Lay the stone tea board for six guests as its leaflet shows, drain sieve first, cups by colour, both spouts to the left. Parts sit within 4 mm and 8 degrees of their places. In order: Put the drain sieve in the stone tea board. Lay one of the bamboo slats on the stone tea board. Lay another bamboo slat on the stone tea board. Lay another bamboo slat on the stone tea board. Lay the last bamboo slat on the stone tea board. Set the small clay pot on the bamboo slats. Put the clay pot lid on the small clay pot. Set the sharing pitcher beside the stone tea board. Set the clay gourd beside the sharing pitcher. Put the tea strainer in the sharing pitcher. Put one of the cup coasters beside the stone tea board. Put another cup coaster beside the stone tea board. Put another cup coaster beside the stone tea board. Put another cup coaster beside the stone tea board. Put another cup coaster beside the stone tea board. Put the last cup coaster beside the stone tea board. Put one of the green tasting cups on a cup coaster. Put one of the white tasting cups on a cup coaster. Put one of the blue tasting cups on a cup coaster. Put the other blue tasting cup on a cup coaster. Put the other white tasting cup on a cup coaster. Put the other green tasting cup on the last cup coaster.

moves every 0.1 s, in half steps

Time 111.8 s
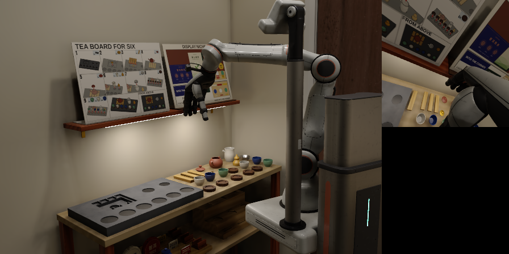C510 R505560651500600501454500589136t521485675i530648677m506649678r482650673l460647646e622513593

R502498501
Ri499500500m500498500
Ri497500500m500473498r500485502l500497502
Ri494500500m501437479r501441491l502469509
Ri493500499m502423446r502416458l509424494
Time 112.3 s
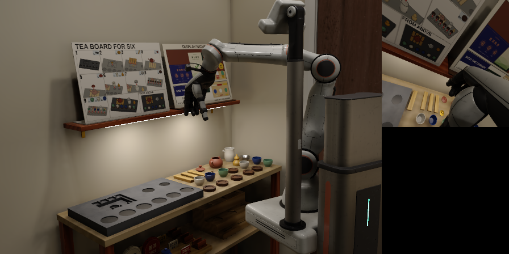C510 R505560651500600501454500589119t521485675i525648677m506600666r483608670l461627654e622513593

Rm503445439r503429424l511414454
Rm502477457r501468434l507445436
Rr501494465l501486451
Rm500498491l499502478
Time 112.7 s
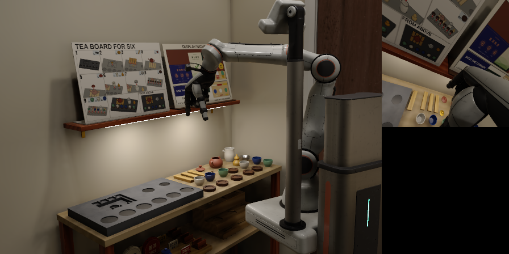C510 R505560651500600501454500589097t521484675i522643678m509562612r485556596l469555591e622512593

Rm500500493r501500498l500502493
R502506501l501500497
R503520499l501500498e501518498
R503534499l501500498e500536500
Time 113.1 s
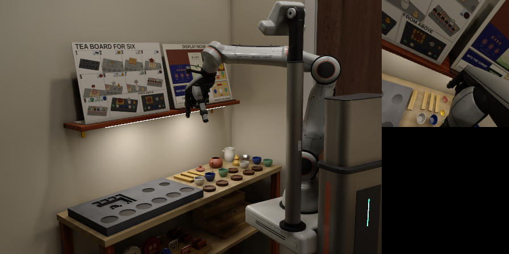C510 R505563651500600501454500589097t521484675i522643678m509562605r486557594l469555586e622514593

R502542501e500544500
R502536501e500542500
R502526501e500532500
hold
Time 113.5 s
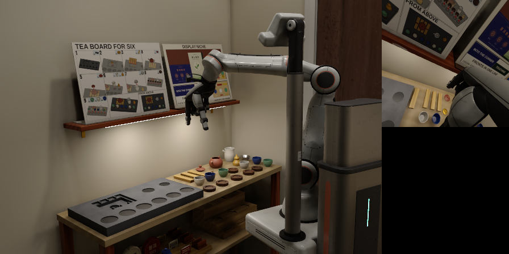C510 R505570651500600501454500589097t521484675i522643678m509562605r486557594l470556585e622522593

hold
hold
hold
hold
R506508506t500504501i499497500
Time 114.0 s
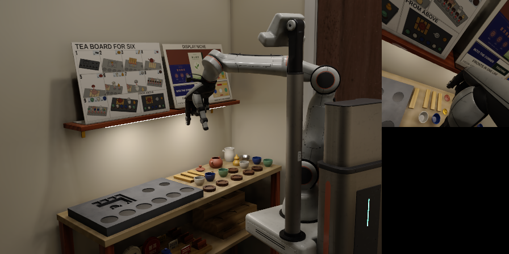C510 R505570651500600501454500589097t521484675i522643678m509562605r486557594l470556585e622523593

R509516512t500510501i500492500
R511526521t500513501i500492499
R512530526500502500500t500513500i500493498
R514534527503504499500t500512500i500492499
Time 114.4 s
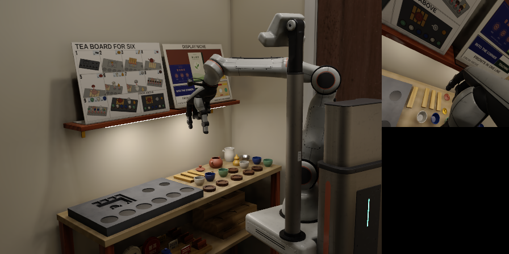C510 R506574655501600500454500589080t522496677i522633678m509562605r486557594l470556585e622523592

R514534527503506499500t500513500i500488500
R514534527t500513500i500486500
R513534529503504499500t500512500i500487500
R513534529504506498500t500511500i500487500
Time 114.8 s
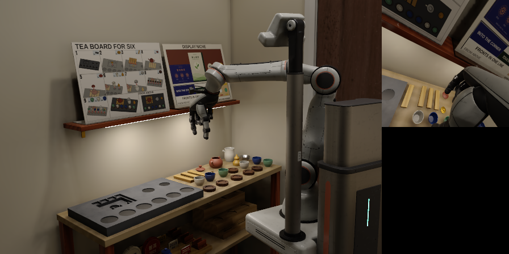C510 R509583661501600501457499590054t522514677i522617678m509562605r486557594l470556585e622523591

R511532528504508498500t500510500i500488500
R511532528503508499500t500510500i500488500
R511534528503506499500t500509500i500496500
R511534528504506498500t500509500i500496500
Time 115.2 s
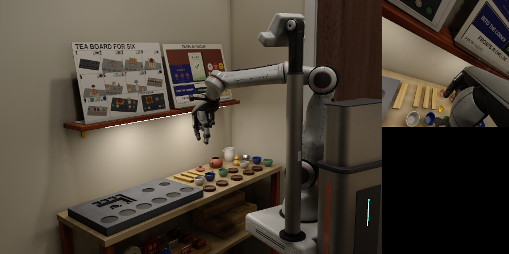C510 R512590667503600503462498592035t522526677i522603678m509562605r486557594l470556585e620522591

R511534528504508498500t500501500i500497500r500501499
R511534528503508499500t500511498i501484498m500500497r500501497l500500497
R511534528503508499500t500503500i500498500m500500501r500501500l501500500
R513532529504508498500t500511499i500492499m500500499r500500499l500500499
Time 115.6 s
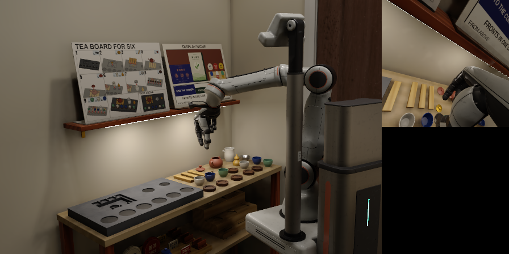C510 R514598674504600504467498594021t522535676i523594677m509562603r486557592l470556583e617522592

R511534528504506498500t500497501i499506501m500500502r500500501l500500501
R511534528504506498500
R511532528504506498500t500495501r500500501
R511532528503508499500
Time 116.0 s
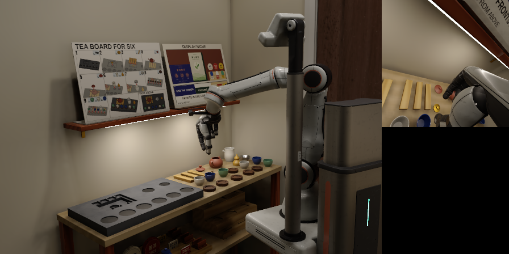C510 R516606680507600506472497596026t521533677i522599678m509562605r486557593l469556584e613521594

R511532528503506499500
R513534529504506498500
R511532528504506498500
R511532528503506499500
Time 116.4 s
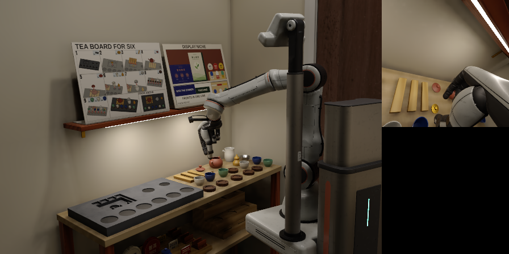C510 R518613686508599507476495597027t521533677i522599678m509562605r486557594l469556584e609521596

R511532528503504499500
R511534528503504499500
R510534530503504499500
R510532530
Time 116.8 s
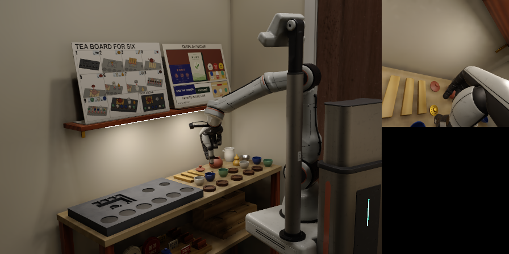C510 R520620691509599507479495598027t521533677i522599678m509562605r486557594l469556584e604521599

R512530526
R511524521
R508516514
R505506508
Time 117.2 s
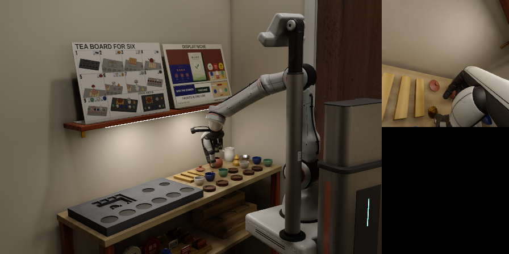C510 R522626697509599507479495598027t521533677i522599678m509562605r486557594l469556584e601521601

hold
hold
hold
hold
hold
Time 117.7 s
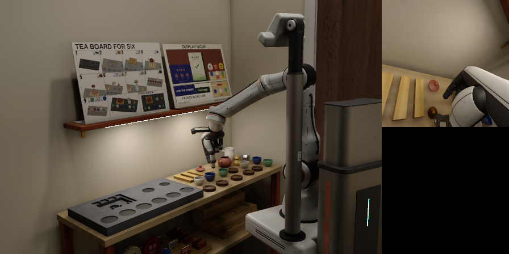C510 R522626697509599508479494598027t521533677i522599678m509562605r486557594l469556584e601521601

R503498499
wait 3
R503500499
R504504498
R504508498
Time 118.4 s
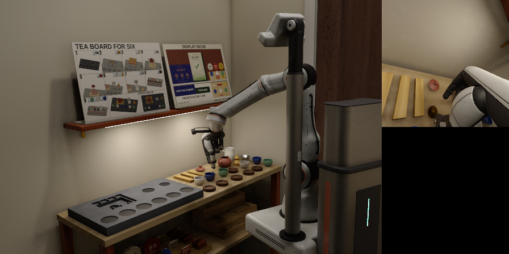C510 R523627697509599508479494598027t521533677i522599678m509562605r486557594l469556584e601521601

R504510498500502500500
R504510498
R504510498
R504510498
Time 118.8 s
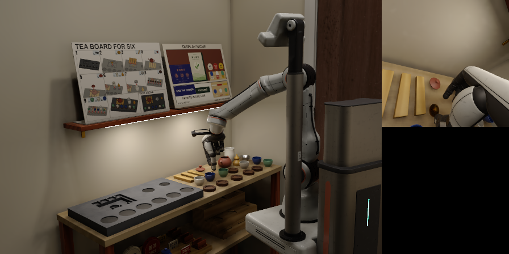C510 R523629697509599508480494598027t521533677i522599678m509562605r486557594l469556584e601521602

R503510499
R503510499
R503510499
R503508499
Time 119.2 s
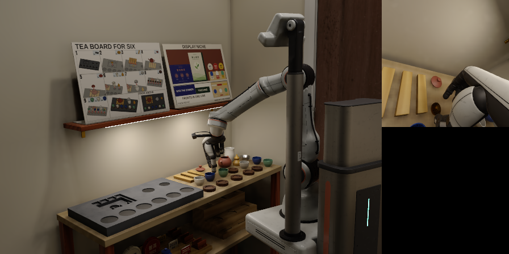C510 R523632696509599507480494598027t521533677i522599678m509562605r486557594l469556584e600521602

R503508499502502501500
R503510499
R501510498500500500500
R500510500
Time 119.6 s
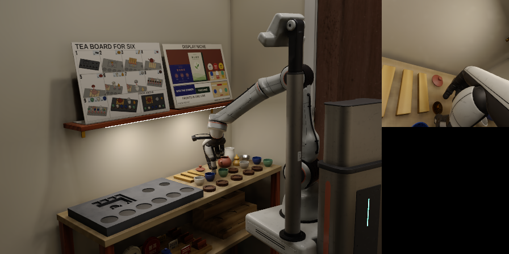C510 R523634696509599508481494598027t521533677i522599678m509562605r486557594l469556584e599521603

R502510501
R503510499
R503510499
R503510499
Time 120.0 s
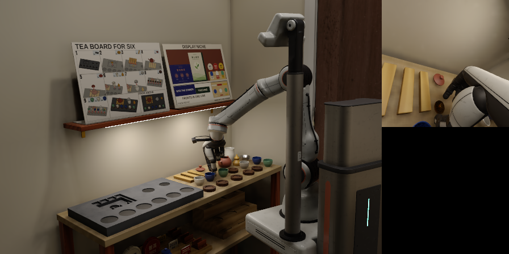C510 R524637696509599508481494598027t521533677i522599678m509562605r486557594l469556584e598521604

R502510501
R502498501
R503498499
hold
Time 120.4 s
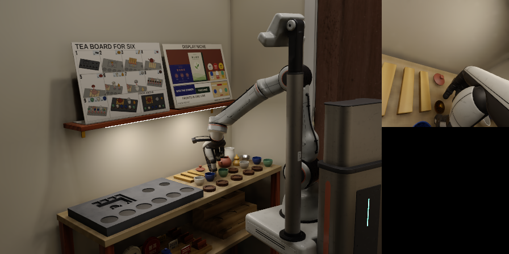C510 R524637696509599508481494598027t521533677i522599678m509562605r486557594l469556584e598521604

hold
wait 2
R499498497
R500496496502498501500t500505500i500498500
R500496496t500507500i500496500
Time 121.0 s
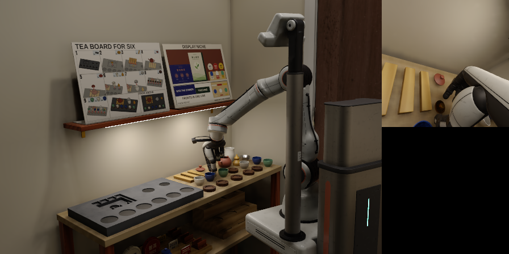C510 R523637696509599508481494598027t521533677i522599678m509562605r486557594l469556584e598521603

Rt500507500
Rt500505500i500495500
Rt500505500i500495500
Rt500505500
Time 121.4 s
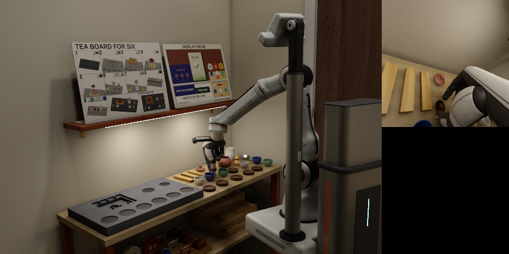C510 R523636696509599509480493598016t522541677i522595678m509562605r486557594l469556584e599521603

Rt500504500i500495500
Rt500505500i500495500
Rt500505500i500495500
Rt500505500i500495500
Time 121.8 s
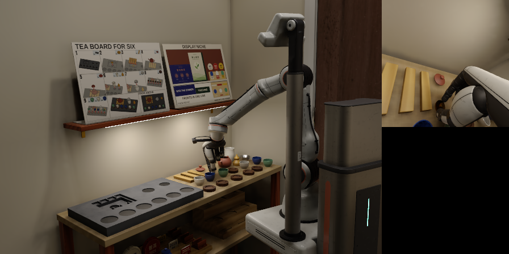C510 R523636696509599509480493598006t522548677i522588678m509562605r486557594l469556584e599521603

Rt500505500i500495500
Rt499505500i500495500
Rt500505500i500499500
Rt500503500
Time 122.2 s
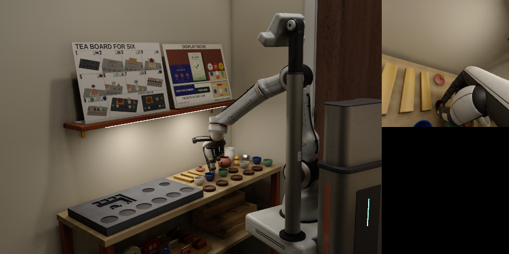C510 R523636696509599509480493598000t521552677i522585679m509562605r486557594l469556584e599521603

Rt500504498i500494498m500500499r500500499l501500499
Rt500504498i501492498m500500495r500500496l501501496
R502500501t500505498i501491498
Ri501493498m500500495r500500496l501500496
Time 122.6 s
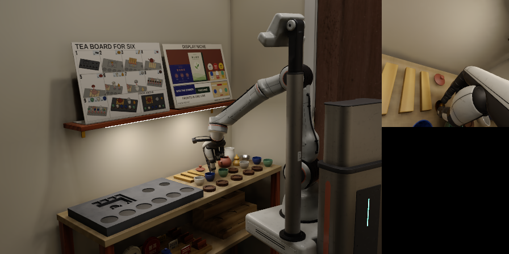C510 R523636696509599509480493598000t521552677i522583678m509562602r486557590l470557581e599521603

Rm500500496r500500496l500501497
Ri501495498m500500496r500500496l500501497
Rm500500496r500501497l500501497
hold
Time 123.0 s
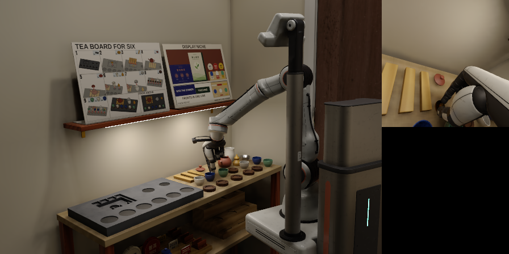C510 R523636696509599508480493598000t521552677i523583678m509562597r486557586l470558577e599521603

Rm500500497r499502498
R503496499
hold
R500494500
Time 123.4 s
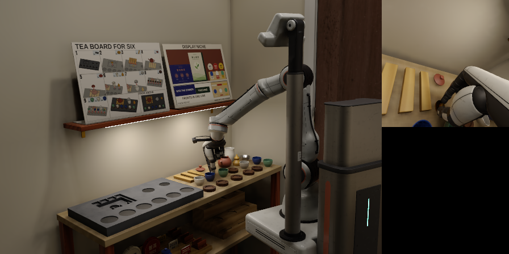C510 R523636696509599509480493598000t521552677i523583678m509563594r486559584l469558576e599521603

R500490500
R499484497
R491472492
R478462482498498499500
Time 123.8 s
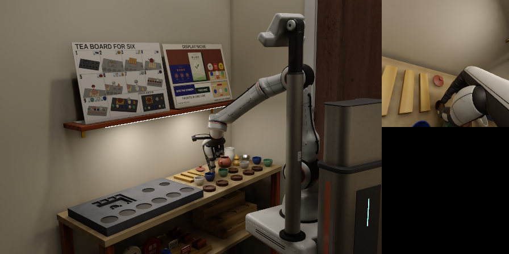C510 R523634695509599509480493598000t521552677i523583678m509562594r486559584l469558576e600521602

R453462465498496499500
R433472448498494499500
R422482436498492499500
R420488431497490498500
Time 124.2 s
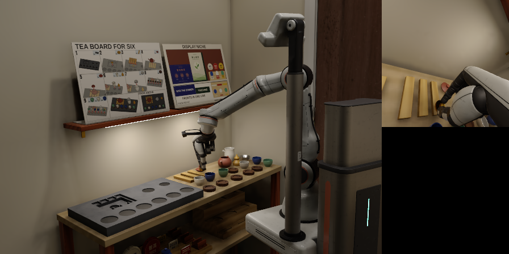C510 R509626685509599509476494597000t521552677i523583678m509562594r486559584l469558576e598521602

R419490425496488500500
R423494423496488500500
R427496420496488500500
R427496420496488500500
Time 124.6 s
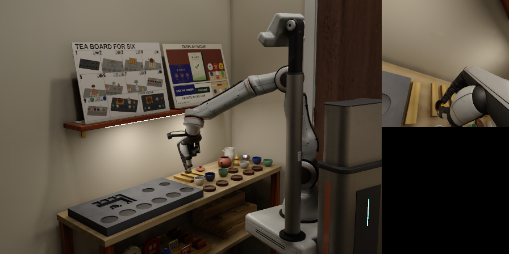C510 R492625669510599508468495595000t521552677i523583678m509562594r486559584l469558576e592522603

R427496420495486501500t501506498
R427496420495486501500
R427498420496486500500
R427498420496486500500
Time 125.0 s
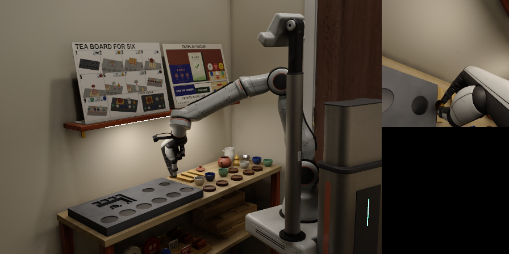C510 R476624651510599507459498591000t522552676i523583678m509562594r486559584l469558576e583524602

R426498422495486501500
R426496422495488501500
R426496422496488500500
R428496422497488501500
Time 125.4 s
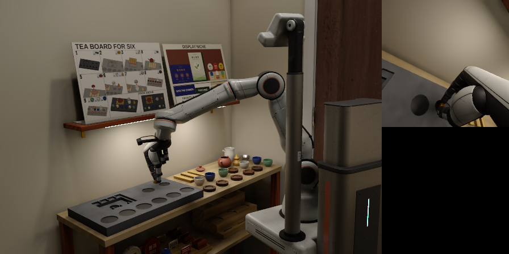C510 R461624636510599506452500588000t522552676i523583678m509562594r486559584l469558576e572527600

R427498420496488502500
R427498420496490502500
R426498422496490500500
R426498422497492501500
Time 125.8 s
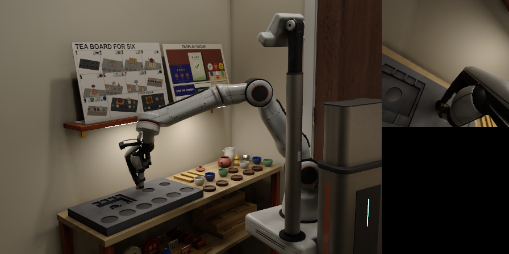C510 R443623617511599505444502583000t522552676i523583678m509562594r486559584l469558576e559534595

R427502420497494501500
R430506423496494502500
R442510437
R455510451
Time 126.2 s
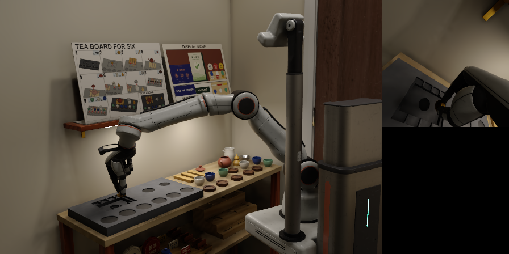C510 R429625602511599504441503581000t522552676i523583678m509562594r486559584l469558576e546544589

R469516470
R484520483
R494520494
R499514497
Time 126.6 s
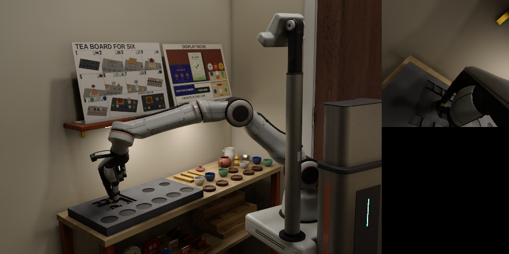C510 R423629596510599504441503581000t522552676i523583678m509562594r486559584l469558576e541549587

hold
hold
hold
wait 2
R502498504
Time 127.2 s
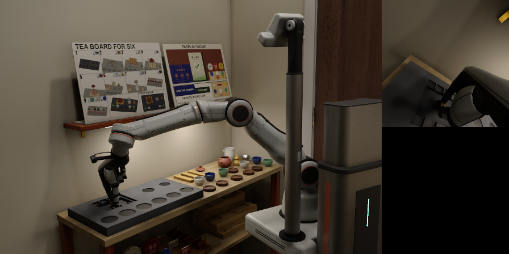C510 R423630596510599504441503581000t522552676i523583678m509562594r486559584l469558576e541549587

hold
hold
hold
R502506501496500495500
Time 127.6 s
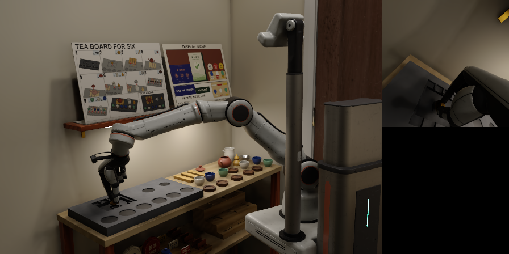C510 R423630596510599504441503581000t522552676i523583678m509562594r486559584l469558576e541549587

R499512502492500490500
R498514503492500493500
R500506500
R502502501
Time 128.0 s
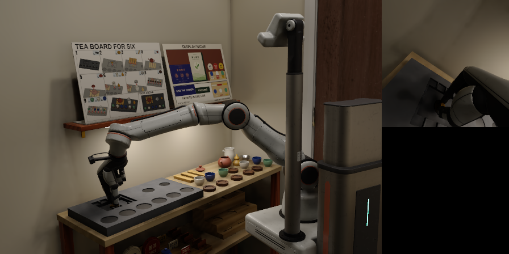C510 R423633597514599499441509580000t522552676i523583678m509562594r486559584l469558576e539551588

R501500503
R502502501505502503500
R504502498509500508500
R506502494511500509500
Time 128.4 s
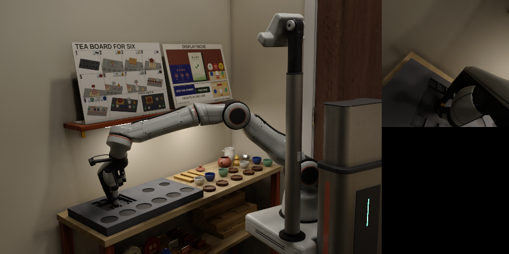C510 R422634597512599503441505581000t522553676i523583678m509562594r486559584l469558576e540550587

R508502495509500508500t501505499i500496499
R504502498507500504500t500502500i500499500
Rt500499500i500501500
Rt500498500i500501500
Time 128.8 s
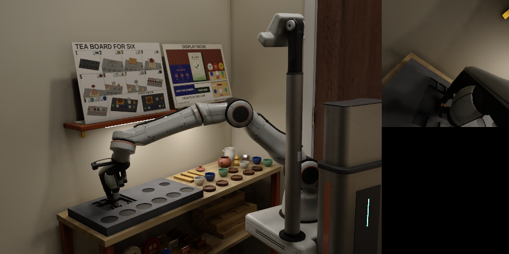C510 R423634596508599507441499581000t522552677i522584678m509562594r486559584l469558576e541549586

R503498499t500498500i500502500
Rt500497500i500503500
Rt500493500i499506500m500500502r500500501l500500501
Ri499504500m500500503r500498504l500499502
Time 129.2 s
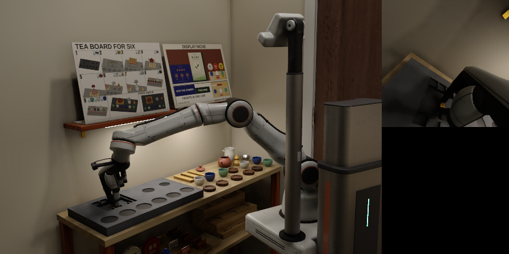C510 R423634596509599507441499581006t522548677i523587678m509562595r486559584l469558576e541549586

Rm500501505r500497505
Rm500502505r500498505l500500502
Rm500501505r500500503l501500502
Rr500500503l501500502
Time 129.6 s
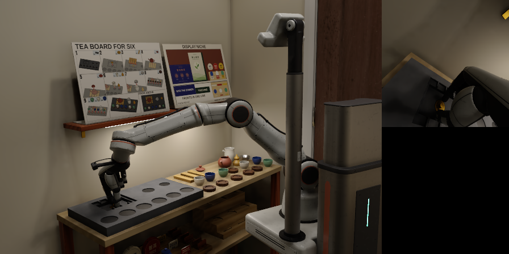C510 R423634596509599507441499581012t522544677i522590678m509564601r486556590l469557579e541549586

Rm499500502r500500503l501500502
Rm499499502r500500503l500500502
Rr500501502l500500502
R502496501m500499502l500500502
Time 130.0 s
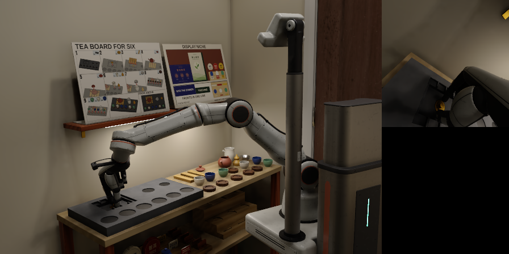C510 R423634596509599507441499581011t522544677i522590678m509563604r486557594l469557582e541549586

R502488501m500499502
R502476501t500497500i500502500l501499501
R503462502t500492500i500508500l501499501
R507454504t500487500i500513500l501499501
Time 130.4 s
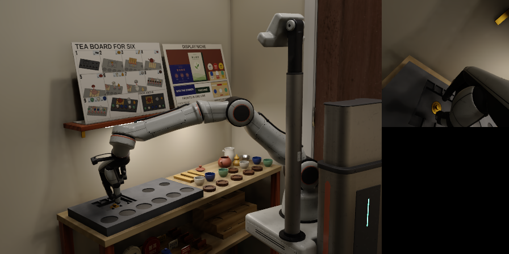C510 R423628597508599507441499581018t521539677i522594678m509562605r486557594l470556584e542548586

R515458514t500484500i500517500
R524466526499498502500t500482500i499517500
R530480535t500482500i499517500
R533488539499498502500t500482500i499517500
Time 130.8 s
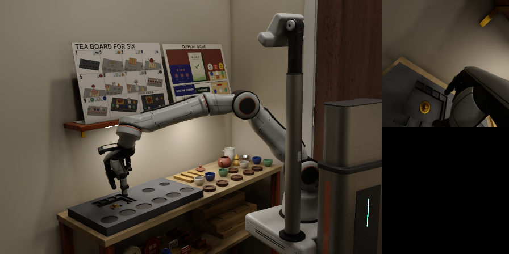C510 R428623602507599507440499580051t521517677i521616678m509562605r486557594l470556584e548542589

R533494539t500482500i500517500
R534494540499496502500t500482500i500517500
R534496540t500484500i500516500
R536496538497496501500
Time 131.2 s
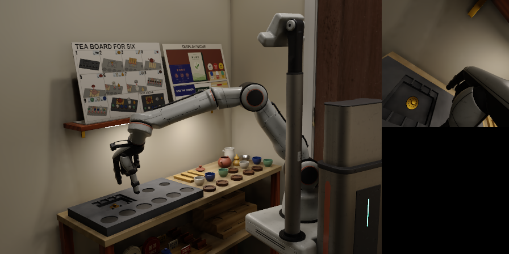C510 R435622611506600506438499579085t521495677i521640679m509562605r486557594l470556584e556536593

R534498537
R534496540499498502500
R534498540499496502500
R534498540499496502500
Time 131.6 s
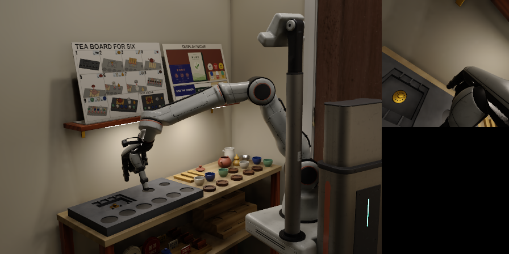C510 R442622619505600505436499577088t521492677i521641679m509562605r486557594l470556584e563531596

R534498540499498502500
R533498539499498502500
R534498540499496502500
R533498539499496502500
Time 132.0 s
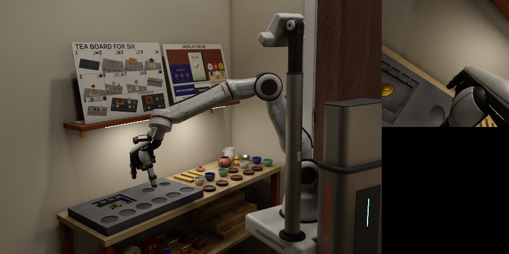C510 R449622627503600504434499575088t521492677i521641679m509562605r486557594l470556584e571528599

R534500540499496502500
R533500539499496502500
R533500539
R533500539499498502500
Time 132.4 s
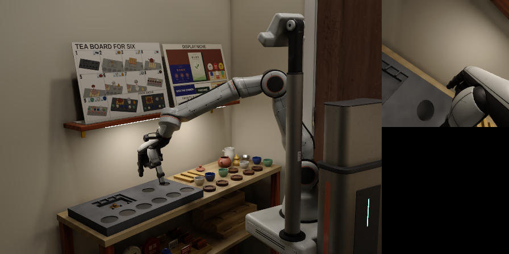C510 R456623636502600503432499574088t521492677i521641679m509562605r486557594l470556584e578525601

R534500540499498502500
R534500540499498502500
R534502540499496502500
R533502539
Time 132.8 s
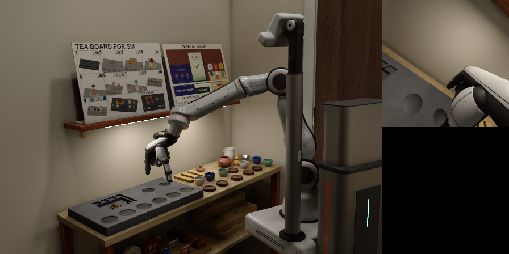C510 R462623643501600502430499572088t521492677i521641679m509562605r486557594l470556584e584523602

R533502539499498502500
R533502539499498502500
R533504539499498502500
R533506539500498500500
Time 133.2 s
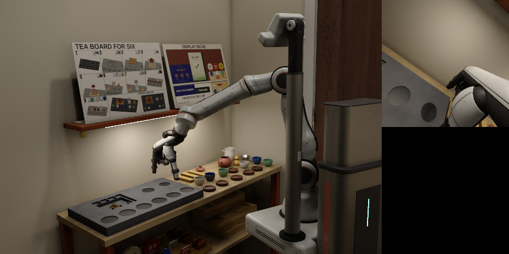C510 R469624652500600501429499570088t521492677i521641679m509562605r486557594l470556584e589522603

R532508540500498500500
R532510540
R531514538
R527518533500500500500
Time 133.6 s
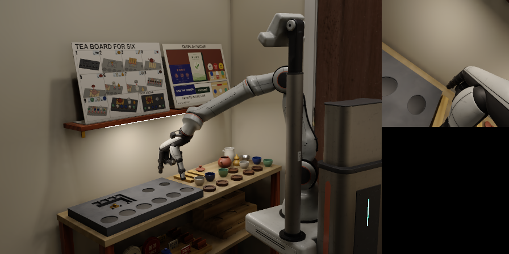C510 R476627661500600500428499570088t521492677i521641679m509562605r486557594l470556584e591522604

R519516526
R514512515
R509506508
hold
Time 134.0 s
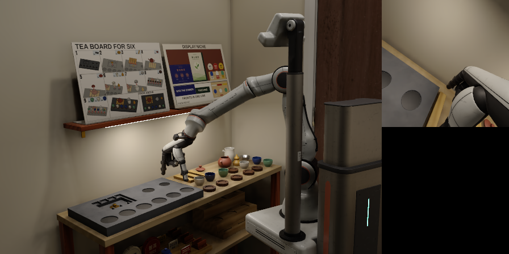C510 R478630664500600500428500570088t521492677i521641679m509562605r486557594l470556584e591522605

hold
hold
hold
R501504498
R501512498500498500500
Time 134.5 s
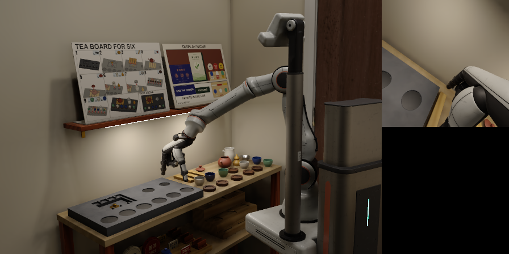C510 R478631664500600501428499570088t521492677i521641679m509562605r486557594l470556584e591522605

R503522499
R502526501
R503524499
R503518499
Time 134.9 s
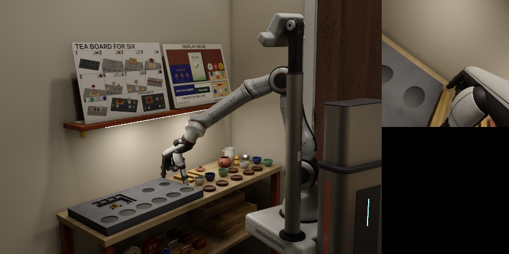C510 R478636663500600500428500569088t521492677i521641679m509562605r486557594l470556584e589523606

R503510499
R502504501
hold
hold
Rt500502500i500499500
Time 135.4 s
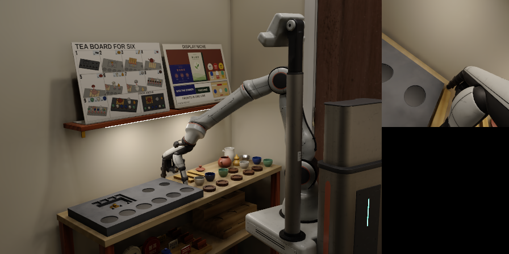C510 R478637664500600500428500569088t521492677i521641679m509562605r486557594l470556584e588523606

Rt500504500i500497500
hold
Rt500503499i500498499
Rt500503499i500498499
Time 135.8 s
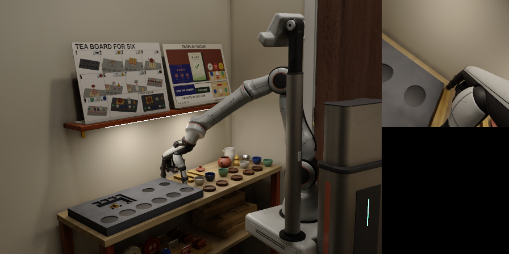C510 R478637664500600500428500569081t521497677i521637678m509562605r486557594l470556584e588523606

Rt500504500i500497500
Rt500506500i500495500
Rt500507500i500495500
Rt500502500i500499500
Rt500506501i500495501m500500498r500500498l500500499
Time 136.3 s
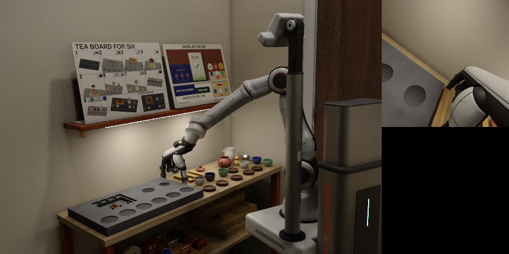C510 R478637664500600500428500569076t522501676i521635678m509562605r486557594l470556584e588523606

Rt500510501i500490502m500499495r500500496l501500496
Rt500512501i501488502r500500496l501501496
Rt500513501i501487502m500500495r500500496l501501496
Rm501500495r500500496l501501497
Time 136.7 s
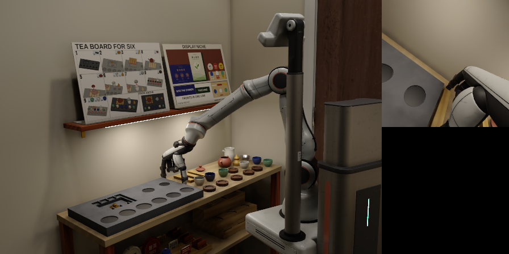C510 R478637664500600500428500569075t521502677i521634678m509561600r486557590l470556580e588523606

R503500499r500500496l501501497
Rm500500496r500501496l500501497
Rm500500496r500501496l500501497
hold
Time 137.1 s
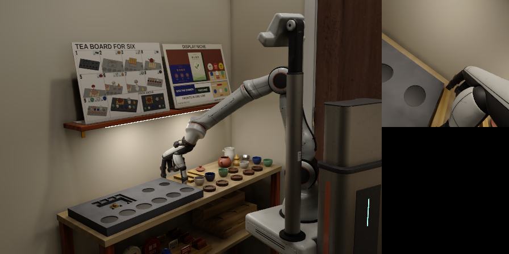C510 R478637664500600501428499569075t521502677i522634678m509561595r486557585l470558576e588523606

R503498499t501512501m500501496r500501496l500501497
R503494499
R502488501
R502480501i500488501m500502498r499502498l500501499
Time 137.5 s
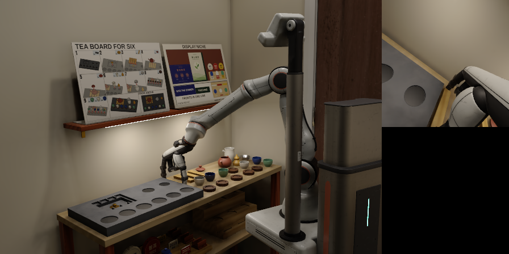C510 R478637663500600500428500569075t521502677i522634679m509562591r486558581l469559573e588523606

R503462499
R500446493503498499500
R480448467504500498500
R457460439505500496500
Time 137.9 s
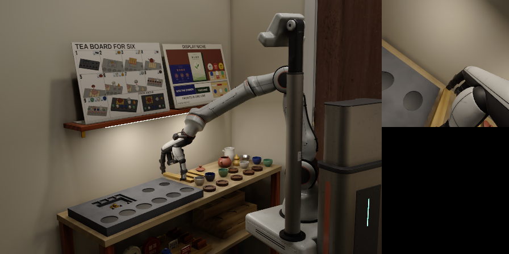C510 R477627661500600502428499569076t522501677i521633678m509564589r486560580l469560572e592522604

R440478422505500496500
R435490418505500496500
R431498416
R433498417503500499500
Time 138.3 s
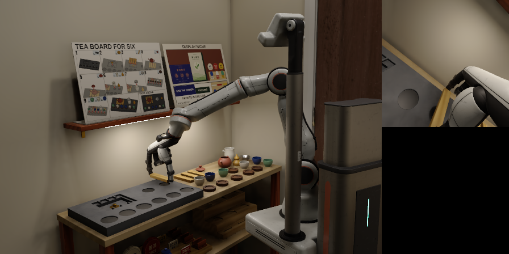C510 R464624646503600506428498569076t522501677i521633678m509564589r486560580l469560572e583524602

R433498417504500498500
R431496416504498498500
R432496419503498499500
R433498417503500499500
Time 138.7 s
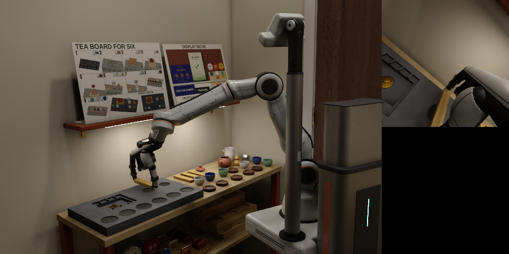C510 R447624626505599509428497569076t522501677i521633678m509564589r486560580l469560572e570528599

R433498417503500499500
R433498417501498498500
R432498419501498498500
R432502419503500499500
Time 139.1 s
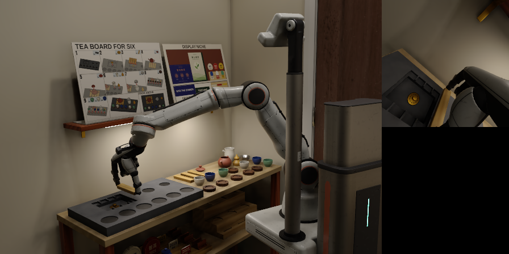C510 R432624608507599511428498569076t522501677i521633678m509564589r486560580l469560572e555536593

R433504417
R435506421
R446508435
R458510449
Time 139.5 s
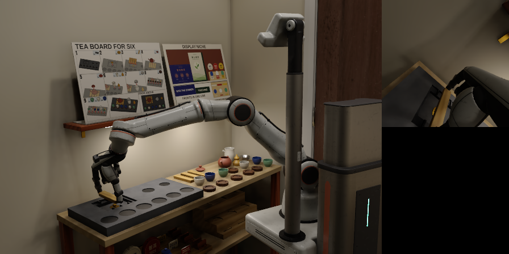C510 R418626592508599513428497569076t522501677i521633678m509564589r486560580l469560572e541549585

R473506467
R485502482
R495500492
hold
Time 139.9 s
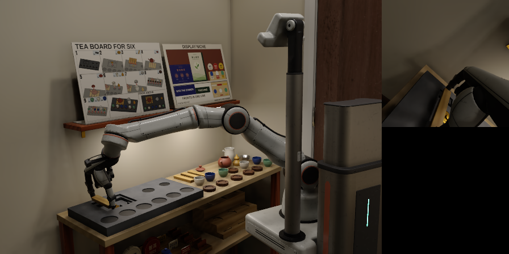C510 R414627587508599512428497569076t522501677i521633678m509564589r486560580l469560572e537554582

R502496501
hold
hold
hold
R500504500501500498500
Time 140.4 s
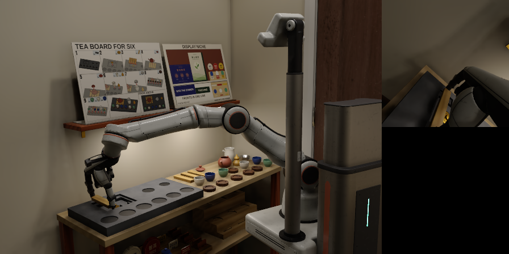C510 R414627587507599512428497569076t522501677i521633678m509564589r486560580l469560572e538554582

R498508499504500498500
R498510499504500498500
R503508499
R504504500
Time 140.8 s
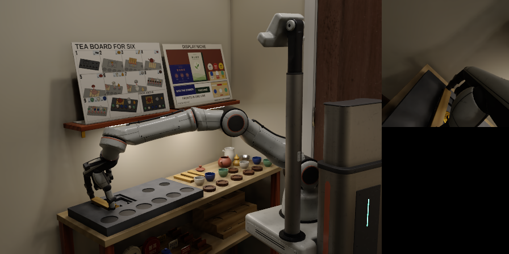C510 R413629587509599514428497569076t522501677i521633678m509564589r486560580l469560572e536556582

R505500499
R503500499497500498500
R500502500496500495500
R498502499
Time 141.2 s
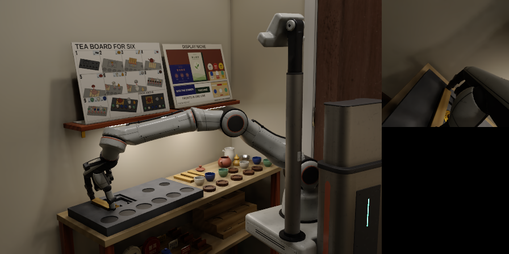C510 R413630586510599512428499569076t522502677i521634678m509564589r486560580l469560572e535557582

R498498496
R500500500494500506500
R504500505489500510500t500509501i500491501r500501499
Rt501503500i501497500
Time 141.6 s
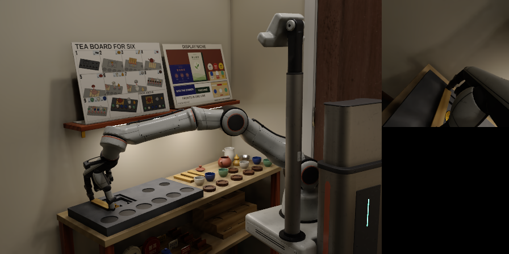C510 R413630586508599508428500569076t521501677i521634678m509564589r486560580l469560572e537555583

R503498499t501500500i500501500r500499500
R503498499499500502500t500499500i500502500r500499500
Rt500498500i500502500
R502496501t500497500i500502500
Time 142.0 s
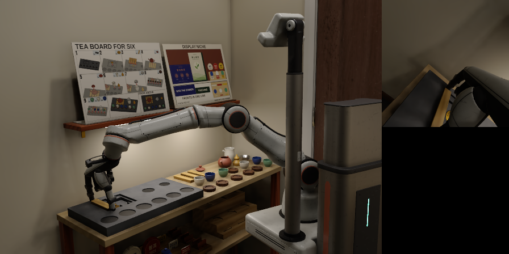C510 R413630586506600507428500569079t521500677i521636678m509564589r486559580l469560572e538553584

Rt500493500i500505500m500499502r500500502l500499502
Ri500503500m500499508r500499505
Rm500499508l501497507
Rm500500509r500498509l502496506
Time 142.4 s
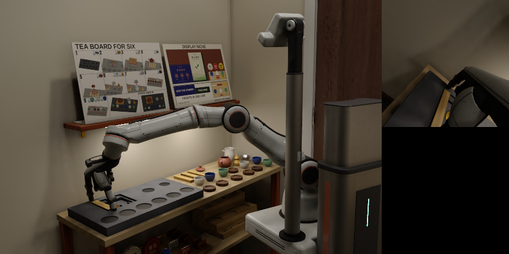C510 R413630586506600507428500569087t521493677i521640678m509563596r486558584l469558575e538553584

Rm500499508l501498507
Ri500501500m500499507r500499506l501499506
hold
Rr500500503
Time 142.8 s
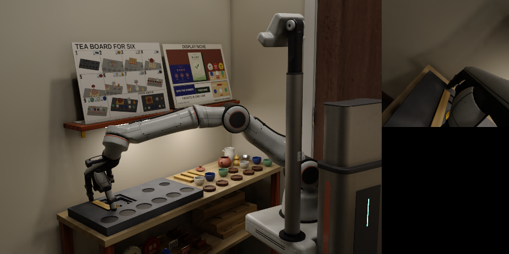C510 R413630586506600507428500569087t521493677i521641678m509562605r486557592l470555584e538553584

Rm500500501l500500501
hold
R502488501
R506476506
R520466521
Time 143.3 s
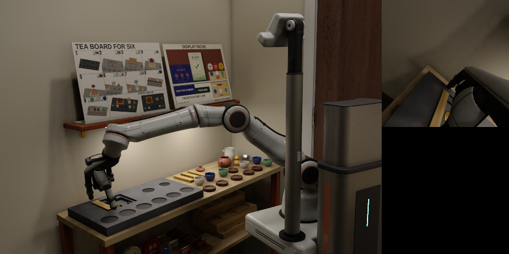C510 R413627586506600507428499569087t521493677i521641678m509562605r486557594l470555585e538553584

R536466541
R553476563499498502500
R566490577
R570496585
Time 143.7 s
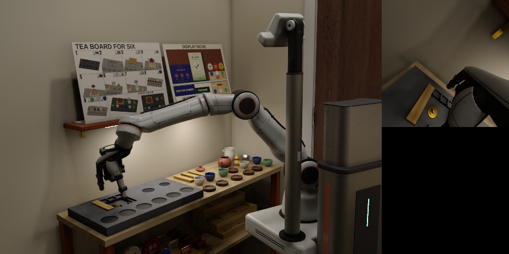C510 R422623596505600507427499568087t521493677i521641678m509562605r486557594l470555585e550541590

R570498585497500501500
R570498585
R571496583497498501500
R571496583
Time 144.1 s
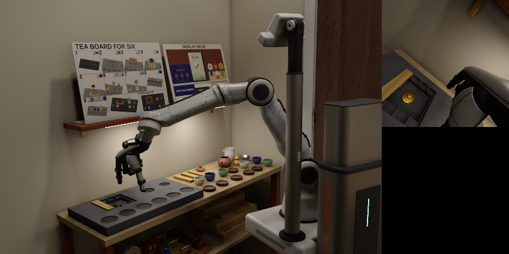C510 R439623617504600505426500567087t521493677i521641678m509562605r486557594l470555585e564531597

R570494582
R569496584500498500500
R569496584499498502500
R571498583499500502500
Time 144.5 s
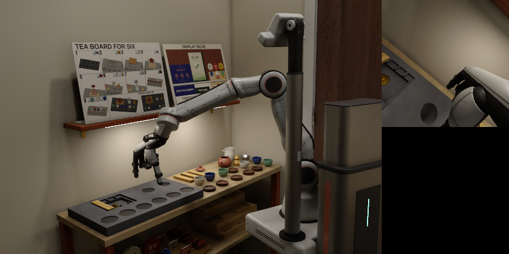C510 R453622635503600504425500566087t521493677i521641678m509562605r486557594l470555585e578525602

R571498583499500502500
R571498583499498502500
R570498585
R570498585498498499500
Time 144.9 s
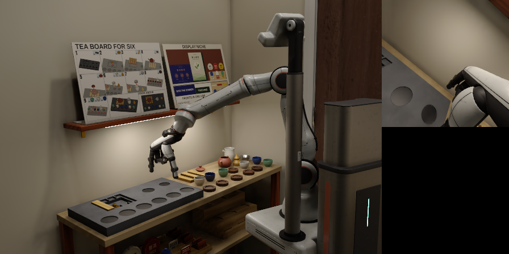C510 R469622653501600502424499565087t521493677i521641678m509562605r486557594l470555585e589522603

R570498582497498501500
R570498582
R571498583
R570500582500500500500
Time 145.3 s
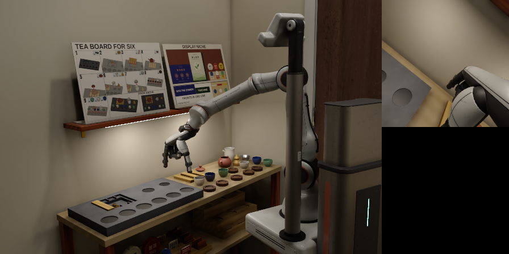C510 R484622671500600501423500564087t521493677i521641678m509562605r486557594l470555585e596521604

R570502582499498502500
R570510582
R567516578
R557526565
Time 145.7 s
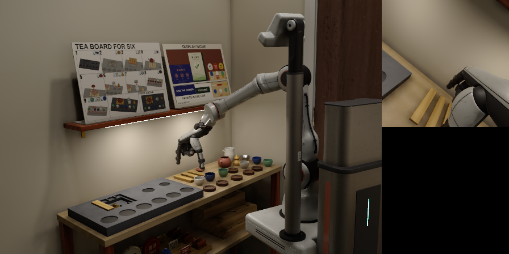C510 R498625688499600500423499564087t521493677i521641678m509562605r486557594l470555585e597521605

R544528550
R530524532
R516514517
R508506507
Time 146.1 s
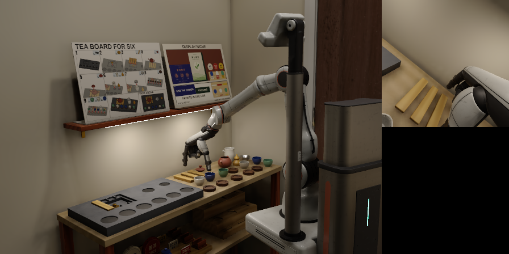C510 R505629696499600500423500564087t521493677i521641678m509562605r486557594l470555585e596522609

hold
hold
hold
hold
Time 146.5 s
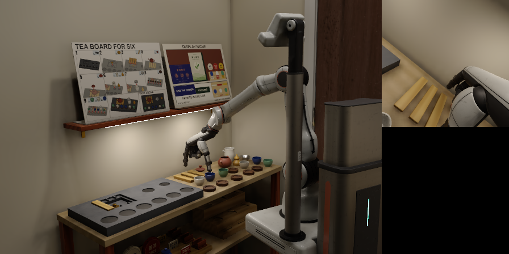C510 R505630697500600500423500564087t521493677i521641678m509562605r486557594l470555585e596522609

R501498498
hold
R501498498
hold
R501498498
hold
R501500498
R502506501
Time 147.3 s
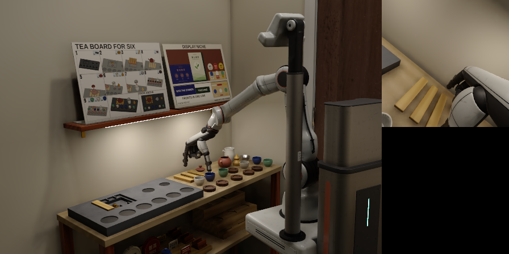C510 R505630696500600500423499564087t521493677i521641678m509562605r486557594l470555585e596522608

R503512502
R503520502
R503524502
R502524501
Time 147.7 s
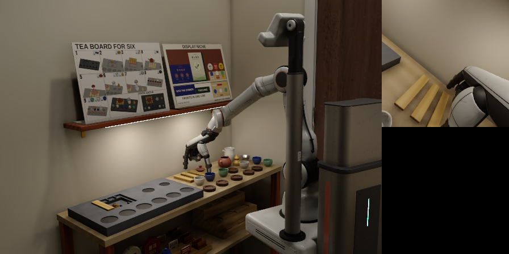C510 R505634697500600500423500564087t521493677i521641678m509562605r486557594l470555585e595522610

R503520499
R503512499
R503506499
hold
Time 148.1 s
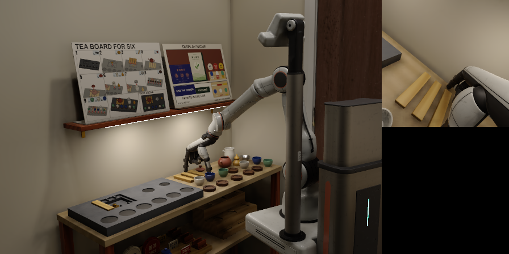C510 R505638697500600500423500564087t521493677i521641678m509562605r486557594l470555585e594523611

hold
Rt500503500i500497500
Rt500505500i500495500
Rt500505500i500495500
R500498500500498500500t500505500i500495500
Rt500505500i500495500
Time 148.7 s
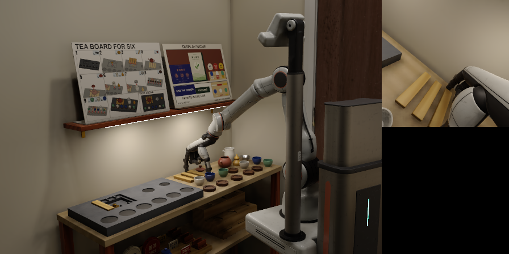C510 R505638697500600500423500563079t522498677i521635678m509562605r486557594l470555585e594523612

R503498499t500501500i500499500
Rt500504501i500496501m500500499r500500499l500500499
Rt500509501i501492501m500500496r500500496l501501497
Rt500513501i501488501m500499495l501501496
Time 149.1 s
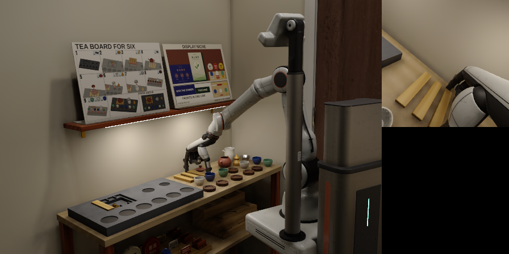C510 R505638697500600500422500563077t522499677i521634678m509562605r486557593l470555584e594523611

Rt500512501m500500495r500500496l501501496
Rt500512501i500488501m500500495r500500496l501501496
Rm500500496r500500496
Rm500500496r500501496l500501497
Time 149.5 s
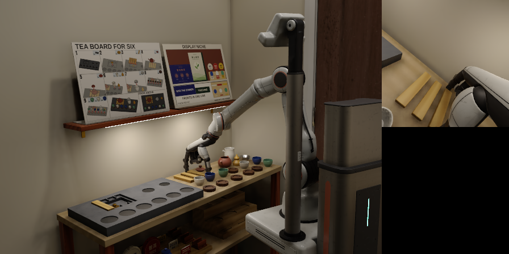C510 R505638697500600500423500563076t521500677i521633678m509562598r486557587l470557579e594523611

Rt501512501m500500496r500501496l500501497
R500496500
R500494500m500500496r499501496l500501497
R503488499
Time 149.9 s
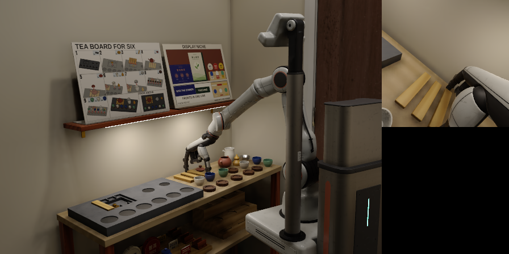C510 R505637697500600500422500563076t522500677i521633678m509562593r486558583l470558575e594523611

R503480499m500501497r499501497l500501497
R497462501m500502498r500502498l500501498
R490450497501500498500
R470450472504500498500
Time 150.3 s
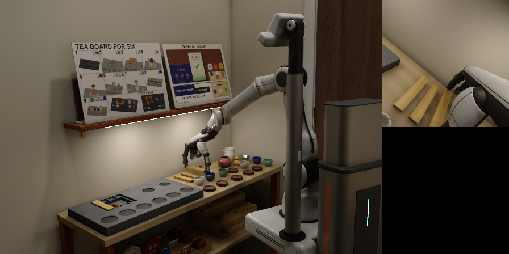C510 R504630697500600501423500563077t522500677i521633678m509564590r486560580l469560572e595522609

R450464444504500498500
R440478422504500498500
R442488414504500498500
R443494412
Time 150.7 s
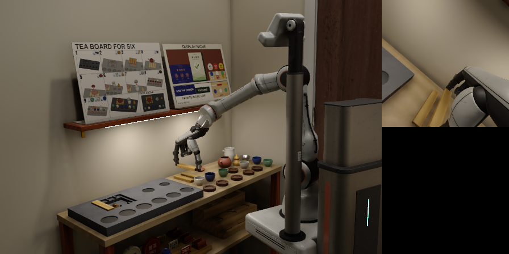C510 R494625684502600504423499563077t522500677i521633678m509564590r486560579l469560572e597521605

R443498412501500498500
R441498413501500498500
R438498413503500499500
R436496417503500499500
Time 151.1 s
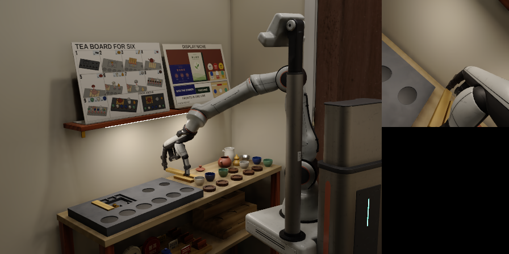C510 R479624663503600507423498564077t522500677i521633678m509564590r486560579l469560572e594522603

R433496417501500498500
R432496419501500498500
R432498419
R434498420503500499500
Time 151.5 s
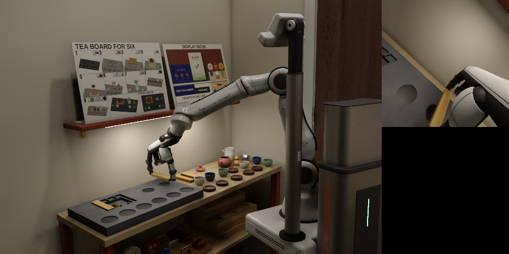C510 R464624646505600508423499564077t522500677i521633678m509564590r486560579l469560572e584523603

R432498419
R435498418
R436498420501498498500
R435498418503498499500
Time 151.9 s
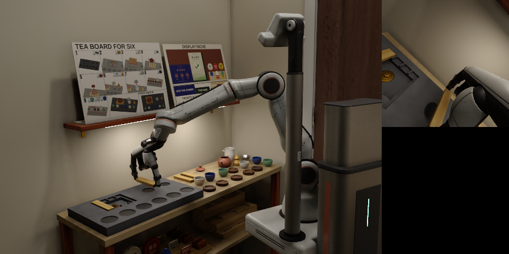C510 R451624630506599510423498564077t522500677i521633678m509564590r486560579l469560572e572527600

R435500418
R436500417500500500500
R435500418500500500500
R433504417
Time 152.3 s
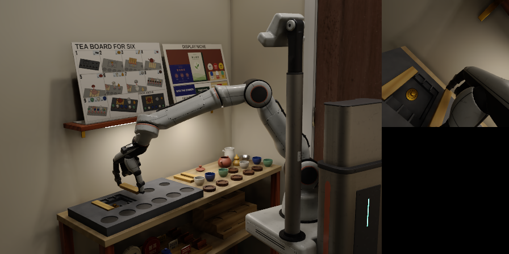C510 R434624610508599512423498564077t522500677i521633678m509564590r486560579l469560572e558534594

R435508421
R446510435
R460508450
R473506467
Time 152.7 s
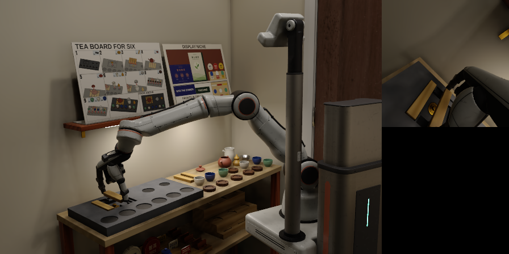C510 R422626596508599512423498564077t522500677i521633678m509564590r486560579l469560572e546544588

R485504482
R495500492
hold
hold
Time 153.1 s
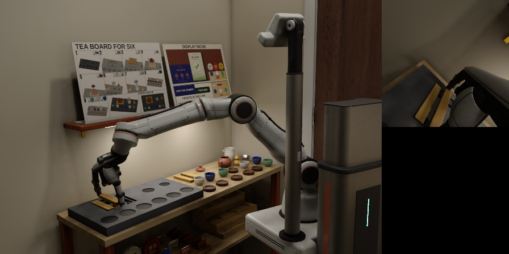C510 R420627593507599512423498564077t522500677i521633678m509564590r486560579l469560572e544546587

hold
hold
hold
R503498502
R502498504
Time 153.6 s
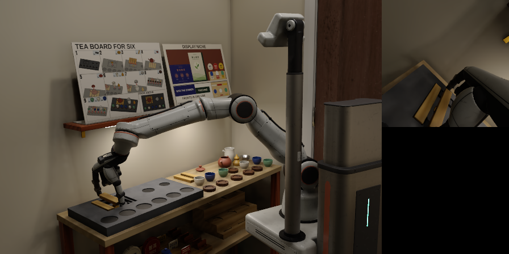C510 R420627593507599512423498564077t522500677i521633678m509564590r486560579l469560572e545545587

hold
hold
hold
R501502498504500498500
R499506495507502497500
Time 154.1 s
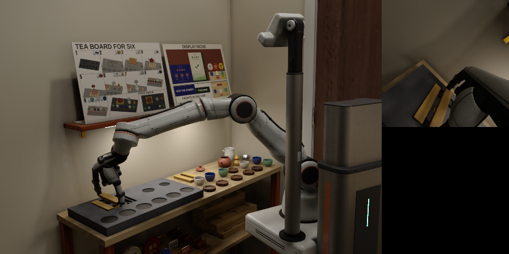C510 R420627593508599513423498564077t522500677i521633678m509564590r486560579l469560572e544546587

R499508495
R501508498501500498500
R503504502
R504500500
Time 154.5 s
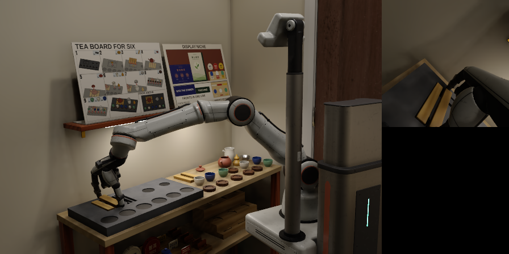C510 R419629593509599514423498564077t522500677i521633678m509564590r486560579l469560572e543548586

R503498499498500499500
R500500500495500497500
R498500499
R498500496
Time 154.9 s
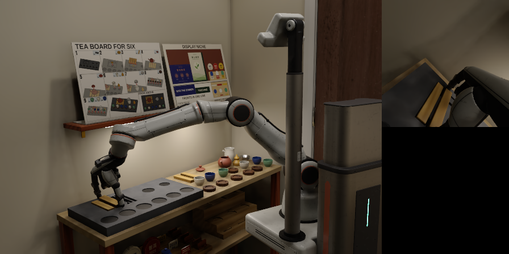C510 R419630593511599512423500564077t522500677i521633678m509564590r486560579l469560572e542548586

R501500498495500504500
R505502503490500508500t500509500i500491501r499501500
R505500503491500506500t501503500i501497500r500501500
R503498502t500499500i501500500r500499500
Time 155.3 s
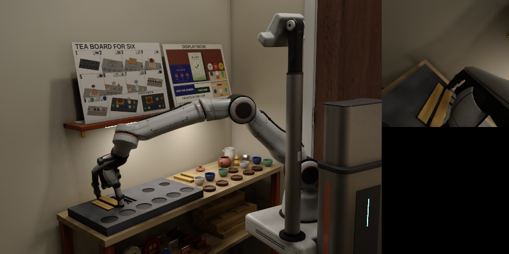C510 R419630592507599508423500564077t521500676i521633678m509564590r486560579l469560572e544546587

R502498501499500502500t500498500i500501500r500499500
Rt500498500i500502500
Rt500498500i500502500
Rt500495500i500505500m500499502r500500502l500499502
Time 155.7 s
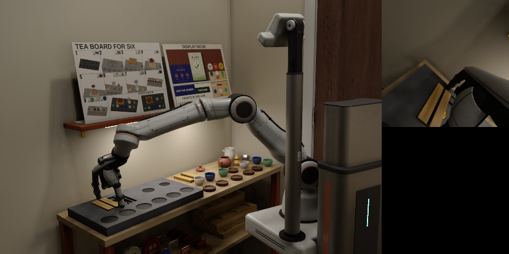C510 R419630592506600508423500564081t521498676i521636677m509564590r486559580l469560572e545545587

Rm500499508r500497504
Rt500497500m500499508r500498508l501497507
Rm500500509r500499506l501498504
Rt500499500m500500508r500500504l501498507
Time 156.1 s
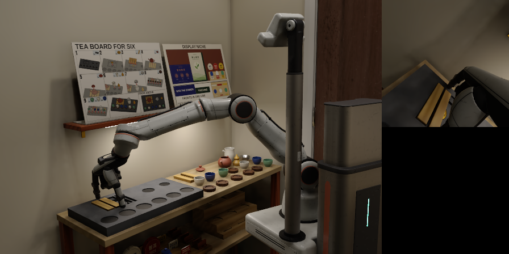C510 R419630592506600507423500564087t521493676i521640677m509562598r486557587l469557578e545545587

Rm500499507r500500503l501499506
Rr500500503
Rr500500503
Rr500500503l500500501
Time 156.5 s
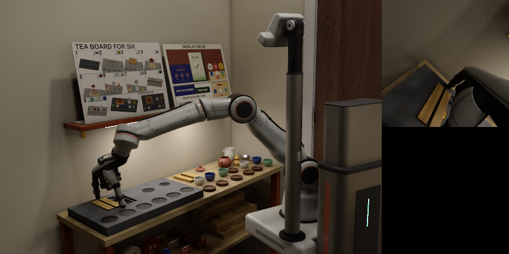C510 R419630592506600507423500564087t521492676i521640677m509561605r486557591l470556584e545545587

Rr500500503
hold
R503496499t500501500i500499500
R503486499
R505474503
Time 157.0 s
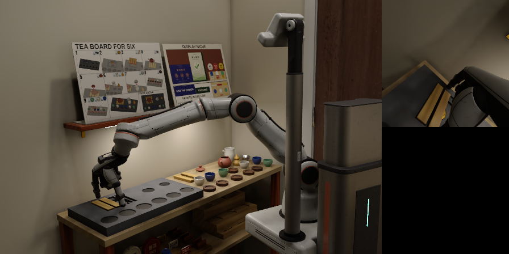C510 R419628592506600507423500564086t521493676i521639678m509561605r486557593l469556584e545545587

R520466521
R535464542500502500500
R551472566
R564486580497504501500
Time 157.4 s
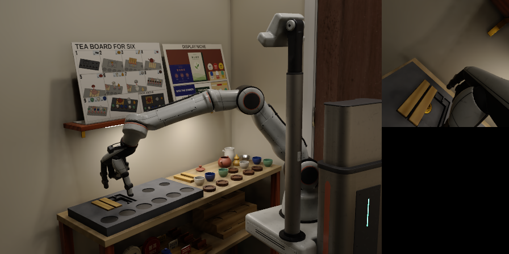C510 R426622601506600508424499565086t521493676i521639678m509561605r486557593l469556584e552538591

R571496587497504501500
R571496587499504502500
R569496586499506502500
R569496586497506501500
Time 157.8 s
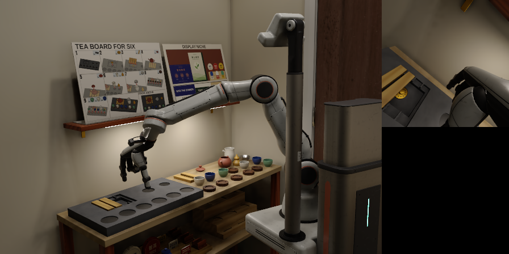C510 R443622622504600505426500567086t521493676i521639677m509561605r486557593l469556584e566530598

R571496587499506502500
R569498586499506502500
R570500585
R571500587499504502500
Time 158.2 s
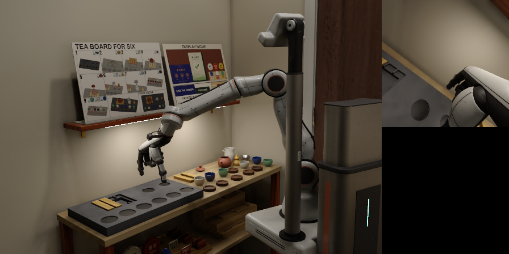C510 R458622641502600503428499570086t521493676i521639677m509561605r486557593l469556584e579525602

R569500586499506502500
R569500586499506502500
R571500587499506502500
R571500587
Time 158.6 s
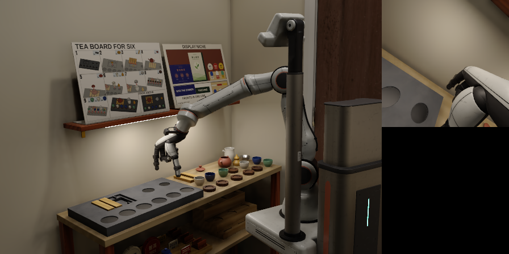C510 R473622660500600501431499572086t521493676i521639677m509561605r486557593l469556584e589522604

R571504587500504500500
R569508584500506500500
R569514584500504500500
R567518583500502500500
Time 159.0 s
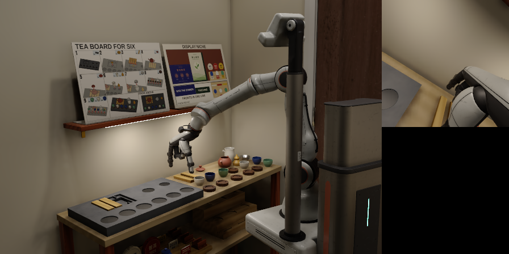C510 R487625678500600500433500574086t521493676i521639677m509561605r486557593l469556584e594522605

R560522571
R550524553
R533518534
R519510519
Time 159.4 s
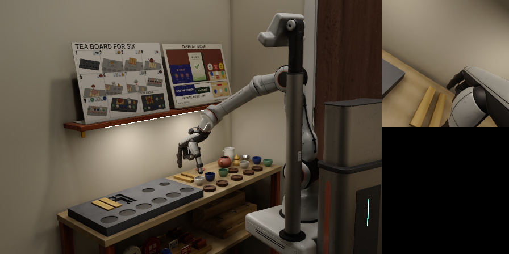C510 R496630688500600500433500574086t521493676i521639677m509561605r486557593l469556584e595522607

R509502508
hold
hold
hold
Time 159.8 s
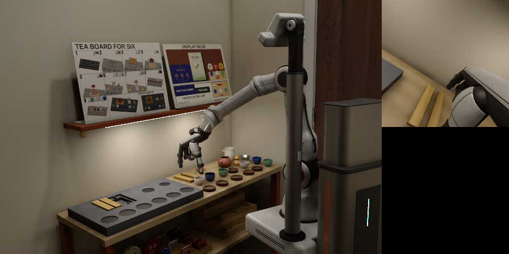C510 R497630689500600500433500574086t521493676i521639677m509561605r486557593l469556584e595522607

hold
hold
R501500498
hold
hold
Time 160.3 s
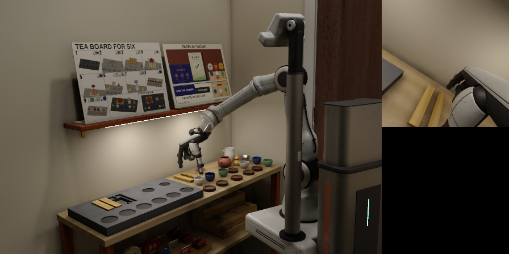C510 R497630689500600500433500574086t521493676i521639677m509561605r486557593l469556584e595522607

hold
R503504499
R500512500
R500522500
R500526500
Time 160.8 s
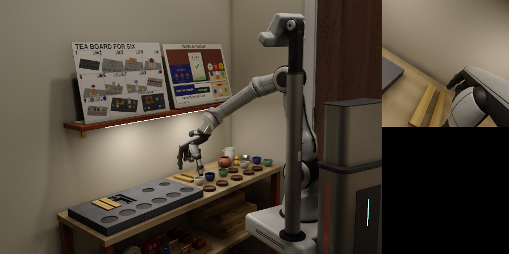C510 R497633689500600500433500574086t521493676i521639677m509561605r486557593l469556584e594522608

R503522499
R503518499
R502512501
R502506501
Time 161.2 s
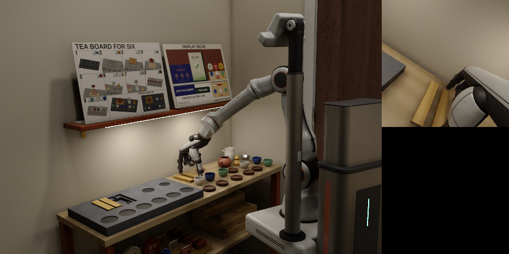C510 R497637689500600500433500574086t521493676i521639677m509561605r486557593l469556584e592522609

hold
hold
Rt500504500i500495500
Rt500506500i500493500
Rt500506500i500493500
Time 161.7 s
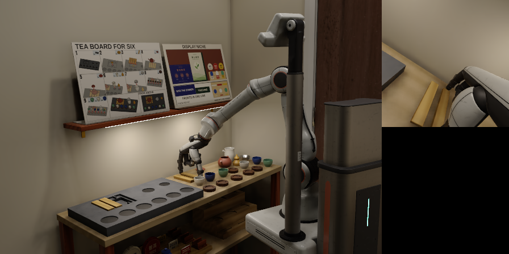C510 R497638689500600500433500574080t521497676i521634678m509561605r486557593l469556584e592522609

Rt500506500i500493500
Rt500504501i500495501
Rt500508501i501492501m500500497r500500498l501500498
Rt500513502i501488502m500499495r500500496l501501496
Ri501487501r500500496
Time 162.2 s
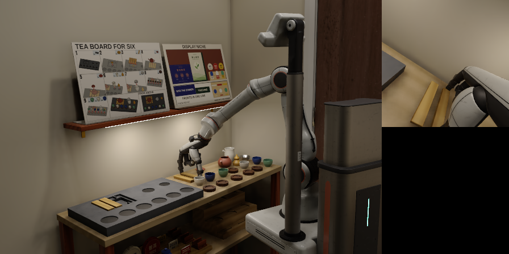C510 R497638689500600500433500574076t521499677i521632678m509561601r486557590l470556581e592522609

Rt500513501i500487501m500500495r500500496l501501496
Rm500500495r500500496l501501497
Rr500500496l501501497
Rm500500496r500501496l500501497
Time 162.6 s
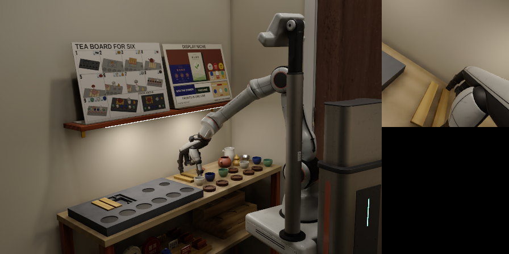C510 R497638689500600500433500574076t521499677i521631678m509561596r486557586l470557578e592522609

Rm500500496r499501496l500501497
hold
R503496499m500501497r499501497l500501497
R503494499
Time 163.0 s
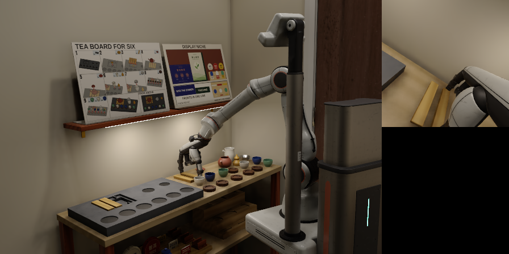C510 R497637689500600500433500574076t521499677i521631678m509561592r486558582l469559574e592522609

R501488498m500502498r500502498l500501498
R499480497
R491466492t501513501m500502498r500502499
R479456480501498498500
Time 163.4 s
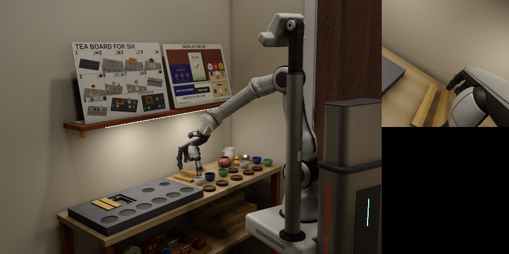C510 R495632688500600501433499574077t521499677i521631678m509564589r486560580l469560573e593522608

R458454461
R441460443503500499500
R433472429504500498500
R433482422
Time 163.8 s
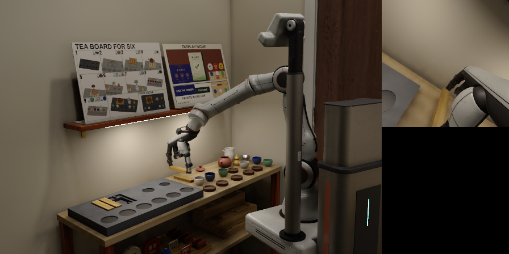C510 R482625675501600503433499574077t522499677i521631678m509564589r486560580l469560573e592522606

R435488418503500499500
R439492416504500498500
R441494413
R441496413503500499500
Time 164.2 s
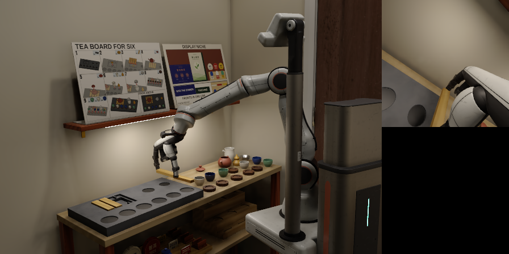C510 R468623657503600506433498574077t522499677i521631678m509564589r486560580l469560573e586523604

R438498413504498498500
R438498413502498497500
R440498414501500498500
R440498414503500499500
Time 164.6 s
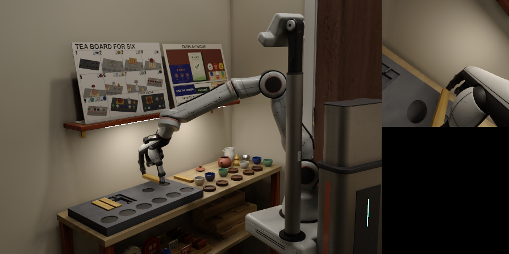C510 R456623640505600509433497574077t522499677i521631678m509564589r486560580l469560573e576526602

R440500414503498499500
R439502416503498499500
R439502416501500498500
R440504414501500498500
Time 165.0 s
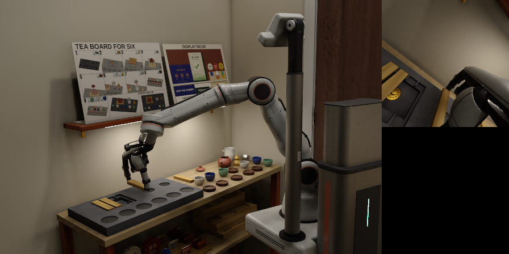C510 R440624620507599511433496574077t522499677i521631678m509564589r486560580l469560573e564531597

R440506414501498498500
R442508418
R450508432t499513501i501487501r499501499
R462508447
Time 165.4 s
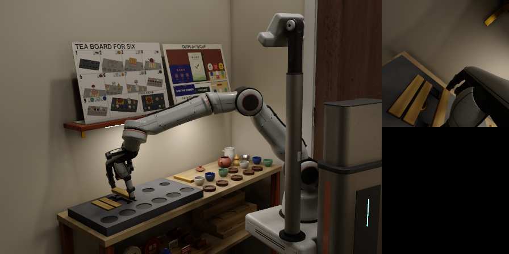C510 R429626605508599512433496574077t522499677i521631678m509564589r486560580l469560573e551540590

R476506467
R488504481
R495500492
hold
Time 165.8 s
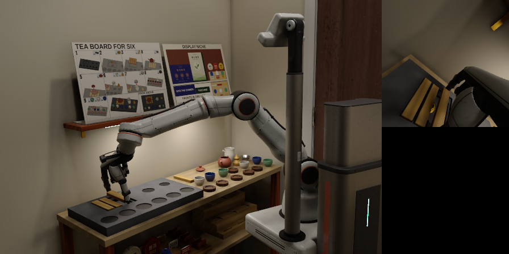C510 R425627599508599512433496574077t521499677i521631678m509564589r485561580l469560572e547543588

hold
hold
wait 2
R502498504
hold
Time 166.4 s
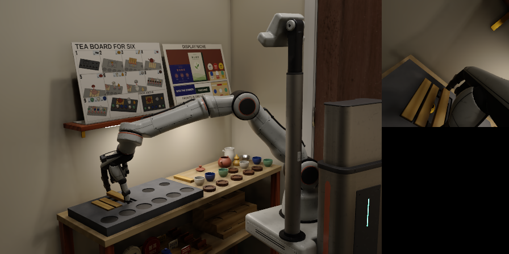C510 R425627600507599512432496574077t521499677i521631678m509564589r485561580l469560572e547543588

hold
hold
R502504497503502499500
R502508497505504499500
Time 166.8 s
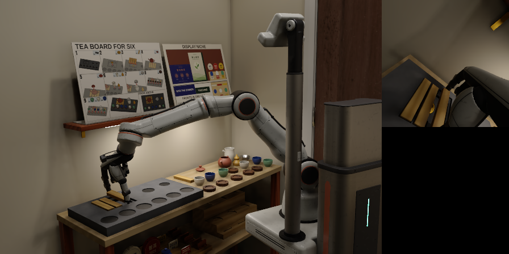C510 R426627600508599512433496574077t521499677i521631678m509564589r485561580l469560572e547543588

R502510497505502499500t501513501
R501506498
R503502499
R504502498
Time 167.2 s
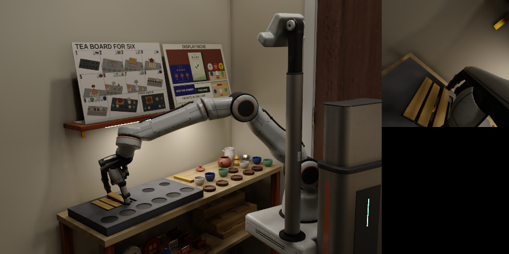C510 R426629599508599515433495574077t521499677i521631678m509564589r485561580l469560572e546544587

R503504499498500496500
R501504498496500495500
R499502497
R498500496
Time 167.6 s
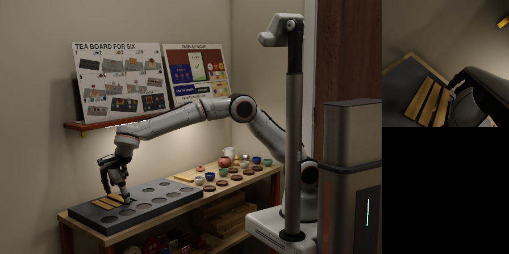C510 R425630599511599513433498575077t520500677i521632678m509564589r485561580l469560572e545545587

R501502498494500506500
R503502502489500510500t502509501i500490501
R505500503t501503500i500496500
Rt500499500i500501500
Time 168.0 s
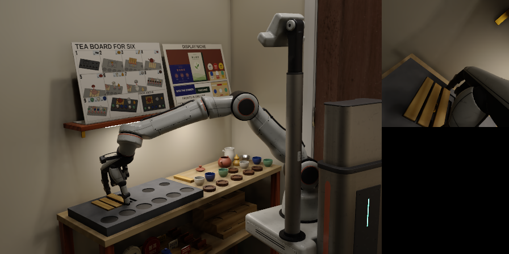C510 R425630599507599508433499575077t520500677i521632678m509564589r485561580l469560572e547543589

R503498499501500503500t500499500i500501500
R503498499t500498500i500502500
Rt500497500i500502500
Rt500494500i500506500m500499503r500499502l500499502
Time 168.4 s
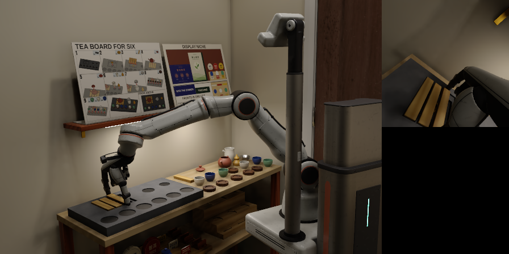C510 R425630599506600508433498574081t520497676i521635677m509564589r485561580l469560572e547543589

Rt501492500m500499508r500498506l500500504
Rt502494500m500499508r500498505l500498505
Rt501498500m500500509r500498509l502497508
Rt501501500m500499508
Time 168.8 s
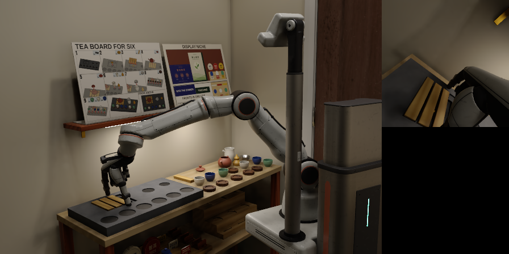C510 R425630599506600508433498574091t521490676i521641677m509563598r485558586l469557578e547543589

Rm500499507r500499507l501500504
Rr500500503l500500503
Rr500500502
Rr500500501
R502496501t500502500i501499500l501499501
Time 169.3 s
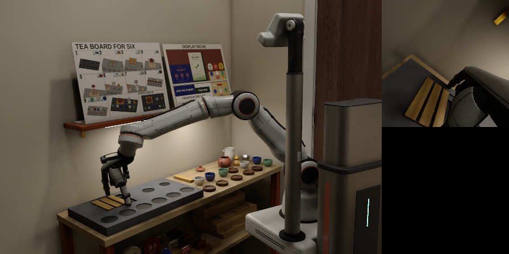C510 R425630599506600508433498574089t521491676i521641677m509562605r486557593l469556584e547543589

R502488501m500500501
R505476503
R516464517t500501500
R529462536497498501500
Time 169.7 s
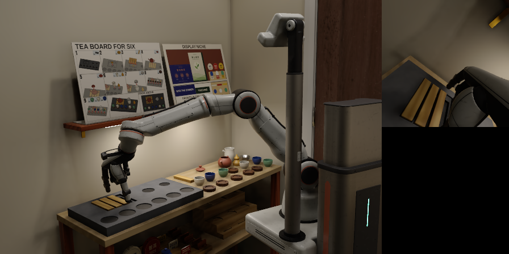C510 R426626600506599508433498574086t522493676i522640677m509562606r486557594l470555585e549541589

R546472558
R558486575497496501500
R564496580499494502500
R564498583499494502500
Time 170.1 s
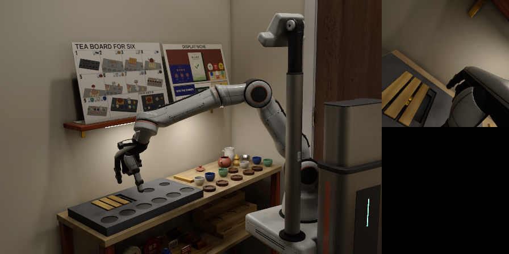C510 R438622615505600506431499572086t522494676i522640677m509562606r486557594l470555585e562532596

R564498580496494502500
R562498582496494502500
R563500580497492501500
R563502580499492502500
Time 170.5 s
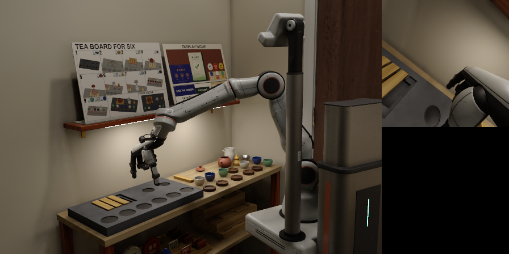C510 R451622632503600504427499568086t522494676i522640677m509562606r486557594l470555585e575526601

R563502581499494502500
R563502581497494501500
R563502580497494501500
R563502580498496503500
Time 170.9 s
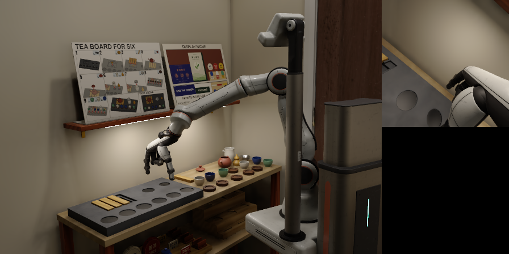C510 R464623650501600502423500564086t522494676i522640677m509562606r486557594l470555585e586523604

R563504580499496502500
R563504580499494502500
R562504579
R562504579500498500500
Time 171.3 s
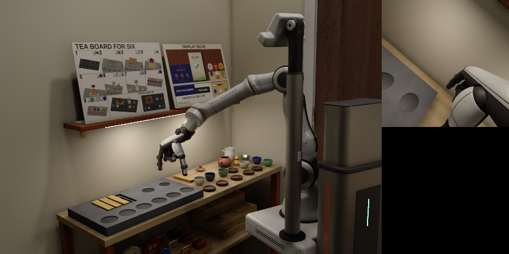C510 R476624665499600500421499561086t522494676i522640677m509562606r486557594l470555585e592522605

R556504569
R544504555500500500500
R529504536
R518504520
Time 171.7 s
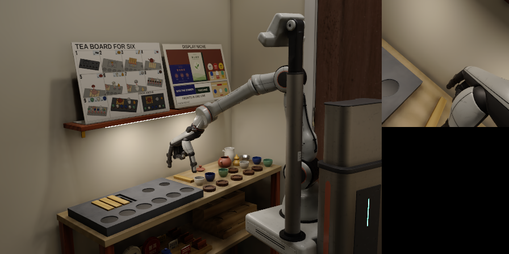C510 R487626679499600500420499561086t522494676i522640677m509562606r486557594l470555585e594522606

R509500508
hold
hold
hold
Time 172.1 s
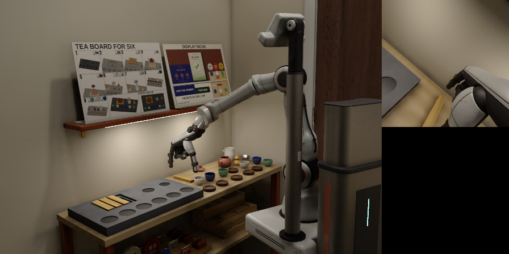C510 R488626680499600500421499561086t522494676i522640677m509562606r486557594l470555585e594522607

hold
hold
hold
hold
R503504499500508500500t500506500i500493500
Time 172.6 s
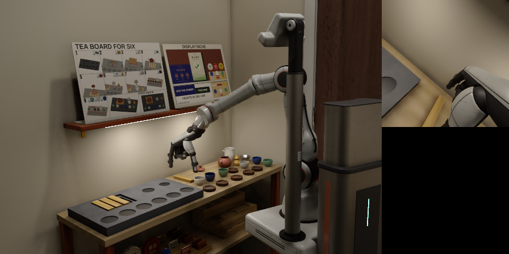C510 R488626680499600500421499561086t522494676i522640677m509562606r486557594l470555585e594522607

R502510501502514501500t500505501i500493501m500500499r500500499l500500499
R502516501502516501500t500502500i500496500m499500500r501500500l501500500
R502518501502514501500t500502500l501500500
R500522500502508501500r500500501
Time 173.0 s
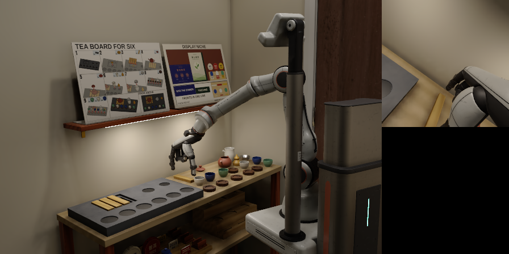C510 R488630681499600501428499569078t522499677i522634678m508562606r487557594l470555585e593522607

R502524501
R502522501m501500500
R503516499
R503510499
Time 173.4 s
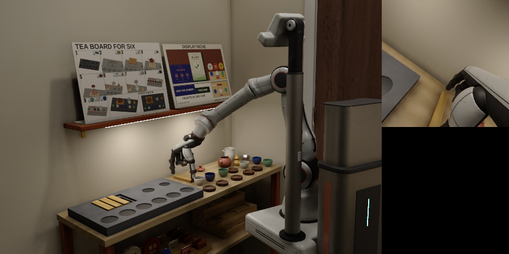C510 R488635681499600501428498570077t522500677i522634678m509562606r486557594l470555585e591522608

R502506501
R501502503
R498500503i499499500
R497500505t499501500
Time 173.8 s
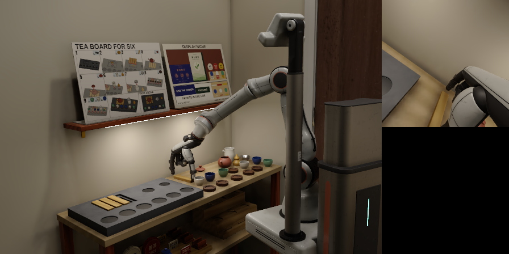C510 R488635681499600501428499570078t522498676i522634678m509562606r486557594l470555585e590523608

R496500507
R496500507
R496500507t500501500i500502500
Rt500496501i500506501
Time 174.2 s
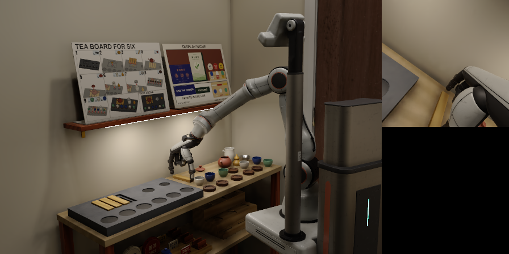C510 R486635682499600501428499570079t521498676i521634678m509562606r486557594l470555585e589523609

R502498501t500495501
R507496497t500495500
R509496494
R508496495t501500500
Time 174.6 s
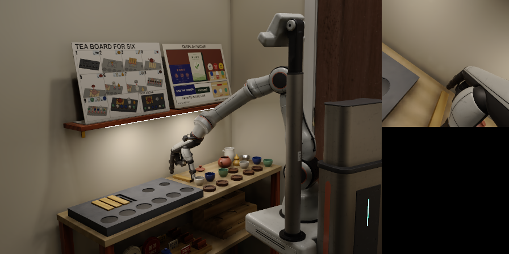C510 R487635682499600501428498570087t521492677i521639678m509562606r486557594l470555585e590523609

hold
hold
Rt500501500
hold
R501500498498498499500
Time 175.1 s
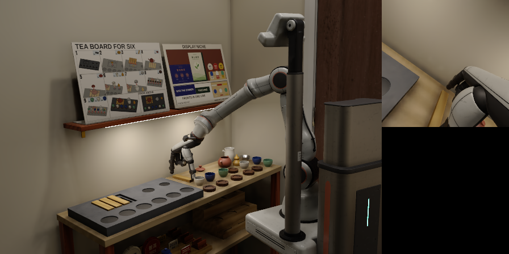C510 R487635682499600501428498570086t522494677i521639678m509562606r486557594l470555585e590523609

R500502500499496497500
R500508500
R500514500
R503512499
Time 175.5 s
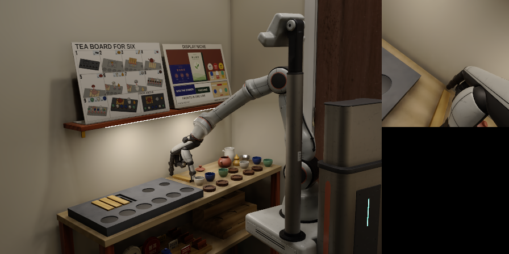C510 R487637682500600501427500568086t522494677i521639678m509562606r486557594l470555585e589523610

R503506499
hold
hold
Rt500502500i501499500
Rt500504500i501497500
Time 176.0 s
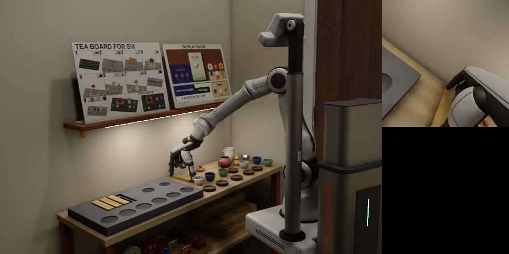C510 R487638682500600501427499568085t522494677i521639679m509562606r486557594l470555585e588523610

hold
Rt500504500i500497500
Rt500504500i500497500
Rt500504500
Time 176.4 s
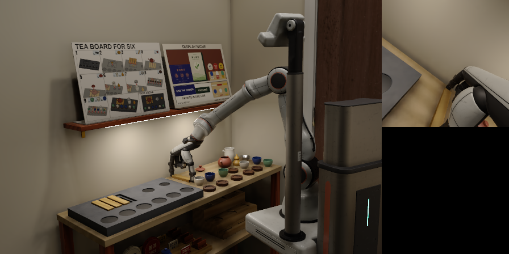C510 R487638682500600501427499568078t522499677i522635678m509562606r486557594l470555585e589523610

Rt500499500i500501500
Rt500503501i500497501m500500499r500500499l500500499
Rt500508501i500492501m500499495r500500496l500500496
Rt500512501i500489501l501500496
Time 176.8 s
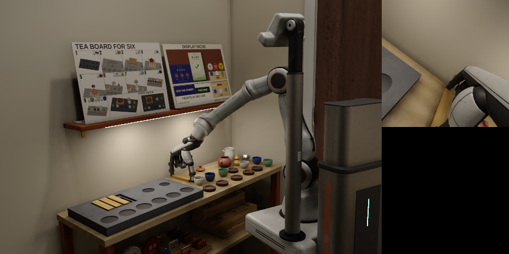C510 R487638682500600501427499568076t522501677i522634679m509561603r486557592l470555582e589523610

Rm500500495r500500496l501501496
Rm500500495r500500496l501501496
Ri500490501r500500496
Rm500500496r500501496l500501497
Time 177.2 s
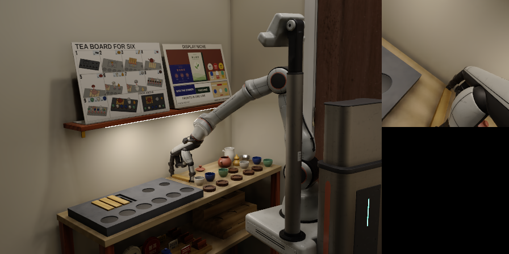C510 R487638682500600501427499568075t522501677i522633679m509561597r486557587l470556578e588523610

Rm500500496r500501496l500501497
hold
R503496499m500500496r499501496l500501497
R503494499
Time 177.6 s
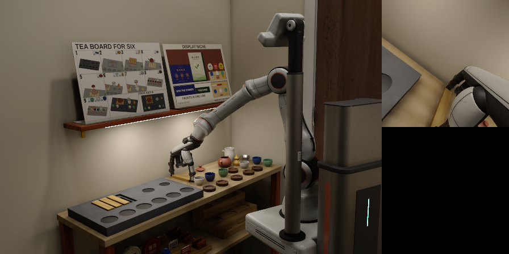C510 R487637682500600501427499568075t522501677i521633679m509561592r486558582l470558574e589523610

R502488501m500501497r499501497l500501498
R501480498
R495466490m500502498r500502499l500501499
R487454476
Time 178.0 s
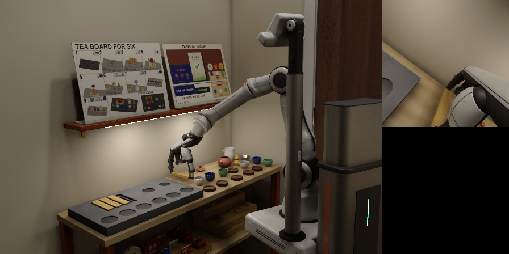C510 R486634681500600501427499568076t522501677i521633679m509563590r486559580l469559573e590523609

R468454453501500498500
R450462428504500498500r500502499
R440476414505500496500
R436484412505500496500
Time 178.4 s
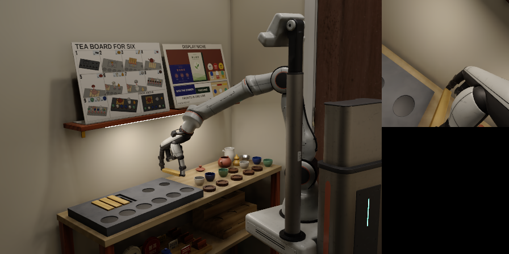C510 R476625667501600504427498569076t521501677i521633678m509564589r486561580l469559572e590522605

R439492412504500498500
R439494412504500498500
R438494409504500498500
R439496412504500498500
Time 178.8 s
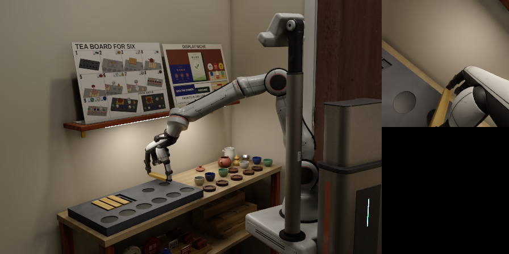C510 R461624646504600508428498569076t521501677i521633678m509564589r486561579l469559572e582524603

R438498409504498498500
R439498412504498498500
R439500412504500498500
R439500412
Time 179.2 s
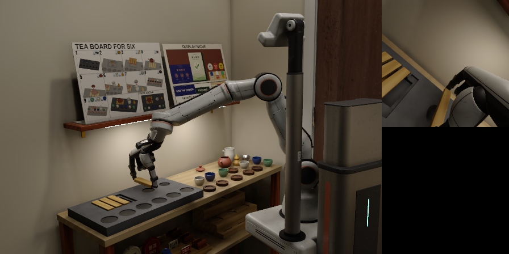C510 R447624626507599511428497569076t521501677i521633678m509564589r486561579l469559572e570528599

R440504410501500498500
R442506414
R450510425500498500500
R463510445
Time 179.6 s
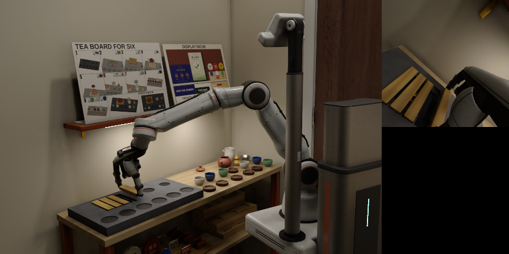C510 R435626609508599513428497569076t521501677i521633678m509564589r486561579l469559572e558535593

R477506465
R486502480
hold
hold
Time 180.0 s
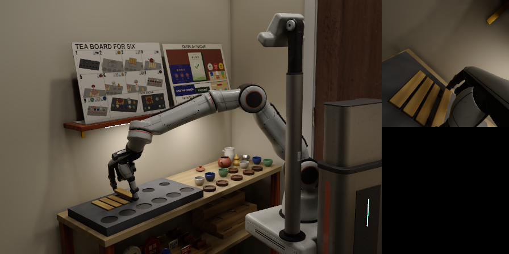C510 R432627605508599512428497569076t521501677i521633678m509564589r486561579l469559572e554537591

R502498501
hold
hold
R500504500503500499500
R499508497507500497500
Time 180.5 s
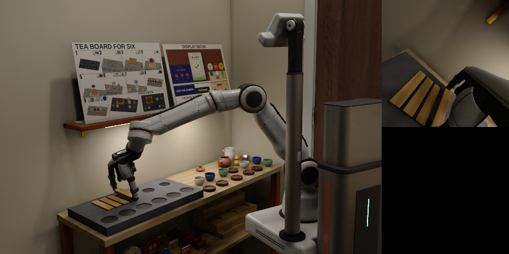C510 R432627605508599513427497569076t521501677i521633678m509564589r486561579l469559572e554537591

R501510498
R500506500
R502502501
R504502498
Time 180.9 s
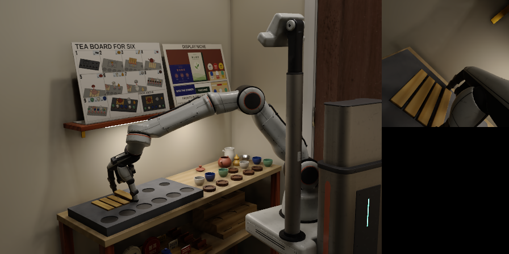C510 R431629605509598515427496569076t521501677i521633679m509564589r486561579l469559572e553538590

R503502499498500496500
R500504500496498495500
R498502499
R499500497499500502500
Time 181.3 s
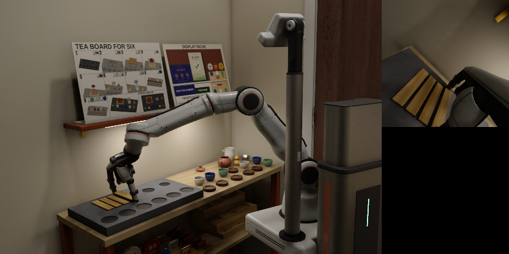C510 R431630605511599513427499568076t521501677i521633678m509564589r486561579l469559572e551539591

R501500498494502506500
R503502502489502510500t501507500i501492501
R505500503493500508500t501502500i501497500
R503498502t500499500i500501500
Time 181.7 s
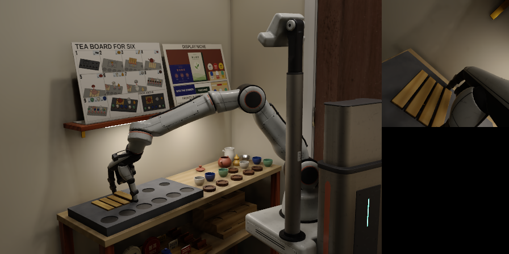C510 R431630605507599508427500569077t521501677i522634678m509564589r486561579l469559572e554537592

Ri500501500
Rt500498500i500502500
Rt500498500i500502500
Rt500496500i500504500
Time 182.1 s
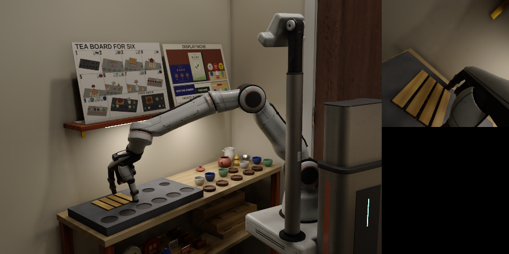C510 R431630605507599508427500569080t520499677i521637678m509564589r486561579l469559572e554537592

Ri500502500
Rt500496500i500502500m500498507r500496504l501497504
Rt501497500m500499508r500497509l501496505
Rm500499508r500498506l500499506
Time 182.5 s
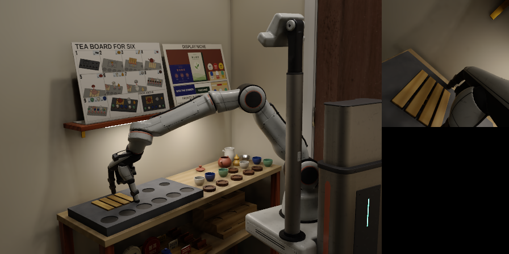C510 R431630605507599508427500569086t520494677i521640678m509562595r486558584l469556576e554537592

Rm500500509r500499504l500499504
Rm500500508r500500503
Rl501500502
Rm500500503r500500503l501500502
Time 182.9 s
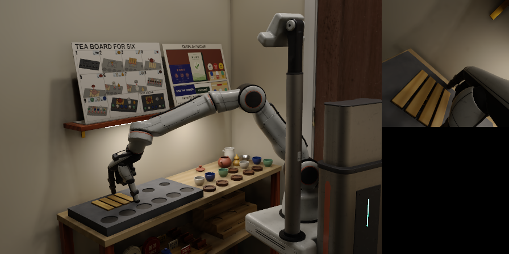C510 R431630605507599508427500569087t521493677i521640678m509562605r486558590l469556581e554537592

Rr500500503l501500502
R503492499r500500503l500500502
R503482499r500500503l500500503
R503470502
R506464506
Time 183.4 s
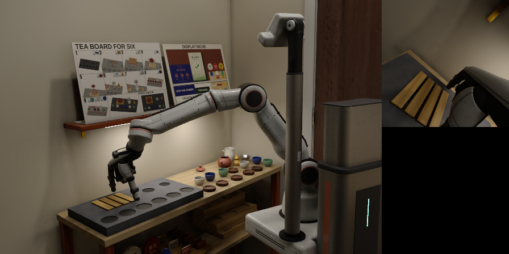C510 R431627605507599508427499569087t521493677i521640678m509562606r486557593l469556584e555537592

R508470507l501500501
R507480504
R503490502
hold
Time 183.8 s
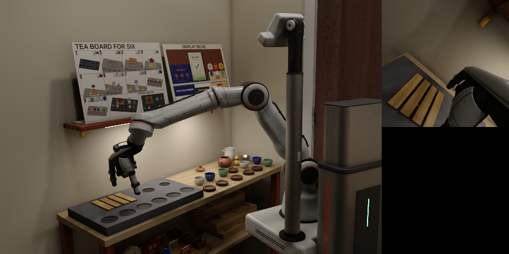C510 R432622606507599508427499569087t521493677i521640678m509562606r486557594l470556585e557535593

hold
hold
Rt500499500i502502500m499500506
Rt500496500i506505500m498502528
Rt500494499i509507499m498531558
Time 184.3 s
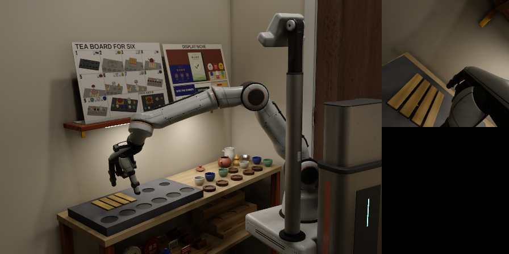C510 R432622606507599508427499569090t521491677i524643678m508561615r486557594l470556585e556535593

Rt500493498i509506499m500577562
Ri507503499m502574540
Rm502552513
Rm501522500
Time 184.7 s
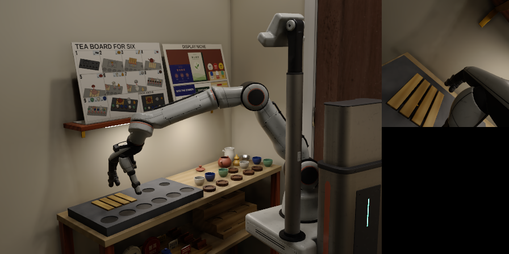C510 R432622606507599508427499569136t521484675i533645678m509639678r486557594l470556585e556535593

hold
Rm500505499
hold
hold
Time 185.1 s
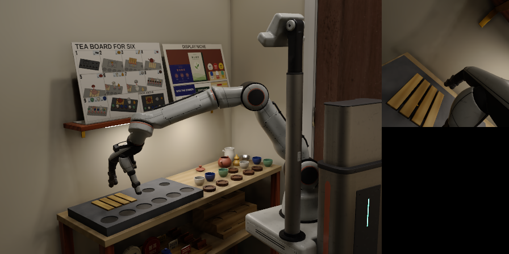C510 R432622606507599508427499569136t521484675i534644679m509649678r486557594l470556585e556535593

R511498509t500505501i500502499m500498500
R521498520t500513502i500496500m500492501
R534496537t500518501i500492499m500487500
R547498554t500515501m500488500
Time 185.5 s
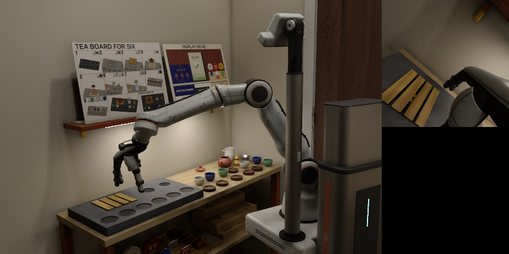C510 R436622610507599508427499569121t521497677i533637680m509641678r486557594l470556585e560533594

R562496568499498502500t500512500m500489500
R572496578499496502500t500512500i500495499m500488500
R576496583499496502500t500506500i500489500m500488500
R576496583498496499500t500505500i500487500m500488500
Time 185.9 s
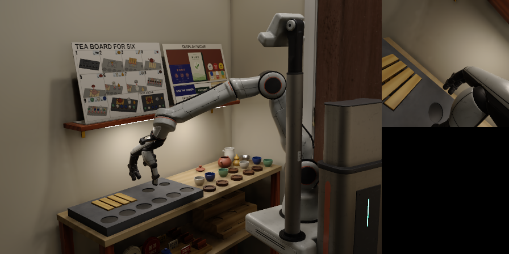C510 R453622628505600507425499566093t521511677i533627678m509624678r486557594l470556585e574526599

R574496582498496499500t500503500i500489500m500495500
R572496581499496502500i500495500m500496500
R574496582499494502500t500501500i500499500
R576496583497494501500t500505500i500498500m500496500r500500498l500500498
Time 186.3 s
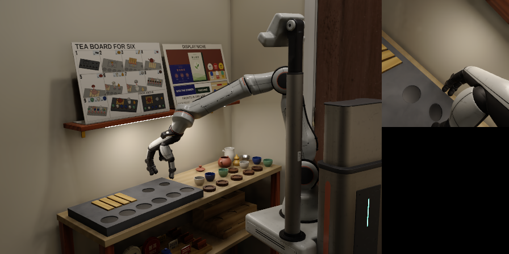C510 R468621646504600506422499563084t521514677i533619678m509619678r486557594l470556585e588522602

R574496582497494501500t500501500i500499500m500499500r499500500l500499500
R573496580500494500500
R574496582500494500500t500498500r500500501l500500501
R574496582499494502500m500501500
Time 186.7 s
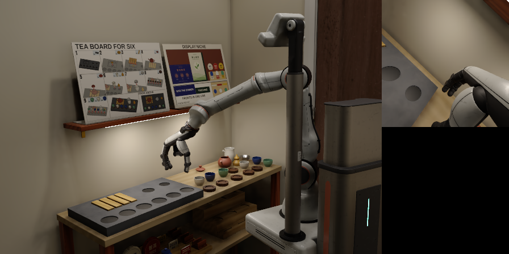C510 R482621661503600504419500559081t521515677i533618678m509618678r486557594l470555585e598521601

R574496582497494501500
R575496581497494501500
R574498582499492502500
R574498582500492500500
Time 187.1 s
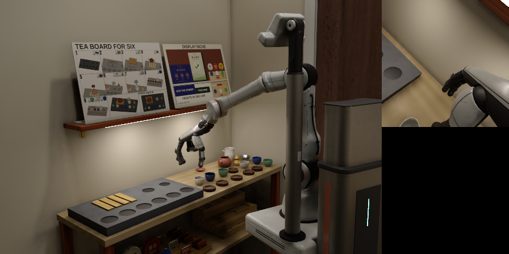C510 R500620681501600502416499554082t521515677i533618678m509618678r486557594l470555585e602521601

R574498582500494500500
R574496582500494500500
R574496582500494500500
R572498581498496499500
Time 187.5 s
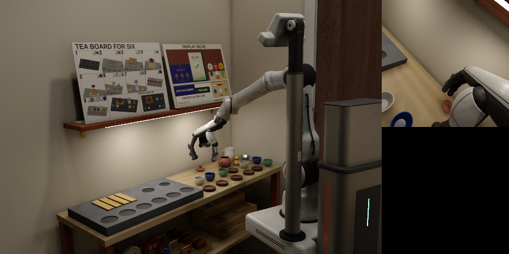C510 R516620699500600501414499550082t521515677i533618678m509618678r486557594l470555585e601521604

R572498581498496499500
R574498582500496500500
R574498582
R572500578501498498500
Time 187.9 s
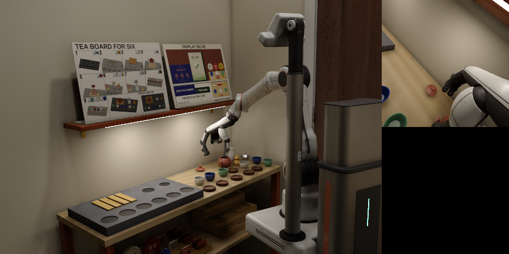C510 R532620717499600500412499548082t521515677i533618678m509618678r486557594l470555585e599522613

R562502568
R551504554
R534502537
R520500521
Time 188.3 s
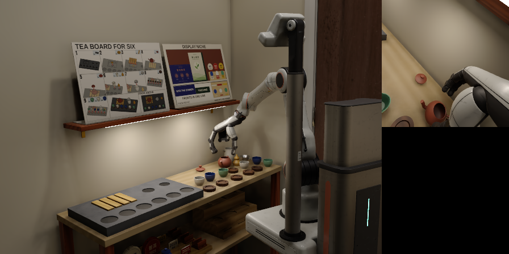C510 R542621728500600499412500548082t521515677i533618678m509618678r486557594l470555585e599524622

R508500507
hold
hold
hold
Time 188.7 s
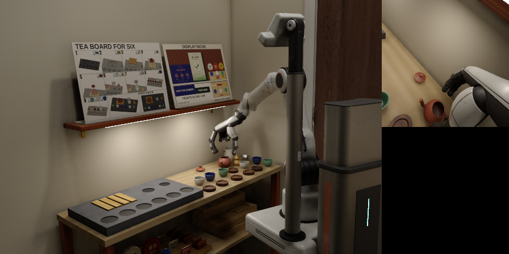C510 R542621728500600500412500548082t521515677i533618678m509618678r486557594l470555585e599524622

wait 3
R499498497
hold
R501498498
hold
hold
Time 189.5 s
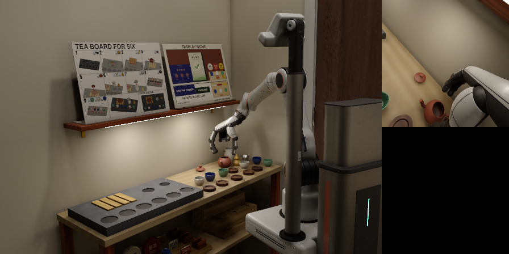C510 R542621728500600500412500548082t521515677i533618678m509618678r486557594l470555585e599524622

R504506498
R505516499
R505528499
R503536499
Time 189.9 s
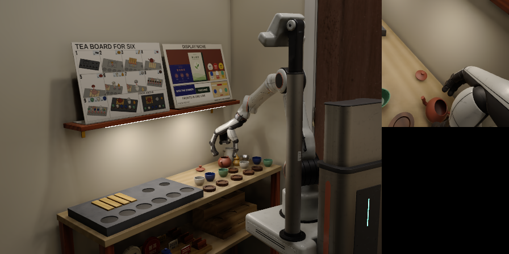C510 R543625728500600500412500548082t521515677i533618678m509618678r486557594l470555585e599525623

R501540498
R501538498
R501532498
R501524498
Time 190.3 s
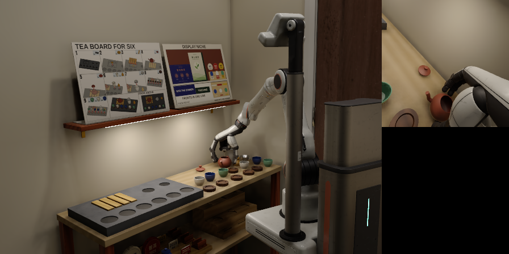C510 R543633728500600500412500548082t521515677i533618678m509618678r486557594l470555585e598526626

R501514498
R501506498
R500502500
hold
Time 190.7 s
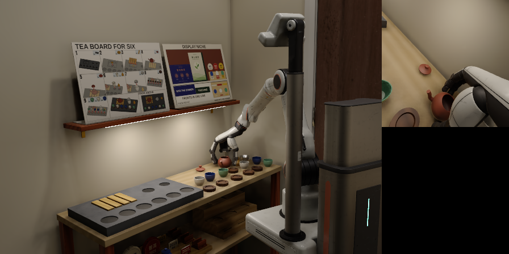C510 R543635728500600500412500548082t521515677i533618678m509618678r486557594l470555585e598526627

hold
Rt500503500i500497500m500497500
Rt500505500i500495500m500495500
Rt500505500m500495500
Rt500504500i500495500m500495500
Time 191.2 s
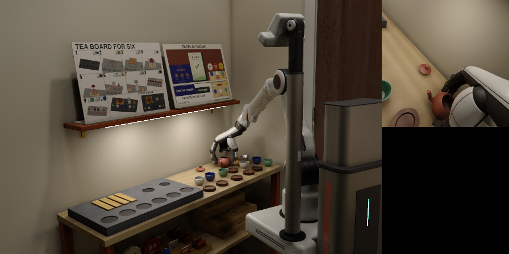C510 R543635728500600500412500548073t521519677i533614678m509614678r486557594l470555585e597526627

Rt500504500i500495500m500495500
Rt500504500i500495500m500499500
Rt500504500i500495500m500501500
Rt500501500i500499500m500499500
Rt500506499i500497499m500495499r500500498l501500499
Rt501512498i500495499m500493498r500500496l501501496
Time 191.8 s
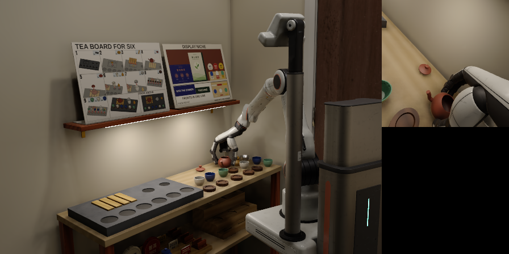C510 R543635728500600500412500548067t521522677i534609678m509611678r486557593l470555584e598526627

Rt501515498i499493499m500492498r500500496
Rr500500496l501501496
Rt501515499i499492500m500492499r500500496l501501497
Rr500500496l501501497
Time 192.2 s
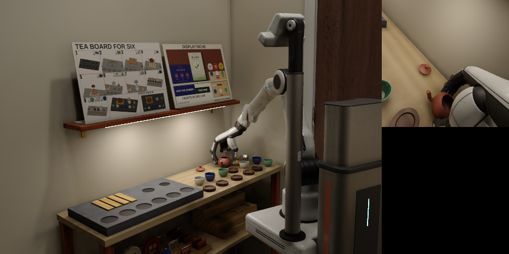C510 R543635728500600500412500548065t522523677i533609678m509610678r486557587l470557579e598526627

Rt501515498i500492499r500501496l500501497
Rr500501496l500500497
R501492498r499501496l500501497
R500482496
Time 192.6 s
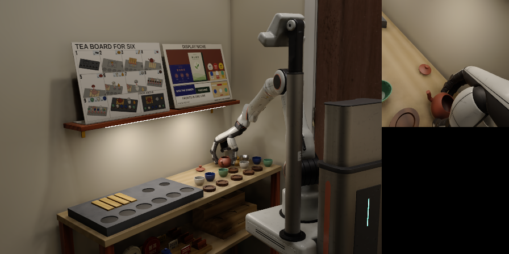C510 R543634728500600500412500548065t522523677i534608678m509610678r486558583l470558575e598526627

R490470485502502501500r499501497l500501497
R476464469
R455468447501502498500
R439476430498504499500i499493499r500502499l500501499
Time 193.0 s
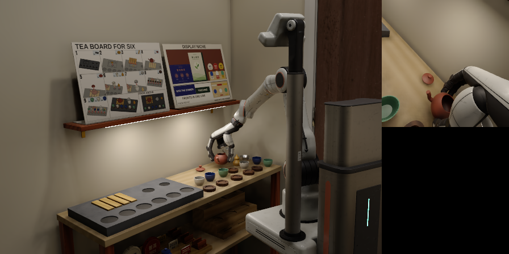C510 R535628720500600501413500549065t522523677i534608678m509610678r486559580l469559573e598524620

R429484420500504500500
R429490417500504500500
R429492417500506500500
R430492418499506502500
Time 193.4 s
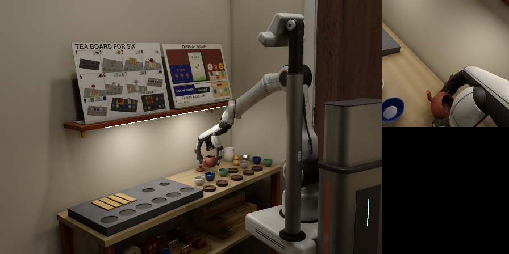C510 R521627705501600501415500553065t522523677i534608678m509610678r486560580l469560572e599522609

R432490419499506502500
R430490418499506502500
R430490418499508502500
R430490418499508502500
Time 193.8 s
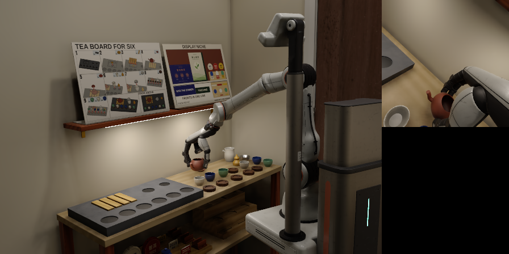C510 R504625685501600501418500558065t522523677i534608678m509610678r486560580l469560572e601521602

R431490421499508502500
R429492420497508501500
R428492419497508501500
R429492420499508502500
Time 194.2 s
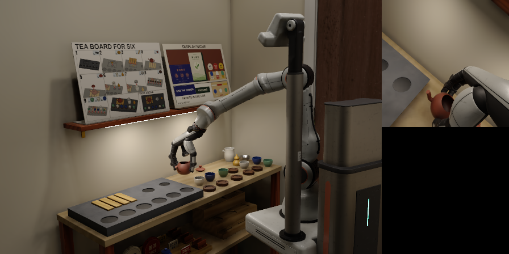C510 R488623668501600501422500563065t522523677i534608678m509610678r486560580l469560572e600521602

R431494421499508502500
R431494421499508502500
R429494420499508502500
R430492418498506503500
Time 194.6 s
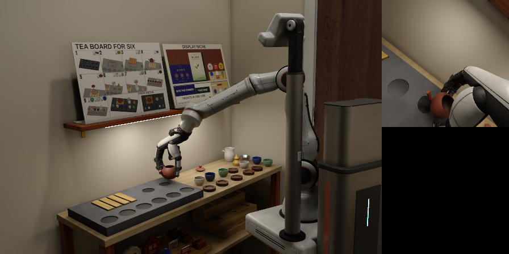C510 R472622650501600501426500567065t522523677i534608678m509610678r486560580l469560572e593522602

R430494418498506503500
R431494421499508502500
R429494420497508501500
R429494420497506501500
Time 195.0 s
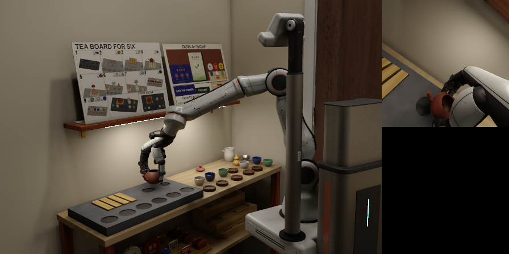C510 R458622635500600500430500571065t522523677i534608678m509610678r486560580l469560572e582524601

R432496419499504502500
R430496418499504502500
R429494420499504502500
R431496421499504502500
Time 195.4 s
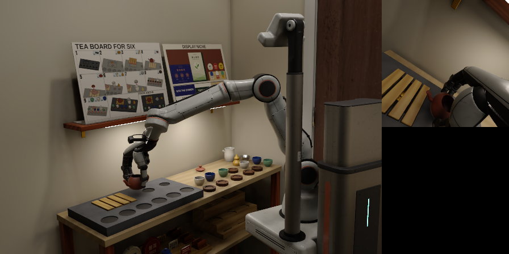C510 R442621617500600500433500574065t522523677i534608678m509610678r486560580l469560572e568529598

R431498421
R433502422
R443504433
R455504447499500502500
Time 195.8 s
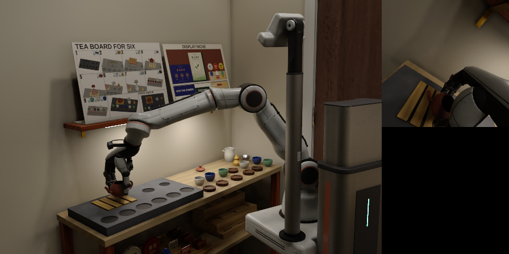C510 R428622601500600500434500575065t522523677i534608678m509610678r486560580l469560572e555537592

R472500469
R485500482
R495498492
hold
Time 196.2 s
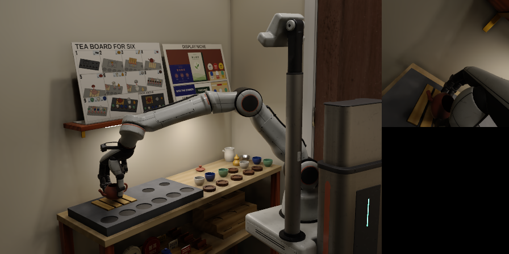C510 R423623596500600500434500575065t522523677i534608678m509610678r486560580l469560572e550540590

R502496501
hold
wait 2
R503496502
R502496504
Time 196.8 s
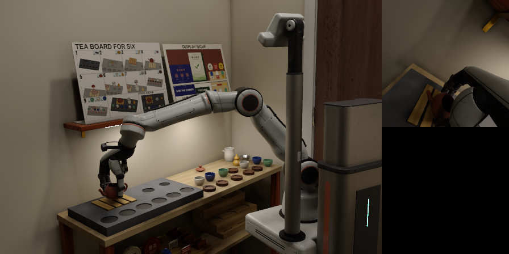C510 R423622596499600500434500575065t522523677i534608678m509610678r486560580l469560572e551540590

hold
hold
hold
R502502501501502498500
R500508500501504498500
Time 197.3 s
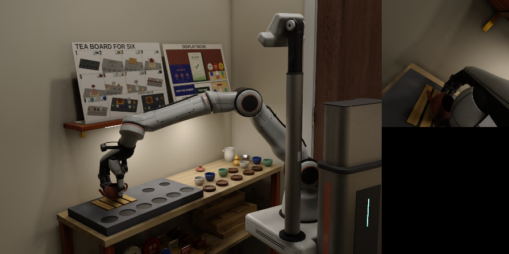C510 R423623596500600500435500576065t522523677i534608678m509610678r486560580l469560572e550540590

R500512500501504498500
R500512500
R502508501500502500500
R503504499t501512499i499494500m500494499
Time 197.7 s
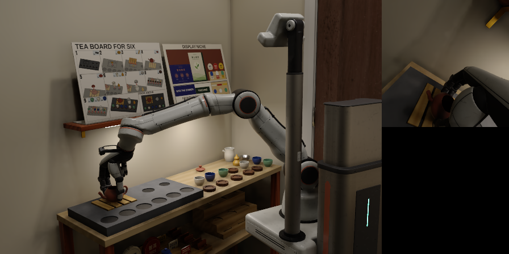C510 R423625596501600501436500577065t522523677i534608678m509610678r486560580l469560572e548542589

Rt500504500i500498500m500498500
Rt500499500i500501500m500501500
Rt500499500i500501500m500501500
Rt500498500i500502500m500502500
Rt500498500i500502500m500502500
Rt500494500i500506500m500506500r500499502l500499502
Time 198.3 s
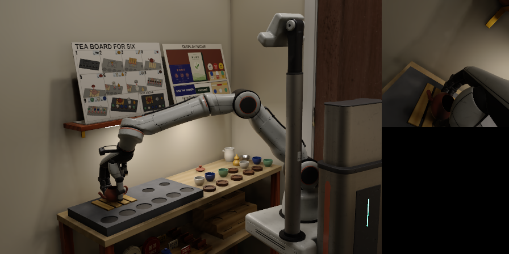C510 R423626596501600501436500577071t521520677i534611678m509612678r486560580l469560572e548542589

Rt500494500i500507500m500506500r500496504l500500504
Rt500496500r500498508l500498505
Rr500499506l501497508
Rr500500504l501498505
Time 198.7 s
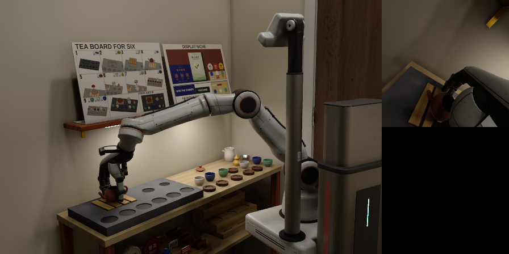C510 R423626596501600500436500577082t521515677i534618678m509618678r486558587l469557578e548542589

Rr500500503l501500504
Rr500500503l501500502
Rr500500503l501500502
Rr500500503
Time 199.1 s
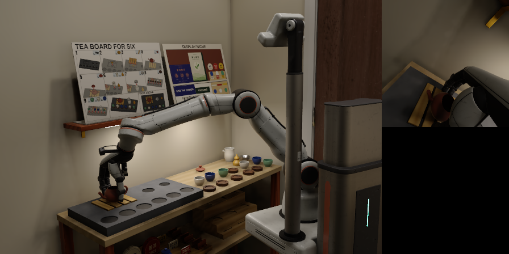C510 R423626596501600500436500577082t521514677i534618678m509618678r486557591l470557583e548542589

R502498501t500503500i500497500m500497500r500500503l501499502
Rt500505500i500495500m500495500
Rt500505500m500495500l500499501
Rt500504500i500495500m500494500
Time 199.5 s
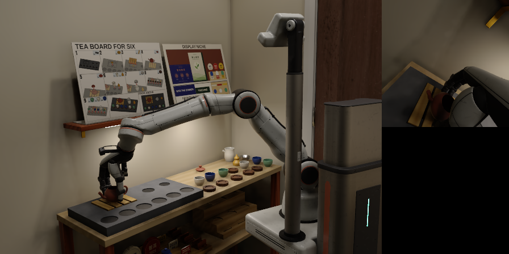C510 R423626596501600500436500577073t522519677i534613678m509613678r486557593l470556585e548542589

Rt500504500i500495500m500494500
Rt500504500i500495500m500494500
Rt500499500i500494500m500500499
Rt499500500i500499500m500499499
Rt500506499i500498499m500496499r500500499l501500499
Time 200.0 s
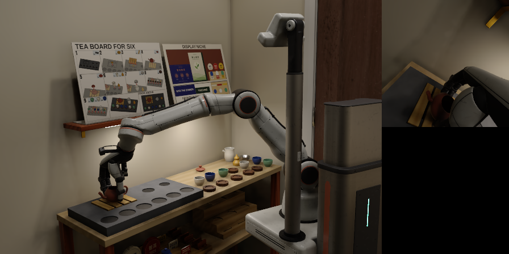C510 R423626596501600500436500577069t521519677i534608678m509610678r486557593l470555585e548542589

Rt501514499i499496499m500493499r500500496l501501496
Rt501517498i499493499m500492499
R502496501r500500496l501501496
R502494501500498500500t501516498i499492499m500491498r500500496l501501497
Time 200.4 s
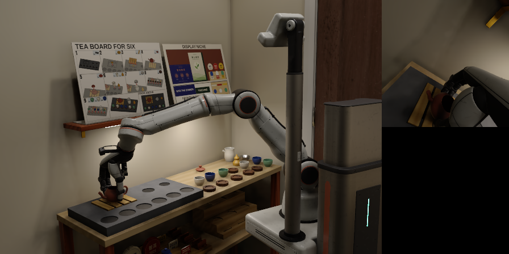C510 R423626596501600500436500577065t522522677i534608678m509609678r486557589l470557580e548542589

R501494503500492500500r500500496l501501497
R500496504499488502500r500501496l500501497
R500498504499490502500r500501496l500500497
R501500503t501512499i500494500m500494499l500500498
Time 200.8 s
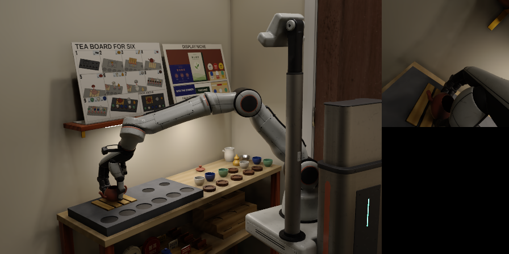C510 R422626597500600500431500572065t522522677i534608678m509609678r486558584l470558576e550541590

Rt500504500i500498500m500498500r500500501l500500501
Rt500499500i500501500m500501500r500499503
Rt500499500i500501500m500501500l501500502
Rt500498500i500502500m500502500
Rt500498500i500503500m500502500
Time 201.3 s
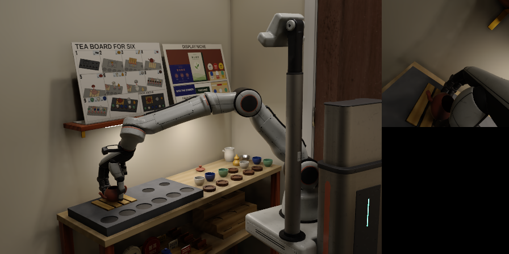C510 R422626597500600500431500572069t521519677i534609678m509610678r487557586l470557578e550541590

Rt500495500i500507500m500506500r500500501l500499501
Rt500495500i500508500m500507500r500500503l500498503
Rt500497500l500498504
Rr499500503
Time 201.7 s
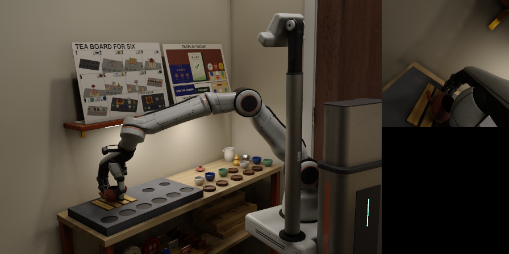C510 R422626597500600500431500572082t521515677i534617678m509617678r487557589l470556581e550540590

Rr499500503l500500503
Rr500500503
Rr500500503l500500502
hold
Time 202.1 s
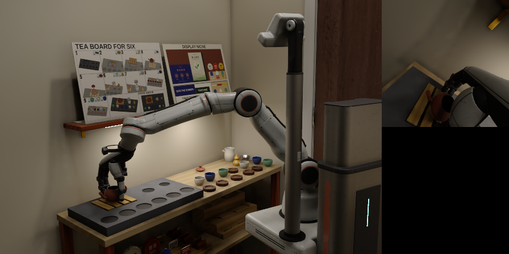C510 R422626597500600500431500572082t521514677i534618678m509618678r486557593l469555584e550540590

Rl501500501
R502496501
R502486501
R503474499t500503500i500497500m500497500
R503450499t500508500i500492500m500491500
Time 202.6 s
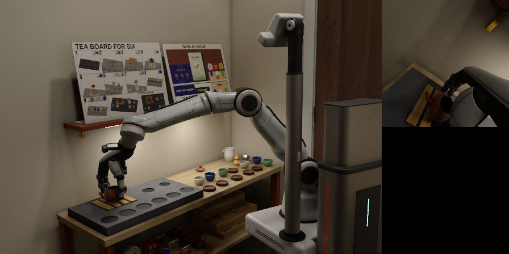C510 R422623597500600500431500572081t521515677i534617678m509617678r486557593l470555584e550540590

R507434504t500512500i500488500m500488500
R524440531t500511500i500488500m500488500
R545460560t500510500i500487500m500487500
R560482578t500509500i500487500m500487500
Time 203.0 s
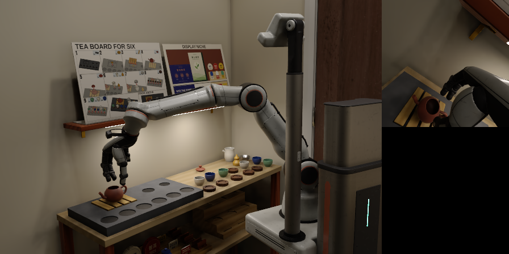C510 R427612603500600500431500572053t522528677i534603678m509602678r486557593l470555584e557535593

R564500583t500510500i500487500m500487500
R566510584t500510500i500494500m500494500
R566510584t500502500m500499500
R564508583t500504499i499496499m500496499r500501499l500500499
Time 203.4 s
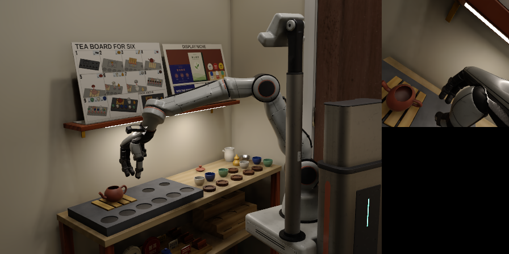C510 R439613619500600500431500572032t522538677i534591678m509591678r486557593l470555584e570528599

R566508584501498498500t500502500i500498500m500498500r500500501l500500501
R566508584t500505500i500498500r500500501l500500501
R566508584t499500500r500500501
R566508584t500506499i499497499m500497499r500500498l500500498
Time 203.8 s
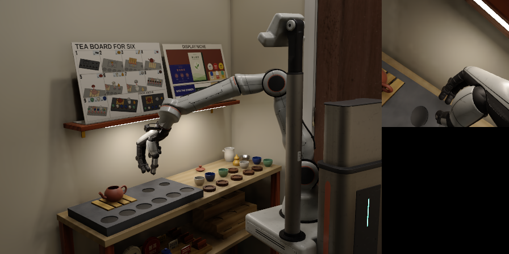C510 R455615640500600500430500571026t522542677i534589678m509589678r486557594l470555585e581524602

R564508583502500501500t500502500i499500500m500500499r500500499l500500499
R564510583i500501500m500501500
R566510584r500500501
R566510584
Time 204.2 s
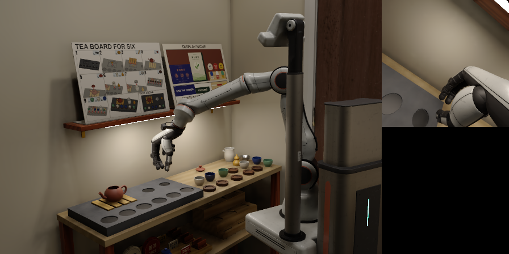C510 R469618658500600500429500571025t522544677i534589678m509589678r486557593l469555584e589522604

R566510584
R566510584500498500500
R564510583
R564510583
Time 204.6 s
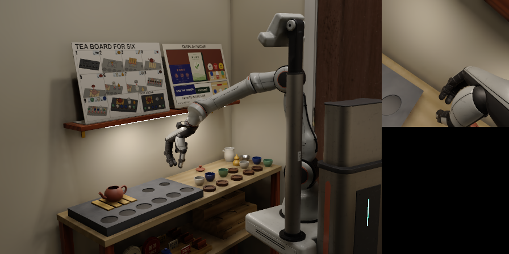C510 R481620674499600499429500570025t521543677i534590678m509590678r486557594l469555584e594522605

R566510584
R566508584
R566510584
R565512582
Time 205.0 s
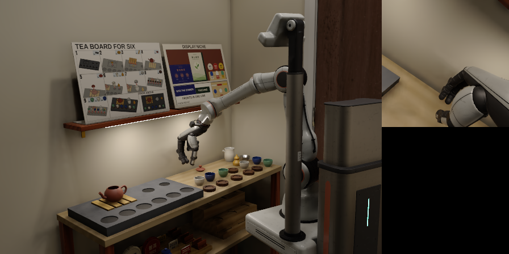C510 R497623695499600499429500570025t521543677i534590678m509590678r486557594l469555584e594522608

R563512580
R555510571503500499500
R546510558
R531506538
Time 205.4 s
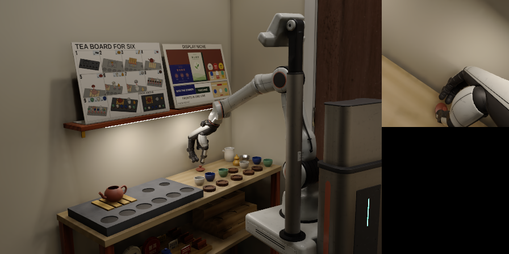C510 R508625709500600499429500570025t521543677i534590678m509590678r486557594l469555584e594523614

R518502520
R508500507
hold
hold
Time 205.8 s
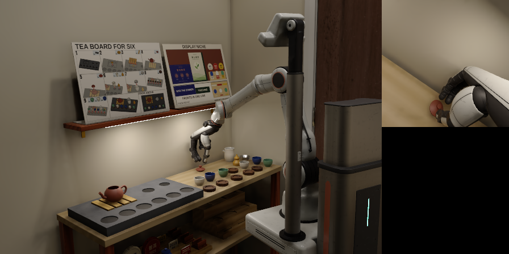C510 R511626713500600500429500570025t521543677i534590678m509590678r486557594l469555584e593523615

hold
hold
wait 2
R501500498
hold
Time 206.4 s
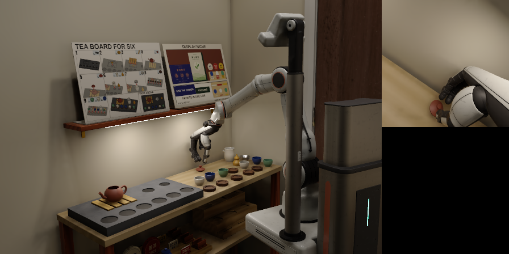C510 R511626713500600500429500570025t521543677i534590678m509590678r486557594l469555584e593523615

hold
hold
R499502502500498500500
R497508505
R498518508
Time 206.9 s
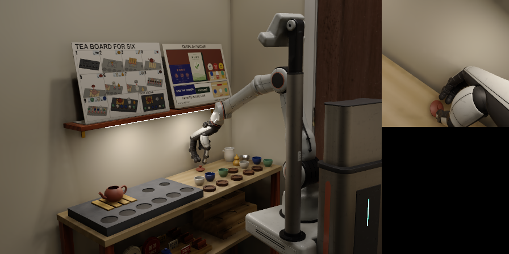C510 R510627714500600500428500570025t521543677i534590678m509590678r486557594l469555584e593523616

R499524506
R499526502500498500500
R500520500
R503512499
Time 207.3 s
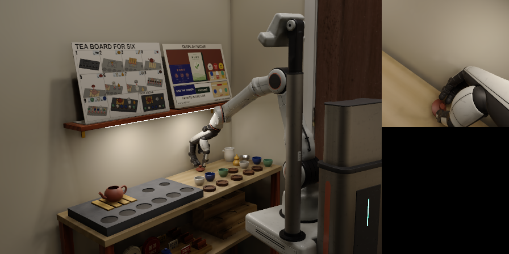C510 R510632714500600500428500569025t521543677i534590678m509590678r486557594l469555584e591524619

R503506499
hold
hold
Rt500503500i500497500m500497500
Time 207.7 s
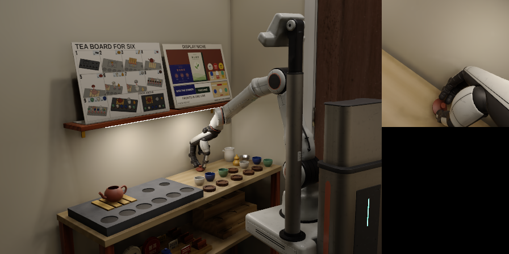C510 R510634715500600500428500569025t522543677i534589678m509590678r486557594l469555584e591524619

Rt500506500i500495500m500495500
Ri500495500m500495500
Rt500505500i500495500m500495500
Rt500505500i500495500m500495500
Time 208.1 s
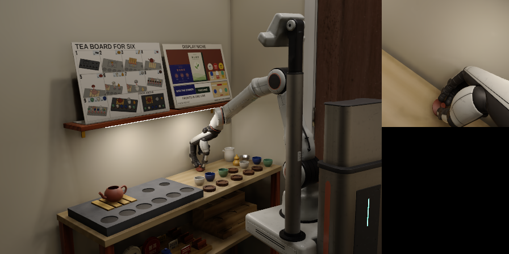C510 R510634715500600500428500569012t522550677i534583678m509583678r486557594l469555584e591524619

Ri500495500m500495500
Rt499500500i500494500m500494500
Ri500494500m500499500
Ri500494499m500500499
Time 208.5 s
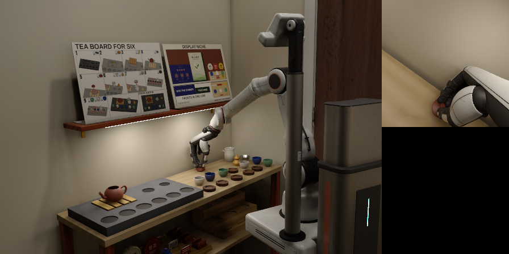C510 R510634715500600500428500569008t521549677i534577679m509580679r486557594l469555584e591524619

Rt500507498i499499499m500498498
Rt501511497i499499499m500495498r500501497l501501497
Rt502509498i499500499m500496499r500500496l501501496
Rt501507498r500500496
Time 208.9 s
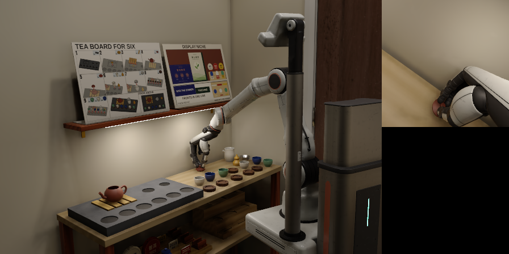C510 R510634715500600500428500569006t521551677i534578678m509580678r486557591l470556582e591524619

Ri499498499r500500496l501501497
Ri499497499r500500496l500501497
hold
Rr499501497l500501497
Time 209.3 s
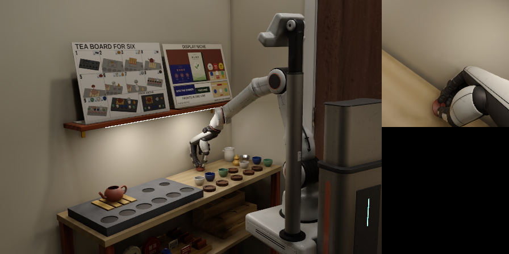C510 R510634715500600500428500569007t522551677i534578678m509580678r486557586l470557578e591524619

R501498498
R501492498
R500482496r500502498
R492468486
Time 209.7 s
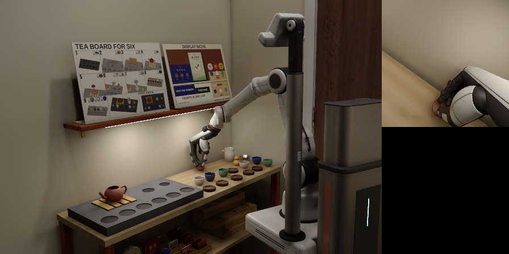C510 R510631714500600500428500569006t522551677i534578678m509580678r486559584l469558576e591524618

R479460469
R461462441
R447470421m499495498
R439476412t501508498r500501499l500500499
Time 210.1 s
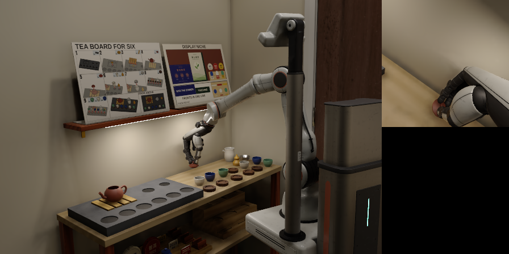C510 R500624701500600501428500569006t522551677i534578678m509580678r486559583l469558576e593523612

R437480411500502500500i499496499r499501498l500501498
R436482410r499501497l500501497
R436480410t500508498
R437480411r500501498
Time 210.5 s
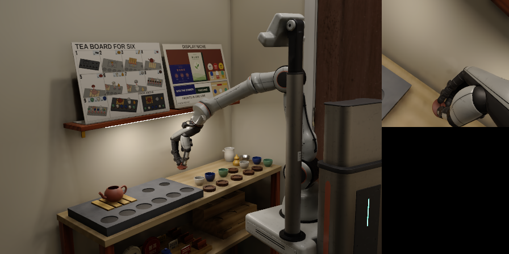C510 R485620681500600501428499570006t522552677i533578678m508579678r485560580l469559573e594522606

R436480410
R436480412
R436480410
R437482411
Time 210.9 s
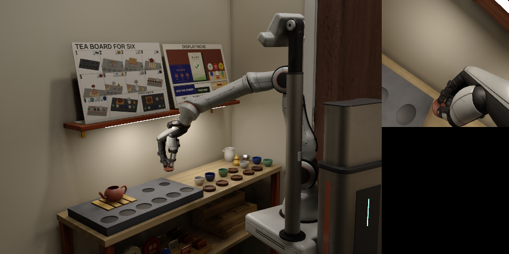C510 R473617664500600501428499570006t522552677i533578678m508580678r486561580l469559573e591522604

R437482411
R437482411
R439482412
R438482409497500501500
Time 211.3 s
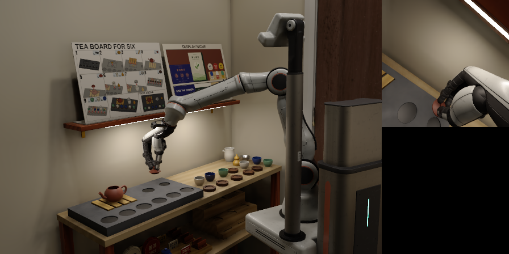C510 R457613642500600501428500570006t522552677i533578678m508580678r486561580l469559573e584523603

R437482411
R437482411
R437482411
R437482411
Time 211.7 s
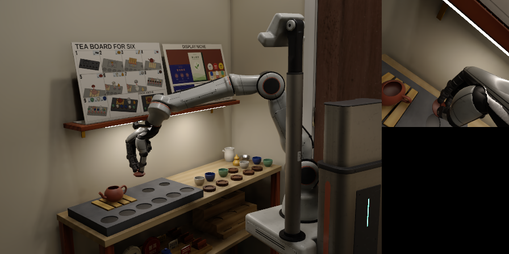C510 R444610625500600501429500570006t522552677i533578678m508580678r486561580l469559573e573527600

R438484409
R438488409499500502500
R439492412
R448498424
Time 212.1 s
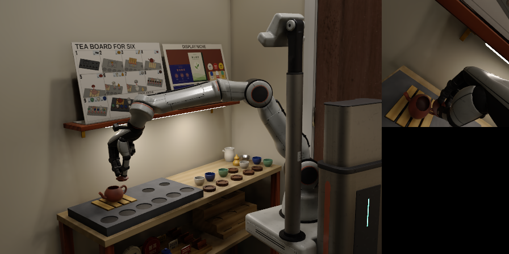C510 R429607604500600501429500570006t522552677i533578678m508580678r486561580l469559573e560533594

R461502441
R475502464
R485500479
R495498492
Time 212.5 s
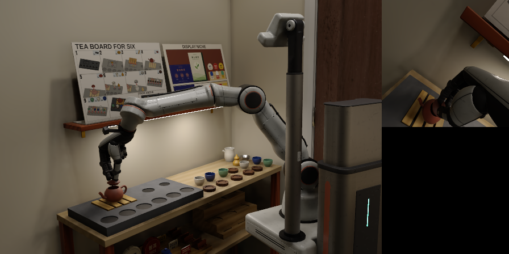C510 R423608596500600501429500570006t522552677i533578678m508580678r486561580l469559573e553538591

R501498498t499505499i500497499m500497499
Rr500500501l501499501
Rr500499502l501499502
Rt499506498
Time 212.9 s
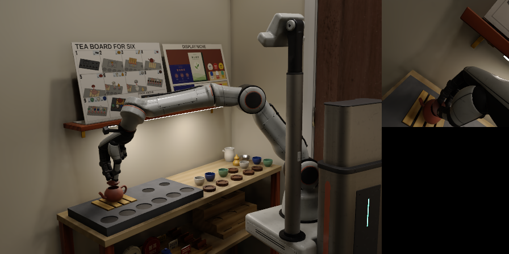C510 R423608596500600500429500570006t521551677i534577678m509580679r486560581l469558574e553538591

hold
R503498502
R502498504
Rt500506498m500496498
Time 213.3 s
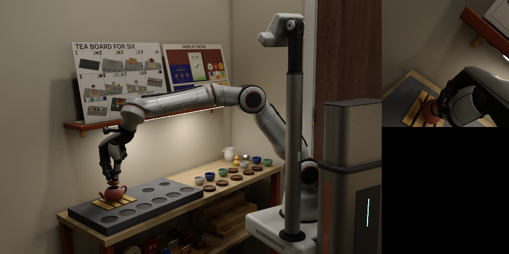C510 R423608596500600500429500570006t521552677i534577678m509580679r486560582l469558574e554538591

hold
Rt500507498
hold
R503502499i499497499m500495498
R501512498r500501499l501500499
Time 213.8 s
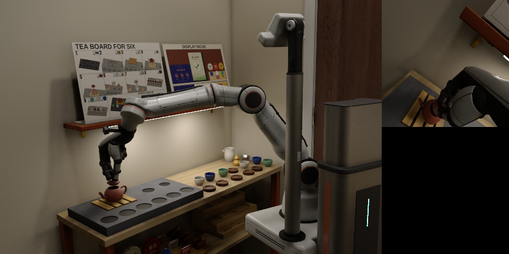C510 R423608596500600500429500570006t521552677i534577678m509580678r486560582l469558574e554538591

R499520497
R500522500l500501499
R502516501t501508498
R502508501500500500500r499500499
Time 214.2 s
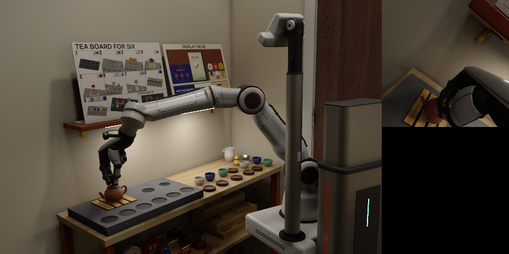C510 R423613596500600500429500570006t521552677i534577678m509580678r486561581l469559573e553538591

R503504499t500504499i500498499m500497499
Rt499500500i500501500m500500501r500500501l501499500
Rt499499500m500501500r501500500
Rt500499499i500502500m500502500
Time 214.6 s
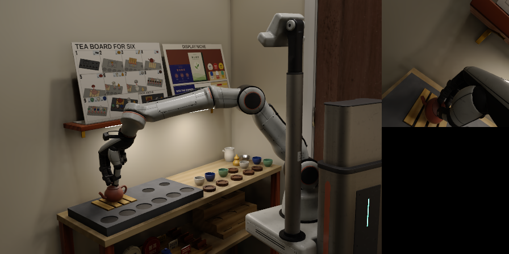C510 R423613596500600500429500570008t521550677i534578678m509580678r486560581l469558573e553538591

Rt500498499i500502500m500503500
R502500501t500498500i500503500m500504501
Rt500492500i500511500m500511500r500498503l500499504
Rt500495500i500509500m500511500r500496505l500499505
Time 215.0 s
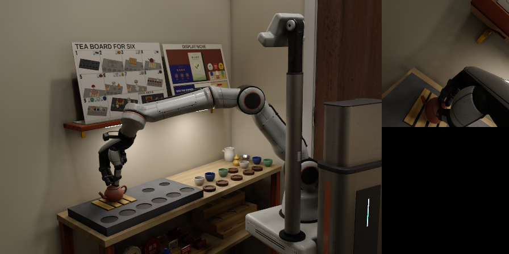C510 R423613596500600500429500570016t521547677i534583678m509585678r486560581l469558574e553538591

Rr499498508l500499504
Rm500501500r499499506l502497505
Rm500498500r500499504l501498504
Rr500500503l501498504
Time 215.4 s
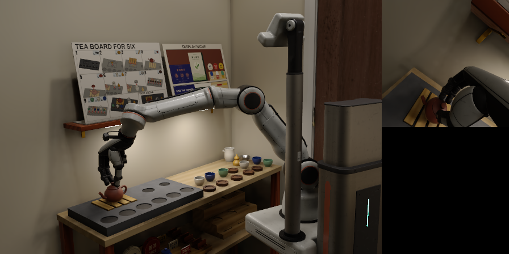C510 R423614596500600500429500570026t521543676i534589678m509591678r486557590l470555581e553538591

Rr500500503l500500502
Rm500499500l500500502
Rr500500502l500501502
R502492501
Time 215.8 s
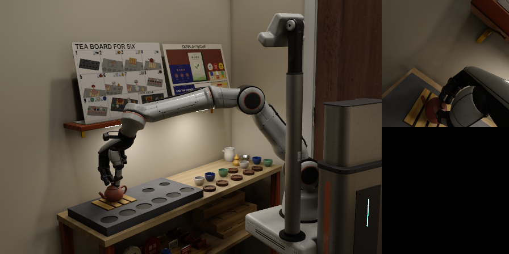C510 R423613596500600500429500570025t521543676i534589678m509589678r486557593l469555584e553538591

R503480499
R511468509t500494500i500507500m500506500
R524462526t500488500i500512500m500512500
R541466548500502500500t500484500i500516500m500517500
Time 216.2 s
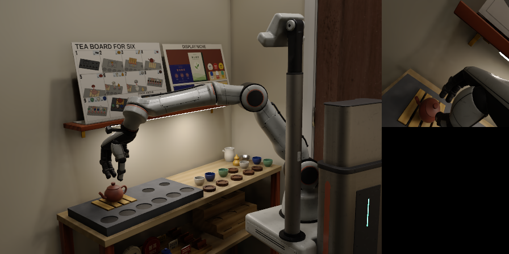C510 R425608599500600500429500570036t521538676i534595678m509595678r486557593l469555584e555536592

R557482567502506501500t500485500i500515500m500515500
R568498581502508501500
R570504585502508501500
R570504585503508499500
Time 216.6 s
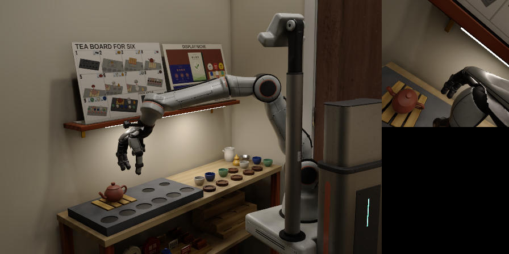C510 R440606617498600501433498574066t521523676i534610678m509610678r486557593l469555584e569529597

R570506585503510499500
R569504584504510500500
R569502584504510500500
R570502585504512500500
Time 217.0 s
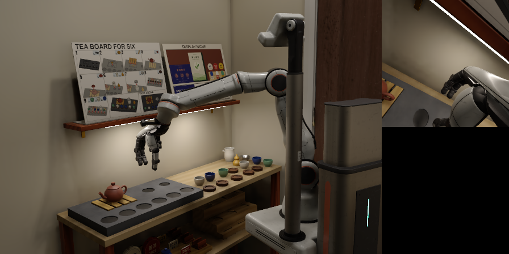C510 R455608636498600503438496579066t521523676i534610678m509610678r486557593l469555584e581524600

R570502585504514500500
R570500585504514500500
R569500584504514500500
R569500586504514500500
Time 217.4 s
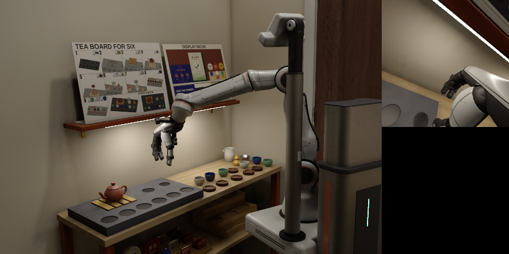C510 R470608654497600505447494584066t521523676i534610678m509610678r486557593l469555584e591522601

R570502585506512501500
R570502585507512500500
R569502584505514499500
R569502584504514500500
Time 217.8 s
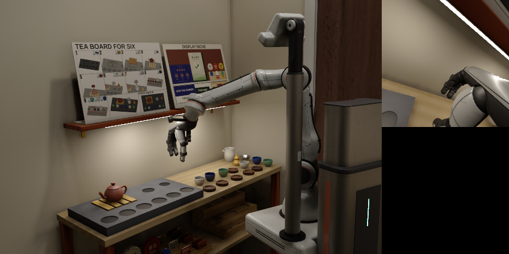C510 R483609670497600508454491588066t521523676i534610678m509610678r486557593l469555584e598521601

R569504584506512501500
R568504585506512501500
R569504584504514500500
R570504585504514500500
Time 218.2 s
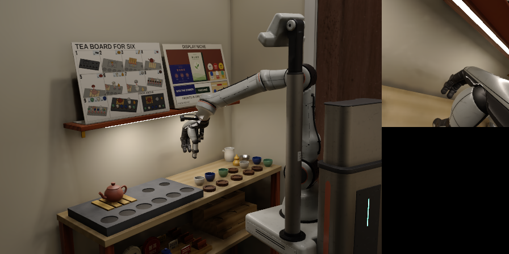C510 R500610691496599511463488592066t521523676i534610678m509610678r486557593l469555584e602521600

R569504586506512501500
R569504586506510501500
R569502586506512501500
R569502586504512500500
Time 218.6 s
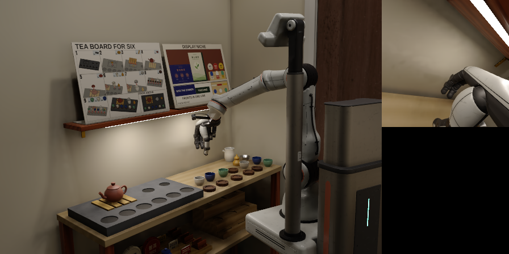C510 R513611707495599513470486594066t521523676i534610678m509610678r486557593l469555584e602521601

R568502585504510500500
R568502585504510500500
R569504584504508500500
R569502586504508500500
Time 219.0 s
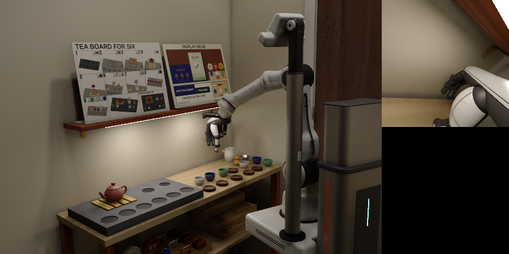C510 R530613728496599515477484596066t521523676i534610678m509610678r486557593l469555584e600521606

R568502585504506500500
R568504585504504500500
R568506585
R563506580
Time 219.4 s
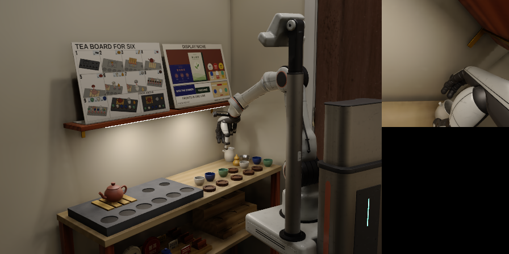C510 R544614747496599516479484596066t521523676i534610678m509610678r486557593l469555584e598523614

R555506568
R540504550
R525500529
R512498514
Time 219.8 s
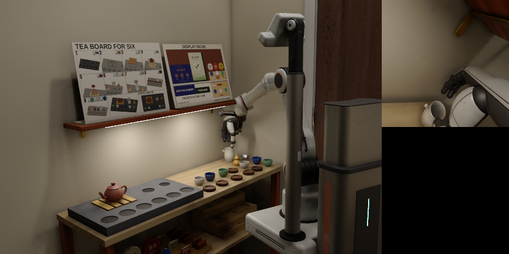C510 R552615756496599516479483596066t521523676i534610678m509610678r486557593l469555584e597524621

hold
hold
hold
hold
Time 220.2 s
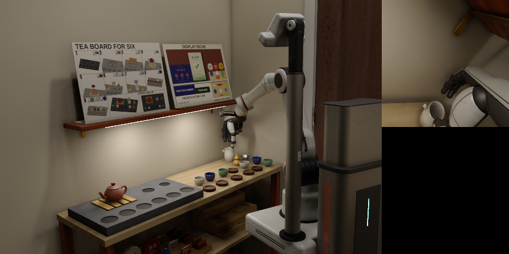C510 R552615756496598517479483596066t521523676i534610678m509610678r486557593l469555584e597524622

hold
R499500497
hold
hold
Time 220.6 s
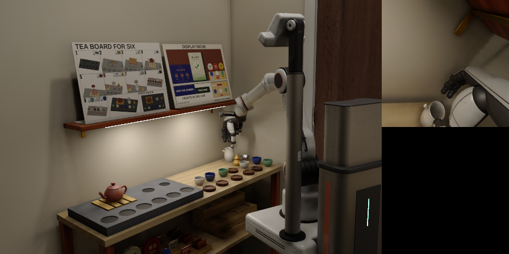C510 R552616756496598517479482596066t521523676i534610678m509610678r486557593l469555584e597524622

hold
R501504498500498500500
R502512497501496498500
R502522497501496498500
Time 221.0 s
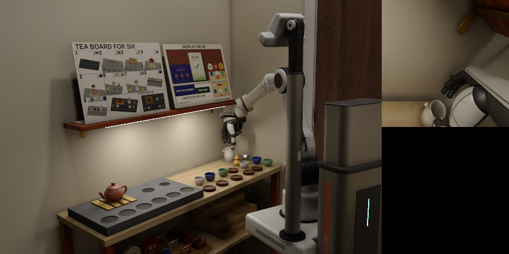C510 R552618756497598517477482596066t521523676i534610678m509610678r486557593l469555584e597524622

R499526497500496500500
R500528500
R501528498
R501524498
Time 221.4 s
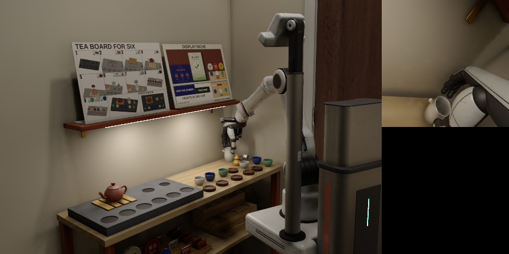C510 R552624756496598517476483596066t521523676i534610678m509610678r486557593l469555584e597525624

R501520498
R501512498
R501506498
hold
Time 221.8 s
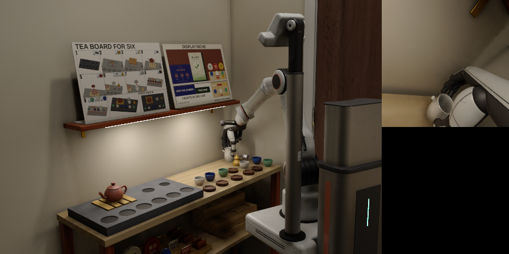C510 R552627756496598517476483596066t521523676i534610678m509610678r486557593l469555584e596525625

hold
Rt500504500i500497500m500497500
Rt500506500i500495500m500495500
Rm500495500
Rt500504500i500495500m500495500
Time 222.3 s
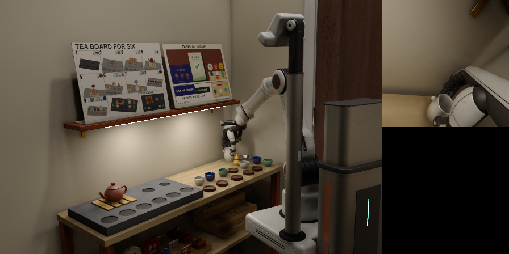C510 R552627756496598517476483596056t521528676i534606678m509605678r486557593l469555584e596525625

Rt500503500i500495500m500495500
Rt500503500i500495500m500495500
Rt500503500i500495500m500495500
Rt500503500i500495500m500495500
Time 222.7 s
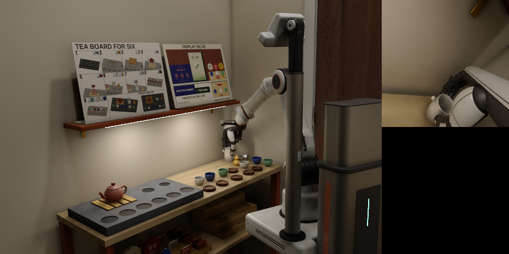C510 R552627756496598517476482596047t521531677i534599678m509599678r486557593l469555584e596525625

Rt501500500i499500500m500499500
Rt500504499i499499499m500499499r500501499l501500499
Rt501509498i499498499m500498498r500500496l501501496
Rt501510498i500496499m500496498
Rm500496499r500500496l501501496
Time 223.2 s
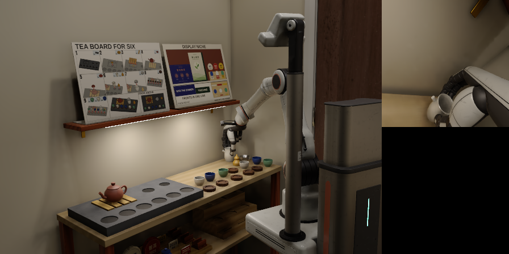C510 R552627756496598517476483596046t522532676i534600678m509599677r486557590l470556581e596525625

Rt500508499i500495499r500500496l501501496
Rr500500496
Rm500495499r500501496l500501497
Rt500509499r500501496l500501497
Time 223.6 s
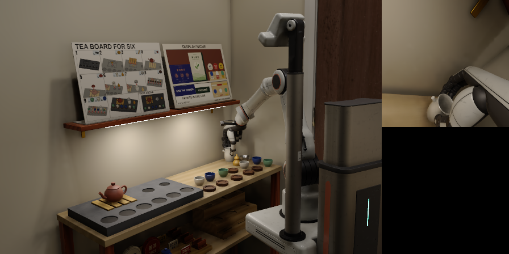C510 R552627756496598517476483596046t521532676i534599678m509599678r486557585l470557577e596525625

R501496498
R501490498m500496499r499501496l500501497
R500482496
R491472483
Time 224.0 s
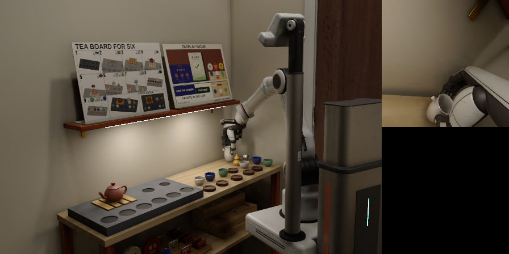C510 R551624755496598517476482596046t521532677i534599677m509599678r486558581l469559573e596525625

R479466469t501509498r500502499l500501499
R463470445500496500500
R450480425500494500500
R439488416500492500500r499502499
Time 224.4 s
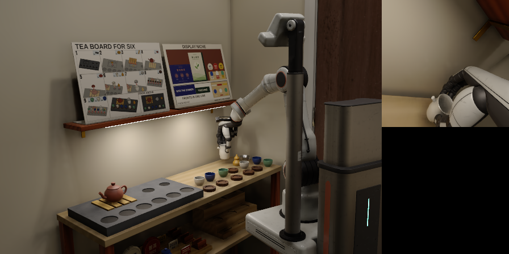C510 R542619743495598518473482595046t521532676i534599677m509599678r486560580l469560573e598523615

R437492415500492500500
R438496413498490499500
R436496412497490501500
R435494414497488501500
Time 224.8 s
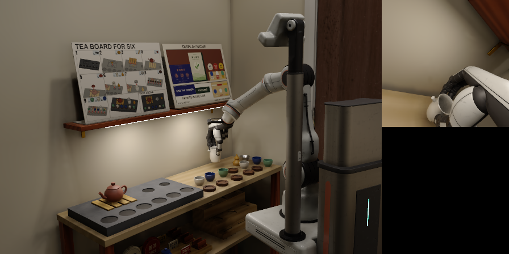C510 R530618727495598518468481593046t521532676i534599677m509599678r485561580l469560572e600521606

R437494415497488501500
R437494415497488501500
R437494415497486501500
R437494415497486501500
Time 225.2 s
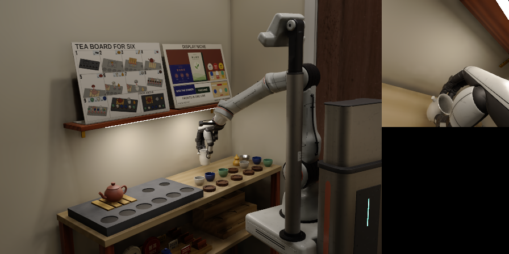C510 R514616706493598517458481589045t521532676i534599677m509599678r485561580l469560572e604521600

R436496412497486501500
R436496412497486501500
R437498415496488502500
R437498415496488502500
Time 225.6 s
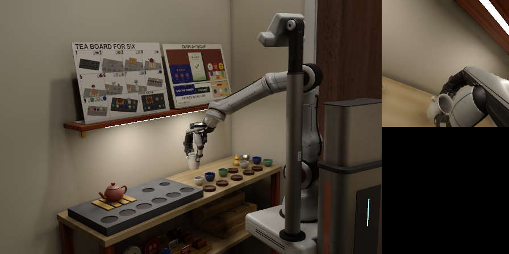C510 R500616688491598516451481585046t521532676i534599677m509599678r485561580l469560572e606521598

R439496416497486501500
R437496415497486501500
R437496415497488501500
R437496415497488501500
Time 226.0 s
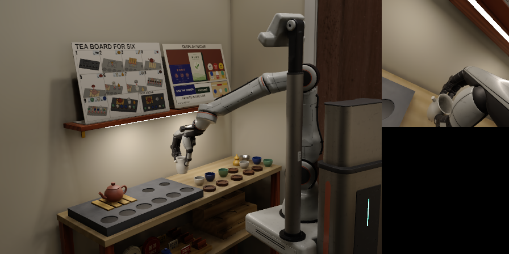C510 R486615669490598516443481580045t521532676i534599677m509599678r485561580l469560572e605521598

R437496415497488501500
R437496415497488501500
R438496418497490501500
R439496416497492501500
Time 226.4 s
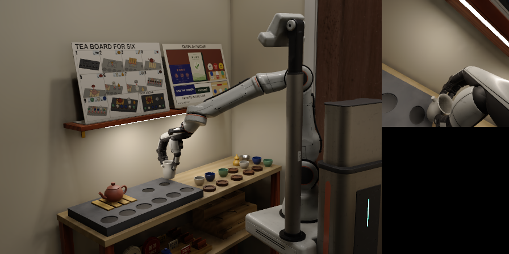C510 R472614651489598515438482576045t521532676i534599677m509599678r485561580l469560572e600521600

R439496416497492501500
R437498415
R439502419499496502500
R449502429
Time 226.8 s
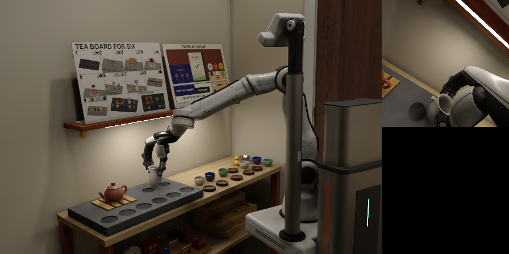C510 R458615633489598514435482574045t521532676i534599677m509599678r485561580l469560572e590522599

R462502447
R474502466
R486502480
R496500491
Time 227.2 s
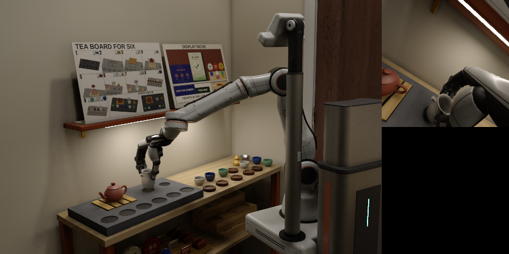C510 R453616626489598514435482574045t521532676i534599677m509599678r485561580l469560572e584523598

hold
hold
hold
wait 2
R502498504
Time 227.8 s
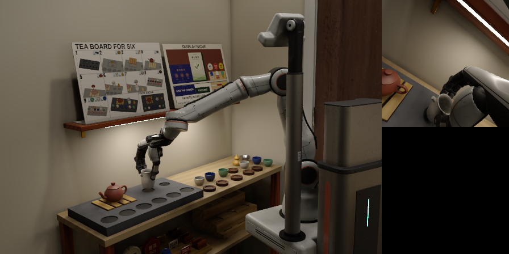C510 R453616626488598513435482574045t521532676i534599677m509599678r485561580l469560572e584523598

hold
hold
hold
R501504498498496499500
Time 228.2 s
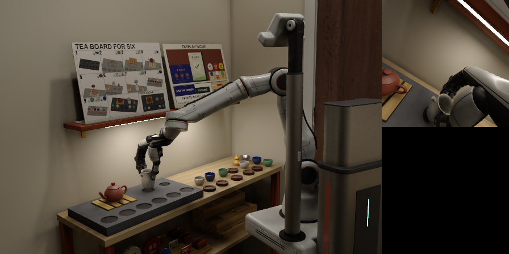C510 R453616627488598513435482574045t521532676i534599677m509599678r485561580l469560572e584523598

R501510498499492497500
R501516498
R501516498500498500500
R502510501
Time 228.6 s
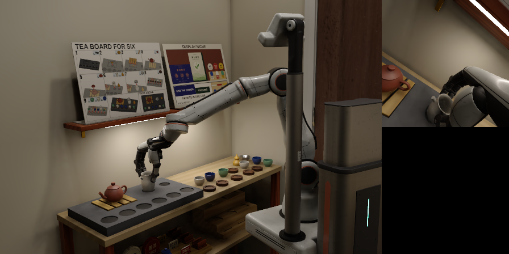C510 R453619626489599513432483571045t521532676i534599677m509599678r485561580l469560572e583524598

R503504502t500507499i499497500m500497499
Rt500502500i500499500m500499500
Rt500499500i500501500m500501500
Rt500499500i500501500m500501500
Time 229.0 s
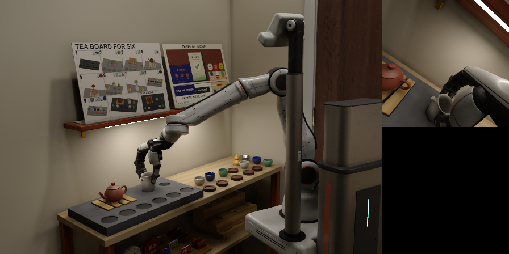C510 R453620626489599513432483571047t521531677i534600678m509599678r485561580l469560572e583524598

Rt500498500i500502500m500502500
Rt500498500i500503500m500503500
Rt500495500i500506500m500507500r500499502l500499502
Rt500494500i500506500m500507500r500500505l500500504
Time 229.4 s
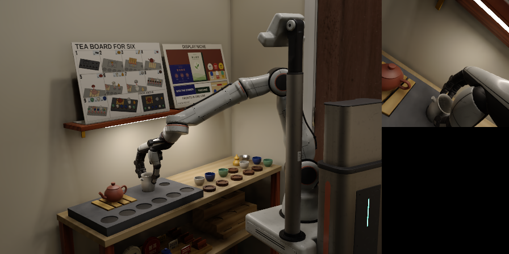C510 R453620626489599513432483571054t521529676i534604678m509604678r485561580l469560573e583524598

Ri499505500r500498505l500498505
Rr501495506l502497508
Rr501497506l502496505
Rr500498505l501499503
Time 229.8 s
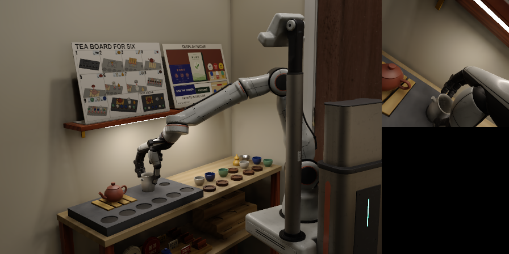C510 R453620626489599513432483571063t521524676i533608678m509608678r486556588l470556581e583524598

Rl500500503
Rr500500503
hold
Rr500501502l501500501
Rr500501502
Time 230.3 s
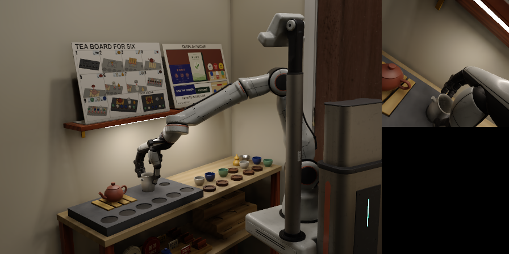C510 R453620626489599513432483571063t521524676i533608678m509608678r486557593l470556584e583524598

hold
R500488500
R502474501t500503500i500498500m500497500
R507452504t500508500i500492500m500491500
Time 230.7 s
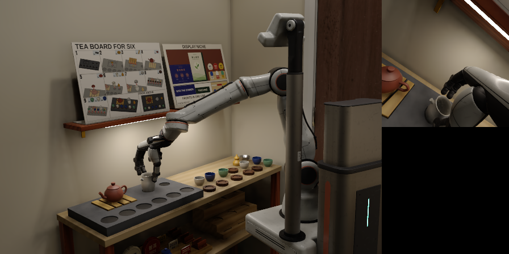C510 R453616626489599513432483572061t521525676i533607678m509607678r486557594l470556584e584523598

R517440515t500512500i500489500m500489500
R540452538500498500500t500503500i500499500m500499500r500500499
R564478564498496499500t501506499i500498500m500498499r500500497l500500498
R576496579498496499500t500501500i500497500m500497500r499500500l500499500
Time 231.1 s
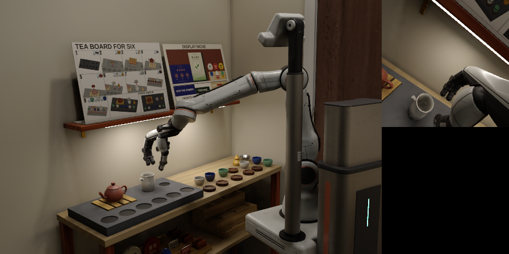C510 R463608636489599512431484570046t521534676i533601678m509600678r486557592l470556583e594521599

R574504578498496499500t500503500i500495500
R576508576499496497500t500499500i501500500m500501500r500500502
R577506577499496497500t500504500i500499500m500499500r500500499l500501499
R577504577499496497500t500501500r500500501l501500500
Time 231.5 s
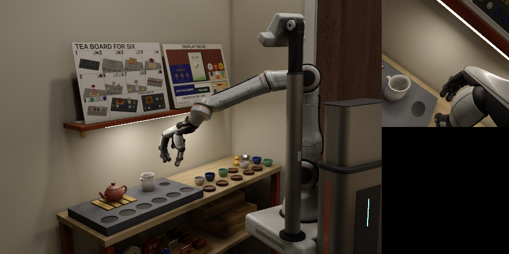C510 R479610653490599510428485568041t522536676i534598678m509598678r486557593l469556584e607521598

R576504576499496497500m500498500r500501500
R576504579499496497500t500505499i500496499m500496499r500501498l501500498
R576504579498496499500t500500501i500499500m501500500r500500501l500500501
R577504577499494497500t500499500m500501500r500500501l500500501
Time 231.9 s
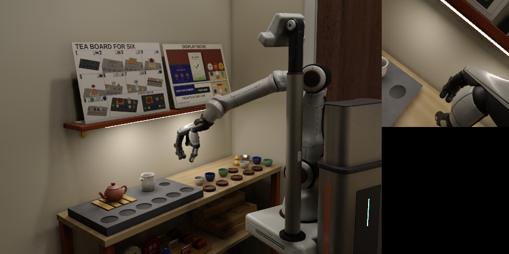C510 R496611670490599508425487565036t522538676i534595678m509595677r486557593l470555584e613521594

R577506577499494497500i500502501
R574506578499494497500t500499500
R574506578499494497500
R576508579499494497500
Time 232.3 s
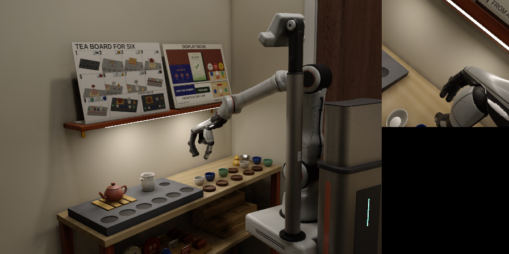C510 R510613684491599506422489562039t521536676i534597678m509597678r486557594l470555585e612521591

R574508578499496497500
R576508579499496497500
R576508576500496496500
R576506576500496496500
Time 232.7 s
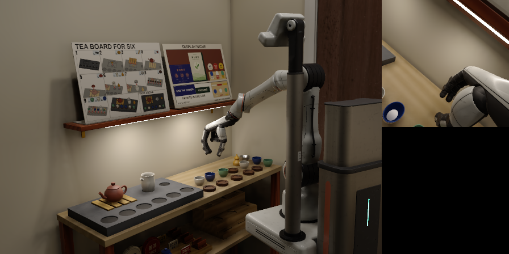C510 R529615703492600505420491559039t521536677i534597678m509597678r486557594l470555585e606521596

R574506575499496497500
R574506578501496498500
R574508578501496498500
R576508576
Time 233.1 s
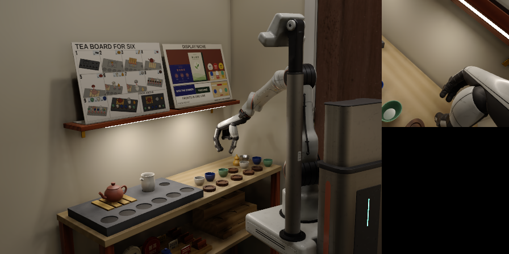C510 R545616720493600504418492556039t521536677i534597678m509597678r486557594l470555585e603521607

R574510575499500497500
R564510564
R552508550
R534504532
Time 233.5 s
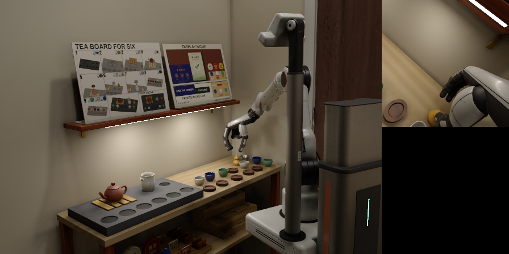C510 R558618733493600503418493556039t521536677i534597678m509597678r486557594l470555585e603523619

R519502519
R508500507
hold
hold
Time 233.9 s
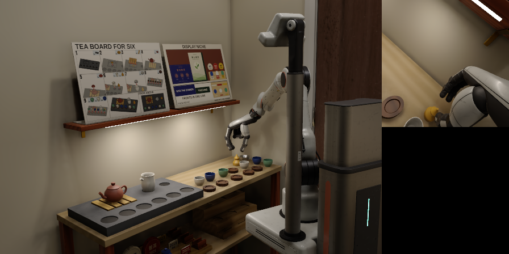C510 R559619735494600503418493557039t521536677i534597678m509597678r486557594l470555585e603524621

hold
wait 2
R499498497
hold
hold
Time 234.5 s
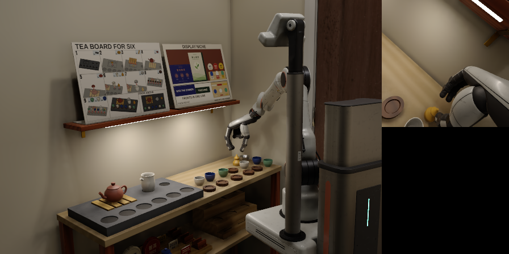C510 R559619735494600504418493557039t521536677i534597678m509597678r486557594l470555585e603524620

R501500498
hold
R501504498
R499510497503498499500
R499520497
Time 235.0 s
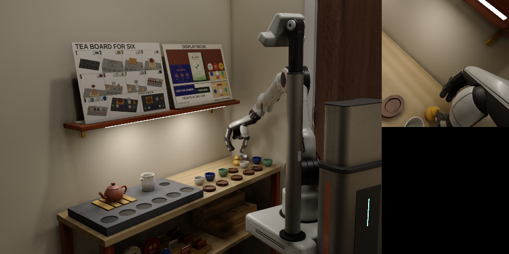C510 R559620734494600504417493556039t521536677i534597678m509597678r486557594l470555585e603524621

R499528497
R501534498
R501534498
R501530498
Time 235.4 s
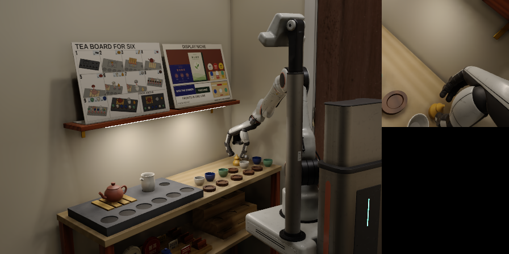C510 R559628734494600504417493556039t521536677i534597678m509597678r486557594l470555585e602524623

R501526498
R501518498
R501510498
hold
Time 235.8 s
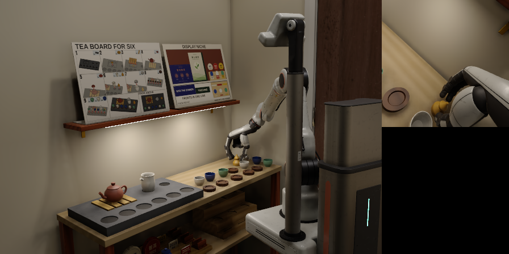C510 R559632734494600504417493556039t521536677i534597678m509597678r486557594l470555585e602525625

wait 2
Rt500505500i500494500m500496500
hold
Rt500505500i500494500m500496500
Rt500504500i500494500m500496500
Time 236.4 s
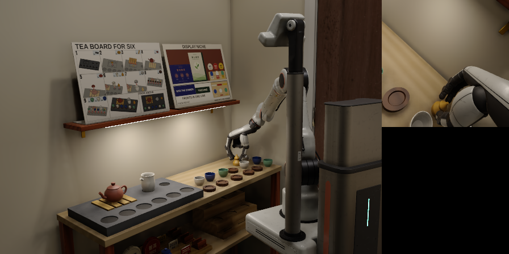C510 R559632734494600505417493556030t522541677i534591678m509593678r486557594l470555585e602525625

Rt500504500i500494500m500496500
Rt500504500i500493499m500496500
Rt500504500i500493499m500495500
Rt500499500i500494500m500496500
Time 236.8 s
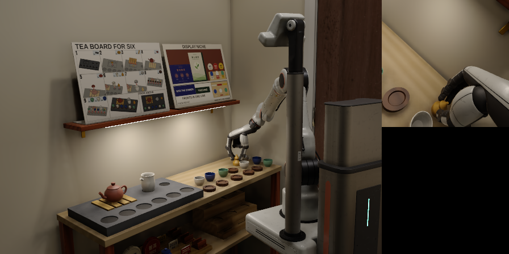C510 R559632734494600505417493556020t522545677i534584678m509588678r486557594l470555585e602525625

Rt500499500i499500500m500495500
Rt500503499i499499499m501500500
R501500498t501508498i499498499m500500499r500500498l500500498
Rt501510498i500496499m500499499r500500496l501500496
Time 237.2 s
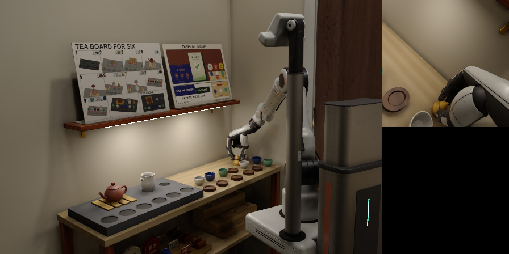C510 R559632734494600505417493556019t521545677i533583678m509586678r486557594l470555584e602525625

Rt500507499r500500496
Rr500500496l501501496
Rt500505499r500500496l501501496
Rr500500496
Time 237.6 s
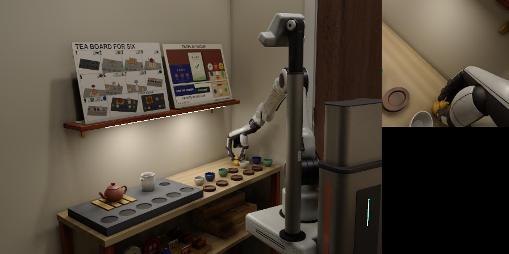C510 R559632734494600505417493556018t521546677i534583678m509586678r486557588l470556579e602525625

Rr500501496l500501497
R500494500
R500488500
R495476492r499502498l500501499
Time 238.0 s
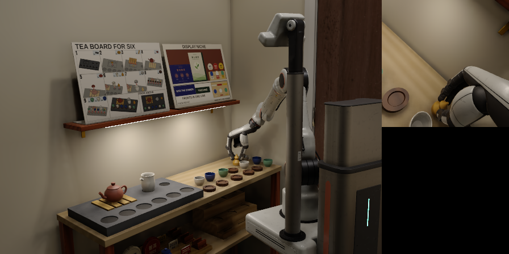C510 R559631734494600505417493556018t521546677i534583678m509586678r486558584l470557576e602525624

R484466481
R466464463500502500500
R446474442t501506499m500497499
R431484428500502500500t501507498r500501499l501500499
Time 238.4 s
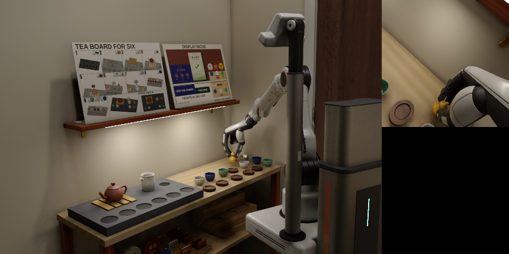C510 R552625727494600505418493557018t521546677i534583678m509586678r486560583l469558575e602523616

R427492423500504500500t502508498i499495499r500501498l500501498
R426494422500506500500r500501497
R427492423l500501498
R427492423497504501500i499495498
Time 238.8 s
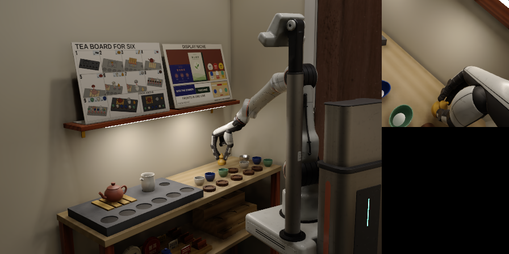C510 R535623711495600505420493560017t522546677i534583679m509586678r486560581l469559573e603521603

R427494423497506501500
R427494423499506502500
R429494424499506502500
R427494423499506502500
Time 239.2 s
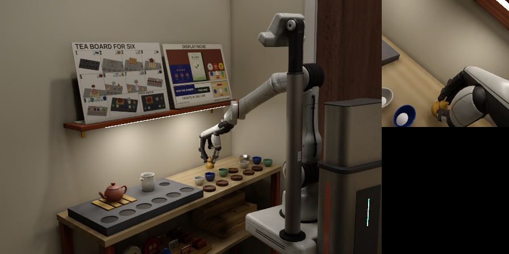C510 R519622694496600505423493563017t522546677i534583678m509586678r486560580l469559573e607521596

R428494426499506502500
R428496426499506502500
R426496425499506502500
R427496423
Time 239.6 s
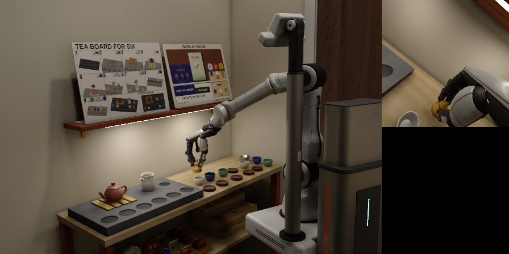C510 R503622678496600506426493567017t522546677i534583678m509586678r486560580l469559573e608521596

R427494423498504503500
R426494425498506503500
R428492426
R426492425497504501500
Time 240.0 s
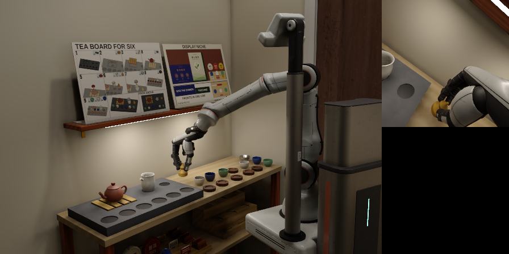C510 R486621662495600506428492569017t522546677i534583678m509586678r486560580l469559573e605521599

R428494426
R435496433
R447498445
R463500461
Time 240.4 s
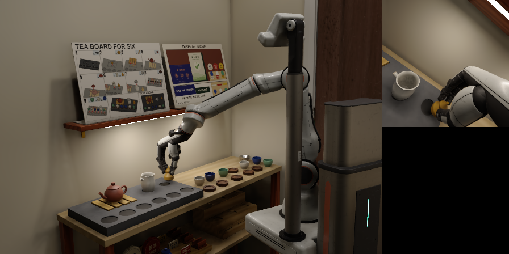C510 R472620647495600505429493570017t522546677i534583678m509586678r486560580l469559573e596521601

R480502476
R491500488499500502500
R498500496
hold
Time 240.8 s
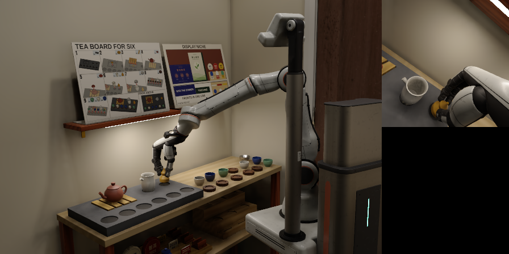C510 R468621644495600505429493570017t522546677i534583678m509586678r486560580l469559573e593522601

hold
hold
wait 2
R503498502
hold
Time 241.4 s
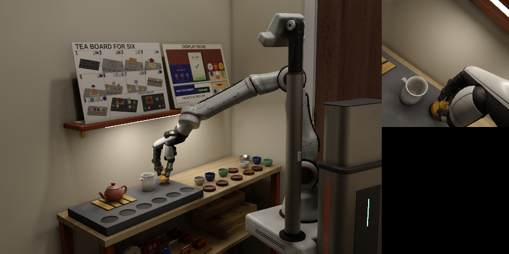C510 R469621644495600505429493570017t522546677i534583678m509586678r486560580l469559573e594522601

hold
R503498499
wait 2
R502504501502500501500
R502510501503500499500
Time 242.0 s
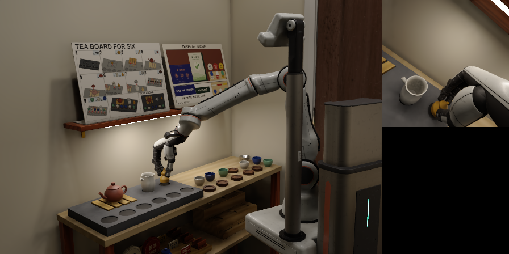C510 R469621644495600505429492570017t522546677i534583678m509586678r486560580l469559573e594522601

R502514501
R500514500
R502510501
Rt500506499i499497499r500501499
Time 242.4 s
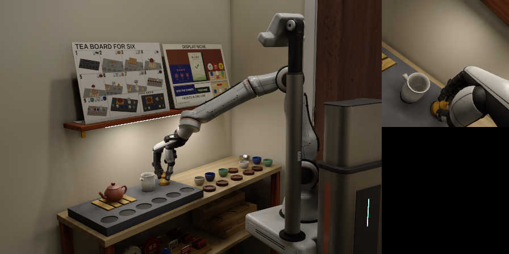C510 R469624644495600506429492570017t522546677i534583678m509586678r486560580l469559573e592522601

Rt500502500i500499500m500499500r500500499
R503498499t500499500i500501500m500501500r500499500
Rt500499500i500501500m500502500r500500501
Rt500498500i500502500m500502500
Rt500498500i500502500m500503500
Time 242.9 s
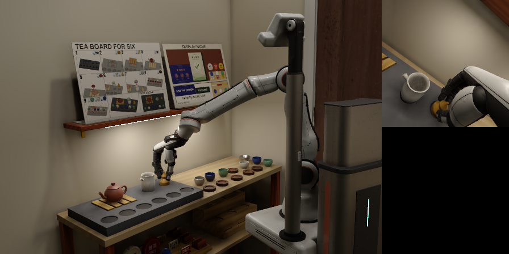C510 R469624644495600506429492570021t521544677i534585679m509588678r486560580l469559573e592522601

Rt500495500i500507500m500505500r500499502l500499502
Rt500494500i500510500m500507500r500497504l500500504
Rm500505500r500496506l501497507
Rr500498509l501499504
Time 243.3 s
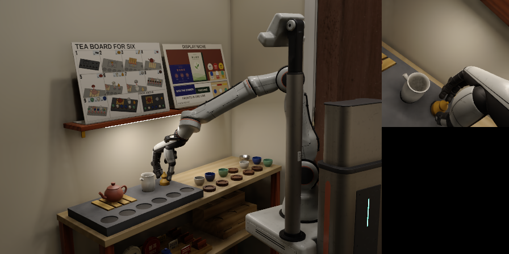C510 R469624644495600506429492570035t521538677i534594679m509595678r486557585l469558577e592522601

Rl501498506
Rr500501505l501498504
Rr500500503l501498504
Rl500500502
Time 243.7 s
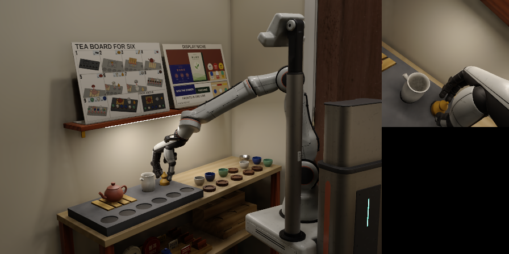C510 R469624644495600506429492570037t521537677i534595679m509595678r486557593l470555583e592522601

Rl500500502
hold
hold
R502488501
R502474501t500499500i499501500m500502500
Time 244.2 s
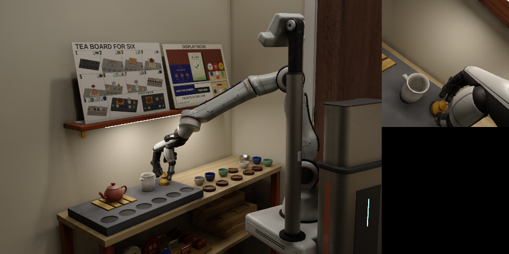C510 R469623644495600506429492570037t521537677i534595679m509595678r486557593l470555585e592522601

R503450502t500493500i499507500m500507500
R510436506t500488500i500512500m500512500
R532446531500502500500t500486500i500514500m500513500
R558472559501506498500
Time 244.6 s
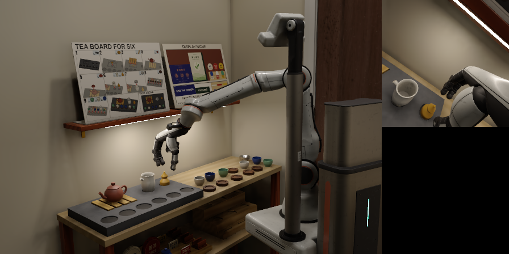C510 R473612649495600507430492571063t521525677i534609679m509609678r486557593l470555585e598521600

R575494573502508497500
R574506575504510498500
R576510576504512498500
R576510576503512495500
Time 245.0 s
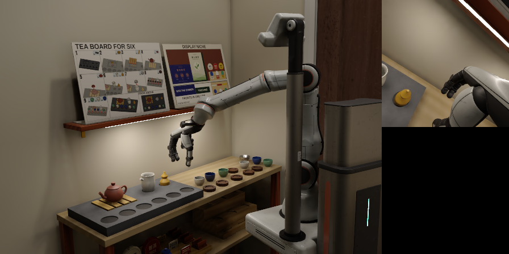C510 R489613665497600508435492576068t521522677i534611679m509611678r486557593l470555585e606521598

R576510576503512495500
R576510576505514496500
R576510576506516494500
R576508576506516494500
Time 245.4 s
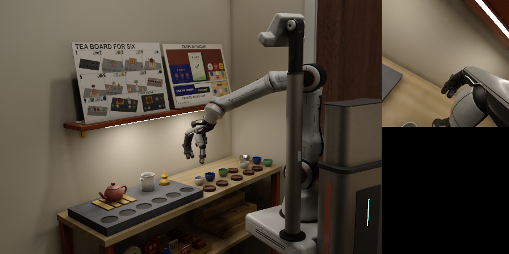C510 R504615680500599510442492581068t521522677i533611679m509611678r486557593l470555585e609521596

R574510575506516494500
R574510575506516494500
R574510575506514494500
R576510576508514495500
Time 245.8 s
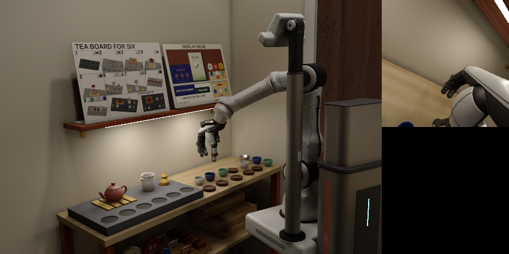C510 R522618698505599513452491587068t521522677i533611679m509611678r486557593l470555585e608521595

R576512576508516495500
R576512576506516494500
R576512576506514494500
R576512576506514494500
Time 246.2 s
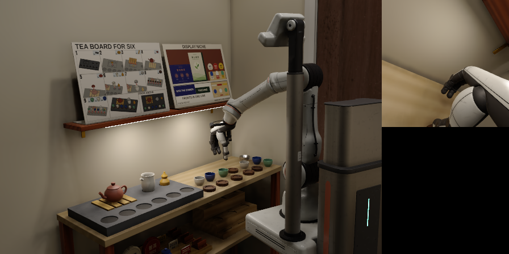C510 R538620714509599515461490592068t521522677i533611679m509611678r486557593l470555585e605521598

R573510577506514494500
R573508577506512494500
R573510577505510496500
R574510578507510497500
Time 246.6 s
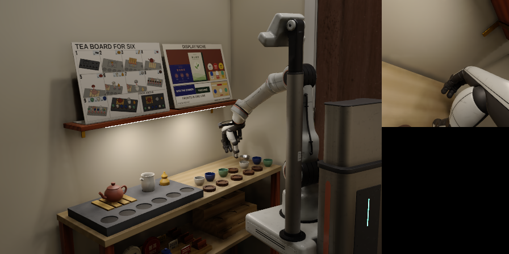C510 R554623731513598515469489594068t521522677i533611679m509611678r486557593l470555585e602521605

R576510576
R572510574504504498500
R566510565
R552508553
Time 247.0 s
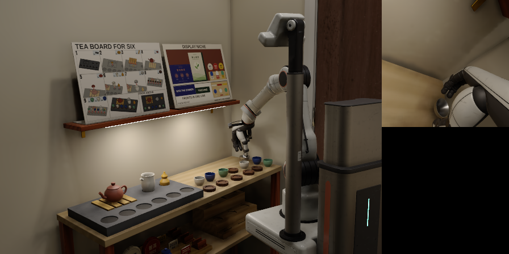C510 R569625746514598516471489595068t521522677i533611679m509611678r486557593l470555585e600522614

R535504535
R519502519
R509500508
hold
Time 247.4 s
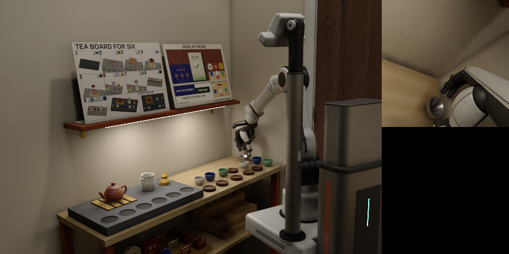C510 R572626750515598517471488595068t521522677i533611679m509611678r486557593l470555585e600523618

hold
hold
hold
hold
R499500497
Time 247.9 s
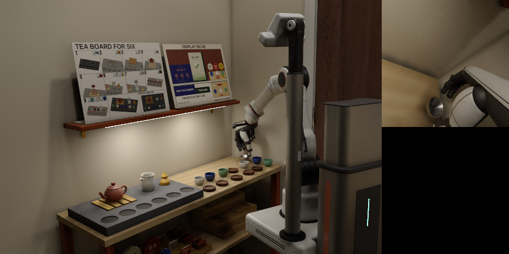C510 R572626750515597517471488595068t521522677i533611679m509611678r486557593l470555585e600523618

hold
R499498497
hold
hold
hold
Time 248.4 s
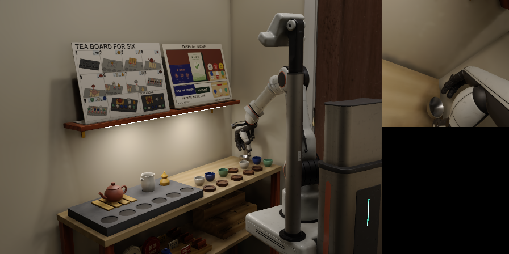C510 R572626750515597517471488595068t521522677i533611679m509611678r486557593l470555585e600523618

R499506502
R498514503
R500524504501498498500
R500528504
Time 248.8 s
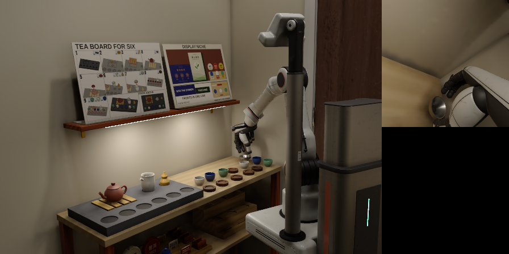C510 R572630751515597517470488595068t521522677i533611679m509611678r486557593l470555585e600524620

R500528500
R500522500
R501514498
R501508498
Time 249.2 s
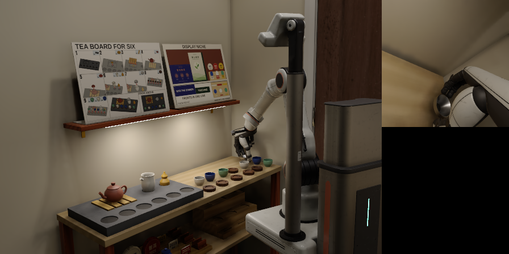C510 R571635751515597517470488595068t521522677i533611679m509611678r486557593l470555585e599524622

hold
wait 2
Rt500509500i500494500m500495500
hold
Rt500508500i500493500m500495500
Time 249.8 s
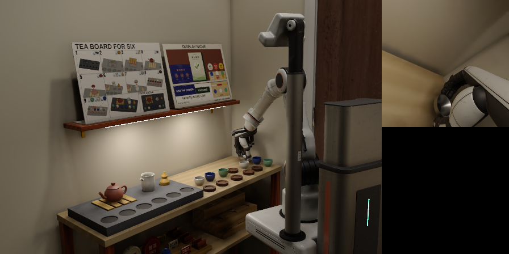C510 R571635751515597517470488595061t521526677i533608679m509608678r486557593l470555585e599524622

Rt500506500i500493500m500495500
Rt500500499i500497500m500495500
Rt500502499i500497499m500499499
Rt501507499i500497499m500499499r500501498l501501498
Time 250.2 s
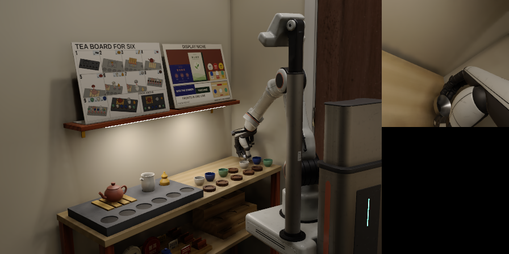C510 R571635751515597517470488595053t521529677i534603679m509604678r486557593l470555585e599524622

Rt501511498i500496499m500499499r500500496l501501496
Rm500497499r500500496
Ri499495499r500500496l501501496
Rt501508499r499500496l501501497
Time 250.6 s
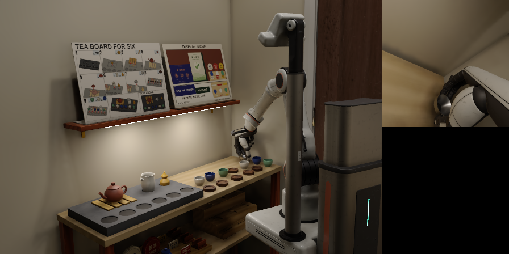C510 R571635751515597517470488595052t521531676i534603678m509604678r486557589l470556580e599524622

Rr499500496l501501497
Rr500501496l500500497
R501494498r500501496l500500497
R501488498r500501496l500501497
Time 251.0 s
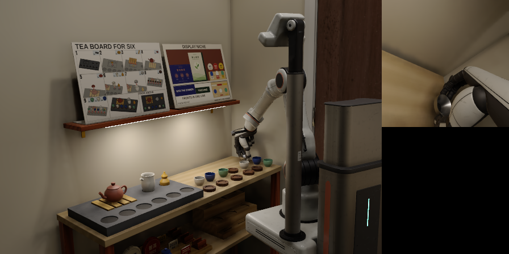C510 R572635751515597517470488595052t521531677i534603678m509604677r486558584l470557576e599524622

R495476492
R484466481r499501497l500501497
R464460462500498500500
R446468442500496500500r500502498l500501498
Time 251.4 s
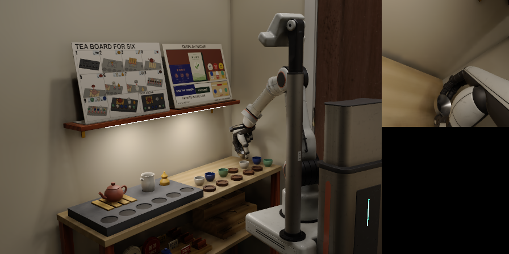C510 R569629748515597518470487595052t521531677i534603678m509604677r486558581l469559573e599523617

R434476427500496500500
R431482425500496500500
R429484424497494501500t500508499r499502500
R428486422497494501500
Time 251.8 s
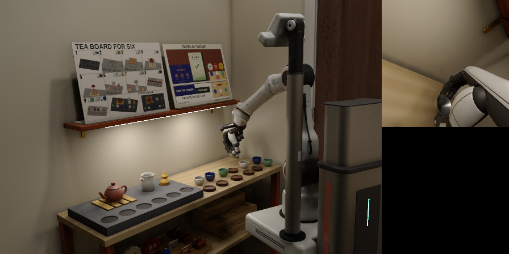C510 R553624731515597519466487593052t521531677i534603678m509604677r486560579l469559572e601521606

R428486422497494501500
R428484422497492501500
R430484423497492501500
R428484422497492501500
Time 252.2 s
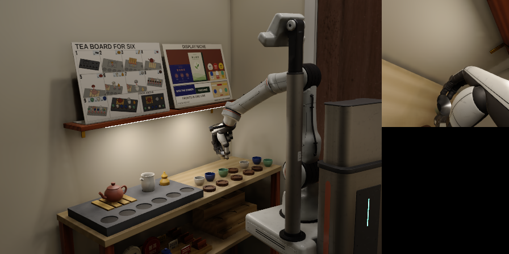C510 R537620715514597520462486591052t521531677i534603678m509604677r485561580l469559572e605521599

R430486423497490501500
R430486423496490502500
R428484422496492502500
R430484423496492500500
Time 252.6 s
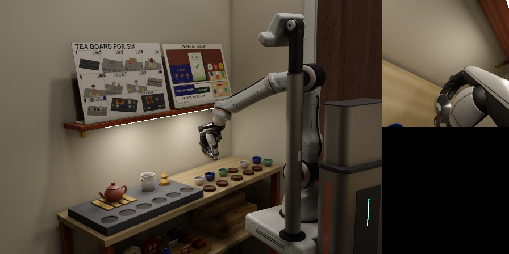C510 R521617698512597521456486589052t521531677i534603678m509604677r485561580l469559572e608521596

R429486424496490500500
R429486424497490501500
R429486424497492501500
R428486422497492501500
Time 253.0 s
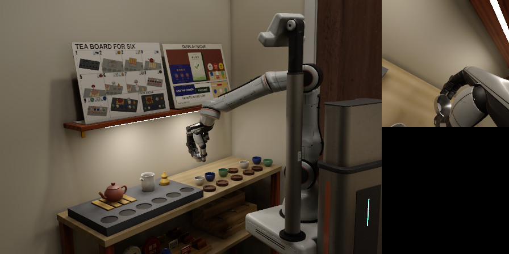C510 R508614684511597522451486586052t521531677i534603678m509604677r485561580l469559572e607521598

R428486422497492501500
R428486422496492502500
R430486423495492501500
R429486424497492501500
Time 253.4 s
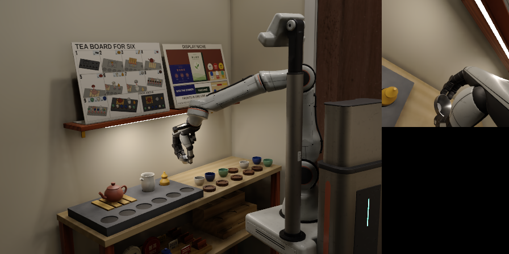C510 R492611667510597522447487584052t521531677i534603678m509604677r485561580l469559572e601521599

R429486424497492501500
R430484423497492501500
R430484423497494501500
R430486423497494501500
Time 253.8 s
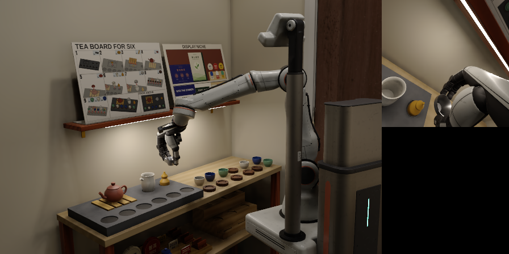C510 R474607648509597522442487581052t521531677i534603678m509604677r485561580l469559572e592522600

R429488424
R429490424
R436496431
R448502443
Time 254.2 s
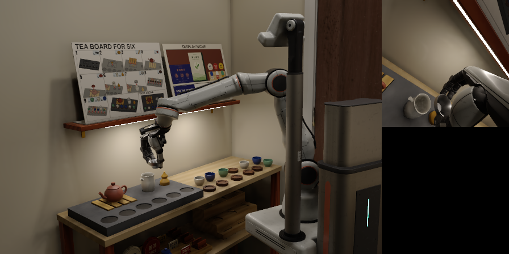C510 R459606632509597522441488580052t521531677i534603678m509604677r485561580l469559572e579525597

R464504459
R480504476
R491500488
R498498496
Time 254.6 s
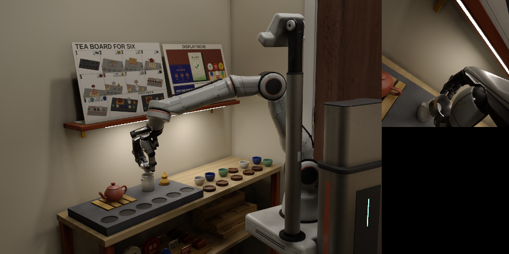C510 R453607625509597521441488580052t521531677i534603678m509604677r485561580l469559572e573527596

Rt502509499m500497500
hold
hold
hold
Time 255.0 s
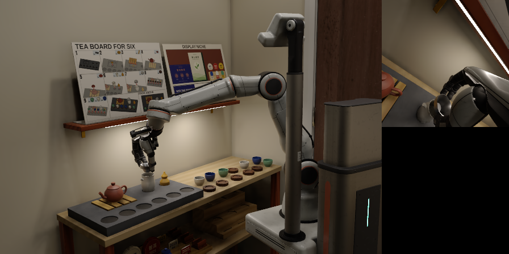C510 R453607625508597521441488580052t522531677i534603678m509604678r485561580l469559572e573527596

hold
R503498502
hold
R503498502
Rt500508498
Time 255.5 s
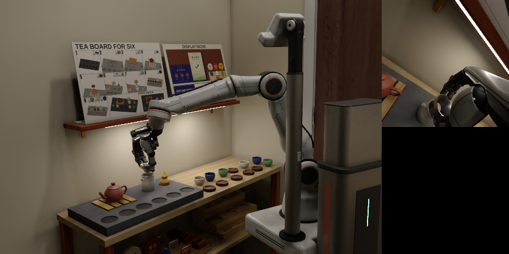C510 R453606626508597521441488580052t522531677i534603678m509604678r485561580l469559572e573527596

hold
R502500501
R502506501
R502514501
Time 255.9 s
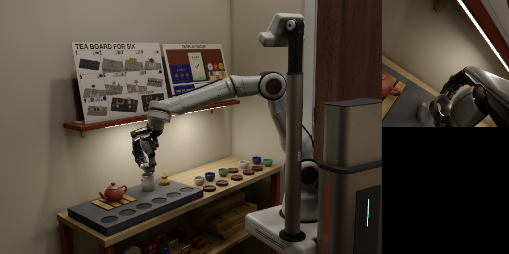C510 R453607626508597521441488580052t522531676i534603678m509604678r485561580l469559572e573527596

R502520501
R502522501
R500522500
R500520500
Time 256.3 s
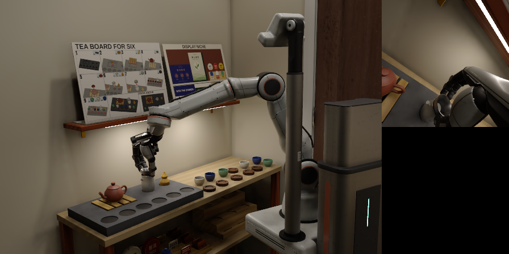C510 R453613626508597521441488580052t522531676i534603678m509604678r485561580l469559572e572527596

R503512499
R503504499500500500500t500506499i500496499m500498499
Rt500502500i500499500m500499500
Rt500499500i500501500m500501500
Rt500499500i500502500m500502500
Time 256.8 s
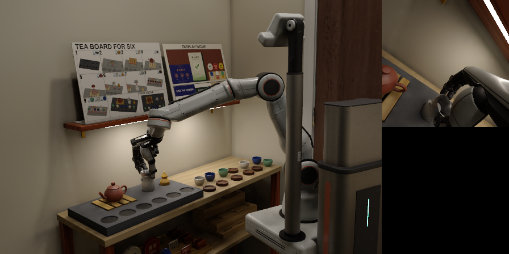C510 R453614626508597521441488580054t521529677i534604678m509605678r485561580l469559572e571528596

Rt500498500i500502500m500502500
Rt500498500i500503500m500503500
Rt500494500i500506500m500505500r500499502l500499502
Rt500494500r500500505
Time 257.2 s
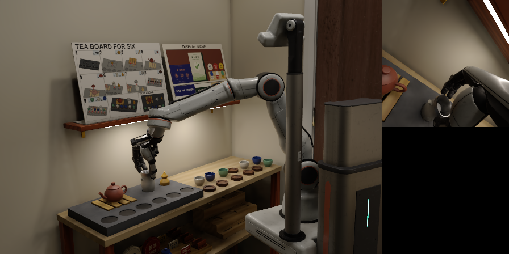C510 R453614626508597521441488580063t521525677i534609678m509609678r486560581l468559573e571528596

Rr500499506l501497507
Rr500499504l501499504
Rr500496506l501498507
Rr500498506l501499506
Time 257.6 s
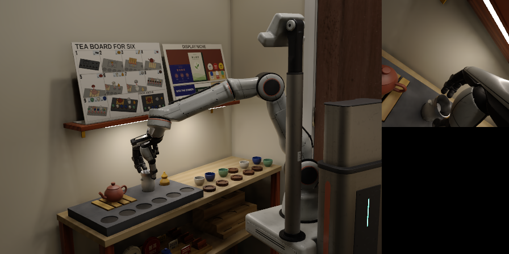C510 R453614626508597521441488580067t521522677i534611678m509611678r486558588l469556580e571528596

Rr500499506
Rr500500503
Rr500500502l501500501
hold
R502490501r500500501
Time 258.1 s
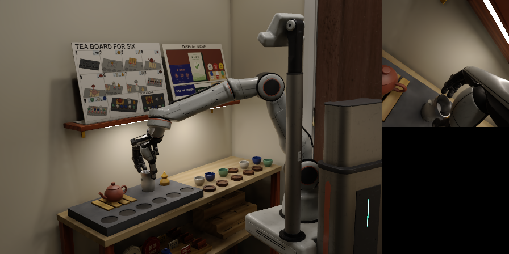C510 R453614626508597521441488580067t521522677i534611678m509611678r486558593l470555584e571528596

R503478502
R506462501
R509452501
R509458501
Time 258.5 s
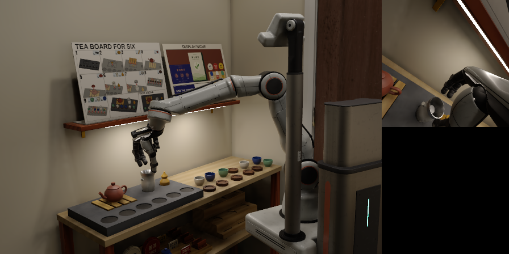C510 R454606626508597521441488580067t521522677i534611678m509611678r486557593l470555584e574527596

R508472502
R503486502
hold
hold
hold
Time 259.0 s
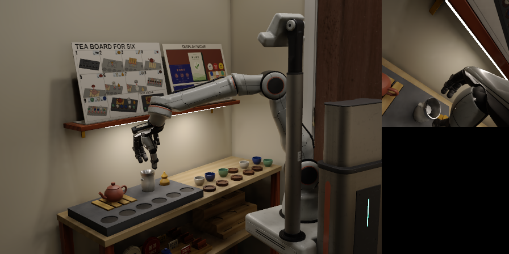C510 R454603626508597521441488580067t521522677i534611678m509611678r486557593l470555584e575526596

R503498499
Rt500496501i498506501m499494497
Rt500484502i495518502m498471482
Rt501475501i492527500m498459460
Rt501473499i493525499m500461441
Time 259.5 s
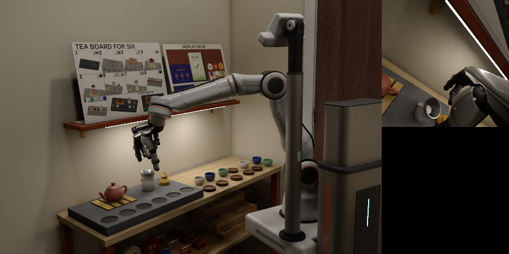C510 R454603626508597521441488580077t521507678i529629680m507581658r486557593l470555584e575526596

Rt500477497i492520496m501481450
Ri495510497m501493476
Rm501498491
Rm501500495
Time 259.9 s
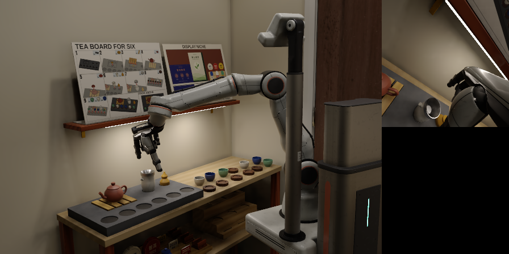C510 R454603626508597521441488580099t521484675i522648676m508561609r486557593l470555584e575526596

hold
hold
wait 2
R512502503t500509501i500489502
R524506507t500514501i500484502
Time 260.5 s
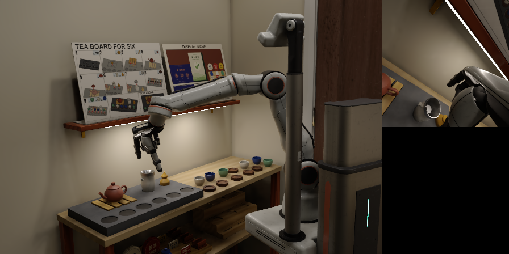C510 R454603626508597521441488580099t521484675i522648676m509562606r486557593l470555584e575526596

R534510509500496500500t500516501i500483501
R539510509498494499500t500513500i500487500
R540512510497494501500t500513500i500488500
R539512512497492501500t500514500i500487500
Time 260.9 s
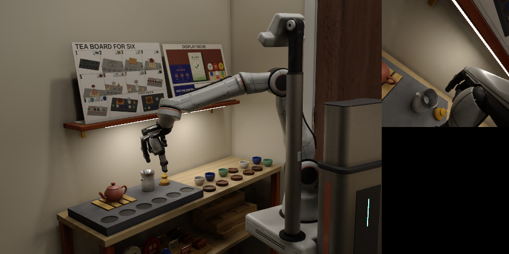C510 R462606628508598520438489578067t522505676i522625678m509562606r486557593l470555584e583523597

R541512513496490500500t500513500i500487498
R542512511495488501500t500511499i500488491
R540512510495488501500t500509494i500492491
R539512512495488501500t500510487i500495491
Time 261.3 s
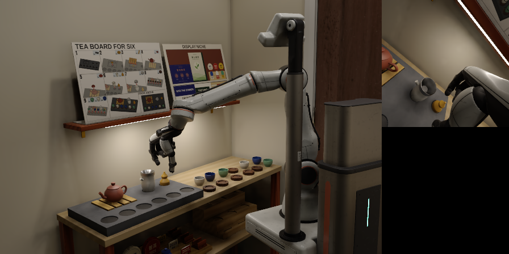C510 R471610630505598518431491572043t522521675i522608670m509562606r486557593l470555584e594521598

R539512512495488501500t501505496i500499501
R539512512495488501500t500499506i500497502m500500497r500500497l500500498
R538512511496486500500t502505501i503487489m499500500r500500501l500500501
R536514510496486500500t502510485i502493487m500500501r500500501l500500501
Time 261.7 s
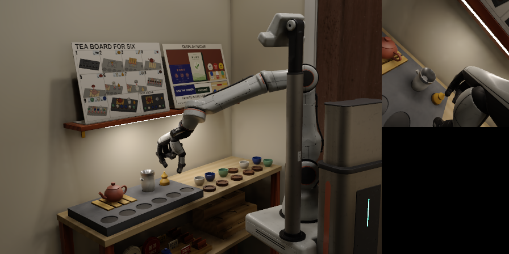C510 R479613633503599514424493565035t523525674i523601667m509562604r486557592l470555583e604521598

R536514510495488501500t499503487i499504496
R536514510495488501500t497496494i498507502
R535512512495488501500i498505505
R535514512495488501500i500502502
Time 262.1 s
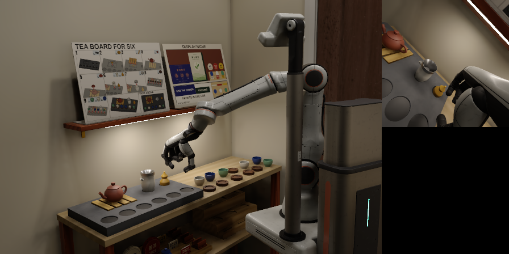C510 R486616635501599511418495558033t521528662i522604662m509562606r486557594l470555585e612521597

R536514510495488501500
R536516510495486501500
R536516510495486501500
R538516511496488500500
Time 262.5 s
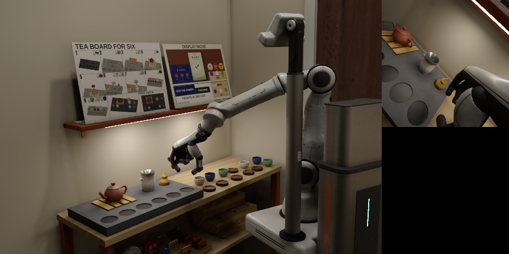C510 R493620636500600507413496549034t521528662i522605664m509562606r486557594l470555585e619522594

R538518511496488500500
R538518511495488501500
R538518511495488501500
R538518511496490500500
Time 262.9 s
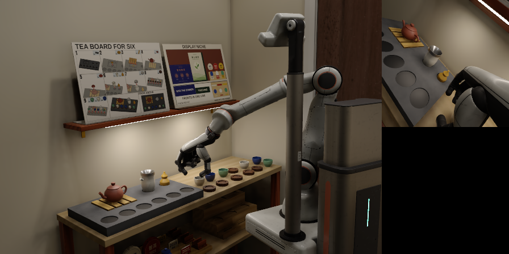C510 R501624639498600504409497541034t521528662i522605664m509562606r486557594l470555585e624523591

R538520511496490500500
R536520510496490500500
R536518510497492501500
R536520510497494501500
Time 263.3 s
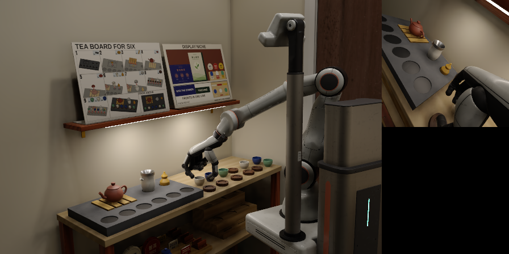C510 R508628640498600501406498535034t521528662i522605664m509562606r486557594l470555585e626524587

R536520510
R536520510
R530516509
R519512507
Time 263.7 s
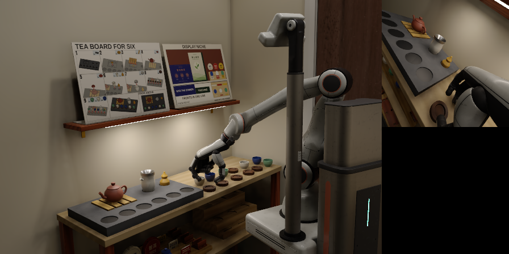C510 R516632642497600500406498533034t521528662i522605664m509562606r486557594l470555585e627525583

R510508503
hold
R502498501
hold
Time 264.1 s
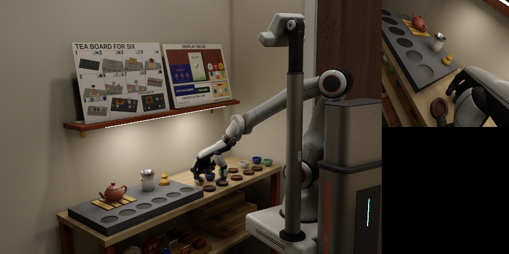C510 R517634643498600500406498533034t521528662i522605664m509562606r486557594l470555585e627525582

hold
R502502501500494500500
R500504500500486500500
R499506502500478500500
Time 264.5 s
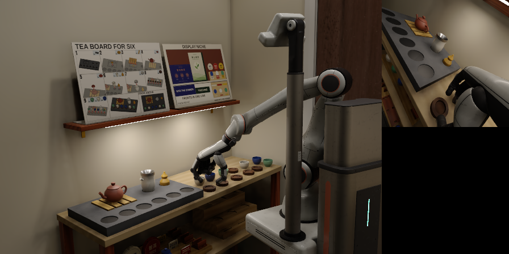C510 R517634643498600500405498530034t521528662i522605664m509562606r486557594l470555585e626525583

R499508502502474501500
R500512500500472500500
R502516501500474500500
R501520503500484500500
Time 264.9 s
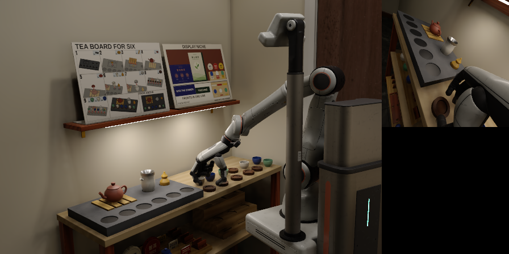C510 R517637643499600501400499509034t521528662i522605664m509562606r486557594l470555585e620523585

R501522503
R502516501
R501508498499502502500
hold
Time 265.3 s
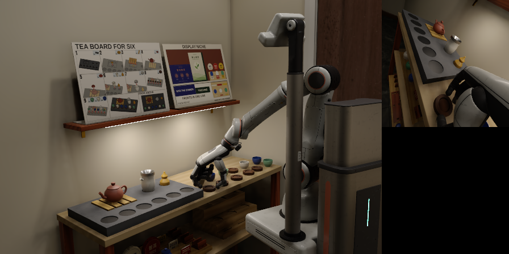C510 R517640643498600501400498507034t521528662i522605664m509562606r486557594l470555585e617522587

hold
R502500501
Rt502506493i501495493
hold
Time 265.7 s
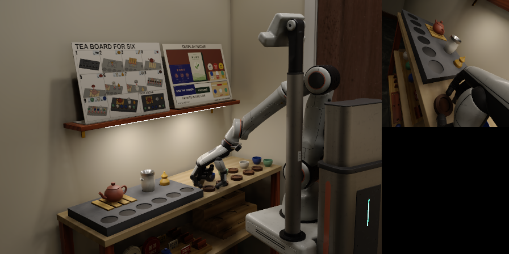C510 R517640643498600501400498507030t523531659i523602660m509562606r486557594l470555585e617522587

Rt500502498i499500501
Rt499500503i499500505m500500498r500500499l501500499
Rt499500503i500499503m500499495r500500496l501500496
Ri501496499
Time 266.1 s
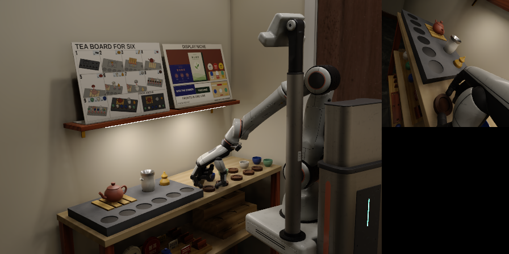C510 R517640643498600501400498507030t522531659i522603663m509562604r486557592l470555583e617522587

Rt500502499m500500495r500500496l501500496
Rt500503498i500497498m500500496r500501496l500501497
Rm500501496
Rt500502499r500501497l500501498
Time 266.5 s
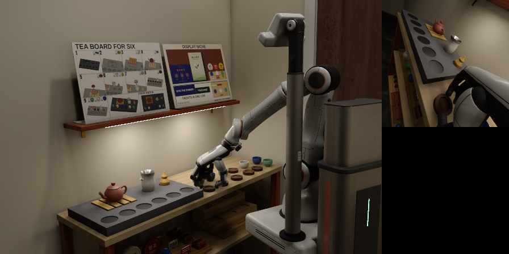C510 R517640643498600501400498507028t522532658i523601661m509562597r486558587l470557579e617522587

hold
hold
hold
R500502500
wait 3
R500498500
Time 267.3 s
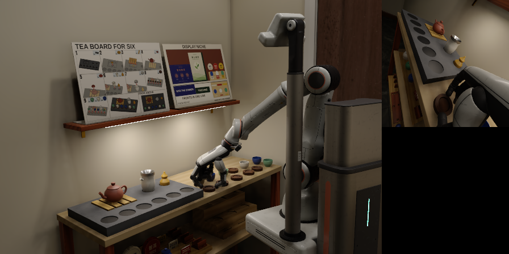C510 R517641643498600501400498507029t522532658i523601661m509562597r486558586l470557578e617522587

hold
R502498501
R502496501
R500494500
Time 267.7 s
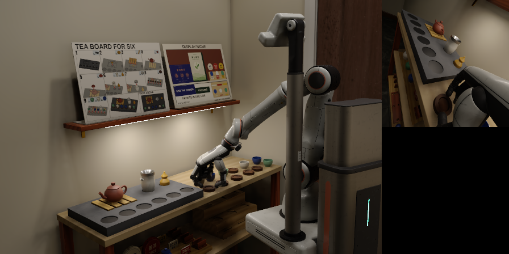C510 R517640643498600501400498507028t522533658i523600660m509562597r486558586l470557578e618522587

R501490498
R501484498t501502499
R492468490i500499499m500500499
R479456480500502500500t500502499m500500498r500501498l500501499
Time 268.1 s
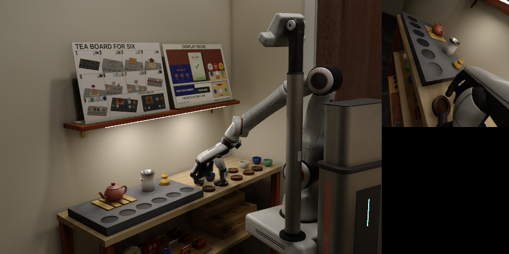C510 R516636642498600501400498507025t523535657i523599660m509562596r486558586l470557578e620523586

R460456462500506500500t501501497i501500496m500499509r500499508l500499507
R456468457500506500500t501501498i501500497
R473484475i500499498
Rt501505500i501495500
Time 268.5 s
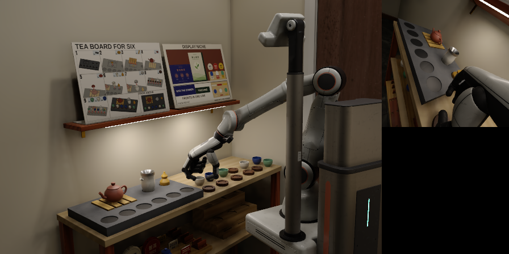C510 R509630635498600502401498510023t524536655i524599657m509561604r486557593l469556584e624523587

Ri500495500
R502498501500500500500i501495500
Ri500495500
Rt500501500i501495500
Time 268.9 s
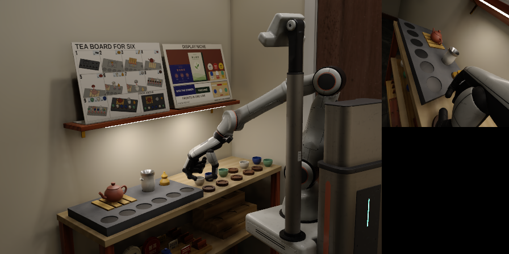C510 R509629635499600502401498510015t524541655i524592657m509561605r486557594l469556585e624523587

Rt500502500i501495500
Rt500503500i501495500
Rt500503500i500495500
Rt500504500i500495500
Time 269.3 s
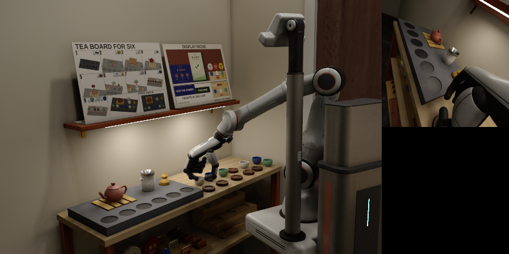C510 R509629635499600502401498510010t525543655i525587657m509561605r486557594l469556585e624523587

Rt500504500i500495500
Rt500504500i501495500
Rt500504500i501495500
Rt500504500i501495500
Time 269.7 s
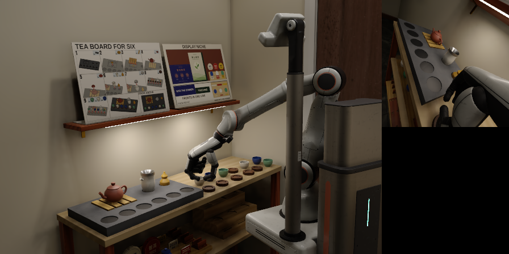C510 R509629635499600502401498510001t525548655i526580657m509561605r486557594l469556585e624523587

Rt500504500i500495500
Rt500504500i500495500
Rt500505500
R503500502t500497499i499509499
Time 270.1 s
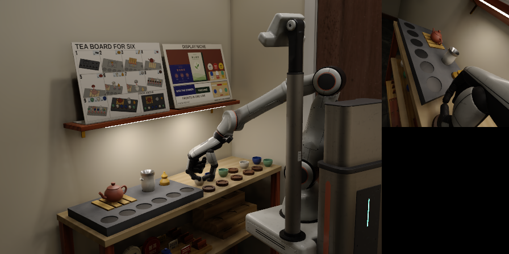C510 R509629635499600502401498510000t525553655i526575657m509561605r486557594l469556585e624523587

R508502507t500490499i498515499
R511504509t500484500i498519500
R513506510t499484500i498518500
R513506510500498500500t498486504i498514504
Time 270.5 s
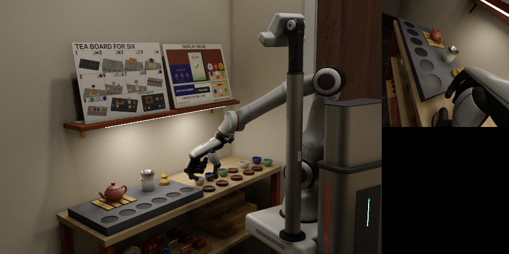C510 R510630637498600502401498510018t524539655i524595657m509561605r486557594l469556585e624524586

R513504510t498491504
R513504510
R513504510497498501500
R512504512
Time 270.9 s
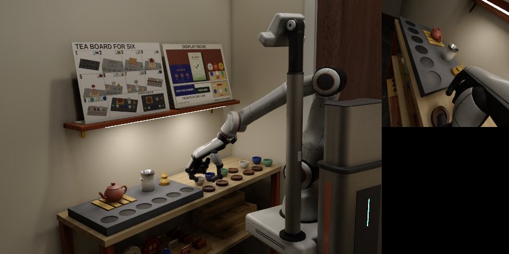C510 R513631639498600501400498509032t522530659i523603660m509561605r486557594l469556585e623524585

R512504512
R513506510
R513506510
R513504510500498500500
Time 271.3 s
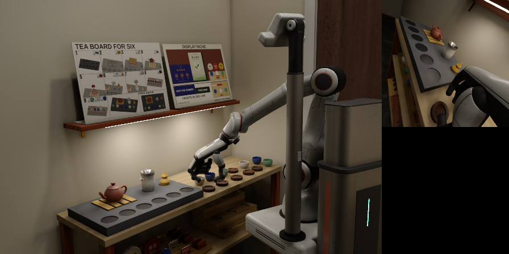C510 R515633641498600500400498509031t522530659i523603660m509561605r486557594l469556585e622523585

R511504509
R509504508t497500502i499502503
hold
Rt498499502
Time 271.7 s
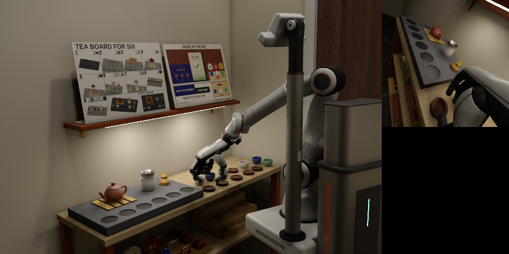C510 R517634642498600500400498508033t520530660i522605663m509561605r486557594l469556585e621523584

Rt501498502i500500501
hold
Rt502499501
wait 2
R502504501
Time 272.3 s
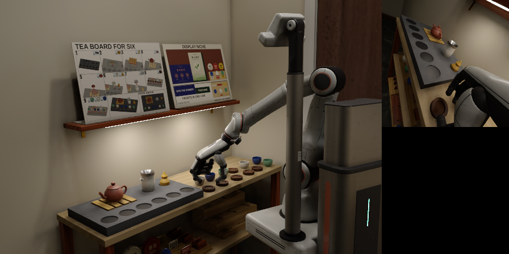C510 R517634642498600500400498508034t522528662i522605664m509561605r486557594l469556585e621523584

R499512502
R499520502503498499500
R500524500
R501522498
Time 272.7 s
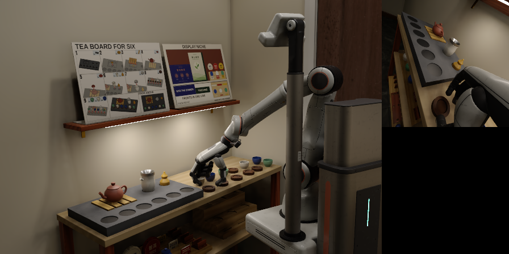C510 R517637642499600501400499507034t522528662i522605664m509561605r486557594l469556585e619523586

R502518501
R502510501
R502506501
hold
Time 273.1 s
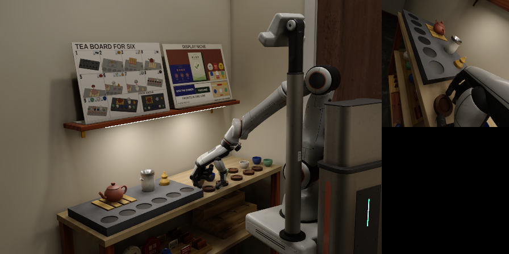C510 R517640642499600501400498507034t522528662i522605664m509561605r486557594l469556585e618522587

R500500500
hold
Rt501505492i501495492
hold
Rt501504494i501496494
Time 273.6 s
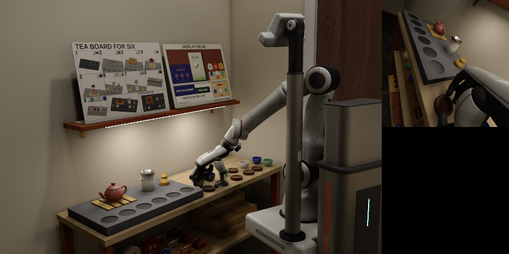C510 R517640642498600501400498507027t523532655i523600656m509561605r486557594l469556585e618522587

Rt501502498i501496499
Ri501495500
Rt499499503i500499500
Rt499503503i500498499m500500497r500500498l501500498
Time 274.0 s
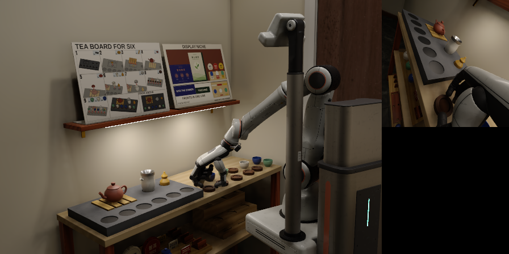C510 R517640642498600501400498507027t523531655i524598657m509561605r486557594l469556585e618522587

Rt500506502i501496498m500499495r500500496l501501496
Rt501507500i501495498r500500496
Rt501508496i501494498m500500495r500500496l501501496
Rm500500495r500500496l501501497
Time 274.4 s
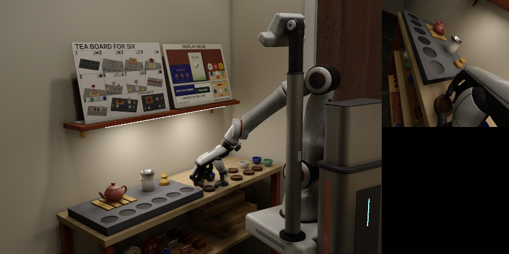C510 R517640642499600501400499507026t523532657i524599656m509561599r486557589l470557580e618522587

Rr500500496l501501497
Rm500500496r500501496l500501497
R502498501m500500496r500501496l500500497
Rm500500496r499501496l500500497
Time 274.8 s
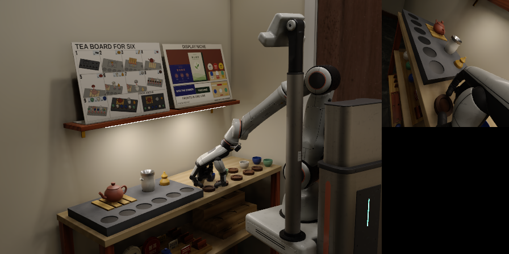C510 R517640643499600501400498507026t523532656i524599657m509561593r486558584l470558576e618522587

R502496501m500501496r499501496l500501497
hold
R500496500
R500496500m500502498r500502499l500501499
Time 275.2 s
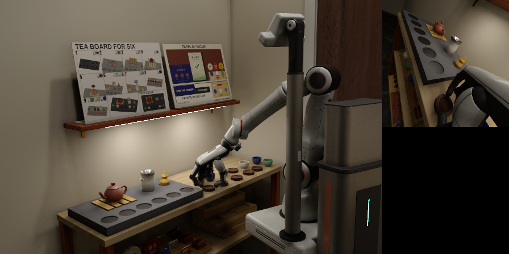C510 R517640642498600501400498507027t523532656i524599657m509562590r486559580l469559573e618522587

R502492501
R502486501
R496476495
R488462486
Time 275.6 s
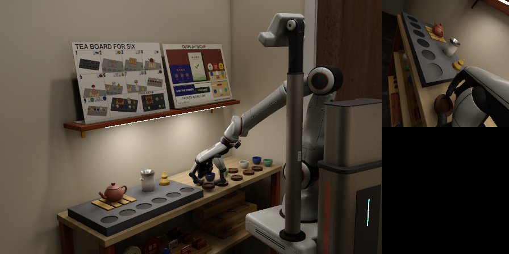C510 R516636642498600501400498507028t523532656i524599657m509564589r486560580l469560573e620523586

R471454471498504499500
R452456452498508499500
R438466439500510500500
R436476436500510500500
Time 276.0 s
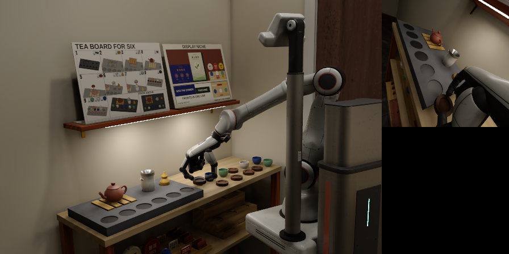C510 R505628631499600501401499513028t523532656i524599657m509564589r486560580l469560573e624523588

R437484438499512502500
R438490439499512502500
R442496441499512502500
R440498440498514503500
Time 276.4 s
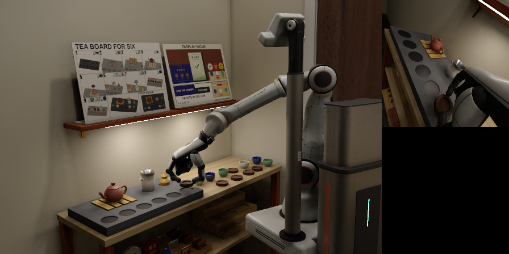C510 R491626618500600502402499522028t523532656i524599657m509564589r486560580l469560573e619522595

R438500439498516503500
R438500439499516502500
R433500434499516502500
R429500431498516503500
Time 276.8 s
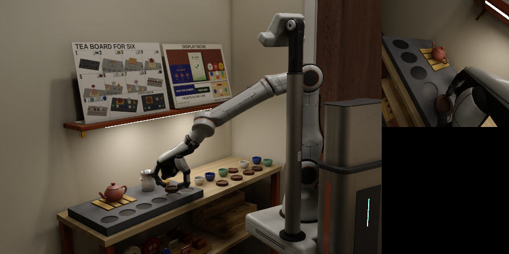C510 R476626604499600501406499533028t523532656i524599657m509564589r486560580l469560573e607521598

R427500428498518503500
R427500428499518502500
R427500428499516502500
R426502429501514503500
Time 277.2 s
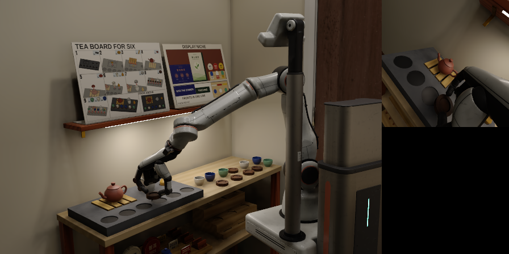C510 R460627588499600501411499545028t523532656i524599657m509564589r486560580l469560573e589522595

R428502430501514503500
R427502428499514502500
R429502429499512502500
R427502428499510502500
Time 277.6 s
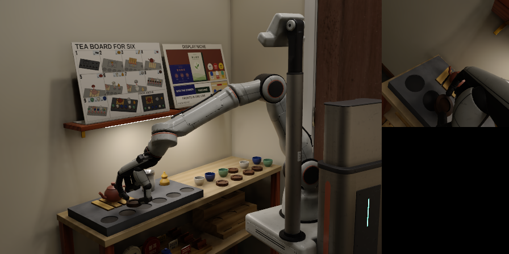C510 R443627573500600501416499554028t523532656i524599657m509564589r486560580l469560573e570528588

R427504428499506502500
R433504434499504502500
R444506445
R459504459
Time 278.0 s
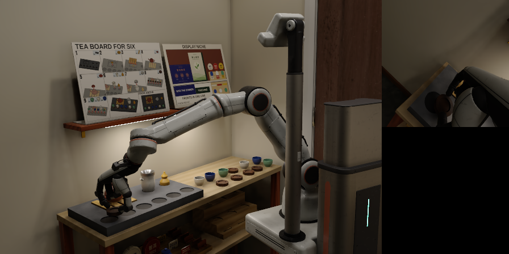C510 R430629559500600502418499557028t523532656i524599657m509564589r486560580l469560573e555538579

R473502475
R487500487
hold
hold
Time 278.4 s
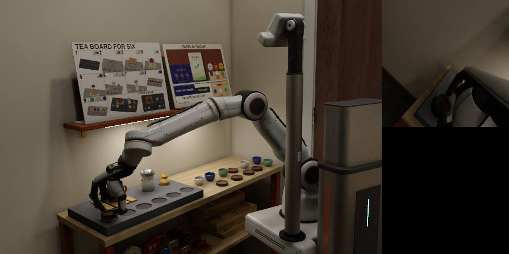C510 R427629556499600501418499557028t523532656i524599657m509564589r486560580l469560573e552542577

hold
R502498501499500502500
hold
R500502500
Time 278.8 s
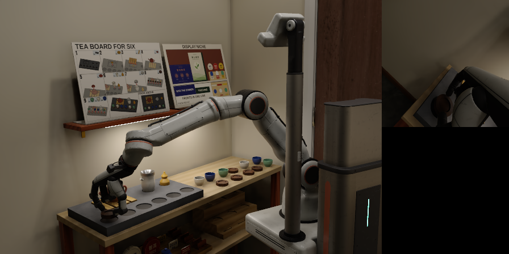C510 R427629556499600501418498557028t523532656i524599657m509564589r486560580l469560573e552541578

R497510501502500501500
R497516501
R500516500
R502510501
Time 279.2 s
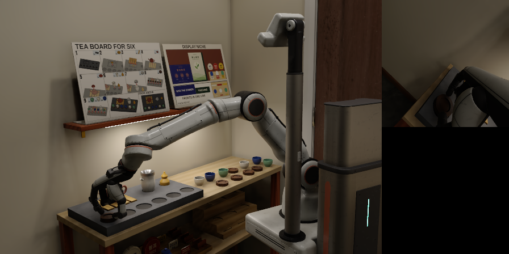C510 R426633556498600502418498557028t523532656i524599657m509564589r486560580l469560573e551542577

R502504501t501506498i500495499r499501499
Rt500503499i500498500r500501500
Rt500500501i500501500r500499500
Rt498499501r500499500
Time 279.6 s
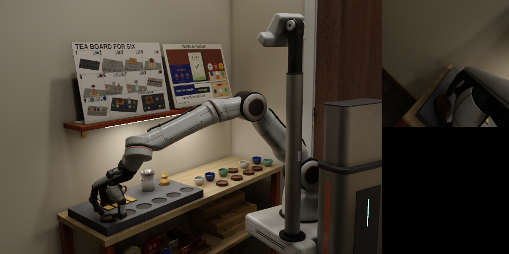C510 R426633556498600502418498557028t523533656i524599657m509564589r486560580l469560573e551542577

Rt499498504i500502500
Rt498498504i499504504m500499504r500499503l500499502
Rt500498503
Rt500497503
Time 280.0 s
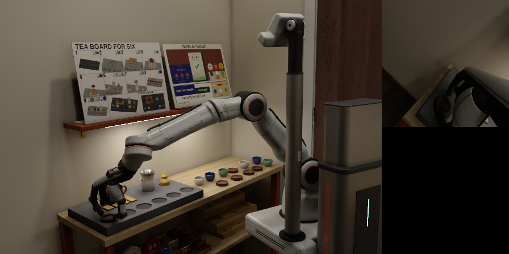C510 R426633556498600502418498557031t522531660i523603660m509563592r486559582l468559574e551542577

Rt499499501m500499504r500499503l501499502
Rt500500499m500499507
Rt500500498m500499508r500499503l502497505
Rm500500507r500500503l500499504
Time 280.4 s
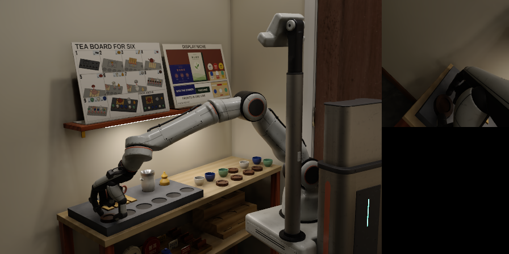C510 R426633556498600502418498557032t522530659i523604661m509562600r486557586l470557578e551542577

Rt500499500m500500505r500500503l500499502
Rm500500504r500500503l500500502
Rr500500503l501500502
Rr500500503l501500502
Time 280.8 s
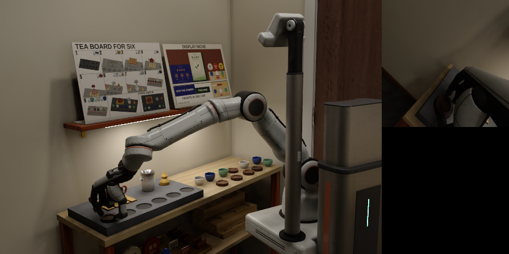C510 R426633556498600502418498557032t522529660i523604661m509561605r486557590l470556581e551542577

Rr500500503l500500502
Rr500500503l500500502
R503496502r500500503l500500502
hold
R502498501l501499501
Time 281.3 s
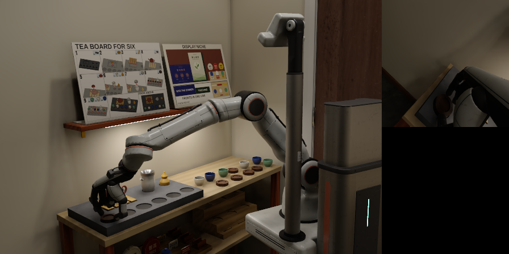C510 R426633556498600502418498557032t522529660i523604661m509561605r486557594l469556584e551542577

R500494500l501499501
R502484501
R506470509t500498503i499502503
R519456526
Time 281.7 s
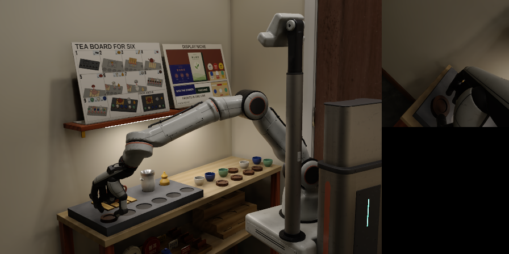C510 R427629558498600502418497557034t522528661i522605663m509561605r486557594l470555585e552541578

R536452545
R553458567500504500500
R564468580
R569472586501506498500
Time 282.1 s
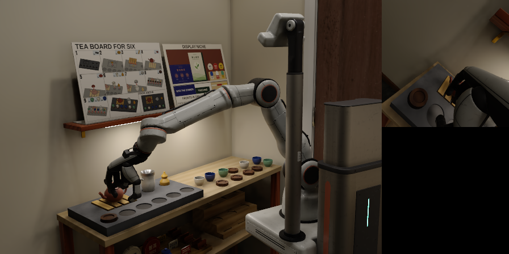C510 R439621572497600502419497558035t522527663i522606664m509561605r486557594l470555585e564532585

R569476586501506498500
R568478585501506498500
R569478586501506498500
R571478587501506498500
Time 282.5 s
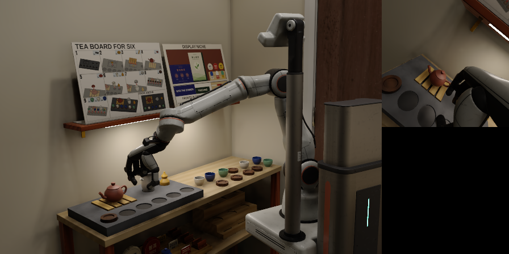C510 R454616591497600501421497562035t522527663i522606664m509561605r486557594l470555585e580524593

R572482586501508498500
R572484586501508498500
R569488586502508497500
R569492586502508497500
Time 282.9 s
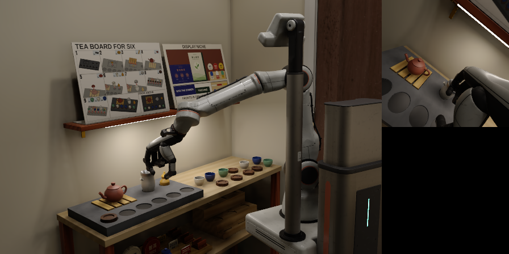C510 R469613609497600502425497566035t522527663i522606664m509561605r486557594l470555585e596521597

R571496587501508498500
R571500587501508498500
R571504587501510498500
R569508586501508498500
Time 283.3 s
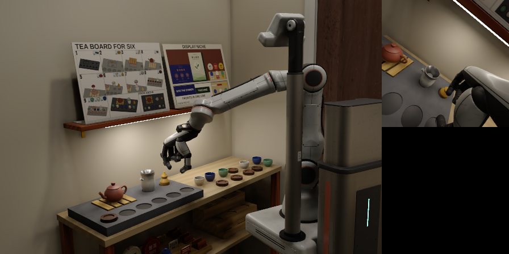C510 R484614628498600501429498570035t522527663i522606664m509561605r486557594l470555585e610521598

R571510587501508498500
R571510587501508498500
R572510586501508498500
R572512586504508498500
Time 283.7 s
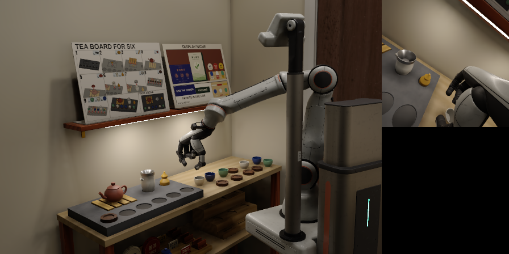C510 R498616644498600500432498573035t522527663i522606664m509562605r486557594l470555585e620522594

R570512585504508498500
R572512586503508499500
R572512586503508499500
R574516587501508498500
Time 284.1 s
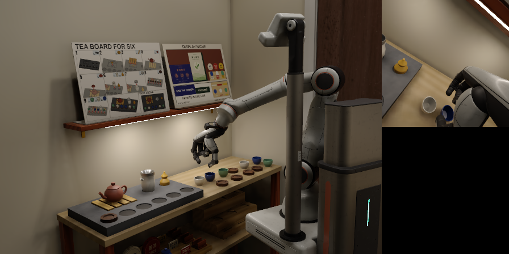C510 R515619665498600501437498577035t522527663i522606664m509562605r486557594l470555585e622523587

R572516586501506498500
R572518586503506499500
R571520583503506499500
R570524582504506498500
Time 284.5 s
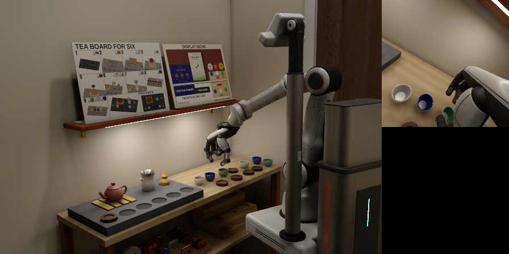C510 R531624683498600500440498580035t522527663i522606664m509562605r486557594l470555585e617523584

R569528584504506498500
R570532585
R566532580
R556528569
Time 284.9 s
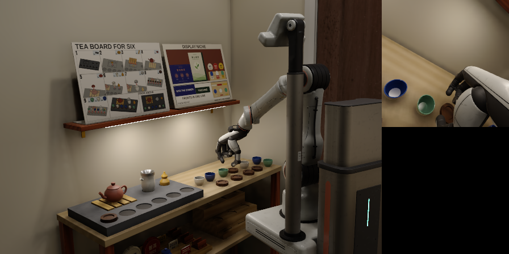C510 R545631700498600501442498581035t522527663i522606664m509562605r486557594l470555585e609521590

R543522552
R529512534
R515506518
hold
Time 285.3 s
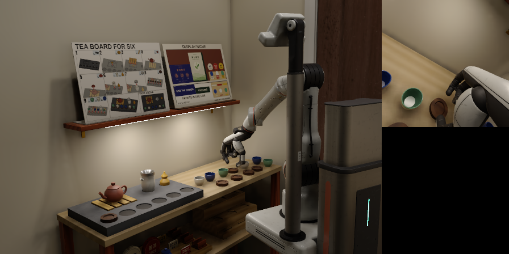C510 R550633706499600501442498581035t522527663i522606664m509562605r486557594l470555585e606521596

hold
R500500500500500500500
hold
hold
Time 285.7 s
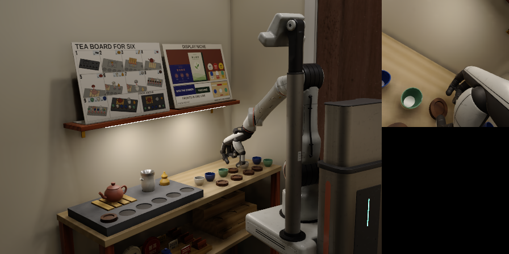C510 R550633707499600501442498581035t522527663i522606664m509562605r486557594l470555585e606521596

R501504498
R502512497
R502520497
R502524497501498498500
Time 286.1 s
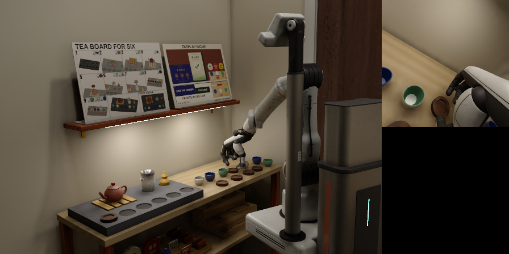C510 R550637706499600501442498581035t522527663i522606664m509562605r486557594l470555585e605521597

R501522498
R500516500
R500510500
R501506498
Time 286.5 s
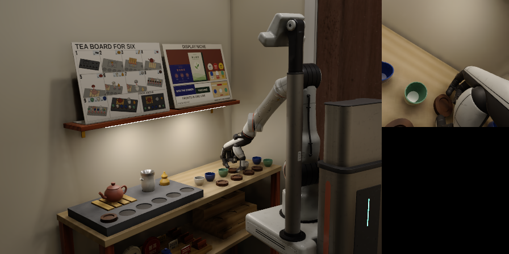C510 R550640706500600502441499581035t522527663i522606664m509562605r486557594l470555585e605521600

hold
hold
hold
Rt502506492i502495493
hold
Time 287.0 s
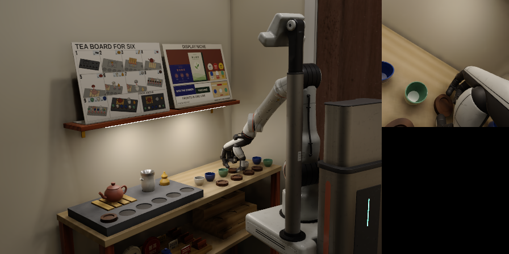C510 R550640706500600502441499581030t524530659i523603660m509562605r486557594l470555585e605521600

Rt501504495i501497497
Rt499501501i500499501r500500499l500500499
Rt499503500i500497500m500500496r500500496l500501497
Rt499502500l501500496
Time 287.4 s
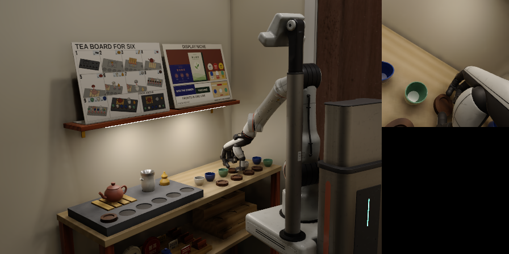C510 R550640706500600502441498581027t523533657i523601659m509562603r486557592l470556582e605521600

Rt500503499m500500495r500500496l501501496
Rm500500496r500500496l500501497
Rt501504499i501497499m500500496r499500496l500501497
Ri501496499m500500496r499501496l500501497
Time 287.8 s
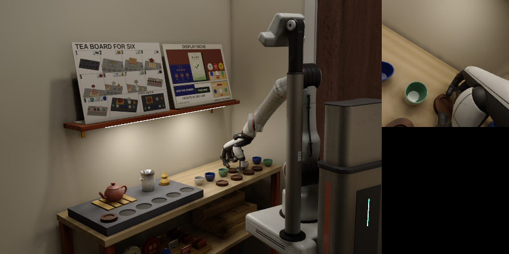C510 R550640706500600502441499581027t523533656i523601658m509562597r486557587l470557578e605521600

Rt501505498i501495498m500500496r500501496l500501497
Rt500506498m500500496r500501496l500501497
Rm500501496r500501497l500501497
R500500500i501494498m500501497r500501497l500501497
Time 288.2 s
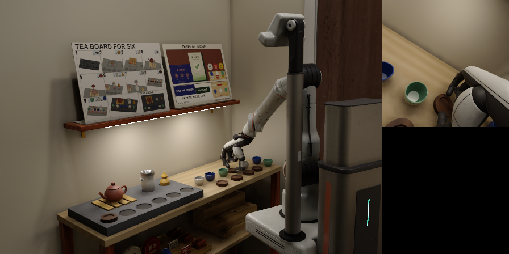C510 R550640706500600502441498581027t524533656i523601658m509562592r486558582l469558574e605521600

Rm500501497r500502498
R501500498m500501498r499502498
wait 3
R500498500
hold
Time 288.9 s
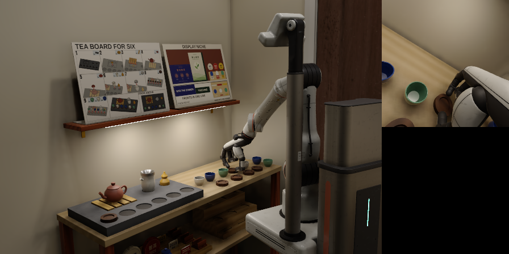C510 R550640706500600502441499581028t524533656i523601658m509564590r485560580l469559573e605521599

R500496500
hold
R501494498
R501488498
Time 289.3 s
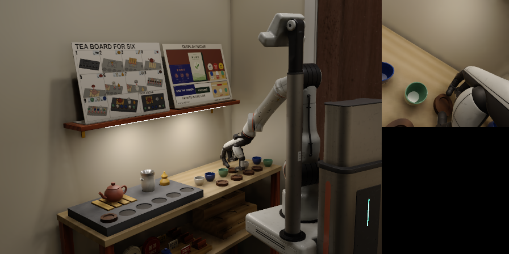C510 R550640706500600502441498581028t524533656i523601658m509564590r485560580l469559573e605521599

R501480498
R495466490
R487454476
R475446452
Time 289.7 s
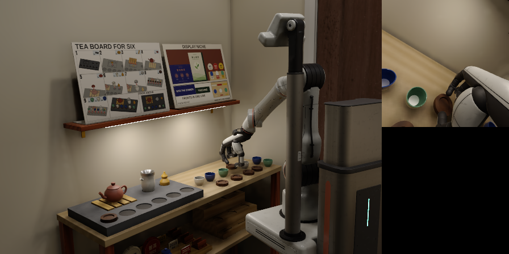C510 R549633703500600502441498581028t524533656i523601658m509564590r485560580l469559573e607521594

R463446431500498500500
R452456417500496500500
R445468413
R440480410497496501500
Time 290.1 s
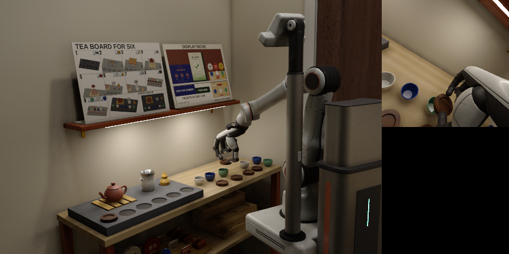C510 R539623687499600503440497580028t524533656i523601658m509564590r485560580l469559573e617523581

R437490411
R436498412496496500500
R434504411496494500500
R433506410497494501500
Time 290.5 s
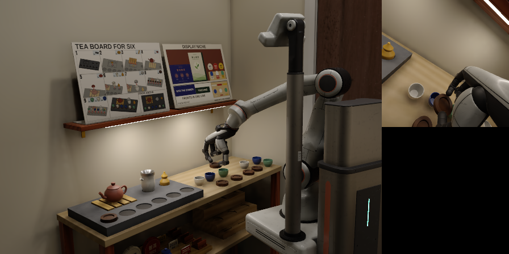C510 R525622668500600503438498578028t524533656i523601658m509564590r485560580l469559573e625525582

R434506411
R434504411496496502500
R433502410496494502500
R433502410497494501500
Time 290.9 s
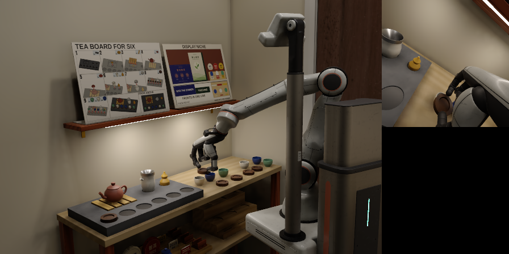C510 R510623649499600503436497577028t524533656i523601658m509564590r485560580l469559573e627524590

R436502410496494500500
R436500410496494500500
R434500411
R433500410497496501500
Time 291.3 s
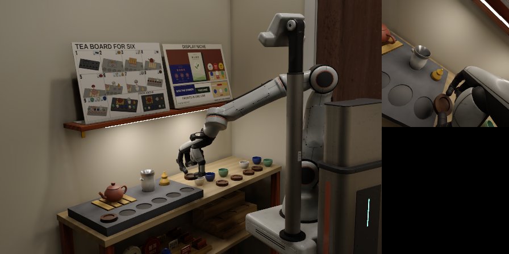C510 R496622630500600503434497575028t524533656i523601658m509564590r485560580l469559573e618522597

R433502413496494502500
R432504415496494502500
R432506415497496501500
R430506415497496501500
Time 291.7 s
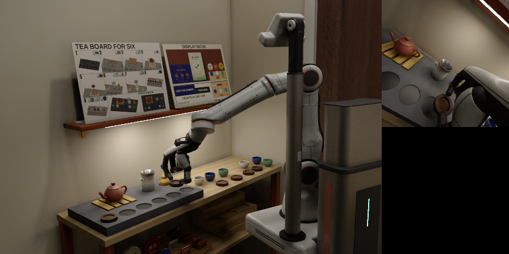C510 R481623611499600503431497573028t524533656i523601658m509564590r485560580l469559573e604521598

R429506417497496501500
R428508422497496501500
R428508422497496501500
R426510422497496501500
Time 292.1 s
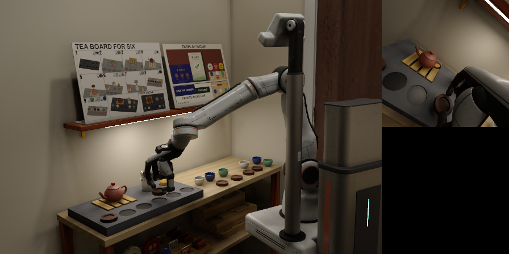C510 R465625594500600502430498571028t524533656i523601658m509564590r485560580l469559573e586523594

R424510424
R425512427
R425512427498498503500
R438510439
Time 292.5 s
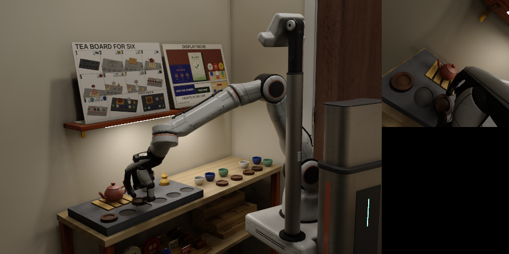C510 R448628577500600502429498570028t524533656i523601658m509564590r485560580l469559573e569529586

R452508455
R468504471
R483502482
R494500491
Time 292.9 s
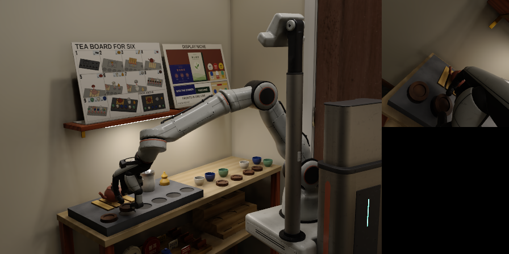C510 R440629570499600502429498570028t524533656i523601658m509564590r485560580l469559573e561534582

hold
hold
hold
hold
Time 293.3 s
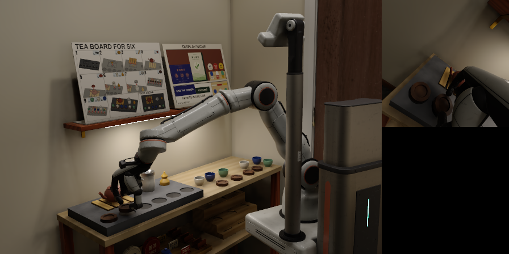C510 R440629569499600501429498570028t524533656i523601658m509564590r485560580l469559573e561534582

hold
R502496504
hold
hold
hold
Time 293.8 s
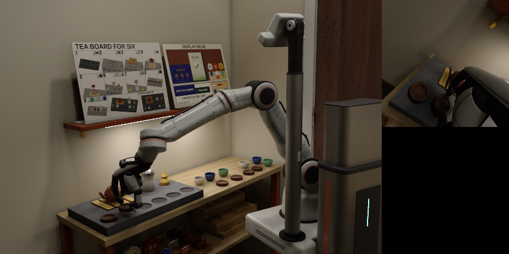C510 R440629570499600501429498570028t524533656i523601658m509564590r485560580l469559573e561534582

R501506503
R502512504501500498500
R502516504
R502514501
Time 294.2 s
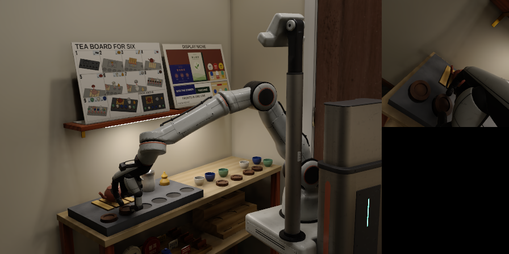C510 R440632570499600502429498570028t524533656i523601658m509564590r485560580l469559573e561534582

R502510501
R502504501t500505498i500496499m500500499r500501499
Rt500502500i500499500m500500499
R502500501t500499501i500500501m500500501r500499500
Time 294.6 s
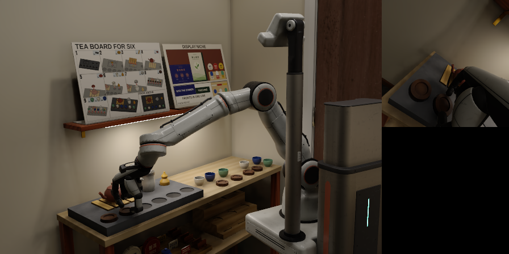C510 R440633570499600502429498570028t524533656i523601659m509564589r486561580l469559573e560535582

Rt498498504i500501503m500500501r500499500
Rt500498503
Rt498499502
Rt498499500
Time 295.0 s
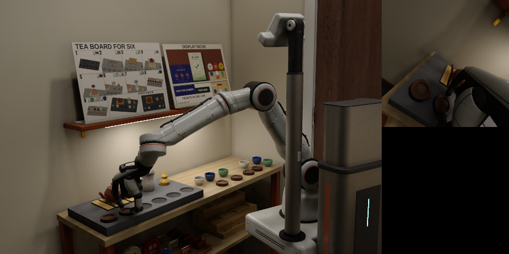C510 R440633570499600502429498570029t523533659i523602661m509564590r486560580l469559573e560535582

R502500501t501497504i499502503
R502490501t499497503i499502502m500500501r500500501l500499501
R505474503t500498503i499501502
R517460518m500499505r500500504l500499502
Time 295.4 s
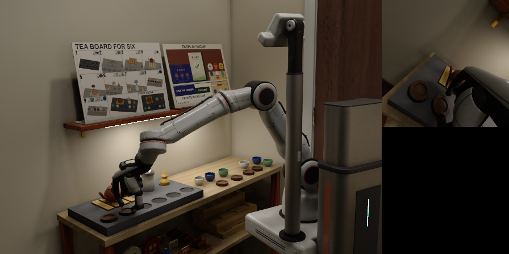C510 R441630571499600502429498570033t522529662i522604664m509563591r486559581l468558574e561534582

R531452538t499499500i500501500m500499508r500499505l502497504
R548454560t500499500m500500509l501498507
R562462575m500500508r500496506l501499505
R568470581t500499500m500499506r500497505l501500503
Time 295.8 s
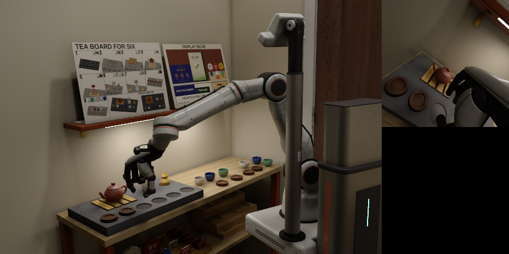C510 R452621584499600502429498570034t522528662i522605664m509563602r486556588l469556580e573527589

R571474583t500499500m500499504r500498504l501500502
R573478584r500500503l501500502
R574482582m500500501r500501502l500500503
R572486581r500501502
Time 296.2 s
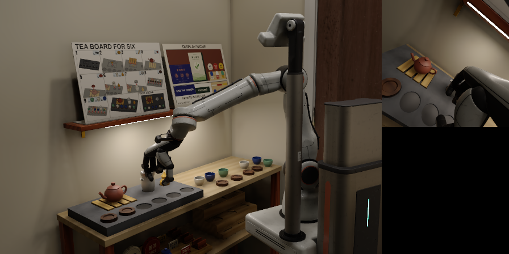C510 R467617602499600501428498570034t522528662i522605664m509562605r486556592l470556583e591522596

R574488582r500501502l500500502
R573492580
R575496581
R574500582
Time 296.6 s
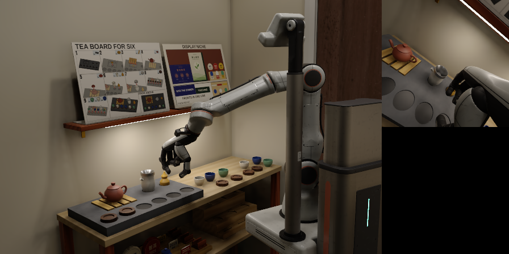C510 R483616619499600501428498570035t522528662i522605664m509562605r486557594l469556584e609521598

R574504582
R575508581
R573510580
R575512581
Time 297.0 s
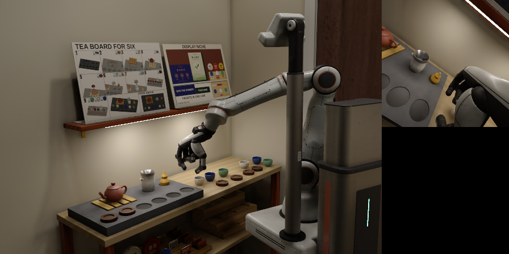C510 R499618637499600501428498570035t522528662i522605664m509562605r486557594l469556584e622523595

R575512581
R576514579500500500500
R576514579
R578514580
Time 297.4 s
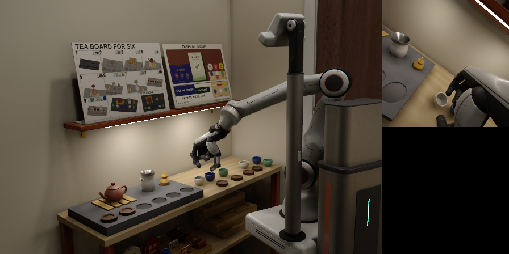C510 R516621654498600500428499570035t522528662i522605664m509562605r486557594l469556584e629525586

R579514578
R578514575
R581514575
R582516573
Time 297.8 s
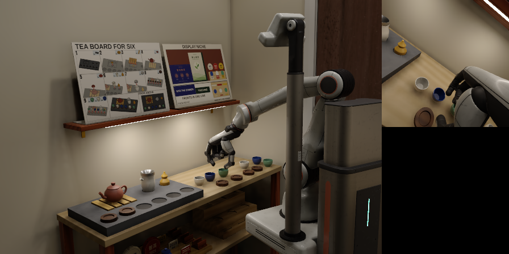C510 R533624670498600500428498570035t522528662i522605664m509562605r486557594l469556584e625526576

R586520571503500499500
R586520566
R588522567
R587524564
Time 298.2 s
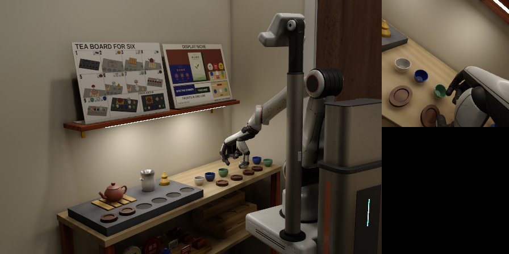C510 R552629684497600501429498570035t522528662i522605664m509562605r486557594l469556584e615524575

R585524561
R576522553
R563518543
R541512529
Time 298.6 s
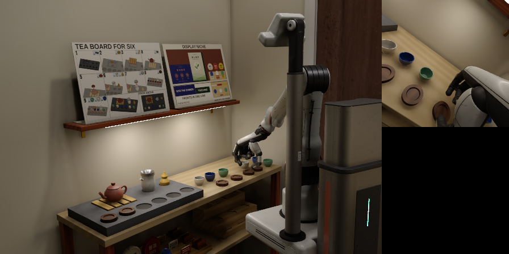C510 R567633695498600501429498570035t522528662i522605664m509562605r486557594l469556584e607522583

R521508515
R510504506
hold
hold
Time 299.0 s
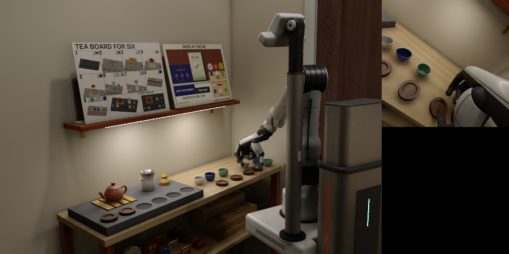C510 R569634696498600501429498570035t522528662i522605664m509562605r486557594l469556584e606522585

hold
hold
hold
R498500499
hold
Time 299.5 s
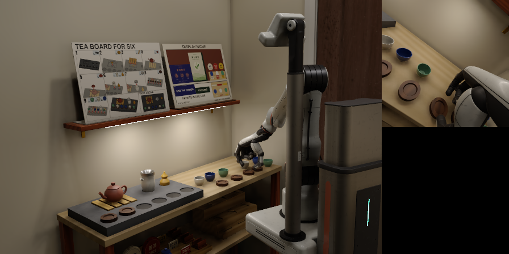C510 R569634696499600501429498570035t522528662i522605664m509562605r486557594l469556584e606522585

hold
hold
R501506498
R501512498
R501520498
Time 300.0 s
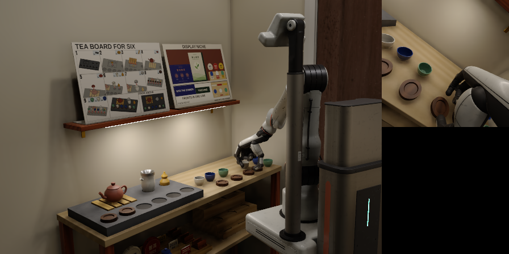C510 R569635696499600501429498570035t522528662i522605664m509562605r486557594l469556584e606522586

R500522500503498499500
R500522500
R501516498500500500500
R500510500
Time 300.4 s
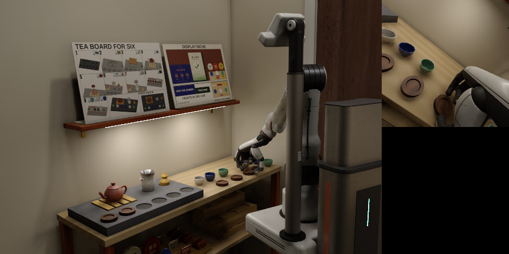C510 R569640696499600502428498569035t522528662i522605664m509562605r486557594l469556584e606521588

R500504500
hold
hold
Rt501503495i501498495
Rt502505492i502495492
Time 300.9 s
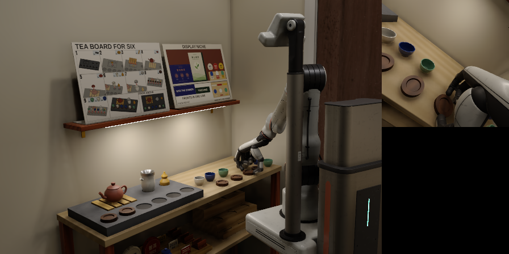C510 R569640696499600502428498569032t522529660i523603661m509562605r486557594l469556584e606521589

Ri501496494
Rt501503497i501496498
Rt500502499i500495500
Rt499498503i500499500
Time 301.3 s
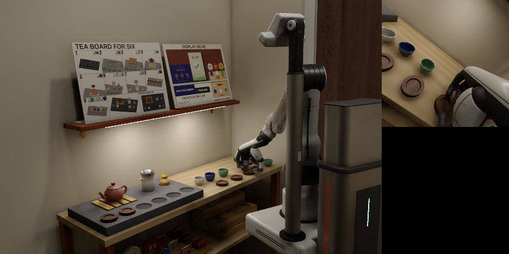C510 R569640696499600502428498569027t523532655i523599657m509562605r486557594l469556584e606521589

Rt499501502i500498498m500500499r500500499l501500499
Rt500505501i501496498m500500496r500500496l501501496
Rt501508497i501493498m500500495
Rt501508496m500500495r500500496l501501496
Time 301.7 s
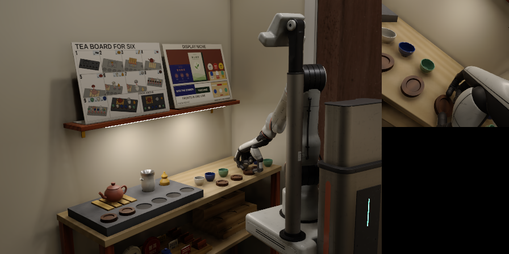C510 R569640696499600502428498570027t523532657i524599656m509562601r486557590l470557581e606521589

Rm500500495r500500496l501501497
Rt501507497m500500496r500500496l501501497
Rm500500496r500501496l500501497
Rm500500496r500501496l500500497
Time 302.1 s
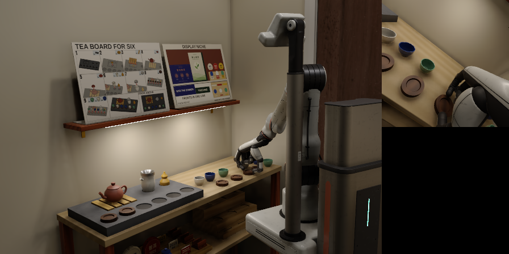C510 R569640696499600502428498569027t523532656i524599657m509562595r486557585l470558577e606521589

Rm500500496r500501496l500501497
Rt500507498i501492497m500500496r499501496l500501497
R502498501
R502496501m500502498r499502498l500501498
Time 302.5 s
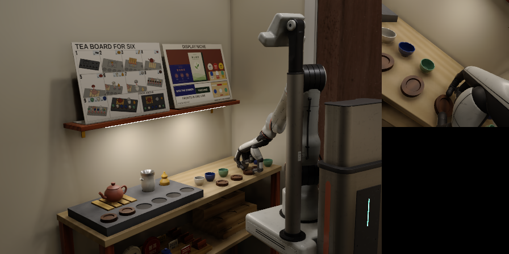C510 R569640696499600502428498569027t523532656i524599657m509562591r486558581l469559573e606521589

R500496500
R500494500
R501490498m500501499r500502499
R499482497
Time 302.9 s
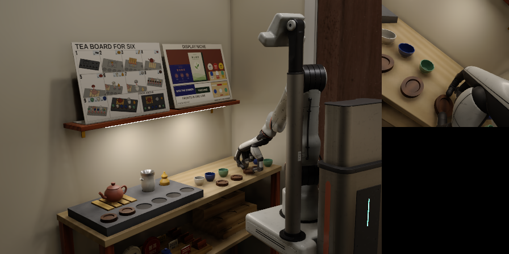C510 R569639696499600502428498569028t523532656i524599657m509564590r486560580l469560573e606521588

R489470491
R473462479
R450462458
R432470442
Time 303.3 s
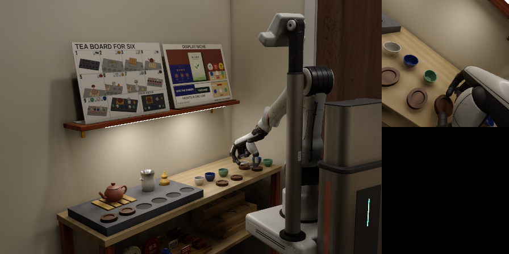C510 R563632691499600502428498570029t523532656i524599657m509564589r486561580l469560572e609523579

R423478435
R421486433
R418490434
R418494434497500501500
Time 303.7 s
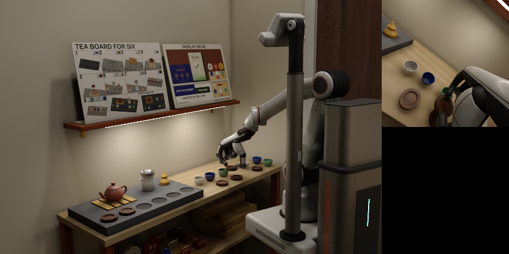C510 R543628675500600503428498570029t523532656i524599657m509564589r486561580l469560572e619526573

R419496432
R419498430
R421500429
R425498427498500503500
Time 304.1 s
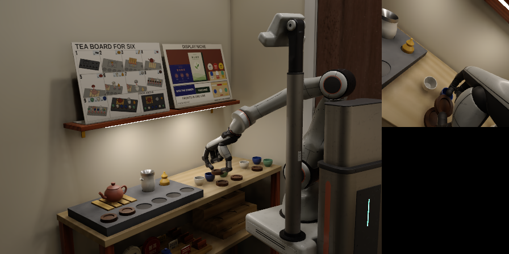C510 R526628661500600503428498570028t523532656i524599657m509564589r486561580l469560572e628526579

R427496423
R430496418
R435496418
R435496418
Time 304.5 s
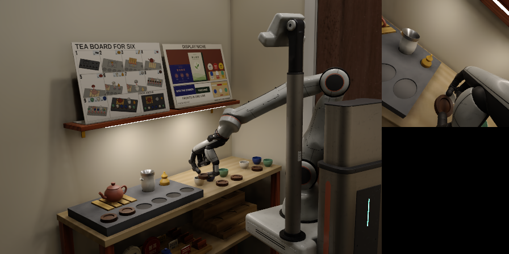C510 R512627645500600503428498570028t523532656i524599656m509564589r486561580l469560572e629525589

R435494418
R436494417497502501500
R435496418
R434496420
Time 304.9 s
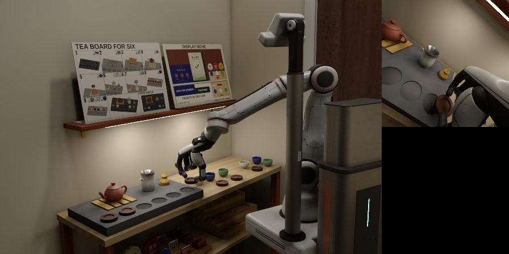C510 R496625625499600503429497570028t523532656i524599656m509564589r486561580l469560572e620522597

R433496422
R432498424
R429500424
R427502428
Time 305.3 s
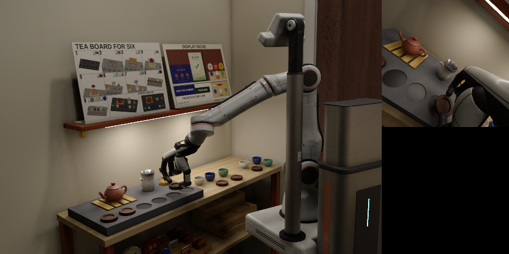C510 R480625608500600503429498570028t523532656i524599656m509564589r486561580l469560572e604521598

R425504427
R426508429
R427510432
R427512432
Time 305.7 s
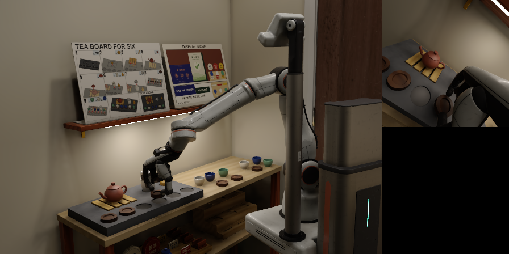C510 R463627593500600502429498570028t523532656i524599656m509564589r486561580l469560572e586523594

R439510442
R451508457
R470506472
R483504485
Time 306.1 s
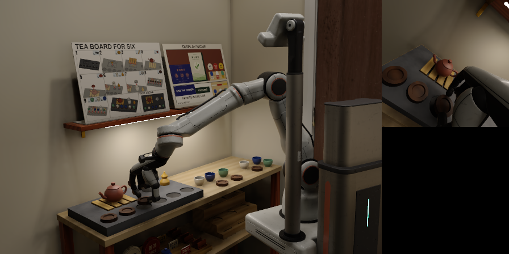C510 R454629584500600502429498570028t523532656i524599656m509564589r486561580l469560572e574527589

R494500494498500503500
R500498500
hold
Rt500506498i502491496
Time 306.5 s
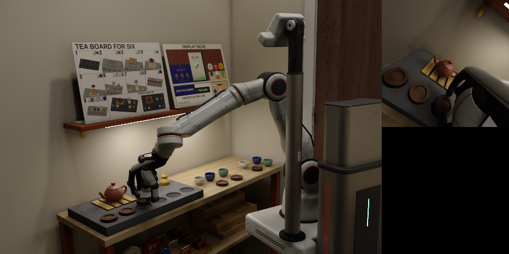C510 R453629583499600502429498570029t523532656i524599656m509564589r486561580l469560572e574527589

hold
hold
hold
R503496502
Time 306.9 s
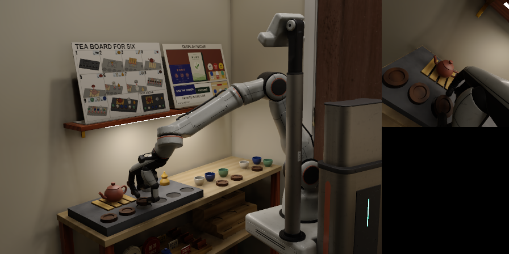C510 R453629583499600501429498570029t523531656i524598655m509564589r486561580l469560572e574527589

hold
R502498501
hold
hold
R499504502
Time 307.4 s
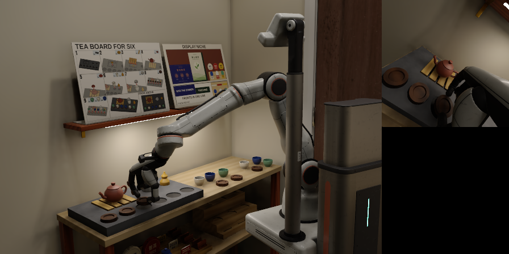C510 R453629583499600501429498570029t523531656i524597655m509564589r486561580l469560572e574527589

R497512501
R497516501
R500516500
R502510501500500500500
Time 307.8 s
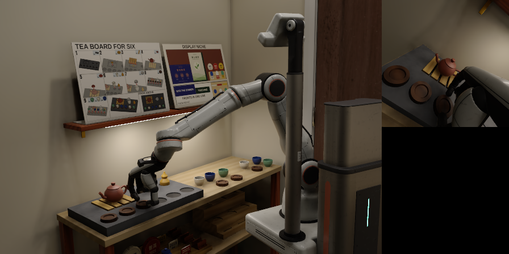C510 R452633583499600501429498570029t523531656i524597655m509564589r486561580l469560572e572528589

R502504501t500506499i500495498
Rt500502500i500498500
Rt500499501i500501500
Rt499499502i500502500
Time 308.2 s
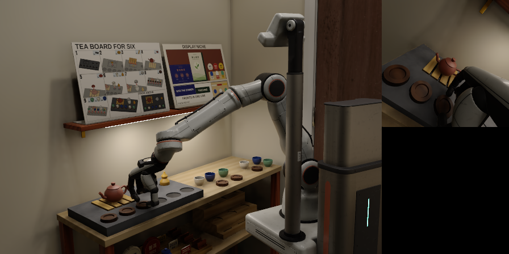C510 R452633583499600501429498570030t523530656i524598656m509564589r486561580l469560572e572528589

Rt498498504i500503500
Rt500498504i499504504m500499502r500499501l500499501
Rt500498504
Rt500497503
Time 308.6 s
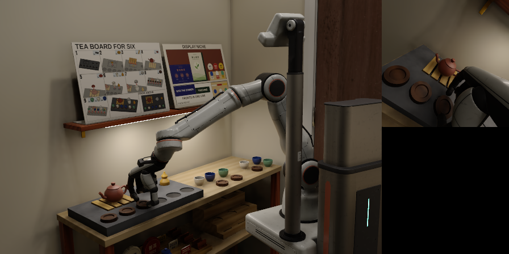C510 R452632583499600501429498570032t522530660i523602659m509563591r486560580l469559573e572528589

hold
Rt500497502
R502500501500500500500t499500499i500501501m500499505r500499503l501500502
Rt500501498m500499506l500500504
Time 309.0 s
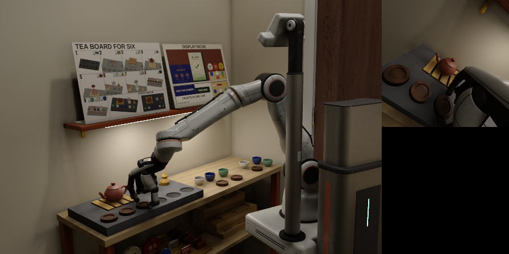C510 R452633583499600501429499570034t522527662i523603660m509563592r486559581l469559574e572528589

Rt500502498m500499506
Ri499500501m500500506r500499503l501497506
R502488501m500500506
R503474502t500498503i499502503r500499503l501498504
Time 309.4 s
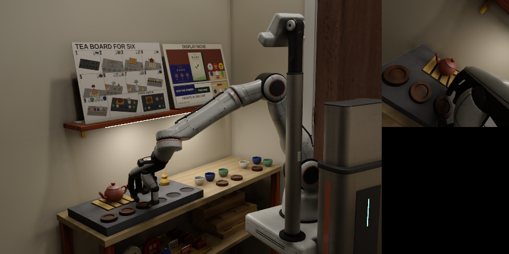C510 R452632583499600501429499570032t522529660i522603661m509562602r486558586l469556581e572528589

R517460515500502500500t500498503m500500503r500500503l501500502
R535456531500506500500m500500502r500500503l501500503
R558468551500512500500m500500502r500500503
R576486567500518500500r500500503l500500502
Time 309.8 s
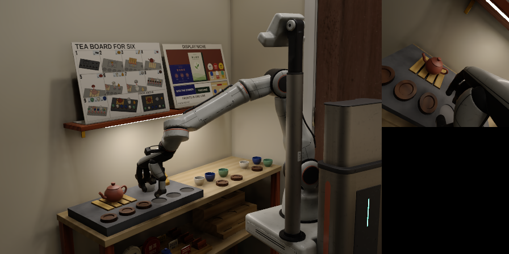C510 R459625590499600501432498574035t522527663i522605664m509562604r486558590l470556583e581524592

R584498574500522500500m500500501r500500503
R582500573501524498500r500500503
R584502574502526497500
R583502576501530498500
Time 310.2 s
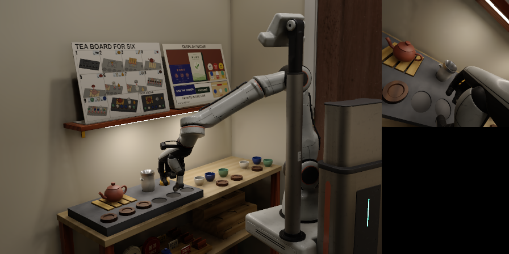C510 R479625607498600501448498585035t522527663i522605664m509562605r486557593l469556584e595521596

R580504576501530498500
R580506576502530497500
R580508576502532497500
R581510579502532497500
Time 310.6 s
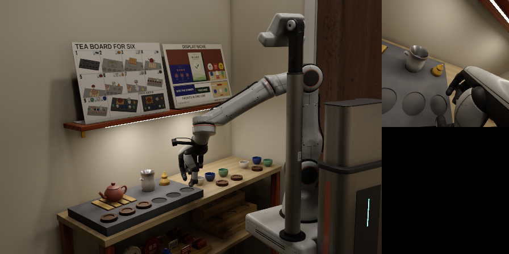C510 R497626623499600501469499595035t522527663i522605664m509562605r486557593l469556584e606521598

R581510579502530497500
R579510578503528499500
R577512577503526499500
R579514578504524498500
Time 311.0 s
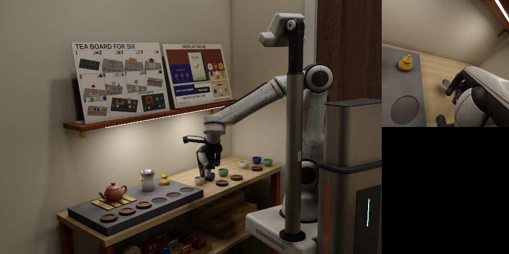C510 R513629640499600501488499599035t522527663i522605664m509562605r486557593l469556584e616521597

R579514578504522498500
R578516575503518499500
R568516565501512498500
R554514554
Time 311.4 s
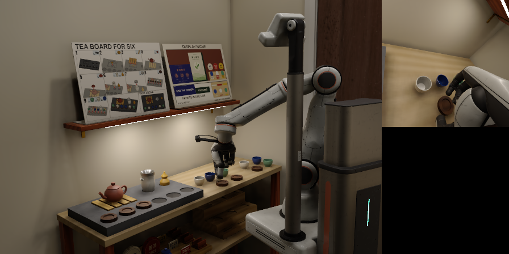C510 R529632655499600500499500600035t522527663i522605664m509562605r486557593l469556584e623523593

R537508536
R523506521504500498500
R511502509
R502500504
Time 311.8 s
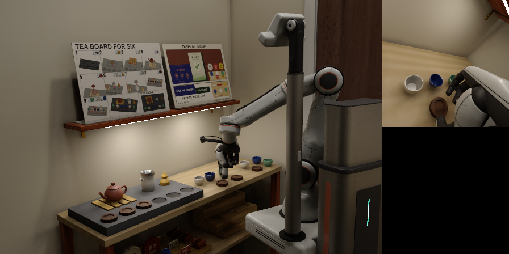C510 R533633659500600501499499600035t522527663i522605664m509562605r486557593l469556584e625523591

hold
hold
R500504500
R502512501
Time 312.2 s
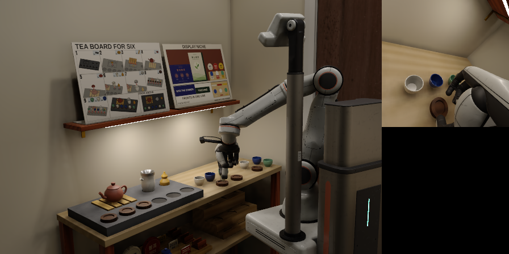C510 R533634659500600502499498600035t522527663i522605664m509562605r486557593l469556584e624523591

R501520503501498498500
R501524503
R500522500
R503518499
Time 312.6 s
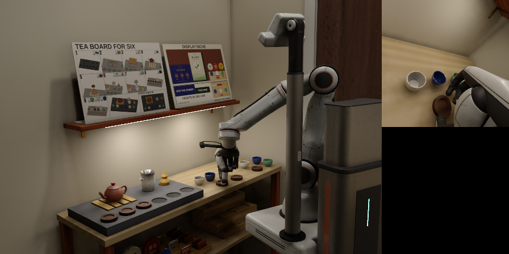C510 R533639659501600502498498600035t522527663i522605664m509562605r486557593l469556584e621522592

R500512500
hold
R502500501
hold
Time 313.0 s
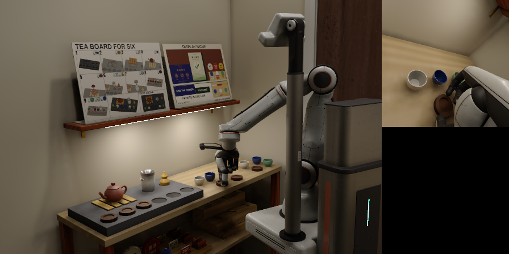C510 R533640659501600502498498600035t522527663i522605664m509562605r486557593l469556584e620522593

Rt502505492i502495493
hold
Rt501504495i501498497
Rt499501502i499499500
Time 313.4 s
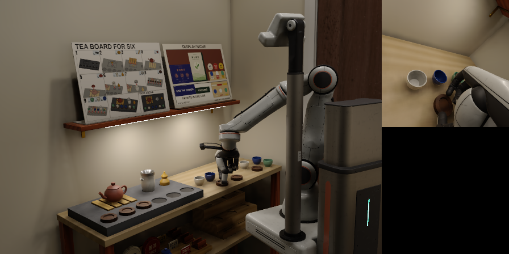C510 R533640659501600502498498600028t523532656i524601658m509562605r486557593l469556584e620522592

Rt500503501i500496500m500500496r500500496l501500497
Ri500497499
Rt500503499m500500495r500500496l501501496
Rm500500495r500501496l500501496
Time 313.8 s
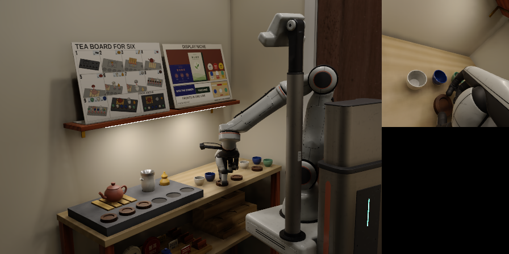C510 R533640659501600502498498600028t523532657i523601658m509562601r486557589l470556581e620522592

hold
Rr499501497
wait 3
R500498500
hold
R500496500i500497498m500500499l501500499
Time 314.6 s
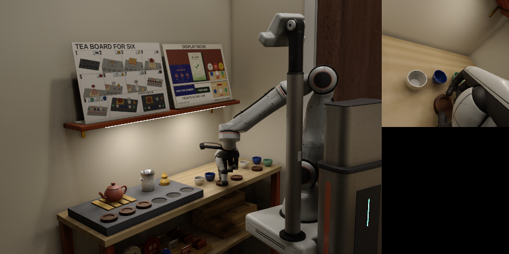C510 R533640659501600502498498600028t523532657i523601658m509562597r486558586l469557578e620522592

R502496501t500504499i500496498m500500498r500501499
R502492501i501495498m500501497r500501498l500501498
R502488501t501505498m500501497r500501497l500501497
R496476495500498500500t501506498i501494498m500501497r500501497
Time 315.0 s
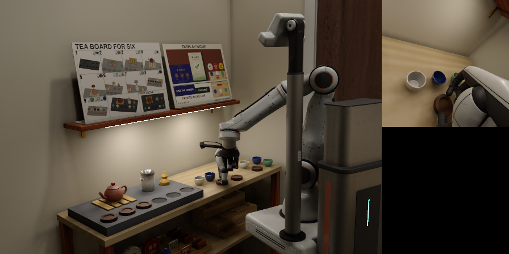C510 R533638659501600502498498600029t523532657i523601657m509563594r486559584l469558576e621522592

R488462486m500501497r500501497l500501497
R469460470500494500500m500500497r500501497
R447470449500486500500
R433480434500482500500
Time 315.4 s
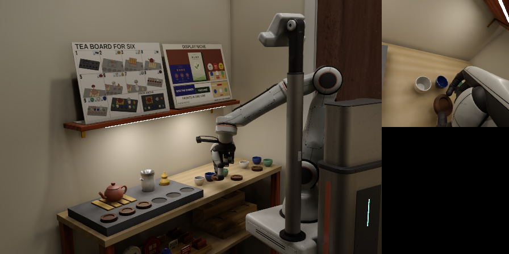C510 R526631653500600503493497600029t523532657i523601657m509563590r486560580l469559573e623523593

R429486429497478501500
R427488428497476501500
R428490426497474501500
R428494426497474501500m500501499r499501499l501501499
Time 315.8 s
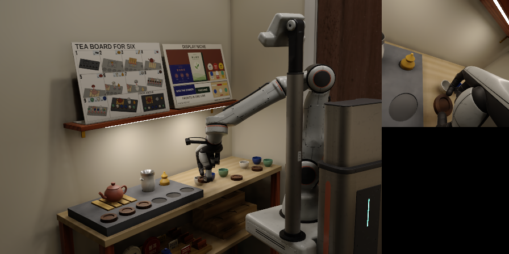C510 R510628637500600504476496597029t523532657i523601657m509563590r486560580l469559573e616522598

R427496428496474502500
R425496427496472502500
R428496426496472502500
R428498426496476502500
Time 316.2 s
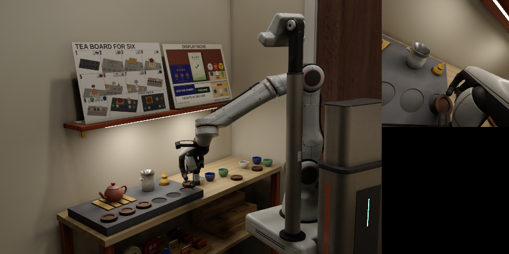C510 R494627621500600503458497591029t523532657i523601657m509564589r485561579l469560572e606521598

R428500426496476502500
R427502428497478501500
R423502430497482501500
R429504440496488502500
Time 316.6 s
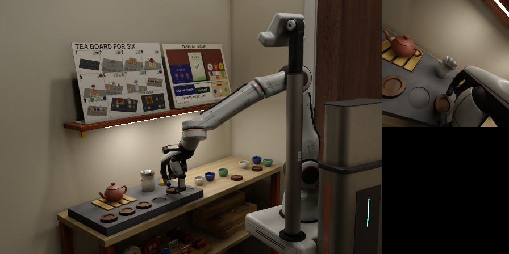C510 R477628605500600503444498583029t523532657i523601657m509564589r485561579l469560572e593522596

R440506452
R457504467498498503500
R472502481
R486500492
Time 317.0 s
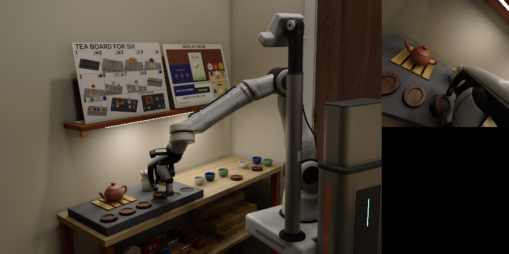C510 R467629597500600502442498582029t523532657i523601657m509564589r485561579l469560572e583524593

hold
R500500500
hold
hold
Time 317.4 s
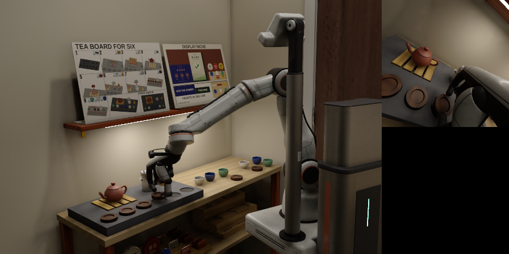C510 R466629597499600502442498582029t523532657i523601657m509564589r485561579l469560572e583524593

R502504501
R502512504498498499500
R502516504
R502514501
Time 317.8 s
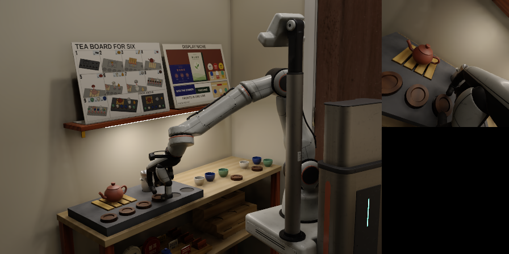C510 R467632597500600501442499581029t523532657i523601657m509564589r485561579l469560572e582524593

R501510498
Rt500505499i501495499
R502500501t500502500i500498500l500499500
Rt500499501i500500501l500500501
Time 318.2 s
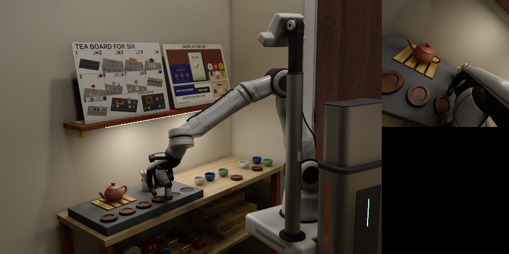C510 R466633597499600501442499581029t523532657i523601658m509564589r485561579l468559572e582524593

Rt499499503i499502503l500501500
Rt498499502l501501500
Rt499500501l501500500
Rt499500500
R502498501t500500501
R502490501
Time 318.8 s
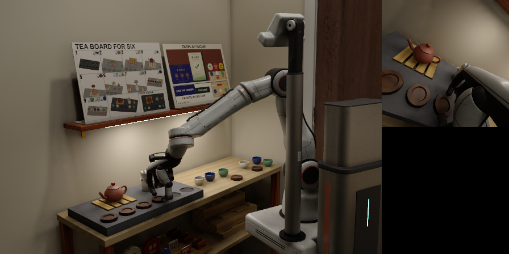C510 R467633597500600501442499581032t522531660i522603661m509564589r485561579l468560572e582524593

R505478503t498499502i499501503
R519462511500498500500t500498502m500499503r500499502l500499502
R537456524500494500500t500498502i500502502m500498509r501498506l501497507
R561466542500488500500m500497511r501498505l500498505
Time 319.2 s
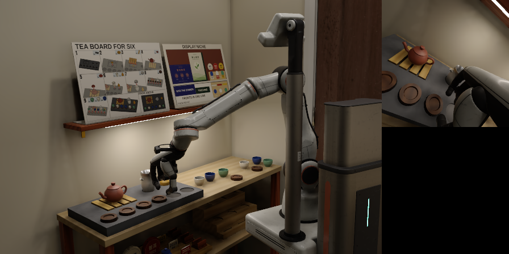C510 R472625600499600501439499579034t522529662i522605664m509562595r486559583l469558576e589522595

R575482557500482500500t500499500i500501500m500499510r501498508l501498507
R581492568500476500500t500499500m500500507r500500505l501500504
R579498571500474500500r499500505l501500502
R578502573500474500500m499500503r499500503l501500502
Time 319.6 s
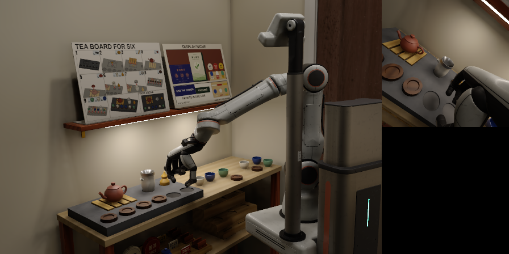C510 R489624615499600500425499566034t522528662i522605663m509562604r486558590l469557581e611521599

R573504572500474500500r500500503
R566504565501476498500m500500501r500500503
R558504559501478498500r500499502l500499502
R552504553501480498500
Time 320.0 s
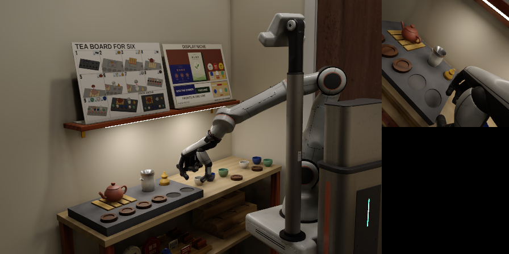C510 R503625629499600500414499552034t522528662i522605663m509562605r486558593l469556584e627524594

R548504548502482501500
R544504543502482501500l501500501
R542504542500482500500
R542504542501484498500
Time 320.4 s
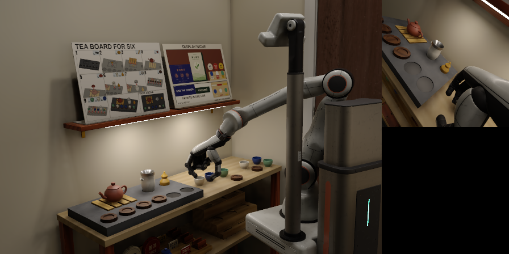C510 R512627638498600500408498540034t522528662i522605663m509562605r486557594l470556585e631526586

R541504544501484498500
R542506542500484500500
R543506545500484500500
R549506551501482498500
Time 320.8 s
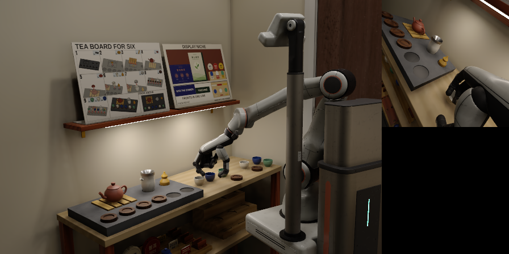C510 R522628647498600500404498529034t522528662i522605663m509562605r486557594l470556585e628526579

R551508554501480498500
R558510559502480501500
R567510566500480500500
R572512574501482498500
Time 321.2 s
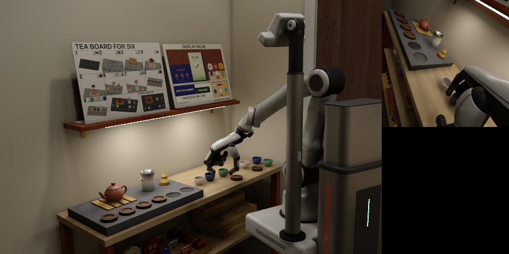C510 R535630661497600500401497514035t522528662i522605663m509562605r486557594l470556585e617524578

R574516578501486498500
R570518570500490496500
R560516560
R546512544500498496500
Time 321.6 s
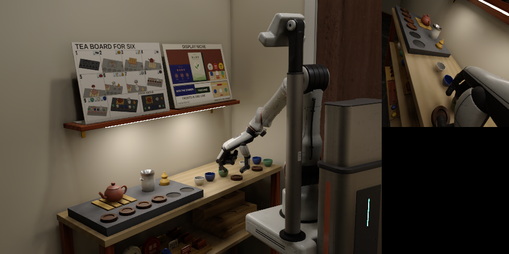C510 R549633675496600500400496508035t522528662i522605663m509562605r486557594l470556585e608521588

R530508528
R515504514
hold
hold
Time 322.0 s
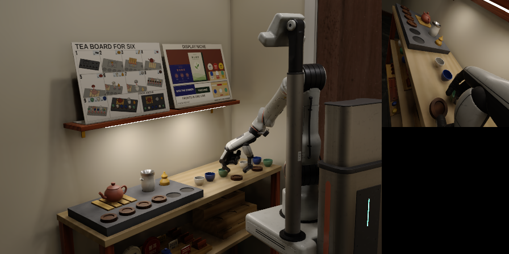C510 R552634677497600500400497508035t522528662i522605663m509562605r486557594l470556585e607521592

hold
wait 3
R501500498
hold
hold
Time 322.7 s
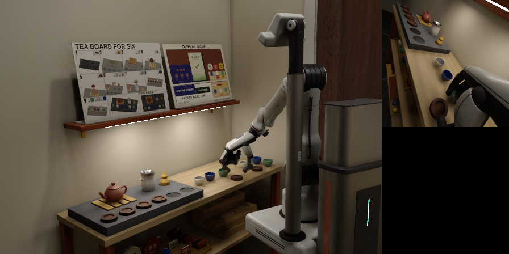C510 R552634677498600500400498508035t522528662i522605663m509562605r486557594l470556585e607521591

R500506500
R500512500501498498500
R500520500
R501524498
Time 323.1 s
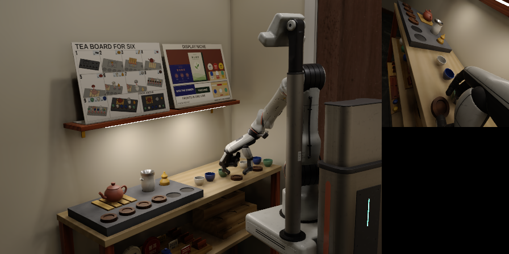C510 R551636677499600501400499507035t522528662i522605663m509562605r486557594l470556585e606521593

R501522498
R503516499
R502510501
R500506500
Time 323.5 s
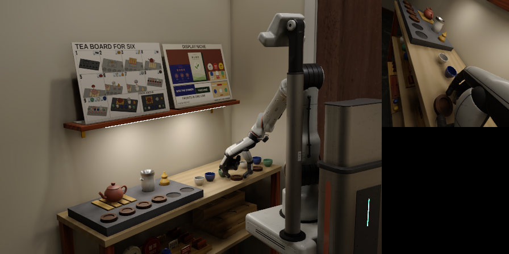C510 R552640677499600500400499507035t522528662i522605663m509562605r486557594l470556585e606521595

R500502500
hold
Rt501503495i501497495
Rt502505493i502495493
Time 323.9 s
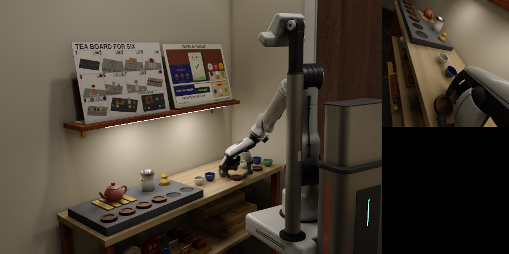C510 R551641677499600501400499507032t522529660i522603661m509562605r486557594l470556585e606521595

Ri501497497
Rt499501503i499499503m500500499l500500499
Rt499501504i499499503m500500496r500501497l500500497
Rm500499495r500500496l501500496
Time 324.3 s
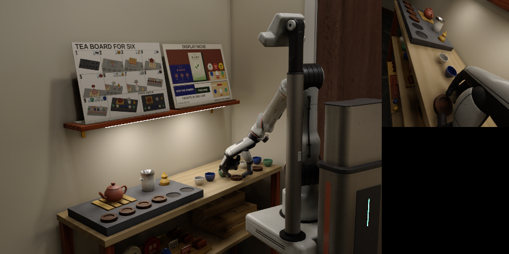C510 R551640677499600501400499507029t522531660i523602661m509562603r486558592l469556583e606521595

Rt501503498i501497498m500500495r500500496
Rm500500496r500500496l501501496
Rt501503498m500501497
Ri500498499m500501497r500501497
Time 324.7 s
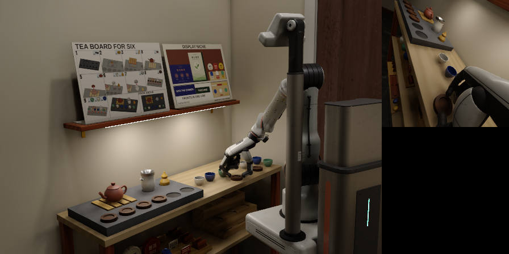C510 R551640677499600501400499507028t523532658i523600659m509562597r486558587l470557578e606521595

hold
R501498498t500503499r500501498l500500499
Ri500498499
R500498500
R502496501t501503498i501497498m500500499
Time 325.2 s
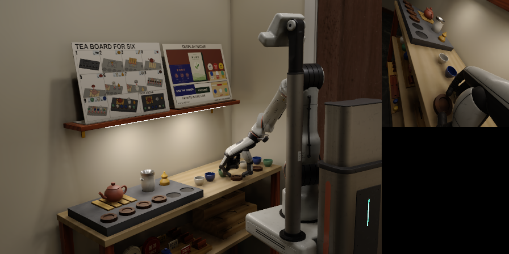C510 R551640677499600501400499507028t523533658i523601659m509563596r486558585l469557577e606521595

R502494501t501504498i501496498m500500498r499501498l500501498
R500488500t501505498m500500497r499501497
R498482499t500506498i500495498m500501496l501501497
R488470488r500501497l501501497
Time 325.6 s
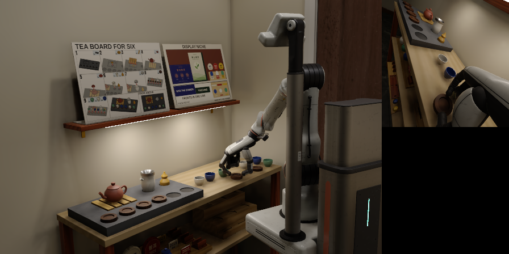C510 R551638677499600501400499507028t523532657i523601658m509563593r485559583l469558575e606521594

R475460476500504500500i501494498m500501497
R454464453500508500500r500502498l500501498
R433476434499514502500
R422484425499518502500
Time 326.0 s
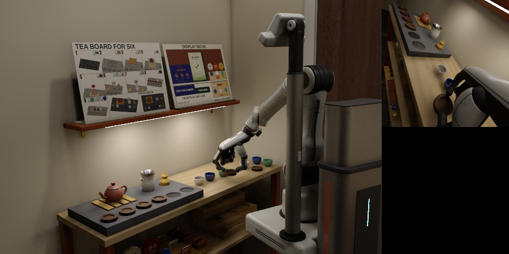C510 R542631668499600501401499513029t523533657i523601658m509564590r486561580l469559573e612522583

R423488423499520502500
R429492429499520502500
R436494436501518503500
R442494441501516503500
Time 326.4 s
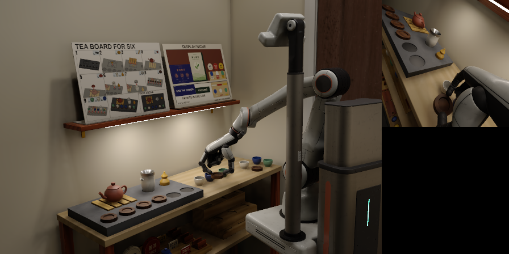C510 R526629653500600501404500528029t523533657i523601658m509564590r486561580l469559572e623525578

R448496447500516504500
R452498452498514503500
R455498454499514502500
R452498455499514502500
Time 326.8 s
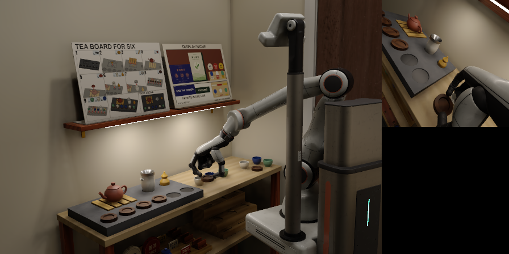C510 R515629643500600501408499539029t523533657i523601658m509564590r486561580l469559572e629525584

R452500455499512502500
R452500455501512503500
R452498452501514503500
R445498448499514502500
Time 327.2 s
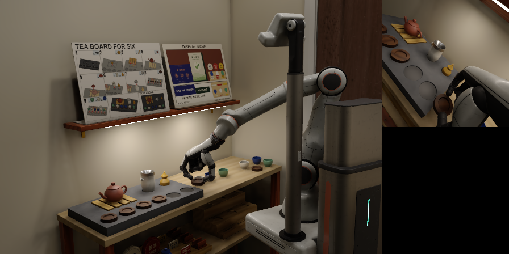C510 R504629632499600502412499547029t523533657i523601658m509564590r486561580l469559572e626524592

R440498445499514502500
R433500436499512502500
R428498430498510503500
R433500436498508503500t501507498i500495499m500500499r500501499
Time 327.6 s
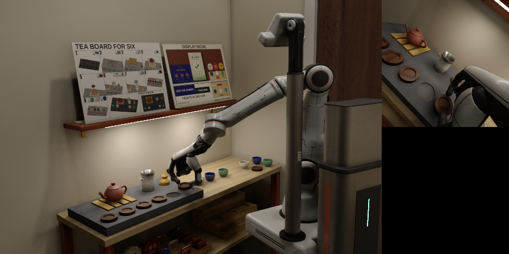C510 R489629619499600501417498555029t523533657i523601658m509564590r486561580l469559572e614521598

R447502449
R466502468
R481500481
R494500491
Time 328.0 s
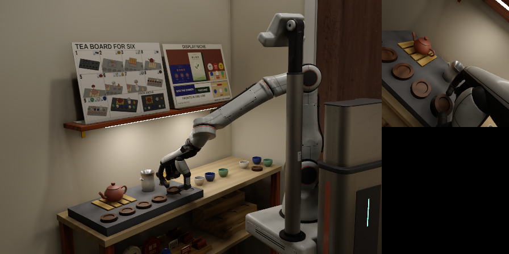C510 R480629611498600501418498557028t523533657i523601659m509564589r486561580l469559572e605521598

hold
hold
hold
R502498501500500500500
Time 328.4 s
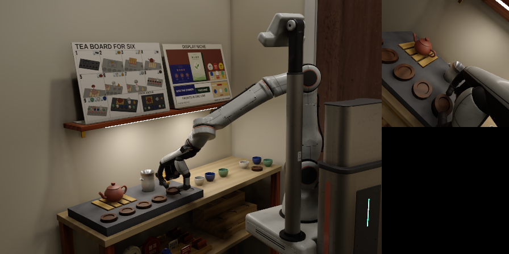C510 R480629610498600501418498557028t523533657i523601659m509564589r486561580l469559572e605521598

R502500501
R502504504498500503500
R505510508494500506500
R506514506
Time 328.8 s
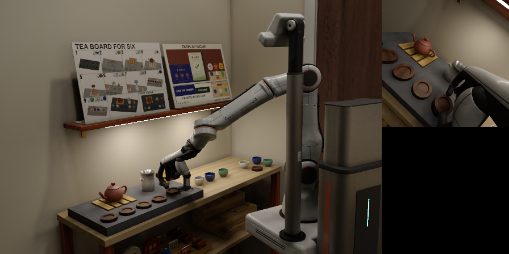C510 R480630610497600500418497557028t523533657i523601659m509564589r486561580l469559572e605521598

R504516505
R501512503499500502500
R502506501t501505498i501495498
Rt500502499i500498499
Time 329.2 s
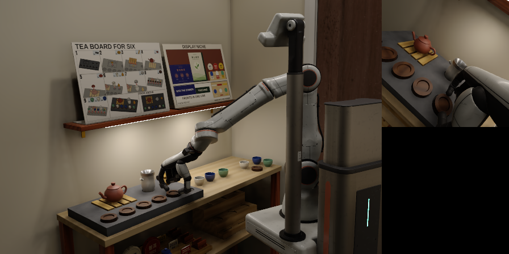C510 R480633611495600498418497557028t523533657i523601659m509564589r486561580l469559572e605521598

Rt500500501i500501501
Rt498499503i499501503
hold
Rt500499502
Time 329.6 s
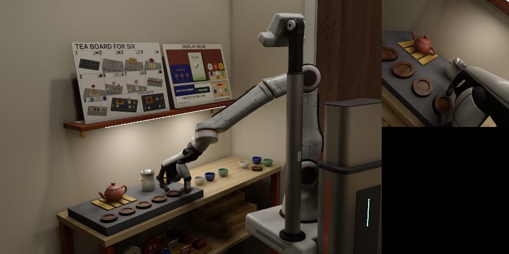C510 R480633611495600498418497557030t522532659i522603661m509564589r486561580l469559572e605521598

hold
Rt499500500
R502490501t499500500
R503478502t497500501i499501503
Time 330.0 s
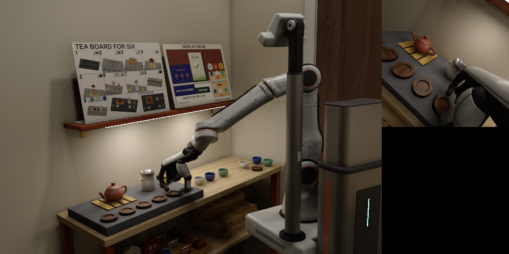C510 R480633611495600498418497557030t522532659i522603662m509564589r486561580l469559572e605521598

R514464515500502500500t500499502m500499502r500499501l500499501
R529458534500504500500t501497502m500499508r500497504l501498505
R547468557500506500500t501497502i500501500m500499508r500495506l500498504
R562484575501508498500m500500509r500498508l501498508
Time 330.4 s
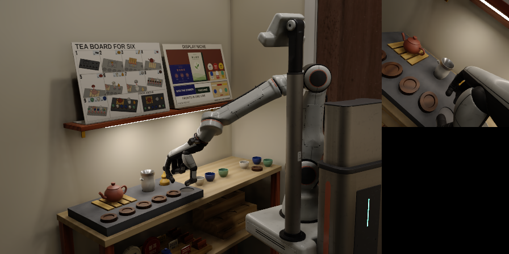C510 R488625620495600498420497559033t522529662i522604664m509563597r486557585l469557576e614521598

R569494584501512498500m500500508l501499505
R570496585501514498500t500499500m500499507r500499505l501500504
R571498583501514498500r500500503l500500502
R571498583502516497500r500500503l500500502
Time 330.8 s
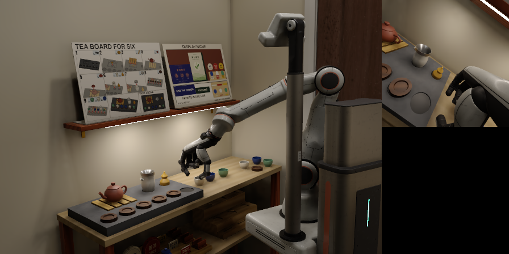C510 R503624638495600498426497567034t522528662i522605664m509562605r486557591l469556582e625523593

R570500582502516497500r500500503l500500502
R571500583502518497500l501500502
R573500584502518497500m500500501l501499501
R574502582504518498500l501499501
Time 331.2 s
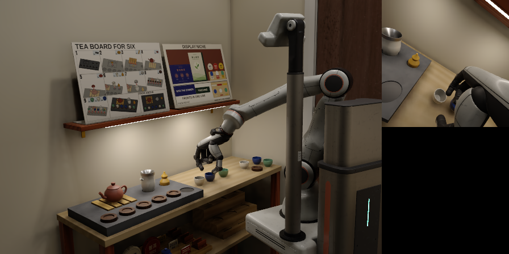C510 R518625656495600498435498576034t522528662i522605664m509561605r486557594l470556584e629525585

R576504579505518496500
R579504578503518495500
R578504575502518497500
R581504575502518497500
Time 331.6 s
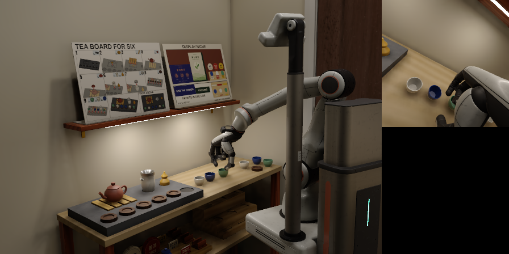C510 R535626672496600499445499584034t522528662i522605664m509561606r486557594l470555584e626526577

R585504572505518496500
R587504569505518496500
R590504564502516497500
R591506562502514497500
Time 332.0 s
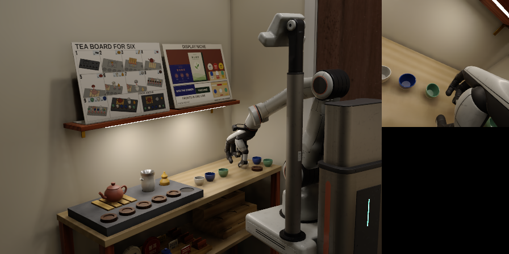C510 R553627686497600500456499590034t522528662i522605664m509561606r486557594l470555584e619526573

R591506562503514495500
R591508562503514495500
R592512565502512497500
R586516566502508497500
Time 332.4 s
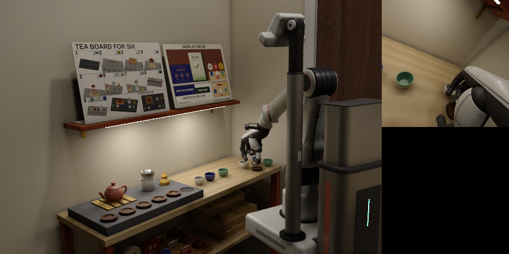C510 R570628697498600501463498593034t522528662i522605664m509561606r486557594l470555584e610524576

R568522565
R547524557
R527522540
R513514524
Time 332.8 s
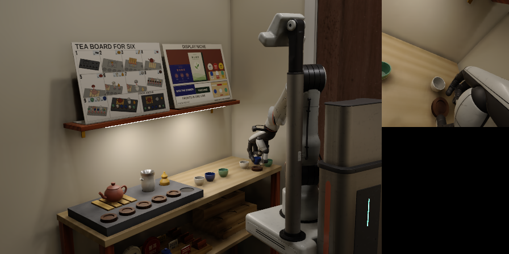C510 R582633709499600501464499593034t522528662i522605664m509562606r486557594l470555584e606521588

R504506512
R502502504503502499500
hold
hold
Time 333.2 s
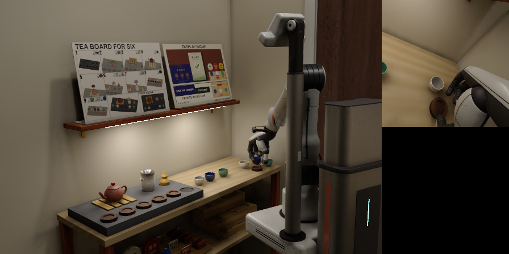C510 R582634711499600502465498594034t522528662i522605664m509562606r486557594l470555584e606521589

R500504500
R498512499501498498500
R498520499
R500522500
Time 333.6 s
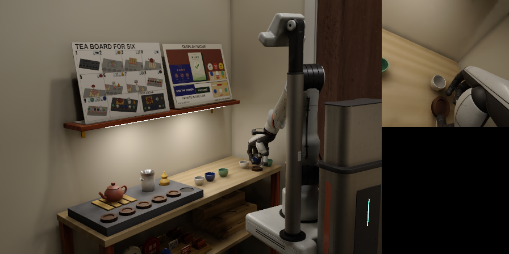C510 R582637711500600502464498593034t522528662i522605664m509562606r486557594l470555584e606521591

R500520500
R500518500
R500512500
R500506500
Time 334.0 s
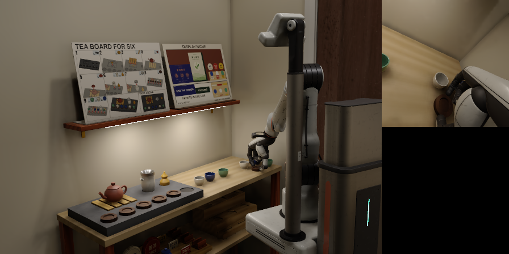C510 R582640711500600502464498593034t522528662i522605664m509562606r486557594l470555584e605521594

hold
hold
Rt501503495i501498495
Rt502505492i502496492
Ri501496493
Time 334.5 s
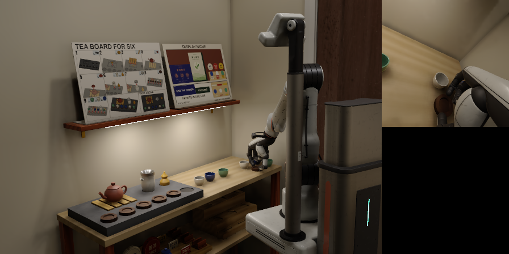C510 R582640711500600502464498593029t523532656i523601658m509562606r486557594l470555584e605521594

Rt501503497i501496497
Rt500502500i500496500
Rt500502500i500495500
Rt499499502i500499500
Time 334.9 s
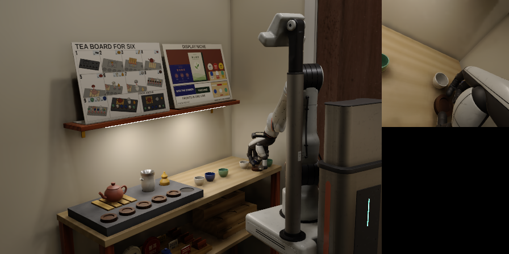C510 R582640711500600502464498593027t523532655i523599657m509562606r486557594l470555584e605521594

Rt500503501i501497498m500500497r500501498l500500498
Rt500506500i501495498m500499495r500500496l501500496
Rt501507499i501494498r500500496
Rt501507497m500500495r500500496l501501496
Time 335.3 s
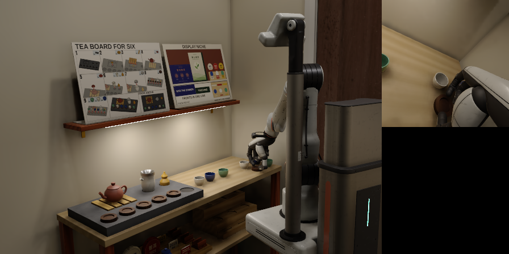C510 R582640711500600502464498593026t523532657i524599656m509561601r486557590l470555581e605521594

Rm500500495r500500496l501501496
Rr500500496
Rm500500496r500501496l500501497
Rm500500496r499501496l500501497
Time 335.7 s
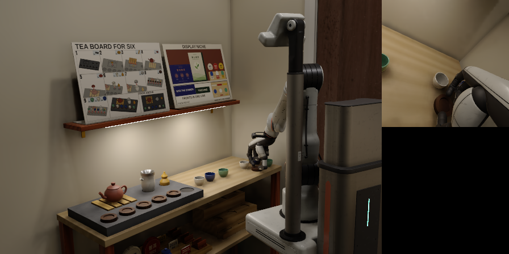C510 R582640711500600502464498593026t524532656i524599657m509561595r487557585l470557576e605521594

hold
Rm500501496r499501497l500501497
R501498498
R501496498
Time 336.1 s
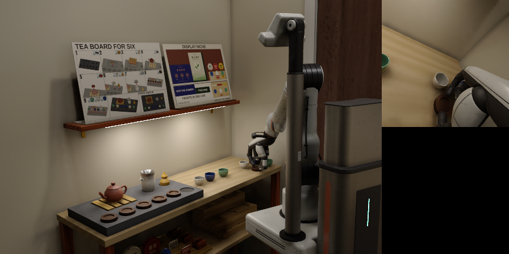C510 R582640711500600502464498593027t524532656i524599657m509562591r486558582l469558573e605521593

R500496500m500502498r500502498l500501499
R500496500
R500496500
R500490500r500502499
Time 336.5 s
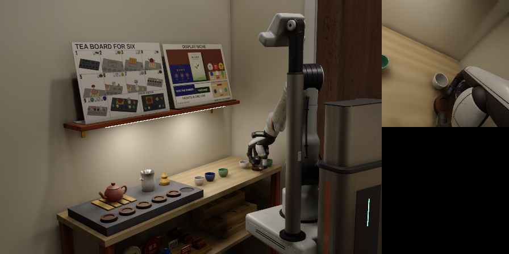C510 R582639711500600502464498593028t524532656i524599657m509564589r486560580l469559572e606521593

R499482497
R492468490
R479458480500498500500
R458456461500494500500
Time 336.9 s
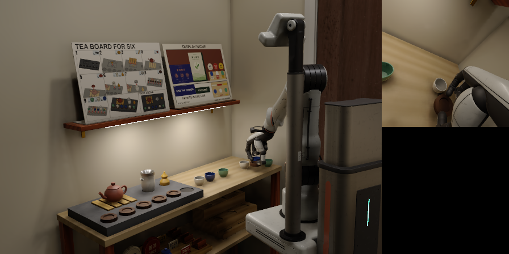C510 R578632708500600503463497593028t524532656i524599657m509564589r486561579l469559572e606521587

R438462444498492499500
R426472437498492499500
R422478436499490502500
R420484435499488502500
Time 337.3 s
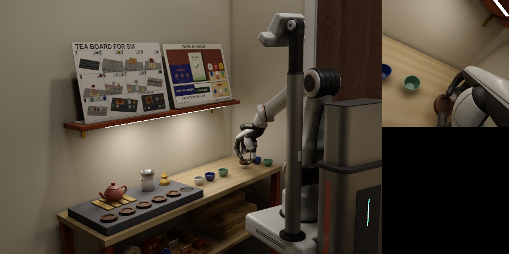C510 R564627696500600503458497591028t524532656i524599657m509564589r486561579l469559572e613524575

R417488436497488501500
R414492434496486502500
R416494435496486502500
R417494433496486502500
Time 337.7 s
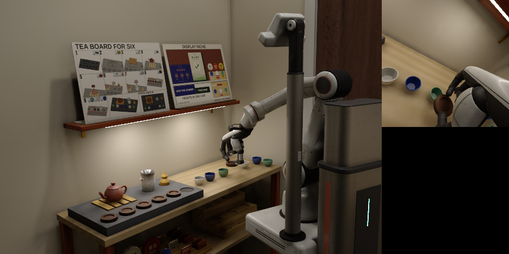C510 R544624680501600503449498586028t524532656i524599657m509564589r486561579l469559572e622526574

R418494431496486502500
R421496429498486503500
R423498426498484503500
R426502425496484502500
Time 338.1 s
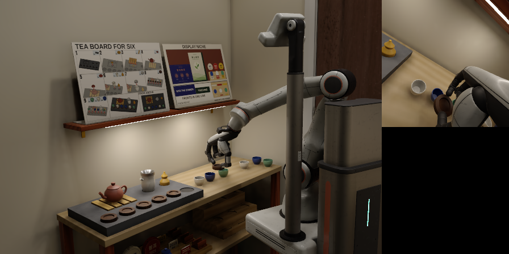C510 R527623665500600503440497580028t524532656i524599657m509564589r486561579l469559572e628526579

R427502423496486502500
R428504422496486502500
R432504419496488502500
R432508419496488502500
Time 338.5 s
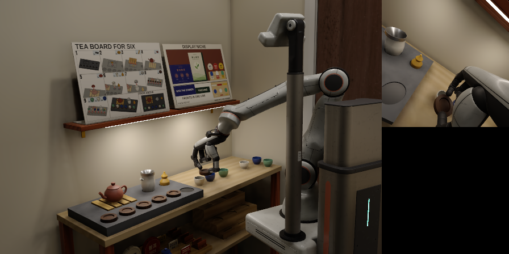C510 R514624651499600503434497575028t524532656i524599657m509564589r486561579l469559572e629525588

R433510417497488501500
R434516416497490501500
R438518418496494502500
R448516431496496502500
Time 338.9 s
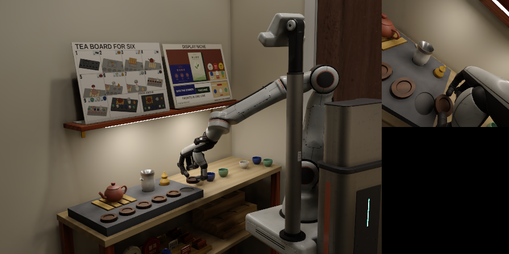C510 R498627631499600503429497571028t524532656i524599657m509564589r486561579l469559572e621522596

R460514446
R475510464
R486506480
R495504492
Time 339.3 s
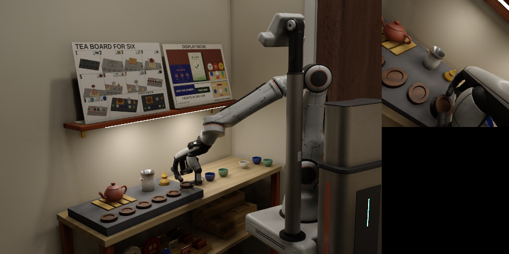C510 R493629624499600502429498570028t524532656i524599657m509564589r486561579l469559572e615521598

hold
hold
hold
R503504499496500502500
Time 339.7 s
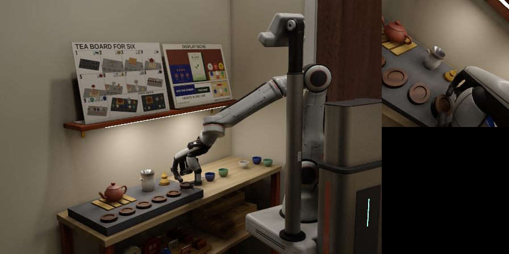C510 R493629624498600501429498570028t524532656i524599657m509564589r486561579l469559572e614521598

R503512499
R503516499
R503516499499500502500
R502510501
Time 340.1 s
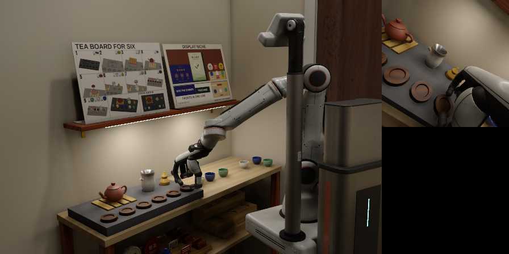C510 R493633624497600500429498570028t524532656i524599657m509564589r486561579l469559572e614521598

Rt500505498i501495498
R502500501t500502500i500498500
Rt500499501i500501500
Rt498499503i500502500
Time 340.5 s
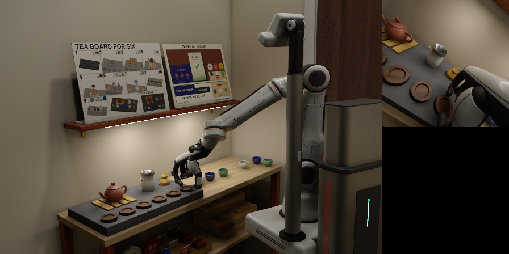C510 R493633624497600499429498570028t524532656i524599657m509564589r486561579l469559572e613521598

Rt499498505i500503500
Rt498498503i499505504m500499505r500499502l500499502
Rt500497503
Rr500499502
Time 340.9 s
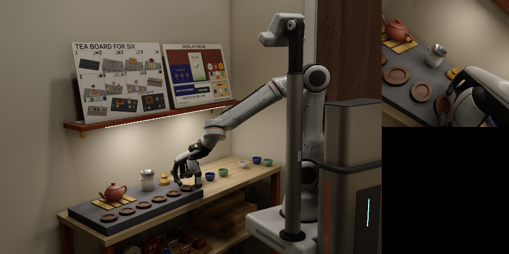C510 R493633624497600499429498570031t522531659i523604660m509563593r486560581l469558574e613521598

R503504502t500497502r500499502l501499502
Rt499497502
Rt498498502
Rt500500499m500499504r500499503l500500502
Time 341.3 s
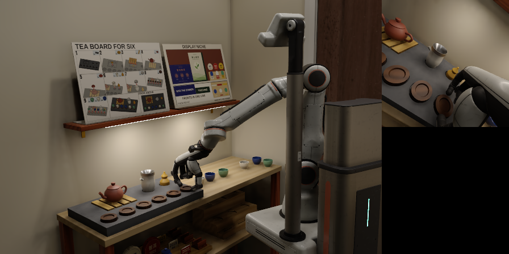C510 R493633624497600499429499570034t522529661i523605661m509563594r486559583l469557576e613521598

Rm500499505l501498503
Rt501501498m500499505r500500504l501498503
Rm500500505r499501505l501499505
R502494501i500499500m500500505l500500505
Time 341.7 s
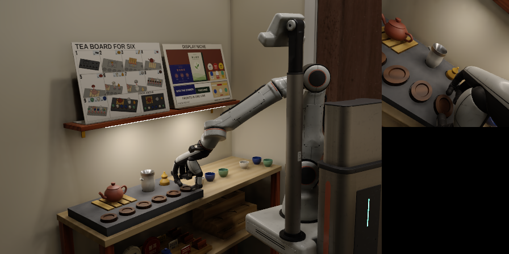C510 R493633624497600499429498570032t522530659i523605661m509562601r486559589l470556581e613521598

R502486501m500500505r500500503
R503474502r500499502l500500502
R505462503r500499502l501500502
R504460505r500499502
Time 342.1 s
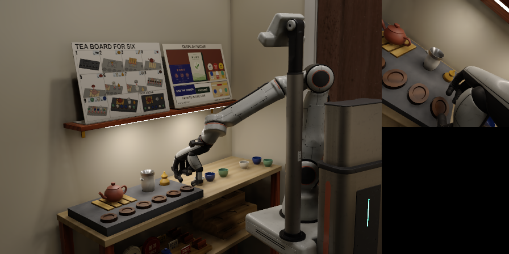C510 R493628624497600500429498570032t522530659i523604661m509562605r486558592l469556584e616522597

R505472508r500499502
R504484505
hold
hold
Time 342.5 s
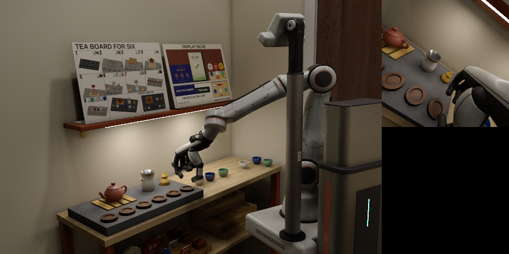C510 R494624625497600499429498570032t522530659i523604661m509562605r486557593l470556585e619522597

hold
Rt500499502i499502503m500500502
R502498501t501492508i500512511m499501516
Rt502476516i503528517m498516546
Rt496467515i508537513m498558566
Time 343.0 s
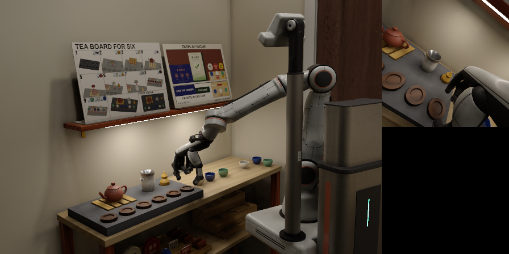C510 R494624625497600500429498570063t524513673i524626677m507568639r486557593l470556585e619522597

Rt498467507i510529504m501576553
Rt502479500i505510499m502561523
Rt501490499i504504499m502532502
Rt500495499m501516499
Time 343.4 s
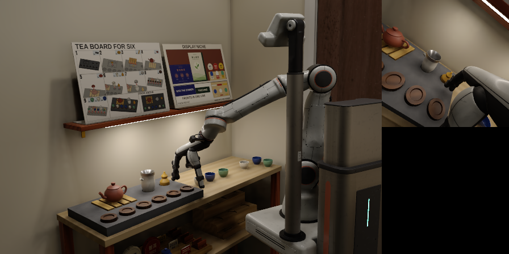C510 R494624625497600500429498570136t522486676i532644679m509642677r486557593l470556585e619522597

hold
Rm500505501
hold
R506500506t500505502i500494501m500492501
R510500515t500511502i500488501m500488500
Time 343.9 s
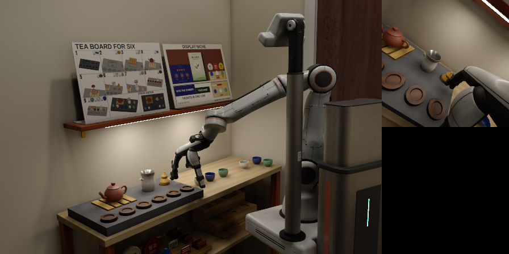C510 R494624625497600500429498570136t522484675i533648677m509649678r486557593l470556585e619522597

R518498528t500512501i500489500m500489500
R527498537t500512500m500489499
R532498543i501494499m500488500
R533498546i501489500m500488500
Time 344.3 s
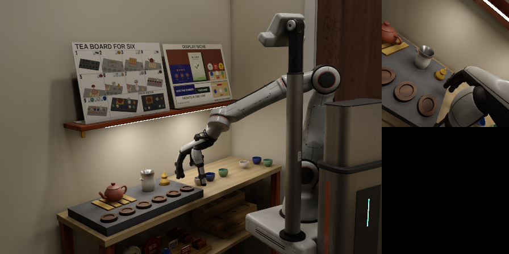C510 R499624633497600499429498570110t522501678i533634678m509631678r486557593l470556585e623523595

R530498546t499502498i500488500m500488500
R530500546501500498500t499508500i500489500m500488500
R531500545t500512500i500488500m500488500
R531498545t500512500i500488500m500488500
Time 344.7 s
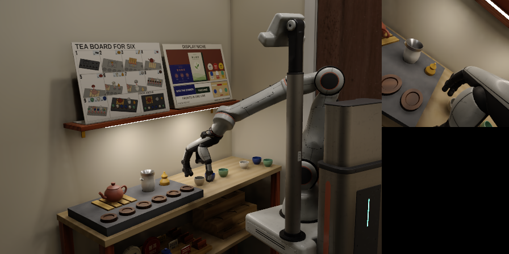C510 R505624641497600499428499570092t521506677i534620678m509618678r486557593l470556585e626523591

R533498546t500511500i500489500m500495500
R533500546t500511500i500495500m500495500
R532498547501500498500t500510500i500497500m500498500
R530498546t500501500i500498500m500496500l500500499
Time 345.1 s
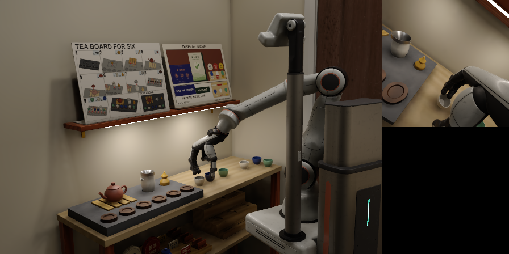C510 R512624651498600499428499570067t521520677i534608678m509609678r486557593l470556585e626524587

R530498546t500499500i500499500m500499500l501500500
R531500545t500500499l501500500
R531500545t500506500i500498500m500499500r500500499l500500499
R532500547502500497500t500502500i500501500m500501500r500500501l499500500
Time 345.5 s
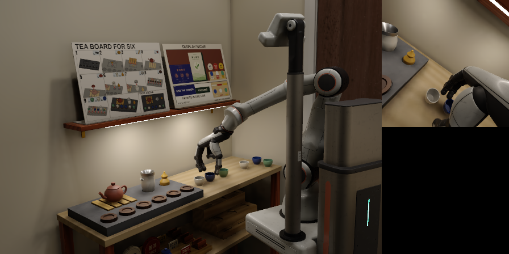C510 R518624661498600499428499570063t521522676i534607678m509607678r486557593l470556585e624524584

R530498546t500502500i500499500m500500499r500500501l500499500
R531498545i500501500m500501500r500500501l501500501
R531500545t500501500l501500500
R533500546
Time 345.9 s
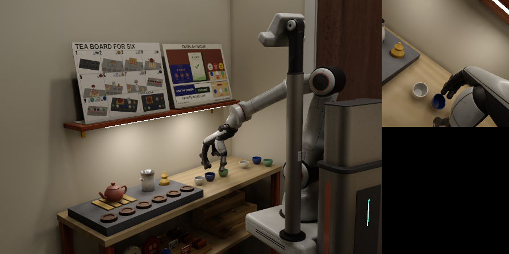C510 R525624671499600499428500570060t521525676i534607678m509607678r486557594l470555585e620523583

R532500547
R530500546
R531502545
R531502545
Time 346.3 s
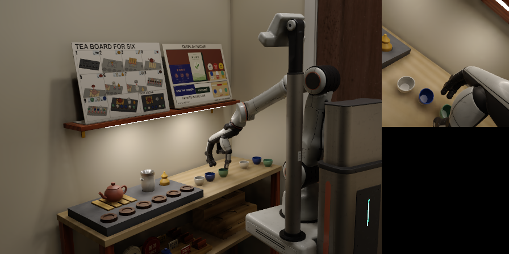C510 R532625682499600499428500570060t521526676i534607678m509607678r486557594l470555585e615522584

R527500540
R518502528
R512502514
hold
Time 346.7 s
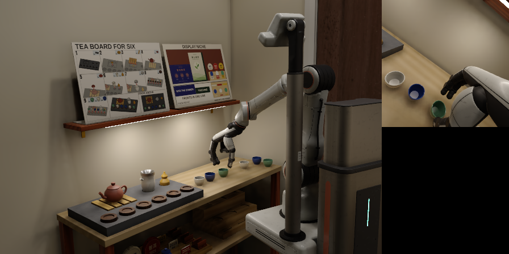C510 R536625688500600499428500570060t521526676i534607678m509607678r486557594l470555585e612522586

R502498501
hold
hold
R500508500
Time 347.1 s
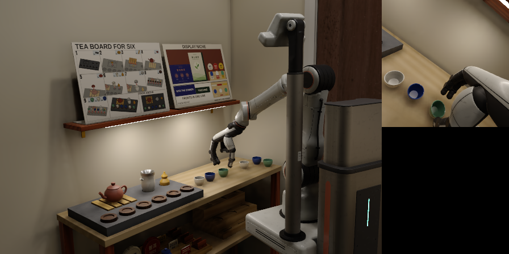C510 R537625689500600500429500570060t521526676i534607678m509607678r486557594l470555585e612522586

R500518500501498498500
R502530501
R502536501
R502534501
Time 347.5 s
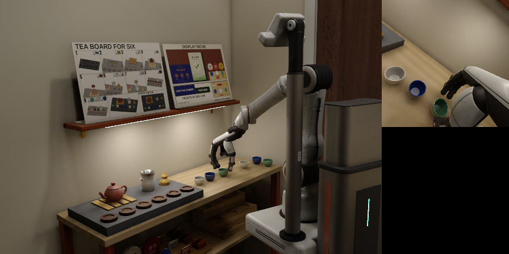C510 R537631689501600500428501569060t521526676i534607678m509607678r486557594l470555585e610521589

R500524500502500501500
R501514498
R501508498
hold
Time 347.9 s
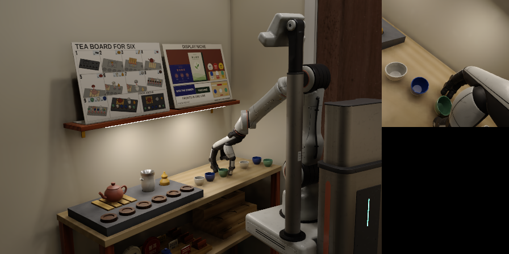C510 R537635689501600501428500569060t521526676i534607678m509607678r486557594l470555585e610521591

hold
Rt500502500i500497500m500497500
Rt500505500i500495500m500495500
Ri500495500m500495500
Rt500504500i500495500m500495500
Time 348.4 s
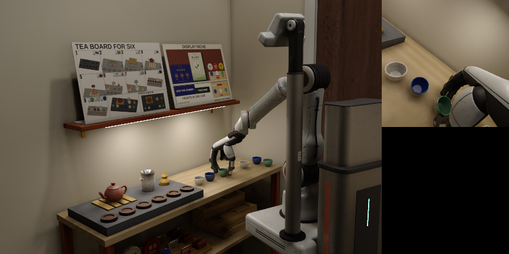C510 R537635689500600501428500569052t522529676i534603678m509603678r486557594l470555585e610521591

Rt500503500i500495500m500495500
Rt500503500i500494500m500495500
Rt500504500i500494500m500495500
Rt500504500i500494500m500495500
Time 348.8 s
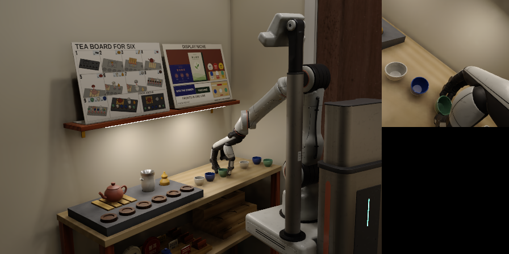C510 R537635689500600501428500569043t522532677i534596678m509597678r486557594l470555585e610521591

Rt500499500i500498500m500499500
Rt500503499i500498499m500499499r500500499l500500499
Rt500507499i499498499m500498499r500500496l500500496
Rl501500496
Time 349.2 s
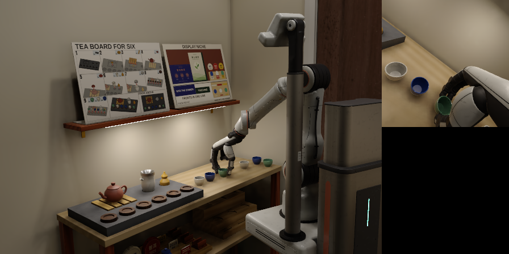C510 R537635689500600501428500569041t521533676i534595678m509596678r486557592l470555582e610521591

Ri499497499m500497499r500500496l501501496
Rt501506499r500500496l501501496
Rr500500496
Rr500501496l500501497
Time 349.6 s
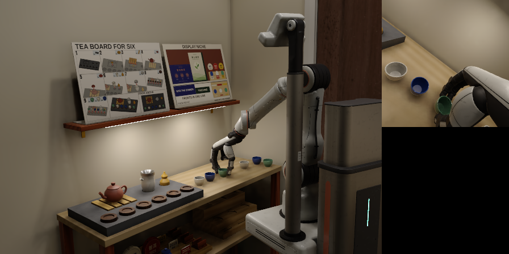C510 R537635689500600501428500569041t522533677i533595678m509596678r486557587l470556578e610521591

R502492501r500501496l500501497
R501484498
R493468489r499501497l500501498
R482456475
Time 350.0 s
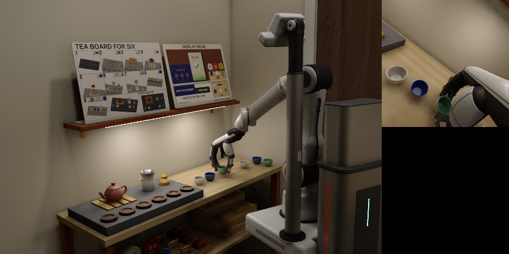C510 R535630687500600501428500569041t522533677i533595678m509596678r486558583l469558575e611522589

R467448454r499502498
R452448436
R444456426
R440464422
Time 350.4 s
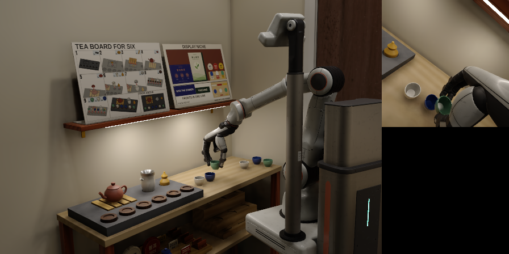C510 R526621676500600502428499569041t522533677i533595678m509596678r485559582l469558574e619523583

R438476418
R435482418497500501500
R433490417
R431496416497500501500
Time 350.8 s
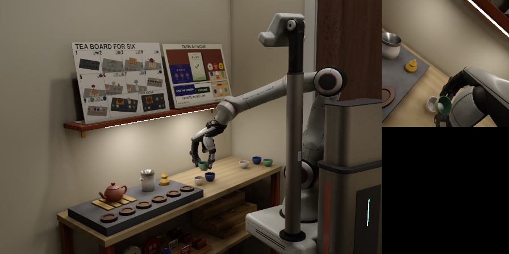C510 R510617656501600502428499570041t522533677i533595678m509596678r485559582l469558574e624524587

R430502418
R430504418
R431504416
R432502419
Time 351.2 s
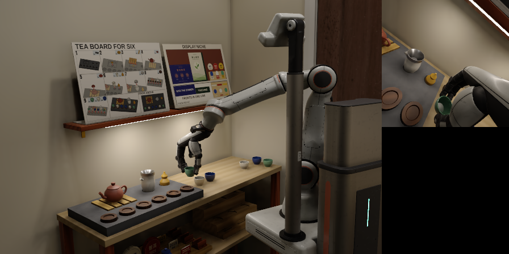C510 R497617640501600502429499570041t522533677i533595678m509596678r485559582l469558574e619522595

R434502420
R434500420
R433500417
R433498417497500501500
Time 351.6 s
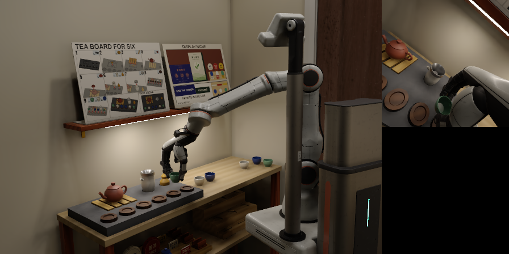C510 R480617620501600501428499570041t522533677i533595678m509596678r485559582l469558574e607521598

R435498421
R434500420
R433502417
R433500417
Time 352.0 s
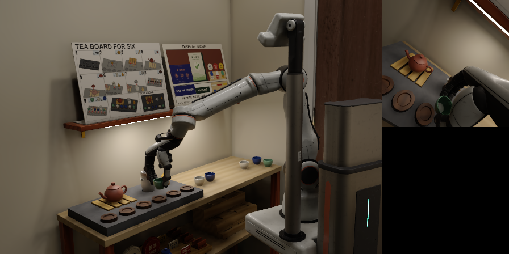C510 R465618602501600501429500570041t522533677i533595678m509596678r485559582l469558574e591522597

R435500421
R434502420
R434504420
R434504420
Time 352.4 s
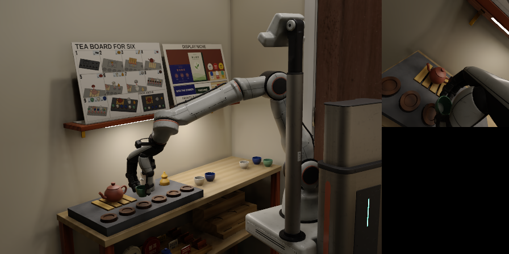C510 R452618587501600501429500570041t522533677i533595678m509596678r485559582l469558574e575526591

R435504421
R435504421498500503500
R434504420
R435506421
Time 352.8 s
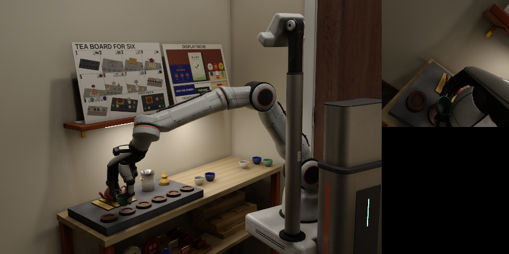C510 R435620567500600501429500570041t522533677i533595678m509596678r485559582l469558574e560535582

R446506435
R458506449
R473502467t499507499i500497500
R485502482
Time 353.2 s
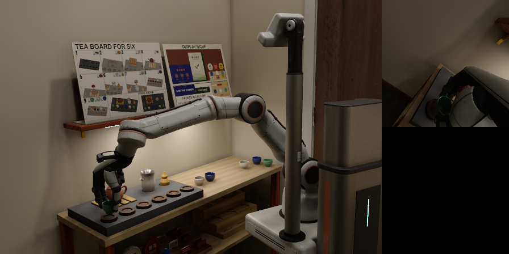C510 R427621557500600501429500570041t521533677i534595678m509596678r485559582l469558574e550544576

R494500494
hold
R502498501
hold
Rt501506499
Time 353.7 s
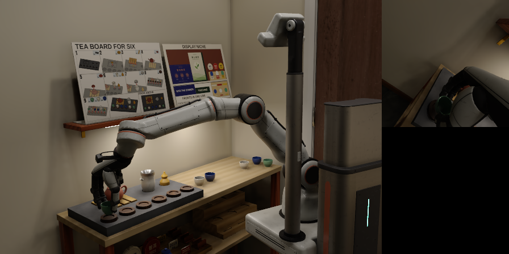C510 R426621556500600500429500570041t521533677i534595678m509596678r485559582l469558574e549545575

hold
hold
R502498504
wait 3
R500504500
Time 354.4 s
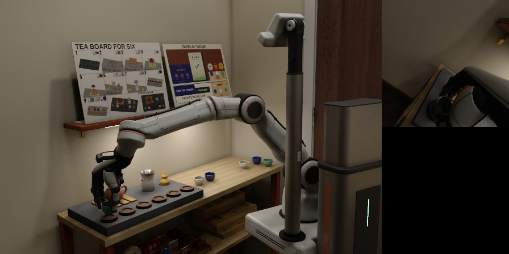C510 R426621557500600500429500570041t521533677i534595678m509596678r485559582l469558574e549544575

R501510498501500498500
R501516498t502507499
R502516501
R502512501
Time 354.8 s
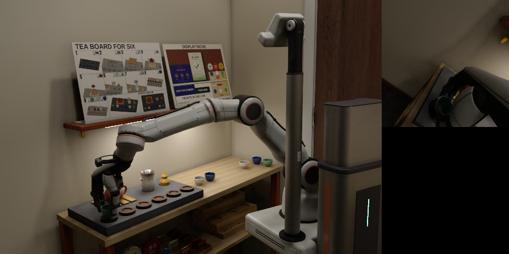C510 R426625556501600501429500570041t522533677i534595678m509596678r485559582l469558574e548546575

R502504501t501505499m500498499
Rt500502500i500499500m500499500
Rt500499500i500501500m500501500
Rt500499500m500501500
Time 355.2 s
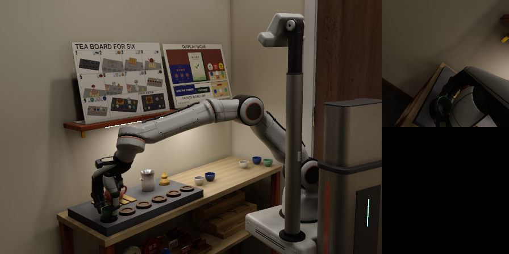C510 R426625556500600501429500570042t522533677i534595679m509596678r485559582l469558574e548546575

Rt500498500i500502500m500502500
Rt500497500i500503500m500503500
Rt500495500i500507500m500506500r500499502l500499502
Rt500493500i500511500m500509500l500500504
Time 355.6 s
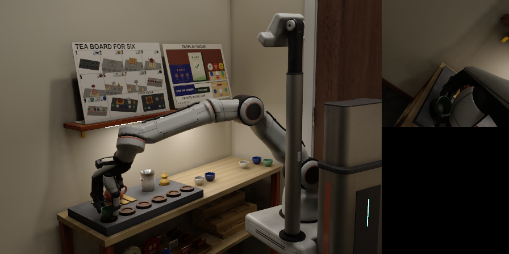C510 R426625556500600501429500570052t522528677i534601679m509602678r485559583l469558575e548546575

Rt500496500i500508500r500498509l500499505
Rl500499505
Rl501499503
Rr500500503l501500502
Rr500500503l501500502
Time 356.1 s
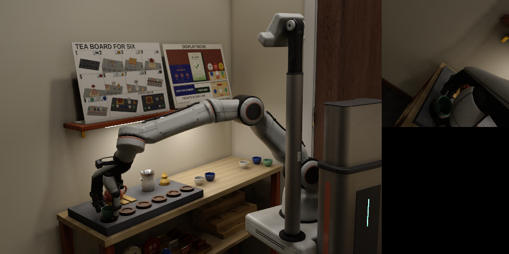C510 R426625556500600501429500570061t521525677i534607679m509607678r486557591l469557581e548546575

Rl500500502
hold
Rl501499501
Rl501499501
R502496501l501499501
R502486501
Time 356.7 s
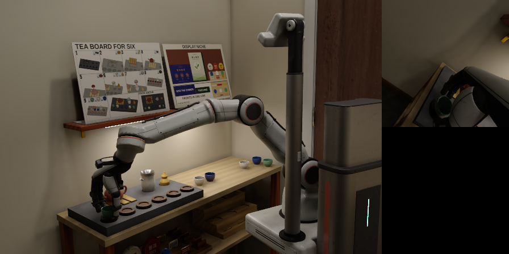C510 R426625556500600501429500570061t521525677i534607679m509607678r486557594l470556584e548546575

R503474502
R511454509l500500501
R523444521
R545456546
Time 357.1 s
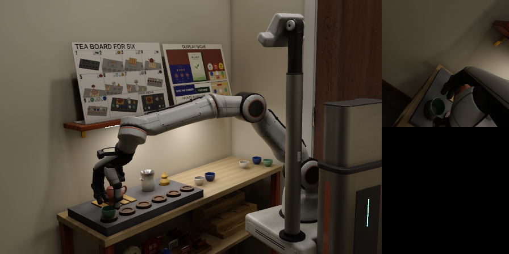C510 R428617558500600501429500570061t522525677i534607679m509607678r486557594l469556585e552542576

R567480566
R579496578l501500500
R580500581
R579502583
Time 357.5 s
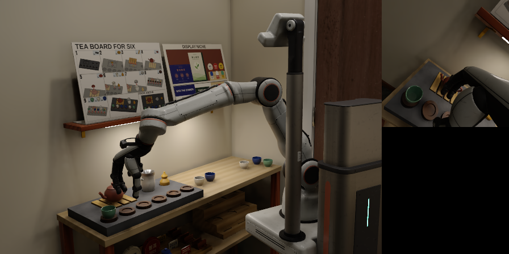C510 R444615574500600500428500570061t522525677i534607679m509607678r486557594l470556585e568530586

R575502581
R574502582
R573504584
R572504586
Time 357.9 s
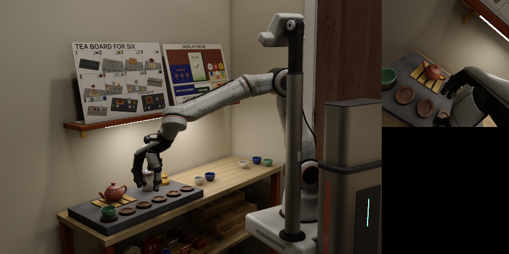C510 R460616592500600500428500570061t522525677i534607679m509607678r486557594l470556585e585523594

R570506585
R568506588
R568508588
R568508588
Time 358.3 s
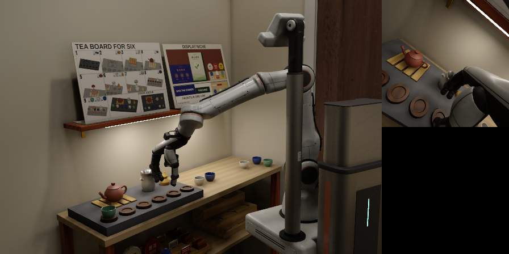C510 R473617608500600500428500570061t522525677i534607679m509607678r486557594l470556585e600521598

R566508589
R564508590
R563510589
R561510593
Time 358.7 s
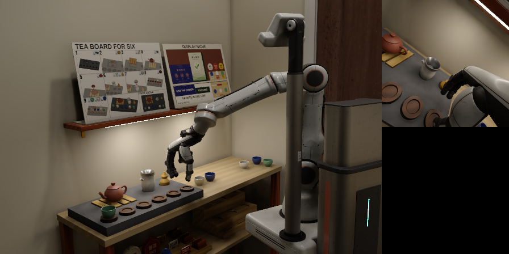C510 R489620629500600500428500570061t522525677i534607679m509607678r486557594l470556585e613521597

R560512595502500501500
R557512595
R555514591
R547514580
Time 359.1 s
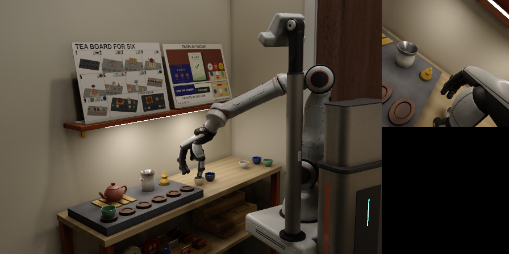C510 R499622647499600499428500569061t522525677i534607679m509607678r486557594l470556585e618522593

R539512568
R527508544
R515504525
hold
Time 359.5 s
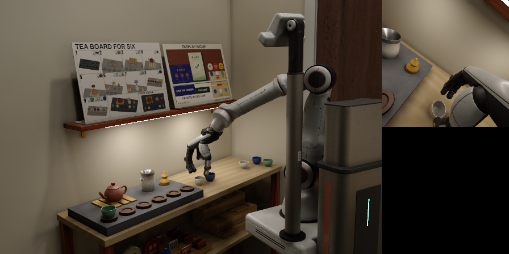C510 R507625660499600499428500570061t522525677i534607679m509607678r486557594l470556585e617522591

hold
R502498501
hold
hold
hold
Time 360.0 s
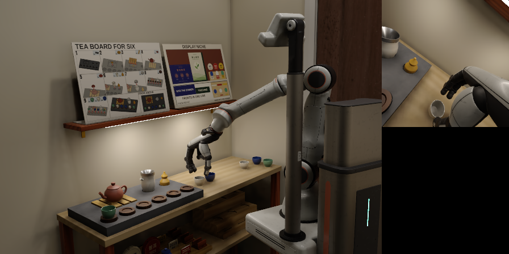C510 R507625661500600500429500570061t522525677i534607679m509607678r486557594l470556585e617522591

hold
R501500498
hold
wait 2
R500508500
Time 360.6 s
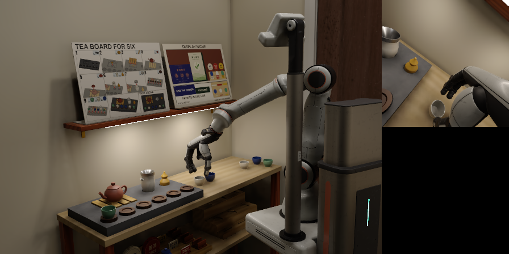C510 R507625660500600500428500570061t522525677i534607679m509607678r486557594l470556585e617522591

R498518499500498500500
R500528500
R502534501
R502532501
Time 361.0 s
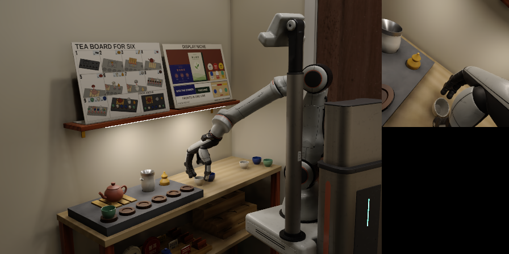C510 R507631660500600500428500569061t522525677i534607679m509607678r486557594l470556585e614521593

R501526498
R503514499
R502508501
R502504501
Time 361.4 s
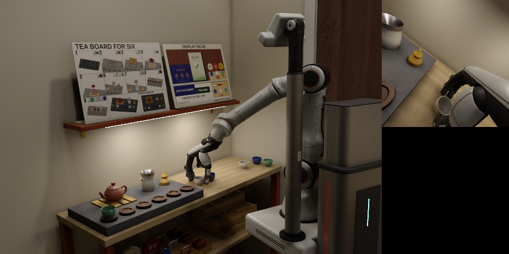C510 R507635660500600500428500569061t522525677i534607679m509607678r486557594l470556585e612521594

hold
hold
Rt500503500i500496500m500497500
Rt500506500i500493500m500495500
Rm500495500
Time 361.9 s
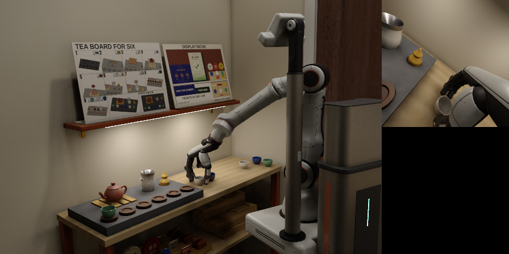C510 R507635660500600500428500569058t522527677i534605679m509606678r486557594l470556585e612521594

Rt500505500i500493500m500495500
Rt500504500i500493500m500495500
Rt500504500i500493500m500495500
Rt500505500i500493500m500495500
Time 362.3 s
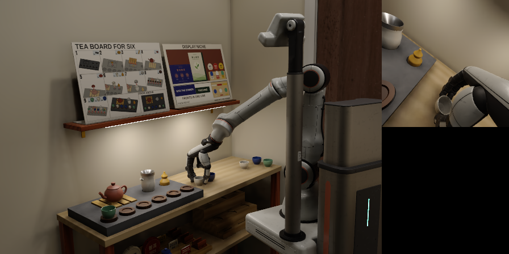C510 R507635660500600500428500569043t522533677i534595679m509598678r486557594l470556585e612521594

Rt499500500i500498499m500495500
Rm500499500
Rt500506499i499495499r500500499l500500499
Rt501509498m500499499r500500496l500500496
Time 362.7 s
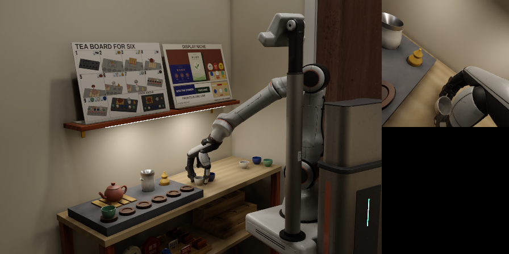C510 R507635660500600500428500569042t521532677i534594678m509596678r486557594l470556584e612521594

Rm500499499l501500496
Rt501507499m500498499r500500496l501501496
Rt501506499r500501496l501501497
Rl500501497
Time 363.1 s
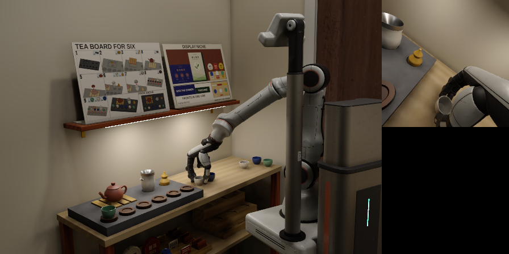C510 R507635660500600500428500569040t521534677i534594679m509597678r486557588l470556579e612521594

R502498501r500501497l500501497
R502492501r500501497
R499482497
R493468489t502507499i499495498r500502498
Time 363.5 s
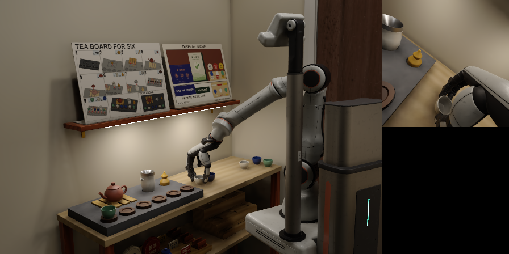C510 R507634660500600500428500569040t521533677i534594679m509597678r486558585l469558577e613521594

R484458476l500500499
R468454453
R454460433t501508499i499494499m500497499r499501498l500501499
R445466420l501501499
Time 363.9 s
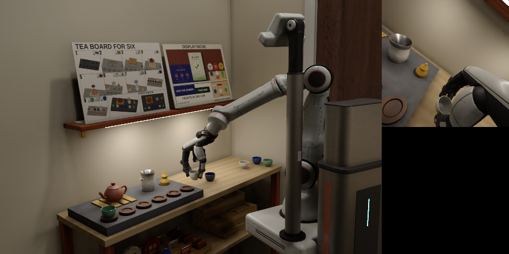C510 R500625651500600501428499569040t521533677i534594678m509596678r486560583l469558576e616522594

R442472418l501501499
R441478415498500499500
R440480414
R440482414
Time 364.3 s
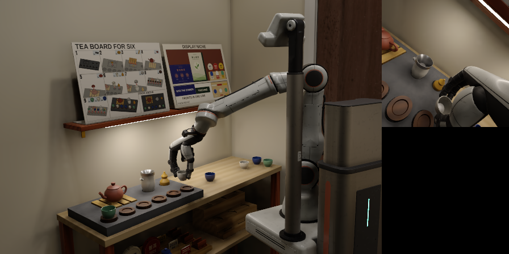C510 R487619632500600502428499570040t521533677i534593679m509596677r485560582l469559575e611521598

R443484416
R443486416
R440488417497500501500
R439492416
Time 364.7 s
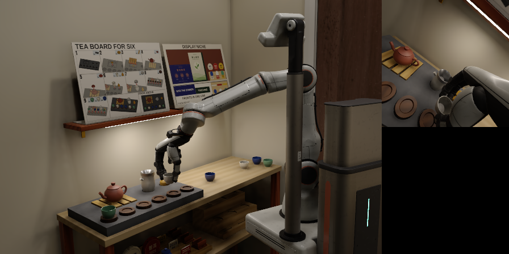C510 R474616614501600501429499570040t521533677i534593679m509596677r485560582l469559575e599521598

R439496416
R439498419
R438500418
R438504418
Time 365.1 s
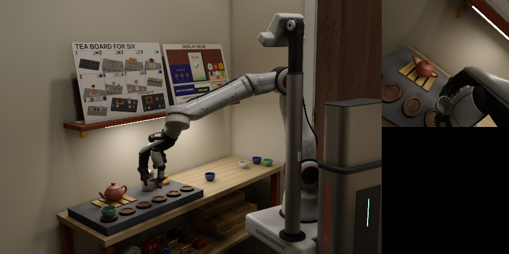C510 R461616598501600501429500570040t521533677i534593679m509596677r485560582l469559575e584523594

R438508418
R439512419
R442514423
R450516432
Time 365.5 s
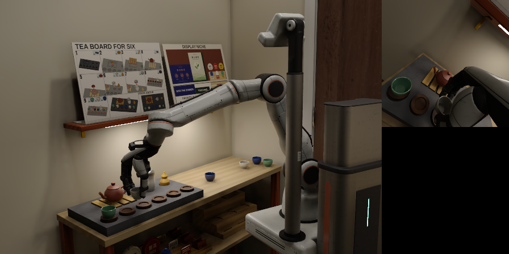C510 R446619578501600501429500570040t521533677i534593679m509596677r485560582l469559575e569529587

R463514449
R476508469498500503500
R487504483
R495500492
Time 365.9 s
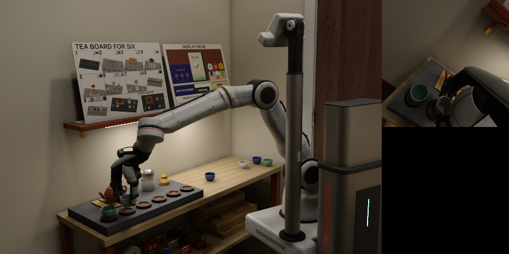C510 R439621570500600501429500570040t521533677i534593679m509596677r485560582l469559575e562533583

hold
hold
hold
hold
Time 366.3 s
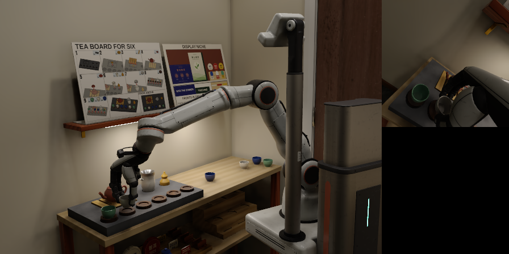C510 R439621569500600500429500570040t521533677i534593679m509596677r485560582l469559575e562533583

hold
R501498503
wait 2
Rt502508499r500500499l500500499
hold
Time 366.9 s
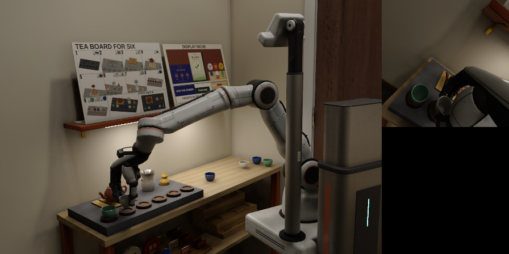C510 R439621570500600500429500570040t521533677i534593679m509596677r485560582l469559574e562533583

hold
R503504502
R503512502499500497500
R502516501
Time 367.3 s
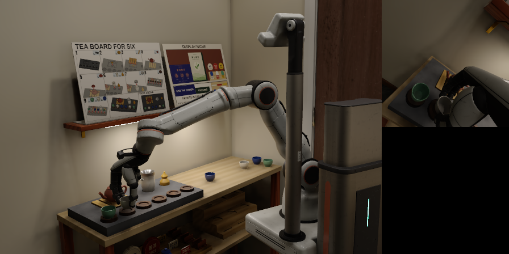C510 R439623570500600500429500570040t522533677i534593679m509596677r486560581l469559574e562534583

R500516500
R502510501
R502504501t501506499i500496499m500499500
Rt500502500i500499500
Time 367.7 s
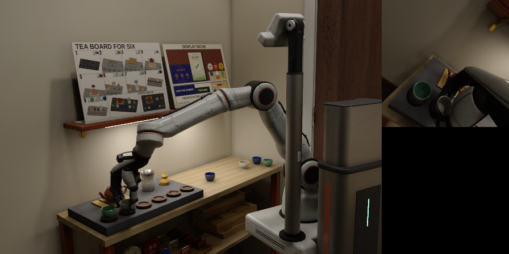C510 R439625570501600500429501570040t522533677i534593679m509596678r486560581l469559574e561534583

Rt500499500i500501500m500501500
Rt500499500i500501500m500501500
Rt500498500i500502500m500502500
Rt500498500i500503500m500503500
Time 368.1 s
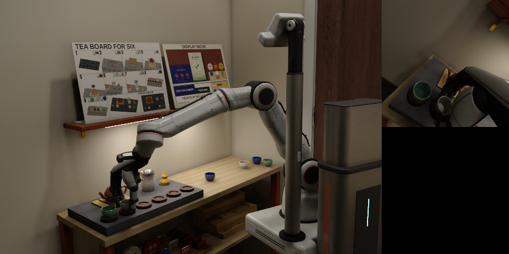C510 R439625570501600500429501570044t521531677i534596679m509598678r486560581l469559574e561534583

Rt500495500i499507500m500506500r500499502l500499502
Rt500492500i499512500m500509500l501497504
Rt500495499i500510499r500498509l501499504
Ri500505499l502497505
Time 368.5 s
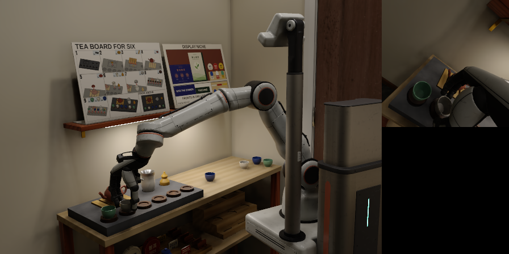C510 R439625570501600500429501570061t521525677i534607678m509607678r486558587l469557578e561534583

Rt500501500r500499506l502498504
Rr500500503l501498504
Rr500500503
Rr500500503l500500502
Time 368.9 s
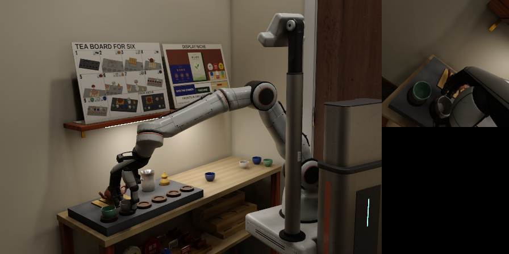C510 R439625570501600500429501570061t521525677i534607678m509607678r486557592l470554583e561534583

Rl500501502
hold
hold
R502488501
R503474502
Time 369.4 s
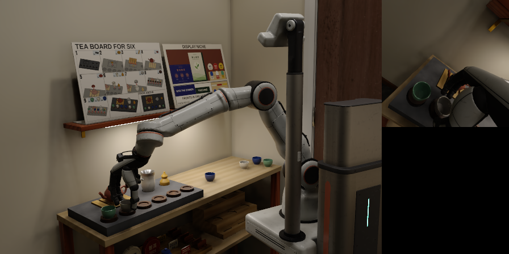C510 R439624570501600500429501570061t521526677i534607678m509607678r486557594l469555584e561534583

R508452510
R519440523
R538450549
R559472573
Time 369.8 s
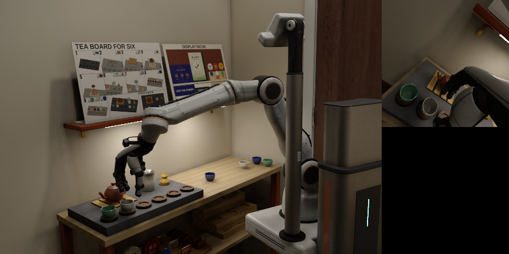C510 R445614577501600500429500570061t521526677i534607678m509607678r486557594l469555584e568530586

R569486586
R571492587
R571496587
R569496586
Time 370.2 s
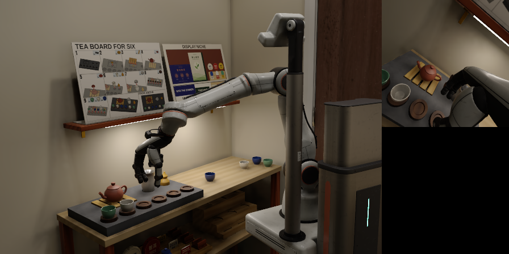C510 R458613594500600499428501570061t521526677i534607678m509607678r486557594l469555584e585523594

R569498586
R569500586
R568502588
R568504588
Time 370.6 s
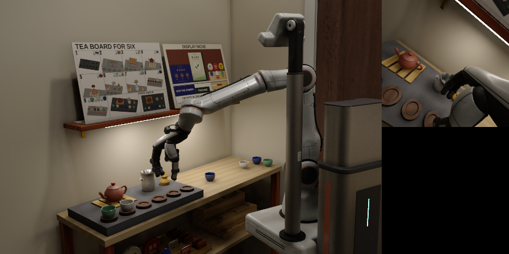C510 R475613615500600499428501570061t521526677i534607678m509607678r486557594l469555584e600521598

R568506588
R567508587502502501500
R567510587
R566512589503500499500
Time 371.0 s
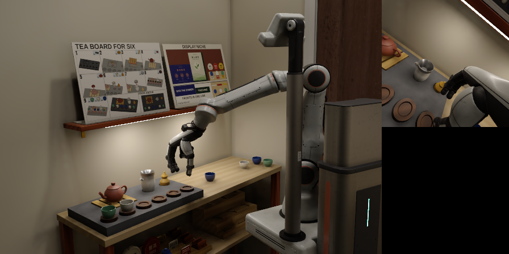C510 R490615634500600499429500570061t521526677i534607678m509607678r486557594l469555584e614521597

R566512589
R566514589
R567516587
R567518587
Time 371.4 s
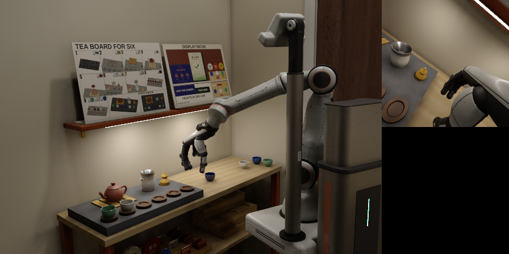C510 R504619653500600499428500570061t521526677i534607678m509607678r486557594l469555584e620522592

R565520586
R563522585
R556520574
R545518560
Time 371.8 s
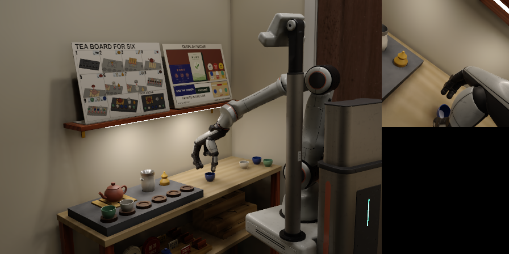C510 R516624670500600499429500570061t521526677i534607678m509607678r486557594l469555584e618522588

R531512542
R518506525
R508502510502500501500
hold
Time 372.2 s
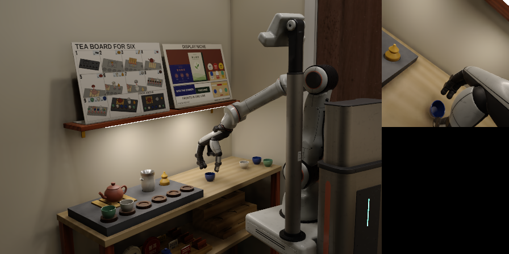C510 R520625674499600500429500570061t521526677i534607678m509607678r486557594l469555584e616522588

hold
hold
hold
hold
R501500498
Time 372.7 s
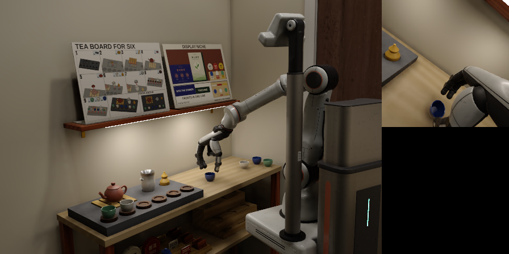C510 R520625674500600500429500570061t521526677i534607678m509607678r486557594l469555584e616522588

hold
hold
hold
R502506501
R502518501501498498500
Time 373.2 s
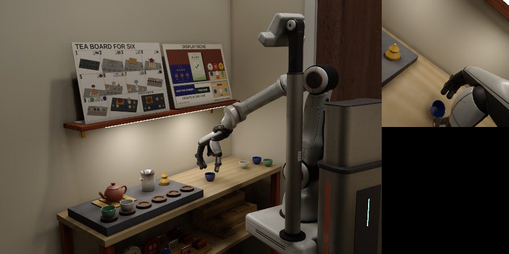C510 R520626674499600500429499570061t521526677i534607678m509607678r486557594l469555584e616522588

R500530500
R500534500
R502532501
R502524501
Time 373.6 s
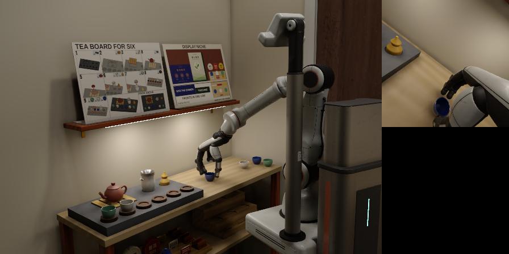C510 R520633674501600500428500569061t521526677i534607678m509607678r486557594l469555584e613521591

R502516501
R500508500
hold
hold
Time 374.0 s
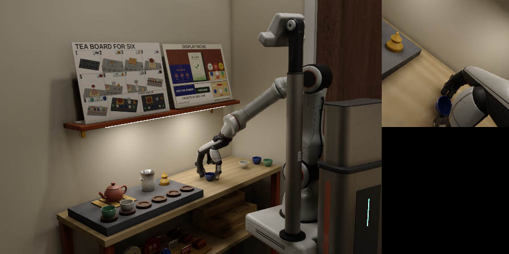C510 R519635674500600501428500569061t521526677i534607678m509607678r486557594l469555584e612521592

hold
Rt500506500i500496500m500495500
hold
Rt500506500i500496500m500495500
Rt500505499i500496500m500495500
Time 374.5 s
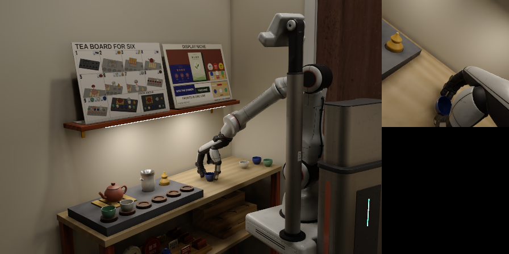C510 R519635674500600501428500569050t521532677i534603678m509602678r486557594l469555584e612521592

Rt500505499i500496500m500495500
Rt500504500i500496500m500495500
Rt500503500i500496500m500495500
Rt500498500i500496500m499500500
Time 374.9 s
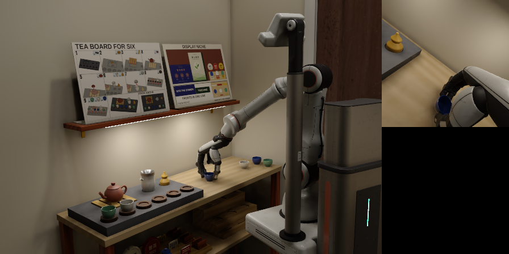C510 R519635674500600501428500569042t522535677i534598678m509598678r486557594l469555584e612521592

Ri500496500m500501500
Ri500496500
Rt500502500i500501500m500498500
Rt500506499i500499500m500496499r500500498l501501498
Rt500508499r500500496l501501496
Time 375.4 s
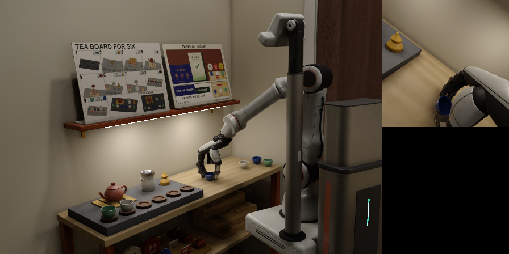C510 R519635674500600501428500569042t521534677i534596678m509597678r486557594l470555584e612521592

Ri500497499m500497499r500500496
Rm500496499r500500496l501501496
Rr500500496l501501497
Rt501506499r500500496l500501497
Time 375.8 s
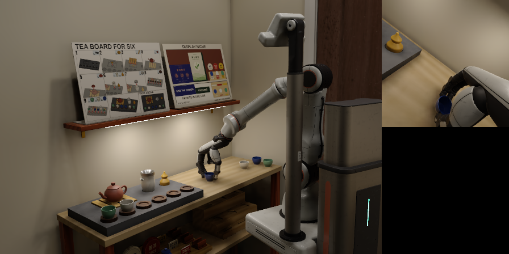C510 R519635674500600501428500569040t521535676i534595678m509597678r486557589l470557579e612521592

Ri499498500r500501496l500501497
hold
R503496499r500501497l500501497
R503488499
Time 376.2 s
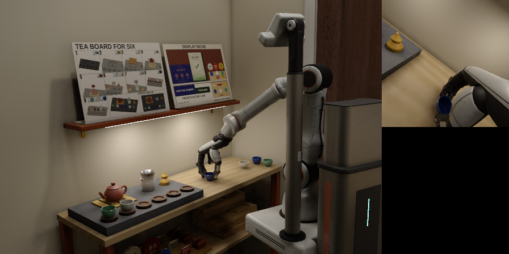C510 R520635674500600501428500569040t522535676i533596678m509597678r486558584l470558575e612521591

R497476493r499501497
R489464484
R475462464
R459466440
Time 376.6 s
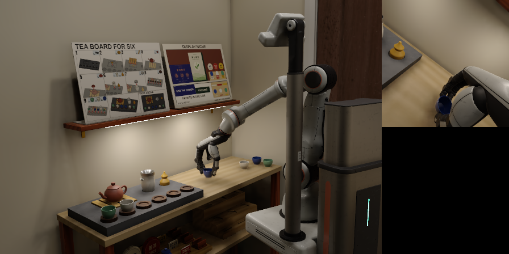C510 R518629672500600501428499569040t521535676i533595678m509597678r485559582l469558574e616522589

R446474423
R442480418
R440484417
R442486418
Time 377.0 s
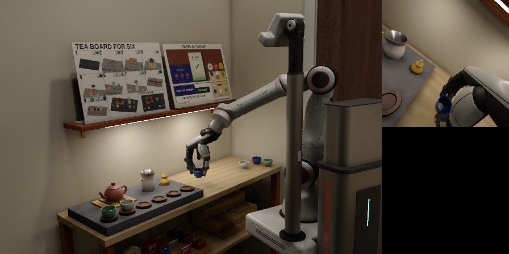C510 R504624653500600502428499570040t522535676i533595678m509596678r485559582l469558574e619522592

R440486417497500501500
R441486415
R440490414
R441492415
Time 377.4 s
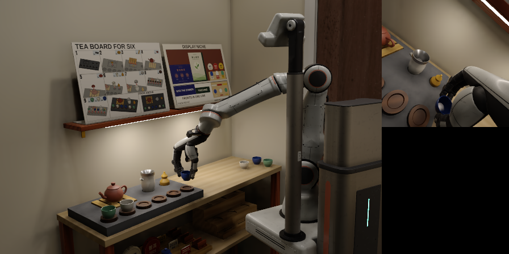C510 R491621635500600502428499570040t522535676i533595678m509596678r485559582l469558574e614521597

R440496417497500501500
R442496418
R440498417
R440498417
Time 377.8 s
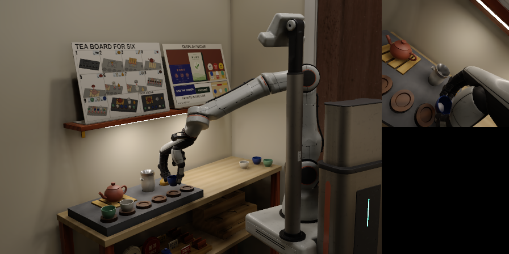C510 R477620617500600502429499570040t522535676i533595678m509596678r485559582l469558574e602521598

R442500418
R442500418
R440500417
R440500417
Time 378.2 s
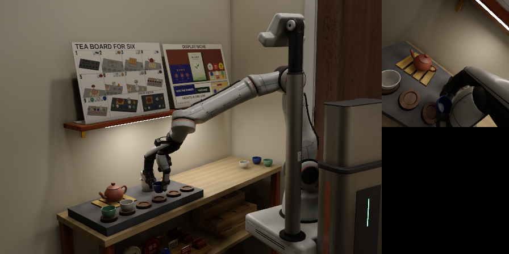C510 R464620599500600501429499570040t522535676i533595678m509596678r485559582l469558574e588523595

R447502426
R457504439
R470502456
R482502475
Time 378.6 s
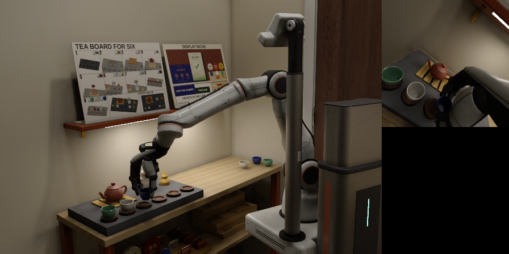C510 R454621585501600501429500570040t522535676i533595678m509596678r485559582l469558574e577526590

R491500488
R498500496497500501500
hold
R503498502499500502500t499506499r500501499
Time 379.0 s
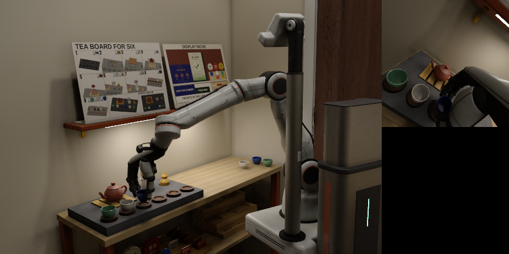C510 R453621583500600500429500570040t522535676i533595678m509596678r485559582l469558574e575526590

hold
R502498501
R500502500
R502508501
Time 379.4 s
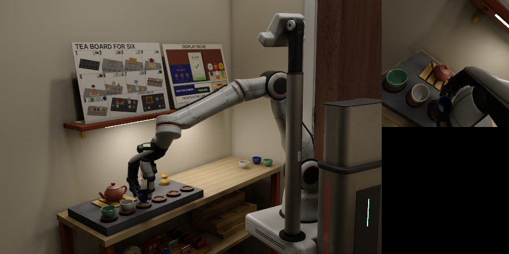C510 R453622583500600500429500570040t521535676i533595678m509597678r486560581l469558574e576526590

R502514501
R501516503
R502512501
R502506501
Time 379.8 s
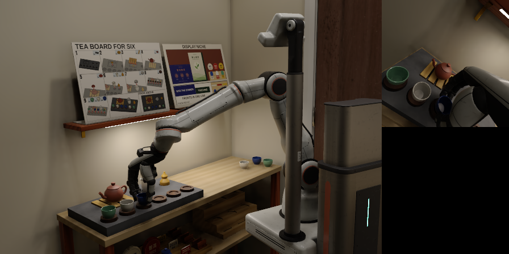C510 R453625583500600500429500570040t521535676i533595678m509597678r486560581l469558574e575527590

R502502501502500501500t500503500i500499500m500498500
Rt501500500i500499500m500499500
Rt500499500i500501500m500501500
Rt500498500i500502500m500502500
Rt500498500i500503500m500503500
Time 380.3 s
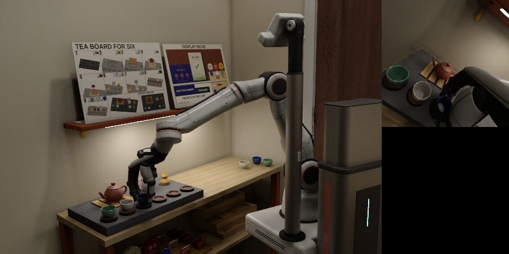C510 R453626583500600501429499570042t521533677i534596678m509597678r486560581l469558574e574527589

Rt500497500i500503500m500503500
Rt500492500i500509500m500509500r500498503l501498503
Rt500494500i500509500r500498506l500498505
Rr500499505
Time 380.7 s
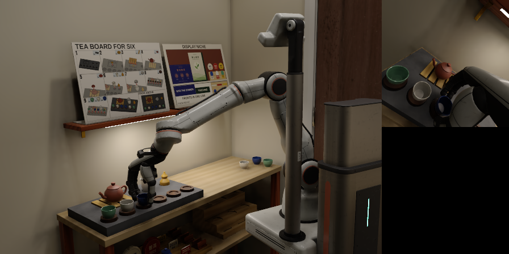C510 R453626583500600501429499570055t521528677i534603678m509604678r486558583l469557575e574527589

Rt501499500r500500503
Rr500500503l501500502
Rl501500502
Rr500500503l501500502
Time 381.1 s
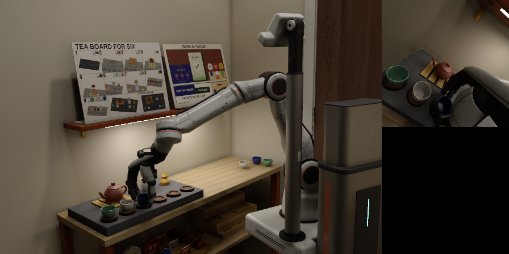C510 R453625583500600501429499570061t521526677i534607678m509608678r486558589l469556580e574527589

Rm500500499r500500503l500500502
Rr500500503l500500502
Rr500500503l500500502
Rl501500502
R502492501r500499502
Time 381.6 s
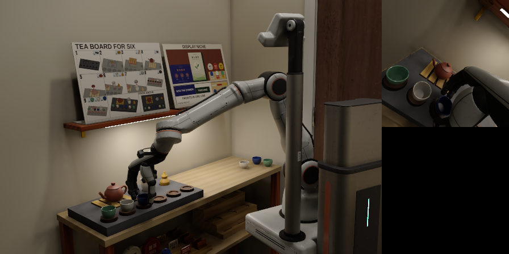C510 R453625583500600501429499570061t521526677i534607678m509608678r486558593l469556583e574527589

R502482501l501499501
R506464506
R514450515
R532452536500502500500
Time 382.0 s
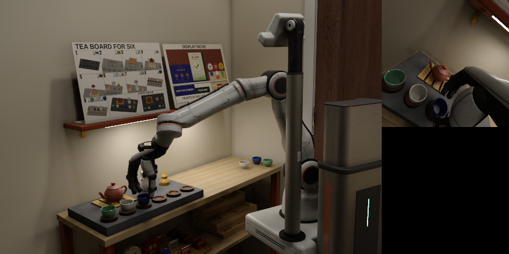C510 R454619585499600501429499570061t521526677i534607678m509608678r486557594l470555584e578525591

R554474561501506498500
R569492579501508498500
R571502583502508497500
R573506584502510497500
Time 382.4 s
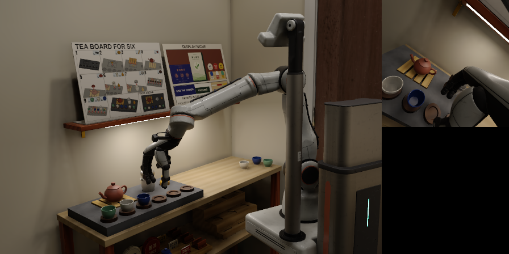C510 R467616600500600501432499573061t521526677i534607678m509608678r486557594l470555584e591522596

R571508583504510498500
R571506583505510496500
R571506583505512496500
R571504583505514496500
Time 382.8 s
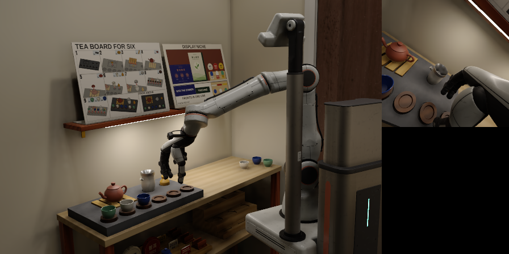C510 R481617615501600503437499578061t521526677i534607678m509608678r486557594l470555584e604521598

R571504583505514496500
R571502583506514494500
R571502583508516495500
R572502586507516497500
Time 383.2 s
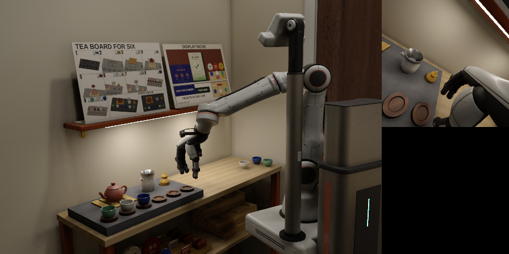C510 R496618633504600505445498584061t521526677i534607678m509608678r486557594l470555584e615521597

R572504586505516496500
R570504582506516494500
R571504583508516495500
R571504583508514495500
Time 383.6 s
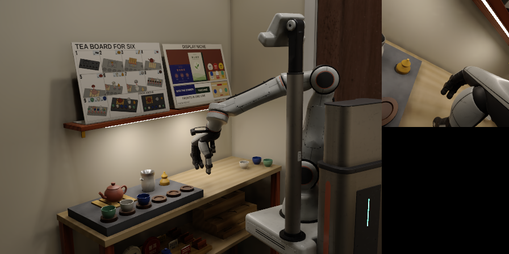C510 R514619654507600507457497590061t521526677i534607678m509608678r486557594l470555584e622523593

R571504583508514495500
R570504585508516495500
R570504585507516497500
R570504585507514497500
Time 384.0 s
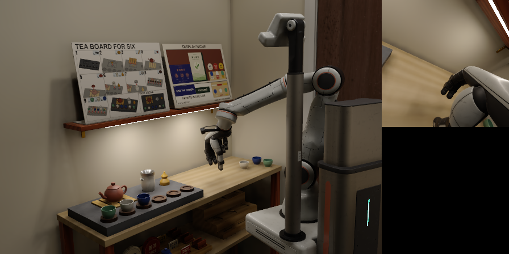C510 R527620669510599509465495594061t521526677i534607678m509608678r486557594l470555584e623523588

R571504583508514495500
R572504586508514495500
R570504585508514495500
R572504586508514495500
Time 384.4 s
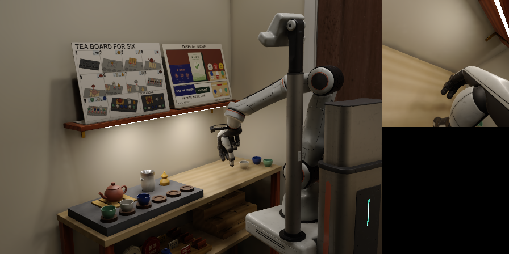C510 R545622690513599510476493597061t521526677i534607678m509608678r486557594l470555584e619523585

R571504583507512497500
R570502585507512497500
R570502585505512496500
R572502586505510496500
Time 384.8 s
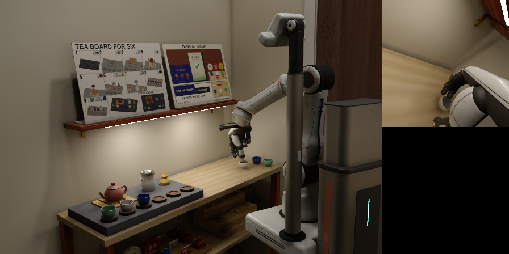C510 R560623708516598510484492598061t521526677i534607678m509608678r486557594l470555584e611522588

R573502584507508497500
R573502584507506497500
R571504583
R566506580
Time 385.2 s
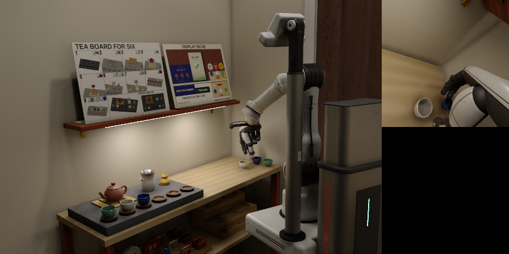C510 R576624726517598511488491599061t521526677i534607678m509608678r486557594l470555584e605521597

R556506566
R543504549
R528500531
R513500517
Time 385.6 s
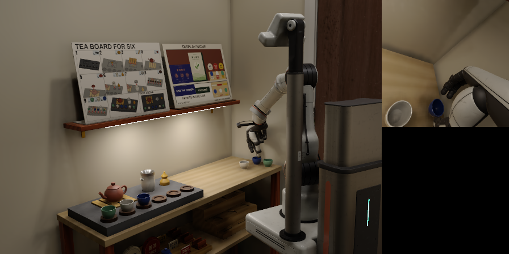C510 R585625736517598511488491599061t521526677i534607678m509608678r486557594l470555584e603521605

R505498508
hold
hold
hold
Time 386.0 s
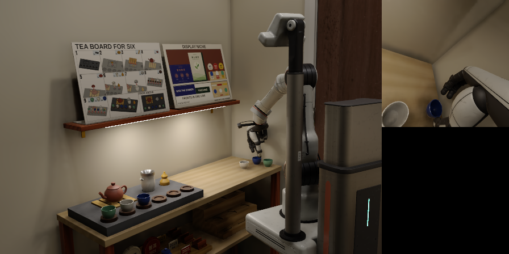C510 R586625737518598512488490599061t521526677i534607678m509608678r486557594l470555584e603521606

R498506499
R497518498501498498500
R497530498
R498534499
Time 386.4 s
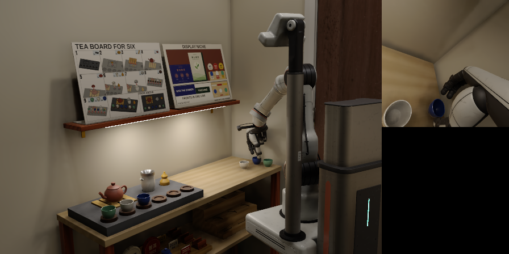C510 R585629737518597513487490599061t521526677i534607678m509608678r486557594l470555584e603521607

R501532498
R503524499
R503516499
R500508500
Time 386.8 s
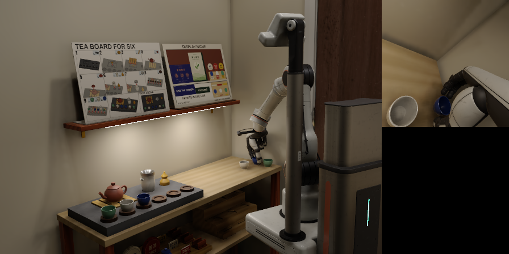C510 R585635737518598513487490599061t521526677i534607678m509608678r486557594l470555584e602522610

R501502498
R501500498
hold
Rt500503500i500497500m500498500
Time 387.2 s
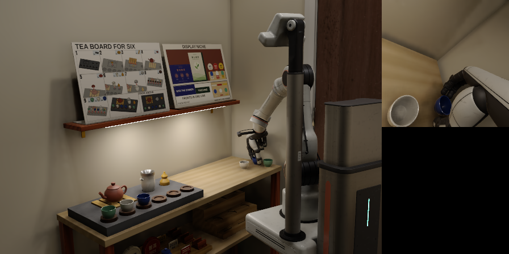C510 R585635737518597513487490599061t521526677i534607678m509608678r486557594l470555584e602522610

Rt500505500i500495500m500496500
Rt500505500i500495500m500496500
Rt500504500i500495500m500496500
Rt500504500i500495500m500496500
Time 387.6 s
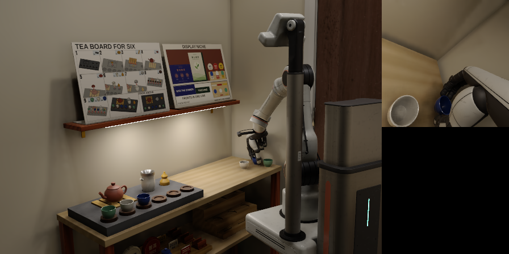C510 R585635737518597513487490599050t522531677i534601678m509603677r486557594l470555584e602522610

Rt500504500i500495500m500496500
Rt500504500i500495500m500496500
Rt500504500i500495500m500496500
Rt499500500i500499500m500496501
Rt500501499i500499499m500501500
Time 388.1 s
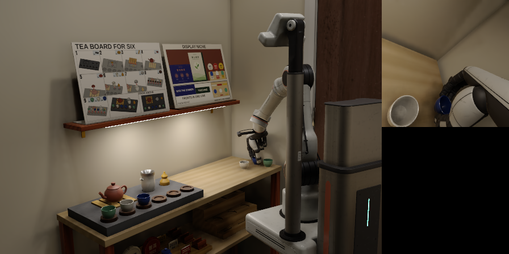C510 R585635737518597513487490599042t522534677i534596678m509598678r486557594l470555584e602522610

Rt500505499i500497499m500500499r500501498
Rt501509499i500496500m500499499r500500496l501501496
Rt500507499i499496499r500500496
Rm500497500r500500496l501501496
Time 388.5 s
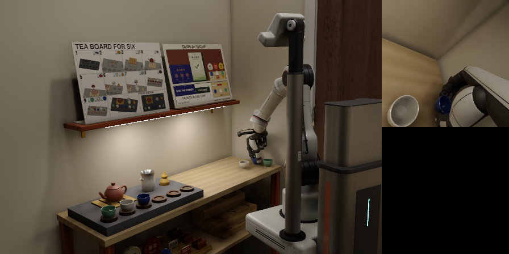C510 R585635737518597513487490599041t521535677i534596678m509598678r486557591l470556581e602522610

Ri499495499m500497499r500500496l501501497
Rt501506499r500500496l500501497
Rm500498499r500501496l500501497
Rr500501496l500501497
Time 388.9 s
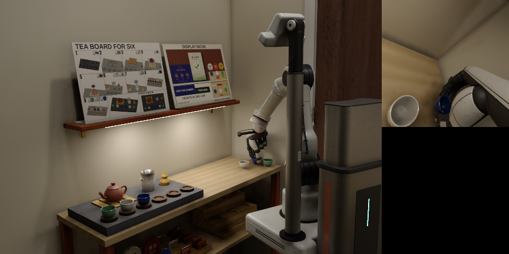C510 R585635737518597513487490599041t521535677i534596678m509598677r486557586l470557577e602522610

R501492498
R499482497r499501497l500501498
R491468488
R479458473r500502498
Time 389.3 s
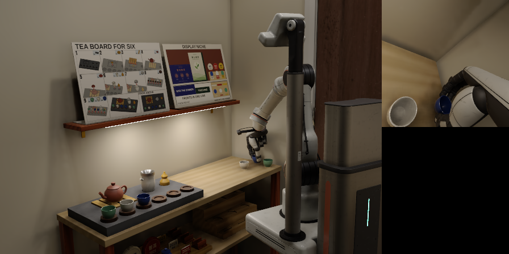C510 R584632736518597513487489599041t521535677i534596678m509598677r486558582l469559574e603521608

R462456451500498500500
R447460433500494500500
R437466422500492500500
R435474418497492501500
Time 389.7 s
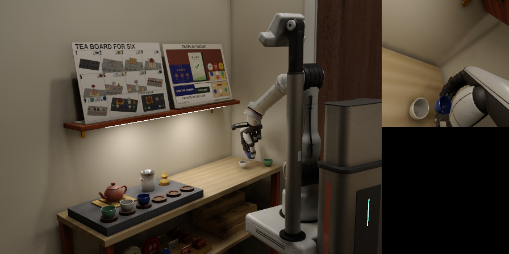C510 R574623724518597515484488598041t521535677i534596678m509598677r486560582l469559574e607521594

R433484417497492501500
R433488417497490501500
R433492417497490501500
R432494419495490501500
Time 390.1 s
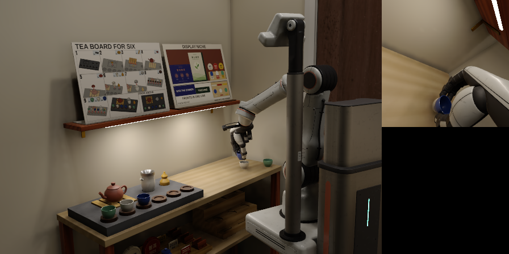C510 R559620706517597517477487597041t521535677i534596678m509598677r486560582l469559574e615522584

R432498419495490501500
R430500418496488502500
R431502416497488501500
R431500416496488500500
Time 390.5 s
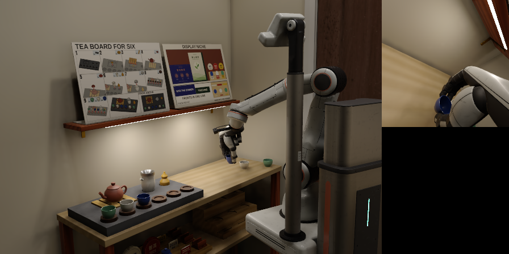C510 R544619688516597518470487595041t521535677i534596678m509598677r486560582l469559574e622524584

R430500418495488501500
R432500419495488501500
R433500417495488501500
R432498419496488502500
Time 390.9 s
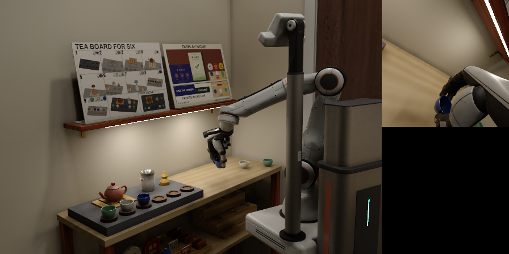C510 R529619670514597519462488592041t521535677i534596678m509598677r486560582l469559574e625524589

R430498418497488501500
R430500418496488500500
R432500419495488501500
R432500419495488501500
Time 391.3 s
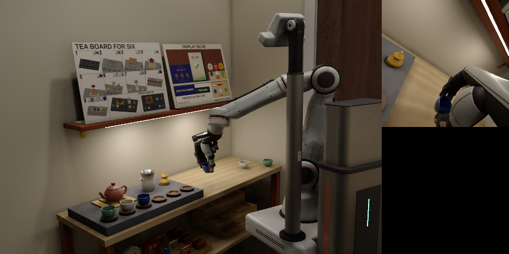C510 R514619653513597520454488588041t521535677i534596678m509598677r486560582l469559574e621522595

R430500418497488501500
R430502418497488501500
R432502419496488500500
R432500419496490500500
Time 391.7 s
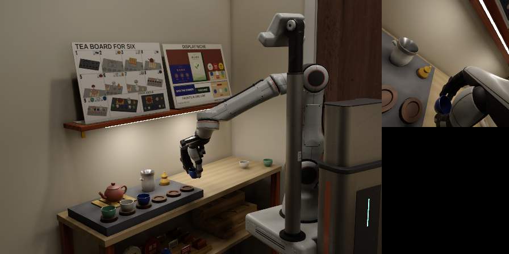C510 R499619635512597520447489584041t521535677i534596678m509598677r486560582l469559574e610521598

R432500419496492502500
R432502419496492502500
R432504419497492501500
R432504419497492501500
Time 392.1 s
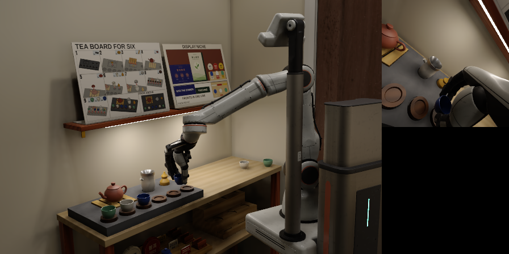C510 R484619617510597520442489581041t521535677i534596678m509598677r486560582l469559574e596521597

R434504420
R435504421
R443506433
R456506450t502506499
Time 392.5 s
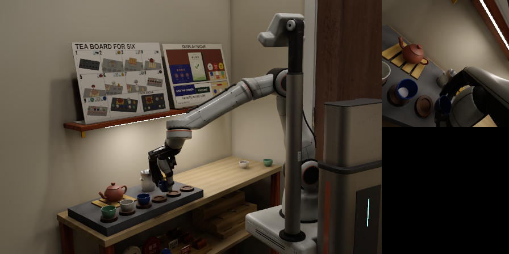C510 R470620601510597520441489580041t521535677i534596678m509598677r486560582l469559574e581524591

R471504466
R484502481
R494500494
hold
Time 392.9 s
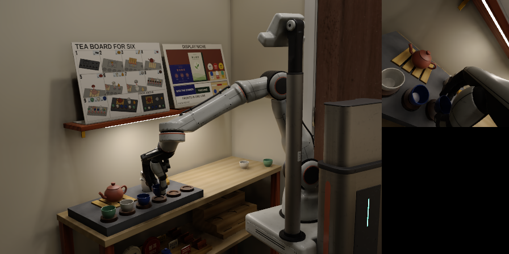C510 R466621596510598520441490580041t522535677i534596678m509597677r486560582l469559574e576526589

hold
hold
hold
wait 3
R503506502
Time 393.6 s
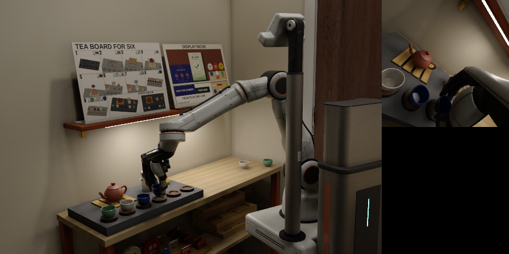C510 R466621596509598519441490580041t522535677i534596678m509597677r486560582l469559574e577526589

R503512502
R502516504
R501516503
R502512501
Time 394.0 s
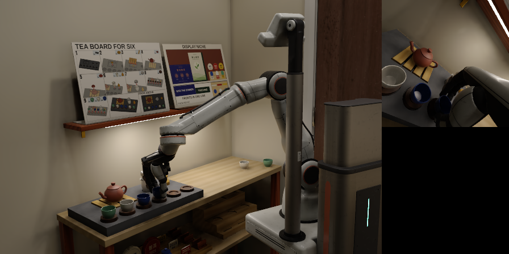C510 R466625596509598519441490580041t522535677i534596678m509597677r486560582l469559574e576526589

Rt500505499i500497499m500499500
R502500501t500502500i500499500
Rt500499500i500501500m500501500
Rt500498500i500501500m500501500
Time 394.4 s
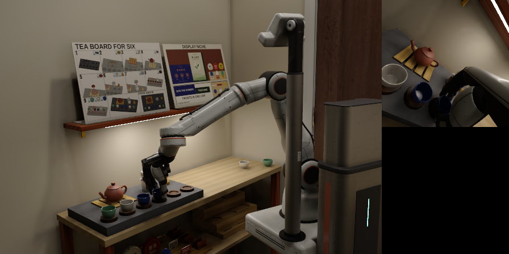C510 R466626596509598519441490580042t522534677i534597678m509598678r486560582l469559574e576526589

Rt500498500i500502500m500502500
Rt500498500i500503500m500503500
Rt500495500i500507500m500506500r500499502l500499502
Rt500493500i500509500m500508500l500500504
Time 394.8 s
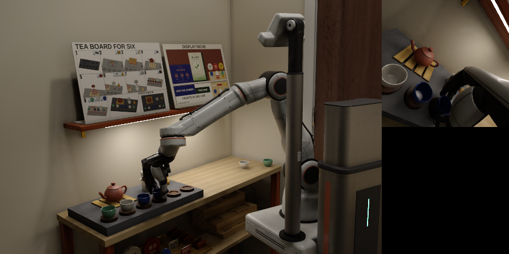C510 R466626596509598519441490580049t522531677i534601678m509602678r486559582l469558575e576526589

Rm500506500r500496505l501498507
Rt499497500r500499508
Rr500499507l500499503
Rr500501505l500500502
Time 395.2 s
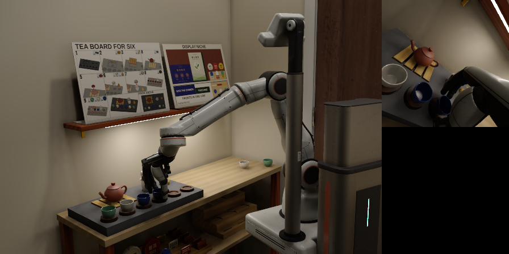C510 R466626596509598519441490580061t521525677i534607678m509608678r486557591l469557581e576526589

Rr500500503l500500502
hold
Rl501499502
Rr499500501
hold
R502496501
R502486501
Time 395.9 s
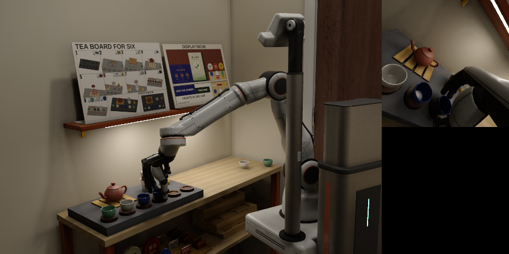C510 R466625596509598519441490580061t521525677i534608678m509608678r486557594l470556584e576526589

R503474502
R510456511
R520446524
R542460551497498501500
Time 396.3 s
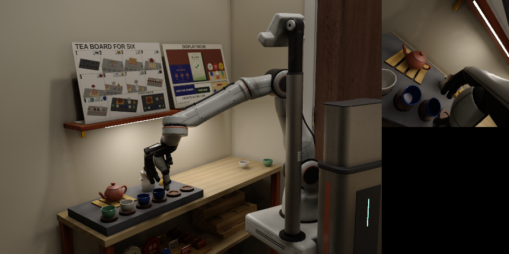C510 R469616600509598519441490580061t521525677i534608678m509608678r486557594l470556584e581525591

R562486575
R571500587496498502500
R571504587496496502500
R572504586497496501500
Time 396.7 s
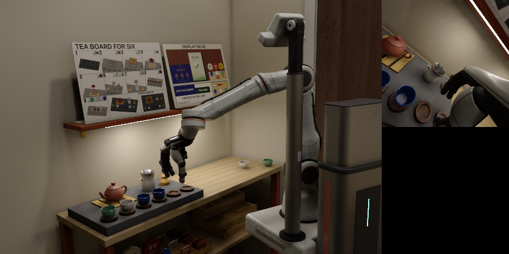C510 R484616618507598516438492578061t521525677i534608678m509608678r486557594l470556584e598521597

R572504586497498501500
R571504587496498502500
R573504588496496502500
R573502588496496502500
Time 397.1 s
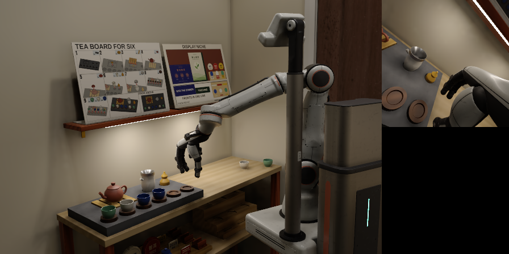C510 R499617637505599512436494577061t521525677i534608678m509608678r486557594l470556585e616522598

R573502588496496502500
R571504587497496501500
R572506586497498501500
R572506586496498502500
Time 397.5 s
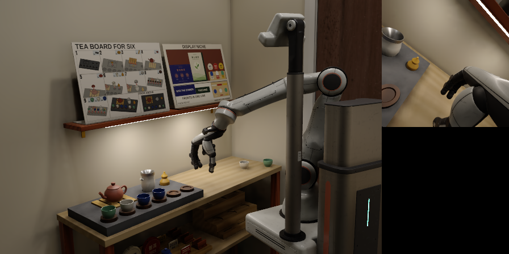C510 R515619655504600508434497575061t521525677i534608678m509608678r486557594l470556585e627524589

R571504587496496502500
R569506586499496502500
R565506582499498502500
R565506579497498501500
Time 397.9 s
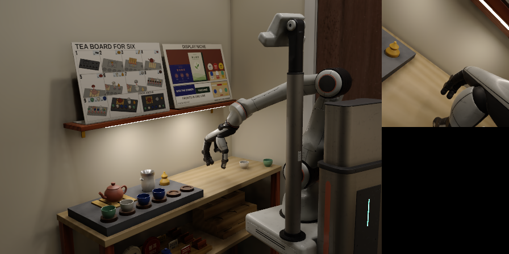C510 R527620671502600505432498573061t521525677i534608678m509608678r486557594l470556585e624525580

R566504580497496501500
R567504583499496502500
R568506585499498502500
R571508587498498499500
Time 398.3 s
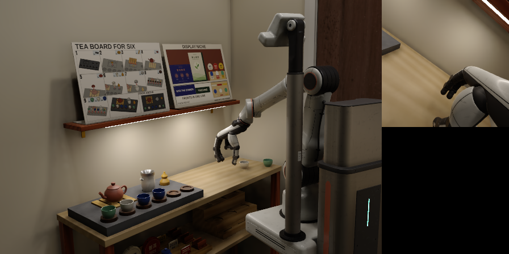C510 R544622691500600501430499571061t521525677i534608678m509608678r486557594l470556585e614523582

R571508587498498499500
R571508587500498500500
R571508587
R565508579501500498500
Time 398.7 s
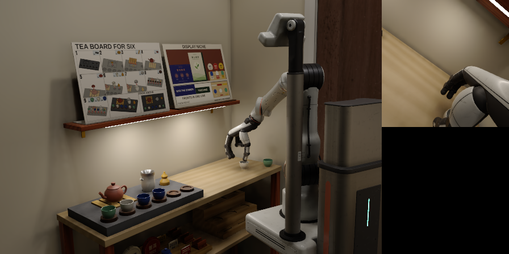C510 R559624710499600500429500570061t521525677i534608678m509608678r486557594l470556585e606521595

R554510565
R539508547
R523504528
R510500511
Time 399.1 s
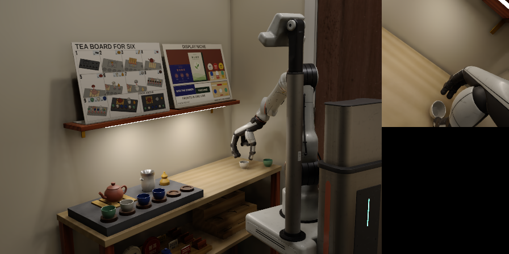C510 R566625719499600499429500570061t521525677i534608678m509608678r486557594l470556585e604521605

R503500502
hold
hold
hold
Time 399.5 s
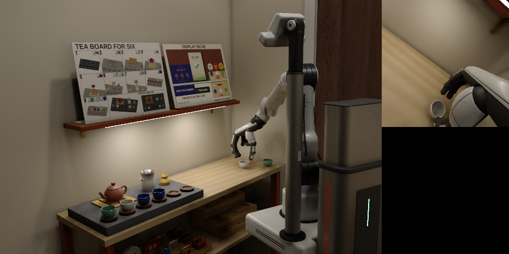C510 R567625719500600500429500570061t521525677i534608678m509608678r486557594l470556585e604521605

hold
hold
R499498497
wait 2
R501502498
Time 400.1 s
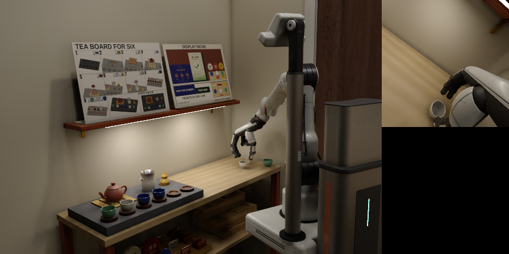C510 R566625719500600500429500570061t521525677i534608678m509608678r486557594l470556584e604521604

R503508499500498500500
R502518501
R502528501
R502534501501500498500
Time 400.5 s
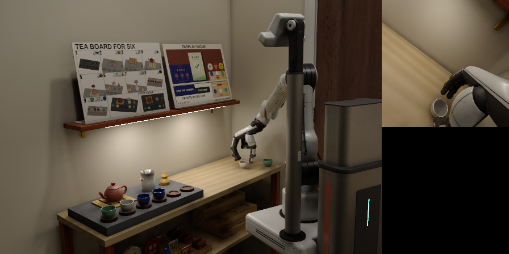C510 R567630719500600500428500570061t521525677i534608678m509608678r486557594l470556585e604521606

R501532498
R501526498
R500516500502500501500
R500508500
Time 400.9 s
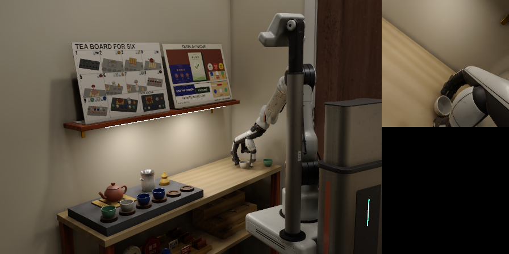C510 R567635719501600500428500570061t521525677i534608678m509608678r486557594l470556585e604521609

R501502498
hold
hold
Rt500504500i500496500m500498501
Rt500506500i500494500m500495501
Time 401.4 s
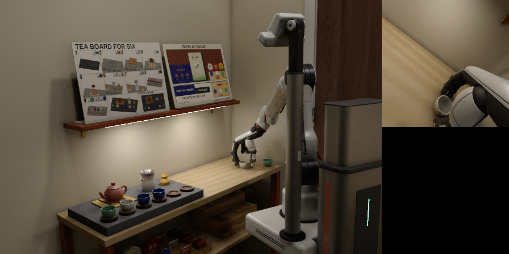C510 R567635719501600501428500570060t521526677i534607678m509607678r486557594l470556585e604521609

Ri500494500m500495500
Rt500505500i500493500m500494500
Rt500504500i500493500m500494500
Rt500504500i500493500m500494500
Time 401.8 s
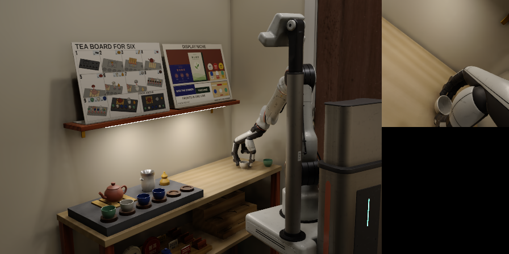C510 R567635719500600501428500570047t521532677i534599679m509601678r486557594l470556585e604521609

Rt500505500i500493500m500494500
Rt500500499i500498500m500494500
Rt500503499i499497499m500499499
Rt501508498i499496498m500498498r500501498l500500498
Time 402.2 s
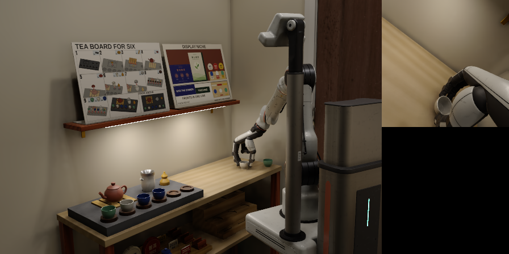C510 R567635719500600501428500570042t521532677i534594679m509595679r486557594l470556584e604521609

Ri499496499r500500496l501500496
Rt501507499r500500496
Rr500500496l501501496
Rr500500496l501501496
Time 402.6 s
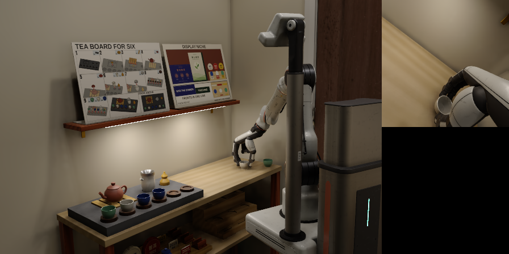C510 R567635719500600501428500570041t521533676i534594679m509596678r486557589l470556580e604521609

Rr500501496
Rt501507499r500501497l500501497
R500492500r500501497
R499482497r500502498l500501498
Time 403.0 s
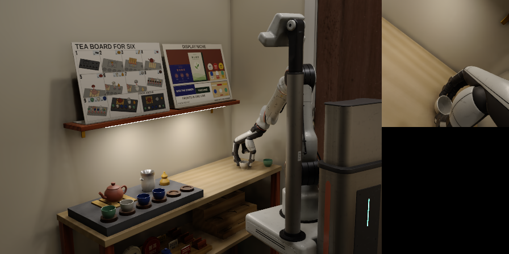C510 R567635719500600501428500570041t521533676i534595679m509596678r486558585l469558576e604521609

R490470485r500502498
R478464470
R459470447t500508499i499495499r499501498
R445478429l500500499
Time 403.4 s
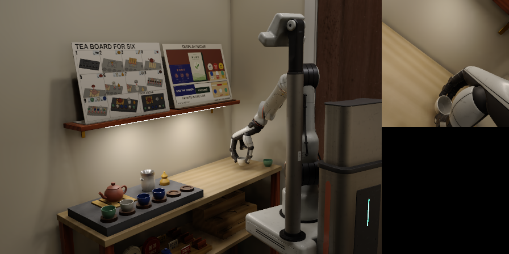C510 R562629713500600501428500570040t521534676i534595679m509596678r486559583l469558575e605521601

R438488418
R436492417t501507499
R434492416
R434490416497500501500
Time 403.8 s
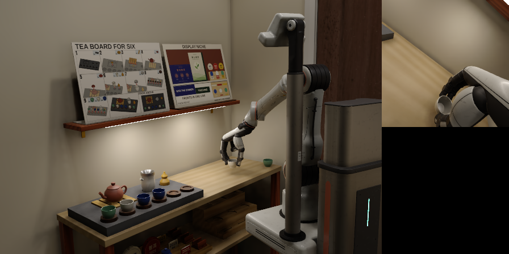C510 R547626695501600502428500570040t521534677i534594679m509596678r485560582l469558574e610522587

R436490417
R438490418
R438492418
R436492417
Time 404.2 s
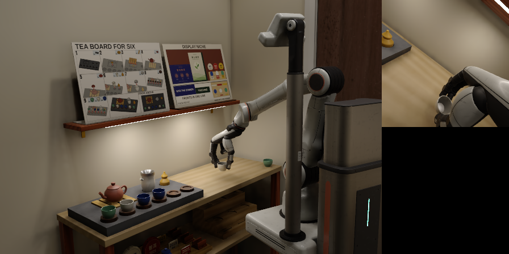C510 R533624677501600502428500570040t521534677i534594679m509596678r485560582l469558574e619524580

R436492417
R435492418
R434494416
R433494417
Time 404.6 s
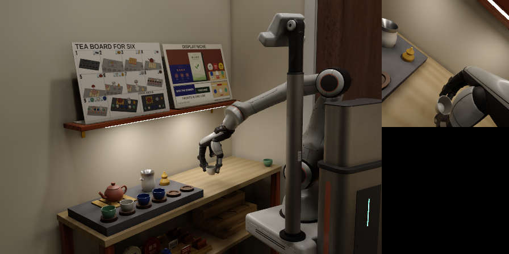C510 R519623659501600502428499570040t521534677i534594679m509596678r485560582l469558574e626525584

R435494418
R435494418496502502500
R438494418
R434492416
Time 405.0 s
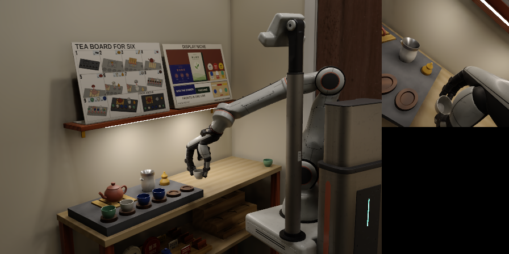C510 R504621641500600502429499570040t521534677i534594679m509596678r485560582l469558574e625523592

R435494418
R435496418
R435498418
R438500421
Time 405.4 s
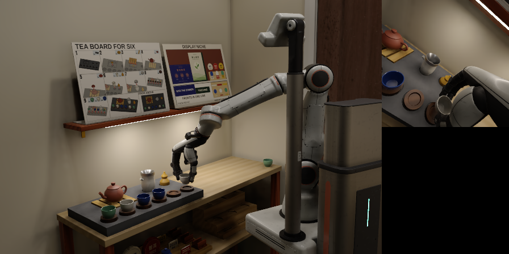C510 R490620623500600501429499570040t521534677i534594679m509596678r485560582l469558574e614521598

R448502431
R459504447
R475502468
R487502483
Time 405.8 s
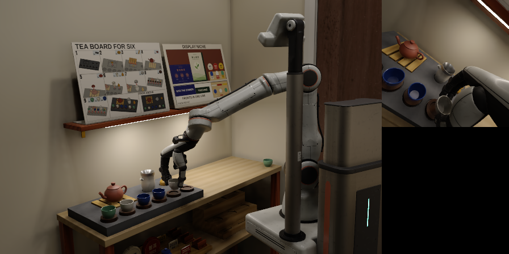C510 R480621611500600501429499570040t521534677i534594679m509596678r485560582l469558574e604521598

R495500492
hold
hold
hold
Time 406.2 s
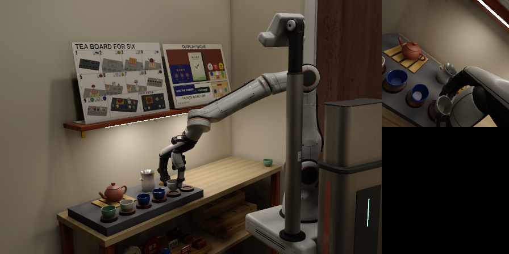C510 R479621610500600500429500570040t521534677i534594679m509596678r485560582l469558574e603521598

hold
hold
R502498504
hold
hold
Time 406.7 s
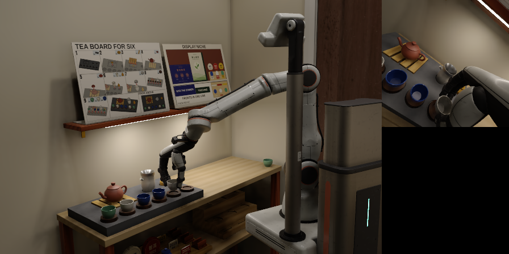C510 R479621611500600500429500570040t521534677i534594679m509596678r485560582l469558574e604521598

hold
R503506499
R503512499
R502516501
R502516501
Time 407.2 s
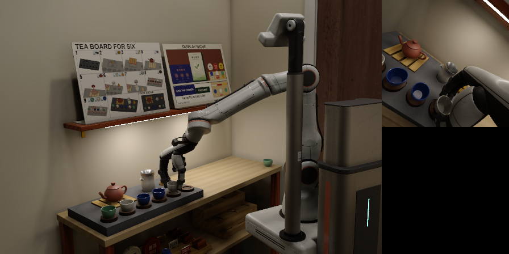C510 R480624610500600500429500570040t521534677i534594679m509596678r485560582l469558574e603521598

R502512501
Rt502506499i500496499m500498500
R502500501t501502500i500499500m500499500
Rt500499500i500501500m500501500
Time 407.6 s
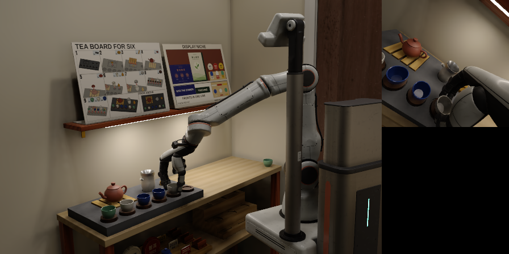C510 R480626610500600500429500570041t521534677i534595679m509596678r485560582l469558574e602521598

Rt499499500i500501500
Rt499498500i500502500m500502500
Rt500498500i500503500m500503500
Rt500495500i500507500m500506500r500499502l500499502
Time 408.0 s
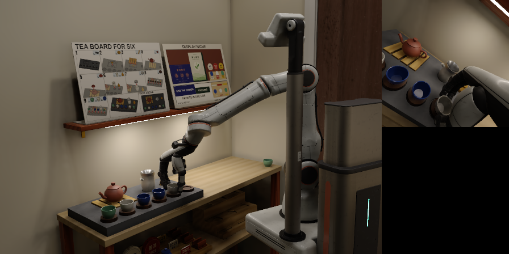C510 R480626610500600500429500570045t521531677i534597679m509598678r485560582l469558574e602521598

Rt500493500i500511500m500509500r500500504l500500504
Rt500495500i500509499r500499505l500499505
Rt501498500r500500505l501500504
Ri500501500r500501505
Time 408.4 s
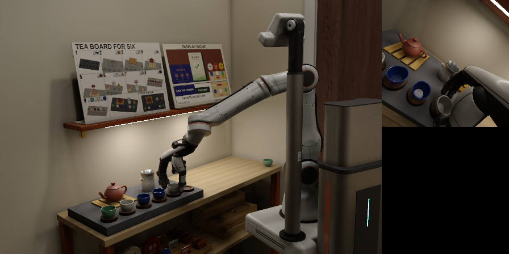C510 R480626610500600500429500570061t521525677i534608678m509607678r486559587l469557579e602521598

Rr500500503l501500502
Rr500500503l500500502
Rl500500502
Rr500499502l500500502
hold
Rr500499501l501499501
R502496501r500499501l501499501
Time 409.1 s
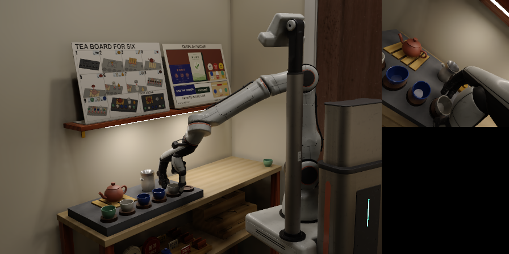C510 R480626610500600500429500570061t521525677i534608678m509607678r486558593l469557583e602521598

R502488501r500499501
R503474502l501499501
R509456508
R518446520
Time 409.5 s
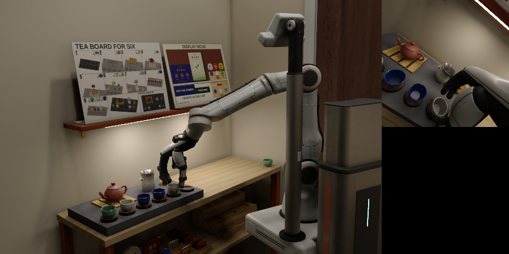C510 R481619612499600500429499570061t521525677i534608678m509607678r486557594l470555584e605521598

R540456545
R561478570501498498500
R570496582
R569502584
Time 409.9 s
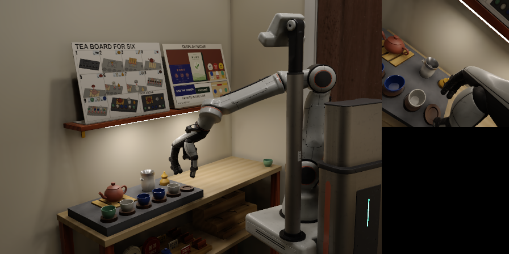C510 R493615627500600500428500569061t521525677i534608678m509607678r486557594l470555584e618522597

R570504582501498498500
R570504582504498498500
R570504582
R571504583504500498500
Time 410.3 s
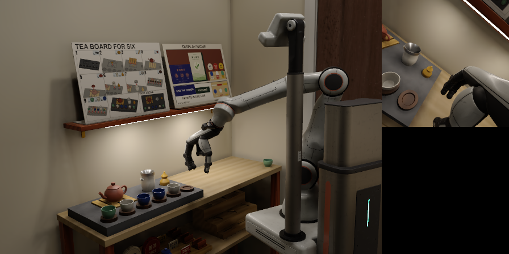C510 R508616644500600501427500568061t521525677i534608678m509607678r486557594l470555584e628524590

R571504583505498496500
R570504582
R572504578504498498500
R574504578504498498500
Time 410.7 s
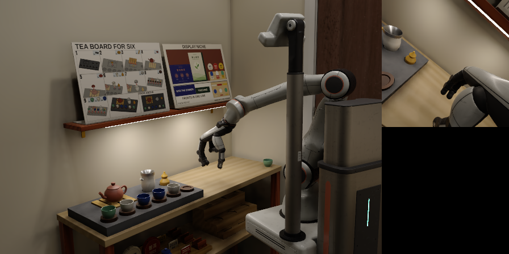C510 R524617662502600502426500567061t521525677i534608678m509607678r486557594l470555584e629526580

R576504579505498496500
R577506577
R578508575505498496500
R579508574
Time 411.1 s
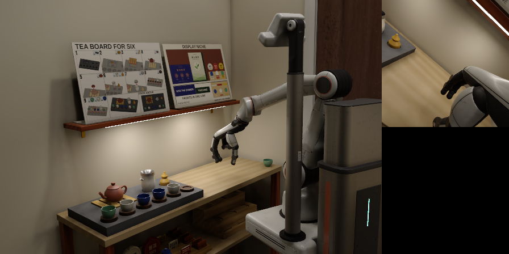C510 R539618676503600504425499566061t521525677i534608678m509607678r486557594l470555584e622526574

R582506573505498496500
R581506570
R582508569
R584508570503498495500
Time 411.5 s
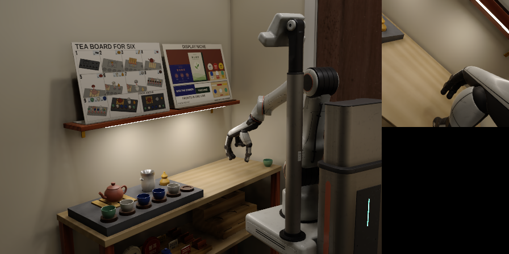C510 R559620694504600506424499565061t521525677i534608678m509607678r486557594l470555585e612524577

R585506568
R583508567
R583510567502500497500
R583510567505498496500
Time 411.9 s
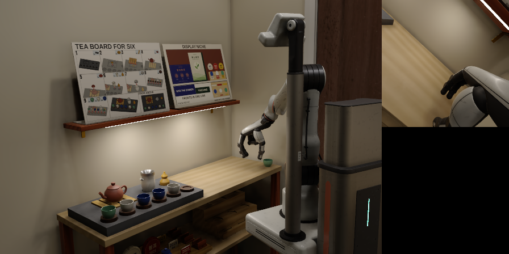C510 R577622708505600507423499564061t521525677i534608678m509607678r486557594l470555585e606521588

R585510568
R582512566
R571512557
R556510546
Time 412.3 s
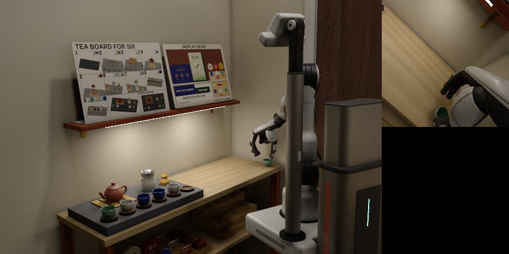C510 R594624722505600508423499563061t521525677i534608678m509607678r486557594l470555585e606521603

R538506530
R521504515
R509500505
hold
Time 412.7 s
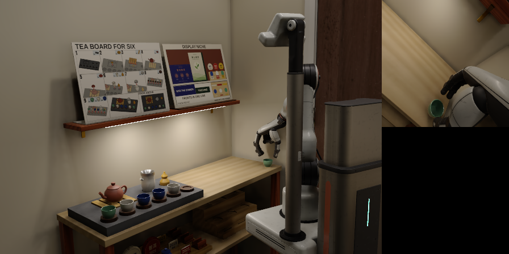C510 R598625725506599508423500563061t521525677i534608678m509607678r486557594l470555585e607521609

hold
R498500499
hold
hold
R499498497
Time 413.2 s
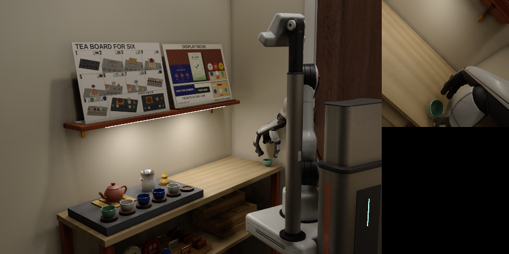C510 R598625725506599508423500564061t521525677i534608678m509607678r486557594l470555585e607521609

R498500496
hold
hold
hold
R501506498
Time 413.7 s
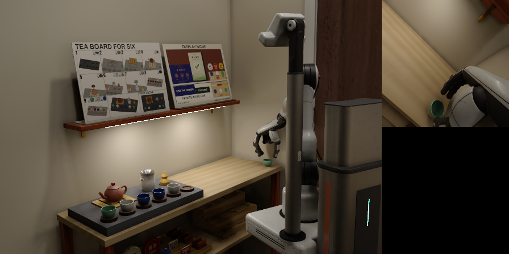C510 R598625725506599508423500564061t521525677i534608678m509607678r486557594l470555585e607521608

R501516498501498498500
R503528499
R502534501
R500534500
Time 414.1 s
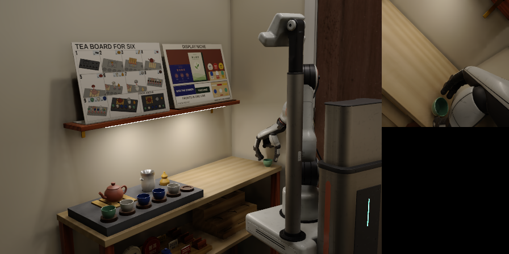C510 R598632725507599508422500563061t521525677i534608678m509607678r486557594l470555585e607522611

R499526497
R499516497
R500506500
R500502500
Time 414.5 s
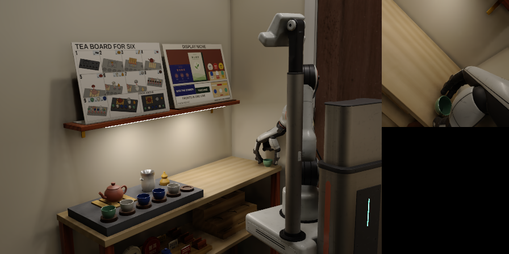C510 R598635725507599508422500563061t521525677i534608678m509607678r486557594l470555585e607522612

hold
Rt500503500i500496500m500497500
Rt500506500i500493500m500495500
Rm500495500
Rt500505500i500493500m500495500
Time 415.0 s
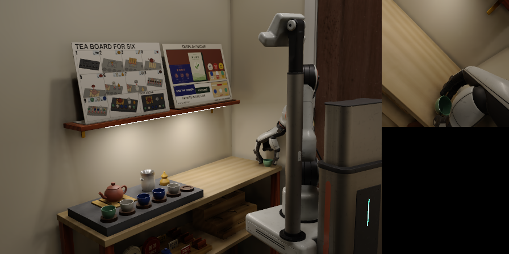C510 R598635725507599509422500563051t522530677i534602678m509603678r486557594l470555585e607522612

Rt500504500i500493500m500495500
Rt500504500i500493500m500495500
Rt500505500i500493500m500495500
Rt500500499i500498500m500495500
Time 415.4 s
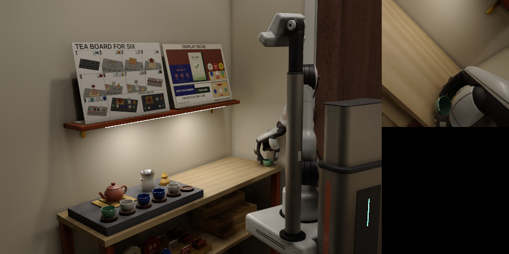C510 R598635725507599509422500563042t522533677i534595679m509597678r486557594l470555585e607522612

Rt500503499i499497499m500499499
Rt500507499i499495499m500499499r500500498l500500498
Rt501510499i499495499m500499499r500500496l501500496
Rr500500496
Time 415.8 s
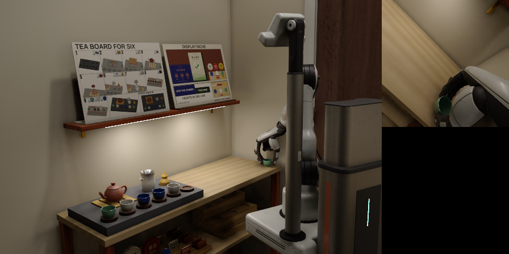C510 R598635725507599509422500563041t521533677i534594679m509597678r486557592l470555583e607522612

Rt501508498r500500496l501501496
Rr500500496l501501496
Rr500501496
R501498498t501507499r500501496l500501497
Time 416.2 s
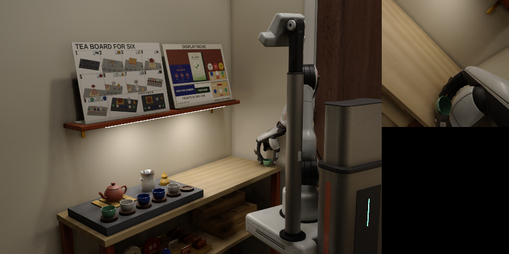C510 R598635725507599509422500563041t521534676i534594679m509597678r486557587l470556578e607522612

R501492498
R499482497r500501497l500501498
R487470487
R470466472r499502498l500501498
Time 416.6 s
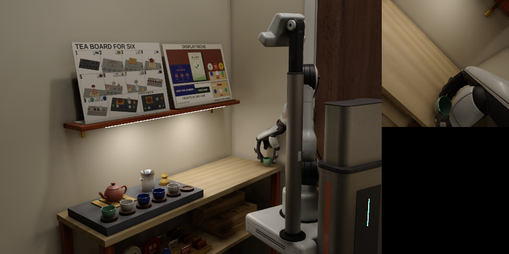C510 R598633724507599509422500563041t521533677i534594679m509597678r486558584l470558575e607522610

R445472452
R427484435500502500500
R419490425
R417494424499502502500
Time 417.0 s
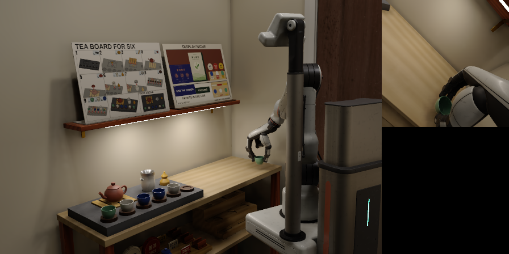C510 R583628711508599509423500564041t521533677i534594679m509597678r485559582l469558574e605521594

R419496425
R419494425497502501500
R418492427
R418492427499502502500
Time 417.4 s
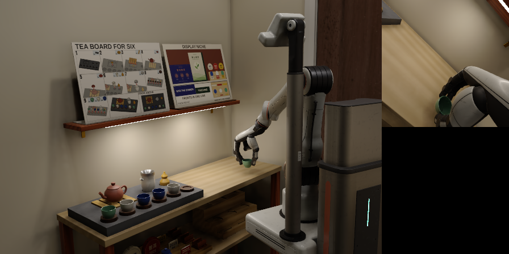C510 R565627695508599509424501565041t521533677i534594679m509597678r485559582l469558574e610523579

R416494426499502502500
R417494429499502502500
R415496428498502503500
R417496429498504503500
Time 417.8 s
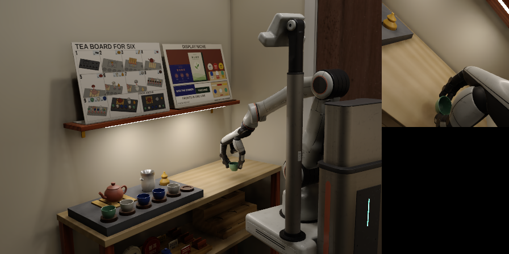C510 R546625680508599509425500567041t521533677i534594679m509597678r485559582l469558574e621526573

R418496427
R417494424496502502500
R420494424496502502500
R424494421498504503500
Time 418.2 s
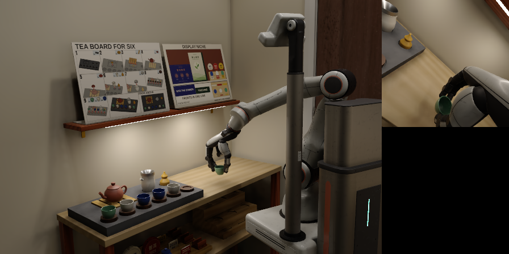C510 R528624664508599509427500568041t521533677i534594679m509597678r485559582l469558574e629526580

R426492418
R428490419
R428490419497502501500
R429490417
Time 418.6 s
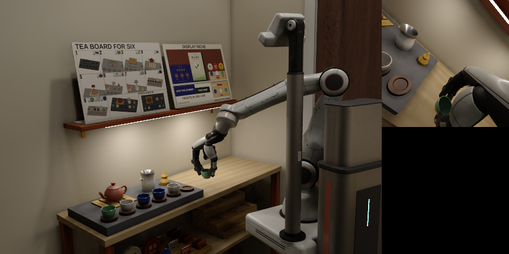C510 R512622646508599509428499570041t521533677i534594679m509597678r485559582l469558574e628524591

R430490415
R432492419
R441496432
R455500447
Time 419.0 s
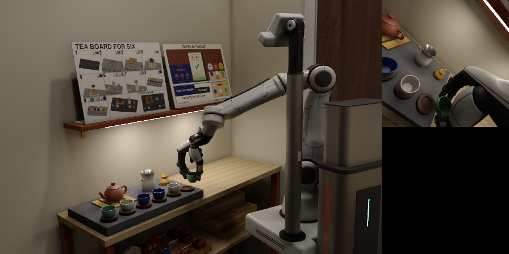C510 R499621630508599509428499570041t521533677i534594679m509597678r485559582l469558574e617522598

R472502465
R486502480
R494502494
R500500500
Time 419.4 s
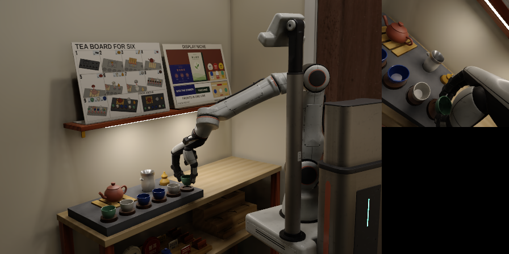C510 R493621623508599508428499570041t521533677i534594679m509597678r485559582l469558574e612521598

R502498501497502501500t502507499i499495498r500501499
hold
hold
hold
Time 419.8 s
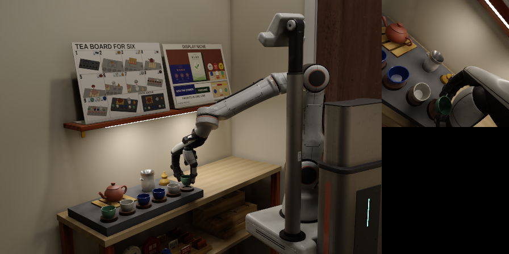C510 R493621623507599507429500570041t522533677i534594678m509597678r486560581l469558574e612521598

hold
R503498502
R505498503
hold
hold
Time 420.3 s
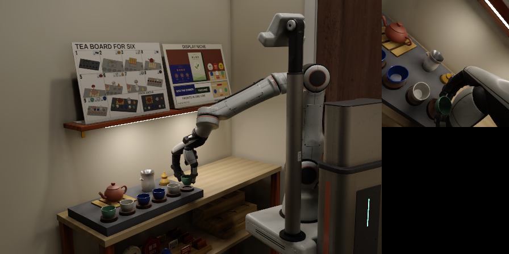C510 R493621623507599507429500570041t522533677i534594678m509597678r486560581l469558574e613521598

hold
R499506502
R499514502502500501500
R499518502
R500516500
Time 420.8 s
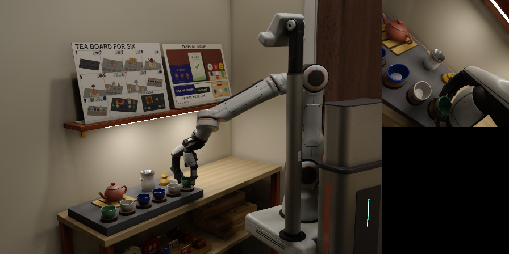C510 R493624623507599508429500570041t522533677i534594678m509597678r486560581l469558574e611521598

R502512501
R502506501t500505499i500496499
Rt500502500i500499500m500499500
R502500501t500499500i500501500m500501500
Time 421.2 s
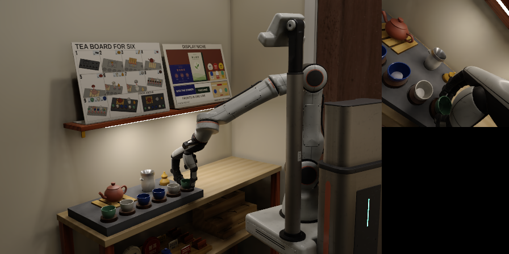C510 R492626623507599508429499570043t522532677i534595678m509597678r486560581l469558574e610521598

Rt500499500i500502500m500502500
Rt500498500i500502500m500503500
Rt500498500i500503500m500503500
Rt500495500i500507500m500506500r500499502l500499502
Rt500493500i500510500m500508500l501497504
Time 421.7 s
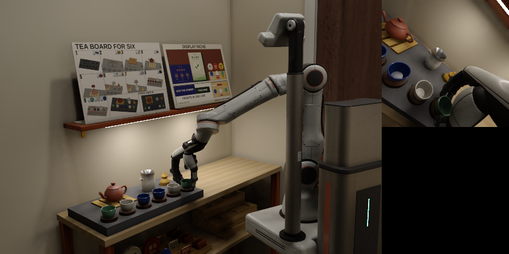C510 R492626624507599508429499570052t521529677i534601678m509602678r486559583l469558575e610521598

Rt500496500r501496505l501496505
Rr500498508l501499507
Rl501500505
Rr499501505l500501504
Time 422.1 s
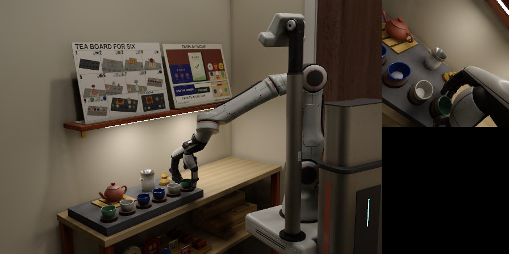C510 R492626624507599508429499570060t521526677i534607678m509607678r486557591l470555582e610521598

Rr500500503l500500503
Rr500500503
Rl501500501
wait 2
R502488501
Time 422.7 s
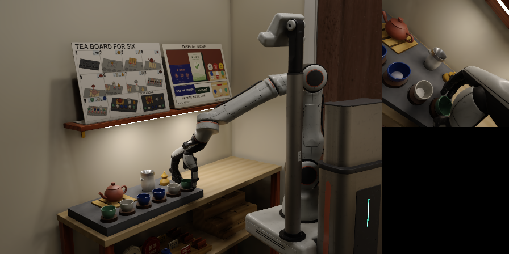C510 R492626624507599508429499570060t521526677i534607678m509607678r486557594l470556585e610521598

R502476501
R503456502
R506440509
R518430528497500501500
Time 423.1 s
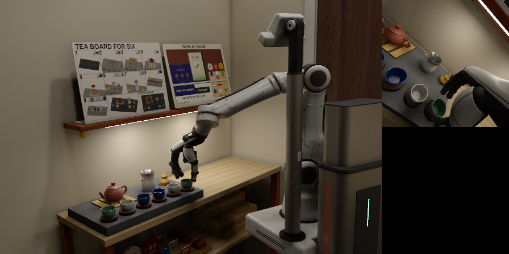C510 R493617624507599508429499570060t521526677i534607678m509607678r486557594l470556585e614521598

R531436549496500502500
R539448568494500506500
R544464578491500506500
R548478583491500506500
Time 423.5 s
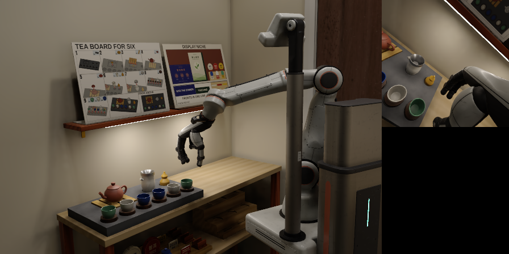C510 R499607635504600504429500570060t521526677i534607678m509607678r486557594l470556585e625523594

R549486581496500507500
R543492573498500503500
R535494558
R523498540
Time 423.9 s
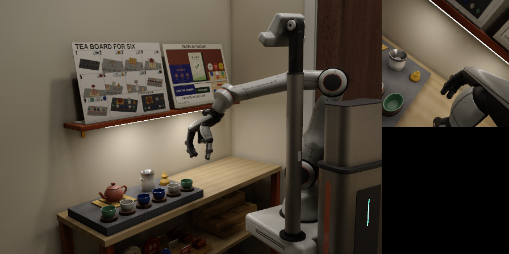C510 R509604653500600499428501570060t521526677i534607678m509607678r486557594l470556585e627524587

R514498523
R506500509502500501500
hold
hold
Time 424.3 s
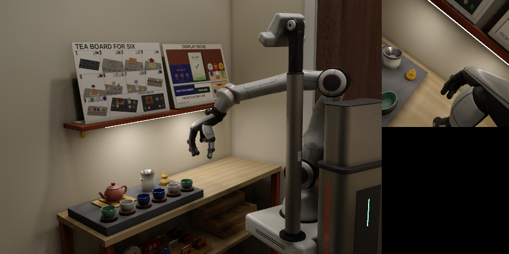C510 R511604656500600500428500570060t521526677i534607678m509607678r486557594l470556585e627525586

hold
hold
hold
hold
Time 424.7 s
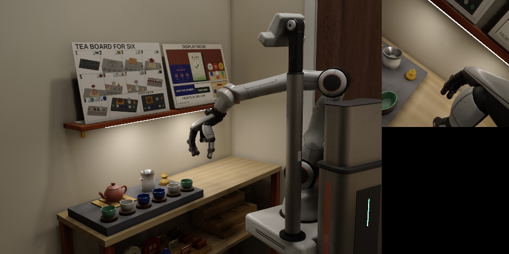C510 R511604656500600500428500570060t521526677i534607678m509607678r486557594l470556585e627525586

hold
hold
hold
hold
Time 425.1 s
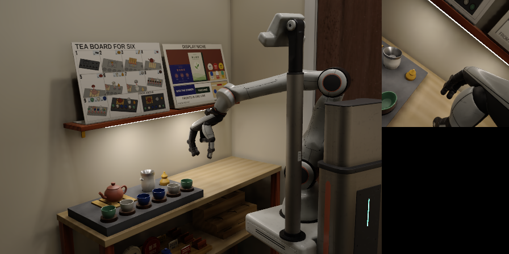C510 R511604656500600500428500570060t521526677i534607678m509607678r486557594l470556585e627525586

done
